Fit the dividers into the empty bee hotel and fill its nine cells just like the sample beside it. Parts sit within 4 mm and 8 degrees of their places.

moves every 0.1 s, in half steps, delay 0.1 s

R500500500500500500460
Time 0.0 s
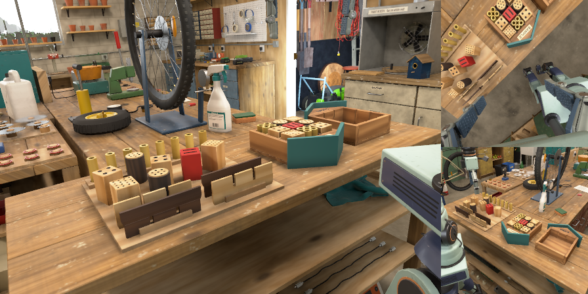C519 R543504428498600501600502506138e620430381

R496506499500500500460
R487516500500502500460
R472534499500512500460
R458554499500526500460
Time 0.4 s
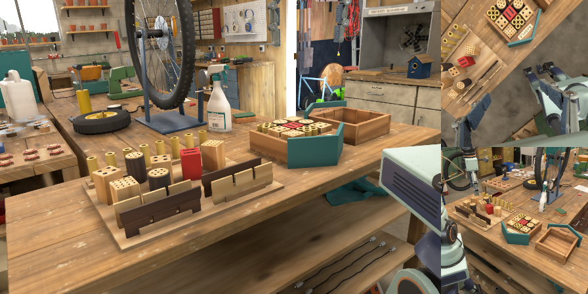C519 R541507428498600501600502502105e617430382

R447570499500536500460
R441578499500544500460
R437582500500548500460
R437584500500548500464
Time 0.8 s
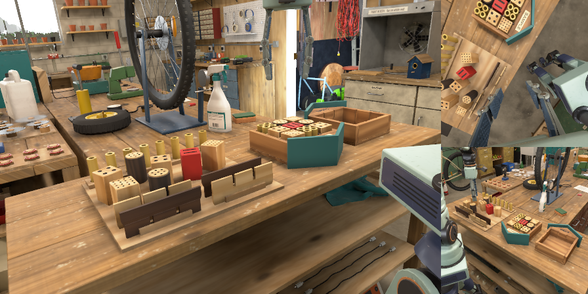C519 R528524427500600501596501470047e603431387

R436584498500548500500
R438584498501548502500
R440584497501548502500
R443582500501548502500
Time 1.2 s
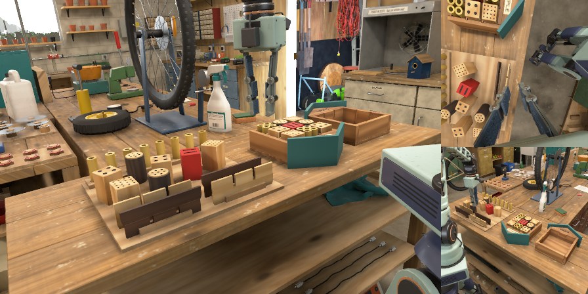C519 R515543427501600500579500438026e586435393

R449576500501544502500
R458568499501538502500
R468554500501528502500e452524501
R479540501501518502500
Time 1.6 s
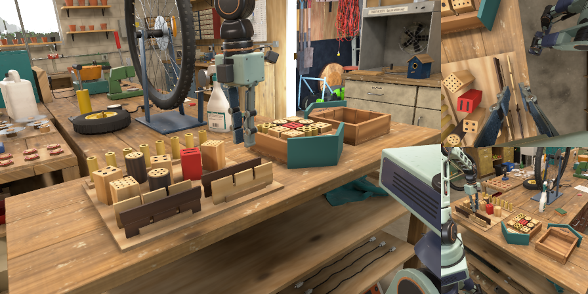C519 R505557427501600500558499419026e572441395

R487526500501510502500
R496514499501504502500
hold
R500502500
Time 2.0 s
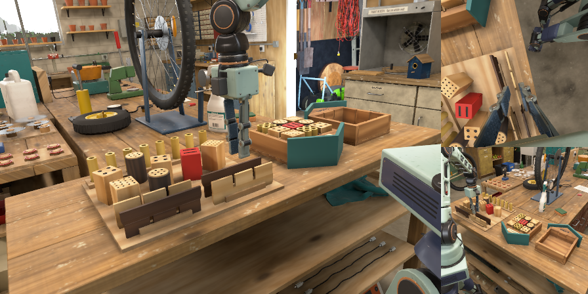C519 R504561427500600500554500416026e569443395

hold
hold
hold
R503514501
R503532503
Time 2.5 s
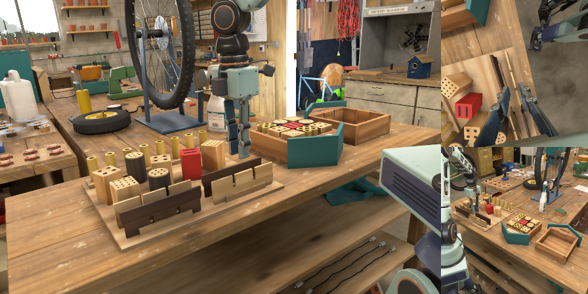C519 R503562427500600500554500416026e569443395

R501548502
R500556500
R500552500
R500544500
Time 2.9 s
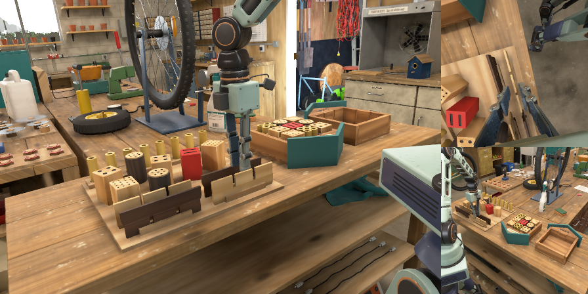C519 R504572427500600500554500416026e563447397

R500532500
R500520500
R502510499
hold
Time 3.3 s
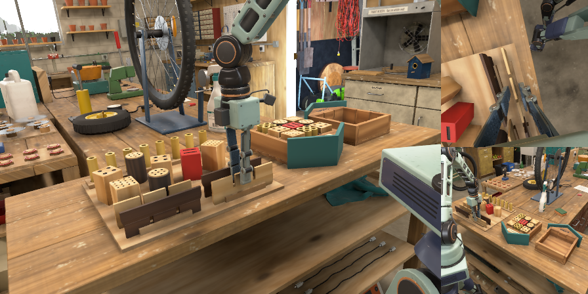C519 R504578427500600500554500416026e561449398

hold
R498498501500500500474
hold
R500500500
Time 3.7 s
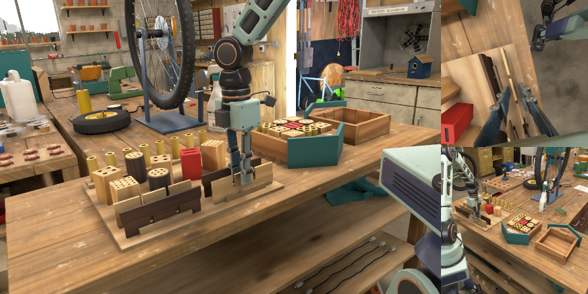C519 R504579427500600500554500416021e561449398

hold
hold
hold
hold
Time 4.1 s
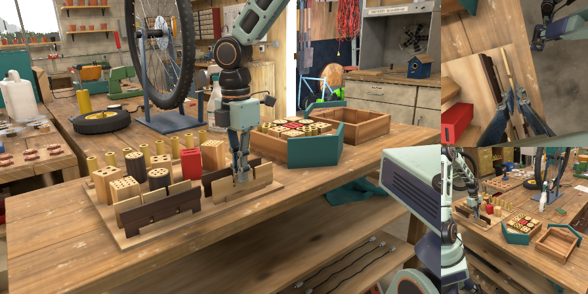C519 R504579427500600500554500416005e561449398

hold
R500486500
R500470500
R501450502
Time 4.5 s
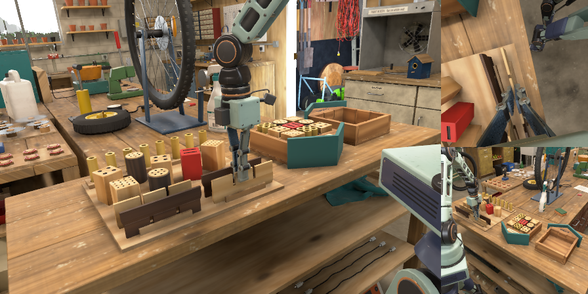C519 R504577427500600500554500416005e561448398

R506434506
R525430523
R546436542
R561446557
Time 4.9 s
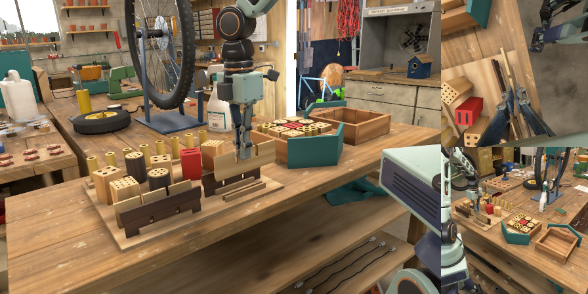C519 R509561432500600500554500416005e572441397

R568458566
R575466572
R577472573
R577476573
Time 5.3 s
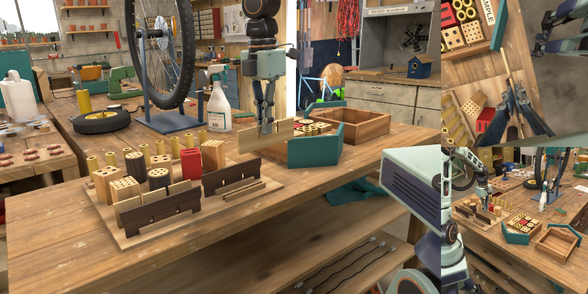C519 R523554446500600500554500416005e580438398

R575480574
R577484573
R577486573
R578488575500500500500
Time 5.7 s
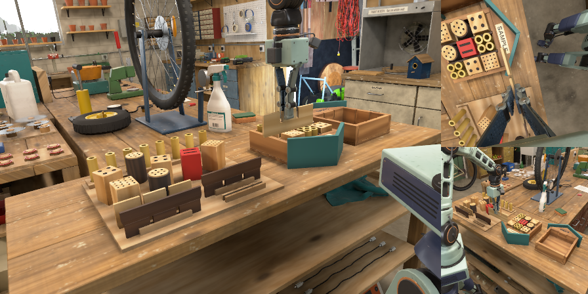C519 R542549464500600500554500416005e588436403

R578488575
R580490574
R577492573
R578494575
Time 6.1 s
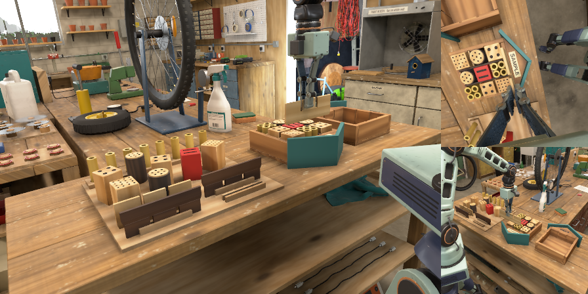C519 R557547478499600500554500416005e591437407

R578496575
R578498575
R580498574
R578500575
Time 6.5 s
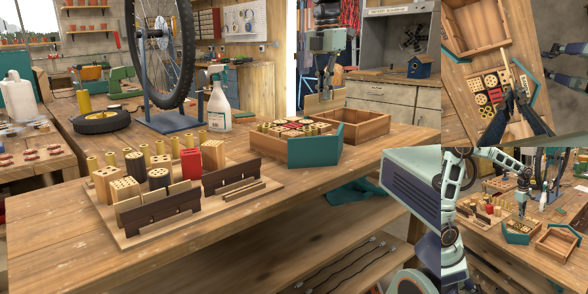C519 R577546497500600500554500416005e593440418

R575502574
R578504575
R580506574
R578510575
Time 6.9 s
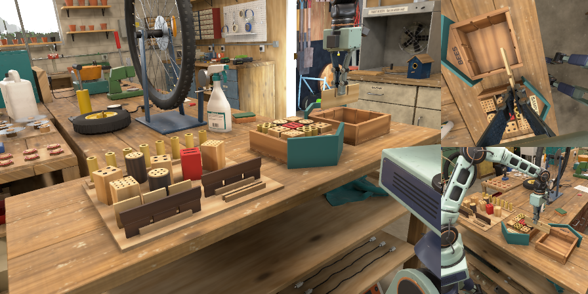C519 R594547513500600500554500416005e595447431

R575512572
R565516562
R556518553502498499500
R541520539
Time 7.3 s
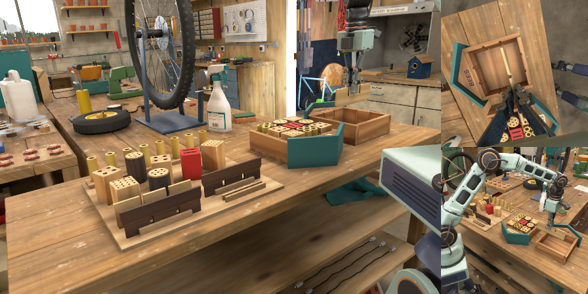C519 R607550526499600500554500416005e599453441

R525522525
R513516513
R504508505
hold
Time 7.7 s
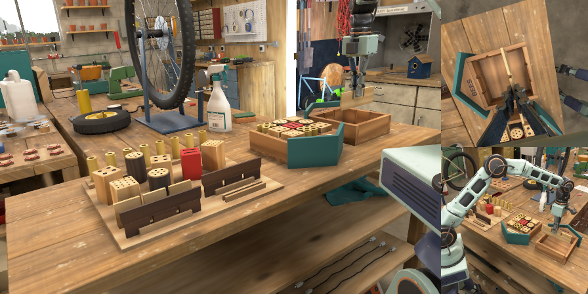C519 R612554531500600500555500417005e602459447

R500502500
hold
hold
hold
R501508504e494506506
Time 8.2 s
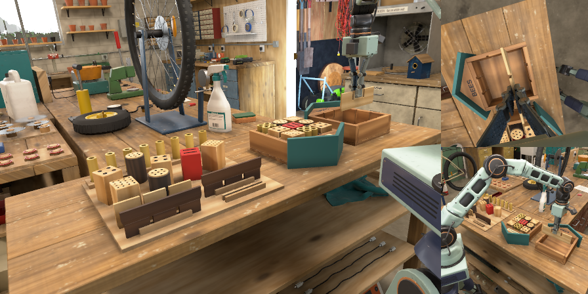C519 R612554531500600500555500417005e602459447

R501516508e496514512
R501526508e498516513
R501530504501500502500e500512513
R501522502
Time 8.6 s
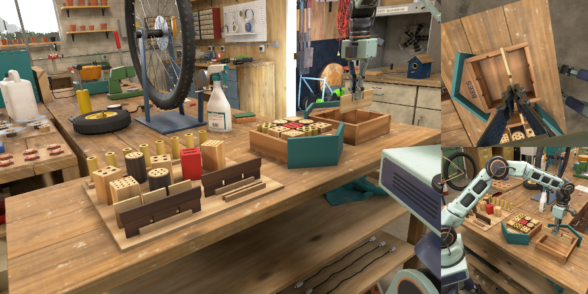C519 R612558532500600500555500417005e601462450

R502514499
R500514500
R500518500
R500516500
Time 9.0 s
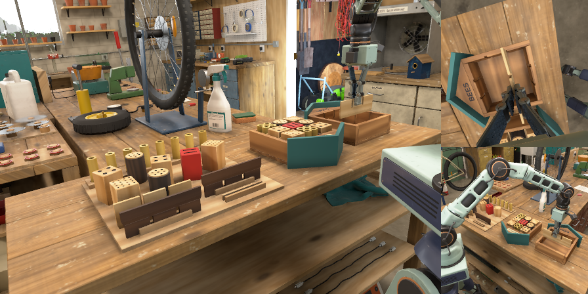C519 R613562532499600501555501416005e601462450

R500510500
hold
hold
hold
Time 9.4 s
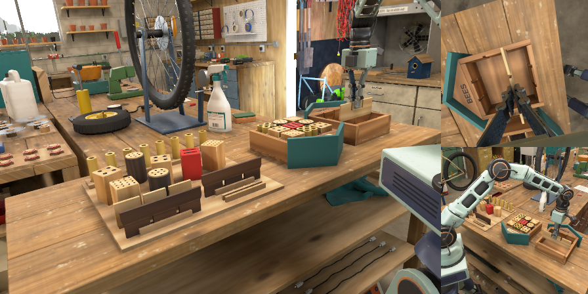C519 R613564532499600501555501416005e601463451

R500526500
R500550500
R500558500
R498546501
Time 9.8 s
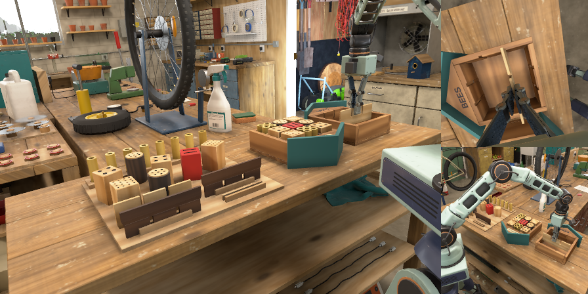C519 R613571532499600500555501416005e601465452

R500530500500500500500
R500520500
R500512500
R500506500
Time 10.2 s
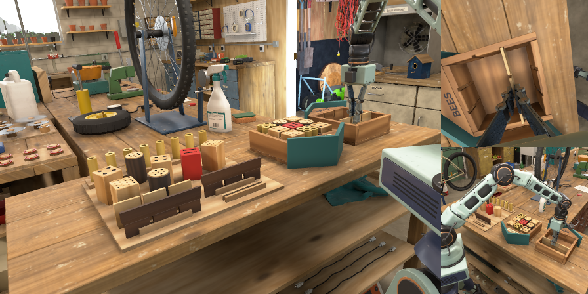C519 R613578532499600500555501416005e601468455

hold
hold
R500500500500500500512
hold
hold
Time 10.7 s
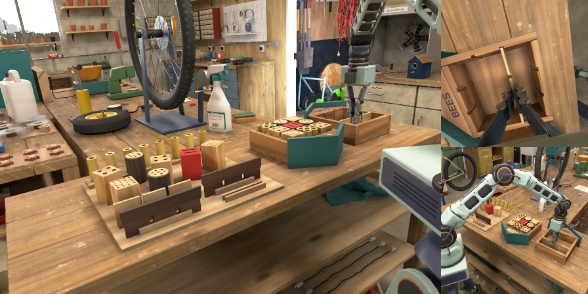C519 R613578532499600500555501416006e601468455

hold
hold
hold
R500488500
R499472498
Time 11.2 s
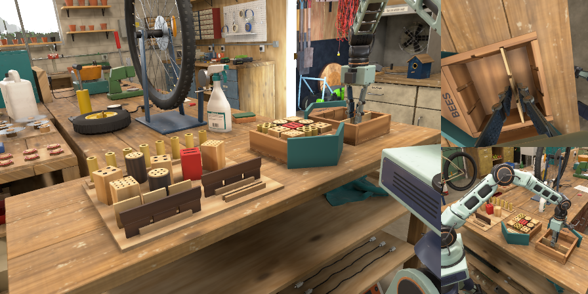C519 R613578532499600500555501416018e601468455

R497458497
R489452493500500500508
R470454479
R446462459
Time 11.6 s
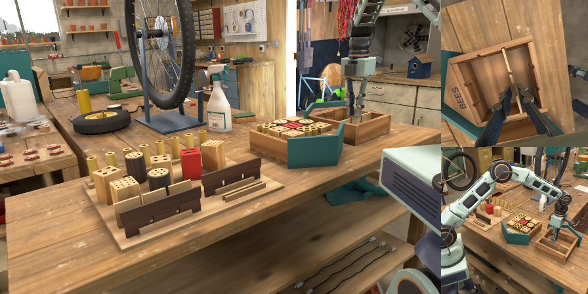C519 R611569531499600501555501416021e600462450

R428470444
R420474436
R416480433
R414484434
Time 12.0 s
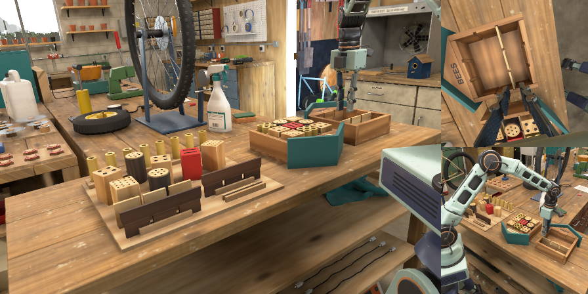C519 R595562519499600501555501416026e593452438

R414488434
R414490434
R414490434
R414490434
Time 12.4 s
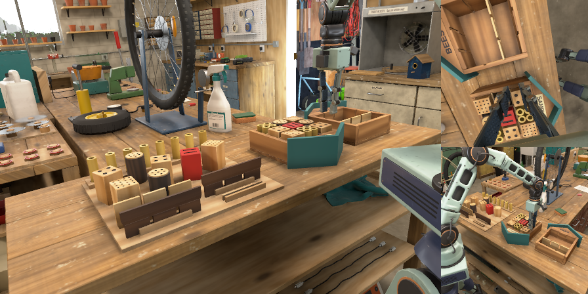C519 R576560504499600501555501416026e587446426

R414492434
R414494434
R414496434
R414496434
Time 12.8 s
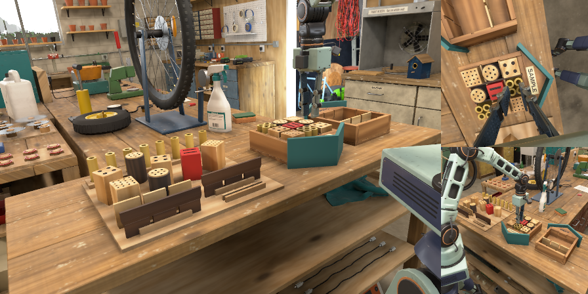C519 R558558489499600501555501416026e583443417

R413496434
R414496434500502500500
R414496434
R414498432
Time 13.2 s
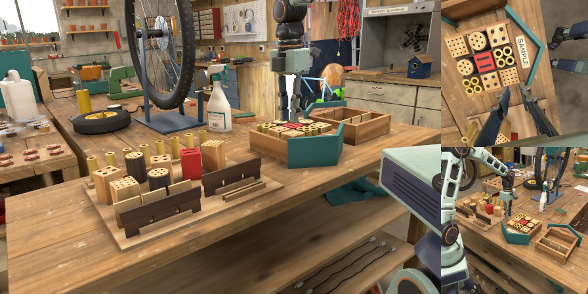C519 R539557475499600501554501416026e578442410

R413498434
R414500434
R414500434
R414500434
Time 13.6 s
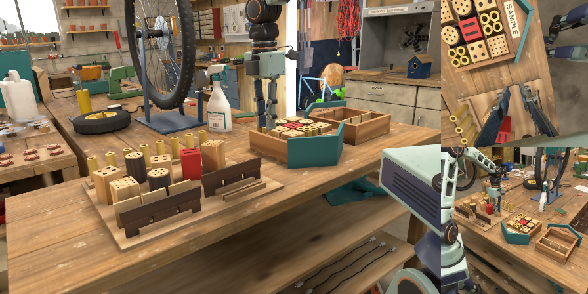C519 R520557460500600500554501416026e572443404

R414500434
R414500434
R414502434
R413502434500500500500
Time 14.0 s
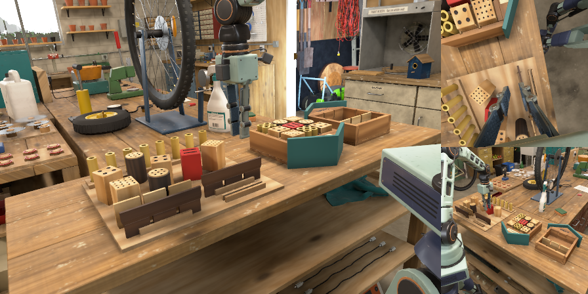C519 R501557445500600500554500416026e564447400

R414504434e452530472
R414504432
R412504433
R413506434
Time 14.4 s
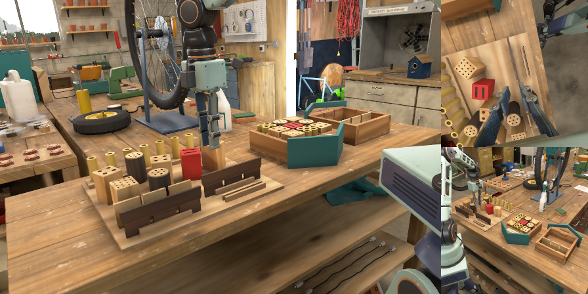C519 R484557432500600500554500416026e556452395

R414508434
R417508435
R426510443
R437512451
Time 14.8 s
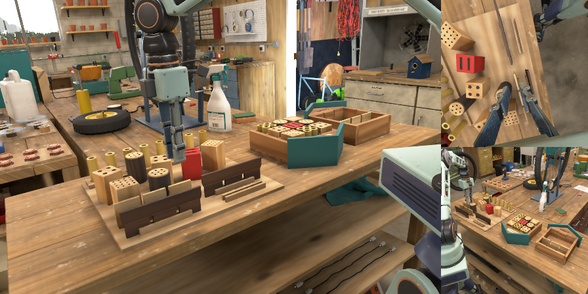C519 R466559418501600500554500416026e545463391

R452512463
R466510474
R480508485
R492506494
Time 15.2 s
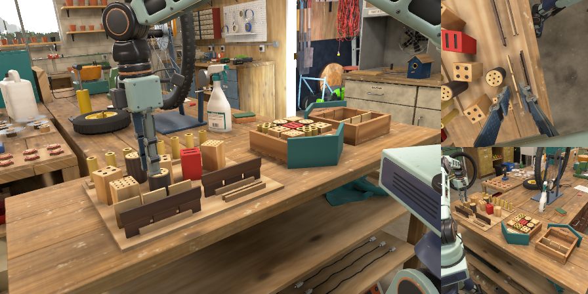C519 R454561409500600500554500416026e537473388

hold
hold
hold
hold
hold
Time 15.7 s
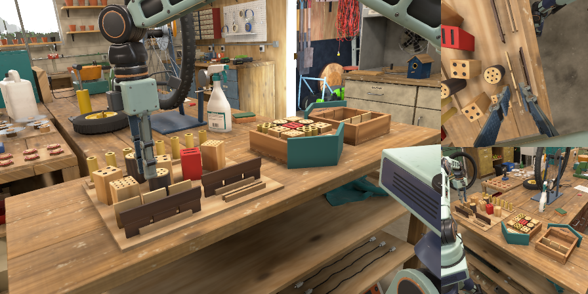C519 R454562408500600500554500416026e537473388

R500516500
R502532499
R502548499
R500552500
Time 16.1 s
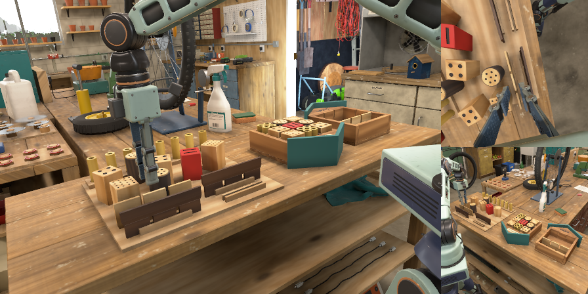C519 R454568408500600500554500416026e536474388

R500550500
R500542500
R500530500
R500520500
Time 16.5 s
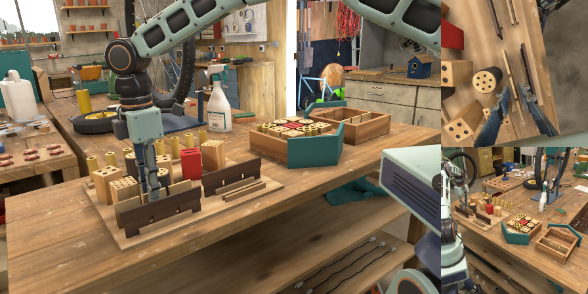C519 R454577408500600500554500416026e534478389

hold
R500504500
R500500500
R500500500500500500474
hold
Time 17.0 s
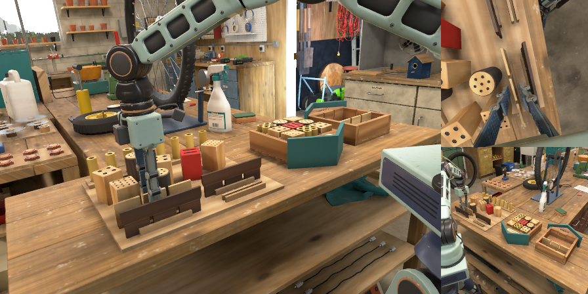C519 R454579408500600500554500416026e534478389

hold
hold
hold
hold
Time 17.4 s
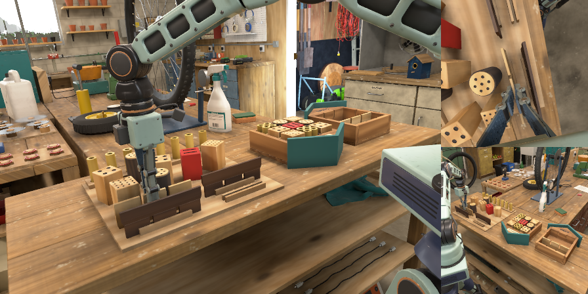C519 R454579408500600500554500416005e534478389

hold
hold
R500486500
R500470500
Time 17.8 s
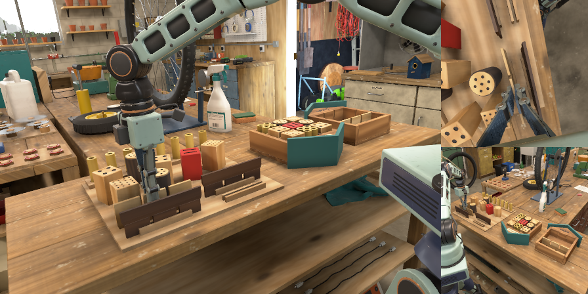C519 R454578408500600500554500416005e534478389

R500444500
R501428502
R506426506
R515436514
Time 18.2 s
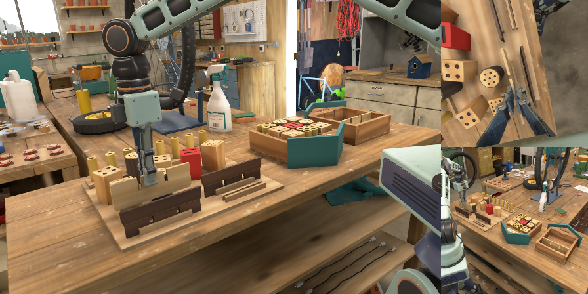C519 R454564409499600500554500416005e537472389

R537446534
R558452554
R573462566
R579472571
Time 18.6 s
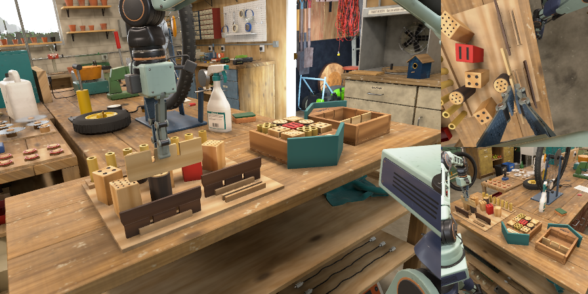C519 R463554417499600500554500416005e543464391

R581478572
R581482572
R579486573
R579490573
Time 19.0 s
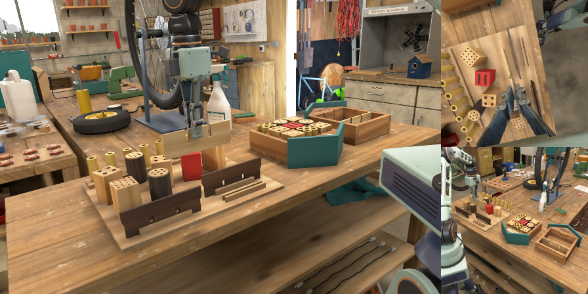C519 R483549435499600500554500416005e557451397

R579490573
R581490572
R581492572
R582496574
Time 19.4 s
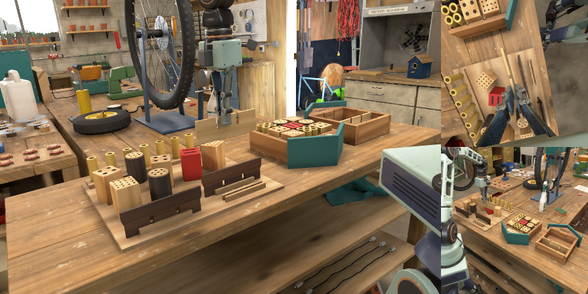C519 R501548451499600500554501416005e567446402

R579496573
R579496573
R582498574
R581498572
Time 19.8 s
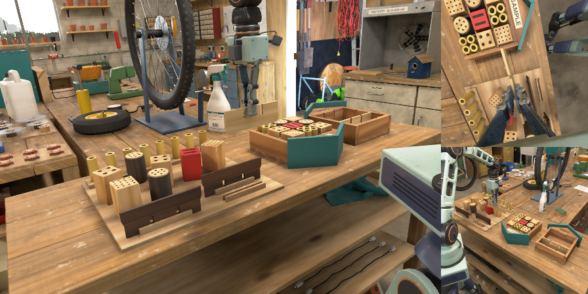C519 R519547467499600500554500416005e573444407

R579498573
R582500574
R582502574
R579502573
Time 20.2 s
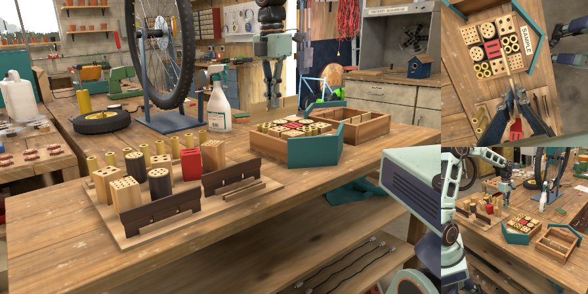C519 R536547483499600500554500416005e578444413

R579502573
R579500573
R581502572
R581504572
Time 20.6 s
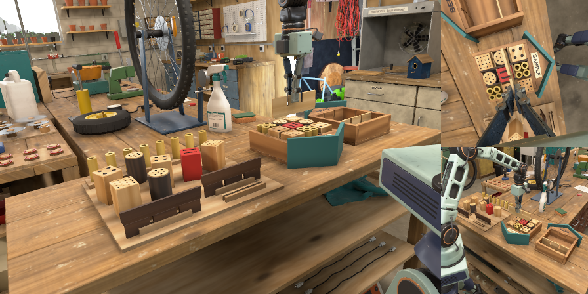C519 R554547499500600500554500416005e582446422

R582504574e511522545
R582506574e512526549
R579506573500498500500e518528553
R579506573
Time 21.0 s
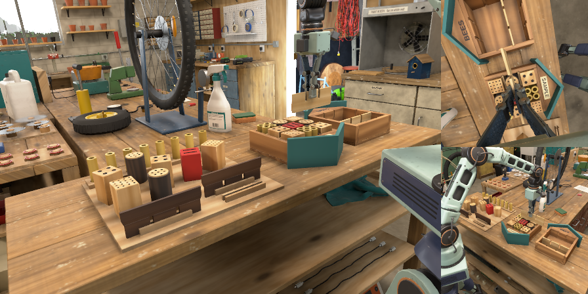C519 R572548515499600500555500416005e585451433

R579508573
R579510573
R579510571
R578510569
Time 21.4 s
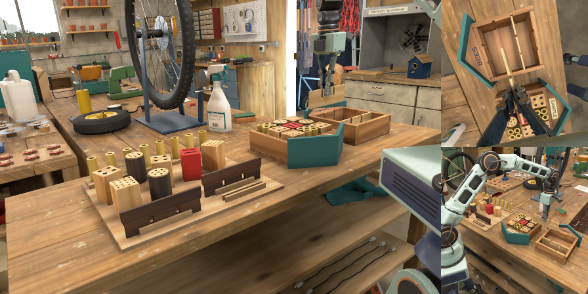C519 R589550531499600500555500417005e592460446

R570512563
R556514553
R543514540
R531512530
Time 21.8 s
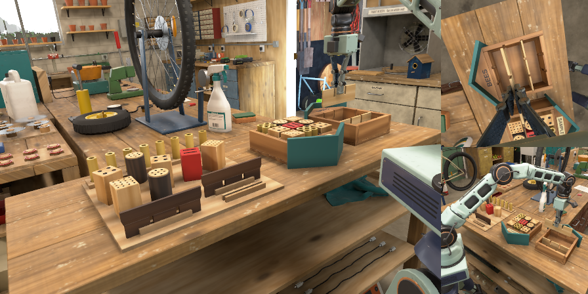C519 R602553543499600500555500416005e599471456

R518508517
R506506506
R501504502
hold
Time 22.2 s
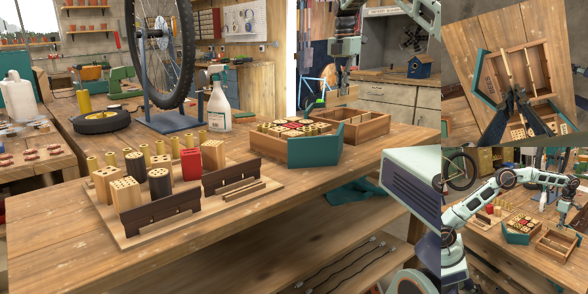C519 R604555545499600500555501416005e600473458

R500500500
hold
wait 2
R499516498
R499530498498500501500
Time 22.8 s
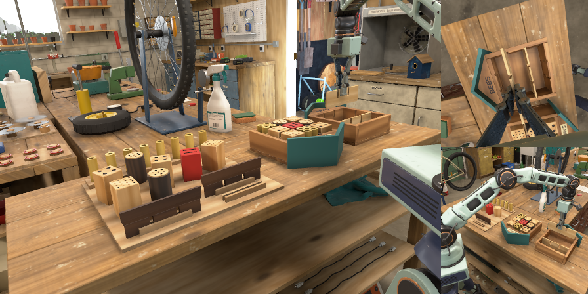C519 R605555545500600501555501416005e600473458

R499532498
R500524500
R499520498
R500520500
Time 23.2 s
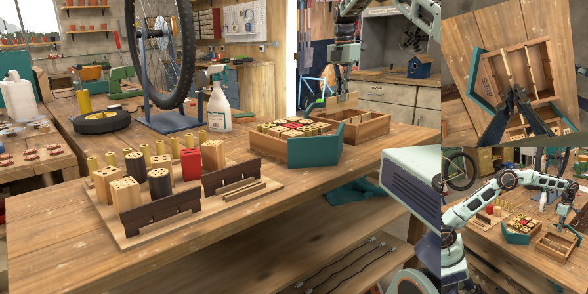C519 R604561545499600500555500416005e600475459

R500516500
R502510499
R500504500
hold
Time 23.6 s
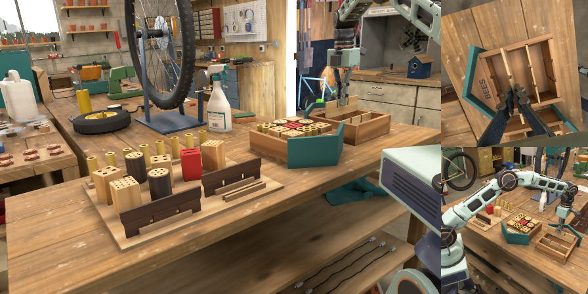C519 R604564545499600500555500416005e600476459

hold
hold
R500526500
R500550500
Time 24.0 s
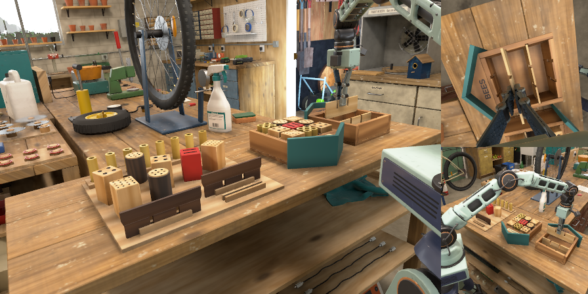C519 R604566545499600500555500416005e600477460

R500558500
R499546498
R499532498
R500520500
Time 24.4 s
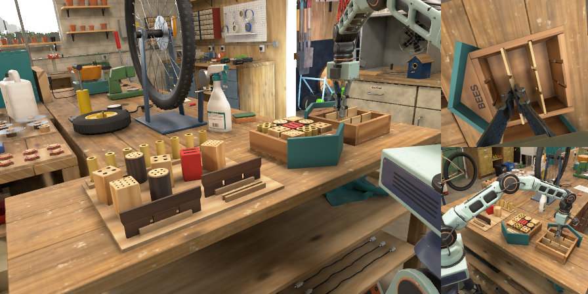C519 R605576545499600500555500416005e599480461

R498512501
R498506501
hold
hold
R499500498500500500512
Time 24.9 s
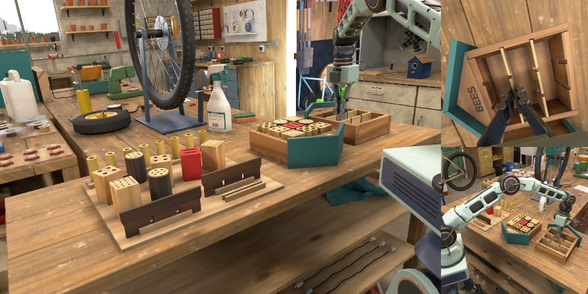C519 R605578545499600500555500416005e599481462

hold
R500500500
hold
hold
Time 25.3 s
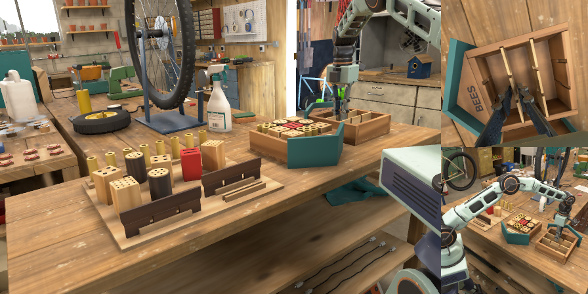C519 R604578545499600500555500417018e599481462

hold
R500486500
R500472500
R497458499
R493450492500500500508
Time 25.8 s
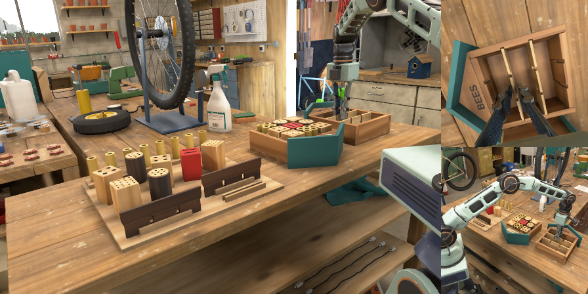C519 R604575545499600500555500416018e599479461

R474450473
R454456452
R437464437
R430472429
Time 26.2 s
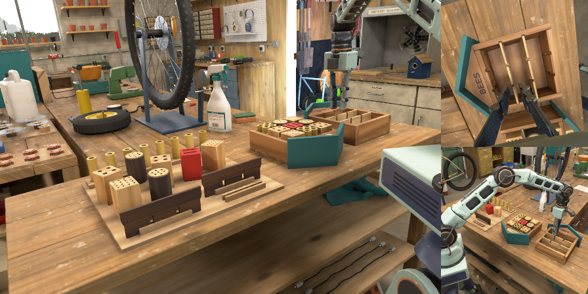C519 R597564537499600500555501417026e594466452

R426478424
R423482422
R426486424
R424490424
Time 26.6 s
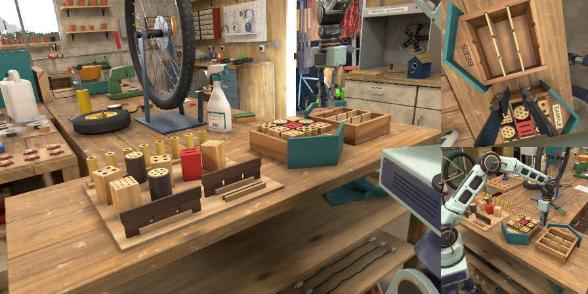C519 R581559521499600500555501416026e587455438

R424492424
R424492424
R426492424
R423494422500502500500
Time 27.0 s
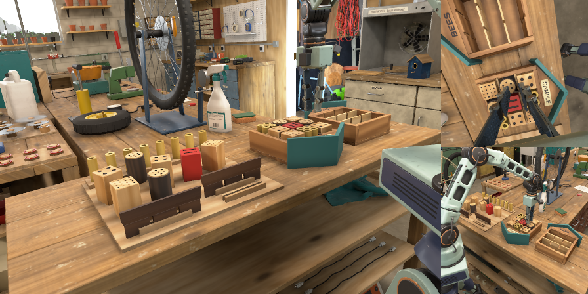C519 R566558506500600500555500416026e584449429

R423496422
R424496424e478486453
R426498424
R423498422
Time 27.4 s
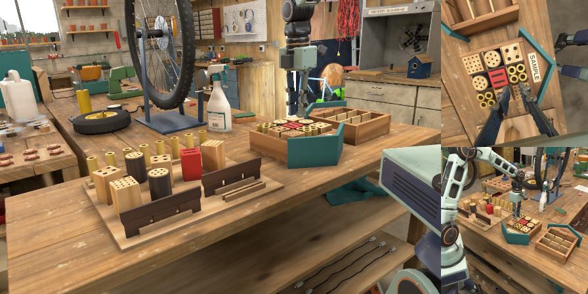C519 R548557487500600501554501416026e578444415

R426500424
R424500424
R423502422
R424502424
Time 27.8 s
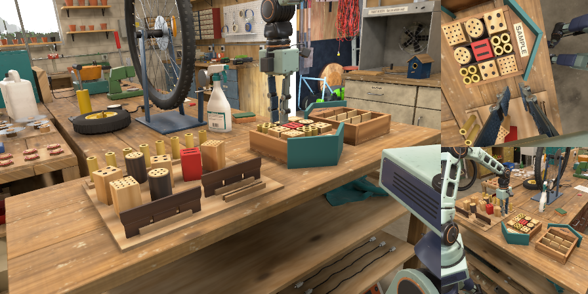C519 R531557470500600500554500416026e575443407

R425504426
R425504426
R424506424500500500500
R428508425
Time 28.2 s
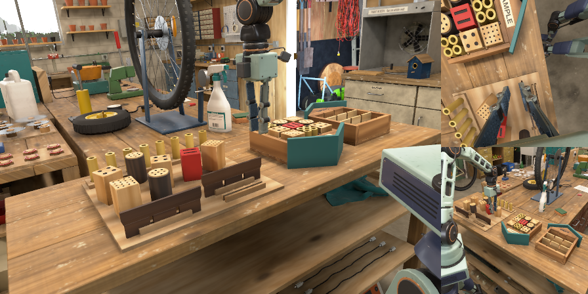C519 R516557456500600500554500416026e571443403

R436510435
R445512444
R459512459
R469512470
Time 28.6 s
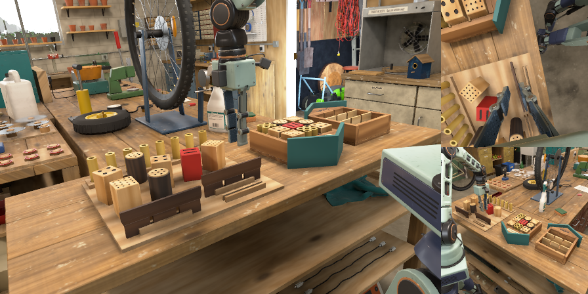C519 R502560441500600500554500416026e565446398

R484510484
R494506494
hold
R500502500
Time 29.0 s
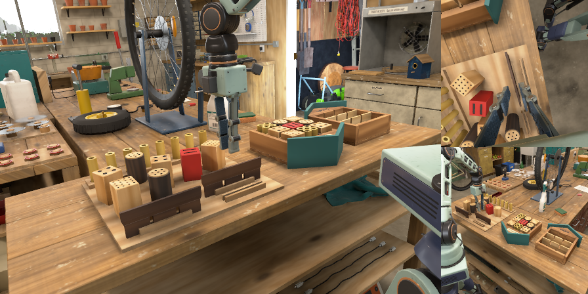C519 R498562437500600500554500416026e562447397

hold
R500500500
hold
hold
R498516501
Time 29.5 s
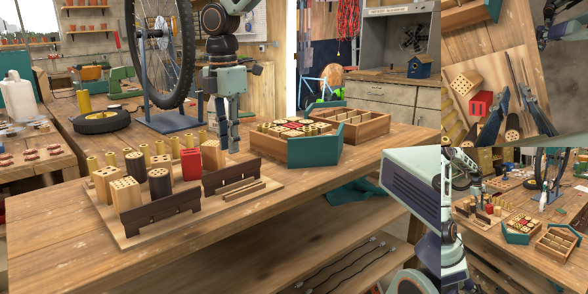C519 R498562437500600500554500416026e562447397

R499532503
R501546502
R500552500
R500550500
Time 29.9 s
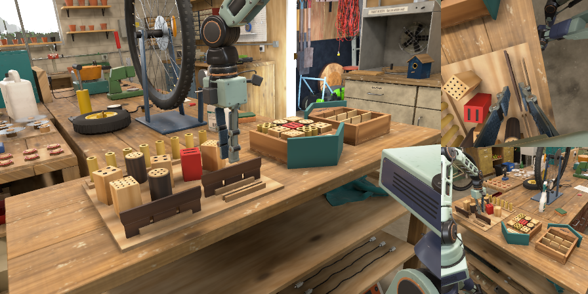C519 R498571437500600500554500416026e558451398

R500544500
R500530500
R500520500
hold
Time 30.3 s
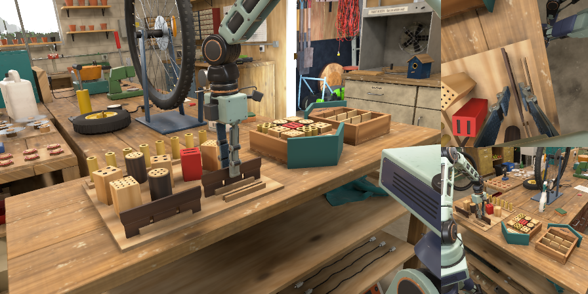C519 R498578437500600500554500416026e555454399

hold
R500500500
R500500500500500500474
hold
hold
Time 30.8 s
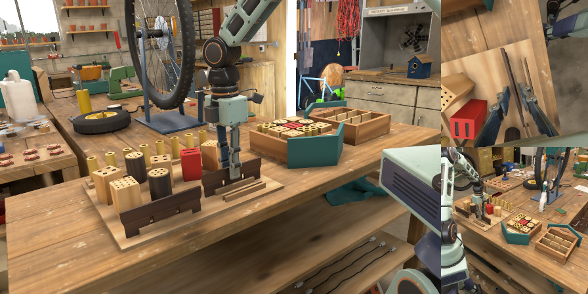C519 R498578437500600500554500416021e555454400

hold
hold
hold
hold
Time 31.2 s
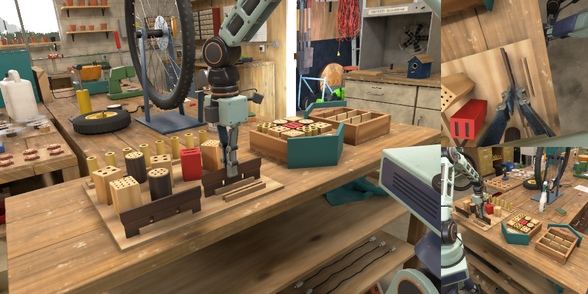C519 R498578437500600500554500416005e555454400

hold
R500486500
R500470500
R503450501
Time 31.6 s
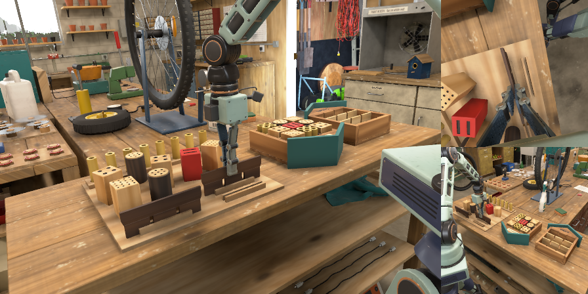C519 R498575437500600500554500416005e557452399

R506436504
R523432520499496498500
R542438538499488498500
R561448556500480500500
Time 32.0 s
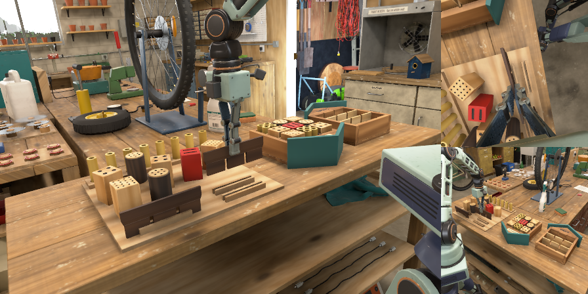C519 R501563440500600500556500417005e562448398

R572458562500474500500
R579466566499470498500
R578472569499468498500
R579478571499468498500
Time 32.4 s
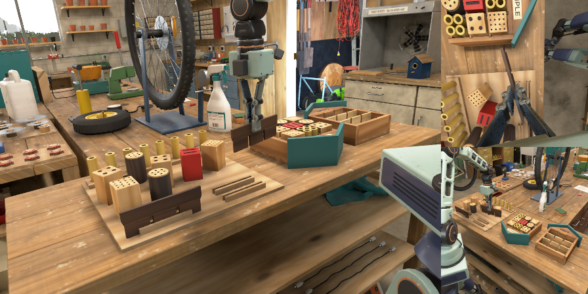C519 R519554456500600500574500433005e576441403

R580482570499468498500
R580484570500468500500
R580486570500468500500
R580486570500468500500
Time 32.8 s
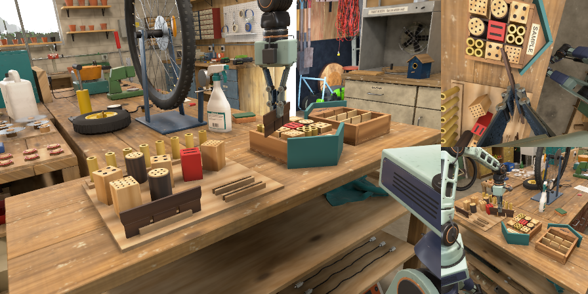C519 R534550469499600500586500450005e581440407

R580488570500468500500
R580490570501468497500
R581492572501468497500
R579494571500468500500
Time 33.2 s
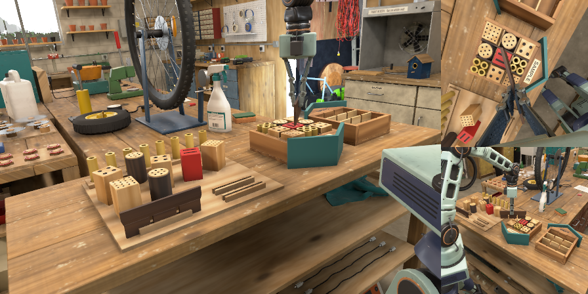C519 R554548487500600500597500475005e588440415

R580494570500468500500e514510535
R580496570500468500500e512512536
R579496571500468500500
R581500572502468499500
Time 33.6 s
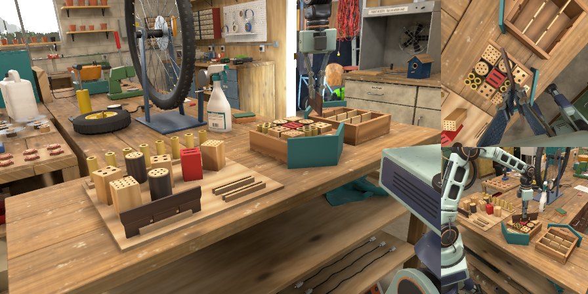C519 R572546502499600499600501499005e592443424

R581500572502468499500
R580500570502468499500
R580502570500468500500
R581506572500468500500
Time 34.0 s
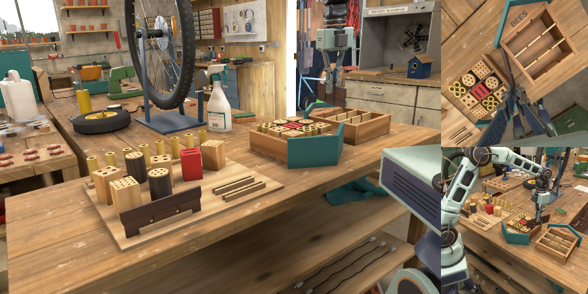C519 R590547518500600499597501523005e598449435

R581508572500470500500
R580510570502470499500
R575512566502470499500
R566516558502474499500
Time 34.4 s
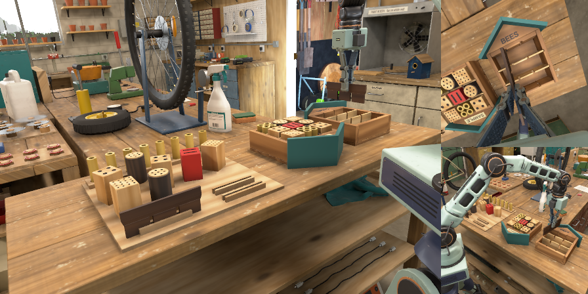C519 R607549533500600499589501545005e606459448

R557520550502480499500
R542522537502486499500
R527520525500492500500
R513514513
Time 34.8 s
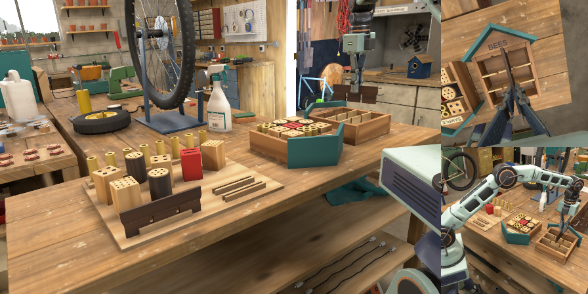C519 R617553541500600499584501555005e611468456

R504508505
R500504500502500499500
hold
hold
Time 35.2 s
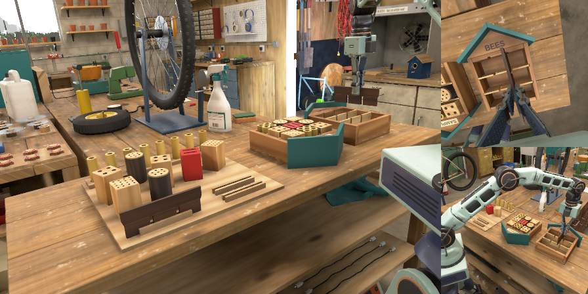C519 R618554542500600500584500555005e611469456

hold
hold
R500516500
R500530500503500501500
R499534498
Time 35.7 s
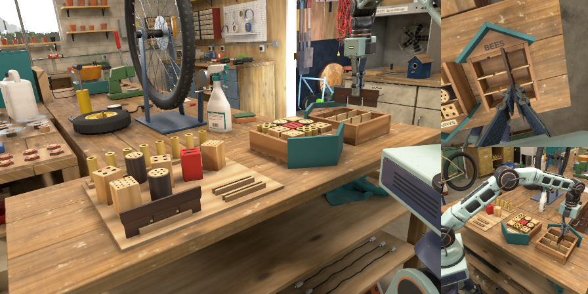C519 R618558542500600500584500555005e611469456

R501526497
R500522500
R500520500
R500516500
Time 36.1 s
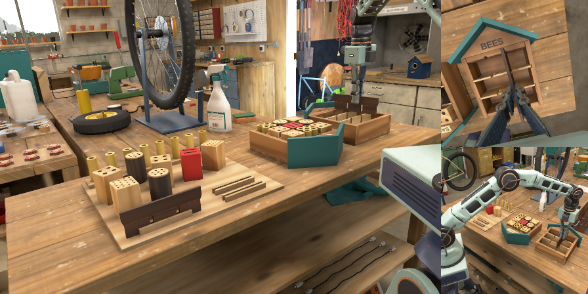C519 R618563542499600501584500555005e611470457

R500510500
hold
R500502500
hold
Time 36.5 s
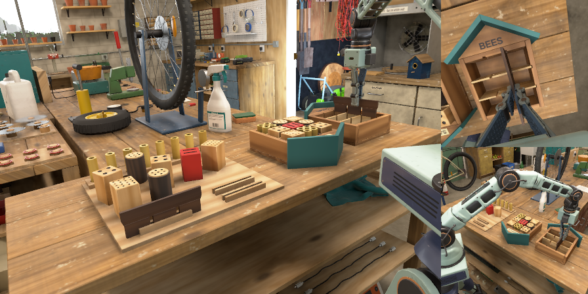C519 R618565542499600501584500555005e611470457

hold
R500512500
R500526500
R499532498
R500526500
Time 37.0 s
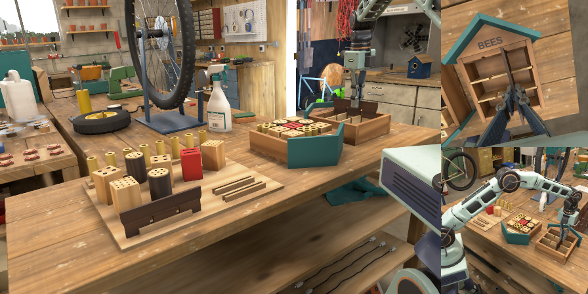C519 R618568542499600501584500555005e611472458

R502518499
R502514499
R500508500
R499504498
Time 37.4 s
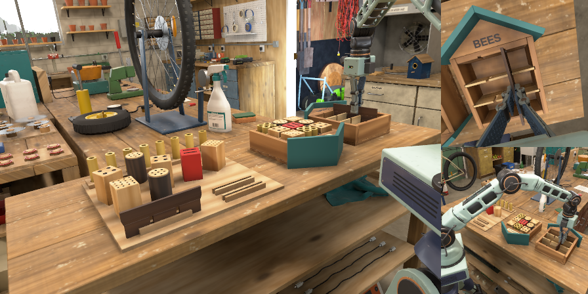C519 R618572542499600501584500555005e611473459

hold
hold
R502514499
R502528499
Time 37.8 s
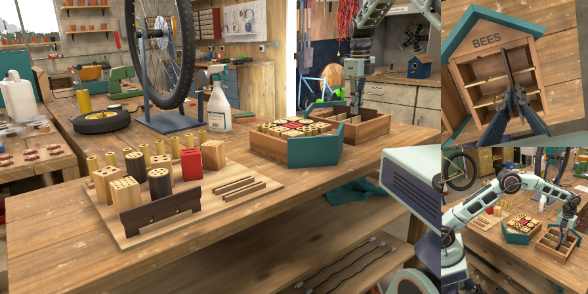C519 R618572542499600501584500555005e611473459

R500530500
R499520498
R499510498
R499506498
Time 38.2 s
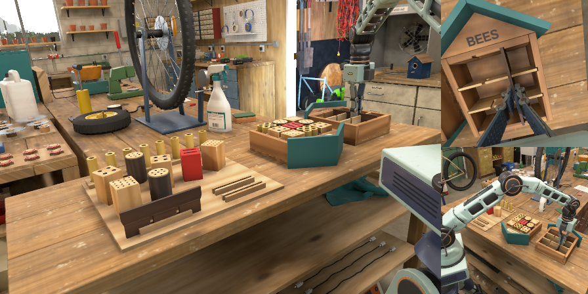C519 R618578542499600501584500555005e612475460

hold
hold
hold
R499502498500500500512
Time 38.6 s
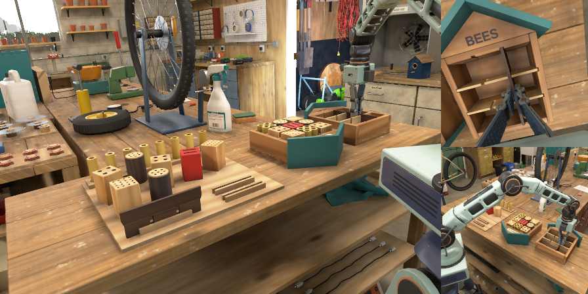C519 R618578542499600501584500555005e612475460

hold
hold
hold
hold
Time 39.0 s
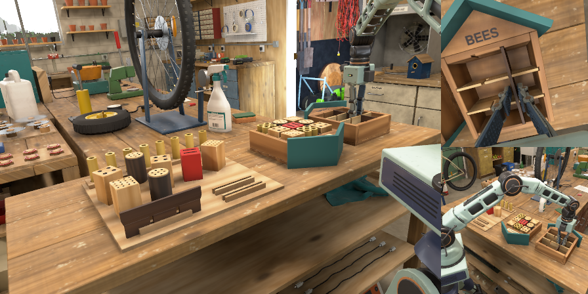C519 R618578542499600501584500555018e611475460

hold
R500486500
R500470500
R501448502
R497436499500500500508
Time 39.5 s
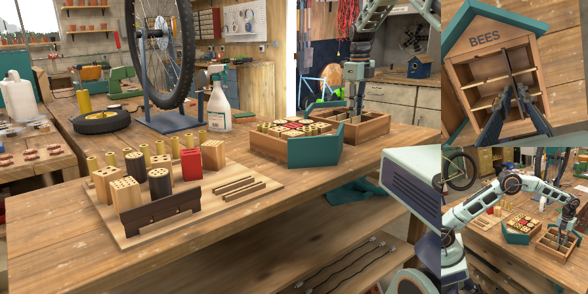C519 R618572542499600501583500555018e612473459

R484438482498498501500
R463444466498496501500
R442454448499490498500
R428464436499484498500
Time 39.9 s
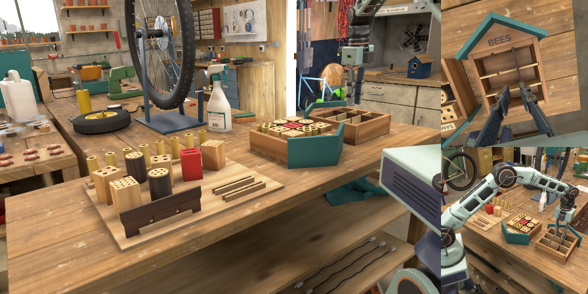C519 R610560535500600501581500558026e608462451

R421474429500478500500e464444443
R421480427498476501500
R421484427498476501500
R421486429498476501500
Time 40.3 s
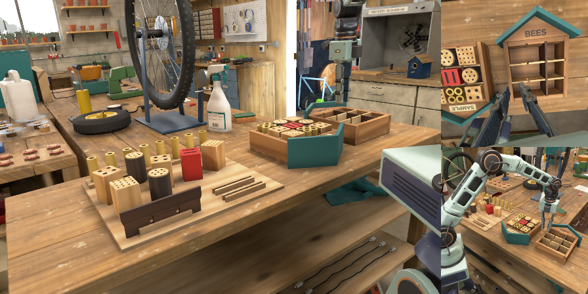C519 R593555520500600501570499571026e602451438

R421490427498476501500
R418492426498476501500
R418494426498474501500
R419494428498474501500
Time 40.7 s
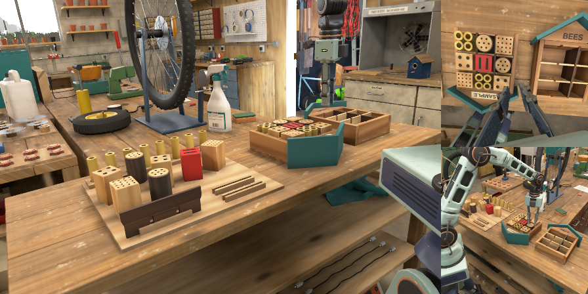C519 R576553504499600501556499583026e598444428

R418496426498476501500
R418496426499476498500
R419498428500476500500
R421498427498476501500
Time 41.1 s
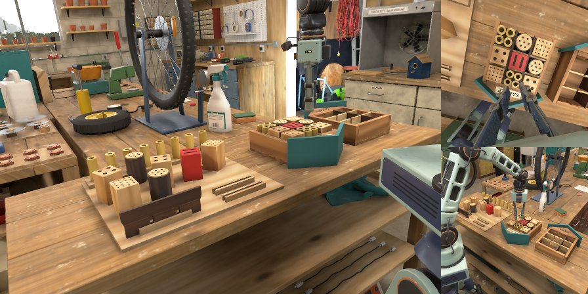C519 R558552487500600501539499592026e594440419

R421500427498476501500
R419500428498474501500
R419500428498474501500
R419502428498476501500
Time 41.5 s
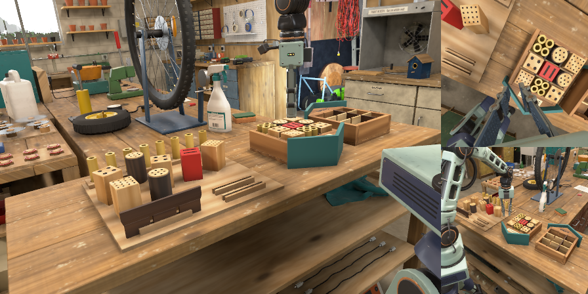C519 R540552471500600500521500598026e591439414

R419502428500476500500
R421504427500476500500
R421504427498476501500
R419504428498476501500
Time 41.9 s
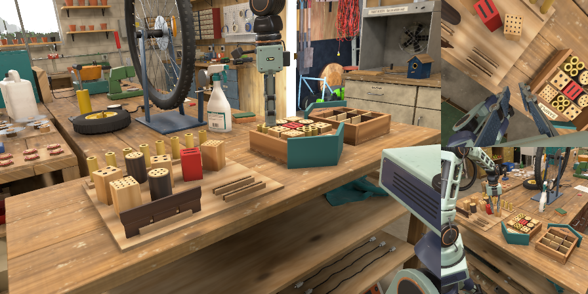C519 R525553457500600500505500600026e586440412

R419504428501476502500
R421506427501476502500
R421506427498476501500
R419508428498476501500
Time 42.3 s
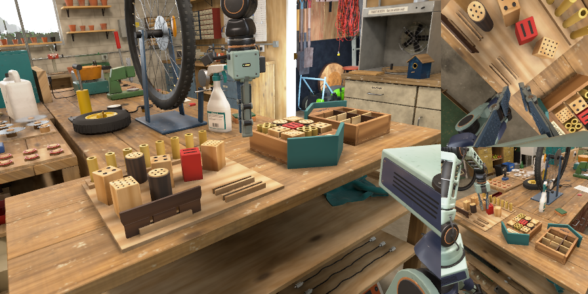C519 R505554439500600500484500599026e576443410

R419508428500474500500
R421508427500474500500e448524484
R419508428501476502500
R419510428499476503500
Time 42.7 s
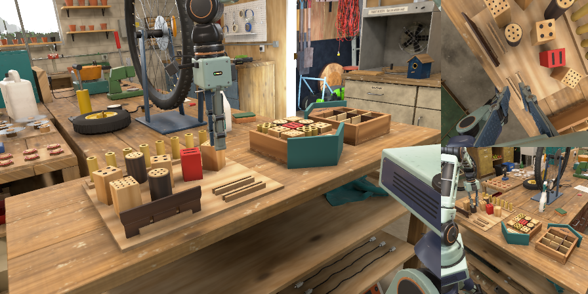C519 R489556425501600500468500595026e568447408

R421512427499476503500
R424512431500478500500
R433512438500482500500
R442514448501486502500
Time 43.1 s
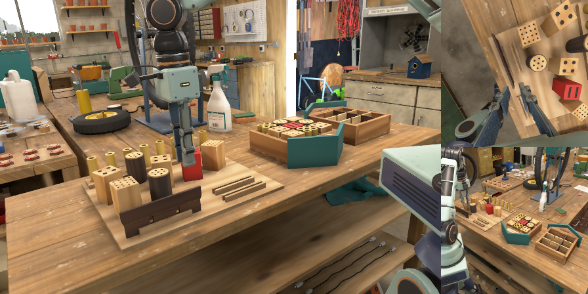C519 R471558408501600500451501587026e552458404

R455514460501490502500
R467514471499494503500
R482510485
R494506496
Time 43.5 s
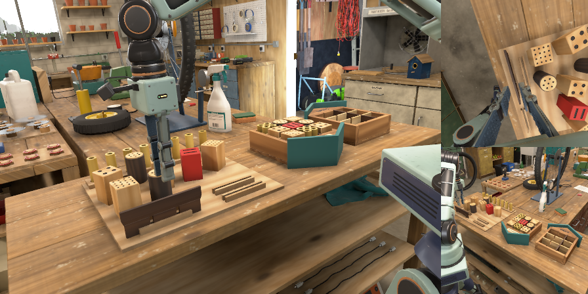C519 R463561402500600500446500584026e546463402

R499502498
R500502500
hold
hold
hold
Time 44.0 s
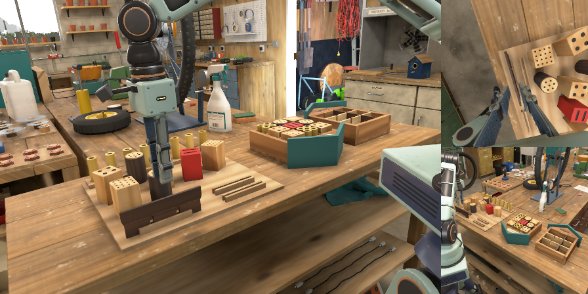C519 R463562401500600500447500585026e546463402

R499516498
R501532497502498499500
R502546499
R500552500500500500500
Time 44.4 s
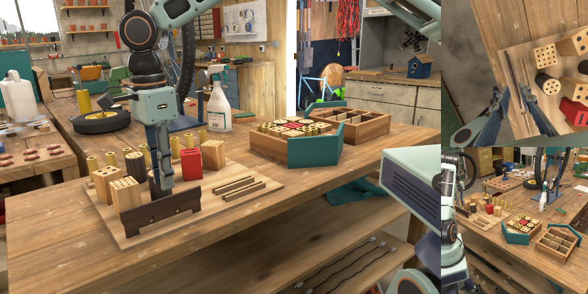C519 R463568401500600501446500584026e545465402

R500550500
R500542500
R502530499
R500520500
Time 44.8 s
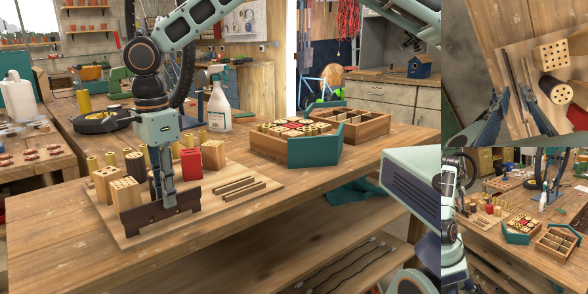C519 R463577401500600500446500584026e542469402

R500510500
hold
hold
R500498500500500500474
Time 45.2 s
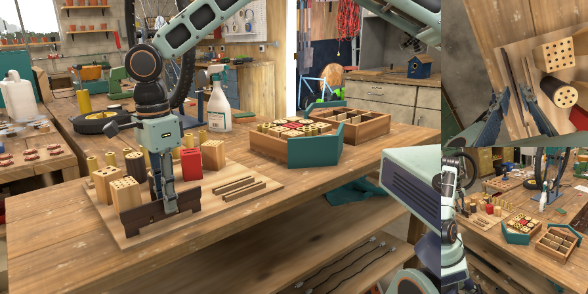C519 R463578401500600500446500584026e542469402

hold
hold
hold
hold
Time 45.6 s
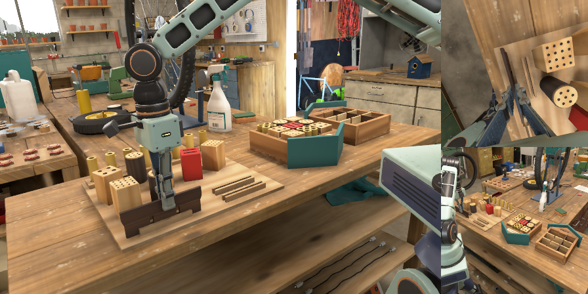C519 R463578401500600500446500584005e542469402

hold
hold
hold
R500486500
R500470500
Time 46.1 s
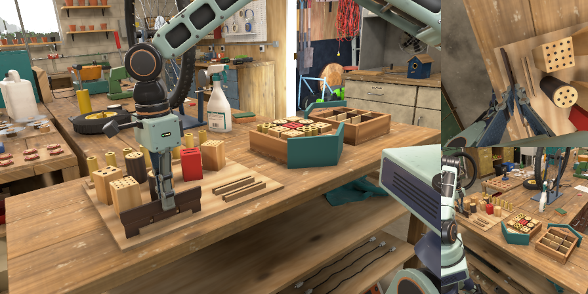C519 R463578401500600500446500584005e542469402

R501448502
R506436506
R527436525500504500500
R549442545500510500500
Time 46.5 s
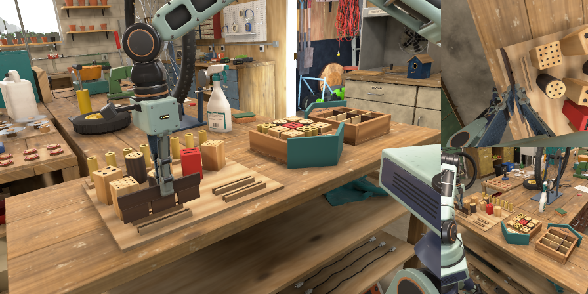C519 R464566402500600500446500584005e547462403

R567452562499516498500
R574464570499522498500
R580474574499526498500
R580476574499526498500
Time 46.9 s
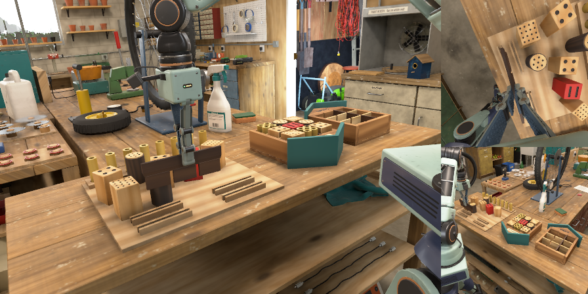C519 R479557416499600500458500591005e561451407

R582480576499526498500
R580484576499526498500
R583486578501528497500
R582488576501528497500
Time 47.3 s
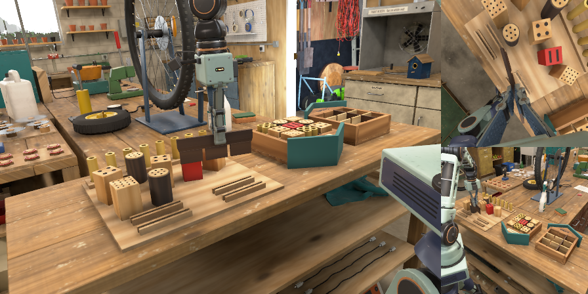C519 R497553433500600500477500597005e574444409

R582490576500528500500
R580490576500526500500
R581492576499526498500
R582494576501526497500
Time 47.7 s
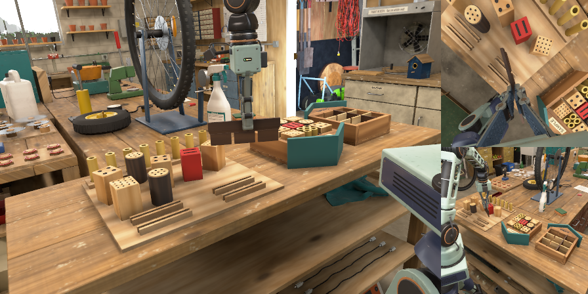C519 R515551450499600500498500600005e583440411

R582496576501528497500
R582494576502528499500
R583496578500526500500
R581496576500526500500
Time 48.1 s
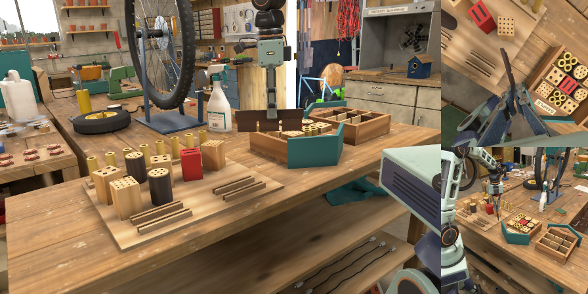C519 R533550466500600500519500598005e590439413

R580496576499528498500
R582498574501526497500
R582500576502526499500
R583500578502528499500
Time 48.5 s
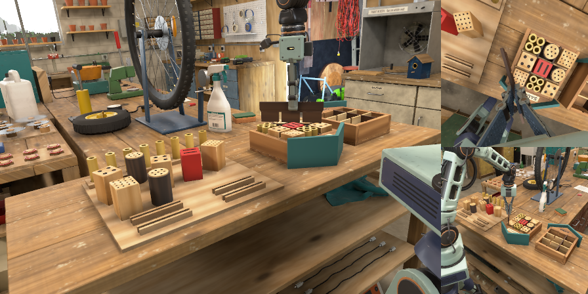C519 R551549483500600500538500592005e594440418

R580500576502528499500e506514532
R581502576502526499500e505516534
R581502576502526499500
R583504578499528498500
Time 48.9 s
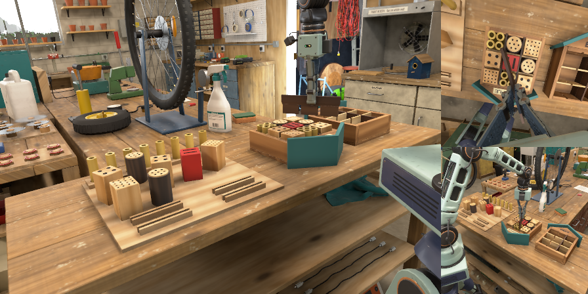C519 R569549500500600500556500583005e596443426

R582504576499528498500
R581506576502526499500
R580506574502526499500
R580508574502526499500
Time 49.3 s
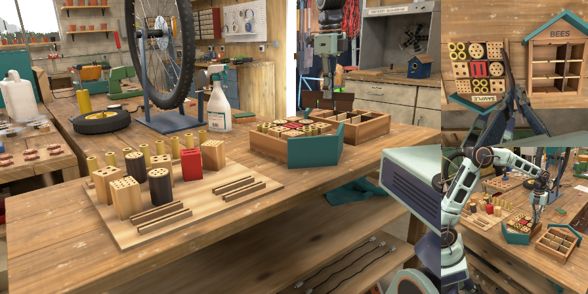C519 R587550517501600499572500569005e600451438

R571510567502522499500
R561510557502518499500
R547510545502512499500
R534512531502506499500
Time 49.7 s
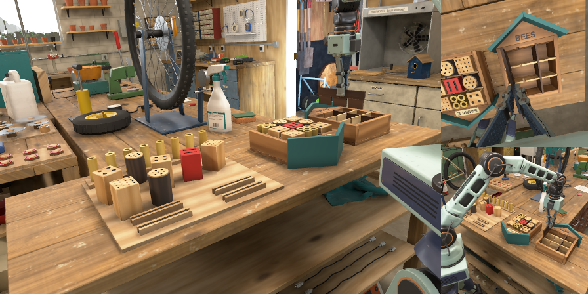C519 R602552530501600499582500557005e604459448

R518510517
R507506508
R501502502
hold
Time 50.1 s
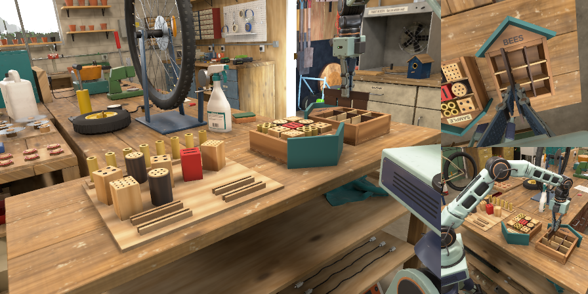C519 R605554534501600500583500556005e605461449

R500500500
hold
hold
R500516500498502501500
R499530498499502503500
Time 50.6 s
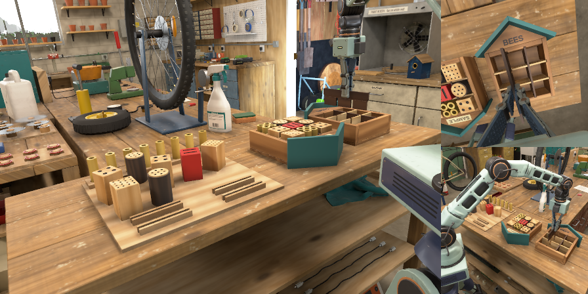C519 R605555534501600499583500555005e605461450

R500534500
R499528498
R500522500
R500520500
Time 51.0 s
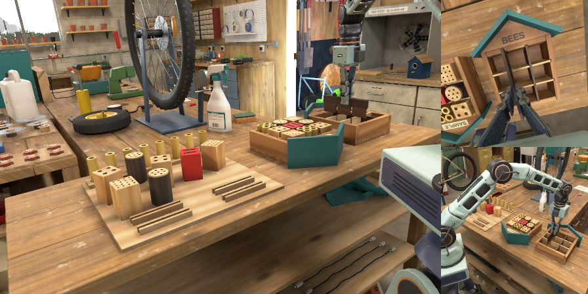C519 R605562534500600499583501555005e605463451

R500516500
R500510500
R500504500
hold
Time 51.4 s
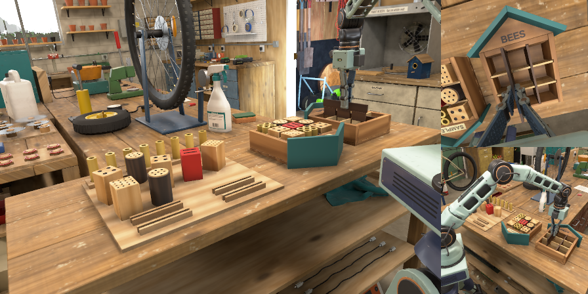C519 R605564534500600499583501555005e605464452

hold
R500514500
R500526500
R500530500
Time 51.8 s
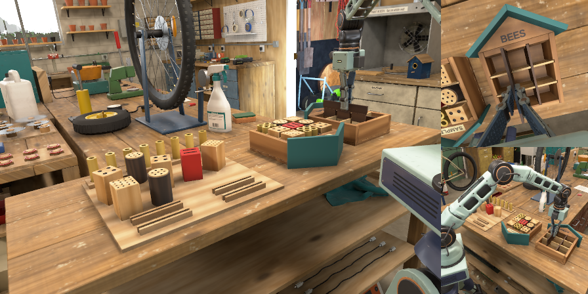C519 R605567534500600499583501555005e605465453

R500524500
R502520499
R500516500
R500508500
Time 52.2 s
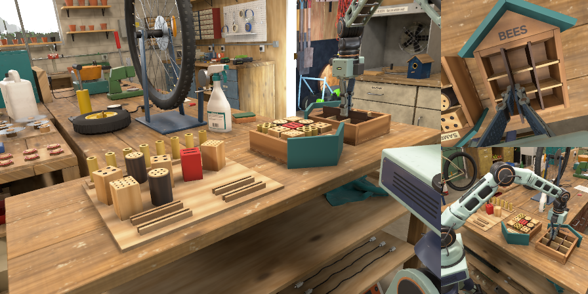C519 R605572534500600499583501555005e605467454

hold
hold
R500514500
R500528500
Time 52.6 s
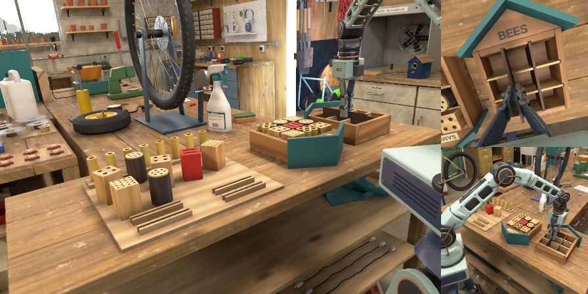C519 R605572534500600500583500555005e605467454

R500528500
R500518500
R500510500
R500506500
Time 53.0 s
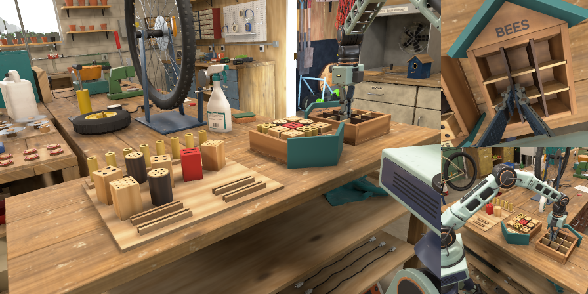C519 R605578534500600499583500555005e605469456

hold
hold
R500502500500500500512
hold
hold
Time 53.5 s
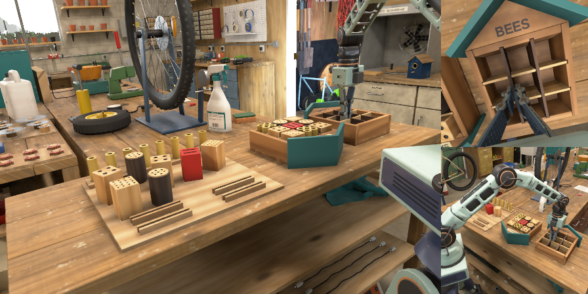C519 R605578534500600499583501555006e605469456

hold
hold
hold
R500484500
R500468500
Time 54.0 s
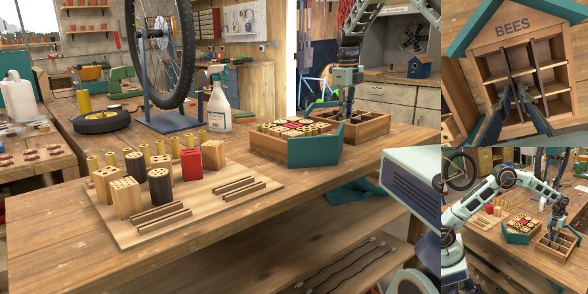C519 R605578534500600499583501555018e605468455

R500446500
R494434496500500500540
R475432483500500500540
R452442465499500498540
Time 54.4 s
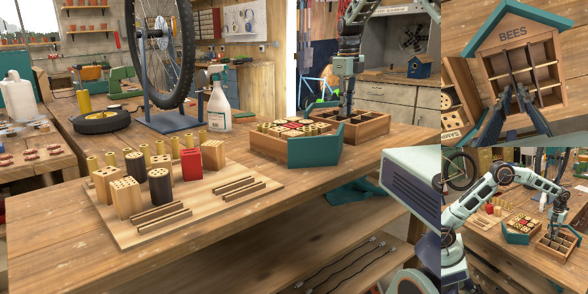C519 R604566533500600500584500555021e605462451

R430454450499500498540
R418464439498500501530
R413474434
R411482435
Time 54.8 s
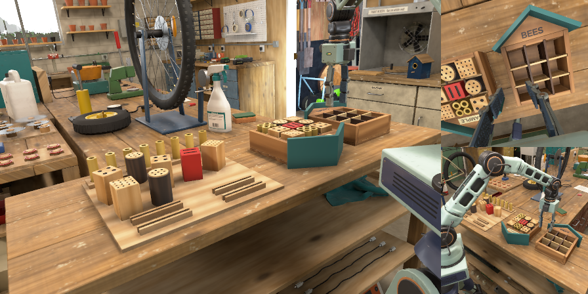C519 R589556522500600500583500555068e598453440

R411486435500500500500e463472453
R411488435
R411490435
R411492435
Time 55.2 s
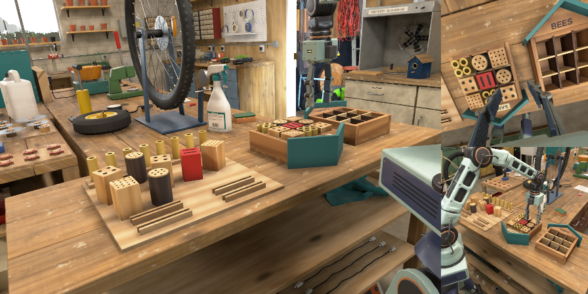C519 R569553507500600500584500555068e591447429

R408494434
R410496433
R411498435
R408500434
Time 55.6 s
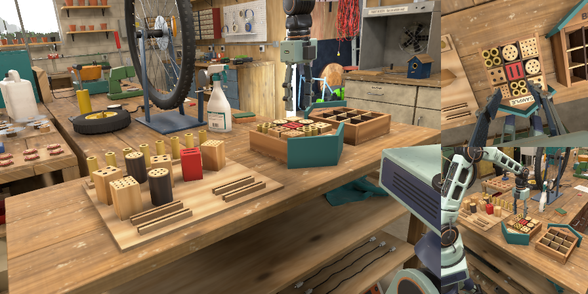C519 R552552494500600500584500555068e587445424

R408500434
R411500435
R408502434
R410504433
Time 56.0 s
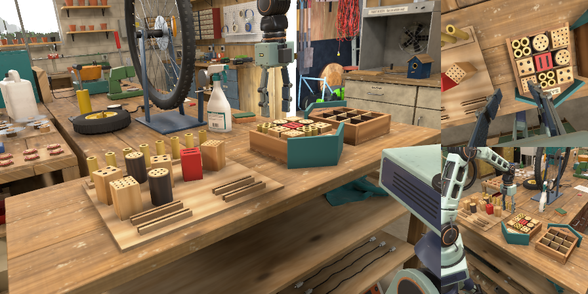C519 R529552478500600500584500555068e579445417

R410504433
R409504436
R409504436
R409506436
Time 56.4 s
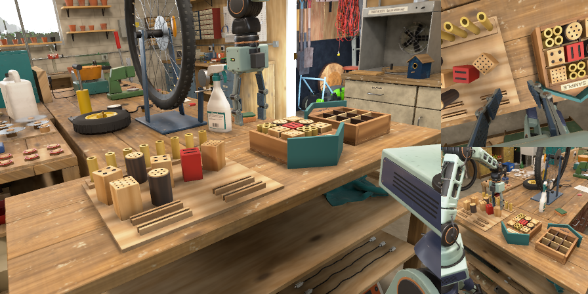C519 R509553464500600499584500555068e570448413

R410506433
R410508433
R408510434503500501500
R408512434
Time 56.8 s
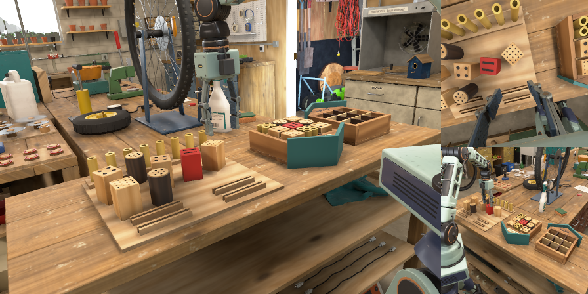C519 R490554449500600499584500555068e560454410

R408512434
R411512437
R421514442
R432516449
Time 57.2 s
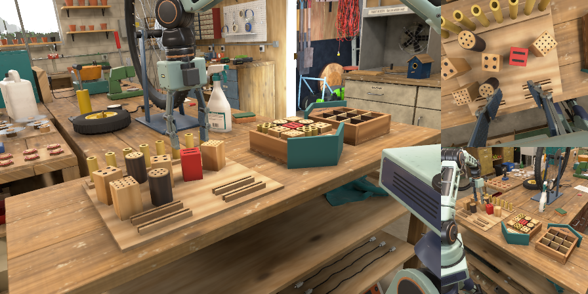C519 R472557437501600500584499555068e550461407

R449516462
R462514475
R478510486
R492508494
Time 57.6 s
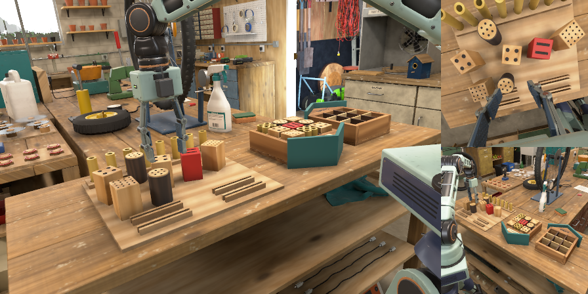C519 R460560428500600500584500555068e542470404

R497504499
hold
R500500500
hold
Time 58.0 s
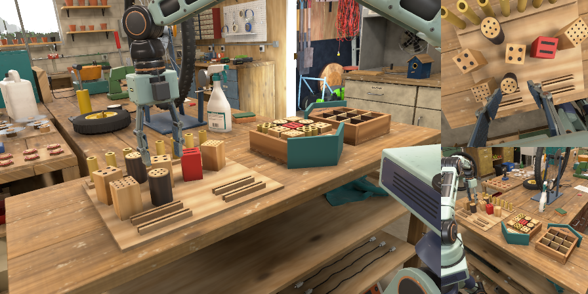C519 R459561427500600500584500555068e541471403

hold
B498504500
B494512500
B489520500
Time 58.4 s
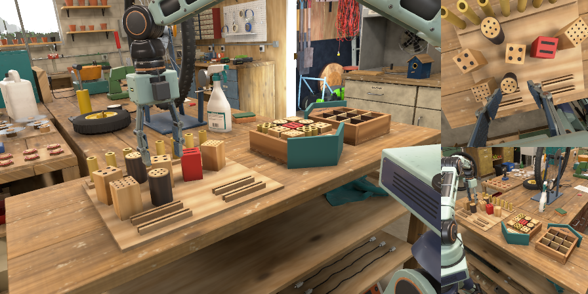C519 R459561427500600500584500555068e541470403

B486526499
B484530499
B483531500
B484529500
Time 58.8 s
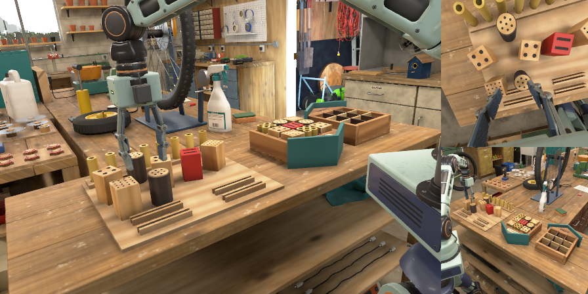C519 R447561420500600500584500555068e527470395

B487523500
B491517499
B495509500
hold
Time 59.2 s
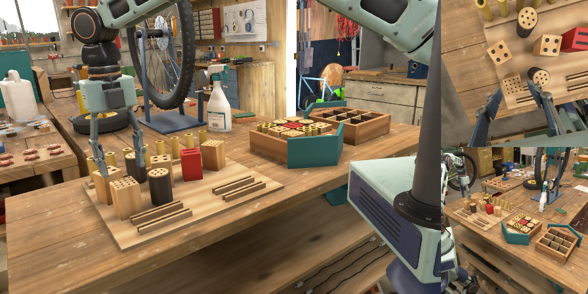C519 R438561414500600500584500555068e520470391

hold
hold
hold
hold
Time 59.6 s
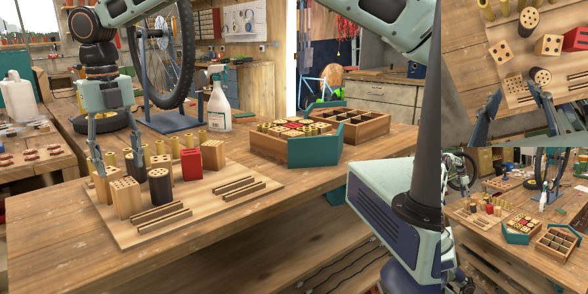C519 R438561414500600500584500555068e520470390

hold
hold
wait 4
R502516499
R504532499500502500500
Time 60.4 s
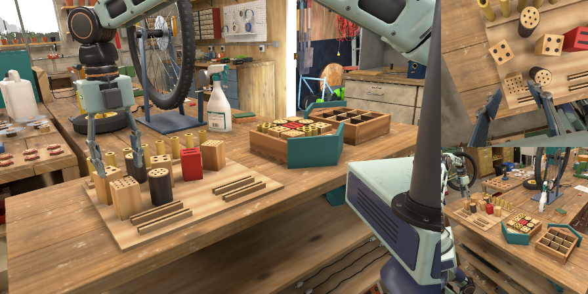C519 R438562414500600500584500555068e520471390

R504538499
R502536499
R500528500
R500520500
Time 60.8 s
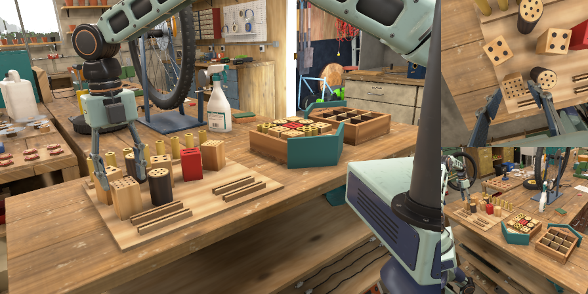C519 R438569414500600500584500554068e519472391

R500510500
hold
hold
R500500500500500500472
hold
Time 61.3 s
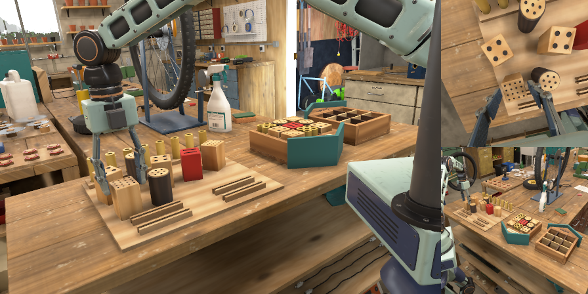C519 R438571414500600500584500554068e518473391

hold
hold
hold
hold
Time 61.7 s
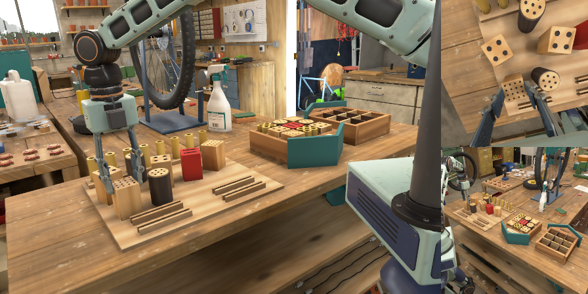C519 R438571414500600500584500554052e518473391

hold
hold
R500488500
R500470500
R500442500
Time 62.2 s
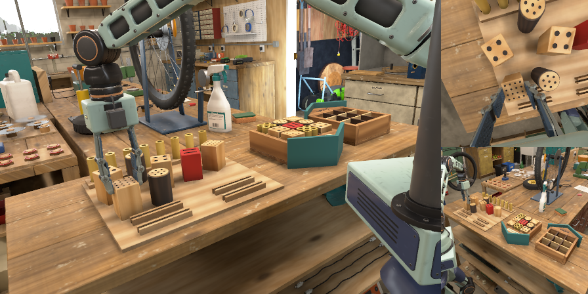C519 R438570414500600500584500554051e518473391

R500422500
R501420502
R508428506
R529438518
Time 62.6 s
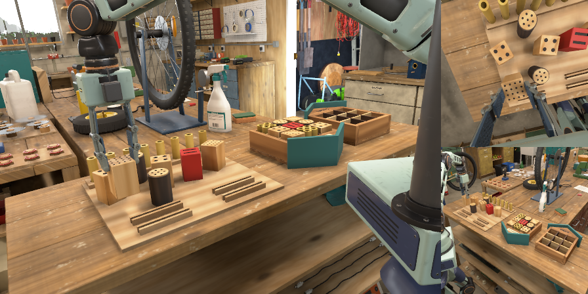C519 R438554414500600500584500554051e522467390

R553446533
R575458547
R586468553
R591476556
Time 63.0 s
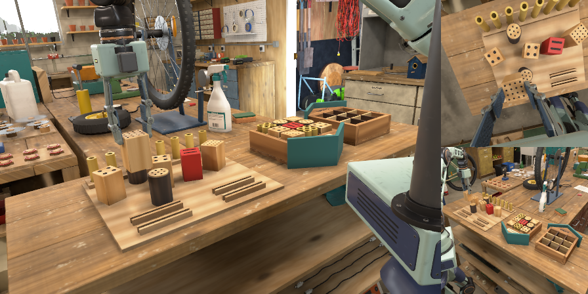C519 R451543422499600500584501554051e534455392

R591480558
R591484558
R591488556
R591492556
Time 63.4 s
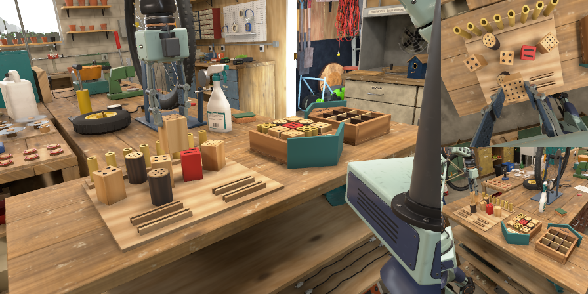C519 R469540433499600500584501554051e545448394

R591492558
R591494558
R591494556499500498500
R591496556
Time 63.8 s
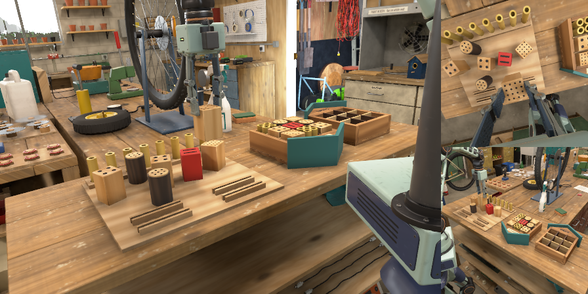C519 R489538445499600500584500554051e556442395

R591496556
R593498557
R591498558
R591500558
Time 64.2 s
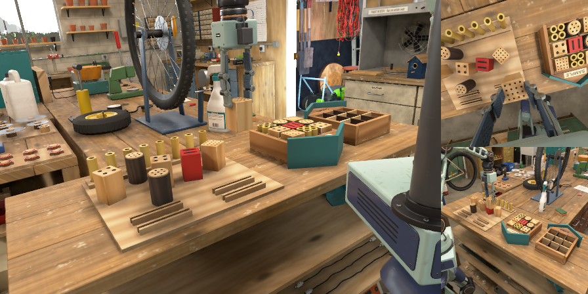C519 R511538459500600500584500554051e566438397

R591502556
R593502557
R591502556
R591502556
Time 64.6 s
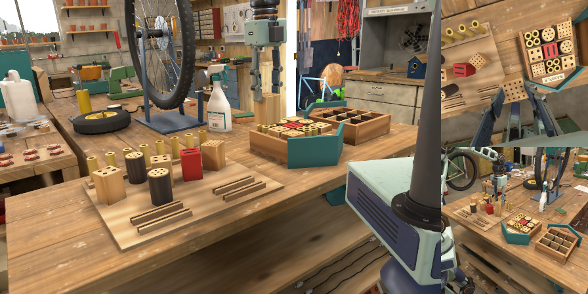C519 R529538470500600500584500554051e571438399

R591504558
R591504558e511508526
R591504558
R591506556500498500500
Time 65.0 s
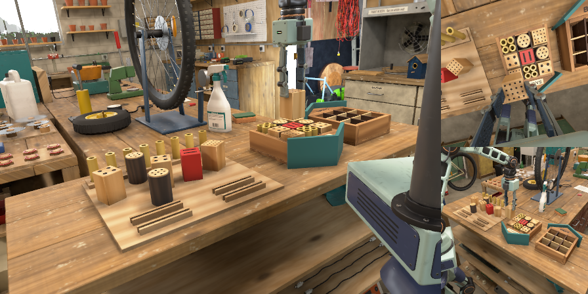C519 R551539484500600500584500554051e575440406

R593506557
R591506556
R591508556
R591510556
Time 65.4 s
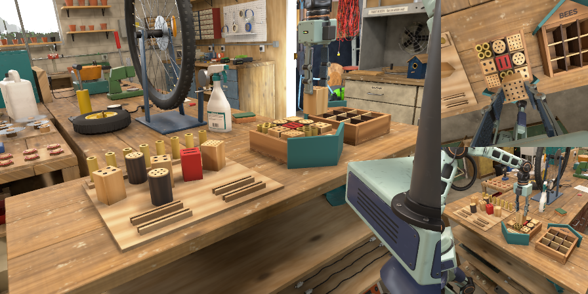C519 R571540497500600500584501555051e580444415

R591510558
R589510557
R588512555
R575514548
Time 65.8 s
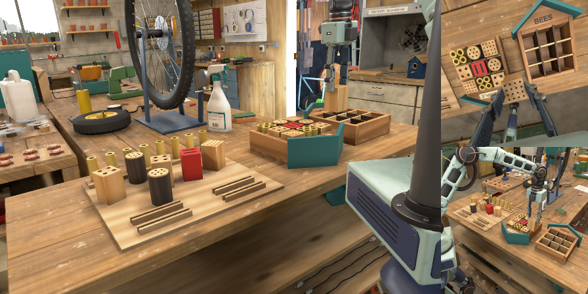C519 R591543509500600500584501555051e587451426

R564514540
R548512530
R535512522
R519510513
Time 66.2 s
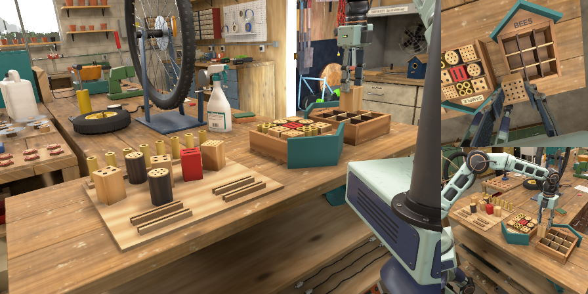C519 R604546517500600500584500555051e592457433

R508506506
hold
hold
hold
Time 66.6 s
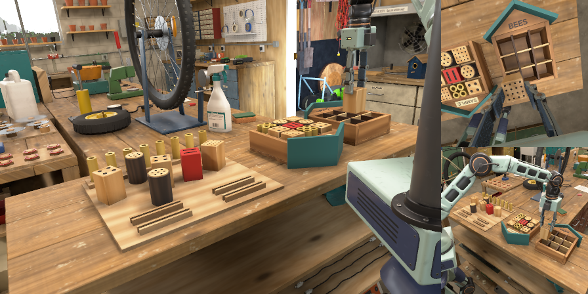C519 R606547519500600500584500555051e592458434

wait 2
R500516500501500497500
R502530499503500497500
R500536500
R501532502
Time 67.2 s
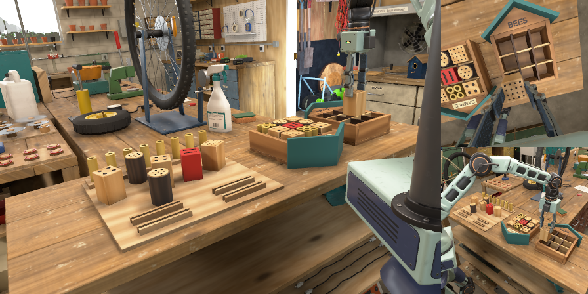C519 R606551519501600501584498555051e591458434

R500534500
R500536500
R500538500
R500542500
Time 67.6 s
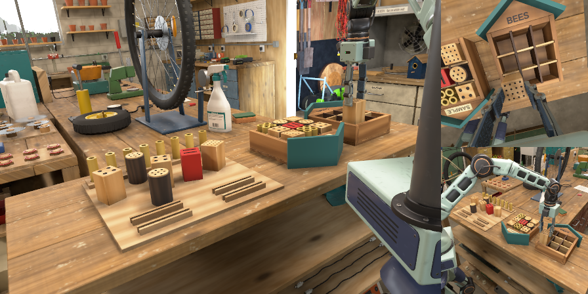C519 R606559519501600502584498555051e591461436

R500540500
R499538498
R500530500e492510507
R500522500
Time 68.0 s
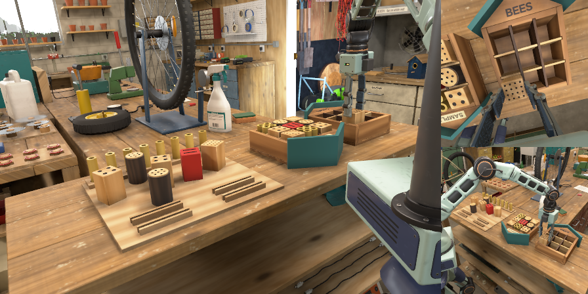C519 R606568519501600501584498555051e591463439

R500512500
R502508499
hold
hold
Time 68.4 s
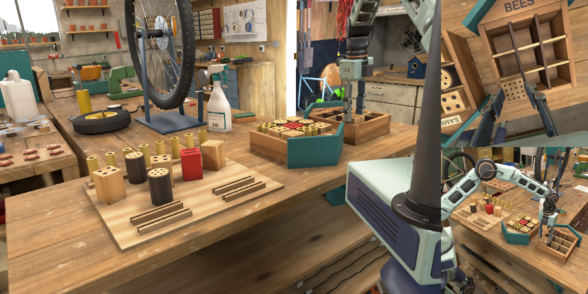C519 R606571519501600502584498555051e591464439

R498500501500500500510
R498500501500500500508
hold
hold
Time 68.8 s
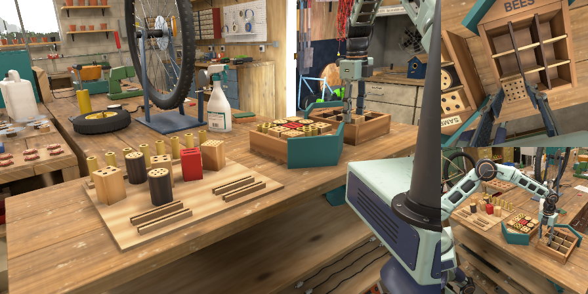C519 R606571519501600502584498555059e591464439

hold
hold
R502486499
R499474498
R492468496
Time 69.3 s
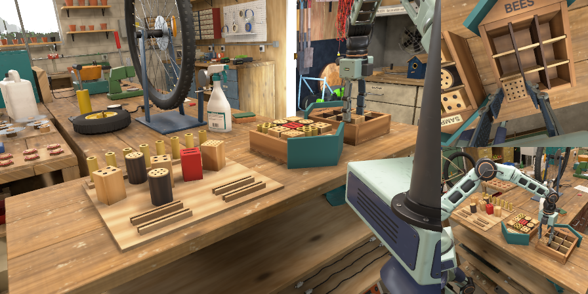C519 R606569519501600502584498555060e591464439

R477468495502500499480
R448470490503496501500
R421474480503490503500
R403478476503484503500
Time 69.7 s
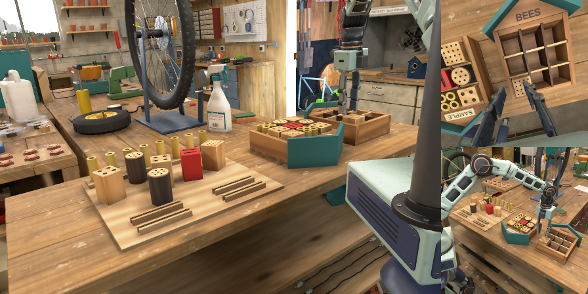C519 R596562516500600504582498558039e587457433

R394482474506480504500
R392486475506478506500
R392486473505478509500
R390488474505476509500
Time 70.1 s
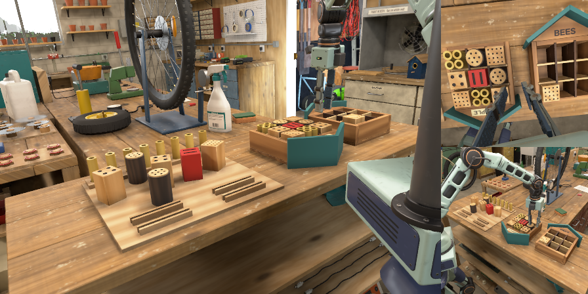C519 R575559511496600507573498568039e582452427

R390490476507476508500
R392490475504476507500
R394490473504478507500
R390492474505478509500
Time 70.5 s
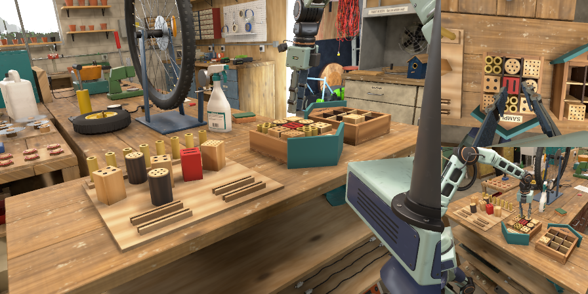C519 R551556506489599510560498580040e577449422

R390494474504476511500
R392494475503476509500e474502492
R392494473503476509500
R389496472503476509500
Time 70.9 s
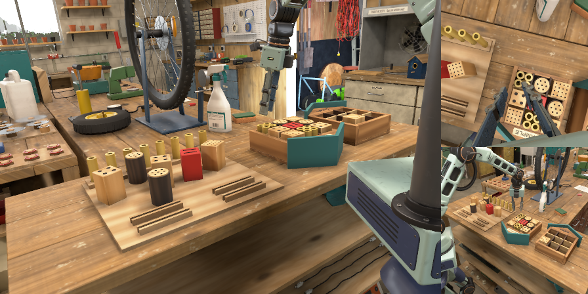C519 R524554499480597511543499590039e570449419

R390496474503478509500
R390496476503478509500
R390498474504476511500
R392500473502476512500
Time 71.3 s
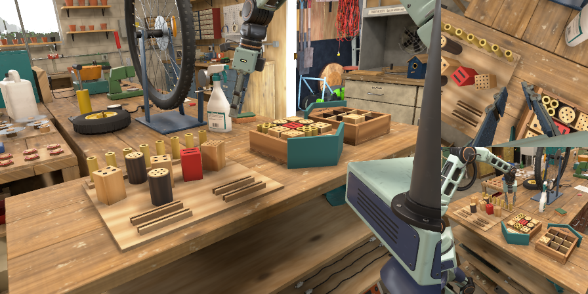C519 R500554493472595509526499597039e565451420

R392498473501478510500
R392500473501478510500
R389502472501476510500
R392504473499476511500
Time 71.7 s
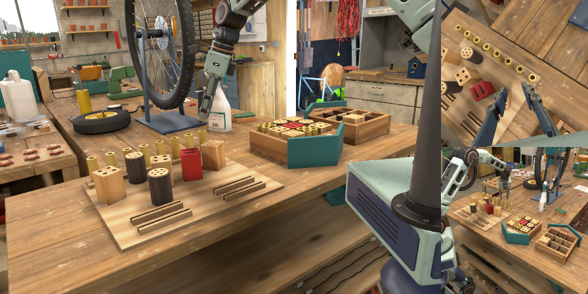C519 R476554487464593504509499600039e557458424

R392506473499476511500
R391508471499478511500
R394510474499478511500
R406514477499482511500
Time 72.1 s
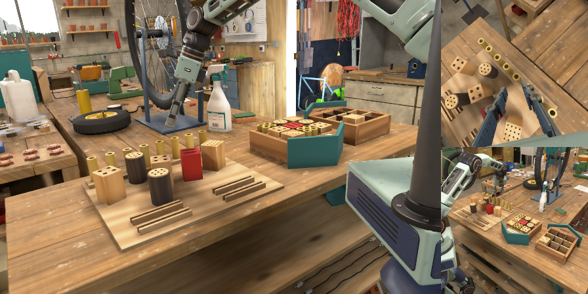C519 R453555481458590496491500600039e546470428

R420516481501484508500
R438518485500490506500
R456520489499494504500
R479516494
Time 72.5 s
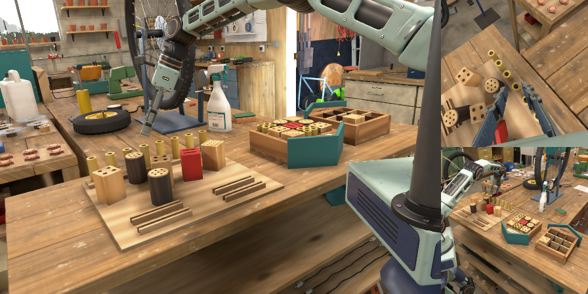C519 R439559478454589492483500598039e538481430

R493508498
R500502500
hold
hold
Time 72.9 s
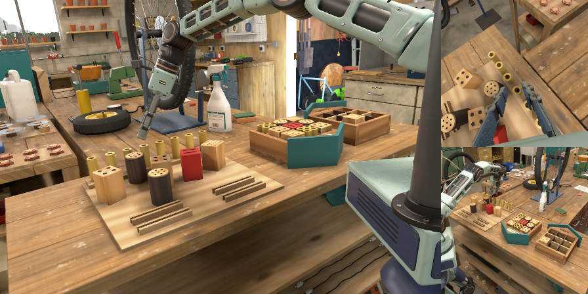C519 R438560477454588492482500598039e538482430

hold
hold
R497516503
R496532506
R497540503
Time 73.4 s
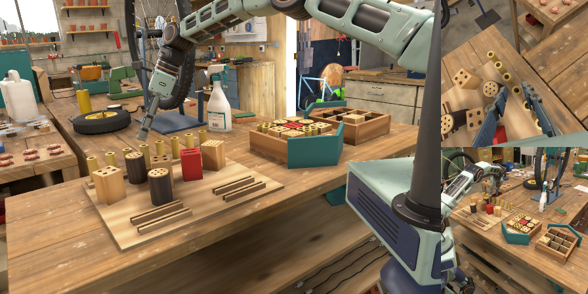C519 R437564478454588492483500598040e537484430

R500532500
R502524499
R500520500
R500512500
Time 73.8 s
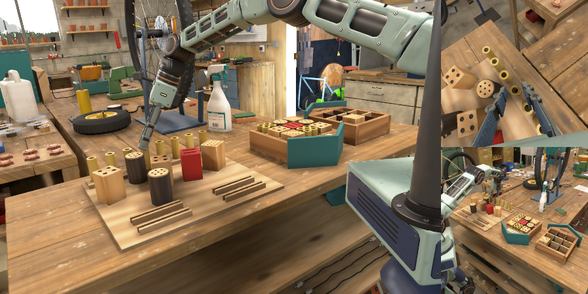C519 R437569478454588492483500598040e537486431

R500504500
hold
R501500502500500500475
hold
R500500500
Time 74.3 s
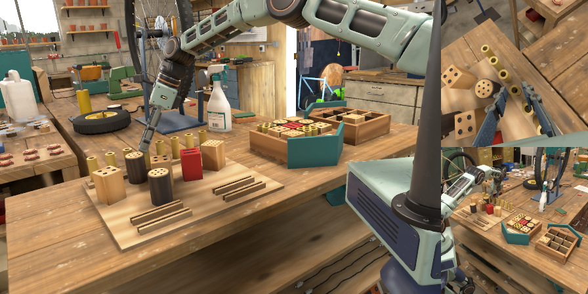C519 R437570478454588492483500598033e537487431

hold
hold
hold
hold
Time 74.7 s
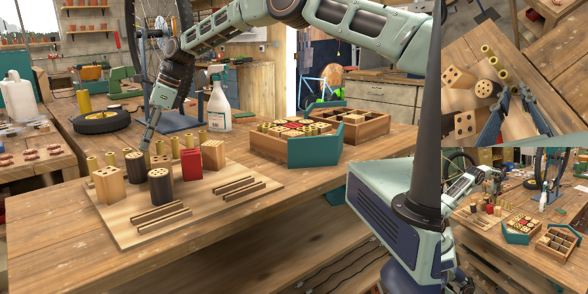C519 R437570478454588492483500598023e536487431

hold
R500486500
R500468500
R500442500
R500424500
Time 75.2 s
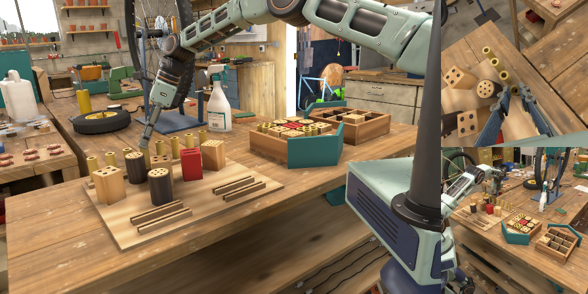C519 R437566478454588492483500598023e537484430

R503420501
R509426503
R532434514500502500500e522460490
R561442526500506500500
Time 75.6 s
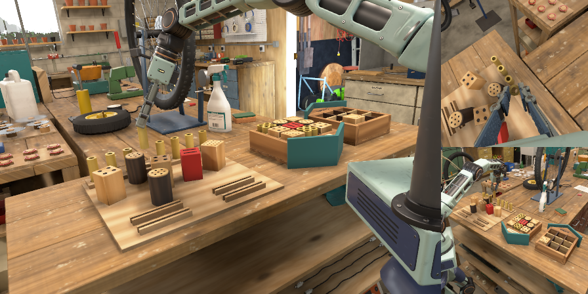C519 R439549479454588492483500598023e540477428

R581454534498512501500
R593464538498516501500
R596472539500520500500
R598476541499520498500
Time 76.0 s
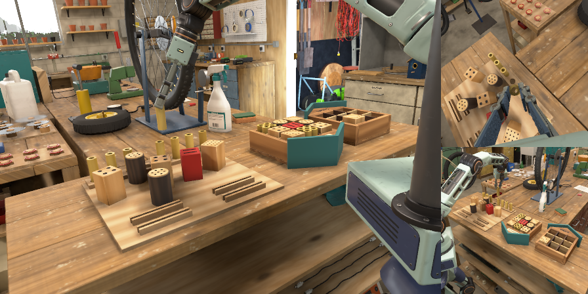C519 R454540485453588496491500600023e550467428

R599480543499520498500
R599484543499520498500
R598486541500520500500
R598488541500520500500
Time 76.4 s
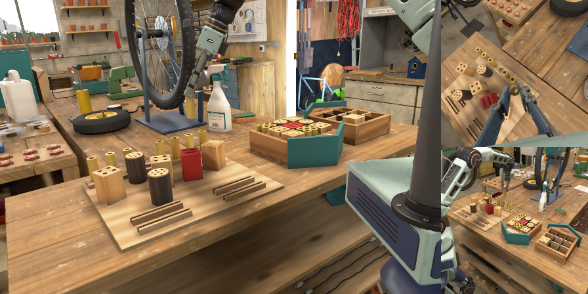C519 R478535495453588504508500600023e566454424

R601490542499520498500
R601492542499520498500
R601494544501520497500
R601494544502520499500
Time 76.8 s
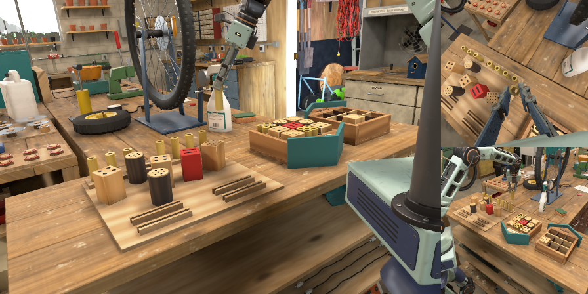C519 R498533503454588510522500598023e573450423

R598496541500520500500
R598498541499520498500
R601498542499520498500e522494497
R601500542500522500500
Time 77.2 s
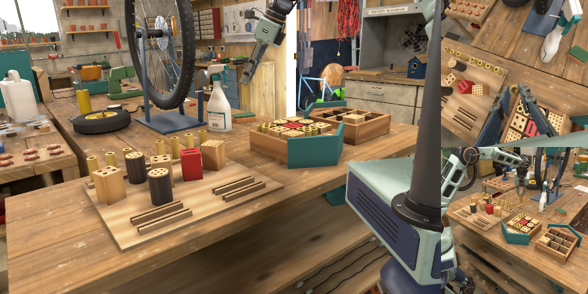C519 R520533513456588518536499593023e581448421

R599500543500522500500
R599502543501520497500
R601502542499520498500
R601504542500520500500
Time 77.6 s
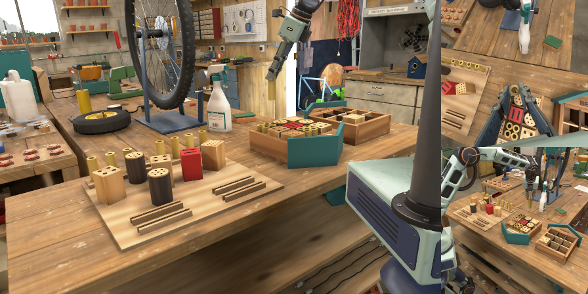C519 R544533523461588525552499585023e588448423

R601506542502520499500
R599508543502522499500
R599508543500522500500
R601510542500520500500
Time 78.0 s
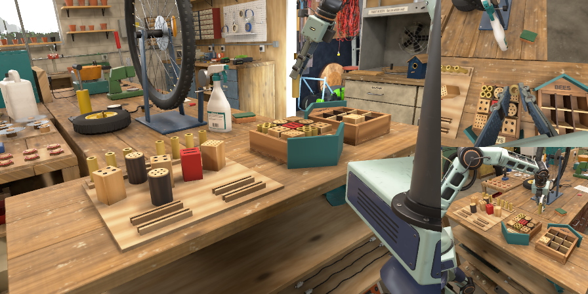C519 R566534532465588531565499576023e594451426

R601512542502520499500
R600516540501520497500
R596520541501520497500
R592524541500520500500
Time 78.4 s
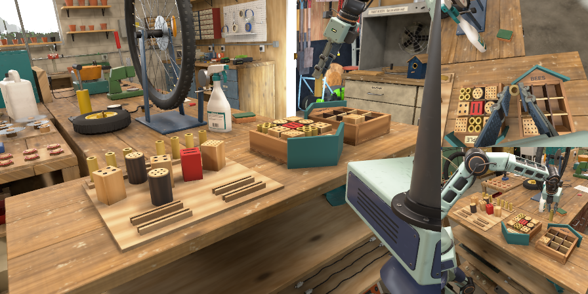C519 R586536540470588535574499567023e599455430

R584526535500518500500
R567528528502514499500
R544530519502508499500
R529528511502504499500
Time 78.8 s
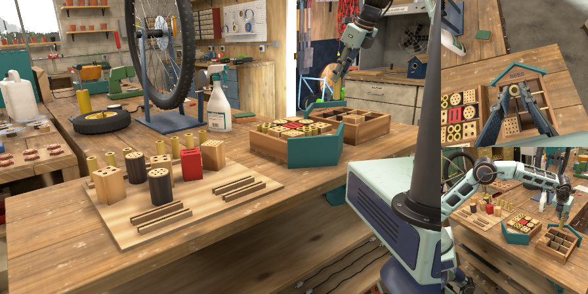C519 R605543549475588539583499556023e606463437

R515520506
R504510501500502500500
R500504500
hold
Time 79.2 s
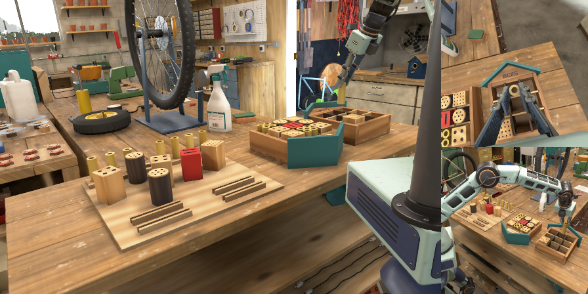C519 R608547550475588540584499555023e607465438

hold
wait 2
R496508501
R495518504
R497528503
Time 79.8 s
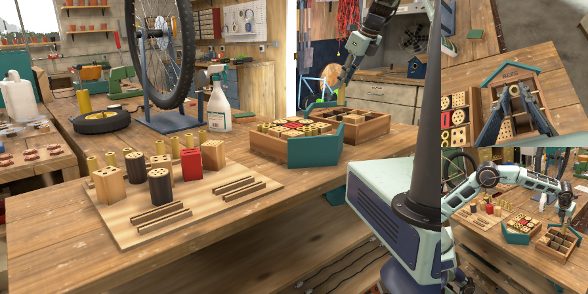C519 R607549550475588540584499555023e607465439

R498534501
R499538498
R500536500
R500520500
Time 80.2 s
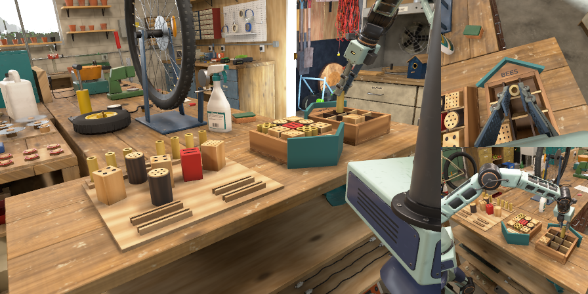C519 R607556550475588540584499555023e607467440

hold
R500500500
hold
R502504499
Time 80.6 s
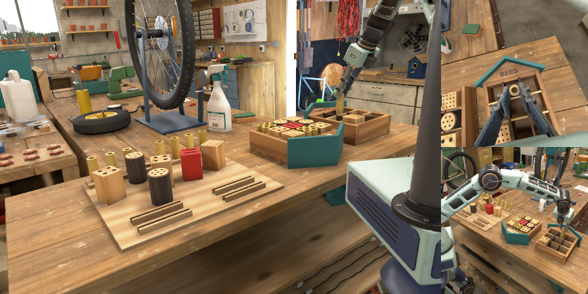C519 R607557550475588540584499555023e608468441

R502518499
R504536499
R504546499e500518513
R504542499
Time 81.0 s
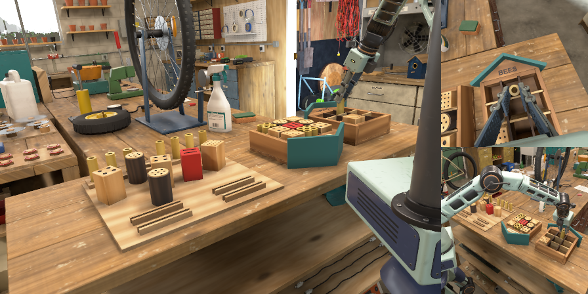C519 R608563550475588540584499555023e608469441

R502532499500500500500
R502526499
R500516500
R498508501
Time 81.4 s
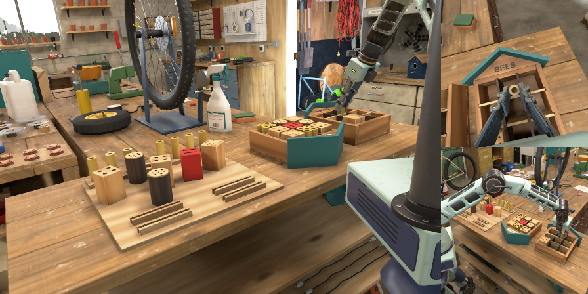C519 R608570550475588540584499555023e609473443

hold
hold
hold
R500500500500500500510
hold
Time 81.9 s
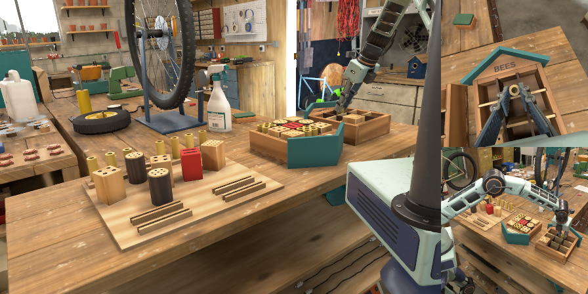C519 R608570550475588540584499555024e609473444

hold
hold
hold
hold
R500486500
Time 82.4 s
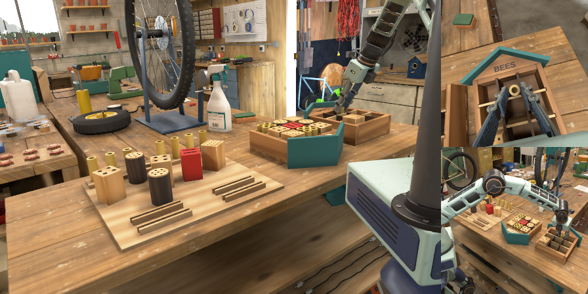C519 R608570550475588540584499555034e609473444

R499472498
R490460495
R475458489500498500506
R447460476
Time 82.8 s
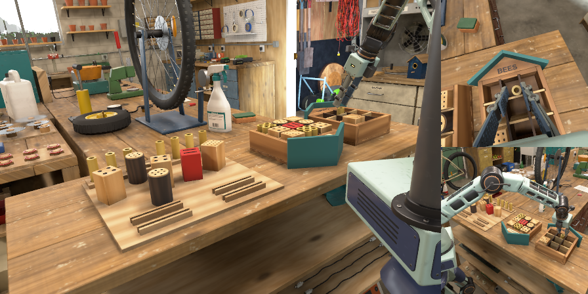C519 R606563549475588540583499555035e607469441

R420466464500498500500
R403474457500496500500
R401482455498494501500
R402486455498492501500
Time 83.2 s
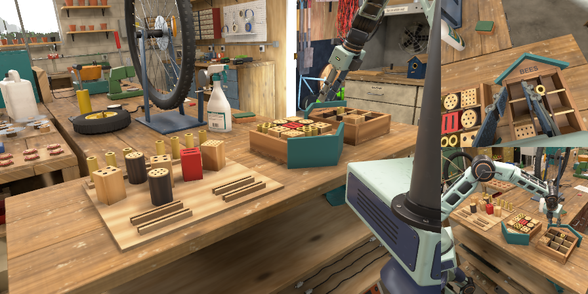C519 R589557541474588540582499557040e601460435

R401488455500492500500
R399490456500494500500
R398492454498494501500
R400494454498492501500
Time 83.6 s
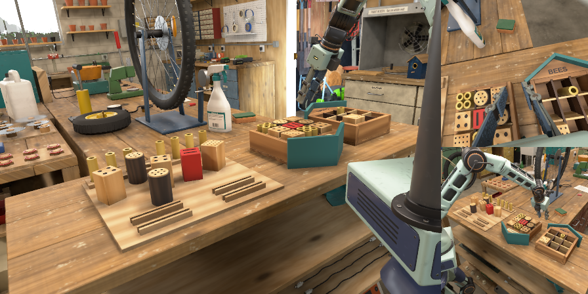C519 R564554530472588538579499561040e590451427

R401494455500492500500
R398494454500492500500
R398496454498494501500
R401498455498494501500e452490478
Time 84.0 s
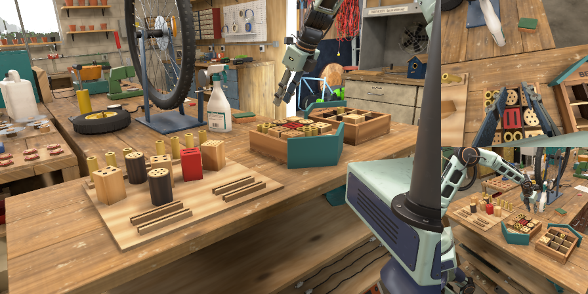C519 R542553520470588536576499565040e581448421

R399498456500492500500
R398498454500492500500
R400500454500494500500
R399500456500494500500
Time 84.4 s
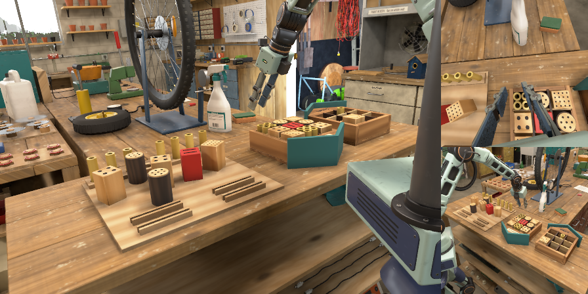C519 R523553511468588535572499569040e574447418

R396500455498494501500
R398502454498492501500
R401502455501492502500
R401502455501494502500
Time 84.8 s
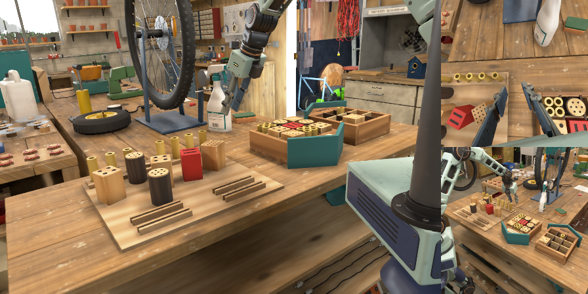C519 R497553500466588532568500573040e561448413

R400502454500494500500
R398504454500492500500
R399504456500492500500
R398504454500494500500
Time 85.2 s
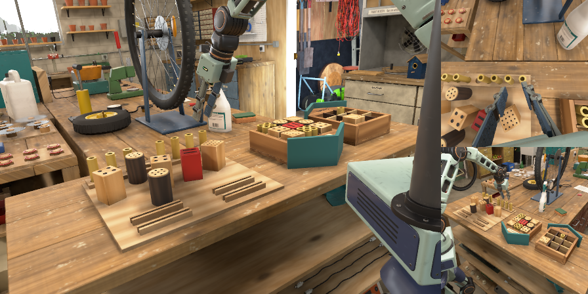C519 R475554490465589530564500576040e550452410

R398504454501494502500
R401506455501494502500
R401508455501494502500
R400510454500492500500e443538481
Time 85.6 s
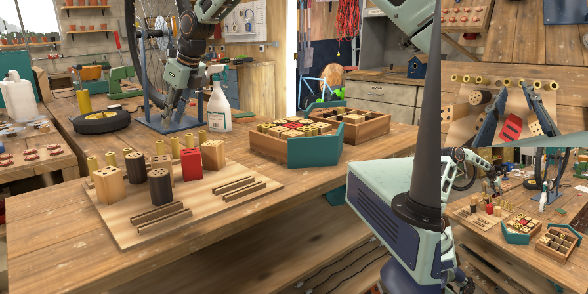C519 R456555481464589529562500579040e542456407

R401510455500492500500e443544481
R413510462501494502500
R428512467
R443512475501498502500
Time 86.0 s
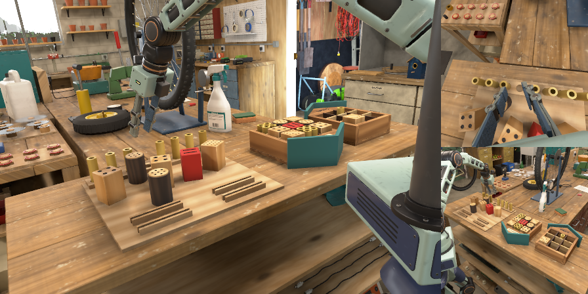C519 R434558472462589527558500582040e527468403

R458512481
R476508491
R491506497
hold
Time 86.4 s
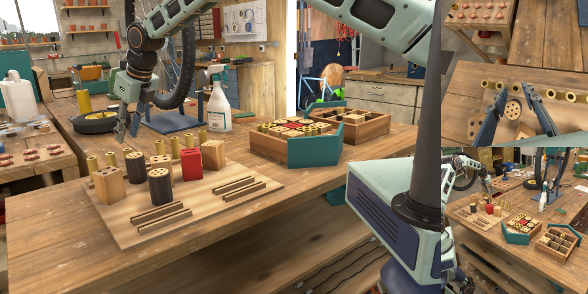C519 R428560469462588527557500582040e524472403

hold
hold
hold
hold
R502516499
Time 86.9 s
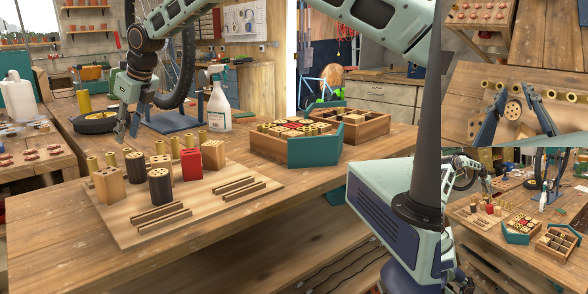C519 R428560469462588527557500582040e524472403

R504532499
R502540499
R500536500500498500500
R500528500
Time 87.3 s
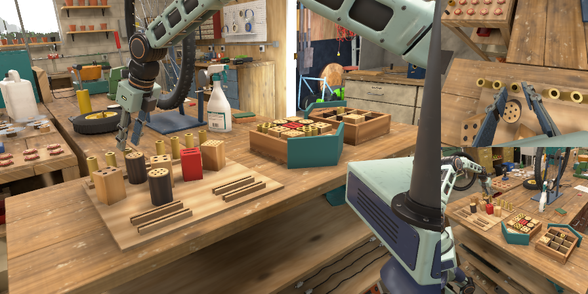C519 R428567469461588527557500582040e523474404

R500520500
R500510500
hold
hold
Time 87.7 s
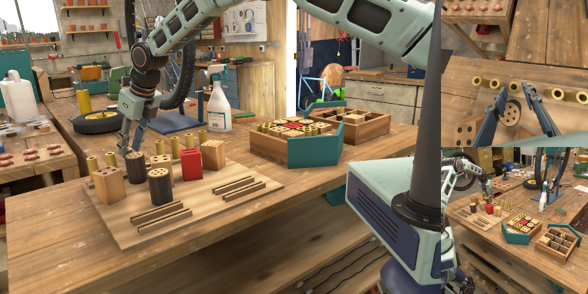C519 R428570469461588527557500582040e522475404

R500500500500500500475
hold
hold
hold
hold
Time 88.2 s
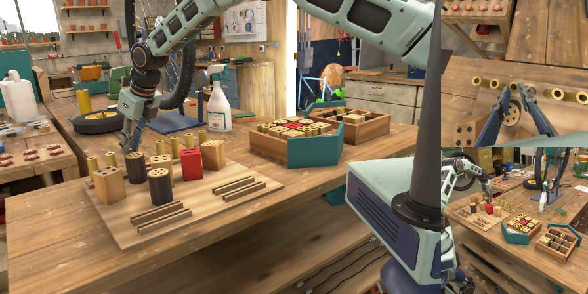C519 R428570469461588527557500582024e522475404

hold
hold
hold
R500486500
R500468500
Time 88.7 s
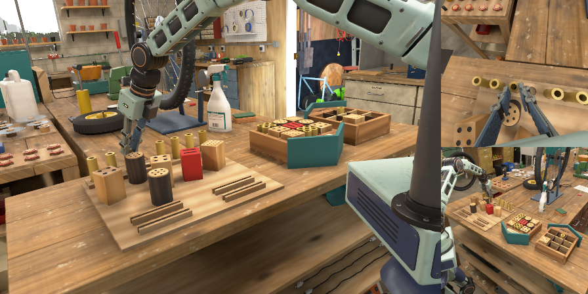C519 R428570469461588527557500582023e522475404

R500444500
R503430501
R518428509
R538436519500502500500
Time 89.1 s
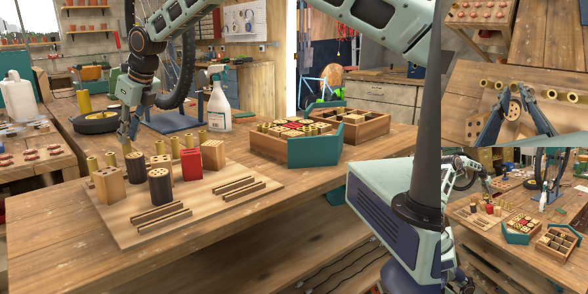C519 R429557469461588527557500583023e526469403

R565446531500504500500
R584454541499504498500
R594462546499506498500
R596470546499506498500
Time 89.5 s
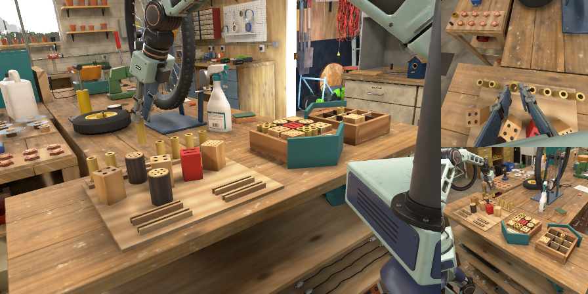C519 R444546476462588528559500581023e537458404

R598476545500506500500
R598478545500506500500
R598482547499508498500
R596484548499508498500e542478505
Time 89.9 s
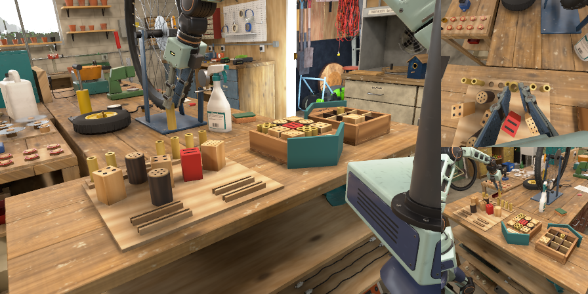C519 R465541486463588530562500578023e550450406

R598486547499506498500e542480505
R601486548499506498500
R601488548500506500500
R598490547500506500500
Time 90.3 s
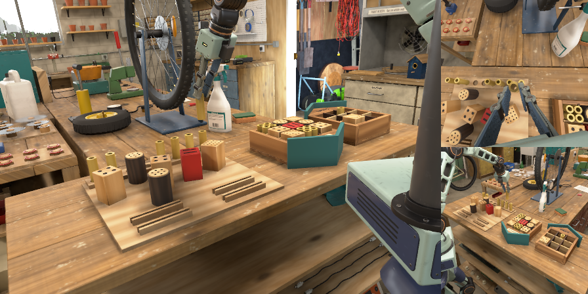C519 R487537497465588531566499575023e559446407

R598490547499508498500
R598492547499508498500
R599494549500506500500
R599494549500506500500
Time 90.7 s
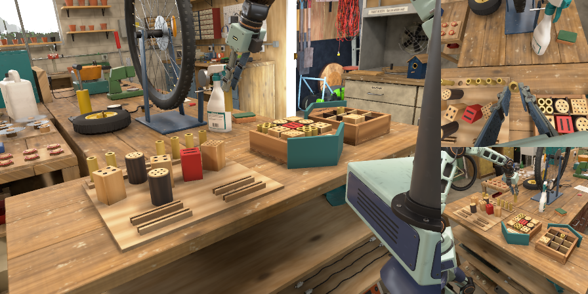C519 R509536507467588533570499571023e568444410

R600494546500506500500
R600496546501508497500
R599498549501508497500
R599500549500506500500
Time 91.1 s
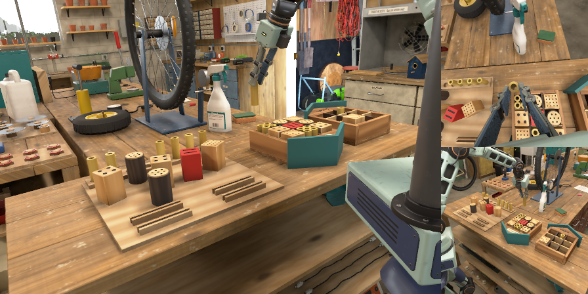C519 R531534518469588535573499568023e576444414

R601500548500506500500e525510525
R600500546502508499500
R596502548502508499500
R601504548500506500500
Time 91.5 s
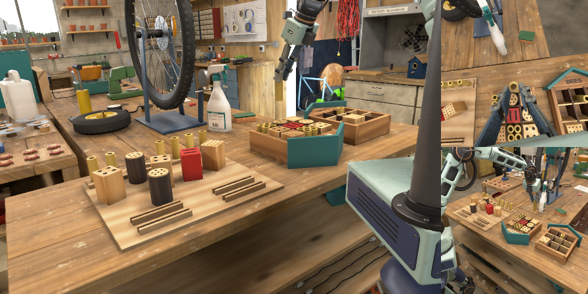C519 R552535528471588537577499564023e582447420

R601506548500506500500
R601506548502508499500
R598508547502508499500
R598512547502506499500
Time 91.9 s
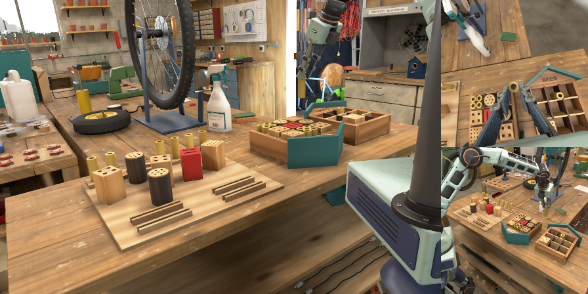C519 R572536538472588538579499561023e588451426

R598516547499506498500
R594520546500506500500
R584524541502506499500
R570526533502506499500
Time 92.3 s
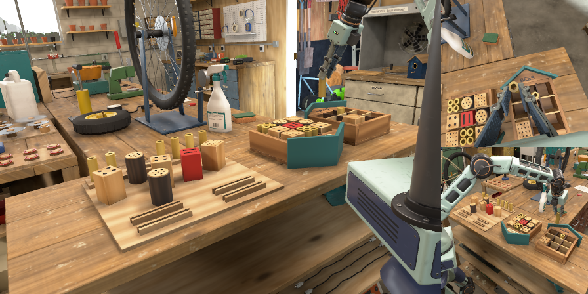C519 R593539548474589539582499557023e597460436

R548526524
R530528515
R515520508
R505510503
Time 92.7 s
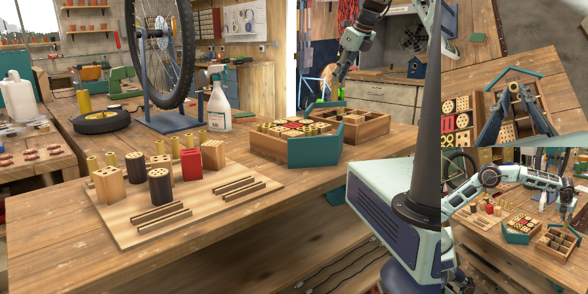C519 R605545553475588539583499555023e603468441

hold
hold
hold
hold
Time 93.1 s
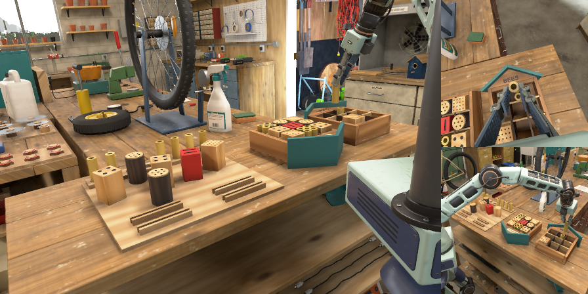C519 R605546554475588540583498555023e603468442

hold
R496510501
R492518503
R494522500499500503500
R497520499
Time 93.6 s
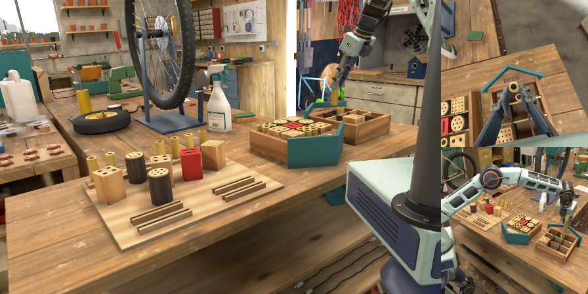C519 R604549554475588539583499555023e603469442

R504522499
R504522499
R501526497e493504504
R499526498e491506505
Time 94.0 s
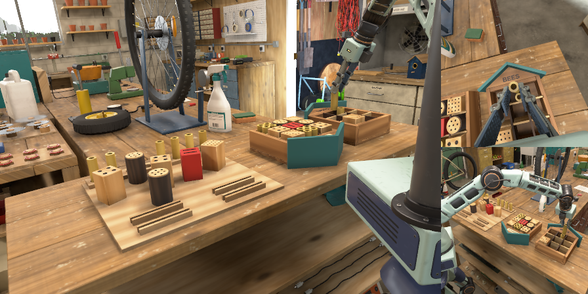C519 R605554553474588539583499555023e603470443

R498518501e497506503
hold
hold
hold
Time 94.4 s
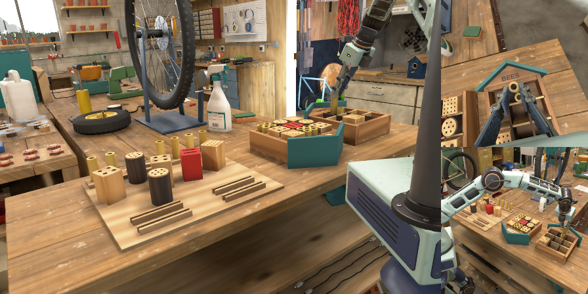C519 R605557554475588540583499555023e602471444

R500520500
R503540501
R503548503
R501542504
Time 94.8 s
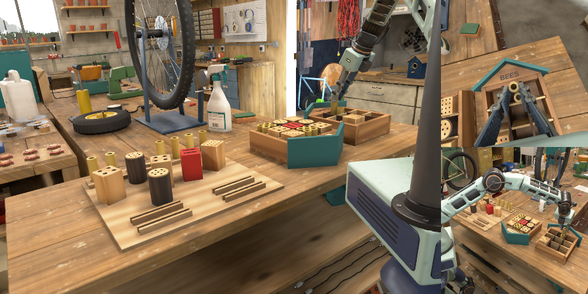C519 R605563554475588539583499555023e603474445

R499534503
R500526500
R499518498
R500510500
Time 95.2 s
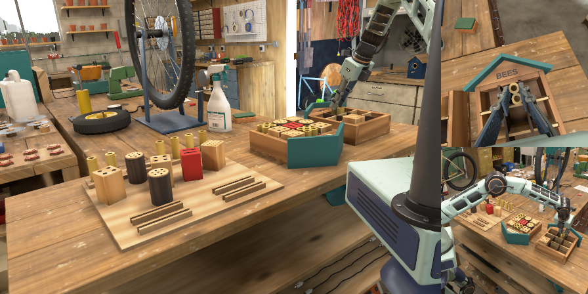C519 R605570554474588540583499555023e604476447

R500504500
hold
hold
R500502500499500498510
hold
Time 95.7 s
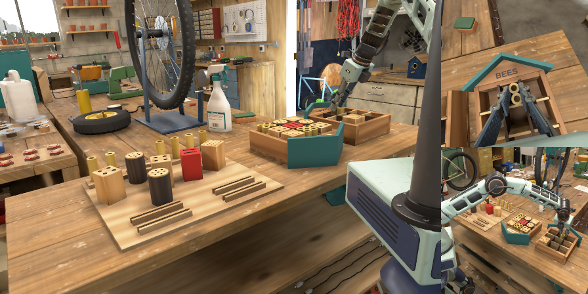C519 R605570554474588540583499555023e604476447

R500500500500500500500
hold
hold
hold
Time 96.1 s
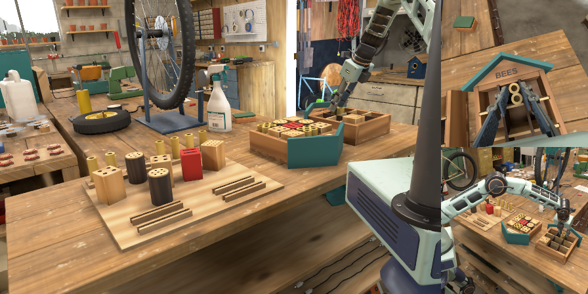C519 R605570554475588540583499555034e604476447

hold
hold
hold
R500488500
R498472501
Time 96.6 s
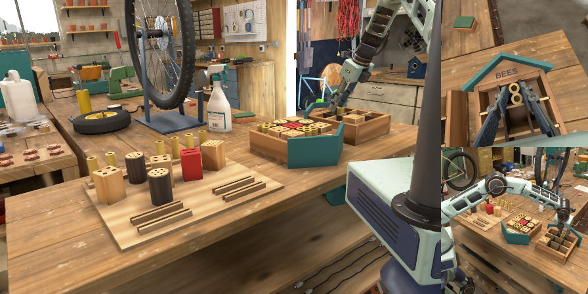C519 R605570554475588540583499555034e604476446

R490460495
R477460489500500500506
R449462475500498500500
R424468462
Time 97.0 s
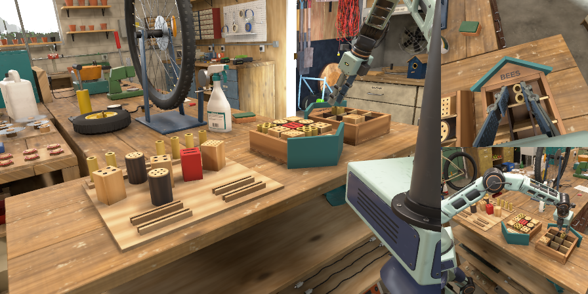C519 R601562552475588540583499555039e600469443

R407474455500496500500
R404482452500494500500
R401486451498494501500
R401488451498494501500
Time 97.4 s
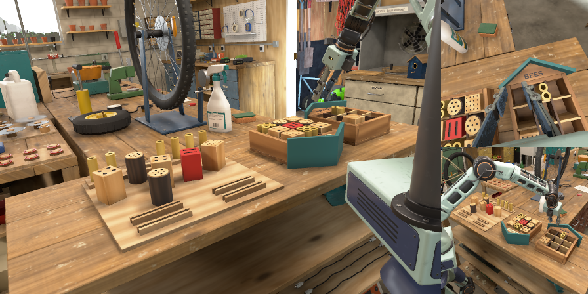C519 R581557542473588539582499558040e591458434

R402490453500494500500
R401492451500492500500
R401494451498492501500e454478469
R399494452498494501500e452482470
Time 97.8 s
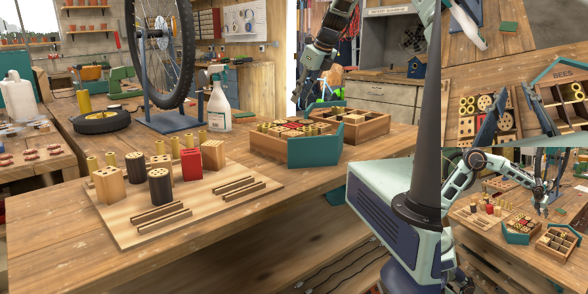C519 R559554532471588538579499562040e582452427

R399496452498494501500
R401496451500494500500
R404496452500494500500
R401498451500494500500
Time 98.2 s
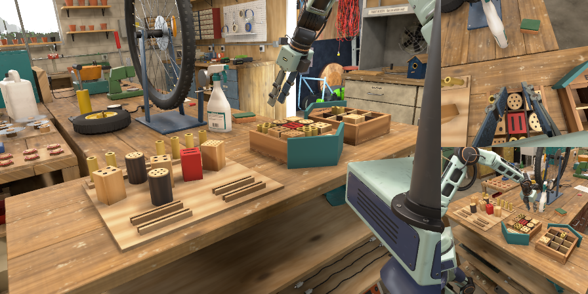C519 R537554521470588536576499565040e574448420

R401498451498492501500
R399498452498492501500
R400500454500494500500
R399500452500494500500
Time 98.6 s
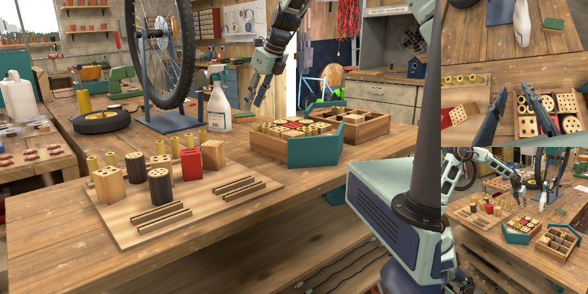C519 R516553510468588534572499569040e565448415

R401500451500494500500
R404500452500494500500
R401502451500494500500
R402504453500494500500
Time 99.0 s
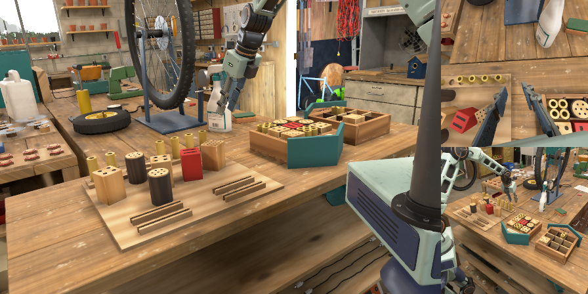C519 R494553500467589533569499572040e555449410

R399502452501494502500e451516479
R401504451501492502500e450518477
R399502452501492502500
R399504452500494500500
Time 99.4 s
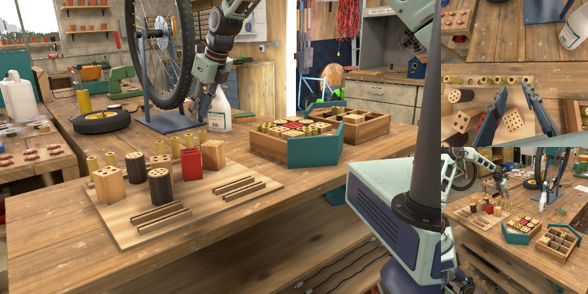C519 R472554489465588531566499576040e544453405

R401504451500494500500
R401506451500494500500
R402506453501494502500
R402508453501494502500
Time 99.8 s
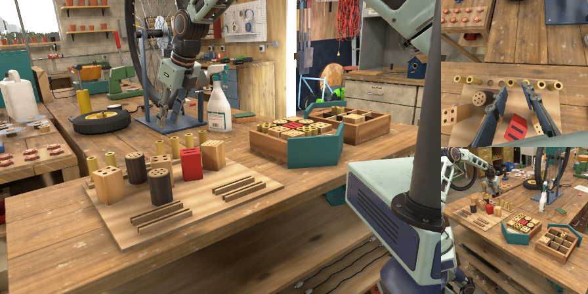C519 R450555478464589529562499578040e533460401

R401508451501492502500
R404510452
R414512459500496500500
R427512465500496500500
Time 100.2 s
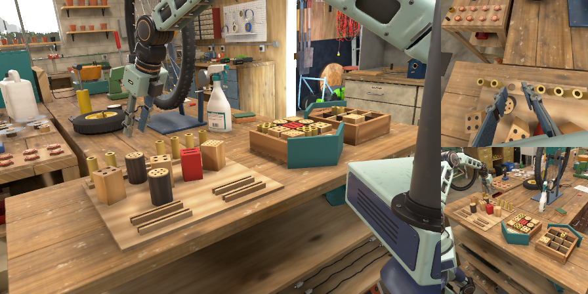C519 R429557468463588528559500581040e522472399

R444512472501496502500
R459510480
R477508489
R491506497
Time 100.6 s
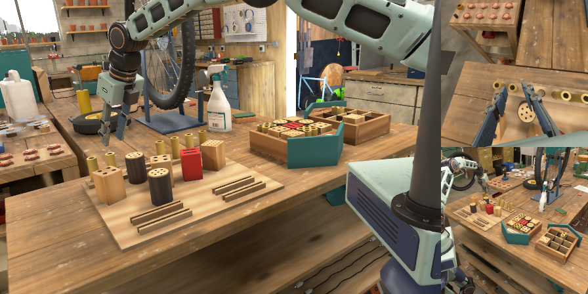C519 R418559462462588527557499582040e517479398

hold
R500500500
hold
hold
hold
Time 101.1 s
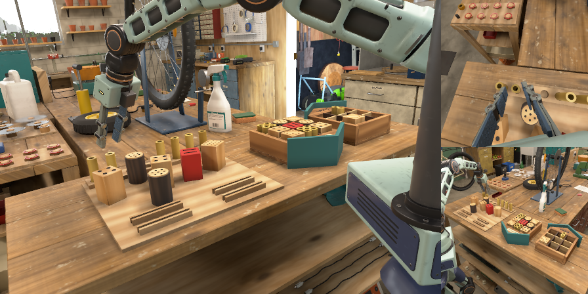C519 R417560462462588527557500582040e517479398

R500516500
R502532499498500501500
R502540499
R500536500
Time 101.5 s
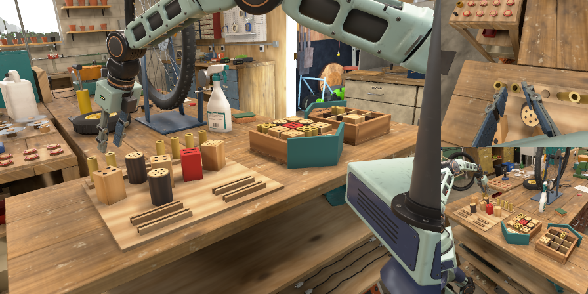C519 R418565462461588527557500582040e517481399

R499530498
R500522500
hold
R500502500
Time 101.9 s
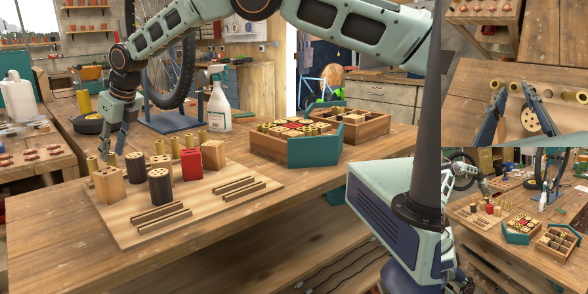C519 R418570462461588527557500582040e516483399

R500500500500500500475
hold
hold
hold
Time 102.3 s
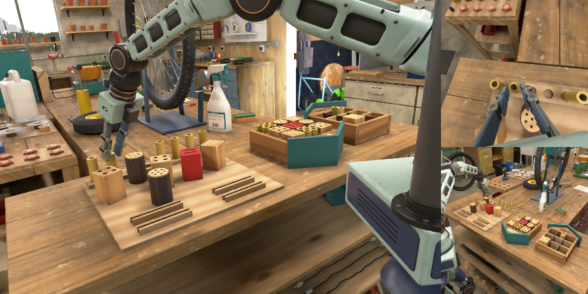C519 R418570462461588527557500582024e516483399

hold
hold
hold
hold
R499486498
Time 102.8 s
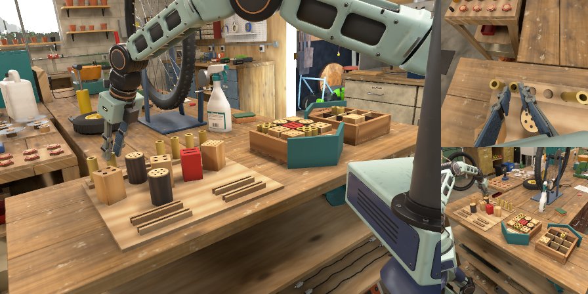C519 R418570462461588527557500582023e516483399

R500470500
R503450501
R508438504
R528434514500504500500
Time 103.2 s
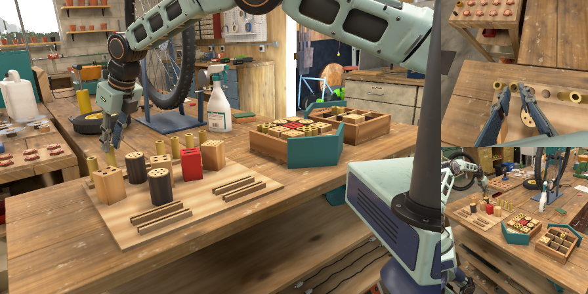C519 R418561462461588527557500582023e518478399

R553438526500508500500e528446490
R574448538500516500500
R587456545499526498500
R594466548499532498500
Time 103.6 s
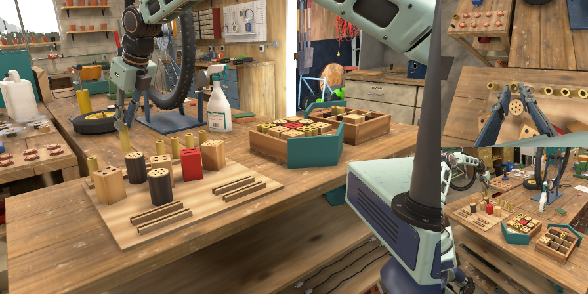C519 R430550469463588530564501576023e523469397

R594472548499532498500
R595476550501532497500
R598476551501532497500
R597480550500534500500
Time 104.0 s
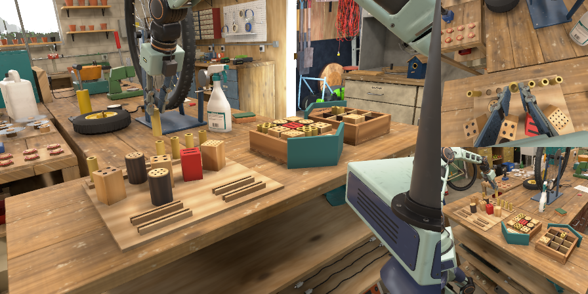C519 R451544479472588538581500559023e531459394

R597482550500534500500
R597484550499532498500
R597484550499532498500
R599488551501534497500e510492499
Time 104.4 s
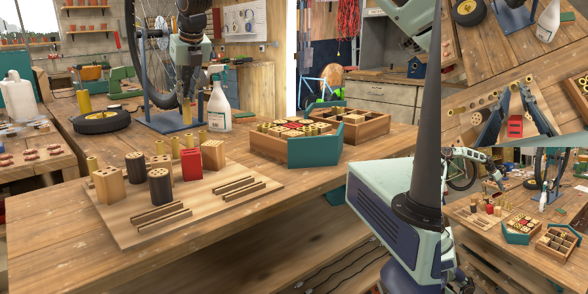C519 R475540491483588543594501535023e537453394

R599488549501534497500e506494500
R597490550500532500500e506496506
R597490550500532500500e508498512
R599492551499532498500
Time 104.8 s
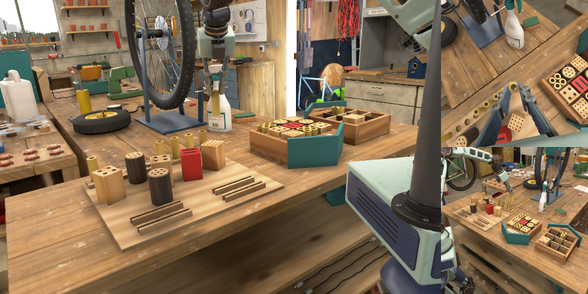C519 R497537502495589546599501510023e539452395

R597492550501532497500
R597492550502532499500
R596494548500532500500
R597496550499532498500
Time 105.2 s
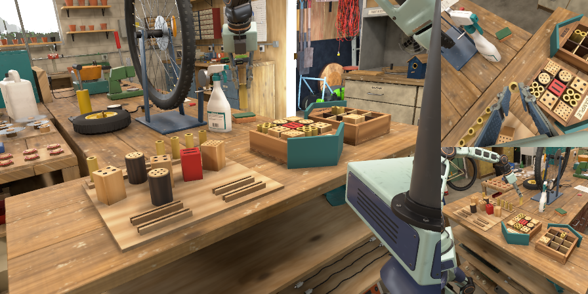C519 R515536512505588546599500489023e541452399

R599498549501534497500
R599498549502534499500
R599498549500532500500
R598498551500532500500e505528547
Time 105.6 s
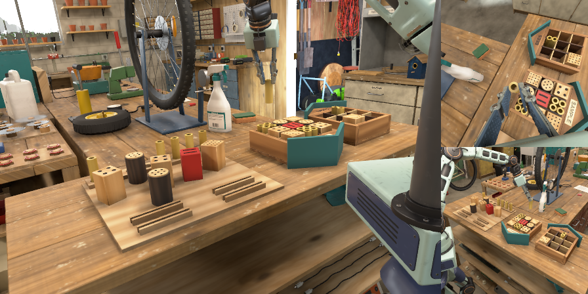C519 R540535524518589543593500462023e543456409

R597502550502532499500e504532549
R596504548502532499500
R599504549502532499500
R599506549502532499500
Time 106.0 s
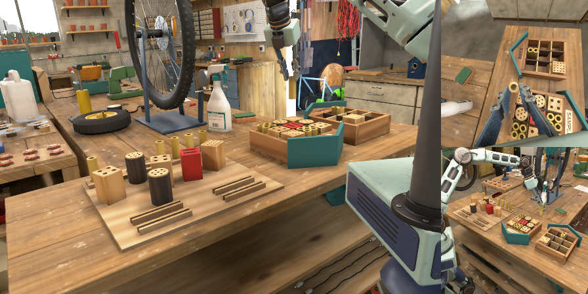C519 R561536535528588537580500441023e545464421

R596510548502532499500
R594514548500530500500
R592518547500530500500
R581522540502526499500
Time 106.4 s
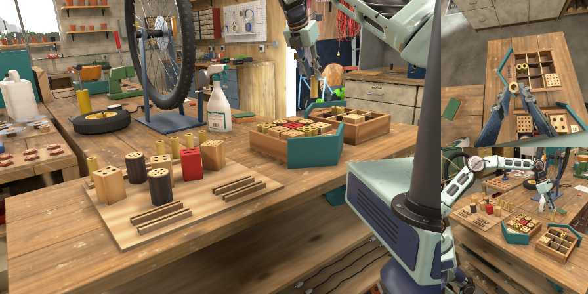C519 R580538544535589530566499425023e551472433

R567524535502518499500
R546526524502512499500
R530526515
R513518508502502499500
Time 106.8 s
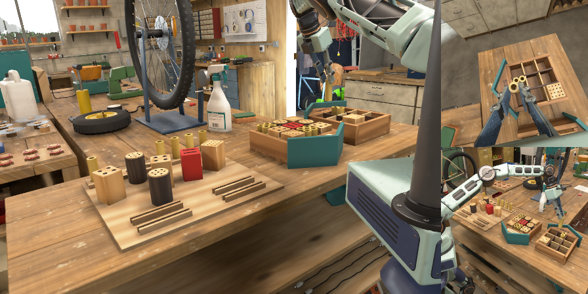C519 R593544551539588526556500417023e561482444

R505510503
hold
hold
hold
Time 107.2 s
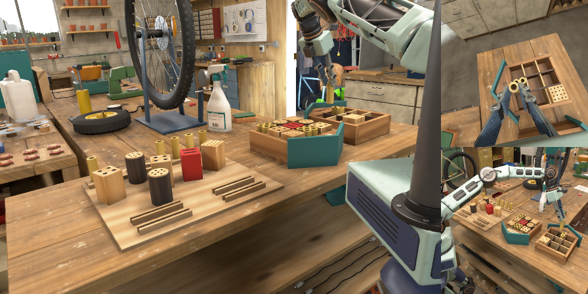C519 R594546551539588526555500417023e561484445

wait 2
R501512497498500501500
R503522497
R503526497498500501500
R499522498
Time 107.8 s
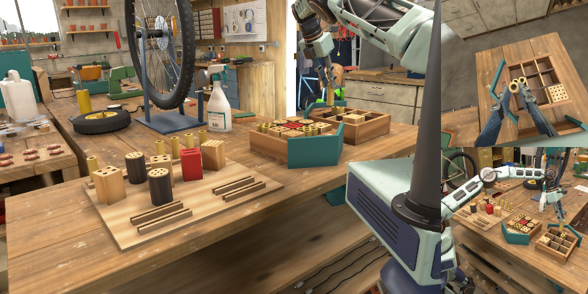C519 R595548551539589525555499417023e561484445

R500522500
R503524501
R503526503
R501526502
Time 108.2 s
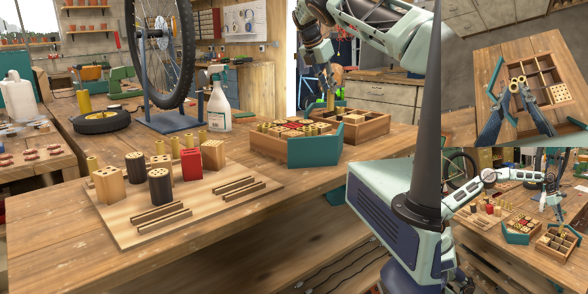C519 R595554551539589525555499417023e561486446

R500516500
hold
hold
hold
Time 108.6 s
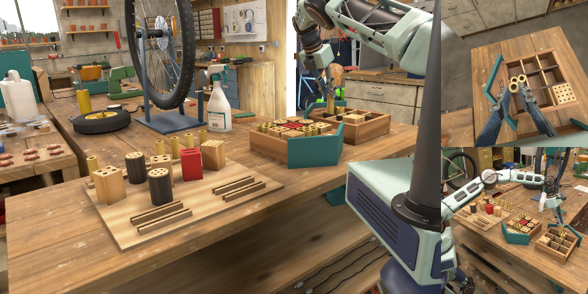C519 R595557551539589525555499417023e560487446

R500520500
R498540501
R497548503
R496544501
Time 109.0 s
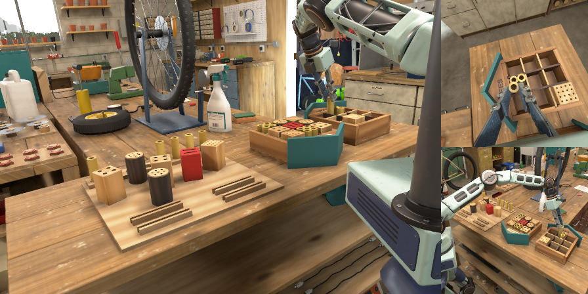C519 R595562551539589525555499417023e560490447

R498536501e491520503
R498526501
R500516500
R500510500
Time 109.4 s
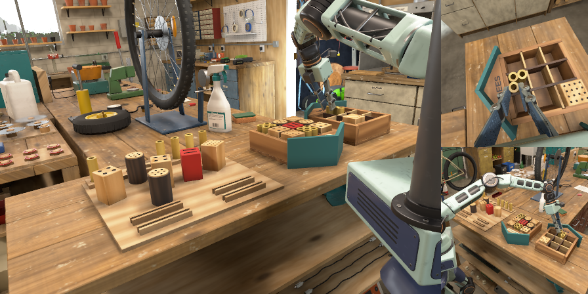C519 R594570551539589525555499417023e558493448

hold
hold
hold
R500500500501500502510
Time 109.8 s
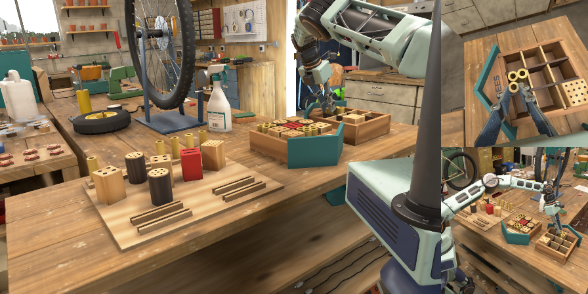C519 R594570551539589525555499417023e558493448

hold
R500500500500500500500
hold
hold
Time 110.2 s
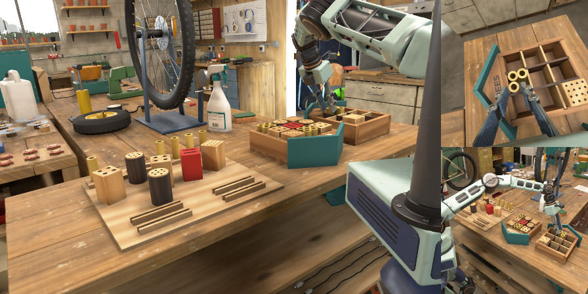C519 R594570551538589525555500417034e558493448

hold
R500486500
R499472498
R490460495
R477460487500498500506
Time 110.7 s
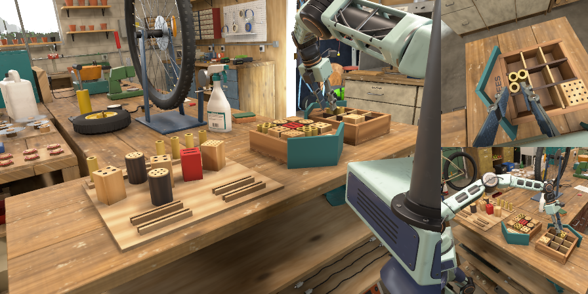C519 R594566551538589525555500417034e558490447

R449462473500494500500
R423466460500488500500
R406474454500478500500
R405482450497472499500
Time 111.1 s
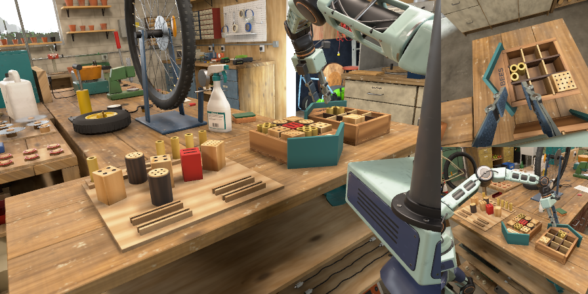C519 R581559545536589528561500421040e549480437

R402486449497470499500
R401488451500470500500e457458434
R401490451500470500500
R401492451500470500500
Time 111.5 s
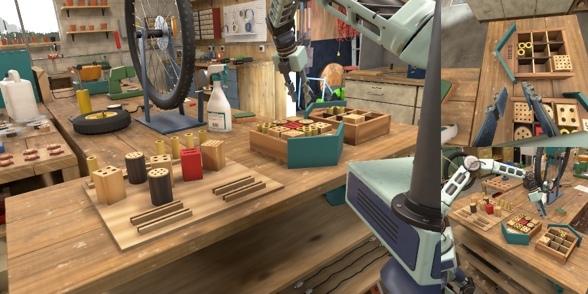C519 R562556535530589535576500435040e541472425

R401494449498468501500
R402494449498468501500
R403496450500470500500
R401498449500470500500
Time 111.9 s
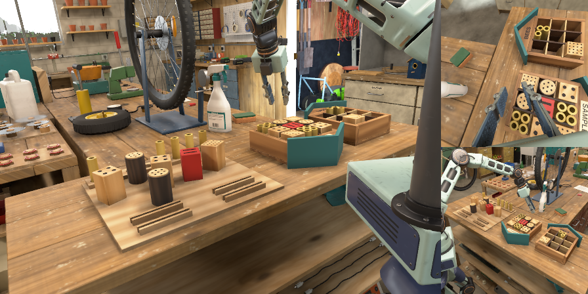C519 R538554522520589542590500457040e536463410

R399498450498468501500
R403498450498468501500
R401498451500468500500
R401498449500468500500
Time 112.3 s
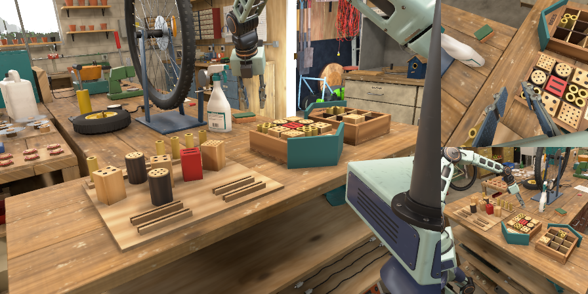C519 R517554511510589545598500480040e534459401

R401500449498468501500
R403500450498470501500e489498472
R401502451500470500500
R401502449500468500500
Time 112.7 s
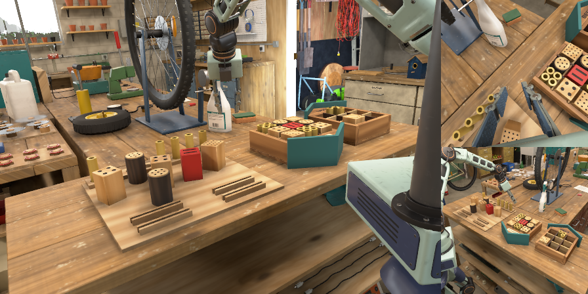C519 R497553502500589546600500501040e532458396

R401502449500468500500
R403502450501468502500
R401504449499468503500
R400502447498468501500
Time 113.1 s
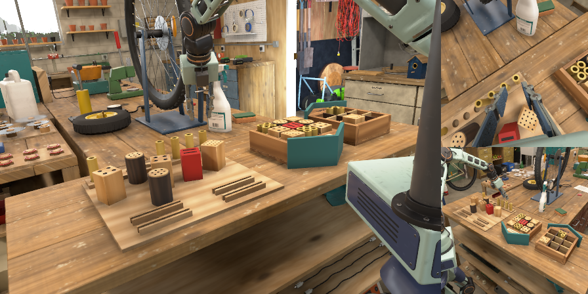C519 R473554489488588545596499528040e529459392

R402504449500468500500
R400504447501468502500
R401506449501468502500
R401506451500468500500
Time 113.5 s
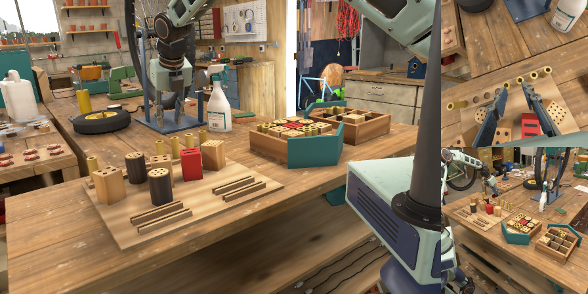C519 R451555477477588541587499550040e526463392

R401506449498468501500
R401506449499468503500
R403508450501468502500
R405512450501470502500
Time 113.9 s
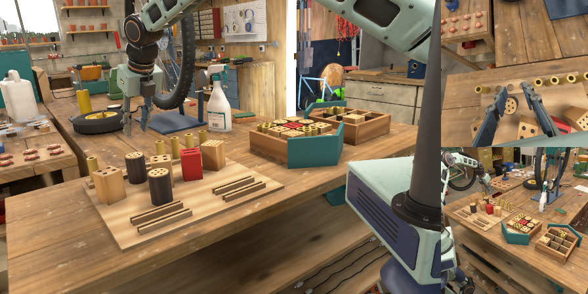C519 R430556466468589534573499569040e520472394

R415512455498474501500
R428512463498480501500
R444512472501486502500
R459512478501492502500
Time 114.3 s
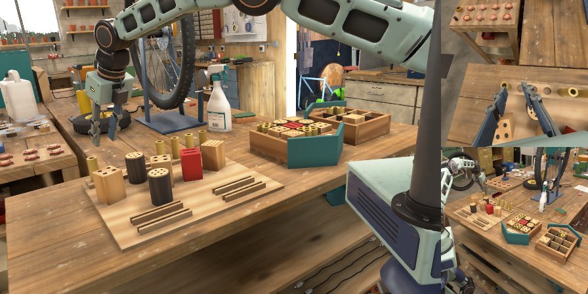C519 R412558457463589528559499580040e514485397

R475508487
R490506495
hold
R500500500
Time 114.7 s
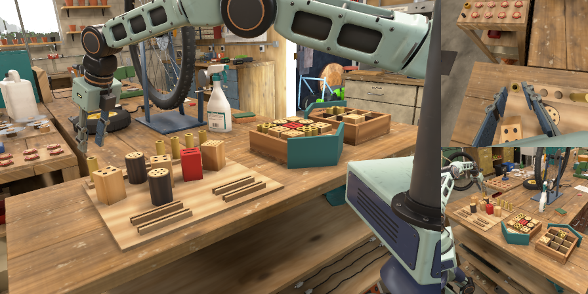C519 R408560455462589527558500582040e512489397

hold
hold
hold
R498516501500498500500
R496532501
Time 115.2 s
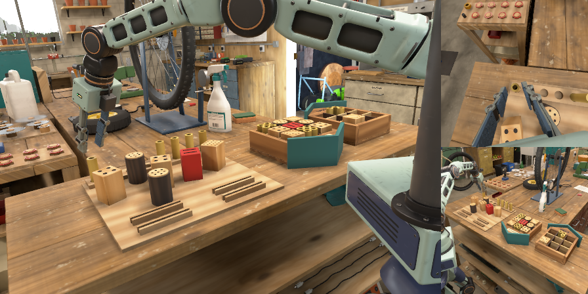C519 R408560455462588527557500582040e512489397

R498540501
R500536500501500502500
R502530499
R500522500
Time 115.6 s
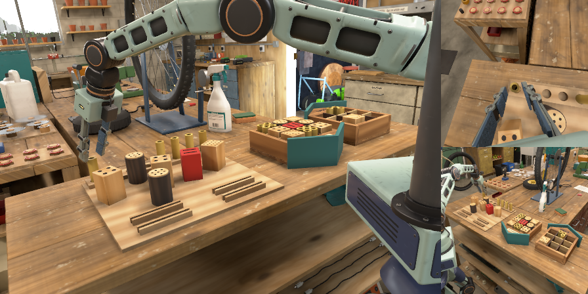C519 R407568455461588527557500582040e511491397

R500512500
hold
hold
R500498500500500500475
hold
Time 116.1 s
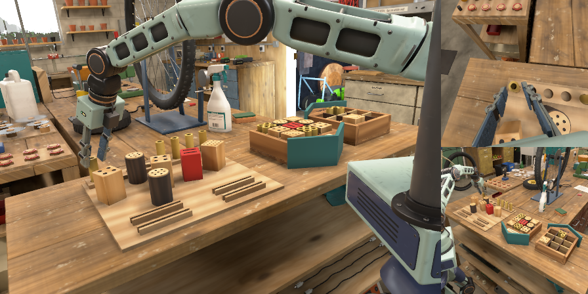C519 R407571455461588527557500582040e511492397

hold
hold
hold
hold
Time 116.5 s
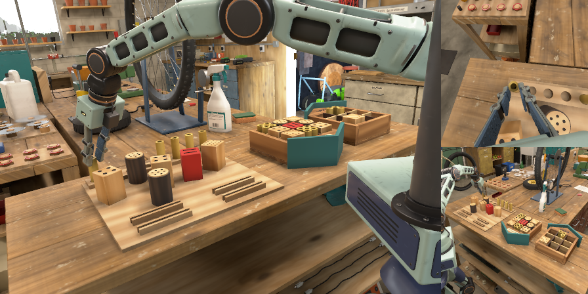C519 R407570455461588527557500582024e511492397

hold
hold
R500486500
R500470500
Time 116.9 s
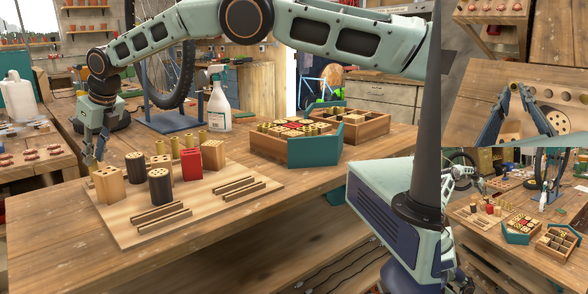C519 R407570455461588527557500582023e511491397

R500446500
R503434503
R518430509e513464494
R537440517500502500500
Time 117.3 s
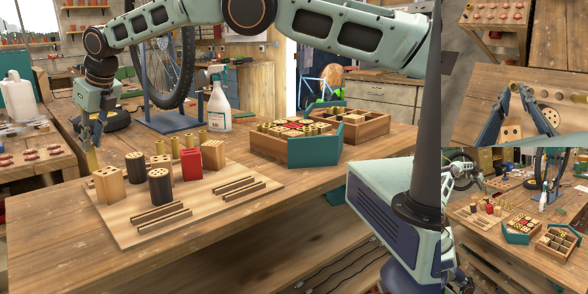C519 R409557456461588527557500582023e513486397

R564450527500508500500
R585458539499512498500
R595468544499514498500
R600476546499518498500
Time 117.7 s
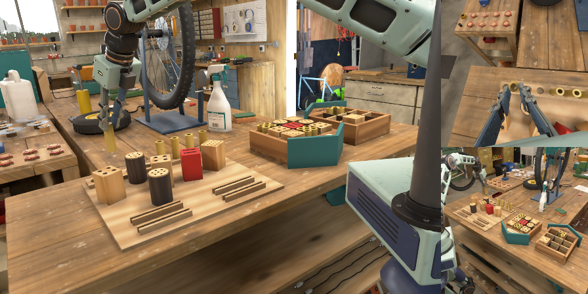C519 R425547464463588530563500578023e523468395

R600482546500518500500
R599484545500518500500
R603486548499520498500
R601488548499520498500
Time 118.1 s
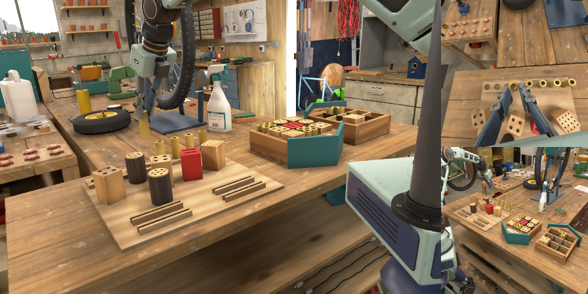C519 R448543474467588535573501568023e533456394

R600490546499518498500
R599492545499518498500
R601492544499520498500
R600494546500520500500
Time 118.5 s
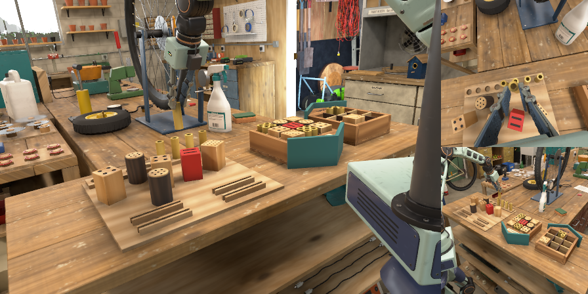C519 R470542484473588539582500557023e542449394

R600494546500518500500e528482501
R602496546499518498500e526484502
R600496546499518498500
R600496546500520500500
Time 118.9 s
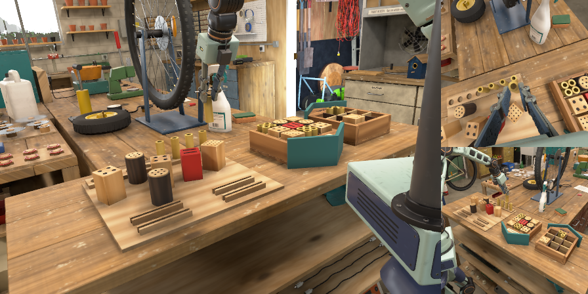C519 R489541493478588541588501547023e548446395

R602498546500520500500
R600498546499518498500
R600500546499518498500
R602500546500518500500
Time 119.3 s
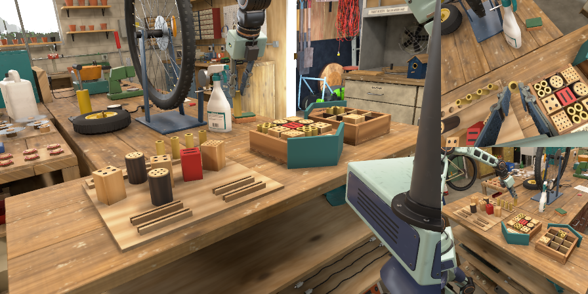C519 R514540504485589544595501532023e556443399

R602500546502520499500
R600500546502520499500
R600502546499518498500
R602502546499518498500
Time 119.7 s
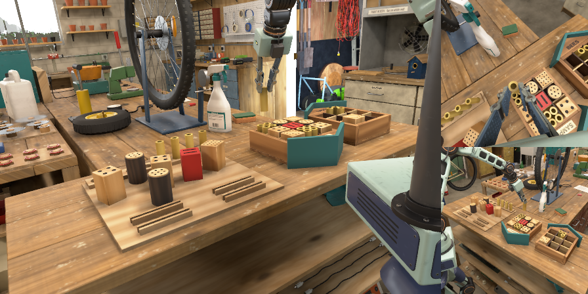C519 R536540514491588546598500519023e561443404

R602502546500520500500e511508528
R602504546502520499500e512510530
R599506545502518499500e515514533
R600506546500518500500e517516537
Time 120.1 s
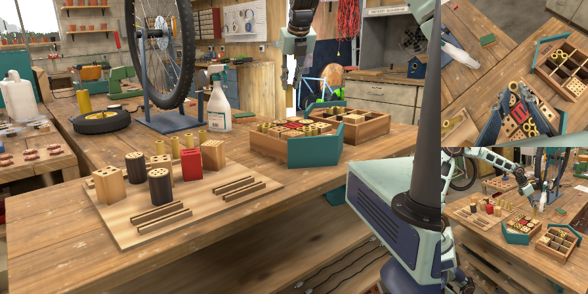C519 R556541523497588547600500506023e563445409

R600504546500518500500
R600506546500518500500
R601508544502520499500
R597510543502518499500
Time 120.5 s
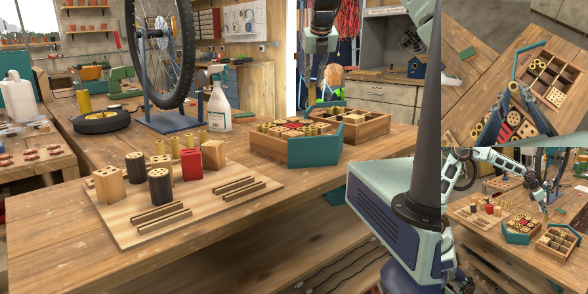C519 R581543534504589546599501490023e569450420

R585510539502514499500
R575512534500512500500
R557512525500508500500
R541510520501504497500
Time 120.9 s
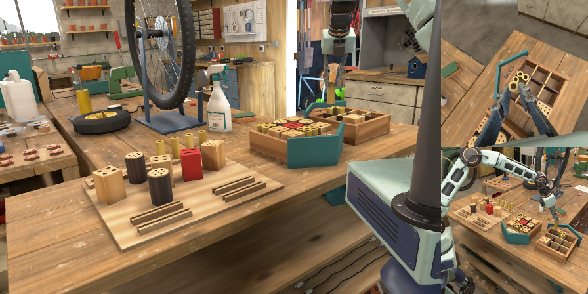C519 R597545542508589546598501481023e574455428

R523508511
R509506503
hold
hold
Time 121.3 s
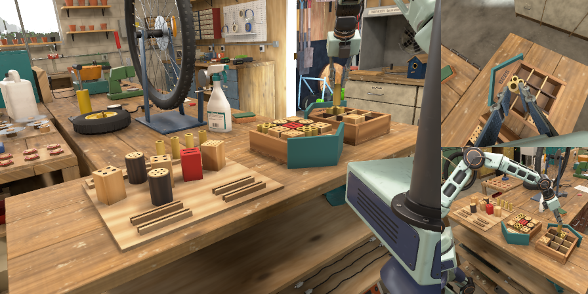C519 R600547543509588546598500481023e575456430

R498500501
hold
hold
hold
R500510500506500500500
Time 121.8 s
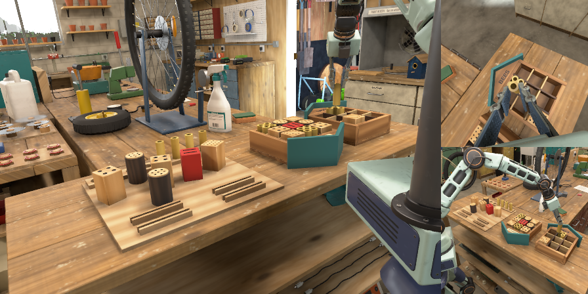C519 R600547543509588546598500481023e575456430

R498520501511502501500
R497522499509502501500
R499520498
R503522501
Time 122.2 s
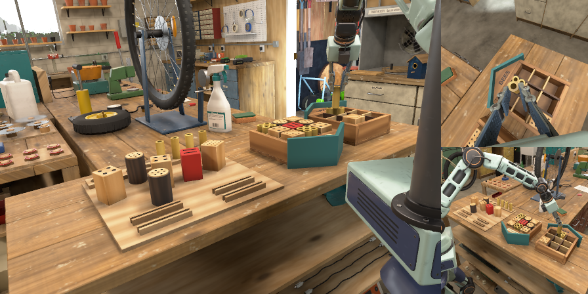C519 R600551543509586551598501480023e575456429

R501524504
R499524504
R501526502
R500516500
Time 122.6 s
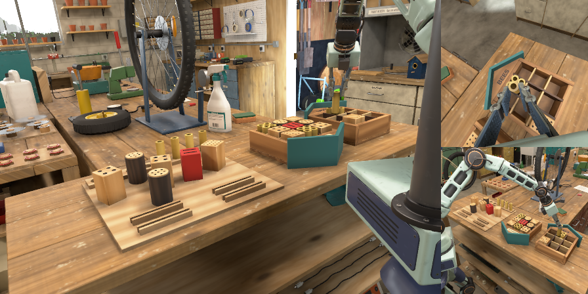C519 R600556544509586551598501480023e575458432

R500504500
hold
hold
R499520498
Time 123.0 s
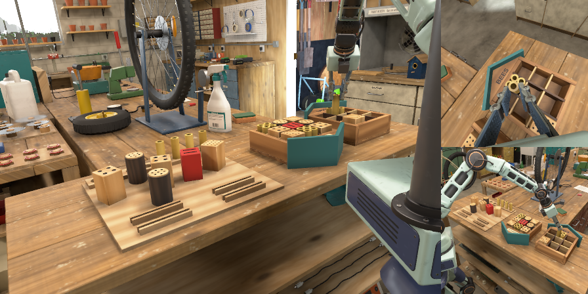C519 R600557544509586551598501480023e575458432

R499540498
R501550497
R501544497
R499534498
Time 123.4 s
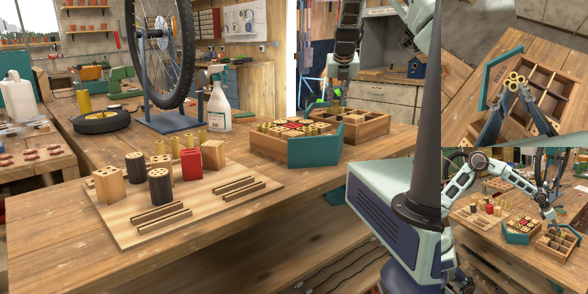C519 R600565543509586551598501480023e576461435

R499524498
R500516500
R500508500
hold
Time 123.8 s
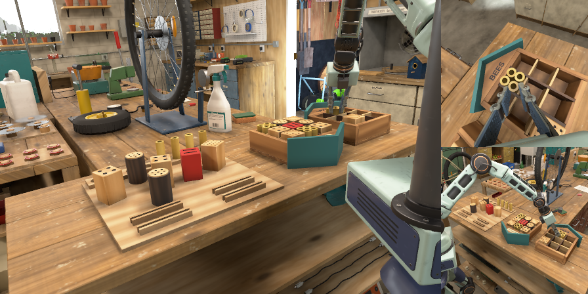C519 R600570543509586551598501480023e577462436

hold
R500500500500500500510
hold
hold
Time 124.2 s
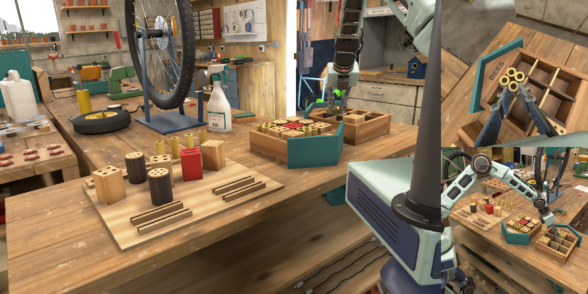C519 R600570543509586551598501480031e577463436

hold
hold
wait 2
R500488500
R497472499e488490489
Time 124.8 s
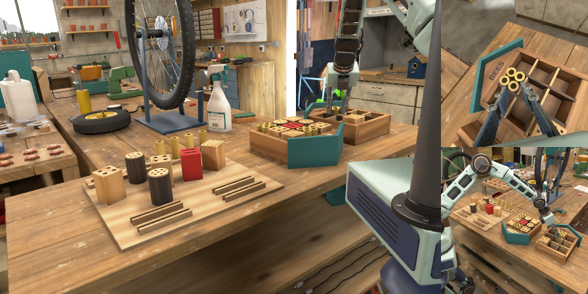C519 R600570543509586551598501480033e577462436

R490460495
R478456491499498498506
R451458481497494499500
R423462473498488501500
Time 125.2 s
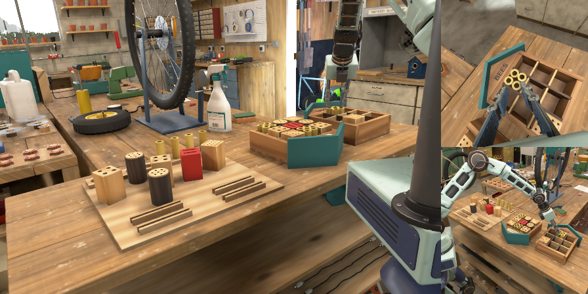C519 R597561542509586551598501481037e572458431

R408470466498482501500
R403478463496478499500
R401482464494478500500
R401484464496478499500
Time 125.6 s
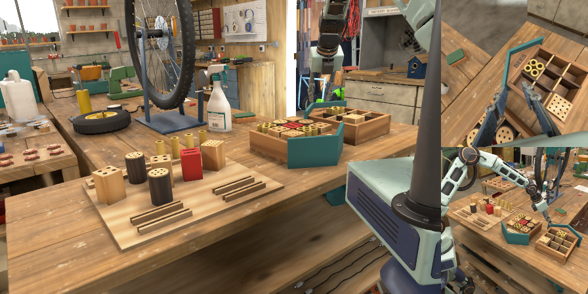C519 R576555534502587550600501495039e567452422

R400488460496478499500
R400490460494476500500
R399492462494476502500
R399494462496476499500
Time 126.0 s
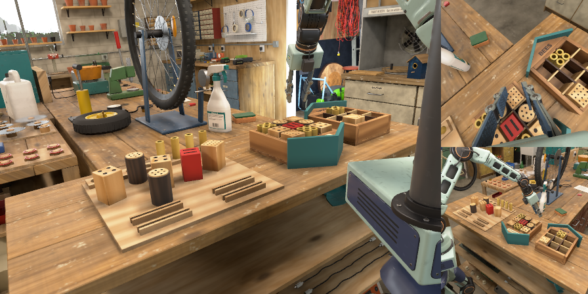C519 R557553527495588547600500510040e564449417

R401494462496478499500e473498477
R401494462496478499500
R401496462496478499500
R399496462496476499500
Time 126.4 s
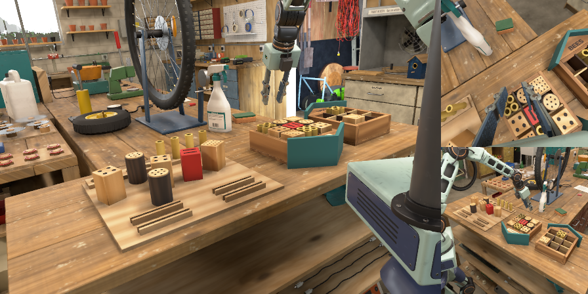C519 R533551517487590542596500529039e558448411

R401498462496476499500
R401500464496478499500
R401502462496478499500
R399502462497476499500
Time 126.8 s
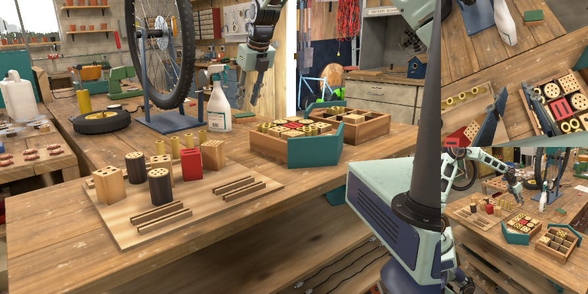C519 R511551509481591536589500545039e553450410

R400502460497476499500
R400502460497478497500
R401506462495478497500
R398506461496476499500e460528501
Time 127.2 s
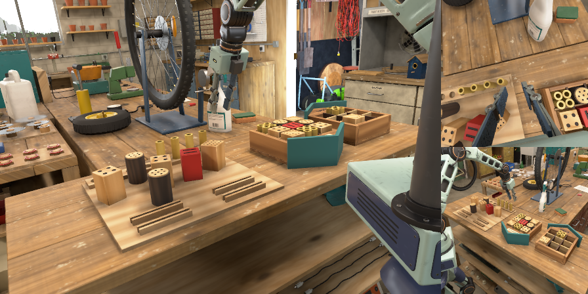C519 R489551500478593530580500560039e545455410

R403508463497476499500
R401510462497476499500
R401514464497478497500
R406516464497478497500
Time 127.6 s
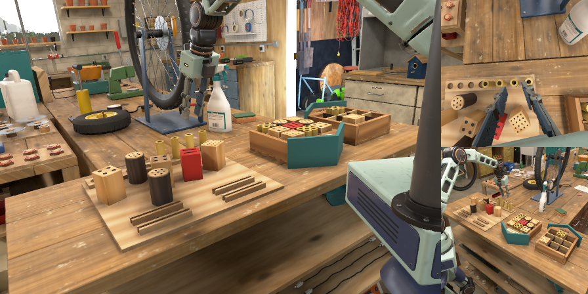C519 R470553493475594524570500572039e539460410

R417516467497482499500
R432518472500486500500
R451522481500490500500
R466522486
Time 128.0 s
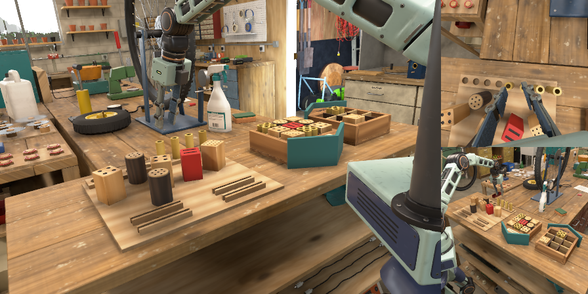C519 R450557485474595519559500581039e529472412

R481516494501498502500
R493508498
hold
hold
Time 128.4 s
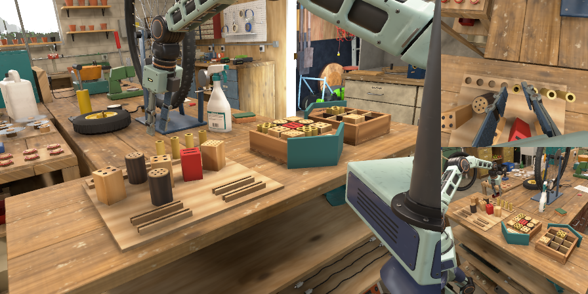C519 R446560484473595519557500582039e528474412

hold
hold
hold
R501516502
R501532502
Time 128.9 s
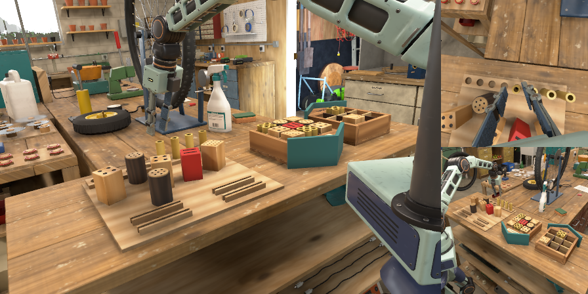C519 R446561484473594519557500582039e527475412

R501540502
R500536500500498500500
R500528500
R500518500
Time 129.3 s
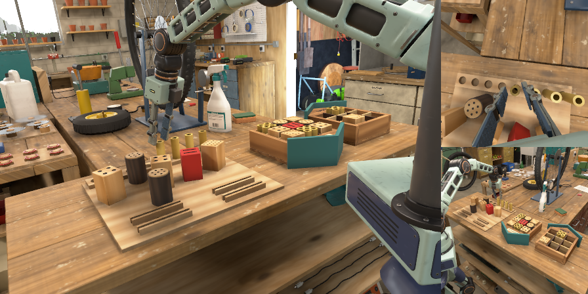C519 R447569484473595518557500582039e527477414

R500510500
hold
hold
R500500500500500500475
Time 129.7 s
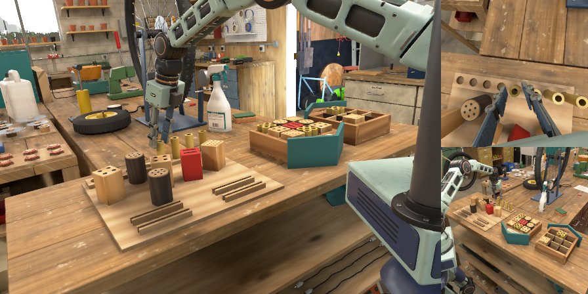C519 R447570484473594518557500582039e526478414

hold
hold
hold
hold
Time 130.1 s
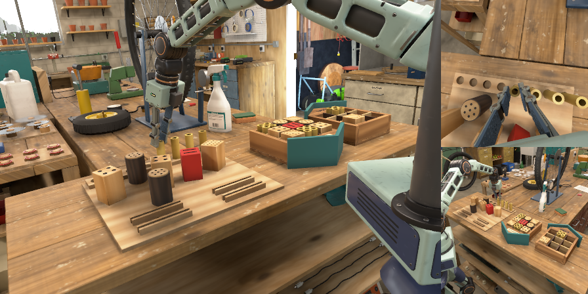C519 R447570484473594519557500582024e526478414

hold
hold
hold
R500486500
R500470500
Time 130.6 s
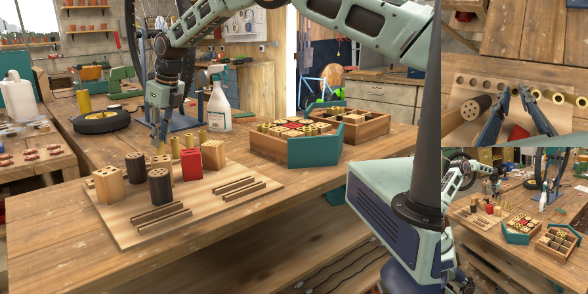C519 R447569484473594518557500582023e527477414

R500442500
R500424500
R502418499
R509428503
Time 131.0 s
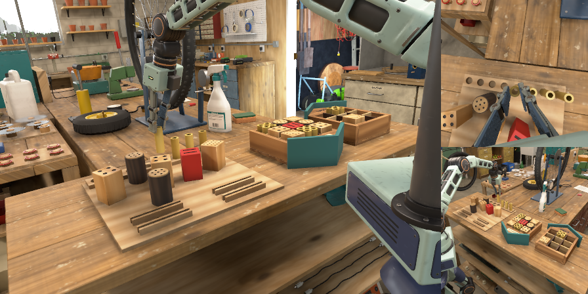C519 R447555484473594519557500582023e529473412

R534438512499502498500
R561446519
R587458526498504501500e546444491
R598468528498506501500e549446490
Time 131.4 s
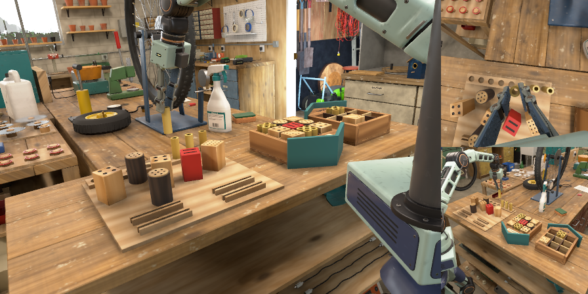C519 R459543488473594519558500581023e536463411

R603478529500506500500
R603484531499506498500
R603488529499508498500
R603490529499508498500
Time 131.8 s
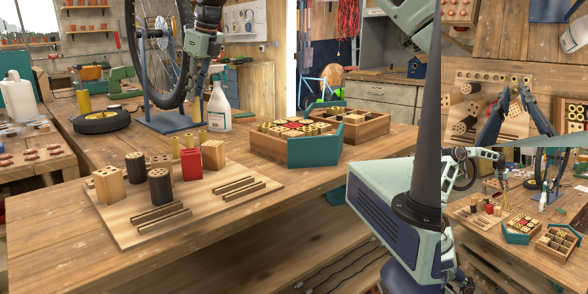C519 R481539494474594520562500578023e548453410

R604492528499506498500
R603492531499506498500
R603494531500508500500
R605496530500508500500
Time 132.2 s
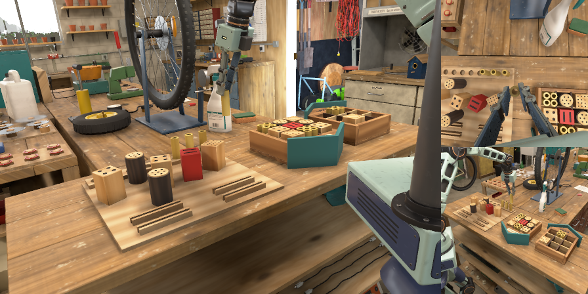C519 R504537501475594521566500575023e559447410

R605498530499506498500
R605500530499506498500
R605500530499508498500e529492505
R605500530500508500500
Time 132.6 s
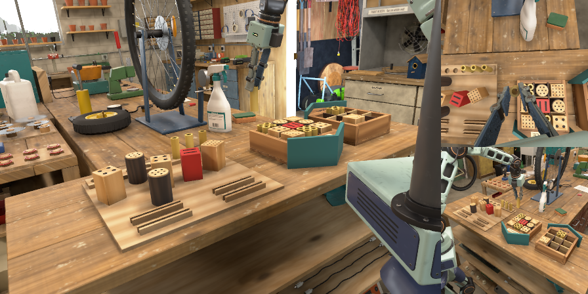C519 R524537506476595522569500572023e566445411

R603502529500506500500
R605504530499506498500
R603502531499506498500
R601504531501508497500
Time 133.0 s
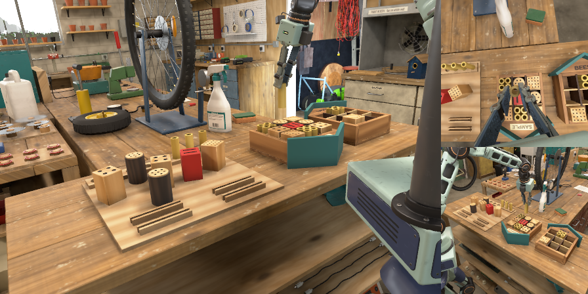C519 R550537514478595523573500568023e574444415

R603506531502508499500
R603506529500506500500
R603506529500506500500
R603506531500506500500e529516528
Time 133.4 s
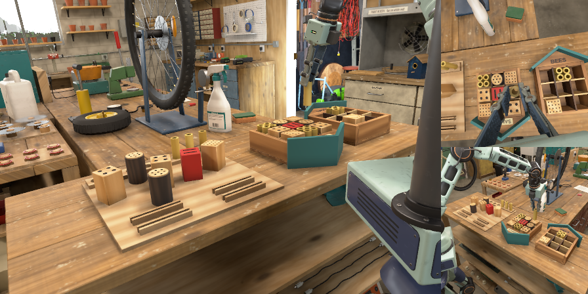C519 R573539521479595525577500564023e582446420

R603508531502508499500e527520531
R603508531502508499500
R605510530502508499500
R605510530499506498500
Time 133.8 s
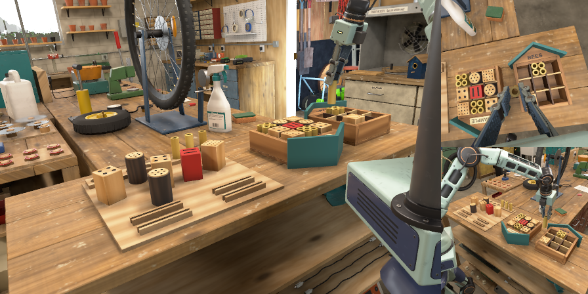C519 R596541527481595526580500560023e589451426

R603512531499506498500
R596514529500506500500
R586514524502506499500
R575514521502506499500
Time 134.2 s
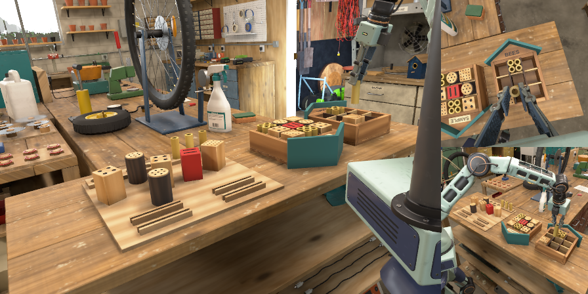C519 R615543533482595526582500557023e597457433

R556514517
R542514511
R521510506
R509506503
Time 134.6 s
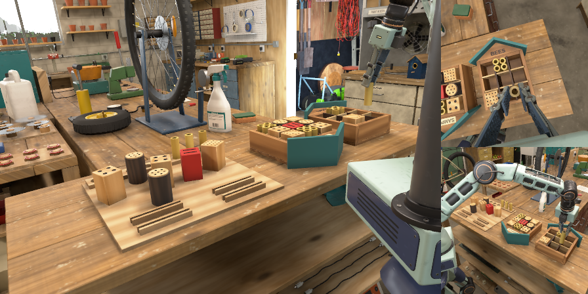C519 R626546536482595527583500555023e604463437

hold
R500502500
hold
hold
hold
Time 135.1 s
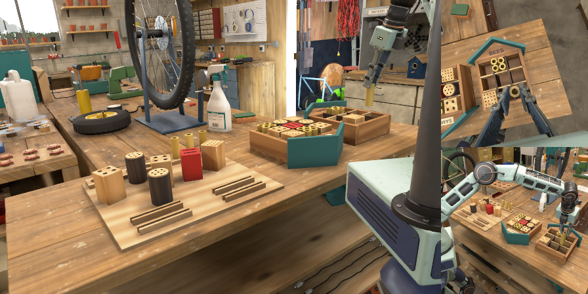C519 R627547536483595527583499555023e605464438

R502508499
R504518499502500499500
R504530501
R502534499
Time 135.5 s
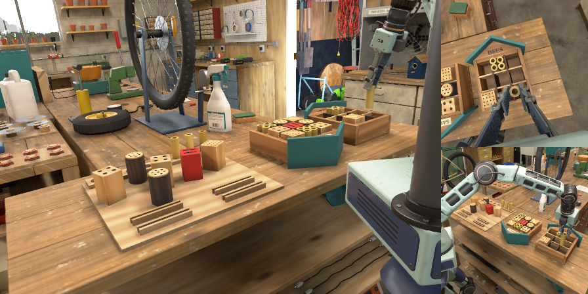C519 R627550536483594528583499555023e605464438

R500538500e495510510
R500538500
R498540501
R497544499
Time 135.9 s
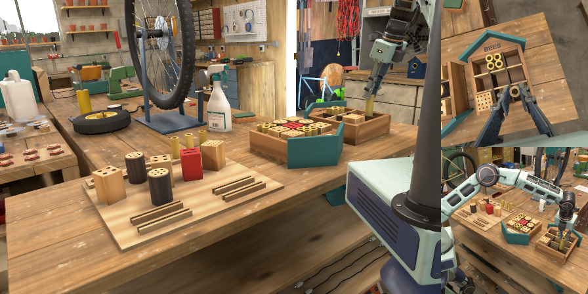C519 R627558536483594528583499555023e604466440

R496544499
R496542501
R498534501
R500526500
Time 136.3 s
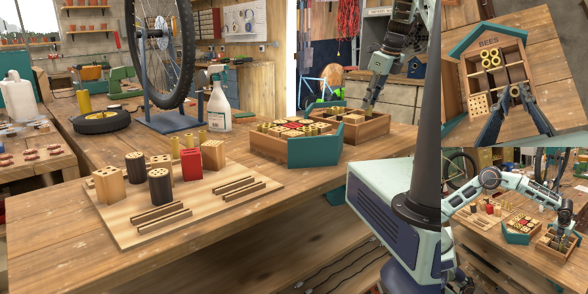C519 R627567536483594528583499555023e605469442

R500514500
R500508500
R500504500
hold
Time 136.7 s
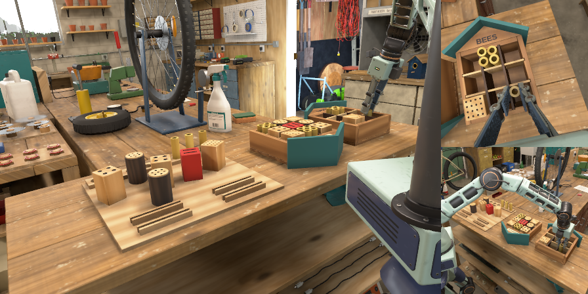C519 R627570536483594528583499555023e605470443

hold
R500502500500500500510
hold
hold
hold
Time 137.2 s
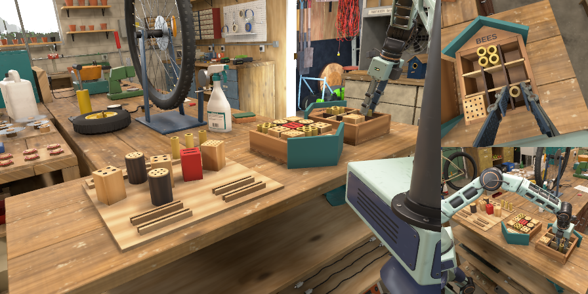C519 R627570536483594528583499555034e605470443

hold
hold
R500486500
R500470500
R497456499
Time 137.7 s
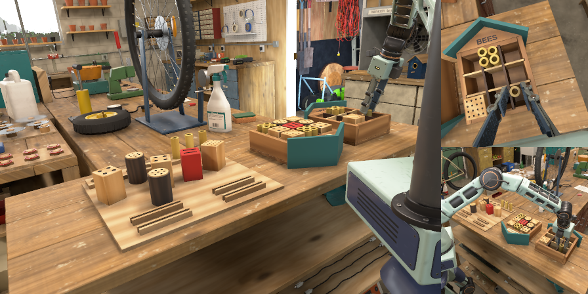C519 R627568536483594528583499555034e605470442

R491450497500500500506
R468452492
R440460484498498501500
R417470479500496500500
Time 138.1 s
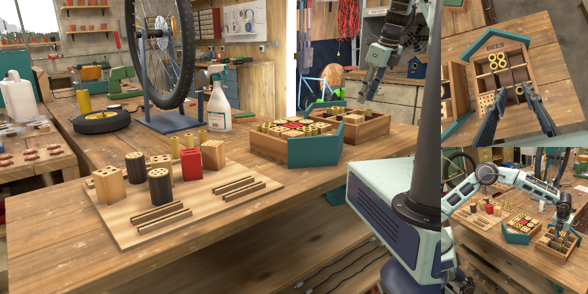C519 R622558535483594528583499555040e603465439

R403478476500494500500e447462469
R397482471498492501500e445466470
R396488472498492501500
R396492474500492500500
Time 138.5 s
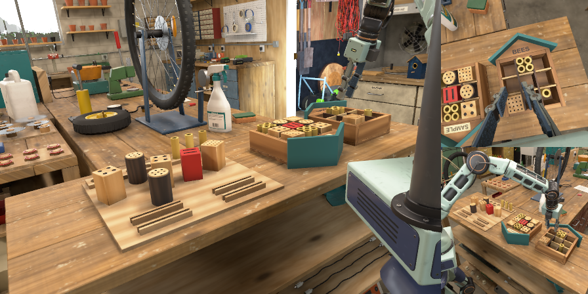C519 R598553529481594527580499560040e590455431

R396494472498494501500
R396494472498494501500
R396496472500492500500
R396496472500492500500
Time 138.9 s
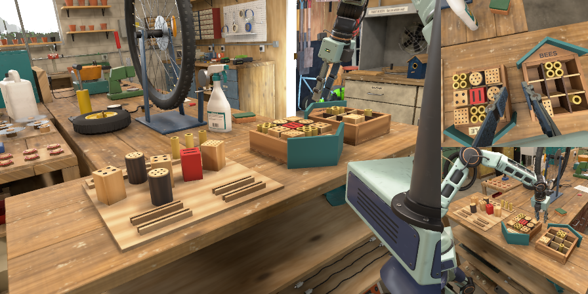C519 R575552522480594526577499564040e581450424

R394496473498492501500
R396500474498492501500
R394500474500492500500
R394500473500492500500e458500481
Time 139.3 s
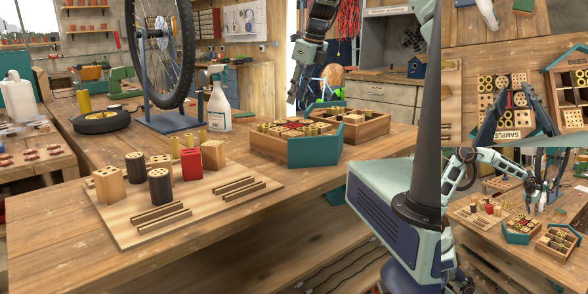C519 R551552516479595524573499568040e573448420

R396502472499494503500e456502483
R396504472499494503500
R396502474500492500500
R394502473500492500500
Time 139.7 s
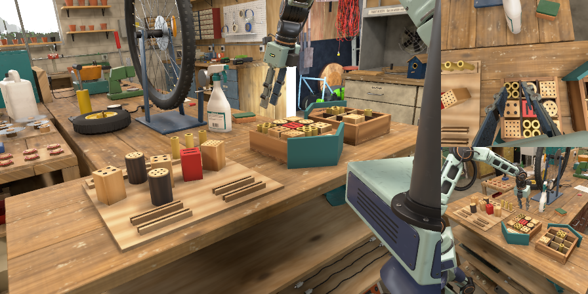C519 R532552511477595523570500571040e566449418

R394504473500492500500
R396506472500492500500
R398506473501494502500
R396508472501494502500
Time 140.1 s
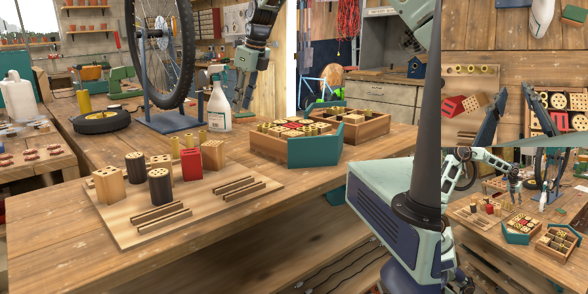C519 R508553505476595522566499575040e557452416

R396508472500492500500
R394508473500492500500
R396510474501492502500e449534494
R398510473501492502500
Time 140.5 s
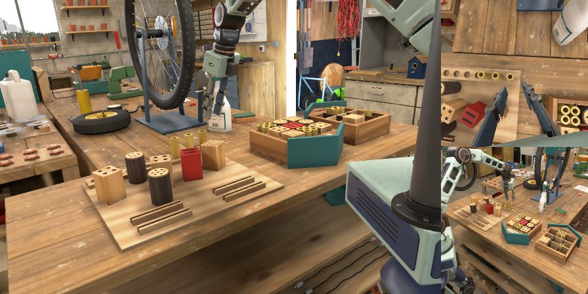C519 R482555498475595520561500579040e544459414

R400512473501494502500
R412512477501496502500
R424514481501496502500
R440514486500496500500
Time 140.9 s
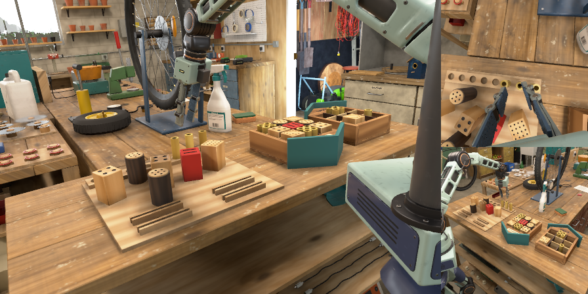C519 R463558493474595519558500581040e535468414

R458514489
R477510495
R493506498
R497502499
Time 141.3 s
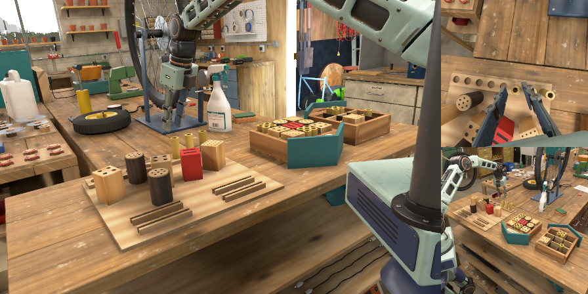C519 R457560491474595519557500582040e531472415

hold
R500500500
hold
hold
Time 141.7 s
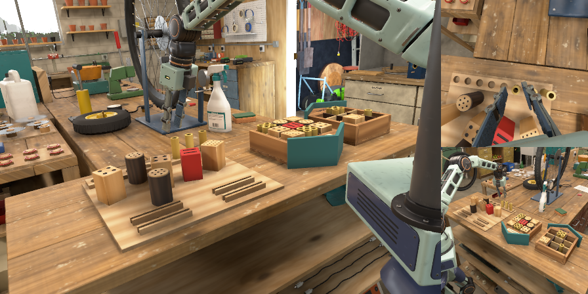C519 R457560491474595519557500582040e531472415

hold
R500516500
R499530498
R499538498
R500534500501498502500
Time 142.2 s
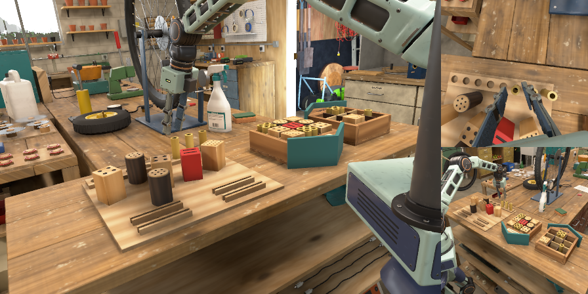C519 R457565491474595519557500582040e531473415

R500530500
R503520501
R500510500
hold
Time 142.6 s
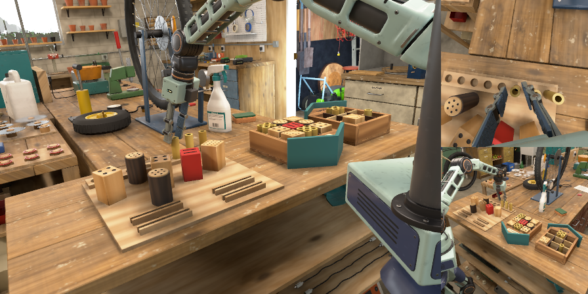C519 R457570491473594519557500582040e530474416

hold
R500500500500500500475
hold
hold
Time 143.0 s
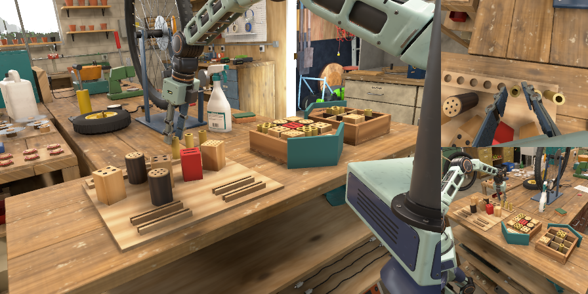C519 R457570491473594519557500582033e530475416

hold
hold
hold
hold
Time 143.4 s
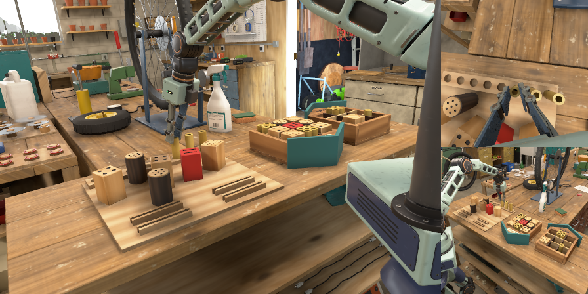C519 R457570491473594519557500582023e530475416

hold
R500486500
R500468500
R500440500
R500422500
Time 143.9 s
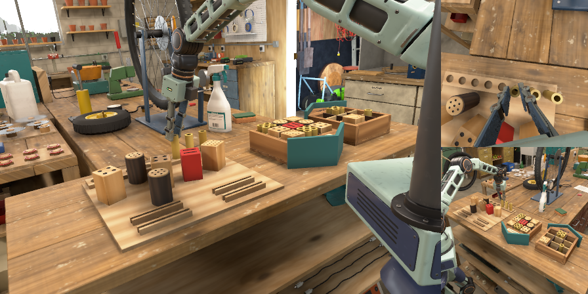C519 R457566491473594519557500582023e532472415

R503420501
R511428502497502499500
R537436511
R566448516500502500500e536454488
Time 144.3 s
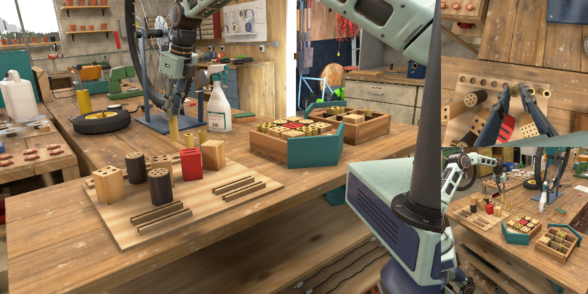C519 R459549491473595518557500582023e536466414

R589458521501504502500e544446485
R598468522500506500500e549450490
R605478524499508498500
R607484523499508498500
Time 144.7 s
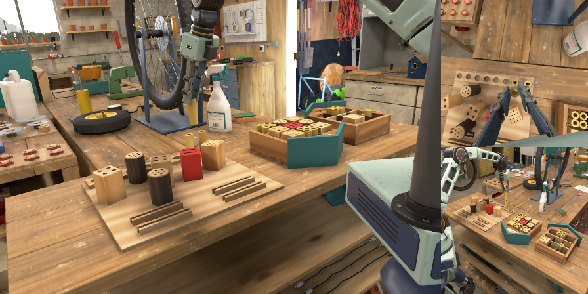C519 R478540496473594520560500580023e547455411

R605488524497506499500
R605490524497506499500
R608494525499508498500
R607494523500508500500
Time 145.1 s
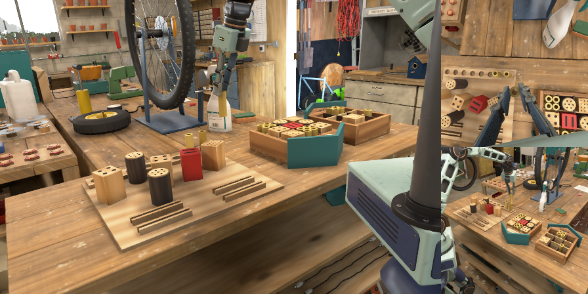C519 R502538501474594520564501577023e558448411

R605494524500506500500
R608496525499506498500
R608500525499508498500e530490502
R605500524500508500500e528492503
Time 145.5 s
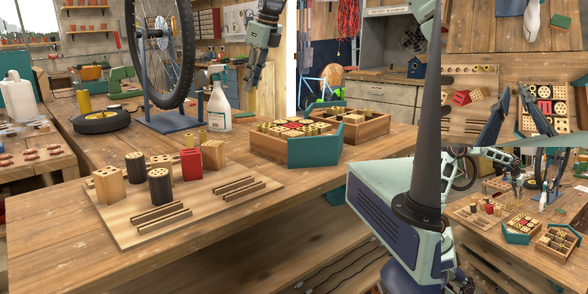C519 R525537507475594522568501573023e567445411

R607500523500508500500
R607500523499508498500
R605502524499506498500
R606504526500506500500
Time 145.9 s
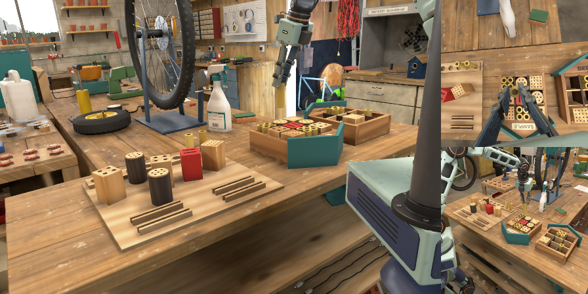C519 R549537512477595523572501569023e574444413

R606506526500508500500
R605506524499508498500
R605506524499508498500
R608506525502508499500
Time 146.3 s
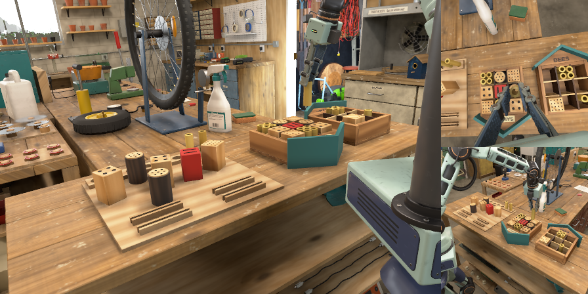C519 R572538517478595524576501565023e581445418

R608508525500506500500e530516528
R605508524500506500500e530520532
R605510524500508500500e534522533
R608510525502508499500
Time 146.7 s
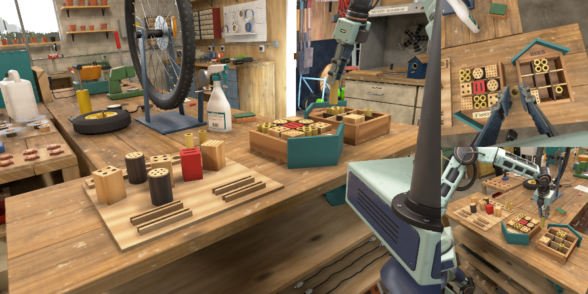C519 R595540523479595525579501561023e589450425

R605512524502508499500
R601514523502508499500
R589516521500506500500
R578516518500504500500
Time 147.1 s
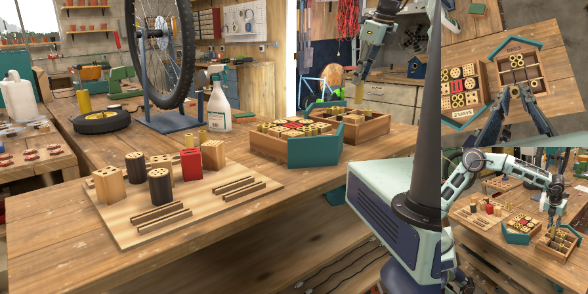C519 R618543528480594527582501557023e599456432

R560516514
R541512509501502497500
R521510506
R509506503
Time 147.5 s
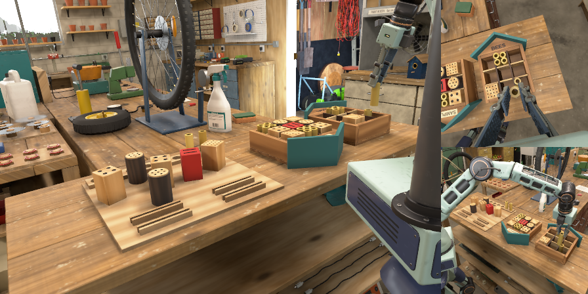C519 R629545530481594527583501556023e604460435

hold
hold
hold
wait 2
R501510502
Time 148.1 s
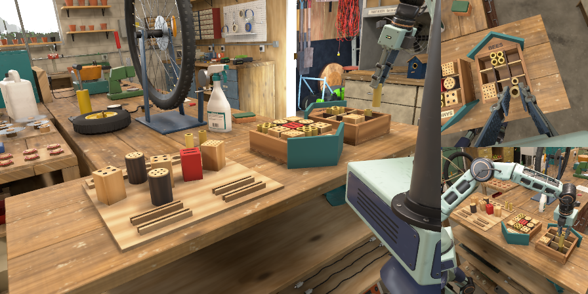C519 R630546531482595527583500555023e604461436

R503520503
R503524501
R500522500
R498520501
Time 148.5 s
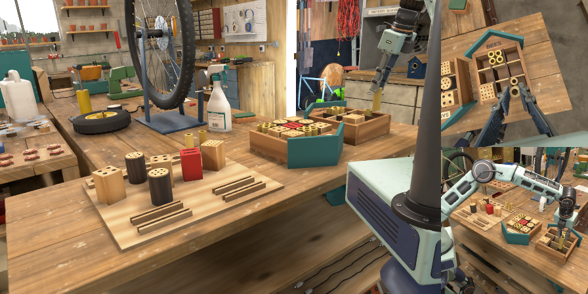C519 R631551531482595527583500555023e605462437

R499522503
R499526503
R498530501
R499538498e495512510
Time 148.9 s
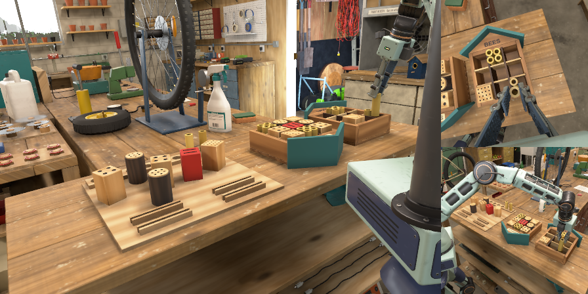C519 R630556531482595527583500555023e605464438

R499544498
R497546497
R499542496
R499534498
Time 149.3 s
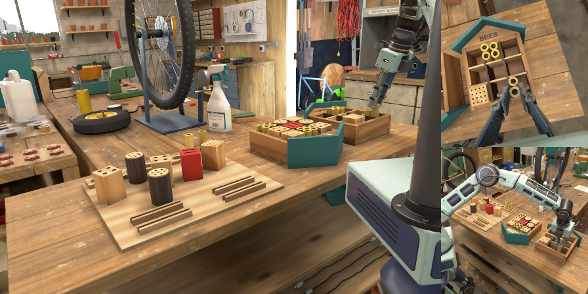C519 R630566531482595527583500555023e605467440

R500526500
R500516500
R500508500
hold
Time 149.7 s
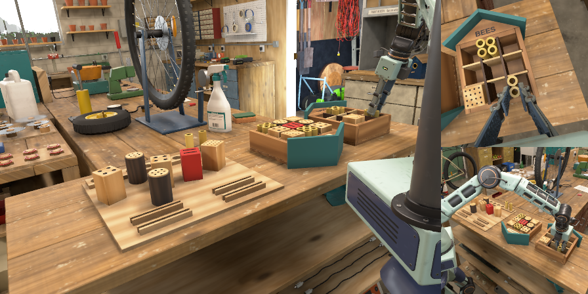C519 R630570531482595527583500555023e605468441

hold
R500502500500500500510
hold
hold
hold
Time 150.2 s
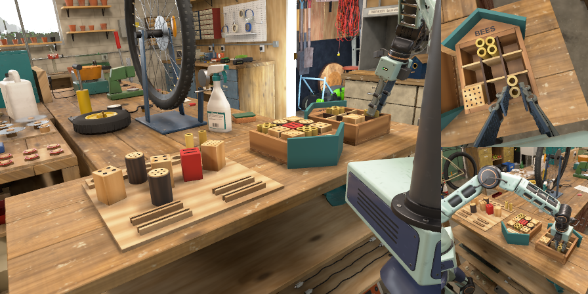C519 R630570531482595527583500555034e605468441

hold
hold
R500486500
R500470500
R497454499
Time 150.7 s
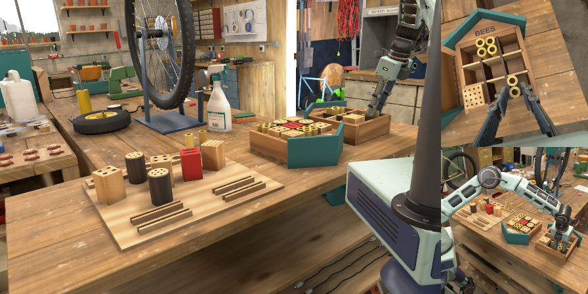C519 R630568531482595527583500555034e605467440

R491448499500500500506
R465450495500502500500
R435458490
R410468484500504500500
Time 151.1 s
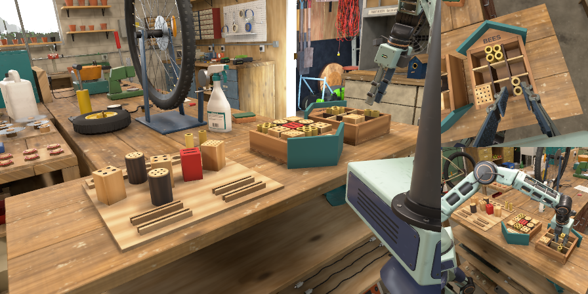C519 R625558530482594527584500555040e600460436

R399476481500508500500e437462469
R392484481500510500500
R391488482500508500500
R392492481498508501500
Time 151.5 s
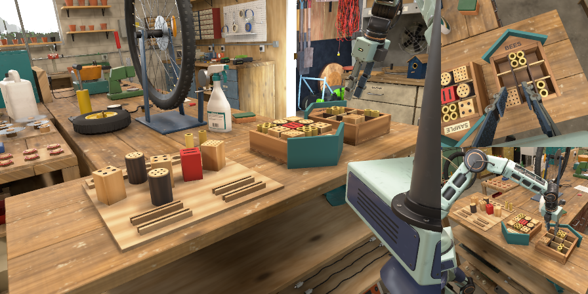C519 R606553527483594529586500550040e590454430

R392494481498508501500
R392496481500508500500
R392496480500508500500
R392498481498508501500
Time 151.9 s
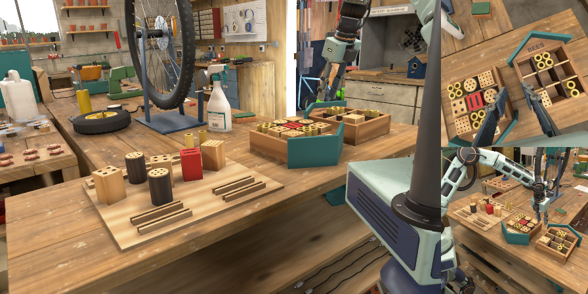C519 R582552522485594530589500545040e579450423

R393500483498508501500e444500477
R391502482500510500500
R391502482500510500500
R392502481500508500500
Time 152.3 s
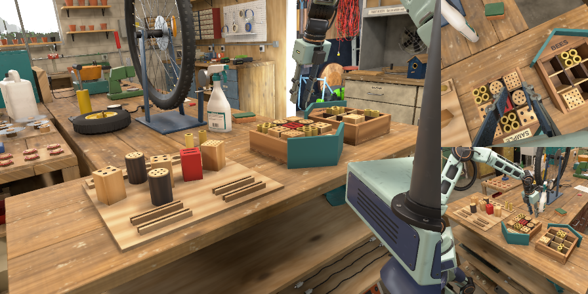C519 R558552518487595530592500538040e567449418

R395504483500508500500
R391504482501508502500
R391504482501508502500
R392506481500508500500
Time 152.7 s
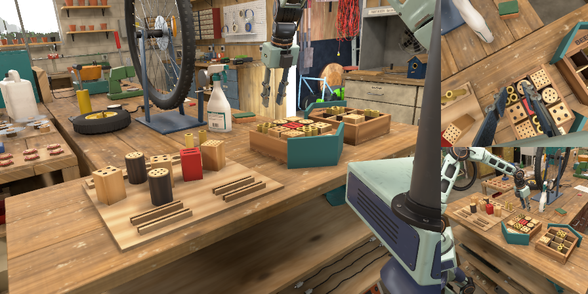C519 R531553514489595531595501532040e552452413

R392508481500508500500e437528483
R390510480500508500500
R392510481500508500500
R395510483503510501500
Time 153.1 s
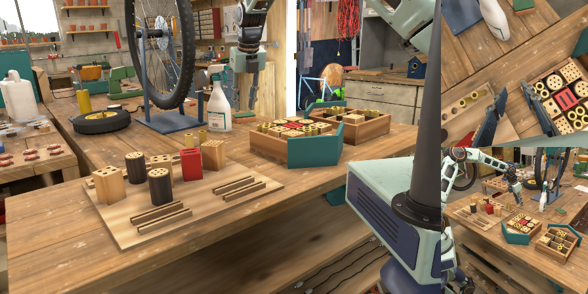C519 R510554510491595531597500526040e542457410

R397512484501508502500
R406514483501506502500
R422516488500506500500
R442514490
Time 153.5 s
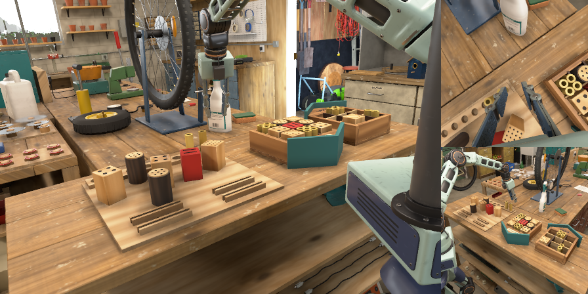C519 R488557506493595532598500520040e531467409

R458514493501502502500
R478510497
R491508497
hold
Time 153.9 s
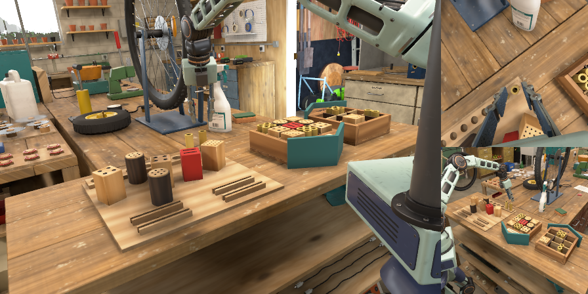C519 R478560505494595532598501518040e527473409

hold
hold
hold
hold
R499516503
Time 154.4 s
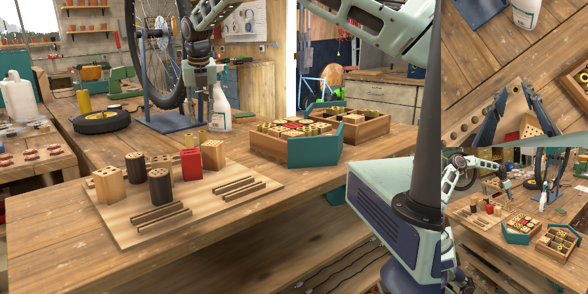C519 R478560504493595532598501518040e527473409

R497532503499500498500
R499538503
R500536500
R502528499e491514497
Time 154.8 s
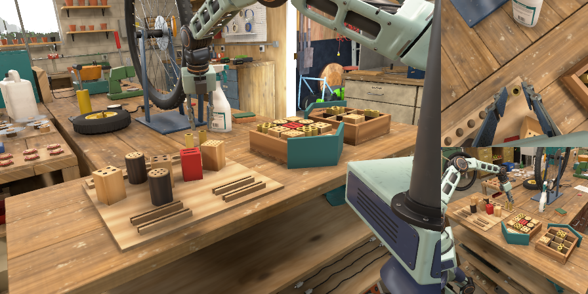C519 R478567505494595532598500518040e525476410

R500520500
R499512498
hold
hold
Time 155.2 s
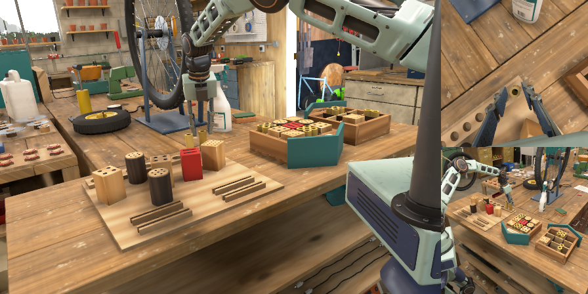C519 R478570505494595532598500518040e524478410

R498498501502500499475
hold
R500500500500500500500
hold
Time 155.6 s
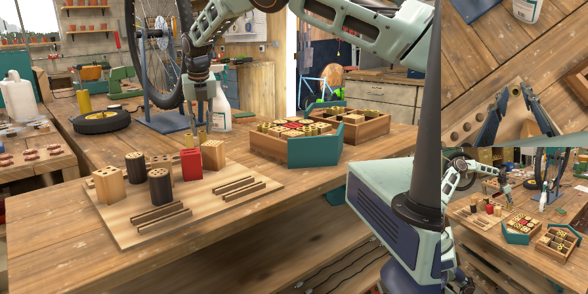C519 R478570505494594532598500518027e524478410

hold
hold
hold
hold
R500486500
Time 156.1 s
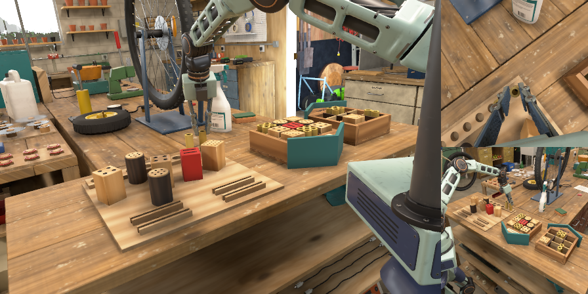C519 R478570505494595532598500518023e524478410

R503468501
R509448503
R523436505500504500500
R553432512500510500500
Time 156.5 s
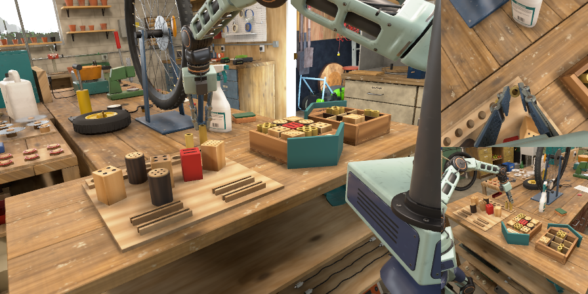C519 R479562505494594532598500517023e527473409

R580440517500514500500
R596450522498520501500
R603458524498524501500
R605466524499524498500
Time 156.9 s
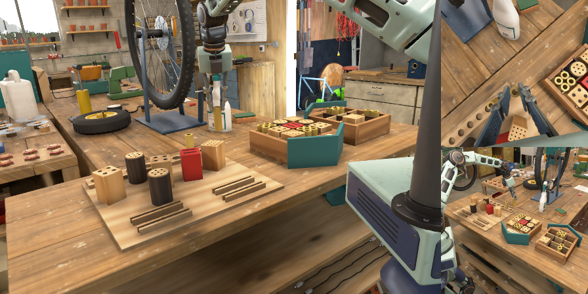C519 R497550509497595533600501505023e534463408

R605470524499524498500
R605476524500524500500e522482503
R608478525500524500500
R608480525499524498500
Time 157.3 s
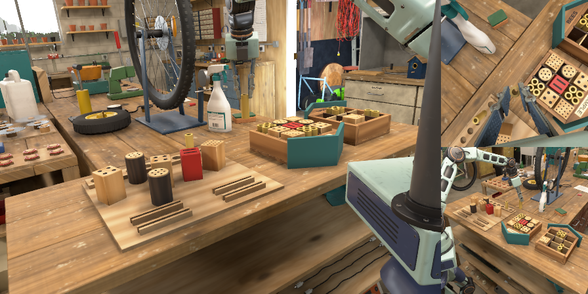C519 R520544514503595532599501487023e540458409

R610480526499526498500
R608484525500524500500
R608486525502524499500
R610486526501524497500
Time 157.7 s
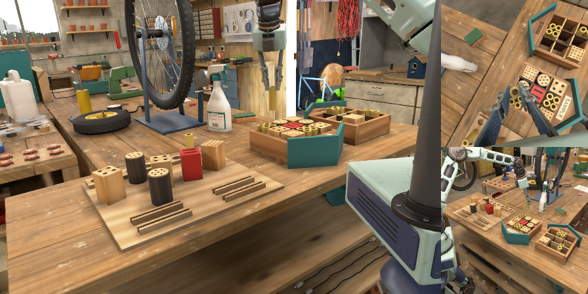C519 R544540520509595531595501469023e547456413

R610488526499524498500
R608490525500524500500e523508530
R610492524502524499500
R608494525502524499500
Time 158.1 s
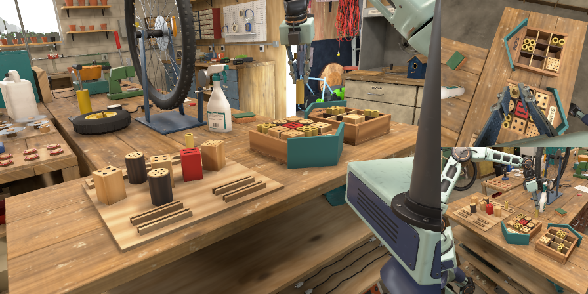C519 R565537525514595529589500454023e551457418

R610496524500524500500
R608500525500524500500
R608500527502524499500
R608502525501524497500
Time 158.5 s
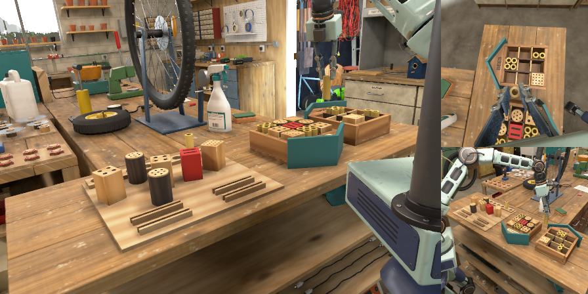C519 R589536530519595526579501439023e559460427

R610504524502524499500
R608510525500524500500e544538550
R606516526500524500500
R592522522502520499500
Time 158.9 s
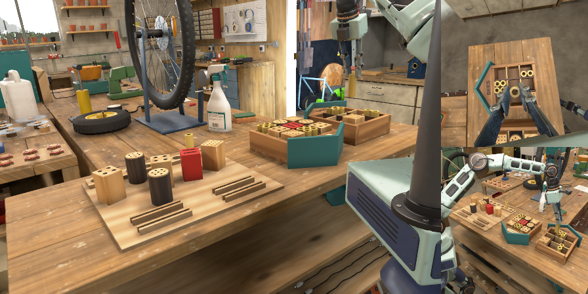C519 R613537536524595522566501425023e569466437

R578526518502516499500
R555526513501510497500
R535530509502506499500
R514520504
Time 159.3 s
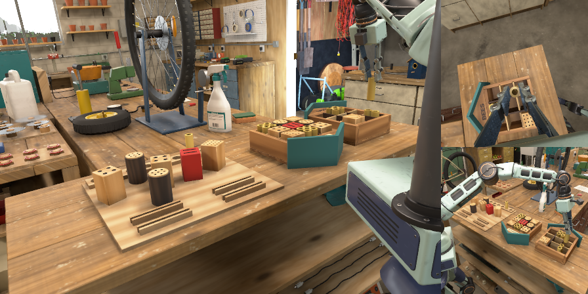C519 R631544540527595519556500417023e579475446

R504510501
R500504500
hold
hold
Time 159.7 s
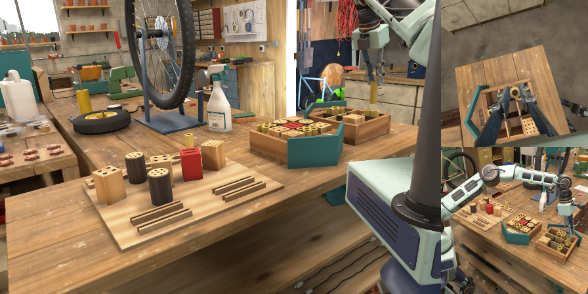C519 R632546540527594519556501417023e579475446

R499500498
hold
R500500500
hold
R500500500498502501500
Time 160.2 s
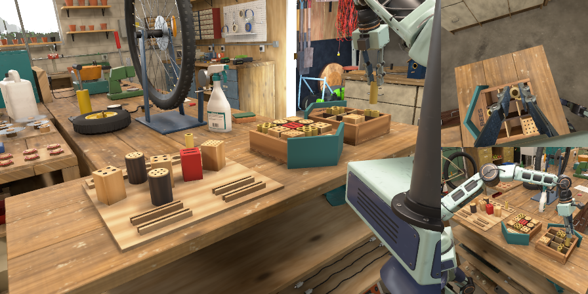C519 R632546540527594519556501417023e579475446

R500500500
R500500500500500500500
hold
hold
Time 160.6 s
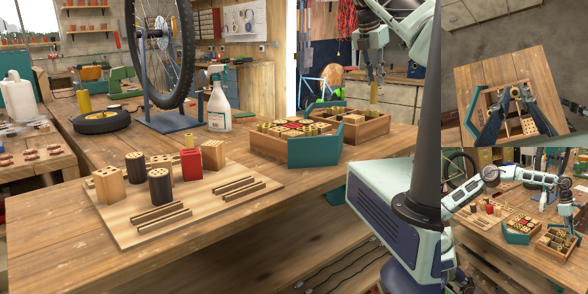C519 R632546540527595519555501417023e579476446

R502510499
R503520497498500501500
R503522497
R502520499
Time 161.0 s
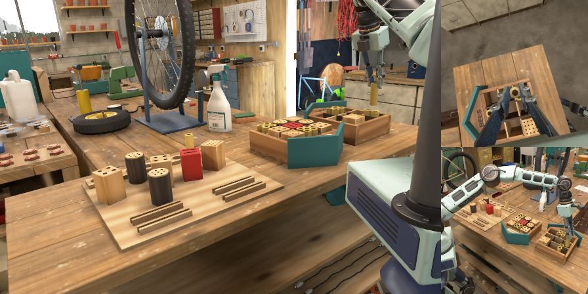C519 R632549540526595518555500417023e579477447

R499520498
R497522499
R497526499
R500530500
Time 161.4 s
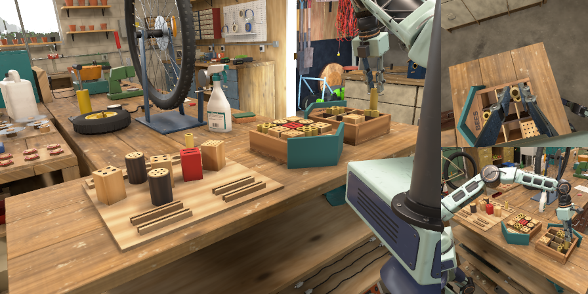C519 R632554540526595518555501417023e578478447

R501538502
R499544503
R499546503
R499542503e492522509
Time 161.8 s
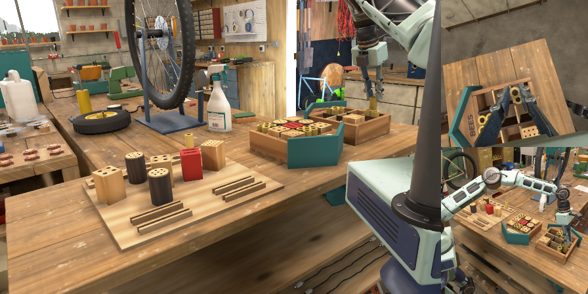C519 R632561540526595518555500417023e578480448

R501534502500498500500
R501524502
R500516500
R499510498
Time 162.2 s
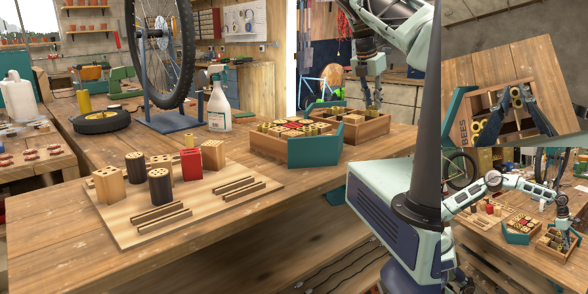C519 R632569540526595518556500417023e577484450

R500504500
R500500500
hold
R500500500
R500500500500500500510
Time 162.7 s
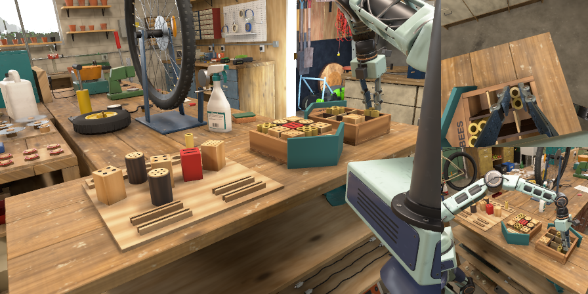C519 R632570540526595518556500417023e577484450

R500500500
hold
hold
hold
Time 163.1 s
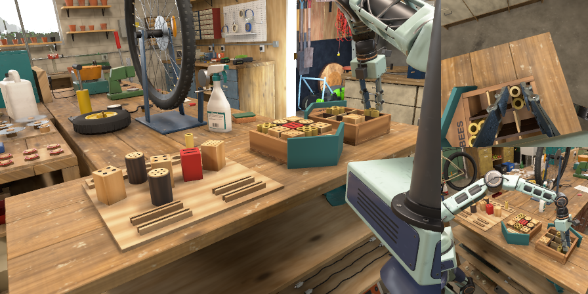C519 R632570540526595518556500417034e577484450

hold
hold
R500486500
R500470500
R495450497
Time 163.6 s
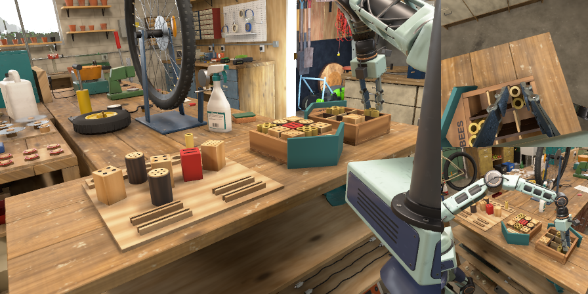C519 R632568540526595518556500417034e577483449

R484440495500498500506
R454438488500490500500
R423450479498482501500
R405462475498474501500
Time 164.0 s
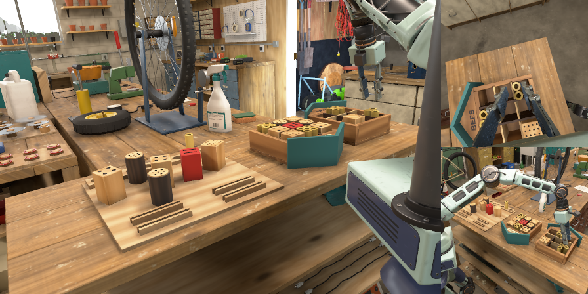C519 R625556538525595520560501420039e572474443

R398474473496466501500
R396482472496462501500e459458453
R396488474497462503500e464464455
R394492473497462503500
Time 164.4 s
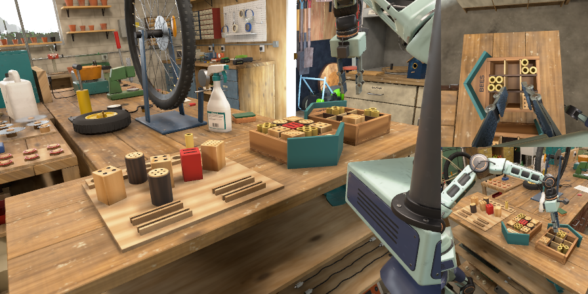C519 R603550533519595524579500438040e563464433

R396494472496462501500
R396496472496462501500
R394498473494462502500
R394500473494462502500
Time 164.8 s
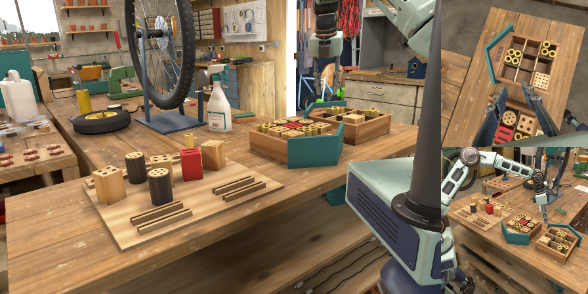C519 R580549526510596526593500463040e558457424

R396502472496464501500
R396502472496462501500e480488473
R395502470496462501500e480494477
R396504472496464501500e483496480
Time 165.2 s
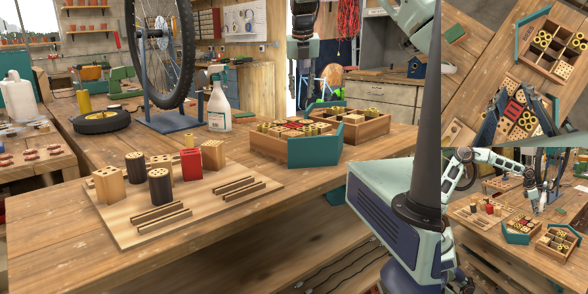C519 R557549520503597526600499491040e554455418

R396506472496462501500e482500485
R396506472496462501500
R393508471496462501500
R396508472497462499500
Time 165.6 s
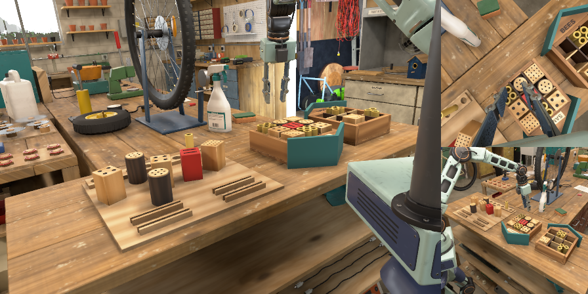C519 R533550514495597523598500520040e550455415

R396510472497462499500
R396510472496462501500
R394512473496462499500
R396512472497462499500
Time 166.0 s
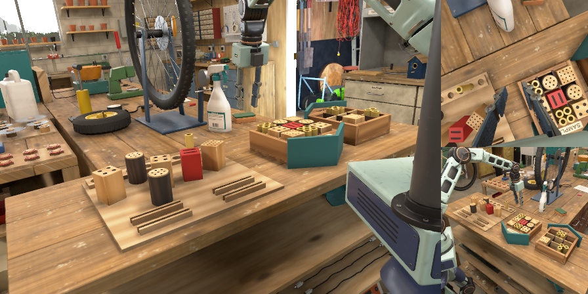C519 R513552508491598519590500544040e547458415

R393514471498462501500
R397514471498462501500e465538508
R401516474497464499500
R407518474497468499500
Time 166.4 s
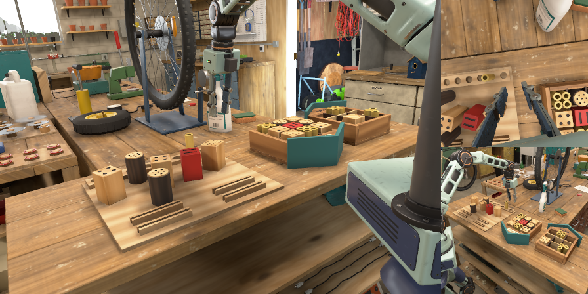C519 R488555501487598513571500570040e537468418

R421518480500474500500
R440516484500482500500
R458516487500490500500
R475512494
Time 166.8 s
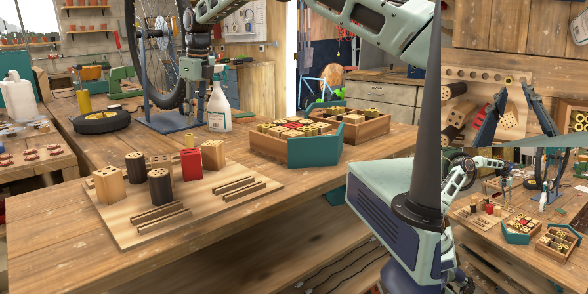C519 R472559497486599510558499582040e532476420

R491508497
R498502501
hold
hold
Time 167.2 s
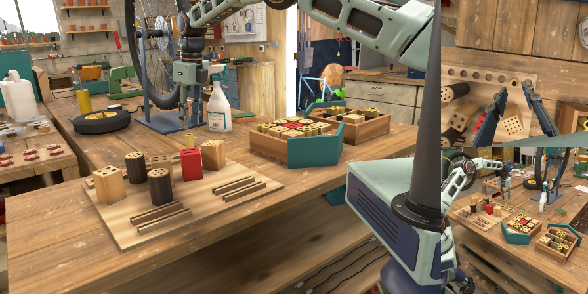C519 R470561496486598510557500582040e532477420

hold
hold
R500516500
R500532500498498501500
R500538500
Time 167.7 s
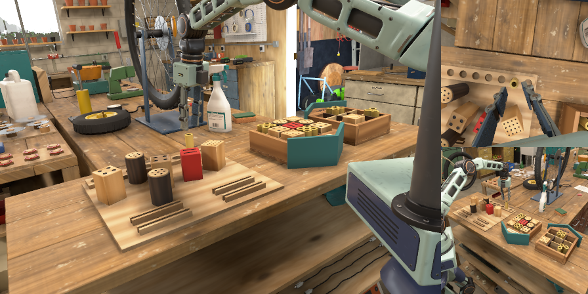C519 R469564496486598510557500582040e531478421

R500536500500500500500
R499528498
R499520498
R500510500
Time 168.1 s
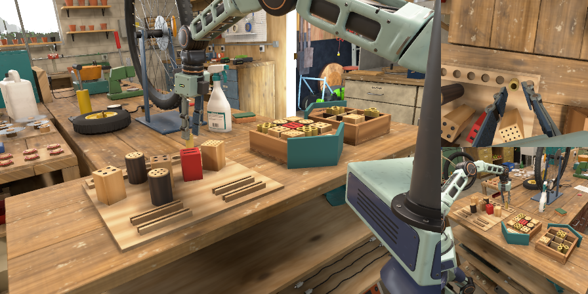C519 R470570496486598510557500582040e531480421

R500504500
hold
R500500500500500500475
hold
hold
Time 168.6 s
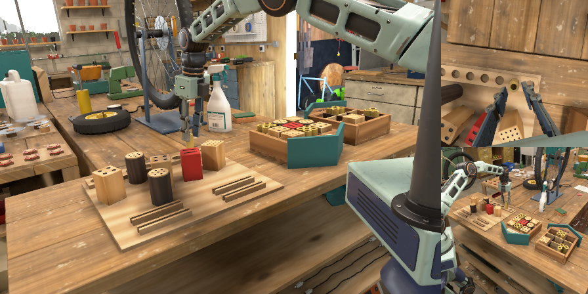C519 R469571496486598510557500582032e531480421

hold
hold
hold
hold
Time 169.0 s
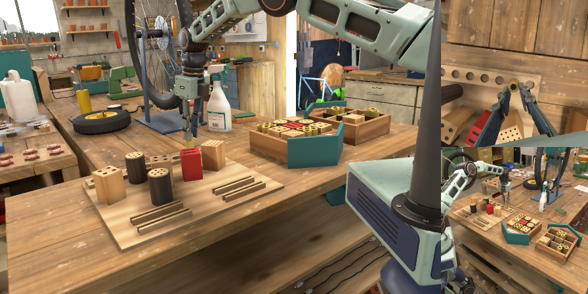C519 R470571496486598510557500582023e531480421

hold
R500486500
R501468502
R509448503
R523436505
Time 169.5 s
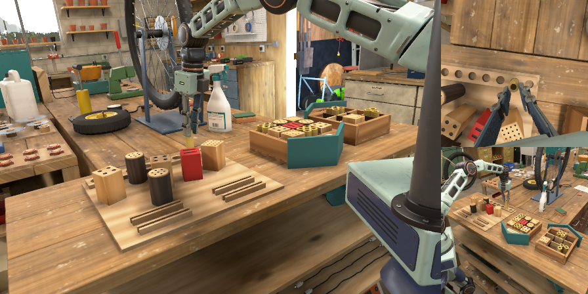C519 R470564497486598510557500582023e532478421

R554436509500496500500
R584444516500494500500
R602456520498494501500e549442494
R606464521497492499500
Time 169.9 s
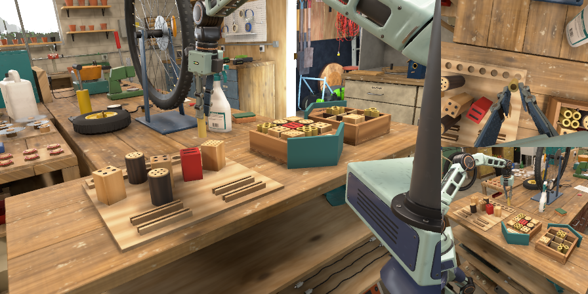C519 R486552500485598510554500584023e541465419

R606472519499492498500
R606476521499492498500
R611480522499492498500
R611484522499492498500
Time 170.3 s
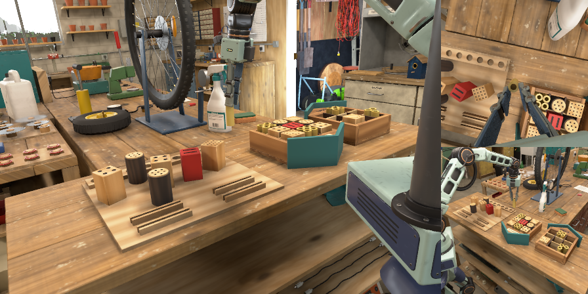C519 R510547504484598508548500587023e553457419

R609486522500490500500
R608486520500490500500
R608488520497492499500e541488507
R610490520497492499500e537494511
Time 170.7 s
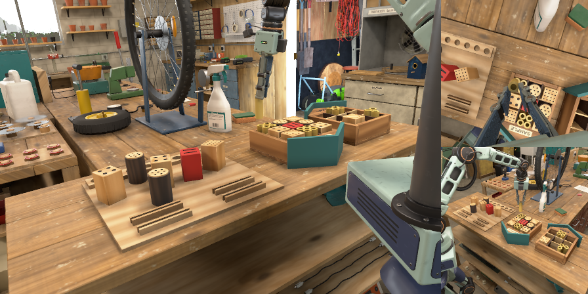C519 R534544509484598507542500591023e564452421

R609490522500492500500
R611490522500492500500
R611492522499492498500
R609496522499492498500
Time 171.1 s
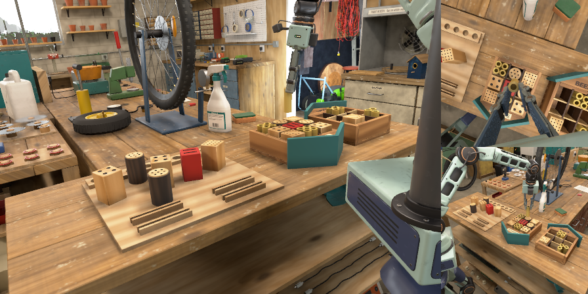C519 R555542513483598506537501593023e571452423

R609498522500492500500
R611496522500492500500
R611496522502492499500
R609500522501492497500e541520526
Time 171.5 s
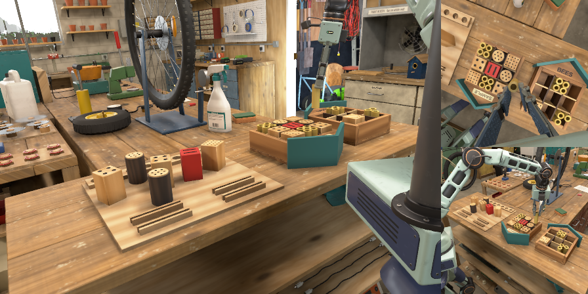C519 R582541518483598505530500595023e584454430

R611502522499492498500e543528532
R611502522500492500500e549532534
R609504522500492500500e555534532
R606504521502492499500e558538533
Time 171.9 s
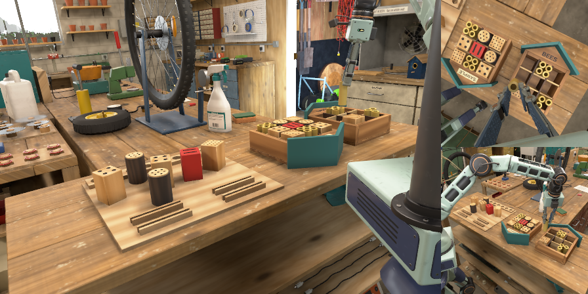C519 R606541523483598504524501597023e595461437

R596508521502494499500e553542531
R584510516500494500500e547544526
R563510512
R546512510
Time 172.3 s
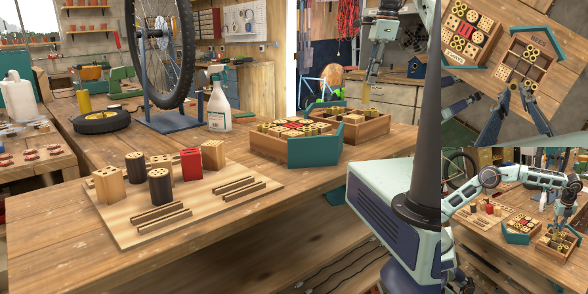C519 R625543527483598503520501598023e605470443

R525510504
R509506503
R503504501
R500502500
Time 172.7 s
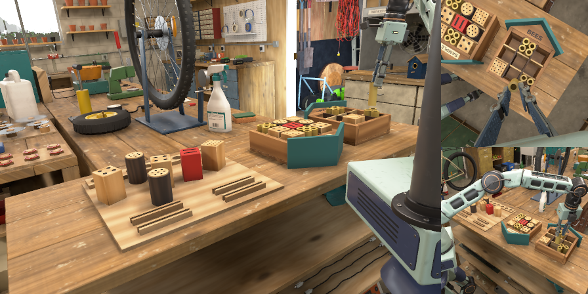C519 R628545528483598503520500598023e608473444

R500500500500498500500
hold
R500500500500500500500
B501499500
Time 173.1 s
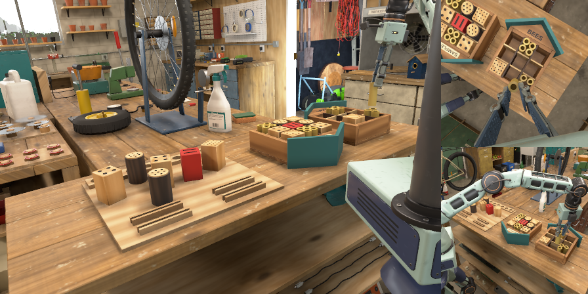C519 R628545528483598503519500598023e608473444

B503494500
B507487500
B511480500
B513477500
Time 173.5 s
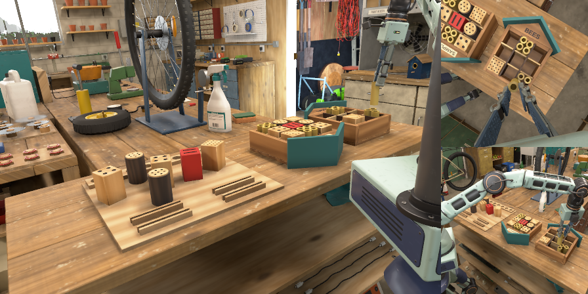C519 R632545530483599503519500598023e610473445

B511479501
B507486501
B503494500
hold
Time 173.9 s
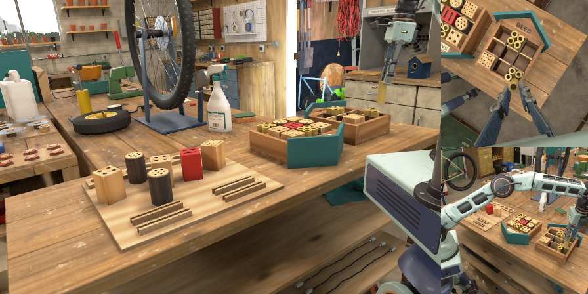C519 R640545535483598503519500598023e619473451

hold
hold
hold
hold
hold
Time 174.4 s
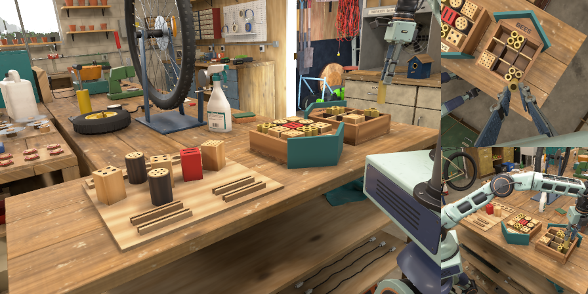C519 R639545534483598503519500598023e619473451

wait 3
R500502500
R499516498
R499528498502502499500
R499530498
R499524498
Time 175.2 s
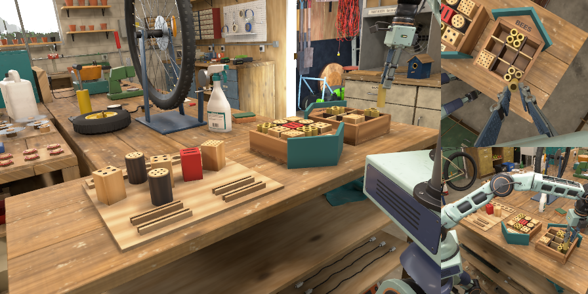C519 R639550534483598504520499598023e618472450

R498522501
R498522501
R498526501
R500530500
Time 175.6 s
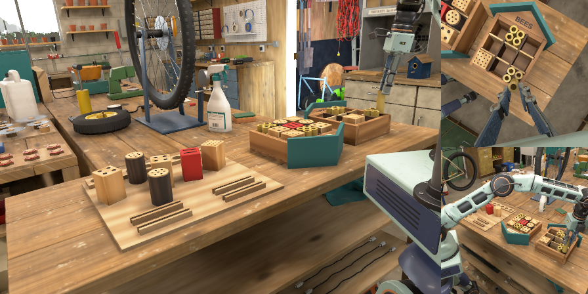C519 R639555534483598504520499598023e618473451

R500538500
R502542499
R502544499
R502542499
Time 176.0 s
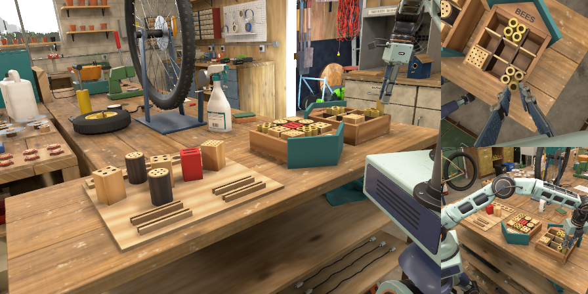C519 R639564534483598504520500598023e618475452

R502536499
R500526500
R500516500
R500508500
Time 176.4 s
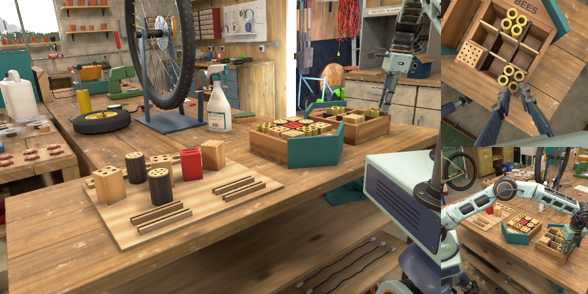C519 R639570534483598504520499598023e618477453

R500504500
hold
hold
R500500500500500500510
hold
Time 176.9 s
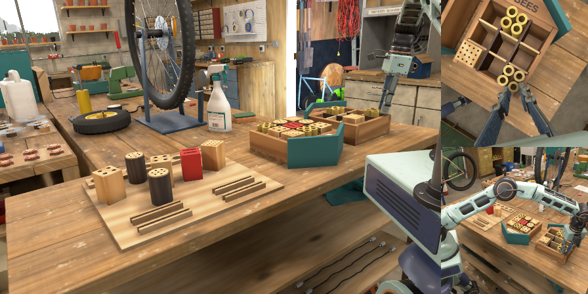C519 R639570534483598504520499598023e618477453

hold
hold
hold
hold
R500486500
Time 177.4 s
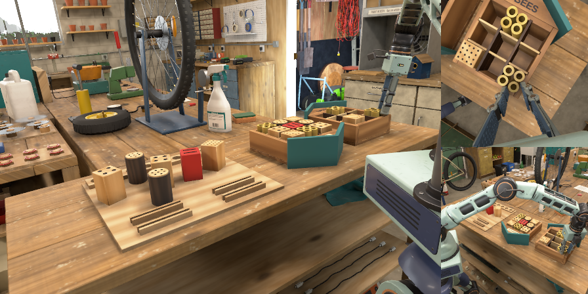C519 R639570534483598504520499598033e618477453

R498472501
R492462494
R479460488498500501535
R453460474497502499500
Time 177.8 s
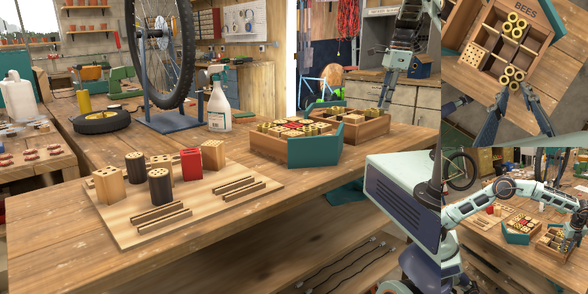C519 R638564533483598504520499598033e617473451

R429466458499504498500e444432460
R413472449499506498500e437428451
R410476446499508498500e440436448
R410482446499508498500
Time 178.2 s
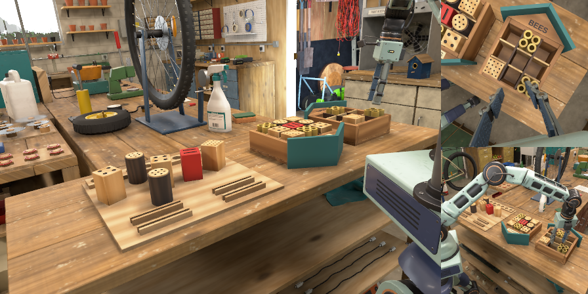C519 R622557524484599504524499597069e604458441

R408486445497510499500
R408488447497510497500
R408490447497510497500
R406490445497510499500
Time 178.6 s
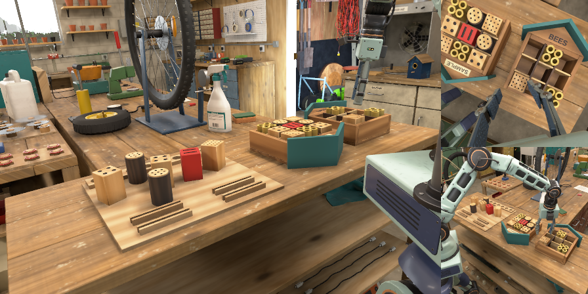C519 R602554512487599505531499595068e594448429

R407490445499510498500
R408492447499510498500
R408494447497510499500
R408496447497510499500
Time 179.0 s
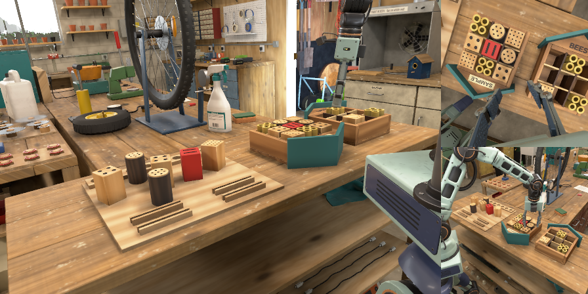C519 R581553500489599506539499592068e588442417

R408496447497508497500e468486460
R408494447497508497500e468488462
R406496445497510499500e473490465
R407498445497510499500
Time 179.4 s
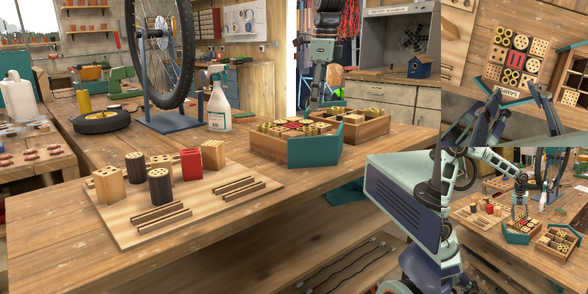C519 R561552488492600505545499589068e581439409

R408498447499510498500
R406500447499510498500
R406498445497510499500
R406498445497510499500
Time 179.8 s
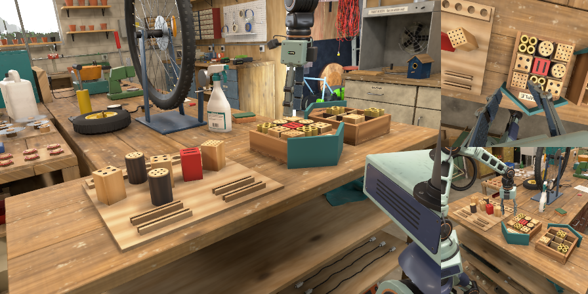C519 R541551476494600505552499585068e576438403

R406500445497510499500
R408502447497510499500
R408502447497510499500
R408502447499510498500
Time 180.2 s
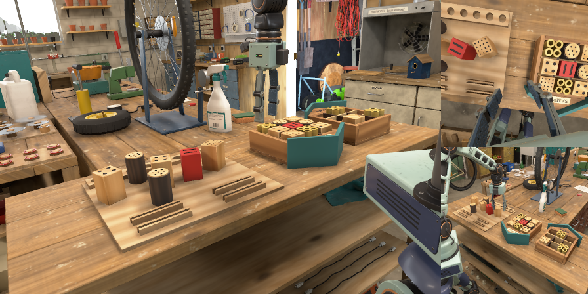C519 R520551464496600504558500581068e568440399

R407504445499510498500e453518480
R406504445498510501500
R406504447498510501500
R408506447497510499500
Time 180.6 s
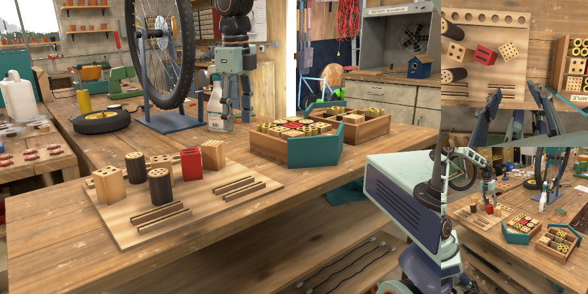C519 R500552452497600503565500576068e558445396

R408508447497510499500
R406508445497510499500
R408510447500510500500
R407512445500510500500
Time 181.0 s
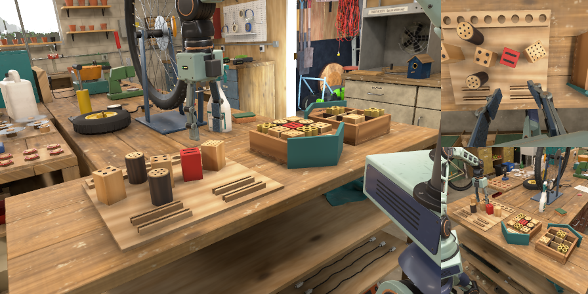C519 R482553442499600501570500572068e549450394

R413514447498508501500
R422518457498506501500e449548486
R432520462498506501500
R450520470
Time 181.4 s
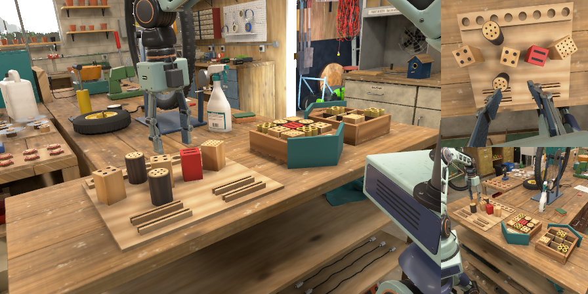C519 R463556431500600501574500567068e537460391

R468518481
R484514491501502502500
R492508496
R497504499500500500500
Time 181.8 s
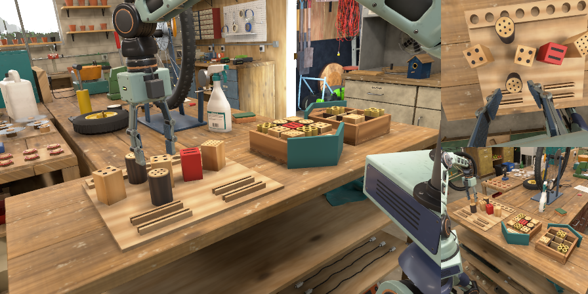C519 R455561426500600500576499565068e532467390

hold
hold
hold
hold
R504514499498506501500
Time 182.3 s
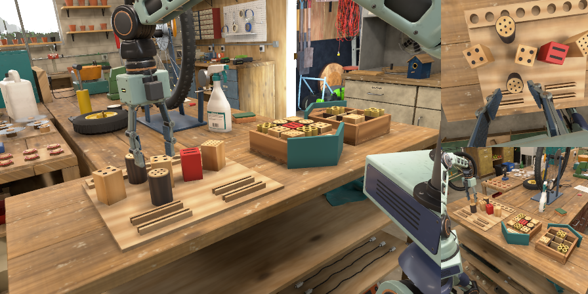C519 R455561426500600500576500565068e531467390

R506530498498512501500
R506540498
R501538497
R499530498
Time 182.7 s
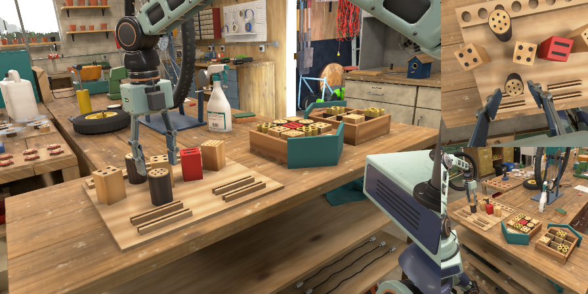C519 R456568425500600499579500561068e530469390

R500522500
R501510502
hold
hold
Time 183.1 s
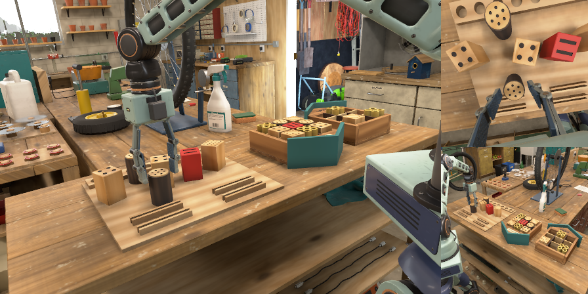C519 R456571425500600499579500561068e530470390

R500500500501502502472
hold
R500500500500500500500
hold
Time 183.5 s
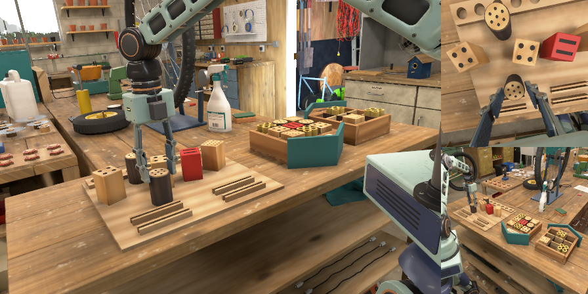C519 R456571425499600500580501561051e530469390

R500500500
hold
hold
hold
R500486500
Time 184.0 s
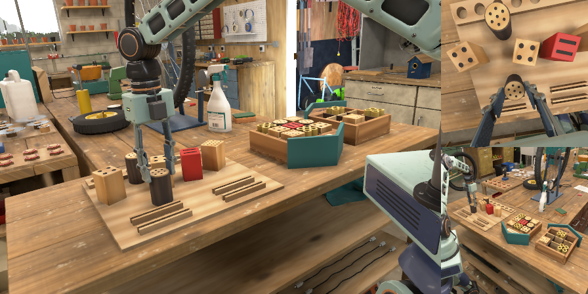C519 R456571425500600500579501561051e530469390

R500470500
R501448502
R508436504
R530434520500504500500
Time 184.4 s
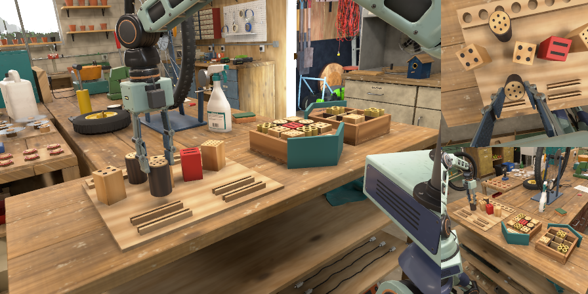C519 R456561426499600500579501561051e533465390

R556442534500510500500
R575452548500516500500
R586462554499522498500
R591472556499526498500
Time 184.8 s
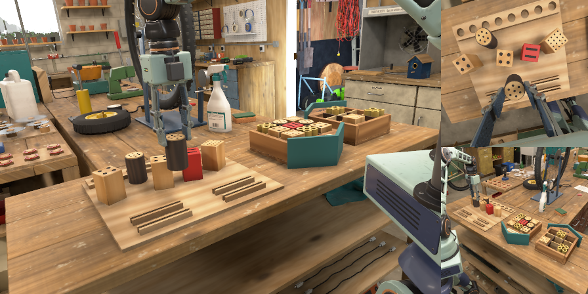C519 R471550435499600500586501551051e543454391

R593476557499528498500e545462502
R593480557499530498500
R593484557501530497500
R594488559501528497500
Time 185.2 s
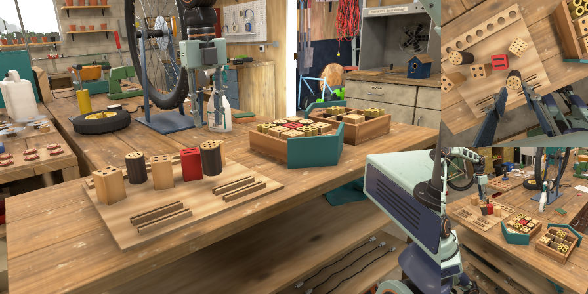C519 R492546448499600500595501531040e554446393

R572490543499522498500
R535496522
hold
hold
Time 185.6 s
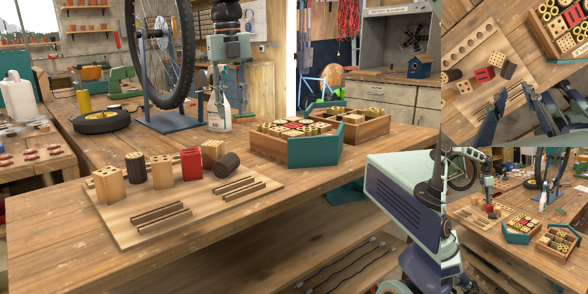C519 R501545454500600499598500521040e558444394

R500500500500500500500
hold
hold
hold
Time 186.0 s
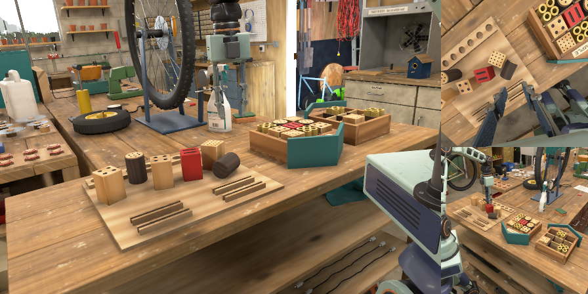C519 R501545454500600499598501521040e558444394

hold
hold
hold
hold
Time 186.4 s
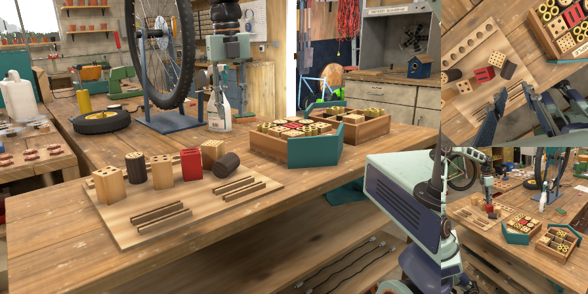C519 R501545454500600499598500521040e558444394

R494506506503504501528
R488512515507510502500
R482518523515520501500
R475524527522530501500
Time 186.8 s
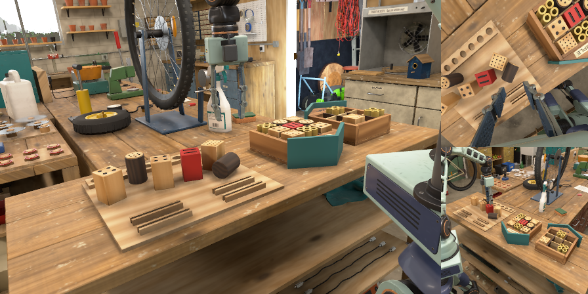C519 R499547457499600505599500513060e556445393

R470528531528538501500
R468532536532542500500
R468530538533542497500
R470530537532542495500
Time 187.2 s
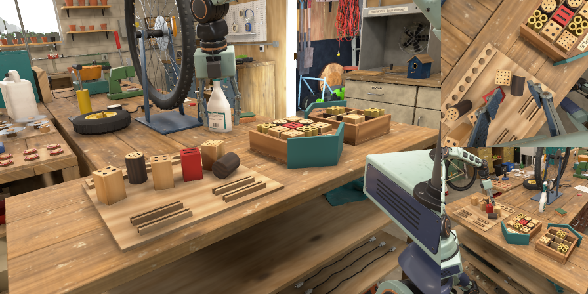C519 R493554464505596526599500483068e545452388

R475526532529538492500
R477522527525532492500
R482518521517524494500
R488516515511516496500
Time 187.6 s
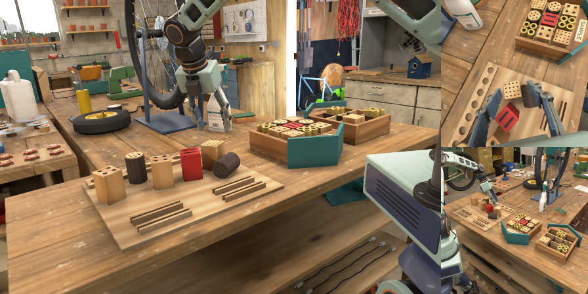C519 R487559470518590539591499459068e532465383

R493510511508510497500
R496504506
hold
hold
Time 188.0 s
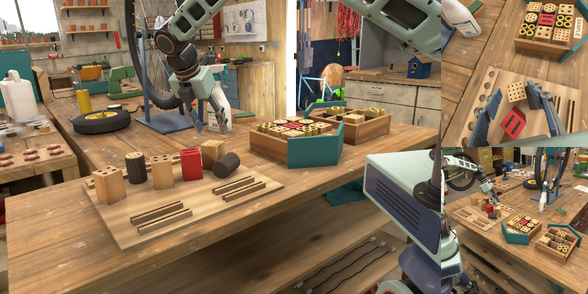C519 R486560472521588541589500455068e529469383

hold
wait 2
R499516498502500499500
R497532497
R497540497500498500500
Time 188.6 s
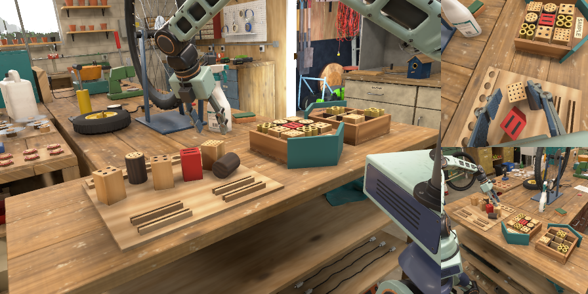C519 R486562472521588542589500455068e529469383

R499536498
R502528499
R499520498
R498510501
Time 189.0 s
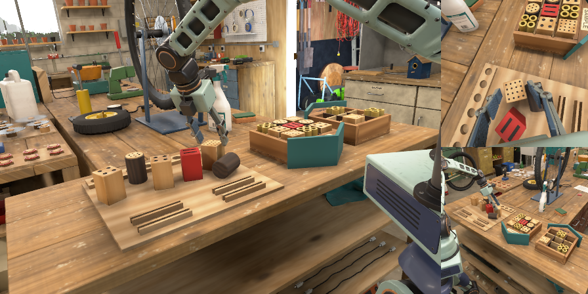C519 R486570471521588542590500456068e526473383

R500504500
hold
R500500500500500500472
hold
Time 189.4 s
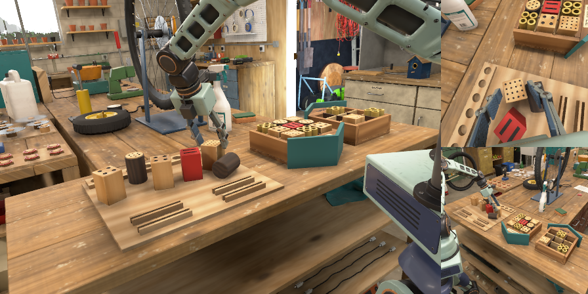C519 R486571471521588542590500456068e526473383

hold
hold
hold
hold
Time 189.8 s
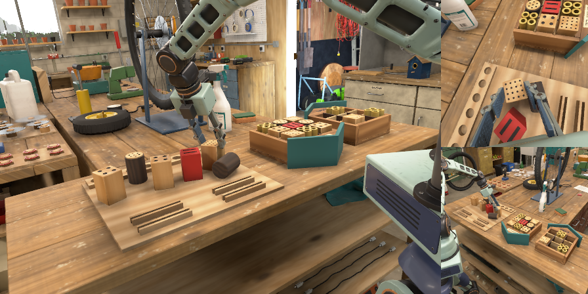C519 R486571471521588542590500456052e526473383

hold
hold
R500486500
R500468500
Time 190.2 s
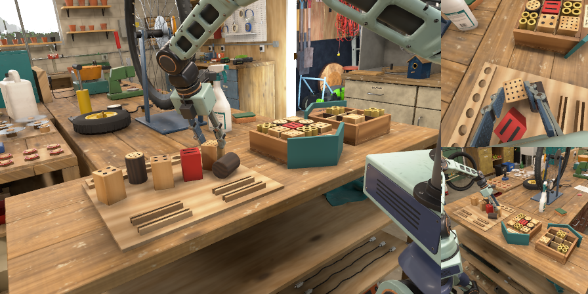C519 R486571471521588542590500456051e526473383

R500446500
R500430500
R505432503
R513440508e515480495
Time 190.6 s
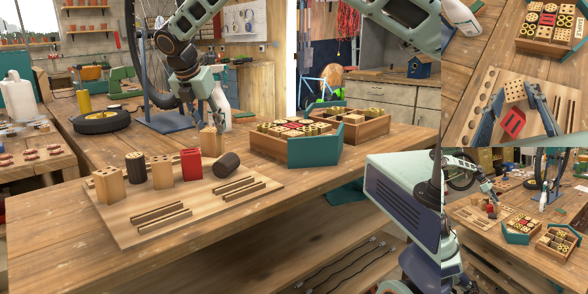C519 R486557471520588542590500456051e531467383

R536452526500504500500e518478502
R560458541500506500500
R580466555500508500500
R586474560502510499500
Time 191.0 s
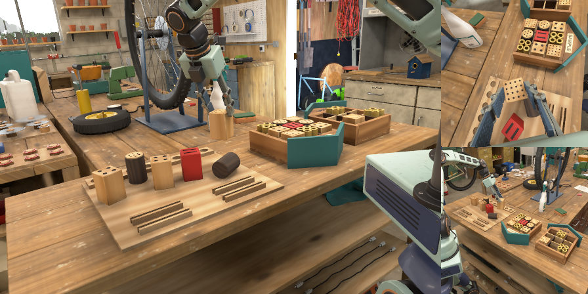C519 R496548478522588541588500453051e534462384

R588482561501512497500
R588484561499512498500
R589486563500512500500
R591488562500512500500
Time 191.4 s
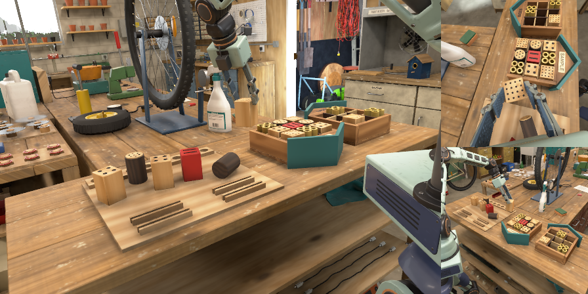C519 R517544493526588539583500445051e541457393

R590492560502510499500
R590492560502510499500
R588492561500512500500
R588494561500512500500
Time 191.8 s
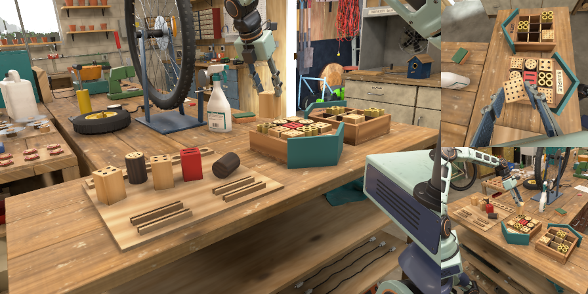C519 R535542505529588538579500439051e544456399

R591496562502510499500
R590496560502510499500
R591496562500512500500
R589498563500512500500
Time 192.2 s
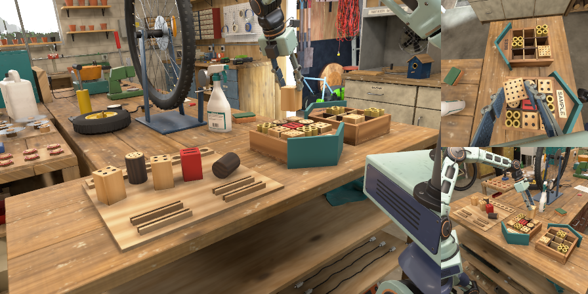C519 R557541520532588534573500431051e550457413

R588500561502510499500
R590500560502510499500e521524556
R588500561502510499500
R589502563501512497500
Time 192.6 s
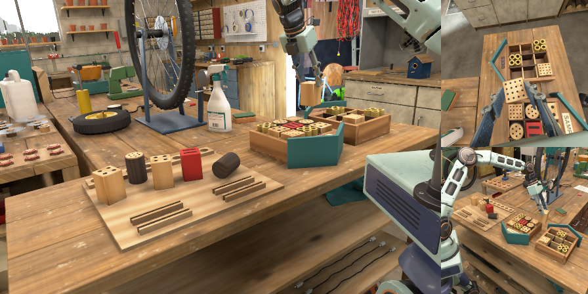C519 R576542534535588532567500426051e556462426

R591502562502512499500
R591504562500510500500
R588506561500510500500
R586508560502510499500
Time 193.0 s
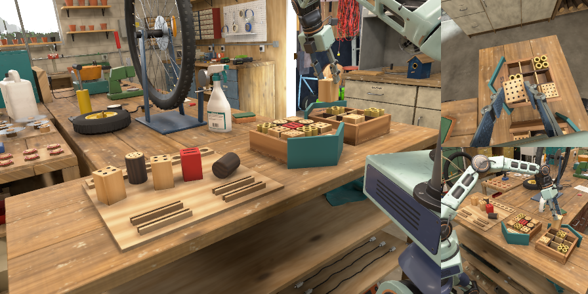C519 R594542546538588528561499421051e563468437

R575510553502508499500
R566510545502506499500
R550510536502504499500
R534510525502504499500
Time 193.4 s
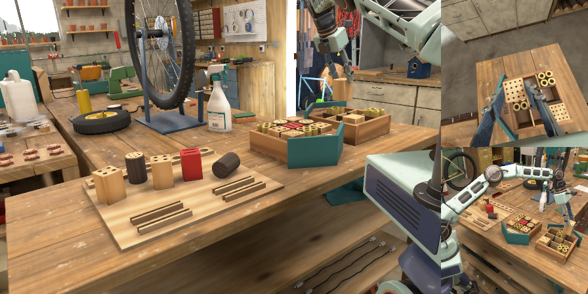C519 R611545558540588526556499417051e576480452

R517508513
R506506506
R503502501
hold
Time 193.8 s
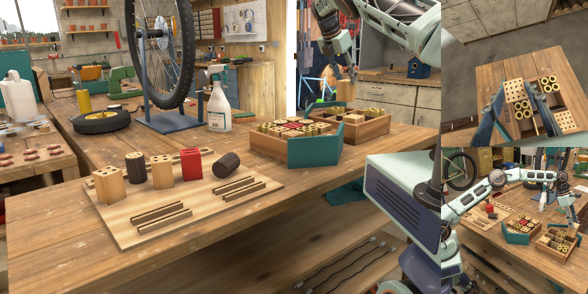C519 R613546560540588526555500416051e578483454

hold
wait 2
R497514499
R497528497498498501500
R497532499
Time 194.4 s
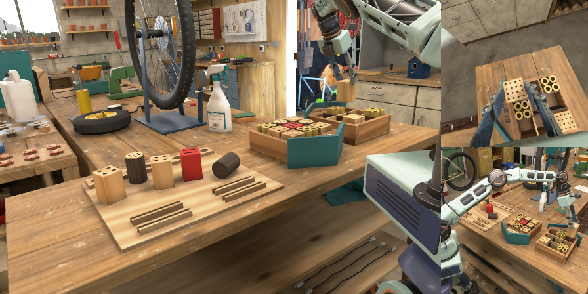C519 R613549559540588526555500416051e578483454

R500526500500500500500
R500522500
R500522500
R498518501
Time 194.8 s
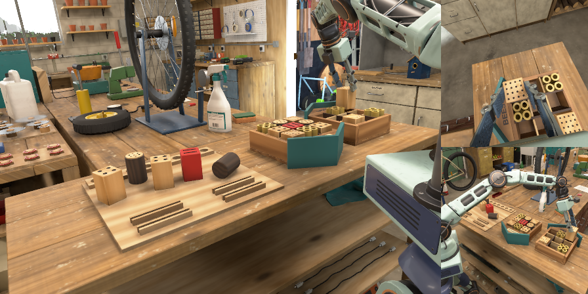C519 R613554559540588526555499417051e577485454

R498514501
hold
hold
hold
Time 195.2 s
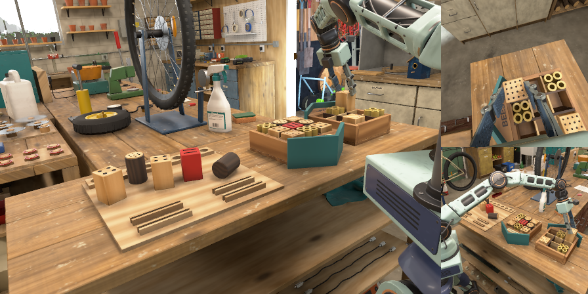C519 R613557559540588526555499417051e576485454

R501522497
R501544497
R500550500
R498542501
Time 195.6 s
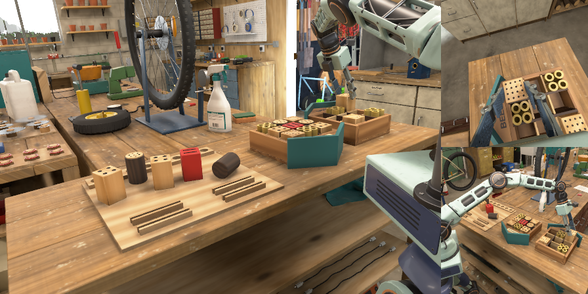C519 R613562559540588526555500417051e576487455

R500532500
R500524500
R500514500
R500508500
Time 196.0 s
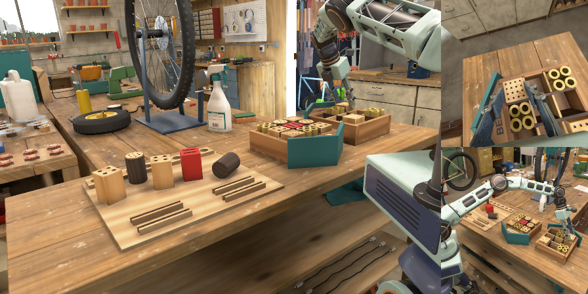C519 R613570559540588526555499417051e575490456

hold
hold
R500500500500500500510
R500500500500500500508
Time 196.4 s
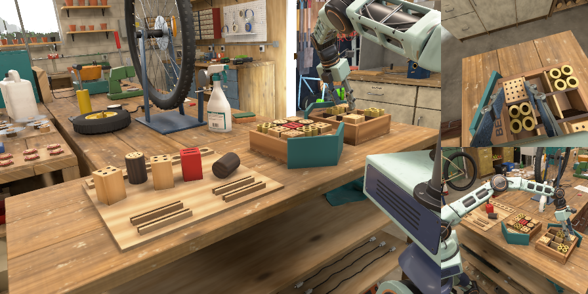C519 R613570559540588526555500417051e575490456

hold
hold
R500500500
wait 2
R500488500
R499474498
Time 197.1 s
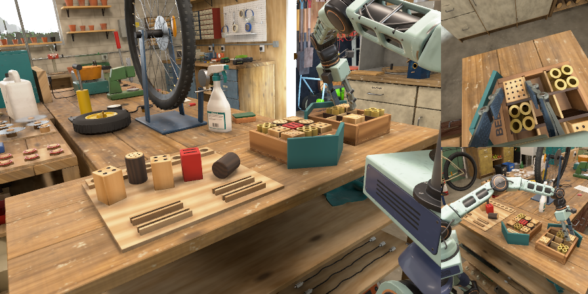C519 R613570559540588526555500417060e575490456

R491460492
R478454484499498503513
R455456467494496508500
R434464448490494514500e476448466
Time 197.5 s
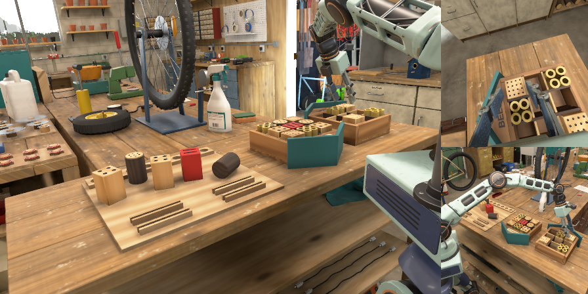C519 R610561557538589526556500417066e573482452

R421472440487492517500
R418480437484490520500
R417488435482490521500
R416490433480490522500
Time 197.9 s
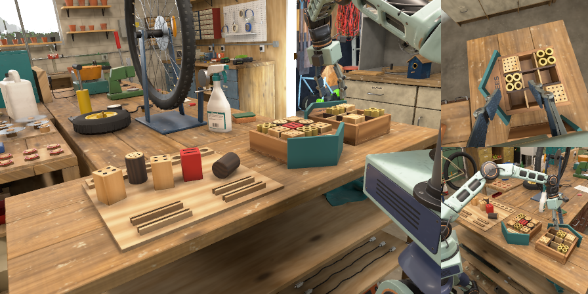C519 R593556544524595519562500421073e570471444

R413494434480490522500
R414496434480490522500
R416498433480490522500
R417498435480488522500
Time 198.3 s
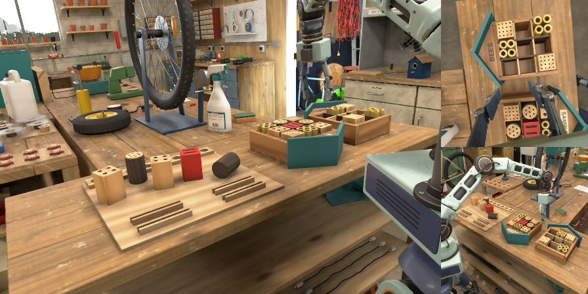C519 R576554531510599508567500426073e570466439

R413500434479488520500
R414502434479490520500
R414504434479490520500
R417506435479490518500
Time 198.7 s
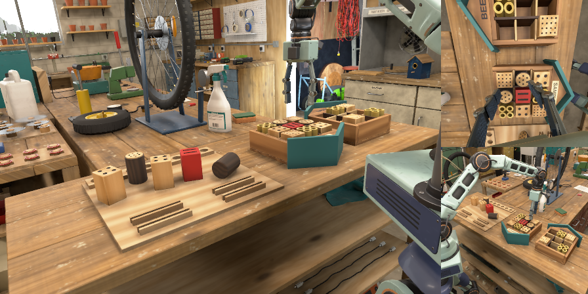C519 R555554515493599492574500433073e569462436

R414508434477490518500
R414510434477488518500e485510501
R417510435479488518500e484514501
R417512435479490518500e485516505
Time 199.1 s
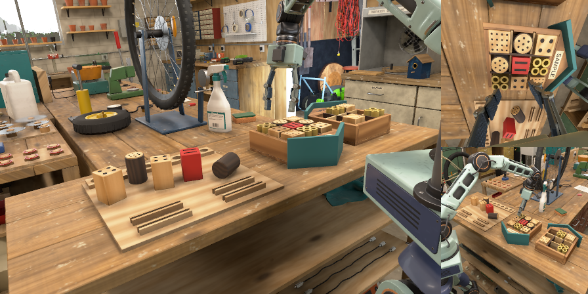C519 R536556500482595475580500440073e566464435

R417516435476490517500
R418518437476490517500
R420524438478490516500
R425526441477490514500
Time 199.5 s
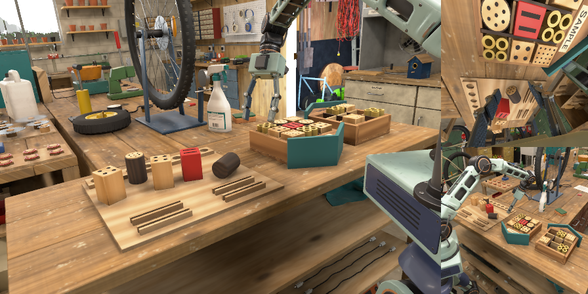C519 R520559488474588460584500445073e563467437

R433532446481492513500
R446534459484494510500
R465532472490496508500
R480530484495498504500
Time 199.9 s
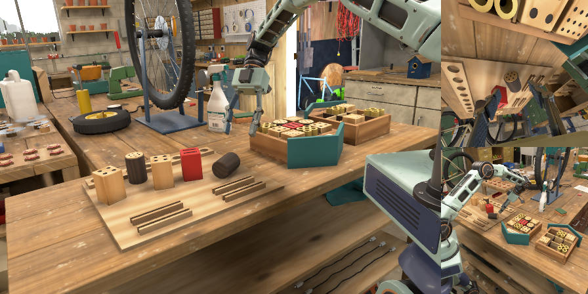C519 R505566476470578445587500451073e559477441

R491522492
R497512499498500501500
hold
hold
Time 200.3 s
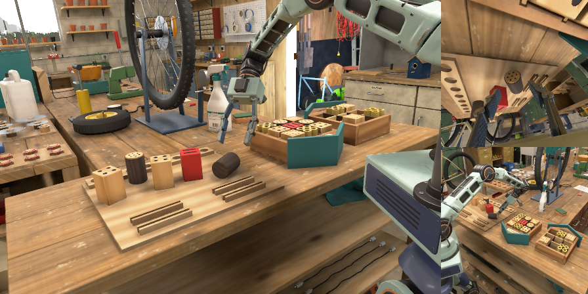C519 R503570474469576443588500452073e558479442

hold
hold
R500500500
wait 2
R497518497
R492536494499500498500
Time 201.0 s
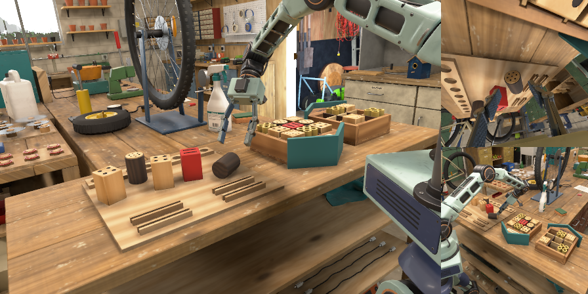C519 R503571474469577444588500452073e558479442

R489540485
R489534479
R489530479
R489528480
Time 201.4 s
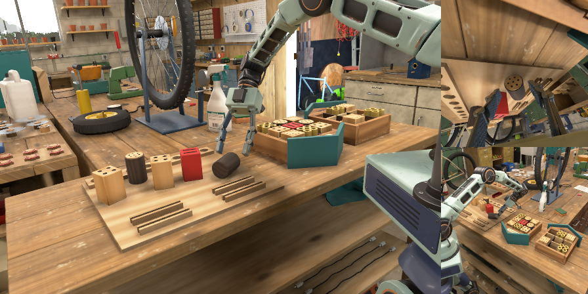C519 R501579471470576443588499452073e555482442

R492522484
R494514487
hold
R499504498
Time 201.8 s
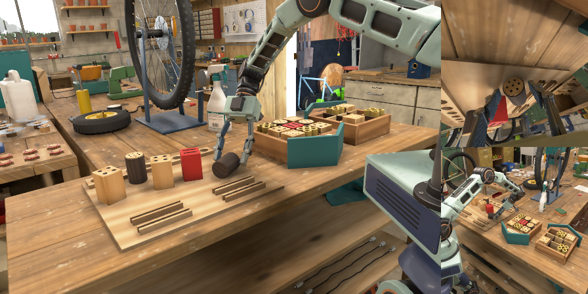C519 R499583467470576443588499452073e554482441

hold
R500500500500500500468
hold
hold
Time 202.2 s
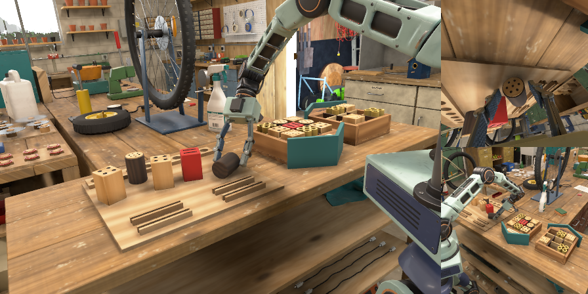C519 R499583467470576443588499452070e554482441

hold
hold
hold
hold
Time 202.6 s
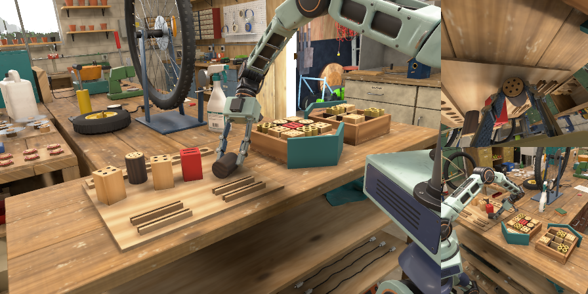C519 R499583467470576443588499452051e554482441

hold
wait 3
Re508498504
Re516498511
R501498502e518496511
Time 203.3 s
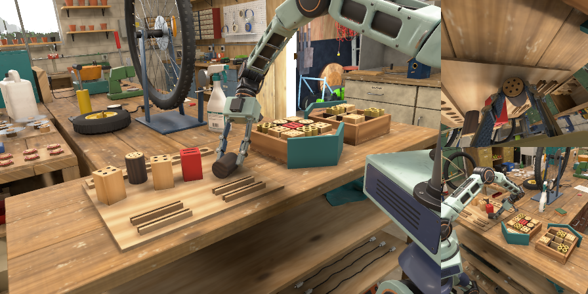C519 R499583467470577443588499452050e555482442

R501486502e514490504
R500468500
R499448498
R500438500502500499500
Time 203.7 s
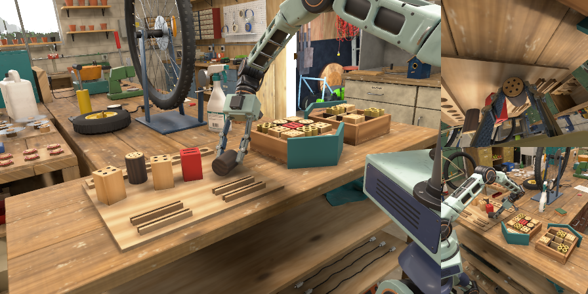C519 R499579468470577443588499452050e558478442

R501446502507498496500
R502464499516494490500
R499474498530490483500
R500476500542488480500
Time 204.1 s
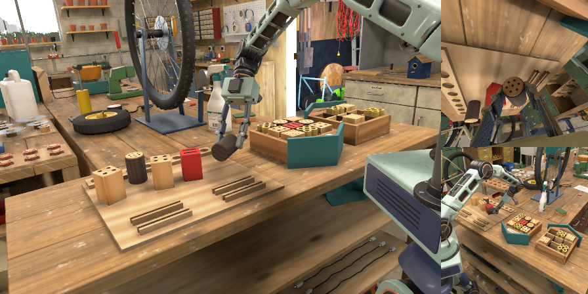C519 R499569468475583450589499454050e557469434

R502474499549486477500
R502474499552486478500
R501474497552486478500
R503476495552486480500
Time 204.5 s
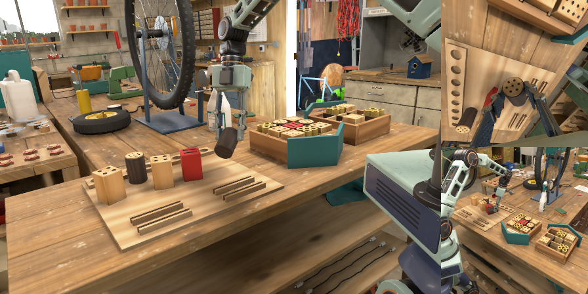C519 R499563467493598482593500463050e553456415

R501480491552486480500
R499484485555486481500
R498496482556486483500
R500506481554484486500
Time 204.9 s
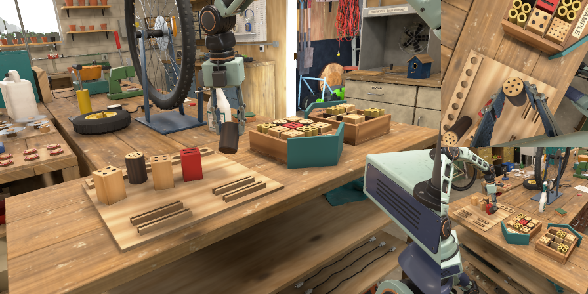C519 R500560465507597522596500472050e550449393

R499512485552486487500
R499516490553486488500
R497518492549488490500
R500516494542490492500
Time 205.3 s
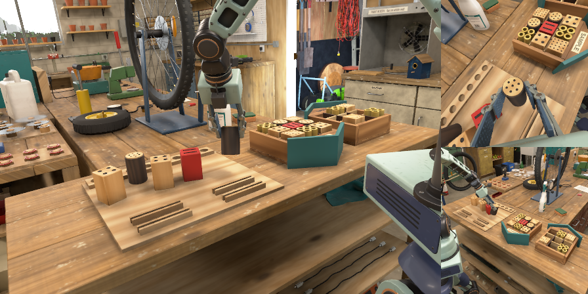C519 R499563462510580559599500483050e541454370

R501512497532492495500
R500510500522494497500
R501506502514498497500
R501504502e493512492
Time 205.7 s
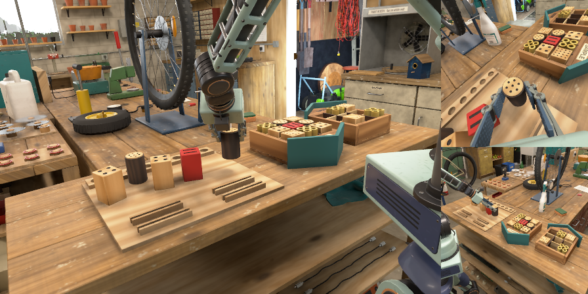C519 R499565461509566575599500488050e535463356

R500502500502500499500e501500504
Re501498502
hold
hold
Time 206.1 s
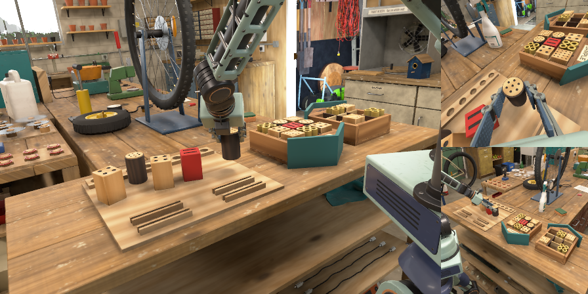C519 R499566462509564576599500488050e535463357

hold
R500502500
R502510499501498502500
R502520499
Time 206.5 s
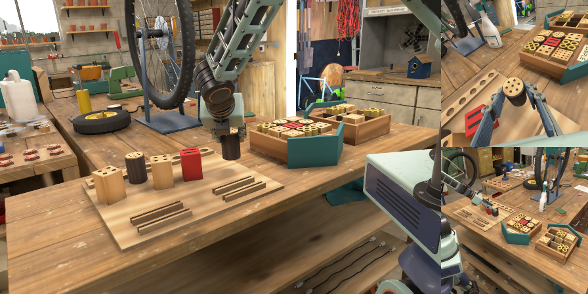C519 R499566462509564576599500488050e535463357

R500530500501498502500
R500538500
R502534499
R500524500
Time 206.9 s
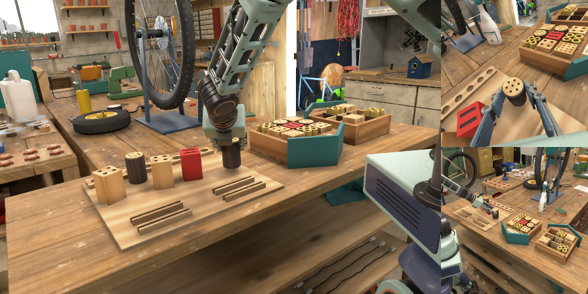C519 R500574462508564576599501489050e531470355

R499514498
R500508500
R500504500
hold
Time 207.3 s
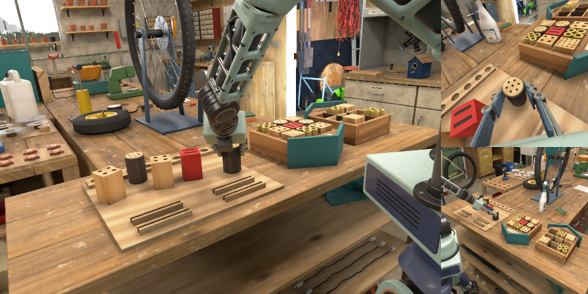C519 R500576462508564576599501489050e530471355

hold
hold
R500500500500500500518
hold
hold
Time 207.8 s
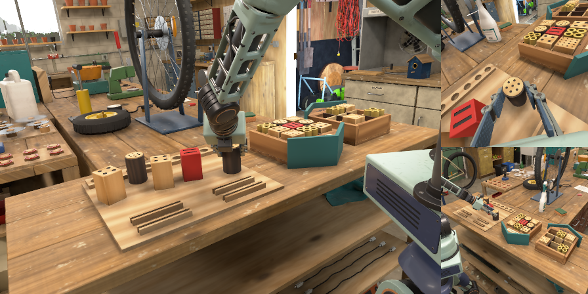C519 R499576462508564576599501489053e530471355

hold
hold
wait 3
R500486500
R500472500
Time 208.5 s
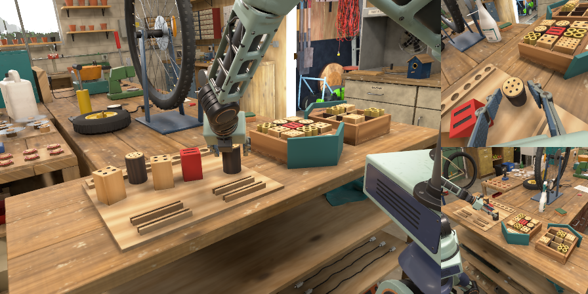C519 R500576462508564576599501489069e530470355

R502460499
R502454499498502501500
R500464500488506502500
R500474500478512503500
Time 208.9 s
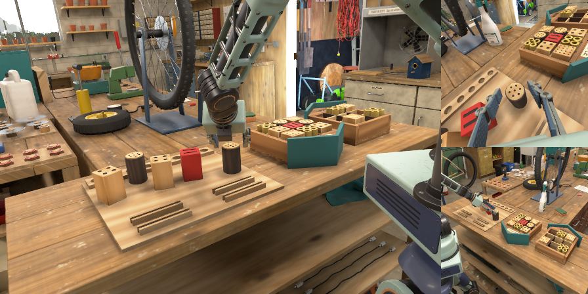C519 R500567461508566575599501488069e536462359

R503480501464520506500
R502478499454524509500
R501476502451526512500
R501476502452526514500
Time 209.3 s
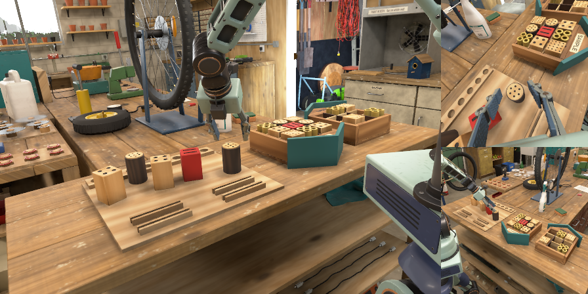C519 R500562461513584552596501473069e545451380

R500482506453524516500
R499488511455524517500
R499502511461522517500
R499512509466518518500
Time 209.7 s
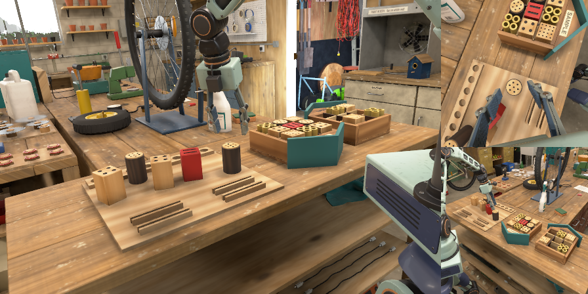C519 R500558463509598520590500456069e550450397

R498514507473514515500
R500512506482512510500
R501510502489508506500
R501506502
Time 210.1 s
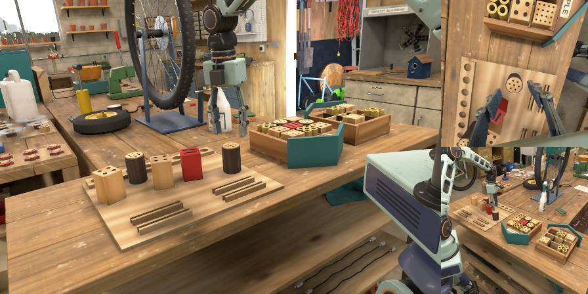C519 R500561464501600503585500448069e552452404

R501502502499500503500
hold
hold
hold
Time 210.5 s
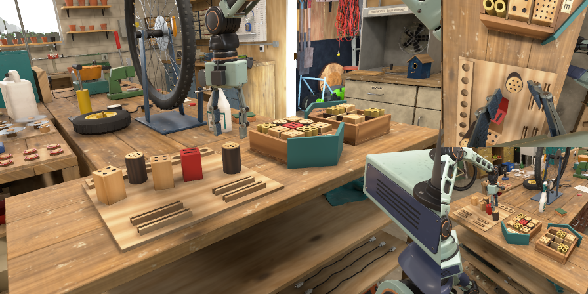C519 R500561465500600500585501447069e552452406

hold
R500516500499502498500
R500530500
R498538501
R500536500
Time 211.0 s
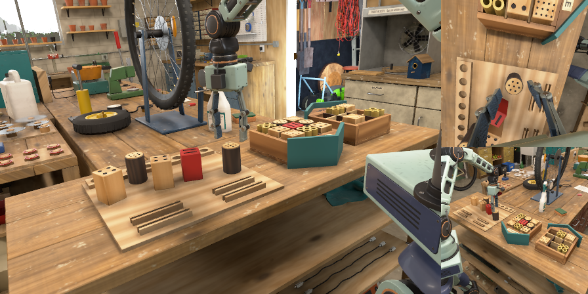C519 R500566465501600500584500446069e550454407

R500528500
R500520500
R500510500
hold
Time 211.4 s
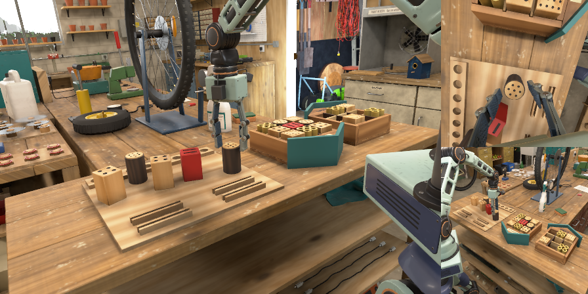C519 R500571465501600500584500446069e549456408

hold
R500500500500500500472
hold
hold
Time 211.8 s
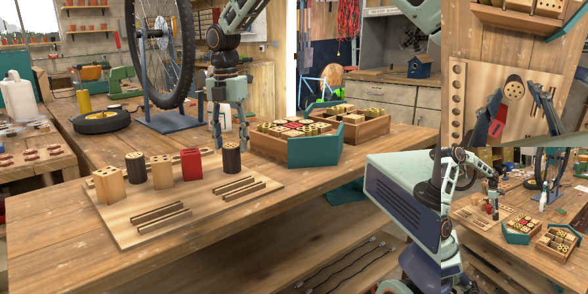C519 R500571465500600500584500446059e549456408

hold
hold
hold
hold
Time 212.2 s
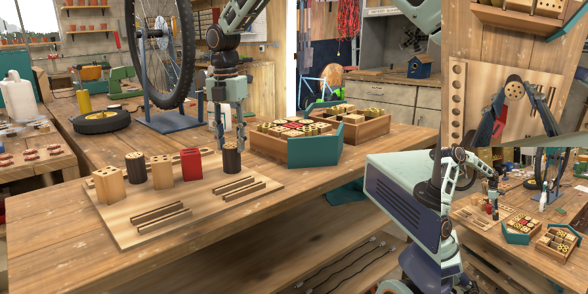C519 R500571465500600500584500446051e549456408

hold
R500484500
R501468502
R508446506
R521432512500502500500
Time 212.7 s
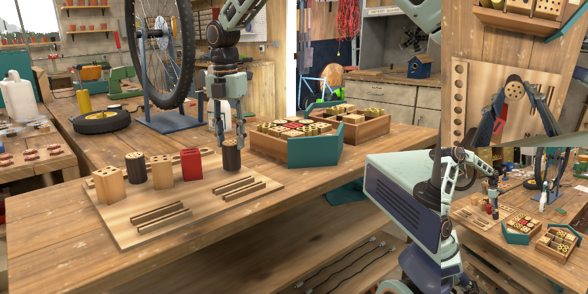C519 R500567465500600500584500446051e551453407

R548430524500504500500
R573438536500508500500
R587450545498510501500
R592460549497510499500
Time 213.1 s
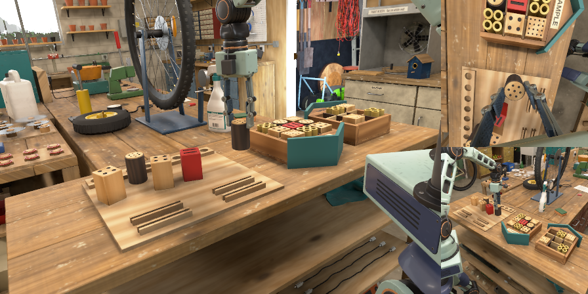C519 R512552471500600501582500442051e561446406

R595470550499510498500
R595474550499510498500
R597476550500510500500
R598480552500510500500
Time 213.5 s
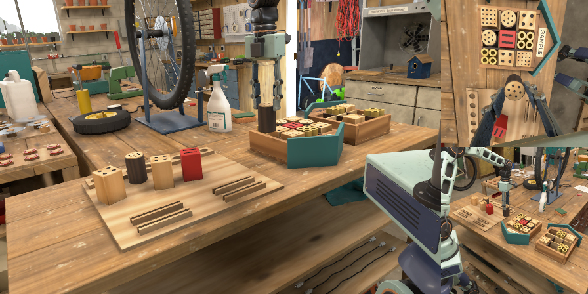C519 R530546481500600499578500437051e567444409

R598482552499510498500
R597486550499510498500
R599488551501510497500
R600488553502510499500
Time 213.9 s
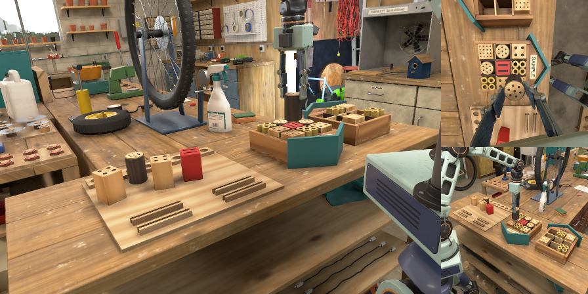C519 R554542493500600499572499431051e576443414

R598492552500510500500
R598494552500510500500e516516535
R600496553501510497500
R598496552501510497500
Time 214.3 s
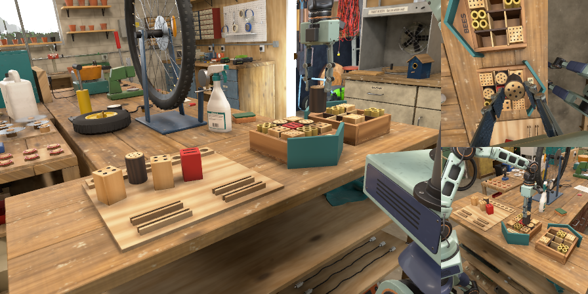C519 R573541503500600499567499426051e579445420

R598500552500510500500
R599504551500510500500
R599506551502510499500
R595508550502510499500
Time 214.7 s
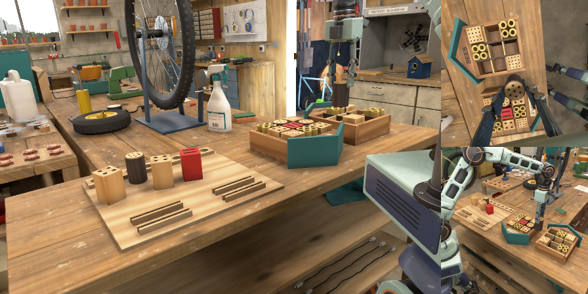C519 R598541516500600499561499421051e587453433

R585514545502508499500
R572520539500506500500
R554522528499506498500
R536522519
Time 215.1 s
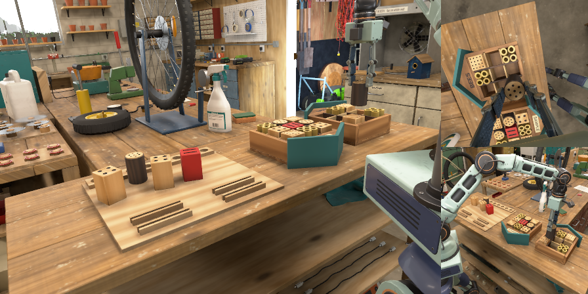C519 R615544525500600498556499417051e595461443

R516516509
R505508503502500499500
R500502500
hold
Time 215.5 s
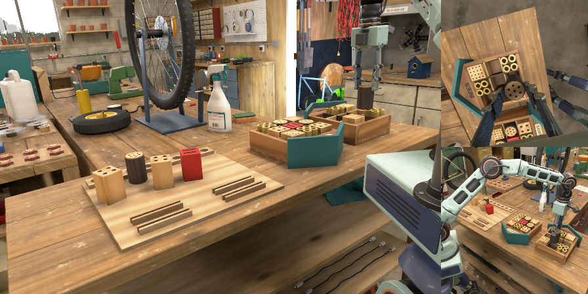C519 R619547527501600499555499417051e596462444

hold
hold
R500500500
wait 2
R500516500
R500530500
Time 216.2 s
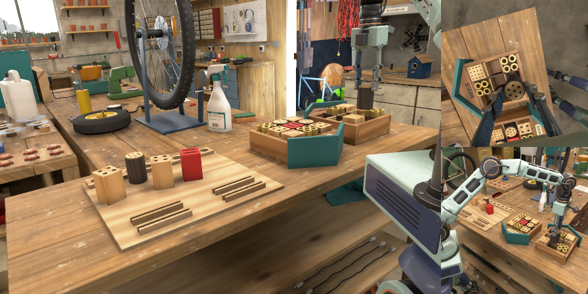C519 R619548527501600499555499417051e595462444

R500536500501500497500
R498534501
R498534501
R500534500
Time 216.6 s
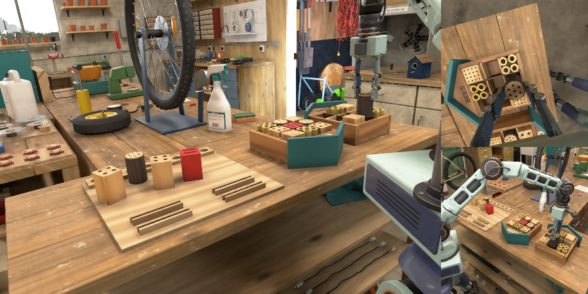C519 R619557527502600499555498417051e594464446

R500538500
R499542498
R500542500
R500536500
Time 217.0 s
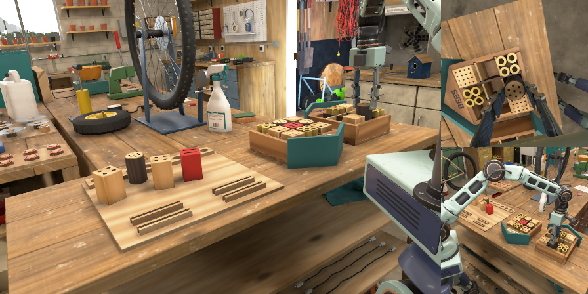C519 R618565527502600499555499417051e594467448

R502530499
R502522499
R500514500
R500506500
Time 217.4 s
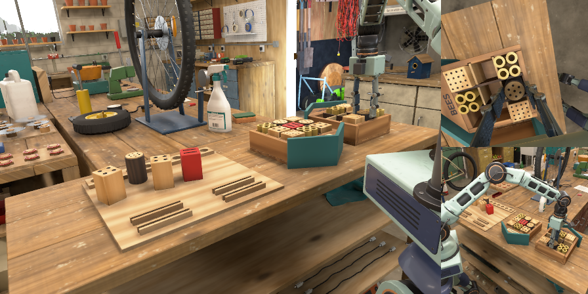C519 R619571527502600499555499417051e594469449

R500502500
hold
hold
R500502500500500500510
R500502500500500500508
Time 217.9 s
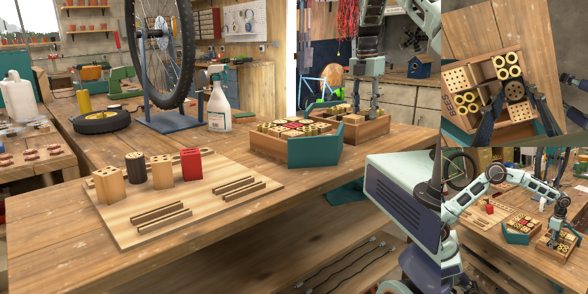C519 R619571527502600500555499417053e594469449

hold
hold
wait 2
R498484501
R498468501
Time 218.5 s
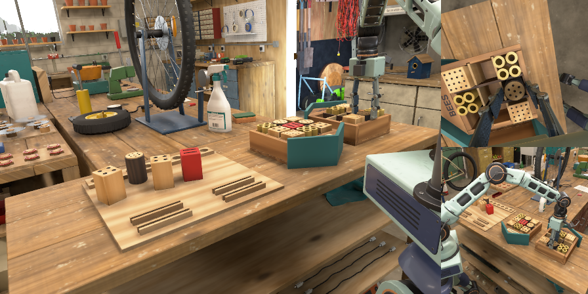C519 R619571527502600499555499417059e594469449

R497454499
R492450494498500501509
R465452482500498500500
R437462469500494500500
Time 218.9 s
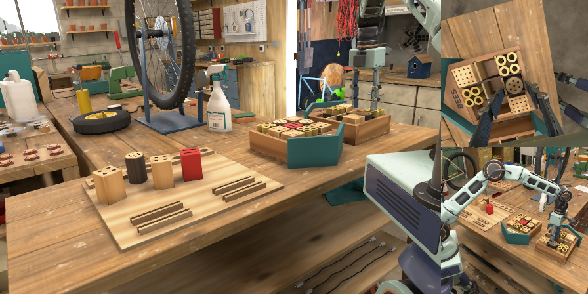C519 R618562527501600499555499417061e594465447

R414470459501488497500e452458453
R406478453501482497500e449458448
R401484451501480497500
R401488451501478497500
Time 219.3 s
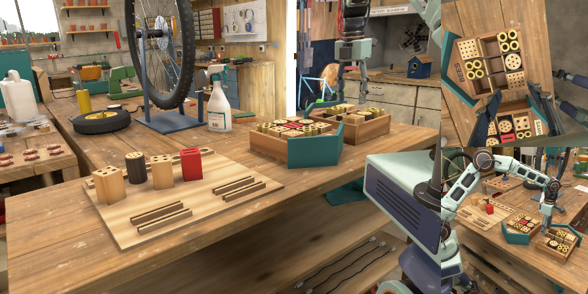C519 R598555517503600501564499423068e583454433

R399490452499478498500
R399492452500478500500
R399496452502478499500
R399496450502478499500
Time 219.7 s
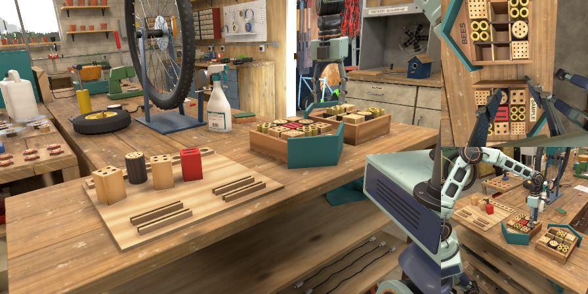C519 R576553506504600503576499435068e576448422

R399496450501478497500
R399498452501478497500
R397500452502478499500
R399500452502478499500
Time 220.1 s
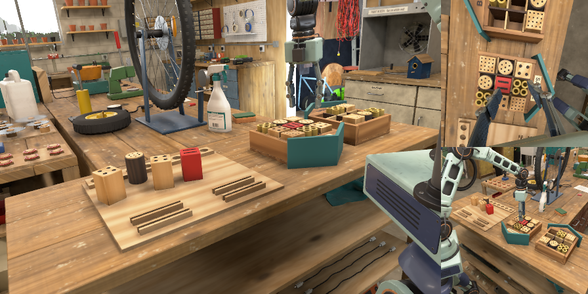C519 R556553497505600505584499446068e572446416

R399500452502478499500
R399500452502478499500
R397502450503478501500
R399504450503478501500
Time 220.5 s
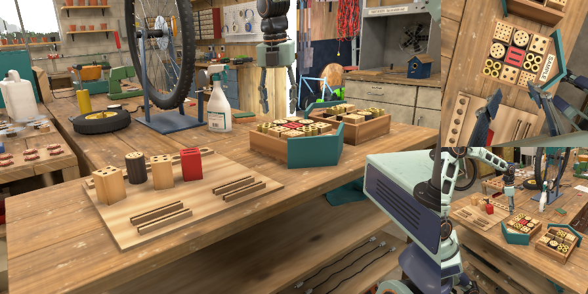C519 R531553485505600508593499463068e565445408

R399504452503478501500
R400504454504478499500
R399504452504478499500
R399506450503478501500e459518480
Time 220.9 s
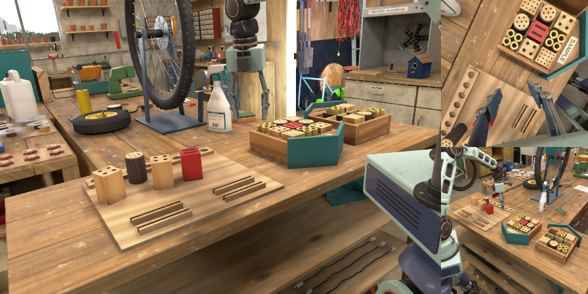C519 R512553475504599511597499477068e559447405

R399506452503478501500
R400506453503478501500
R399508452503478501500
R399510452503478501500
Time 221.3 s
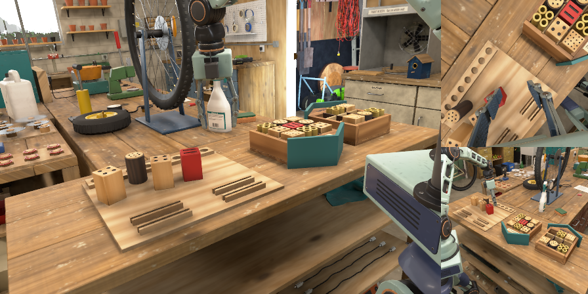C519 R490554464502599514600499494068e550452402

R399512452503478501500
R404512452503480503500
R411512456503482503500
R424514462503486501500
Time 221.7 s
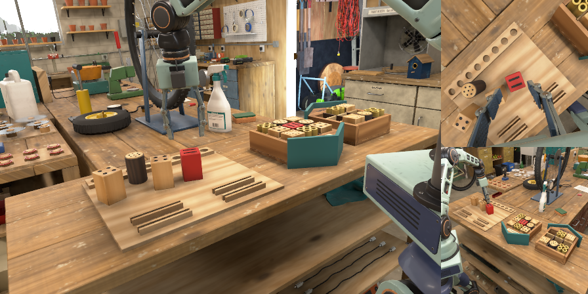C519 R466557452498599516599500511068e538462399

R440516474501490502500
R458514481501494502500
R477508489
R490506495501498502500
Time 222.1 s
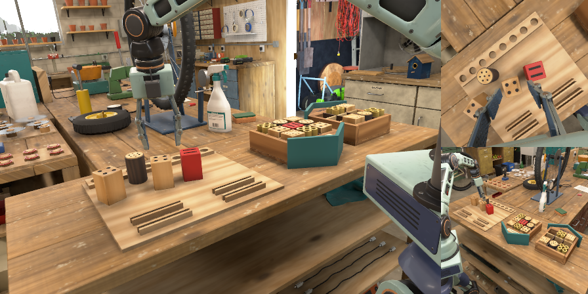C519 R454560447497599517598500518068e532469398

R498504501
hold
hold
hold
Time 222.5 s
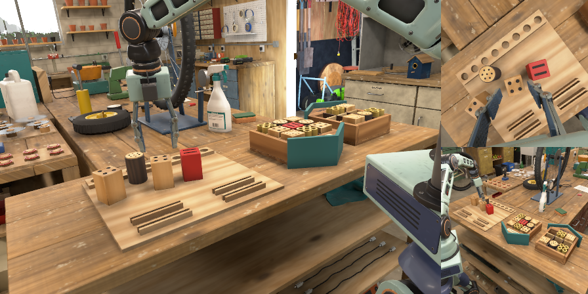C519 R453561446497598517598500519068e532469398

hold
R501516502500498500500
R501530504500496500500
R501538504
R499534503500498500500
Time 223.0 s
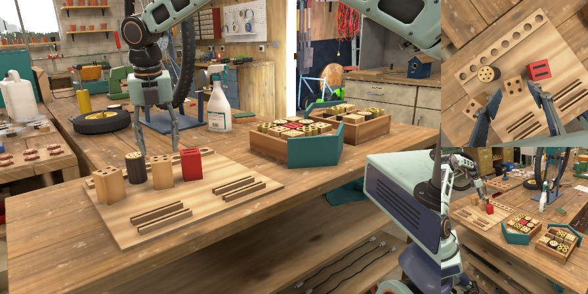C519 R453564447496598517598500520068e532470398

R500528500
R500520500
R499510498
hold
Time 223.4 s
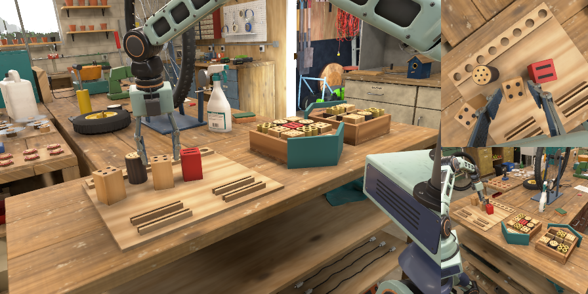C519 R453570447496598517598500521068e530472399

R500500500
R500500500500500500472
hold
R500500500
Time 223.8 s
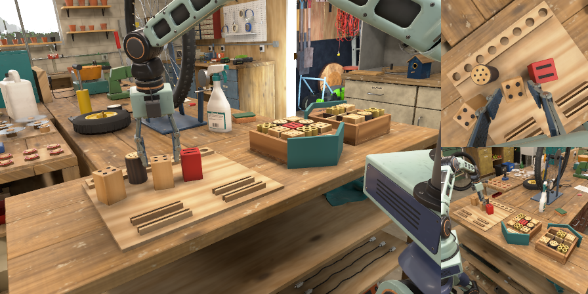C519 R453571447496598517598500521064e530472399

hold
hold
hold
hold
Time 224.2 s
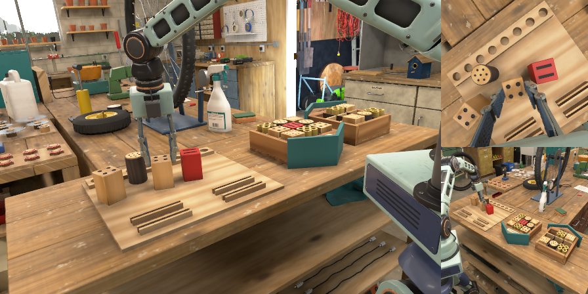C519 R453571447496598517598500521052e530472399

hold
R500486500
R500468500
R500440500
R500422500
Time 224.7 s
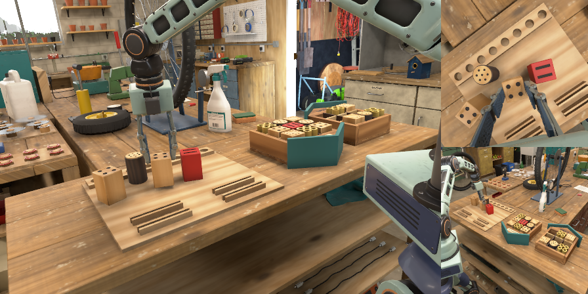C519 R453567447496598517598500521053e531471399

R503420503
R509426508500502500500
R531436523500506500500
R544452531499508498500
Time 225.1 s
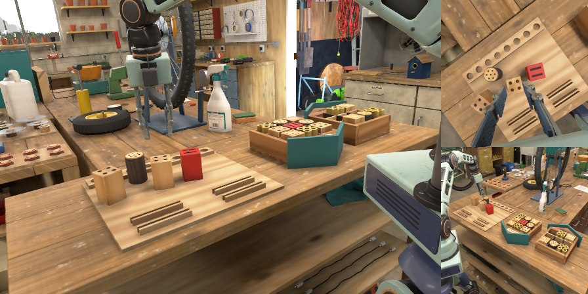C519 R455549448496598517598501520040e536464399

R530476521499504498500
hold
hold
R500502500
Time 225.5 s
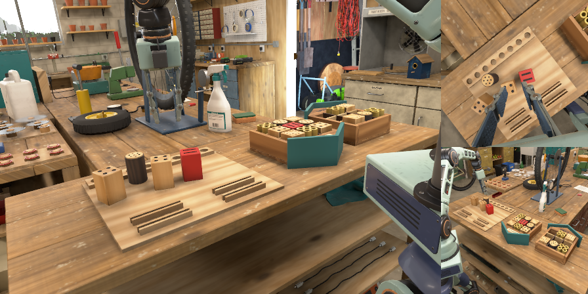C519 R460544452497599517598500517040e539461399

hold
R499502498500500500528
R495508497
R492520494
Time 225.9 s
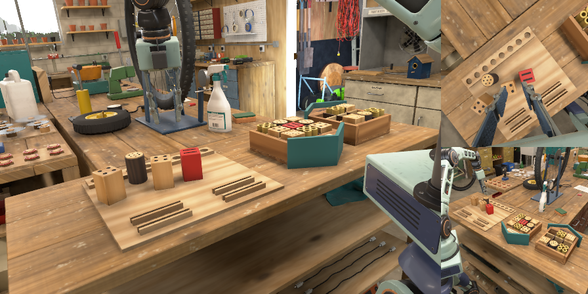C519 R460545452497599517599500517041e538462399

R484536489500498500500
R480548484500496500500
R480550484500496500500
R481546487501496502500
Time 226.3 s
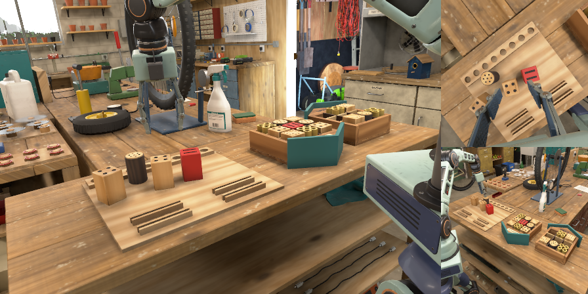C519 R457552450497599517598500519068e536465399

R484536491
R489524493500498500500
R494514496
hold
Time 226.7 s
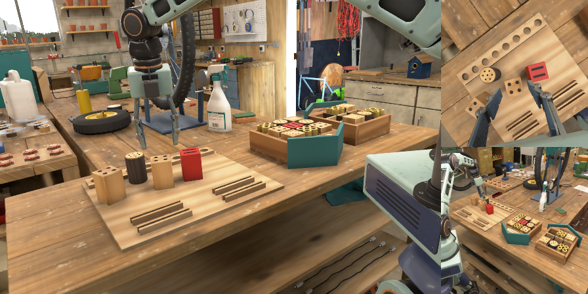C519 R454560447497599517598500521068e532469399

R499500498
hold
hold
hold
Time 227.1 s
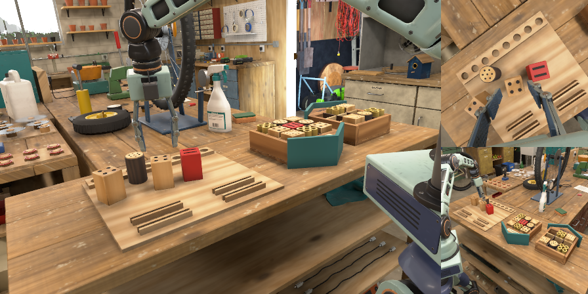C519 R453560447497598517598500521068e532469399

hold
R500516500
R500532500500502500500
R500538500
R500534500
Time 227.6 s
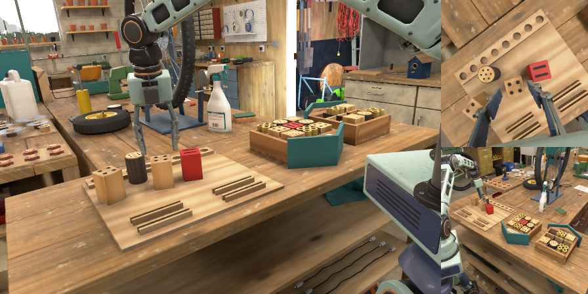C519 R453565447497599517598500520068e531471399

R500528500
R500520500
R500510500
R500504500
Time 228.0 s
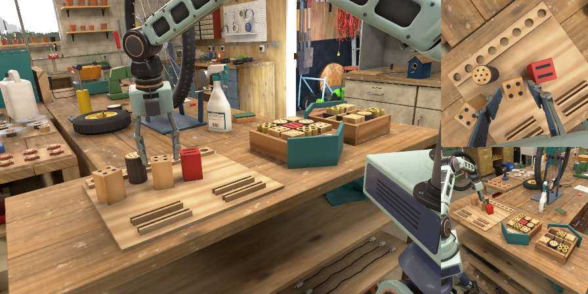C519 R453570447497598517598500520068e530472399

hold
R500500500500500500472
hold
hold
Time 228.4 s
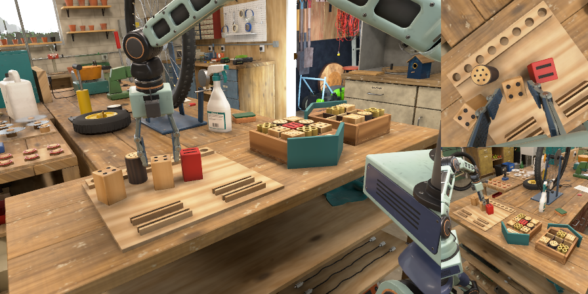C519 R453570447497598517598500520061e530472399

hold
hold
hold
hold
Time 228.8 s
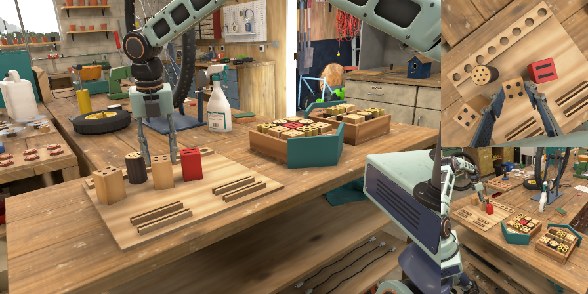C519 R453570447497598517598500520051e530472399

hold
R500486500
R500468500
R500440500
R500420500
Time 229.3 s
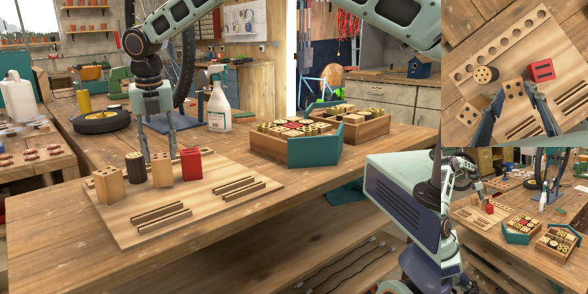C519 R453566447497599517598500520051e532470399

R503418501
R509426508500502500500
R531436523500506500500
R556444542500510500500
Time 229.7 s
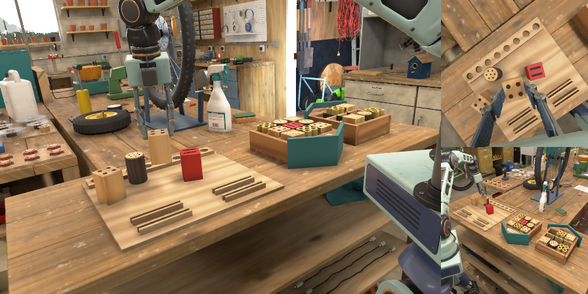C519 R455549448496598517598500519051e536464399

R575458555500516500500
R583468559500520500500
R588478561499522498500
R591482564499524498500
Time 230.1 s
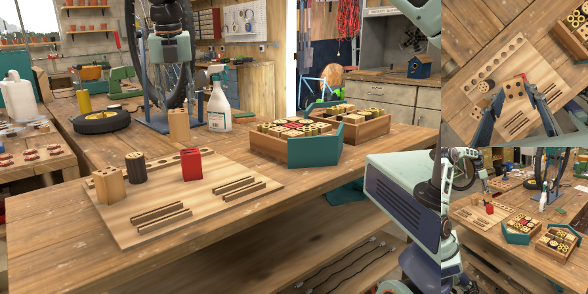C519 R469541458498598517600501509051e544457400

R589488563499524498500
R589490563502524499500
R589492563502524499500
R591494562499524498500
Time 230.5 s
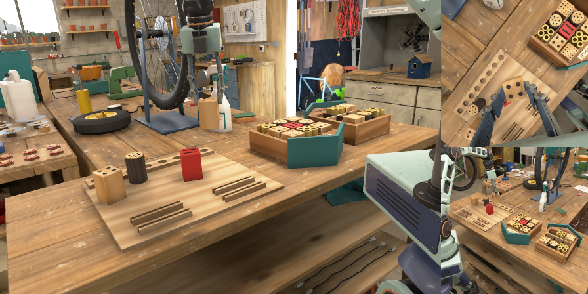C519 R491538474502598518599500488051e554450404

R589496563499524498500
R589498565499524498500
R589498563500522500500
R591500564502522499500
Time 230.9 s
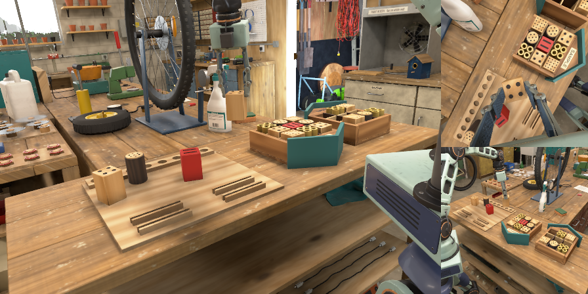C519 R511537488505599516596500471051e560449410

R591500562502524499500
R588502561500524500500
R589504563499524498500e510512530
R589504565501522497500e509516533
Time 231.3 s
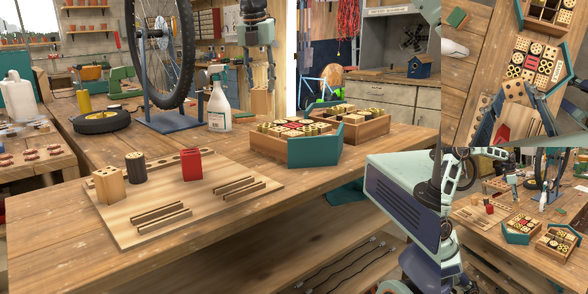C519 R528538500508599515590500456051e563449414

R589506563502522499500e513516538
R589504563502524499500
R591506562500524500500
R589508565500524500500
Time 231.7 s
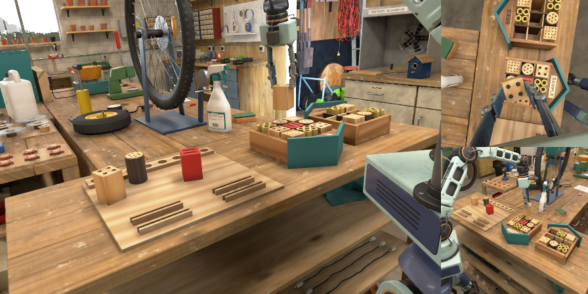C519 R550539516511598513579499439051e567454425

R589510563502524499500
R588512561502522499500
R588512561502522499500
R586514562500522500500
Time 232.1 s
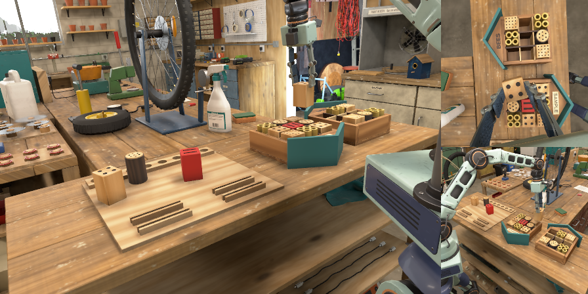C519 R570541530513598511567499426051e573462437

R575516555499520498500
R565516548502516499500
R548514535502510499500
R535512524
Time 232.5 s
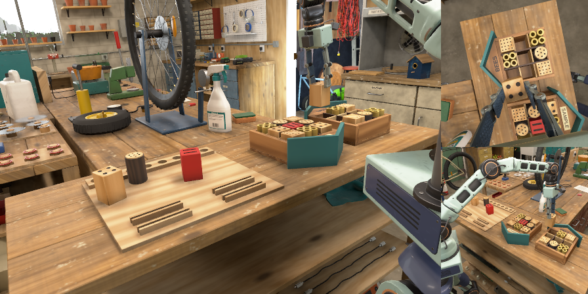C519 R586545541515598509557499418051e580472448

R519510513502502499500
R506506506
R501500502
R500500500
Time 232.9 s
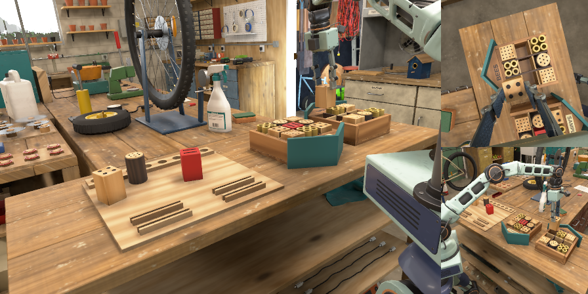C519 R589547544515598509555499417051e581474450

hold
hold
hold
R500514500498500501500
R499530498
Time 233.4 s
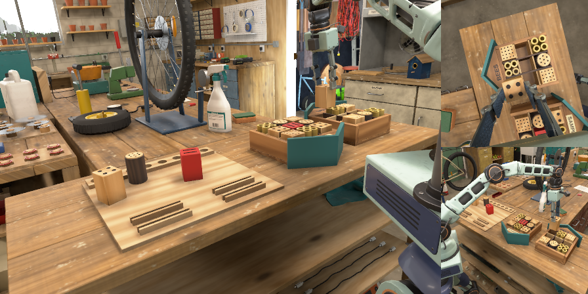C519 R589547544515598509555499417051e581474449

R501538497
R499534498
R500532500
R500536500
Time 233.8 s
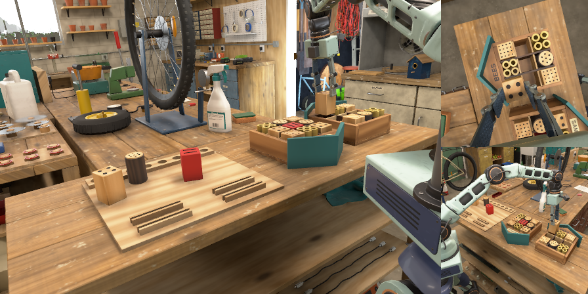C519 R589555544515599509555499417051e580476450

R500540500
R499540498
R500540500
R500538500
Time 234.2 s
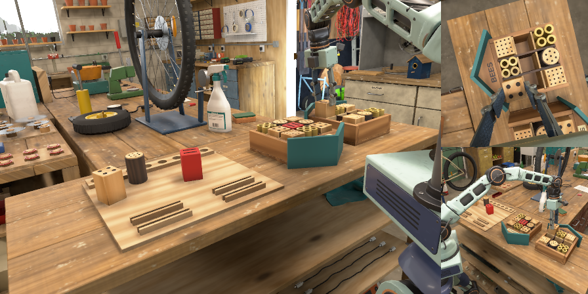C519 R589562543515599509555499417051e579477451

R500532500
R500522500
R500512500
R500508500
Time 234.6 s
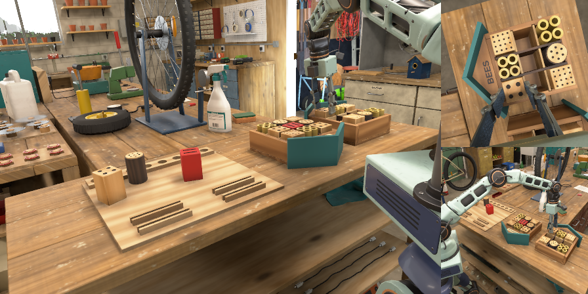C519 R589570544515599508555499417051e579480452

hold
hold
R500502500500500500510
R500502500500500500508
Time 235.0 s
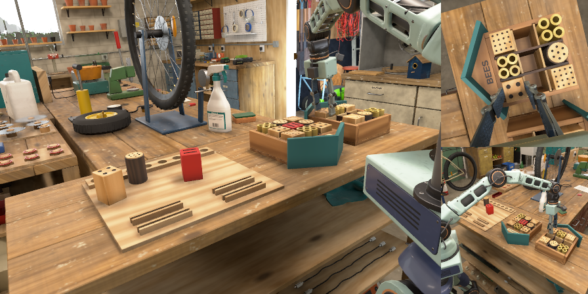C519 R589570544515598509555499417052e579480452

hold
hold
hold
hold
R500488500
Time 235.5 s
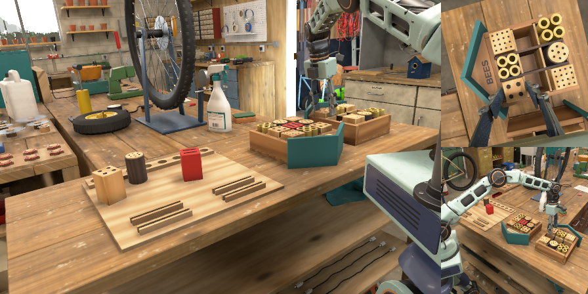C519 R589571544515598509555499417059e579480452

R499474498
R492460494
R478456484500498500509
R454458469500494500500
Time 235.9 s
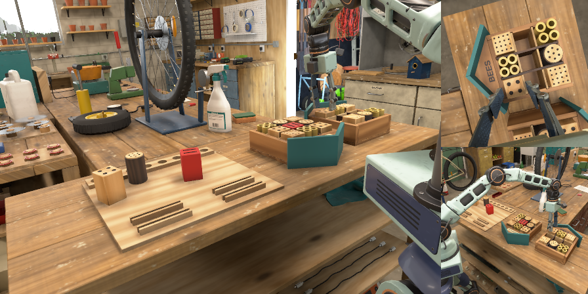C519 R587563542515598509556499417061e578476450

R430464454501488497500
R418470443501480497500
R414474440503474495500
R415478442503472495500
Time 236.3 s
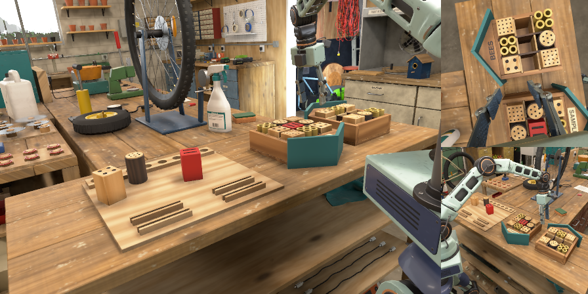C519 R570556531515598513567499426069e570464438

R411482441503470497500
R411486441501470497500e468466441
R413486441501470497500
R411488441503470497500
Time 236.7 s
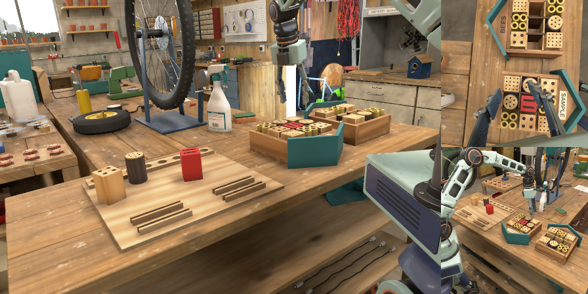C519 R551553518514597519582499443069e563456425

R413490441503472497500
R410490440504470499500
R411490441504470499500
R413492441504470499500
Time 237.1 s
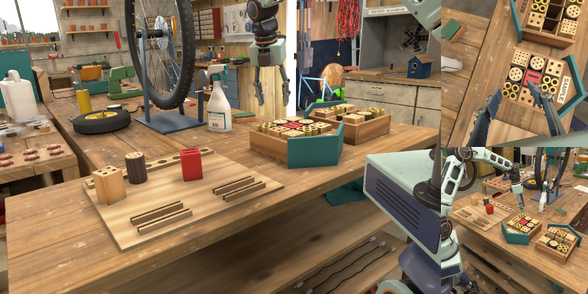C519 R532550505511596525593499463069e559451414

R411494441504472499500
R410494440504472499500
R410494440504470501500
R413496441504470501500
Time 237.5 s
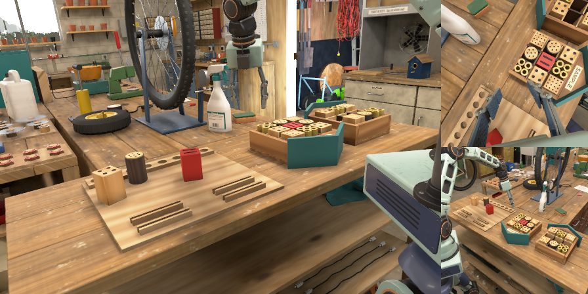C519 R514549493507595530598499481069e557449407

R412498439504470501500
R410498440504470501500
R408498440504470501500
R411498441504470501500
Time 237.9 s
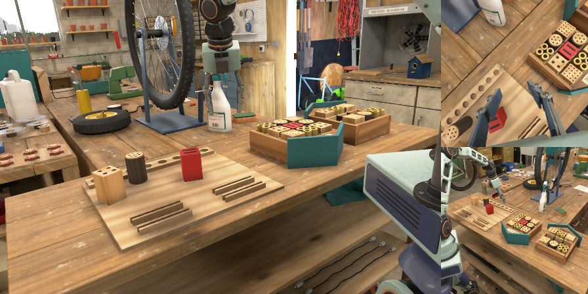C519 R493549478498594535600499506069e553449399

R410500440504470501500
R413502441505472503500
R410504440505470503500
R408502440505470503500
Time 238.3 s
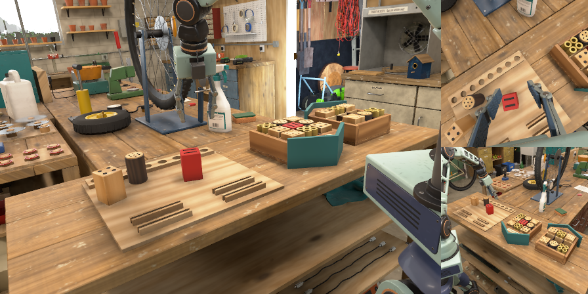C519 R475549467491593537597500526069e549450396

R410504440505470503500
R410506440505470503500
R410506440503470503500
R410510440503470503500
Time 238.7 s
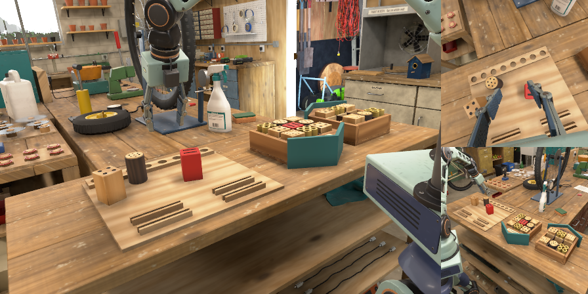C519 R453550452480591537587499549069e542456392

R413512441504470505500
R412516439504470505500
R416518444504472505500
R424524450503476503500
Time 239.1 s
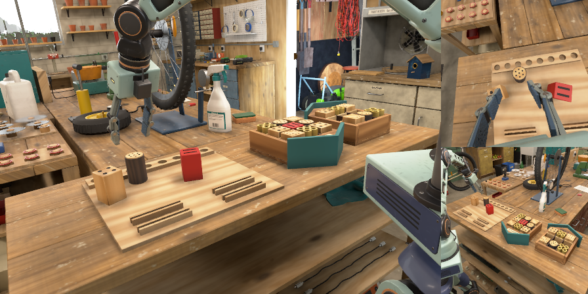C519 R434553439470589534574499567069e534463390

R440524459501482504500
R459526472501488504500
R473526484501494502500
R487520492
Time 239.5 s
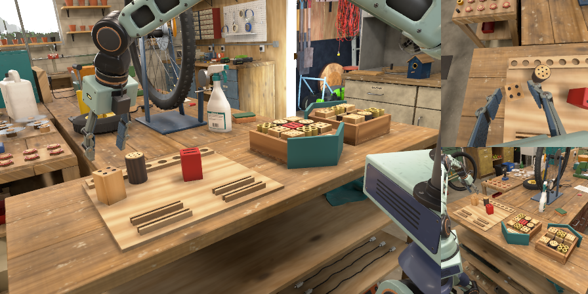C519 R424559432466589532567499574069e529470389

R494510496501498502500
hold
R500500500
hold
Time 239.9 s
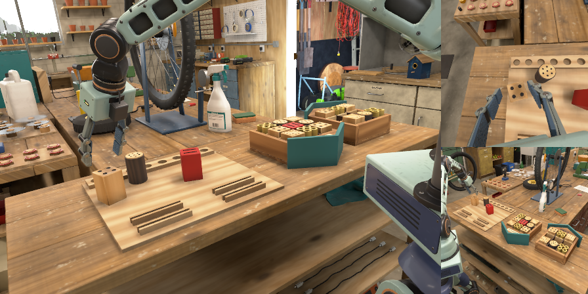C519 R423560431465588532567500574068e528471389

hold
hold
R504516501
R507532502498498501500
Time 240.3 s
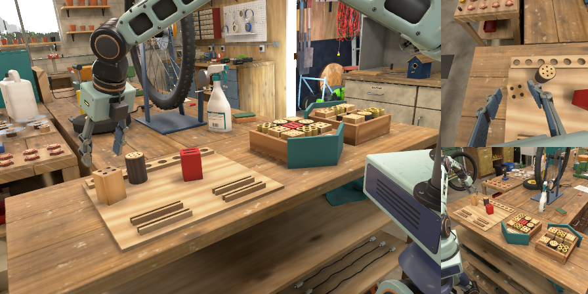C519 R423560431465588532567500574069e528471389

R504540501
R500536500
R500528500
R500520500
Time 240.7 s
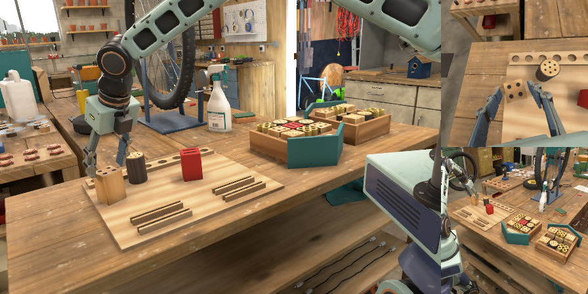C519 R424569432465588531566500575069e527473389

R500512500
R500504500
hold
R500498500500500500472
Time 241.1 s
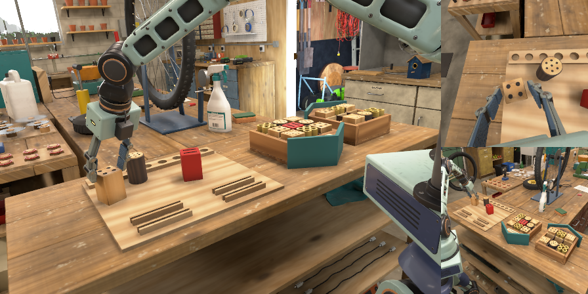C519 R424570432465588531566500575069e527474389

hold
hold
hold
hold
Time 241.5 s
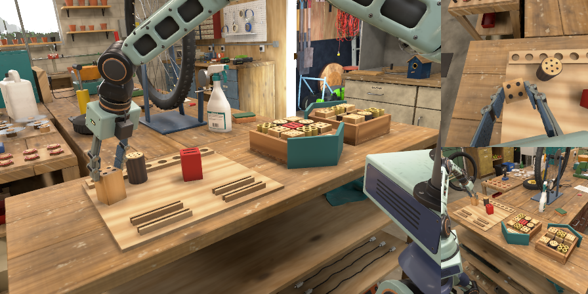C519 R424570432465588531566500575052e527474389

hold
hold
hold
R500486500
R500468500
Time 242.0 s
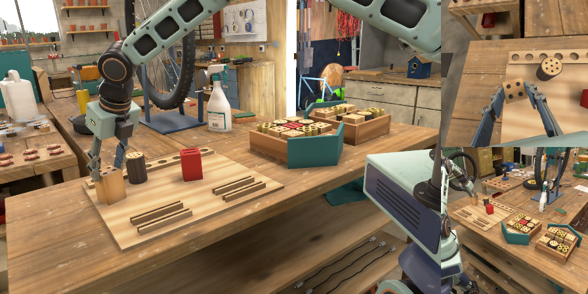C519 R424570432465588531566500575051e527473389

R500444500
R503428501
R508426504
R518436511
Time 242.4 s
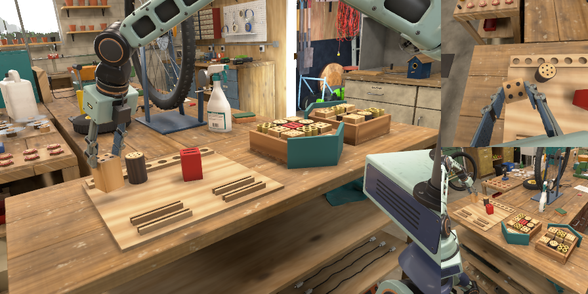C519 R424560432465588531566500575051e529469389

R548444528500502500500
R579450545
R602460559500504500500
R610470564499504498500
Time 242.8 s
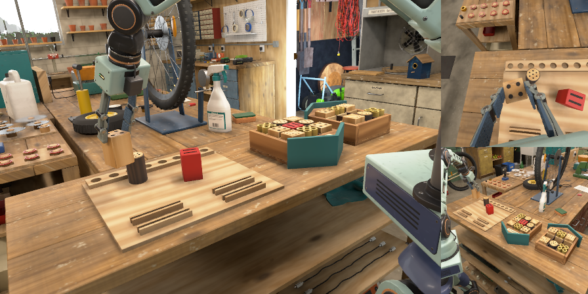C519 R437546439464588531567501574051e543454392

R613480565499504498500
R615484567499506498500
R617486566499506498500
R615488567499506498500
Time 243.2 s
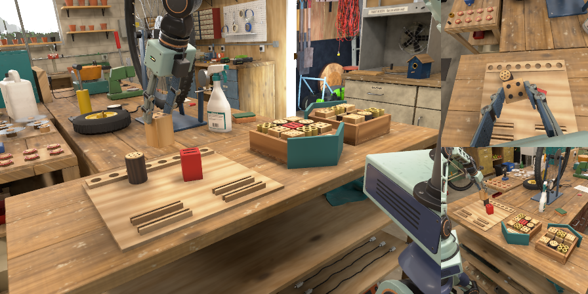C519 R462542454466588532569501572051e560443395

R615490565
R615492565499504498500
R617492566499506498500
R615494567499506498500
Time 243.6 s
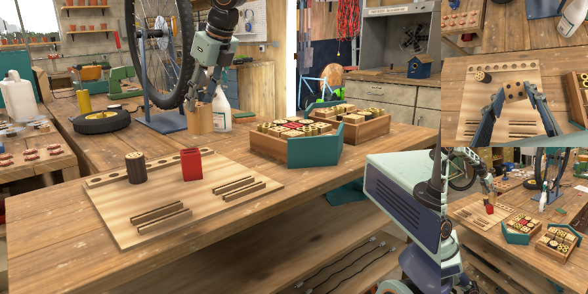C519 R487540468467588533572501570051e575437398

R615496567
R617498566500504500500
R615498565500506500500
R615500567499506498500
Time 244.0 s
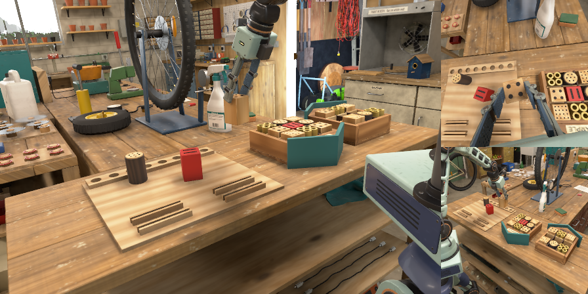C519 R513539483468588534574501567051e586435399

R615500567499506498500e527498510
R615500567
R617502566502504499500
R618502568502506499500
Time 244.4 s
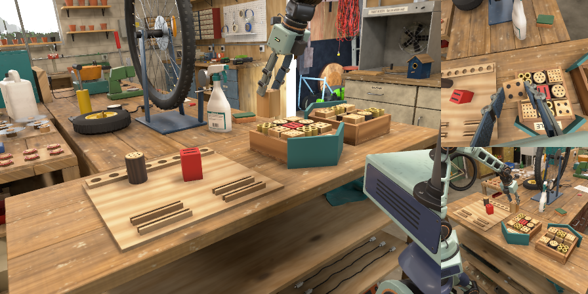C519 R535539495469589535576501565051e590435402

R615502567
R615504567499504498500
R615506567500506500500
R617506566502506499500
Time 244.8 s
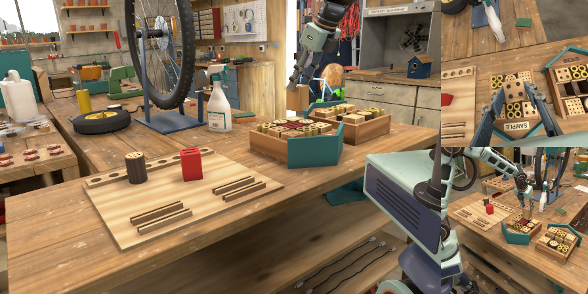C519 R564540512471589536579501562051e598437412

R615506565502506499500
R615506567
R615508567500504500500
R615510565500506500500
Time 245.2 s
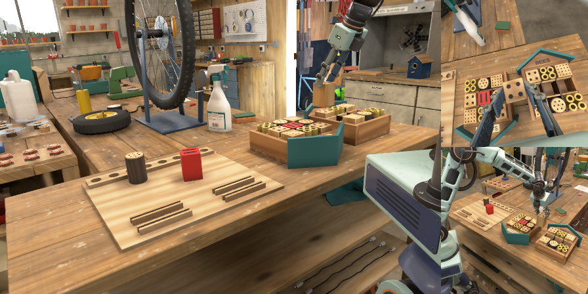C519 R589541527472588537580501559051e606443423

R610510562502506499500
R602510559
R586512549502504499500
R573512541e523536537
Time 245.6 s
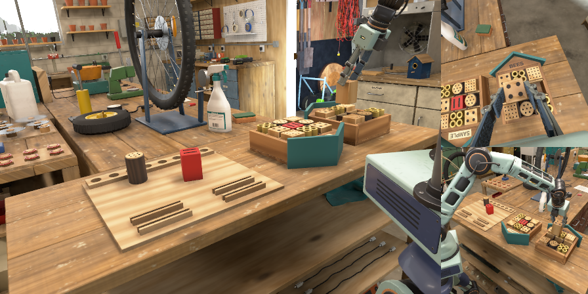C519 R613543540473588538582501557051e615452434

R553512531
R537510523
R522508514
R509506503
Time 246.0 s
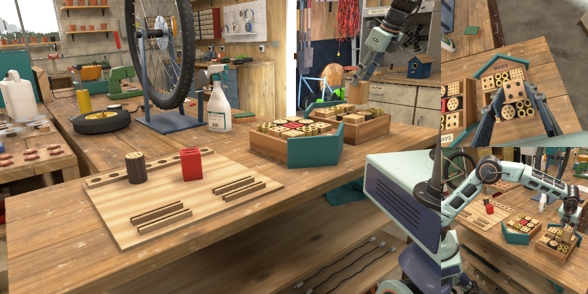C519 R624546546473588538583501556051e619458439

R500502500
R500500500500502500500
hold
hold
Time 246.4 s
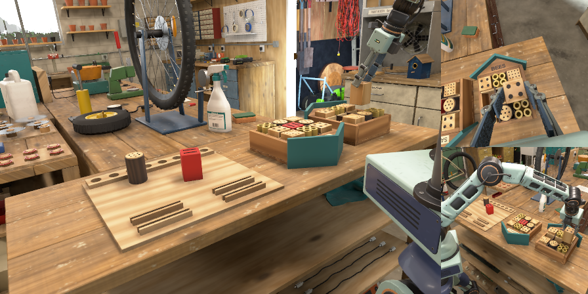C519 R624547546474588539583501555051e619458439

hold
R500512500501500497500
R501526502503502497500
R499528503503502497500
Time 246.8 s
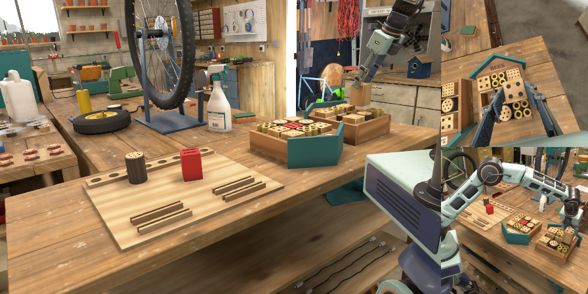C519 R624550547475588540584499555051e619458439

R500520500
R500518500
R500520500
R500518500
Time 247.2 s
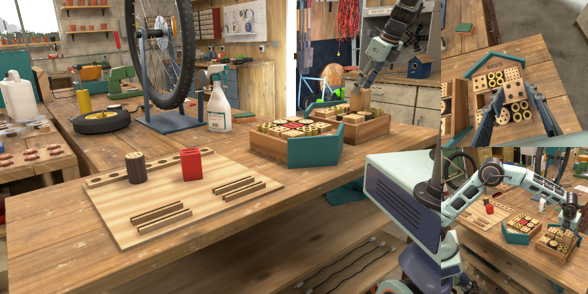C519 R624554547476588540584498555051e619459440

R500514500
hold
R502502499
hold
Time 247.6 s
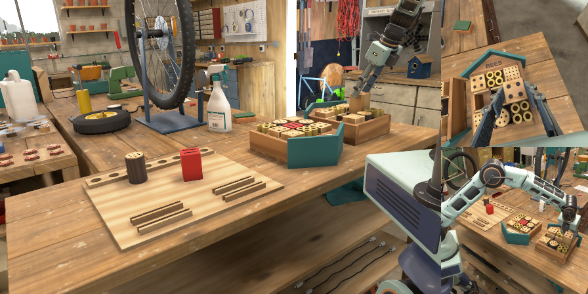C519 R624556547475588540584498555051e619460441

hold
R500522500
R500542500
R500550500
R500542500
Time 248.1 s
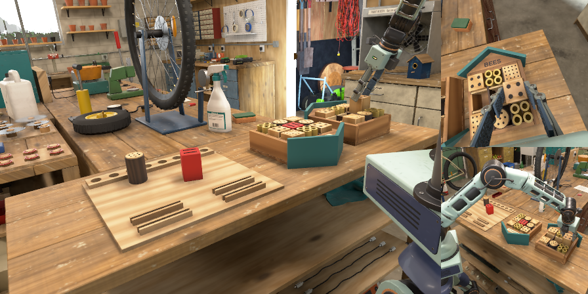C519 R624562547476588540584498554051e620463443

R502532499
R502522499
R502514499
R500508500
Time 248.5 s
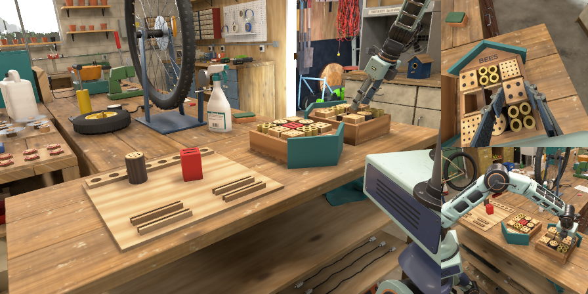C519 R624568547476588540584498554051e621465444

hold
hold
hold
R500500500500500500510
R500500500500500500508
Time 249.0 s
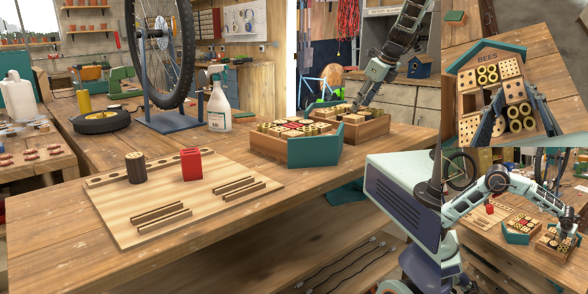C519 R624570547476588540584498554051e622465445

hold
hold
hold
hold
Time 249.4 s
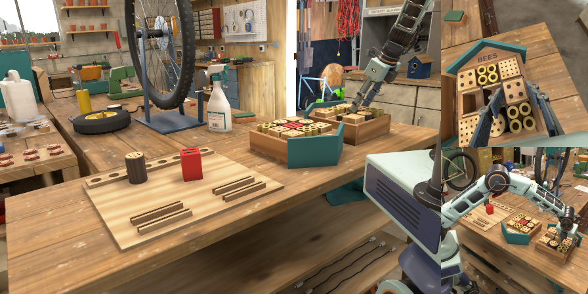C519 R624570547476588540584498554059e622465445

R500486500
R500468500
R497450497
R487442494500500500509
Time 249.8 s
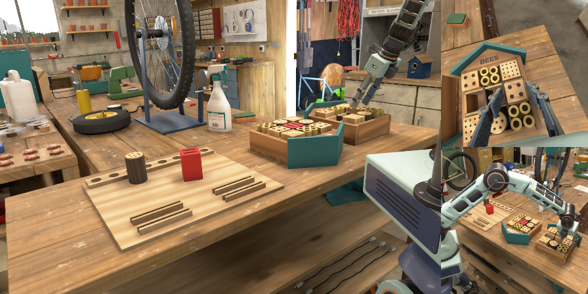C519 R624565547476588540584498554060e621464444

R460444482500498500500
R432452468497496499500
R410462459497494499500
R402472455497494499500
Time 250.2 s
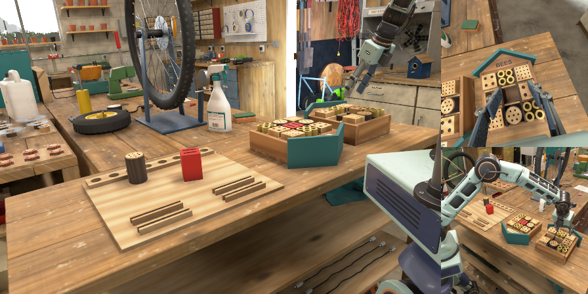C519 R611553540475589539582498557069e613453435

R400482453497492499500
R397486452497490499500
R399490452497490499500
R399492452496492499500
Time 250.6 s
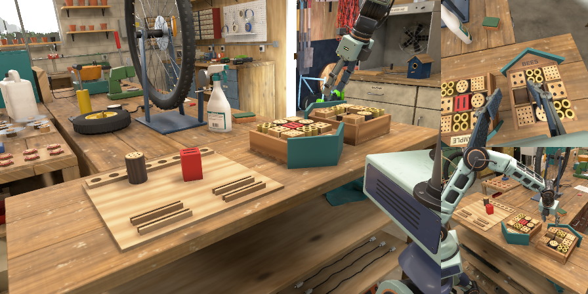C519 R588549530474589537579498562069e604446427

R399494452496492499500
R397496452497490499500e457484472
R400498454497490499500
R398498454497492499500
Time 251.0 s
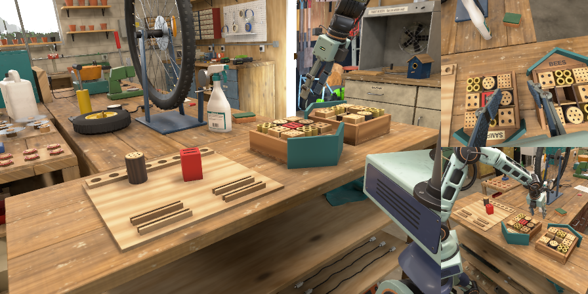C519 R566548519473590533574498567069e596442421

R400498454497492499500
R397500450497490499500
R397502452497490499500
R397502452497492499500
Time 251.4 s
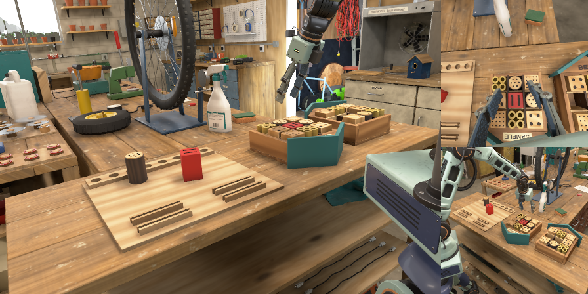C519 R544548509472591530570498571069e588441416

R399504452497492499500
R397504452497490499500
R400504454497492499500
R397504452498492501500
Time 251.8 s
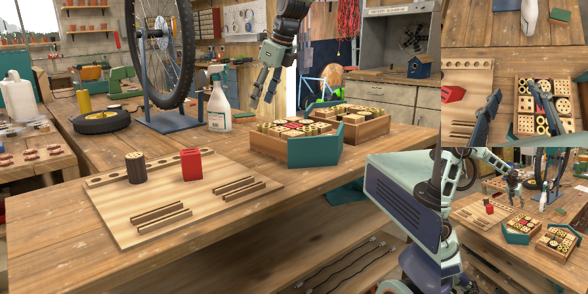C519 R521549498471592526565499576069e579442414

R399506452498490501500
R398506454497490499500
R400508454497492499500
R397508452499492498500
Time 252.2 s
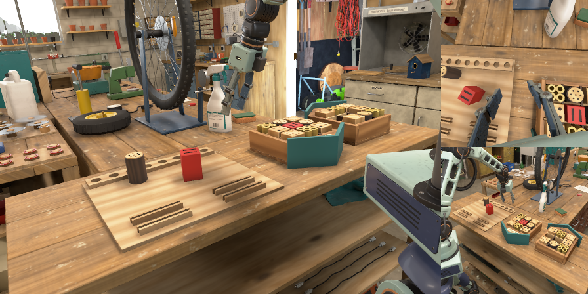C519 R499551488471593523560499580069e570445413

R399508452499492498500
R397508452497490499500e444528489
R399510452497490499500
R397510452500492500500
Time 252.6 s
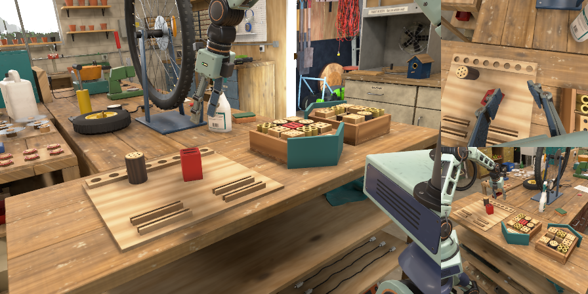C519 R476553477471594519555500584069e557451411

R400512454500492500500
R400512453497492499500
R398514454497492499500
R400516454500490500500
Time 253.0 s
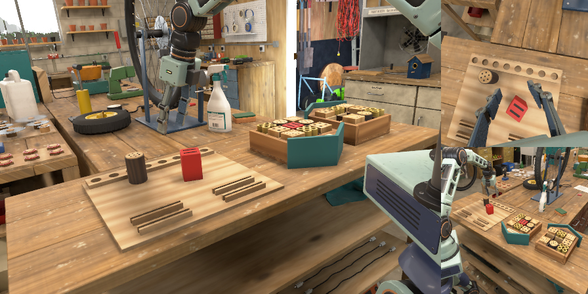C519 R454555467472594516550500587068e544461410

R412516458500492500500
R425516464500494500500
R442516473
R458514481
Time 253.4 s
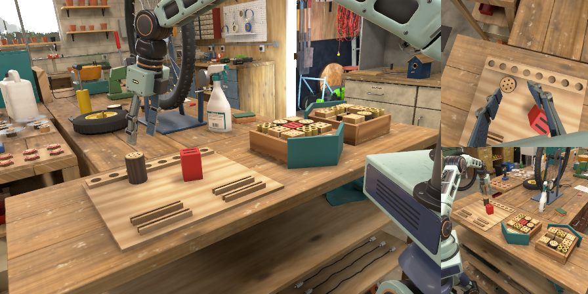C519 R438559459472595515545499589069e533473408

R475510489
R490506495
hold
R500500500
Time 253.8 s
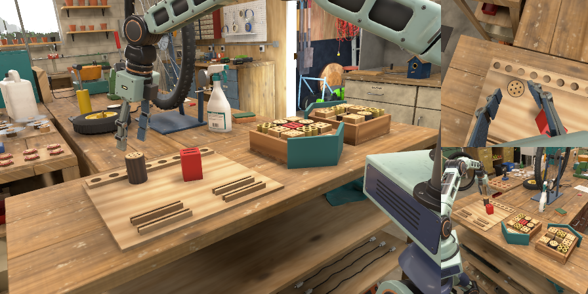C519 R434560457471595515546500589069e531476408

hold
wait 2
R501516502
R499532503498502501500
R499538503
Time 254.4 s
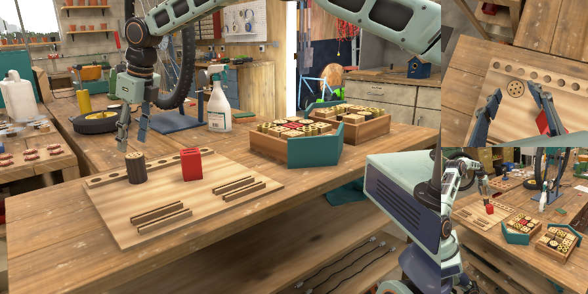C519 R434563457471595515546500589068e531476408

R500532500
R502528499
R500520500
R500512500
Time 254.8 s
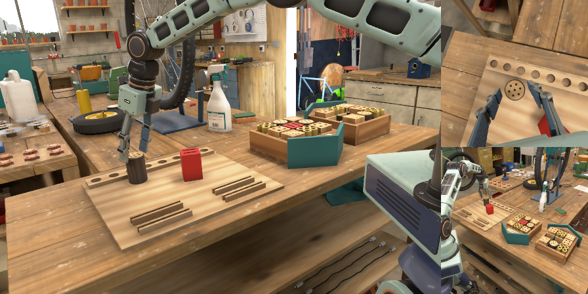C519 R434570458471595515546501589069e530479409

hold
hold
R500498500500500500472
hold
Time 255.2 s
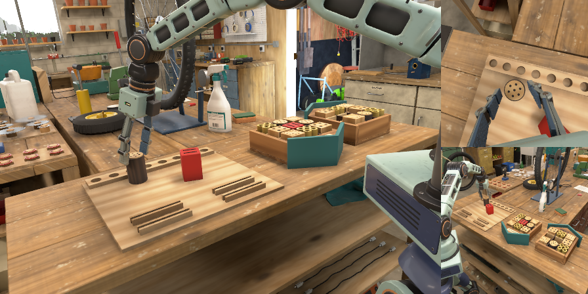C519 R434570457471595515546501589066e530480409

hold
hold
hold
hold
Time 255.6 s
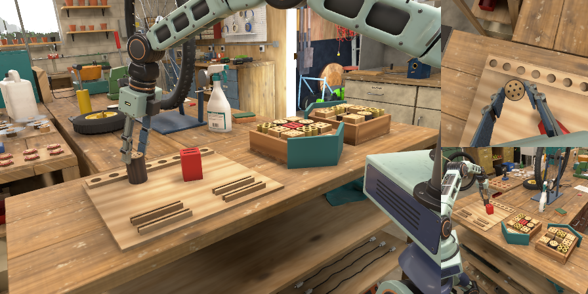C519 R434570457471595514546501589051e530480409

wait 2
R500486500
R500470500
R503446501
R508434504
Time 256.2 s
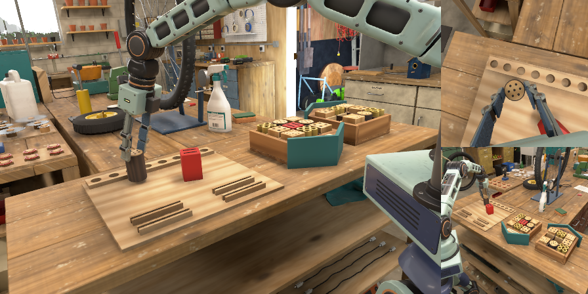C519 R434566457471595514546501589051e531477409

R532430514500502500500
R560436526500504500500
R582448538500506500500
R592460541499508498500
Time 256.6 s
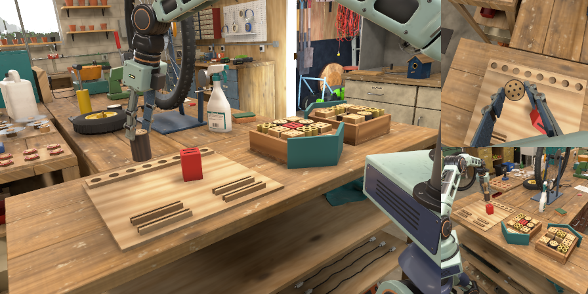C519 R443552462471594515548500588051e540464409

R599470543499508498500
R599474545499510498500
R601476544499510498500
R599480543499510498500e551460495
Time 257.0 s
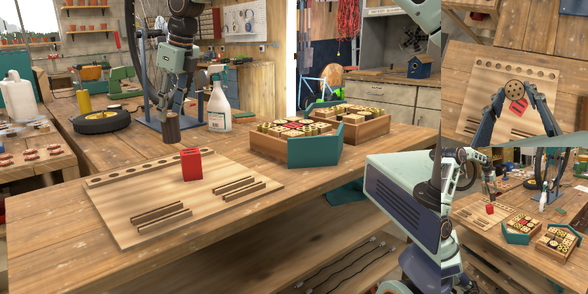C519 R465545471472594517554500584051e554453409

R601484544499510498500e551464495
R602484546500508500500e551468500
R605486547500508500500
R602488546499510498500
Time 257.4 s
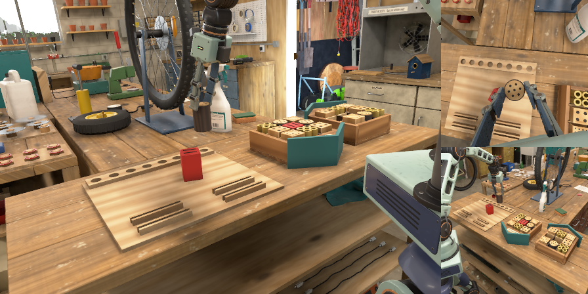C519 R484542480473594519559500581051e562447409

R599490545499510498500
R601492544499510498500
R604492545500510500500
R601492544500510500500
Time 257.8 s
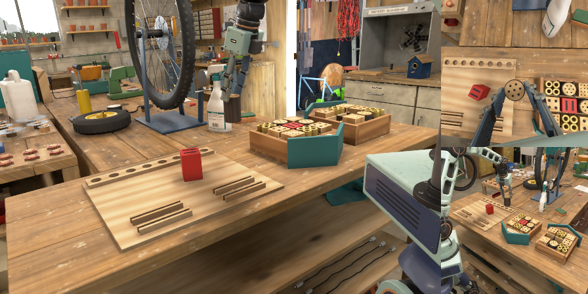C519 R509539491475594521565501576051e575441409

R601494544499510498500
R602494546499510498500
R602496546499508498500
R602498546502510499500
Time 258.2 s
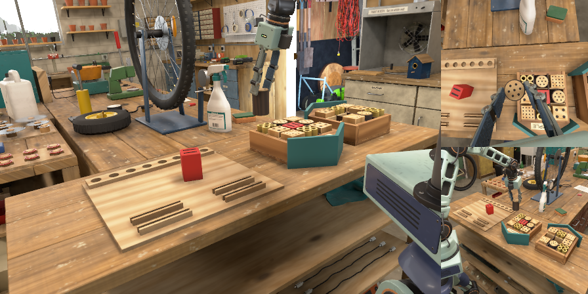C519 R532538501477595522570501571051e583440411

R601498544502510499500
R604500545499510498500
R602500546499510498500
R602504546500510500500
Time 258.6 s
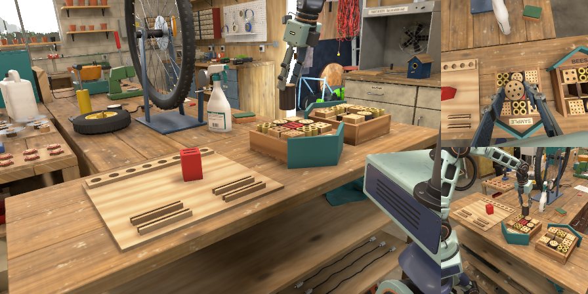C519 R555538511479595524575500566051e589440415

R601504544502510499500e519510525
R602506546502510499500e518514530
R599508545500510500500
R599512545500510500500
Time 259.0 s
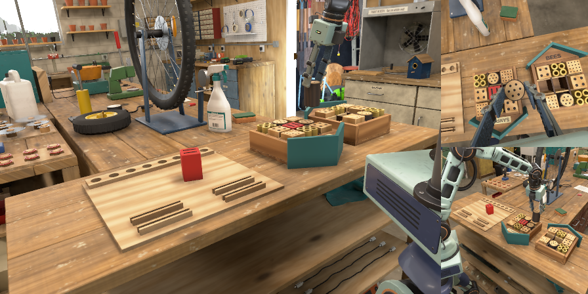C519 R577539521480595526580500560051e594443422

R589514540502508499500
R574518532502506499500
R554520524
R537520517
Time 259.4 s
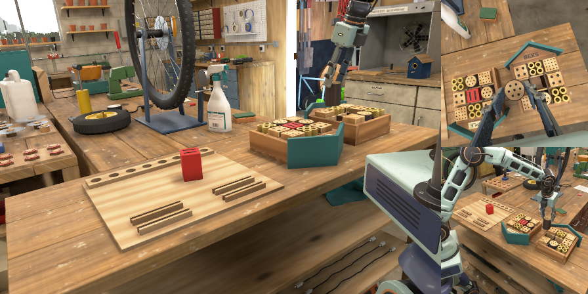C519 R595543529481594527583500556051e600447429

R518514509501502497500
R507508502
hold
R500502500
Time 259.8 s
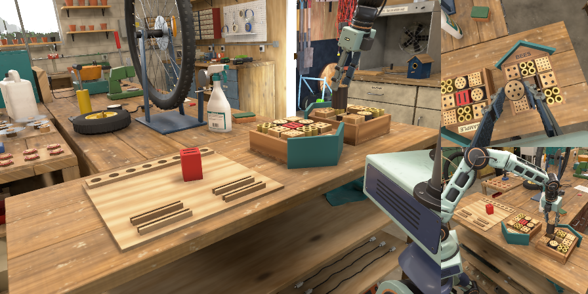C519 R599546531483595528584499555051e600448430

hold
hold
hold
R499514498499498503500
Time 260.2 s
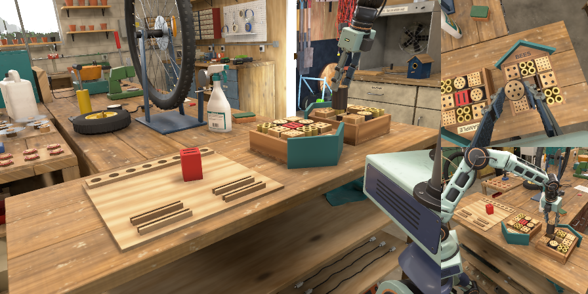C519 R599546531483595528584499555051e600448430

R497530499
R497536499
R500534500
R501536497
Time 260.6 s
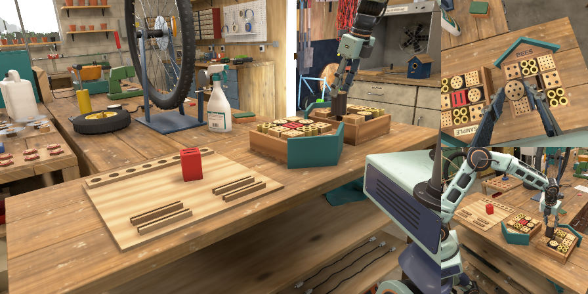C519 R598553530481595527583501556051e601450433

R502536499
R500538500
R500544500
R500544500
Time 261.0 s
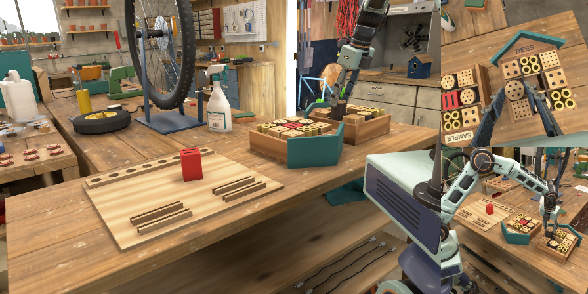C519 R599561530482595527583500556051e601452435

R499538498
R499532498
R500522500
R500514500
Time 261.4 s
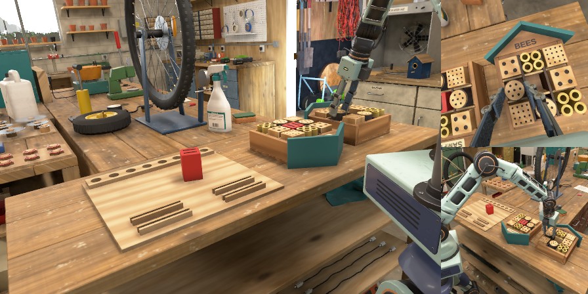C519 R598569530482595527583500556051e602455438

R500508500
hold
hold
R500502500500500500510
R500502500500500500509
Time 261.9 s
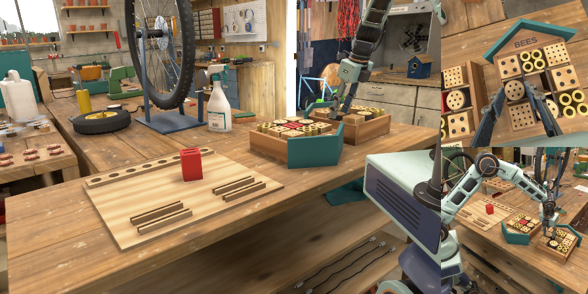C519 R598570530482595527583500556051e602456439

hold
hold
hold
hold
R500486500
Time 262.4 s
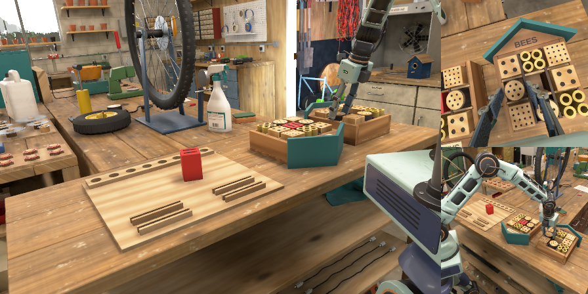C519 R598570530482595527583500556060e602456439

R500470500e492488488
R497454497e490482482
R487448494500498500509e490480476
R464450481497494499500e481474468
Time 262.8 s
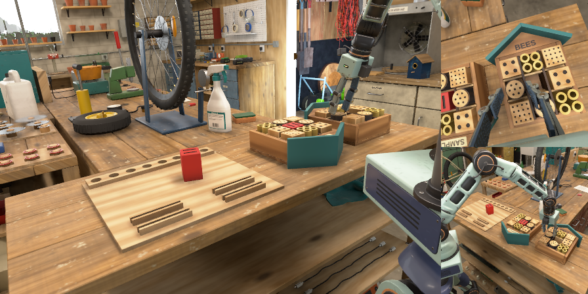C519 R598563530481594527583500556060e600452435

R435458465497488499500e473472465
R414470453495482497500
R408480447494476496500
R404486446494474496500
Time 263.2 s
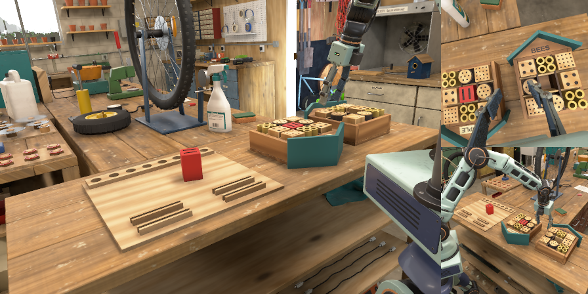C519 R583555522480595523577500564069e594447427

R404490446494472494500
R404492446494472494500
R403494444494474496500
R403498444494474496500
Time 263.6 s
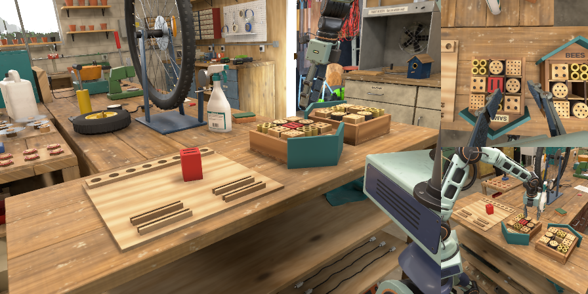C519 R562552510481597515562500579069e588444422

R401498445494472494500
R404498446496472493500
R404502446496472493500
R403502444496474493500
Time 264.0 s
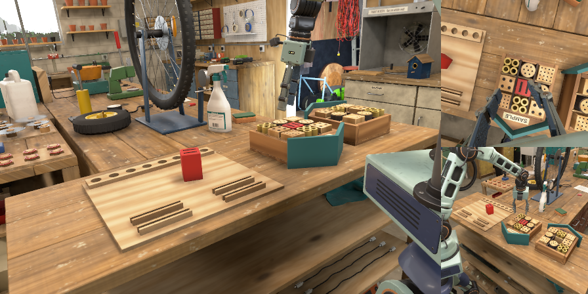C519 R543552499483598509547500588069e582444419

R402504447496474495500
R404504446498472494500
R404506446497472492500
R403506444497474492500e447520493
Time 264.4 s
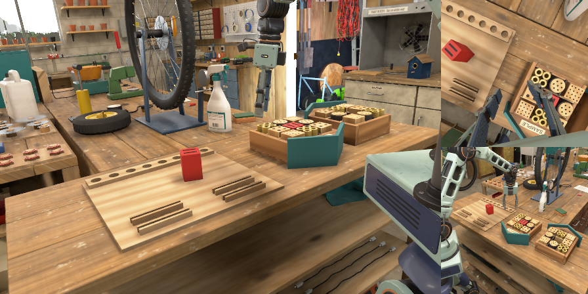C519 R520553486488599503525500597069e572447418

R401508445498474494500
R404508446500472494500
R406510447500474494500
R404512448500474494500
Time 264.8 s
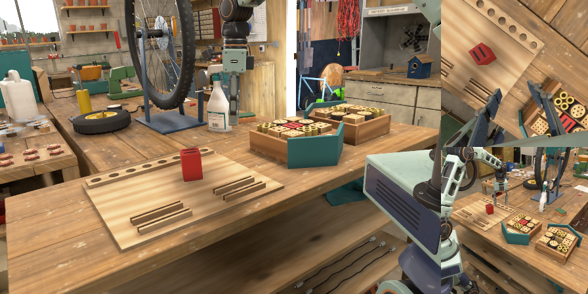C519 R501554475493600500507500600069e563451417

R406514447500474494500
R416516452500476494500
R427516459501482496500
R446514470501488497500
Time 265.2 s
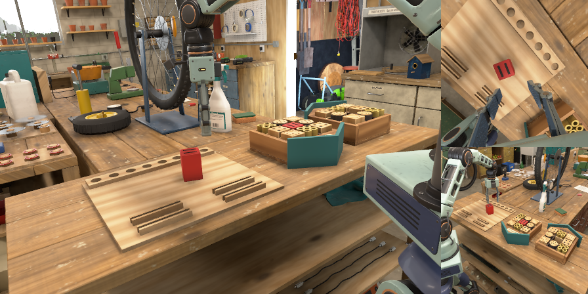C519 R481557463499600499488501599069e550459416

R461514479500492500500
R480512490
R492508496
R497502499
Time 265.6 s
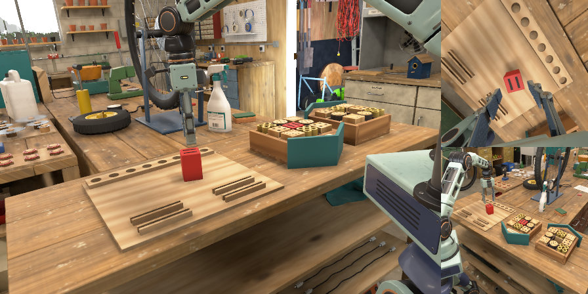C519 R472561458500600499482501598069e544465415

R498500501500500500500
R500500500
hold
hold
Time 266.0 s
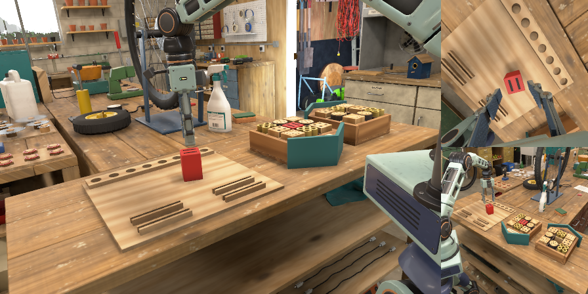C519 R472561458500600499482501598069e543465415

hold
R500516500500498500500
R499530498
R499534498502498499500
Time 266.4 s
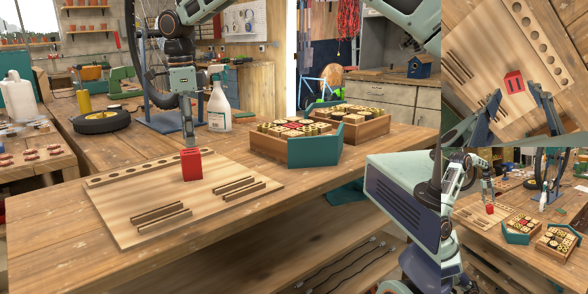C519 R472564458500600499481501598069e543466416

R500526500
R500520500
R500518500
R500510500
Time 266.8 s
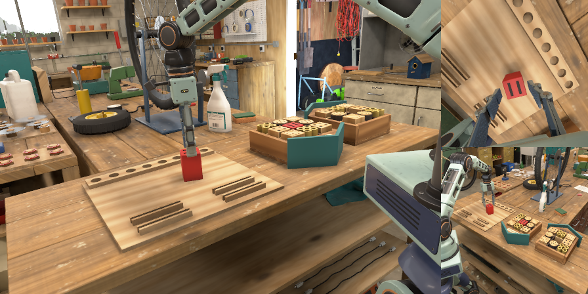C519 R472569458500600500480500598069e542468416

hold
hold
R500500500501500502471
hold
R500500500
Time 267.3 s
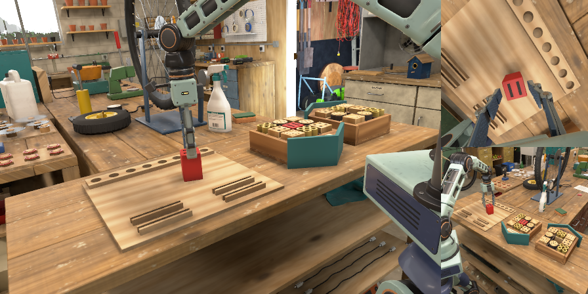C519 R472569458500600500480500598068e542467416

hold
hold
hold
hold
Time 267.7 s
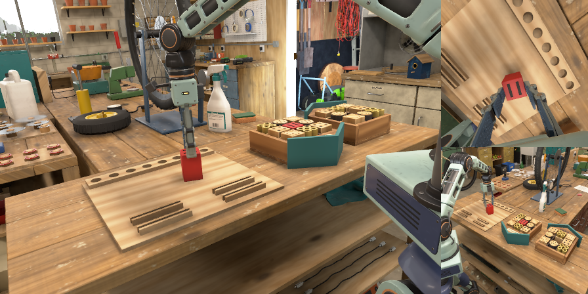C519 R472569458500600500480500598051e542467416

hold
R500486500
R500470500
R508448506500502500500
R521436512500504500500
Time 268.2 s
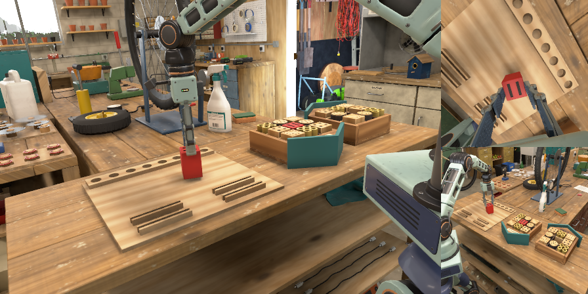C519 R472565458500600500480500598051e544465415

R546436529500508500500
R571444542499514498500
R589456552497520499500e549460500
R594464555500524500500
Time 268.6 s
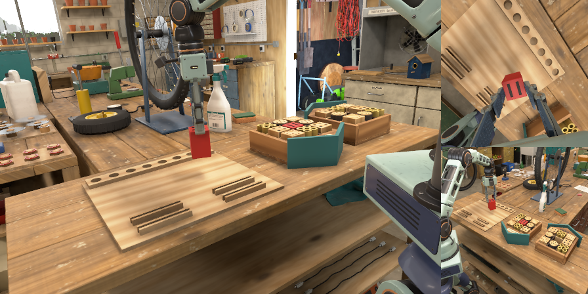C519 R483552465500600500488500599051e553456415

R592472553500524500500
R594478555499524498500
R597482556499524498500
R597484556500524500500
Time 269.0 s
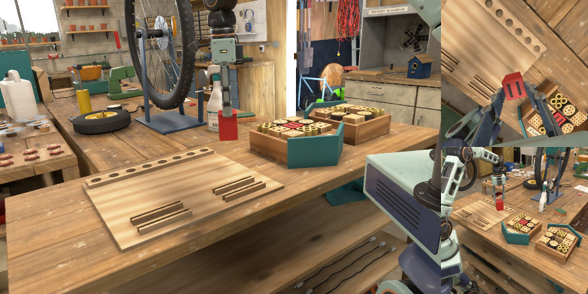C519 R504546477500600500507500600051e564450417

R595484557502524499500
R595488557501526497500
R594490555499524498500
R597492556499524498500
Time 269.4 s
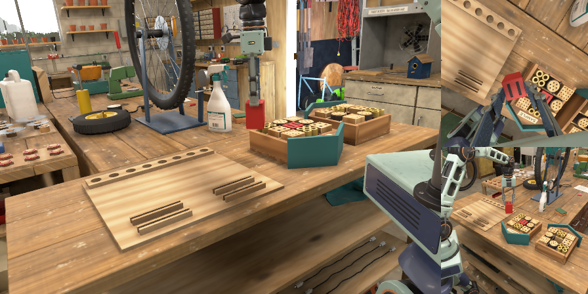C519 R525544490500600500526500597051e572448419

R598492558502524499500
R597492556502526499500
R597494556500526500500
R595496557500524500500
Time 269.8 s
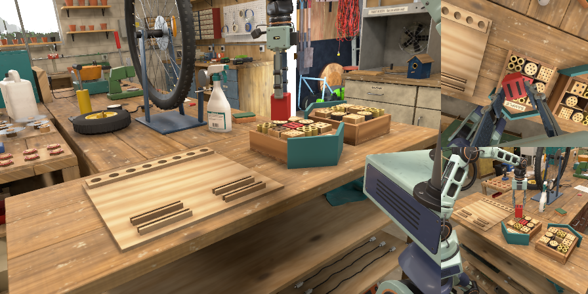C519 R546542502500600501543500590051e578448424

R595496557501524497500
R595496557501524497500e518516530
R597498556502524499500e520520535
R598502558502524499500e525524538
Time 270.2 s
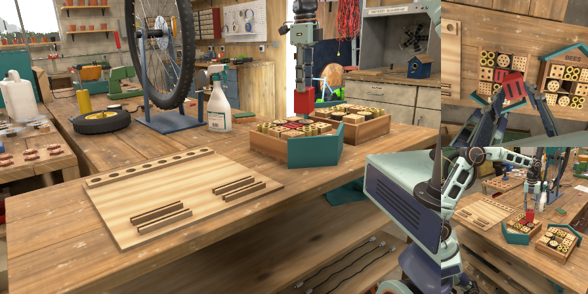C519 R568541514500600500559499581051e583452431

R597502556502524499500e529528541
R595502557502524499500
R594504555500524500500
R594506553500524500500
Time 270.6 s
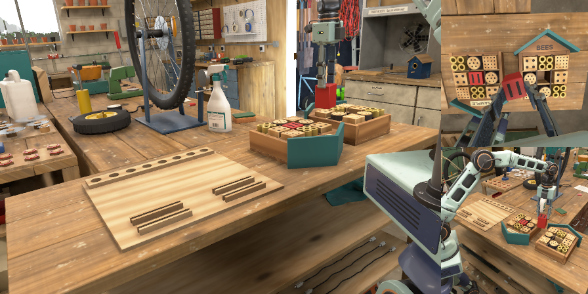C519 R589542527500600501573499569051e591460441

R584508550502520499500
R572510543502516499500
R555512532501512497500
R540512525
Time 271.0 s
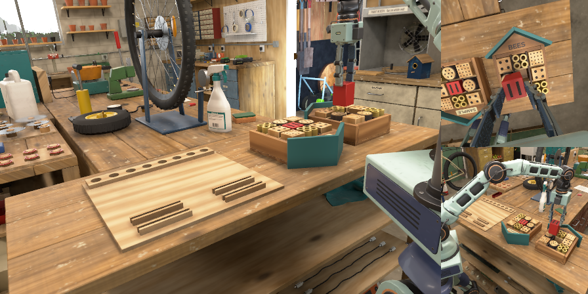C519 R605543536500600500581500558051e597468449

R522508514502502499500
R508506506
hold
hold
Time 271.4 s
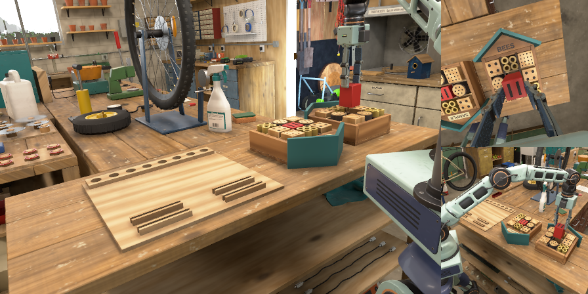C519 R610546540501600501583499556051e600472452

R500500500500502500500
hold
hold
hold
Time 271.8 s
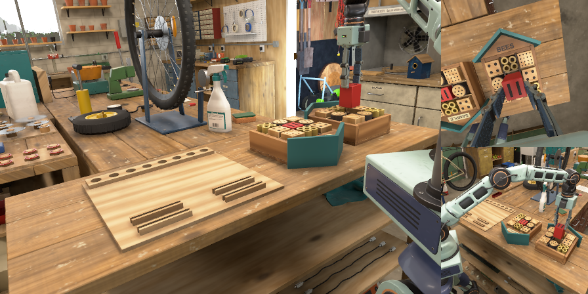C519 R610546540501600501583499555051e600472452

R499514498
R501530496
R499538498
R500538500
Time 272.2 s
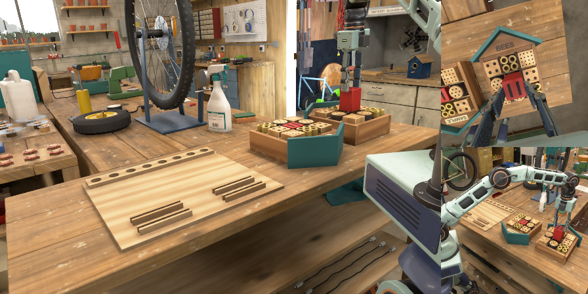C519 R611551539501600501583499555051e600472452

R500540500
R499542498
R498544501
R500544500
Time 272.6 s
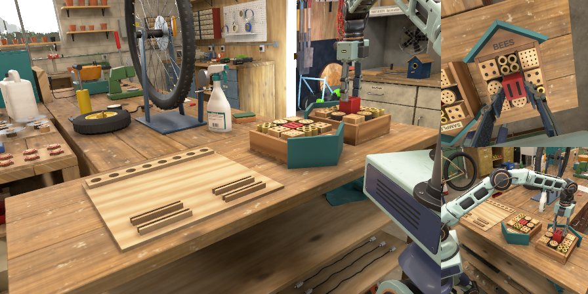C519 R611559539501600501583499555051e599473453

R500532500
R499522498
R500514500
R500508500
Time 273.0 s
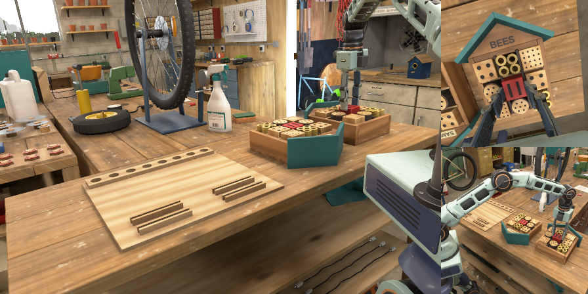C519 R610566539501600501583499555051e599475454

R500504500
hold
hold
R500498500501500502510
R502498499501500502508
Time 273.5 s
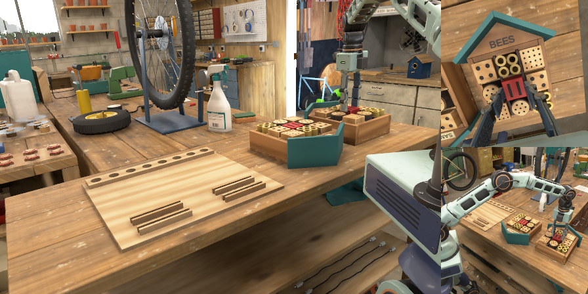C519 R610567539501600501583499555051e599476454

R502500499
hold
hold
hold
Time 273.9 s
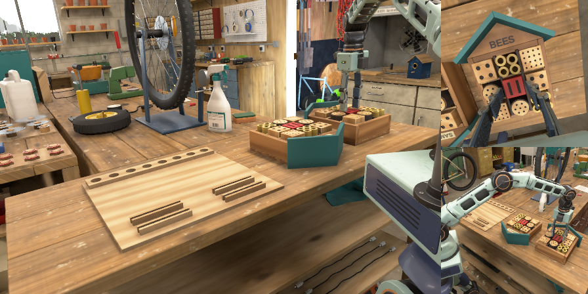C519 R610567539500600501583499555060e600476454

R499488498
R499472496500502500540
R501448489500502500540
R500430481500500500540
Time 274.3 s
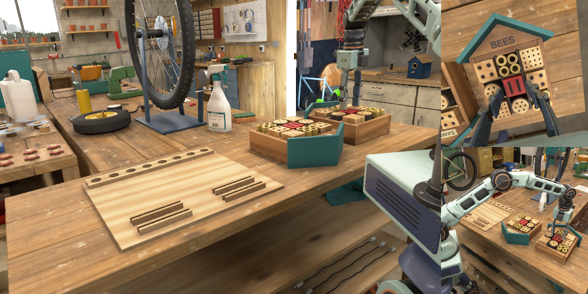C519 R610564539500600501584499555060e599474453

R499416473500500500540
R498414469499500498540e490454465
R499422471499500498529e489460468
R498436475
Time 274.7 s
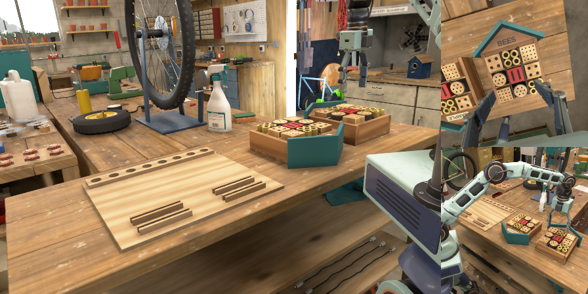C519 R610545533501600502584499555113e598462444

R500452481498500501500
R499464485
R499478492
R499490496
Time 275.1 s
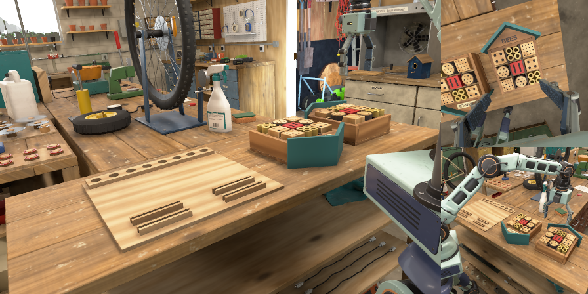C519 R610535529500600502584499555121e598458441

hold
hold
hold
hold
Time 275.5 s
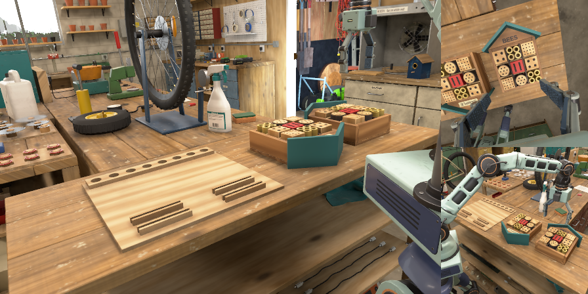C519 R610534529500600501584499555121e598458441

hold
hold
hold
hold
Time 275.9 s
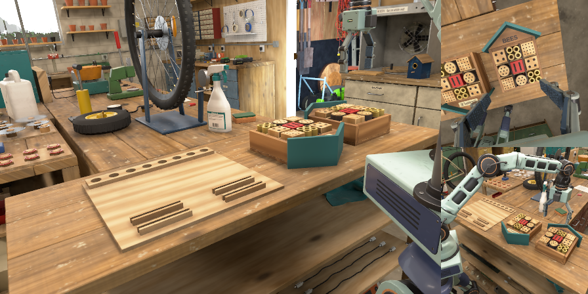C519 R610534529500600501584499555121e598458441

hold
hold
hold
hold
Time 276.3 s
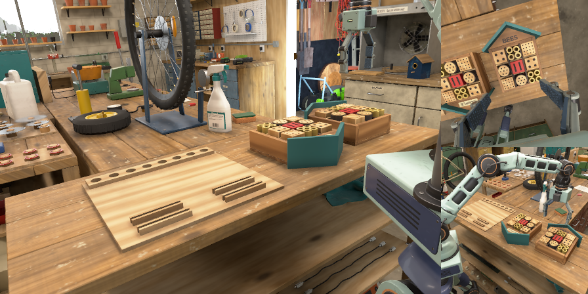C519 R610534529500600501584499555121e598458441

done
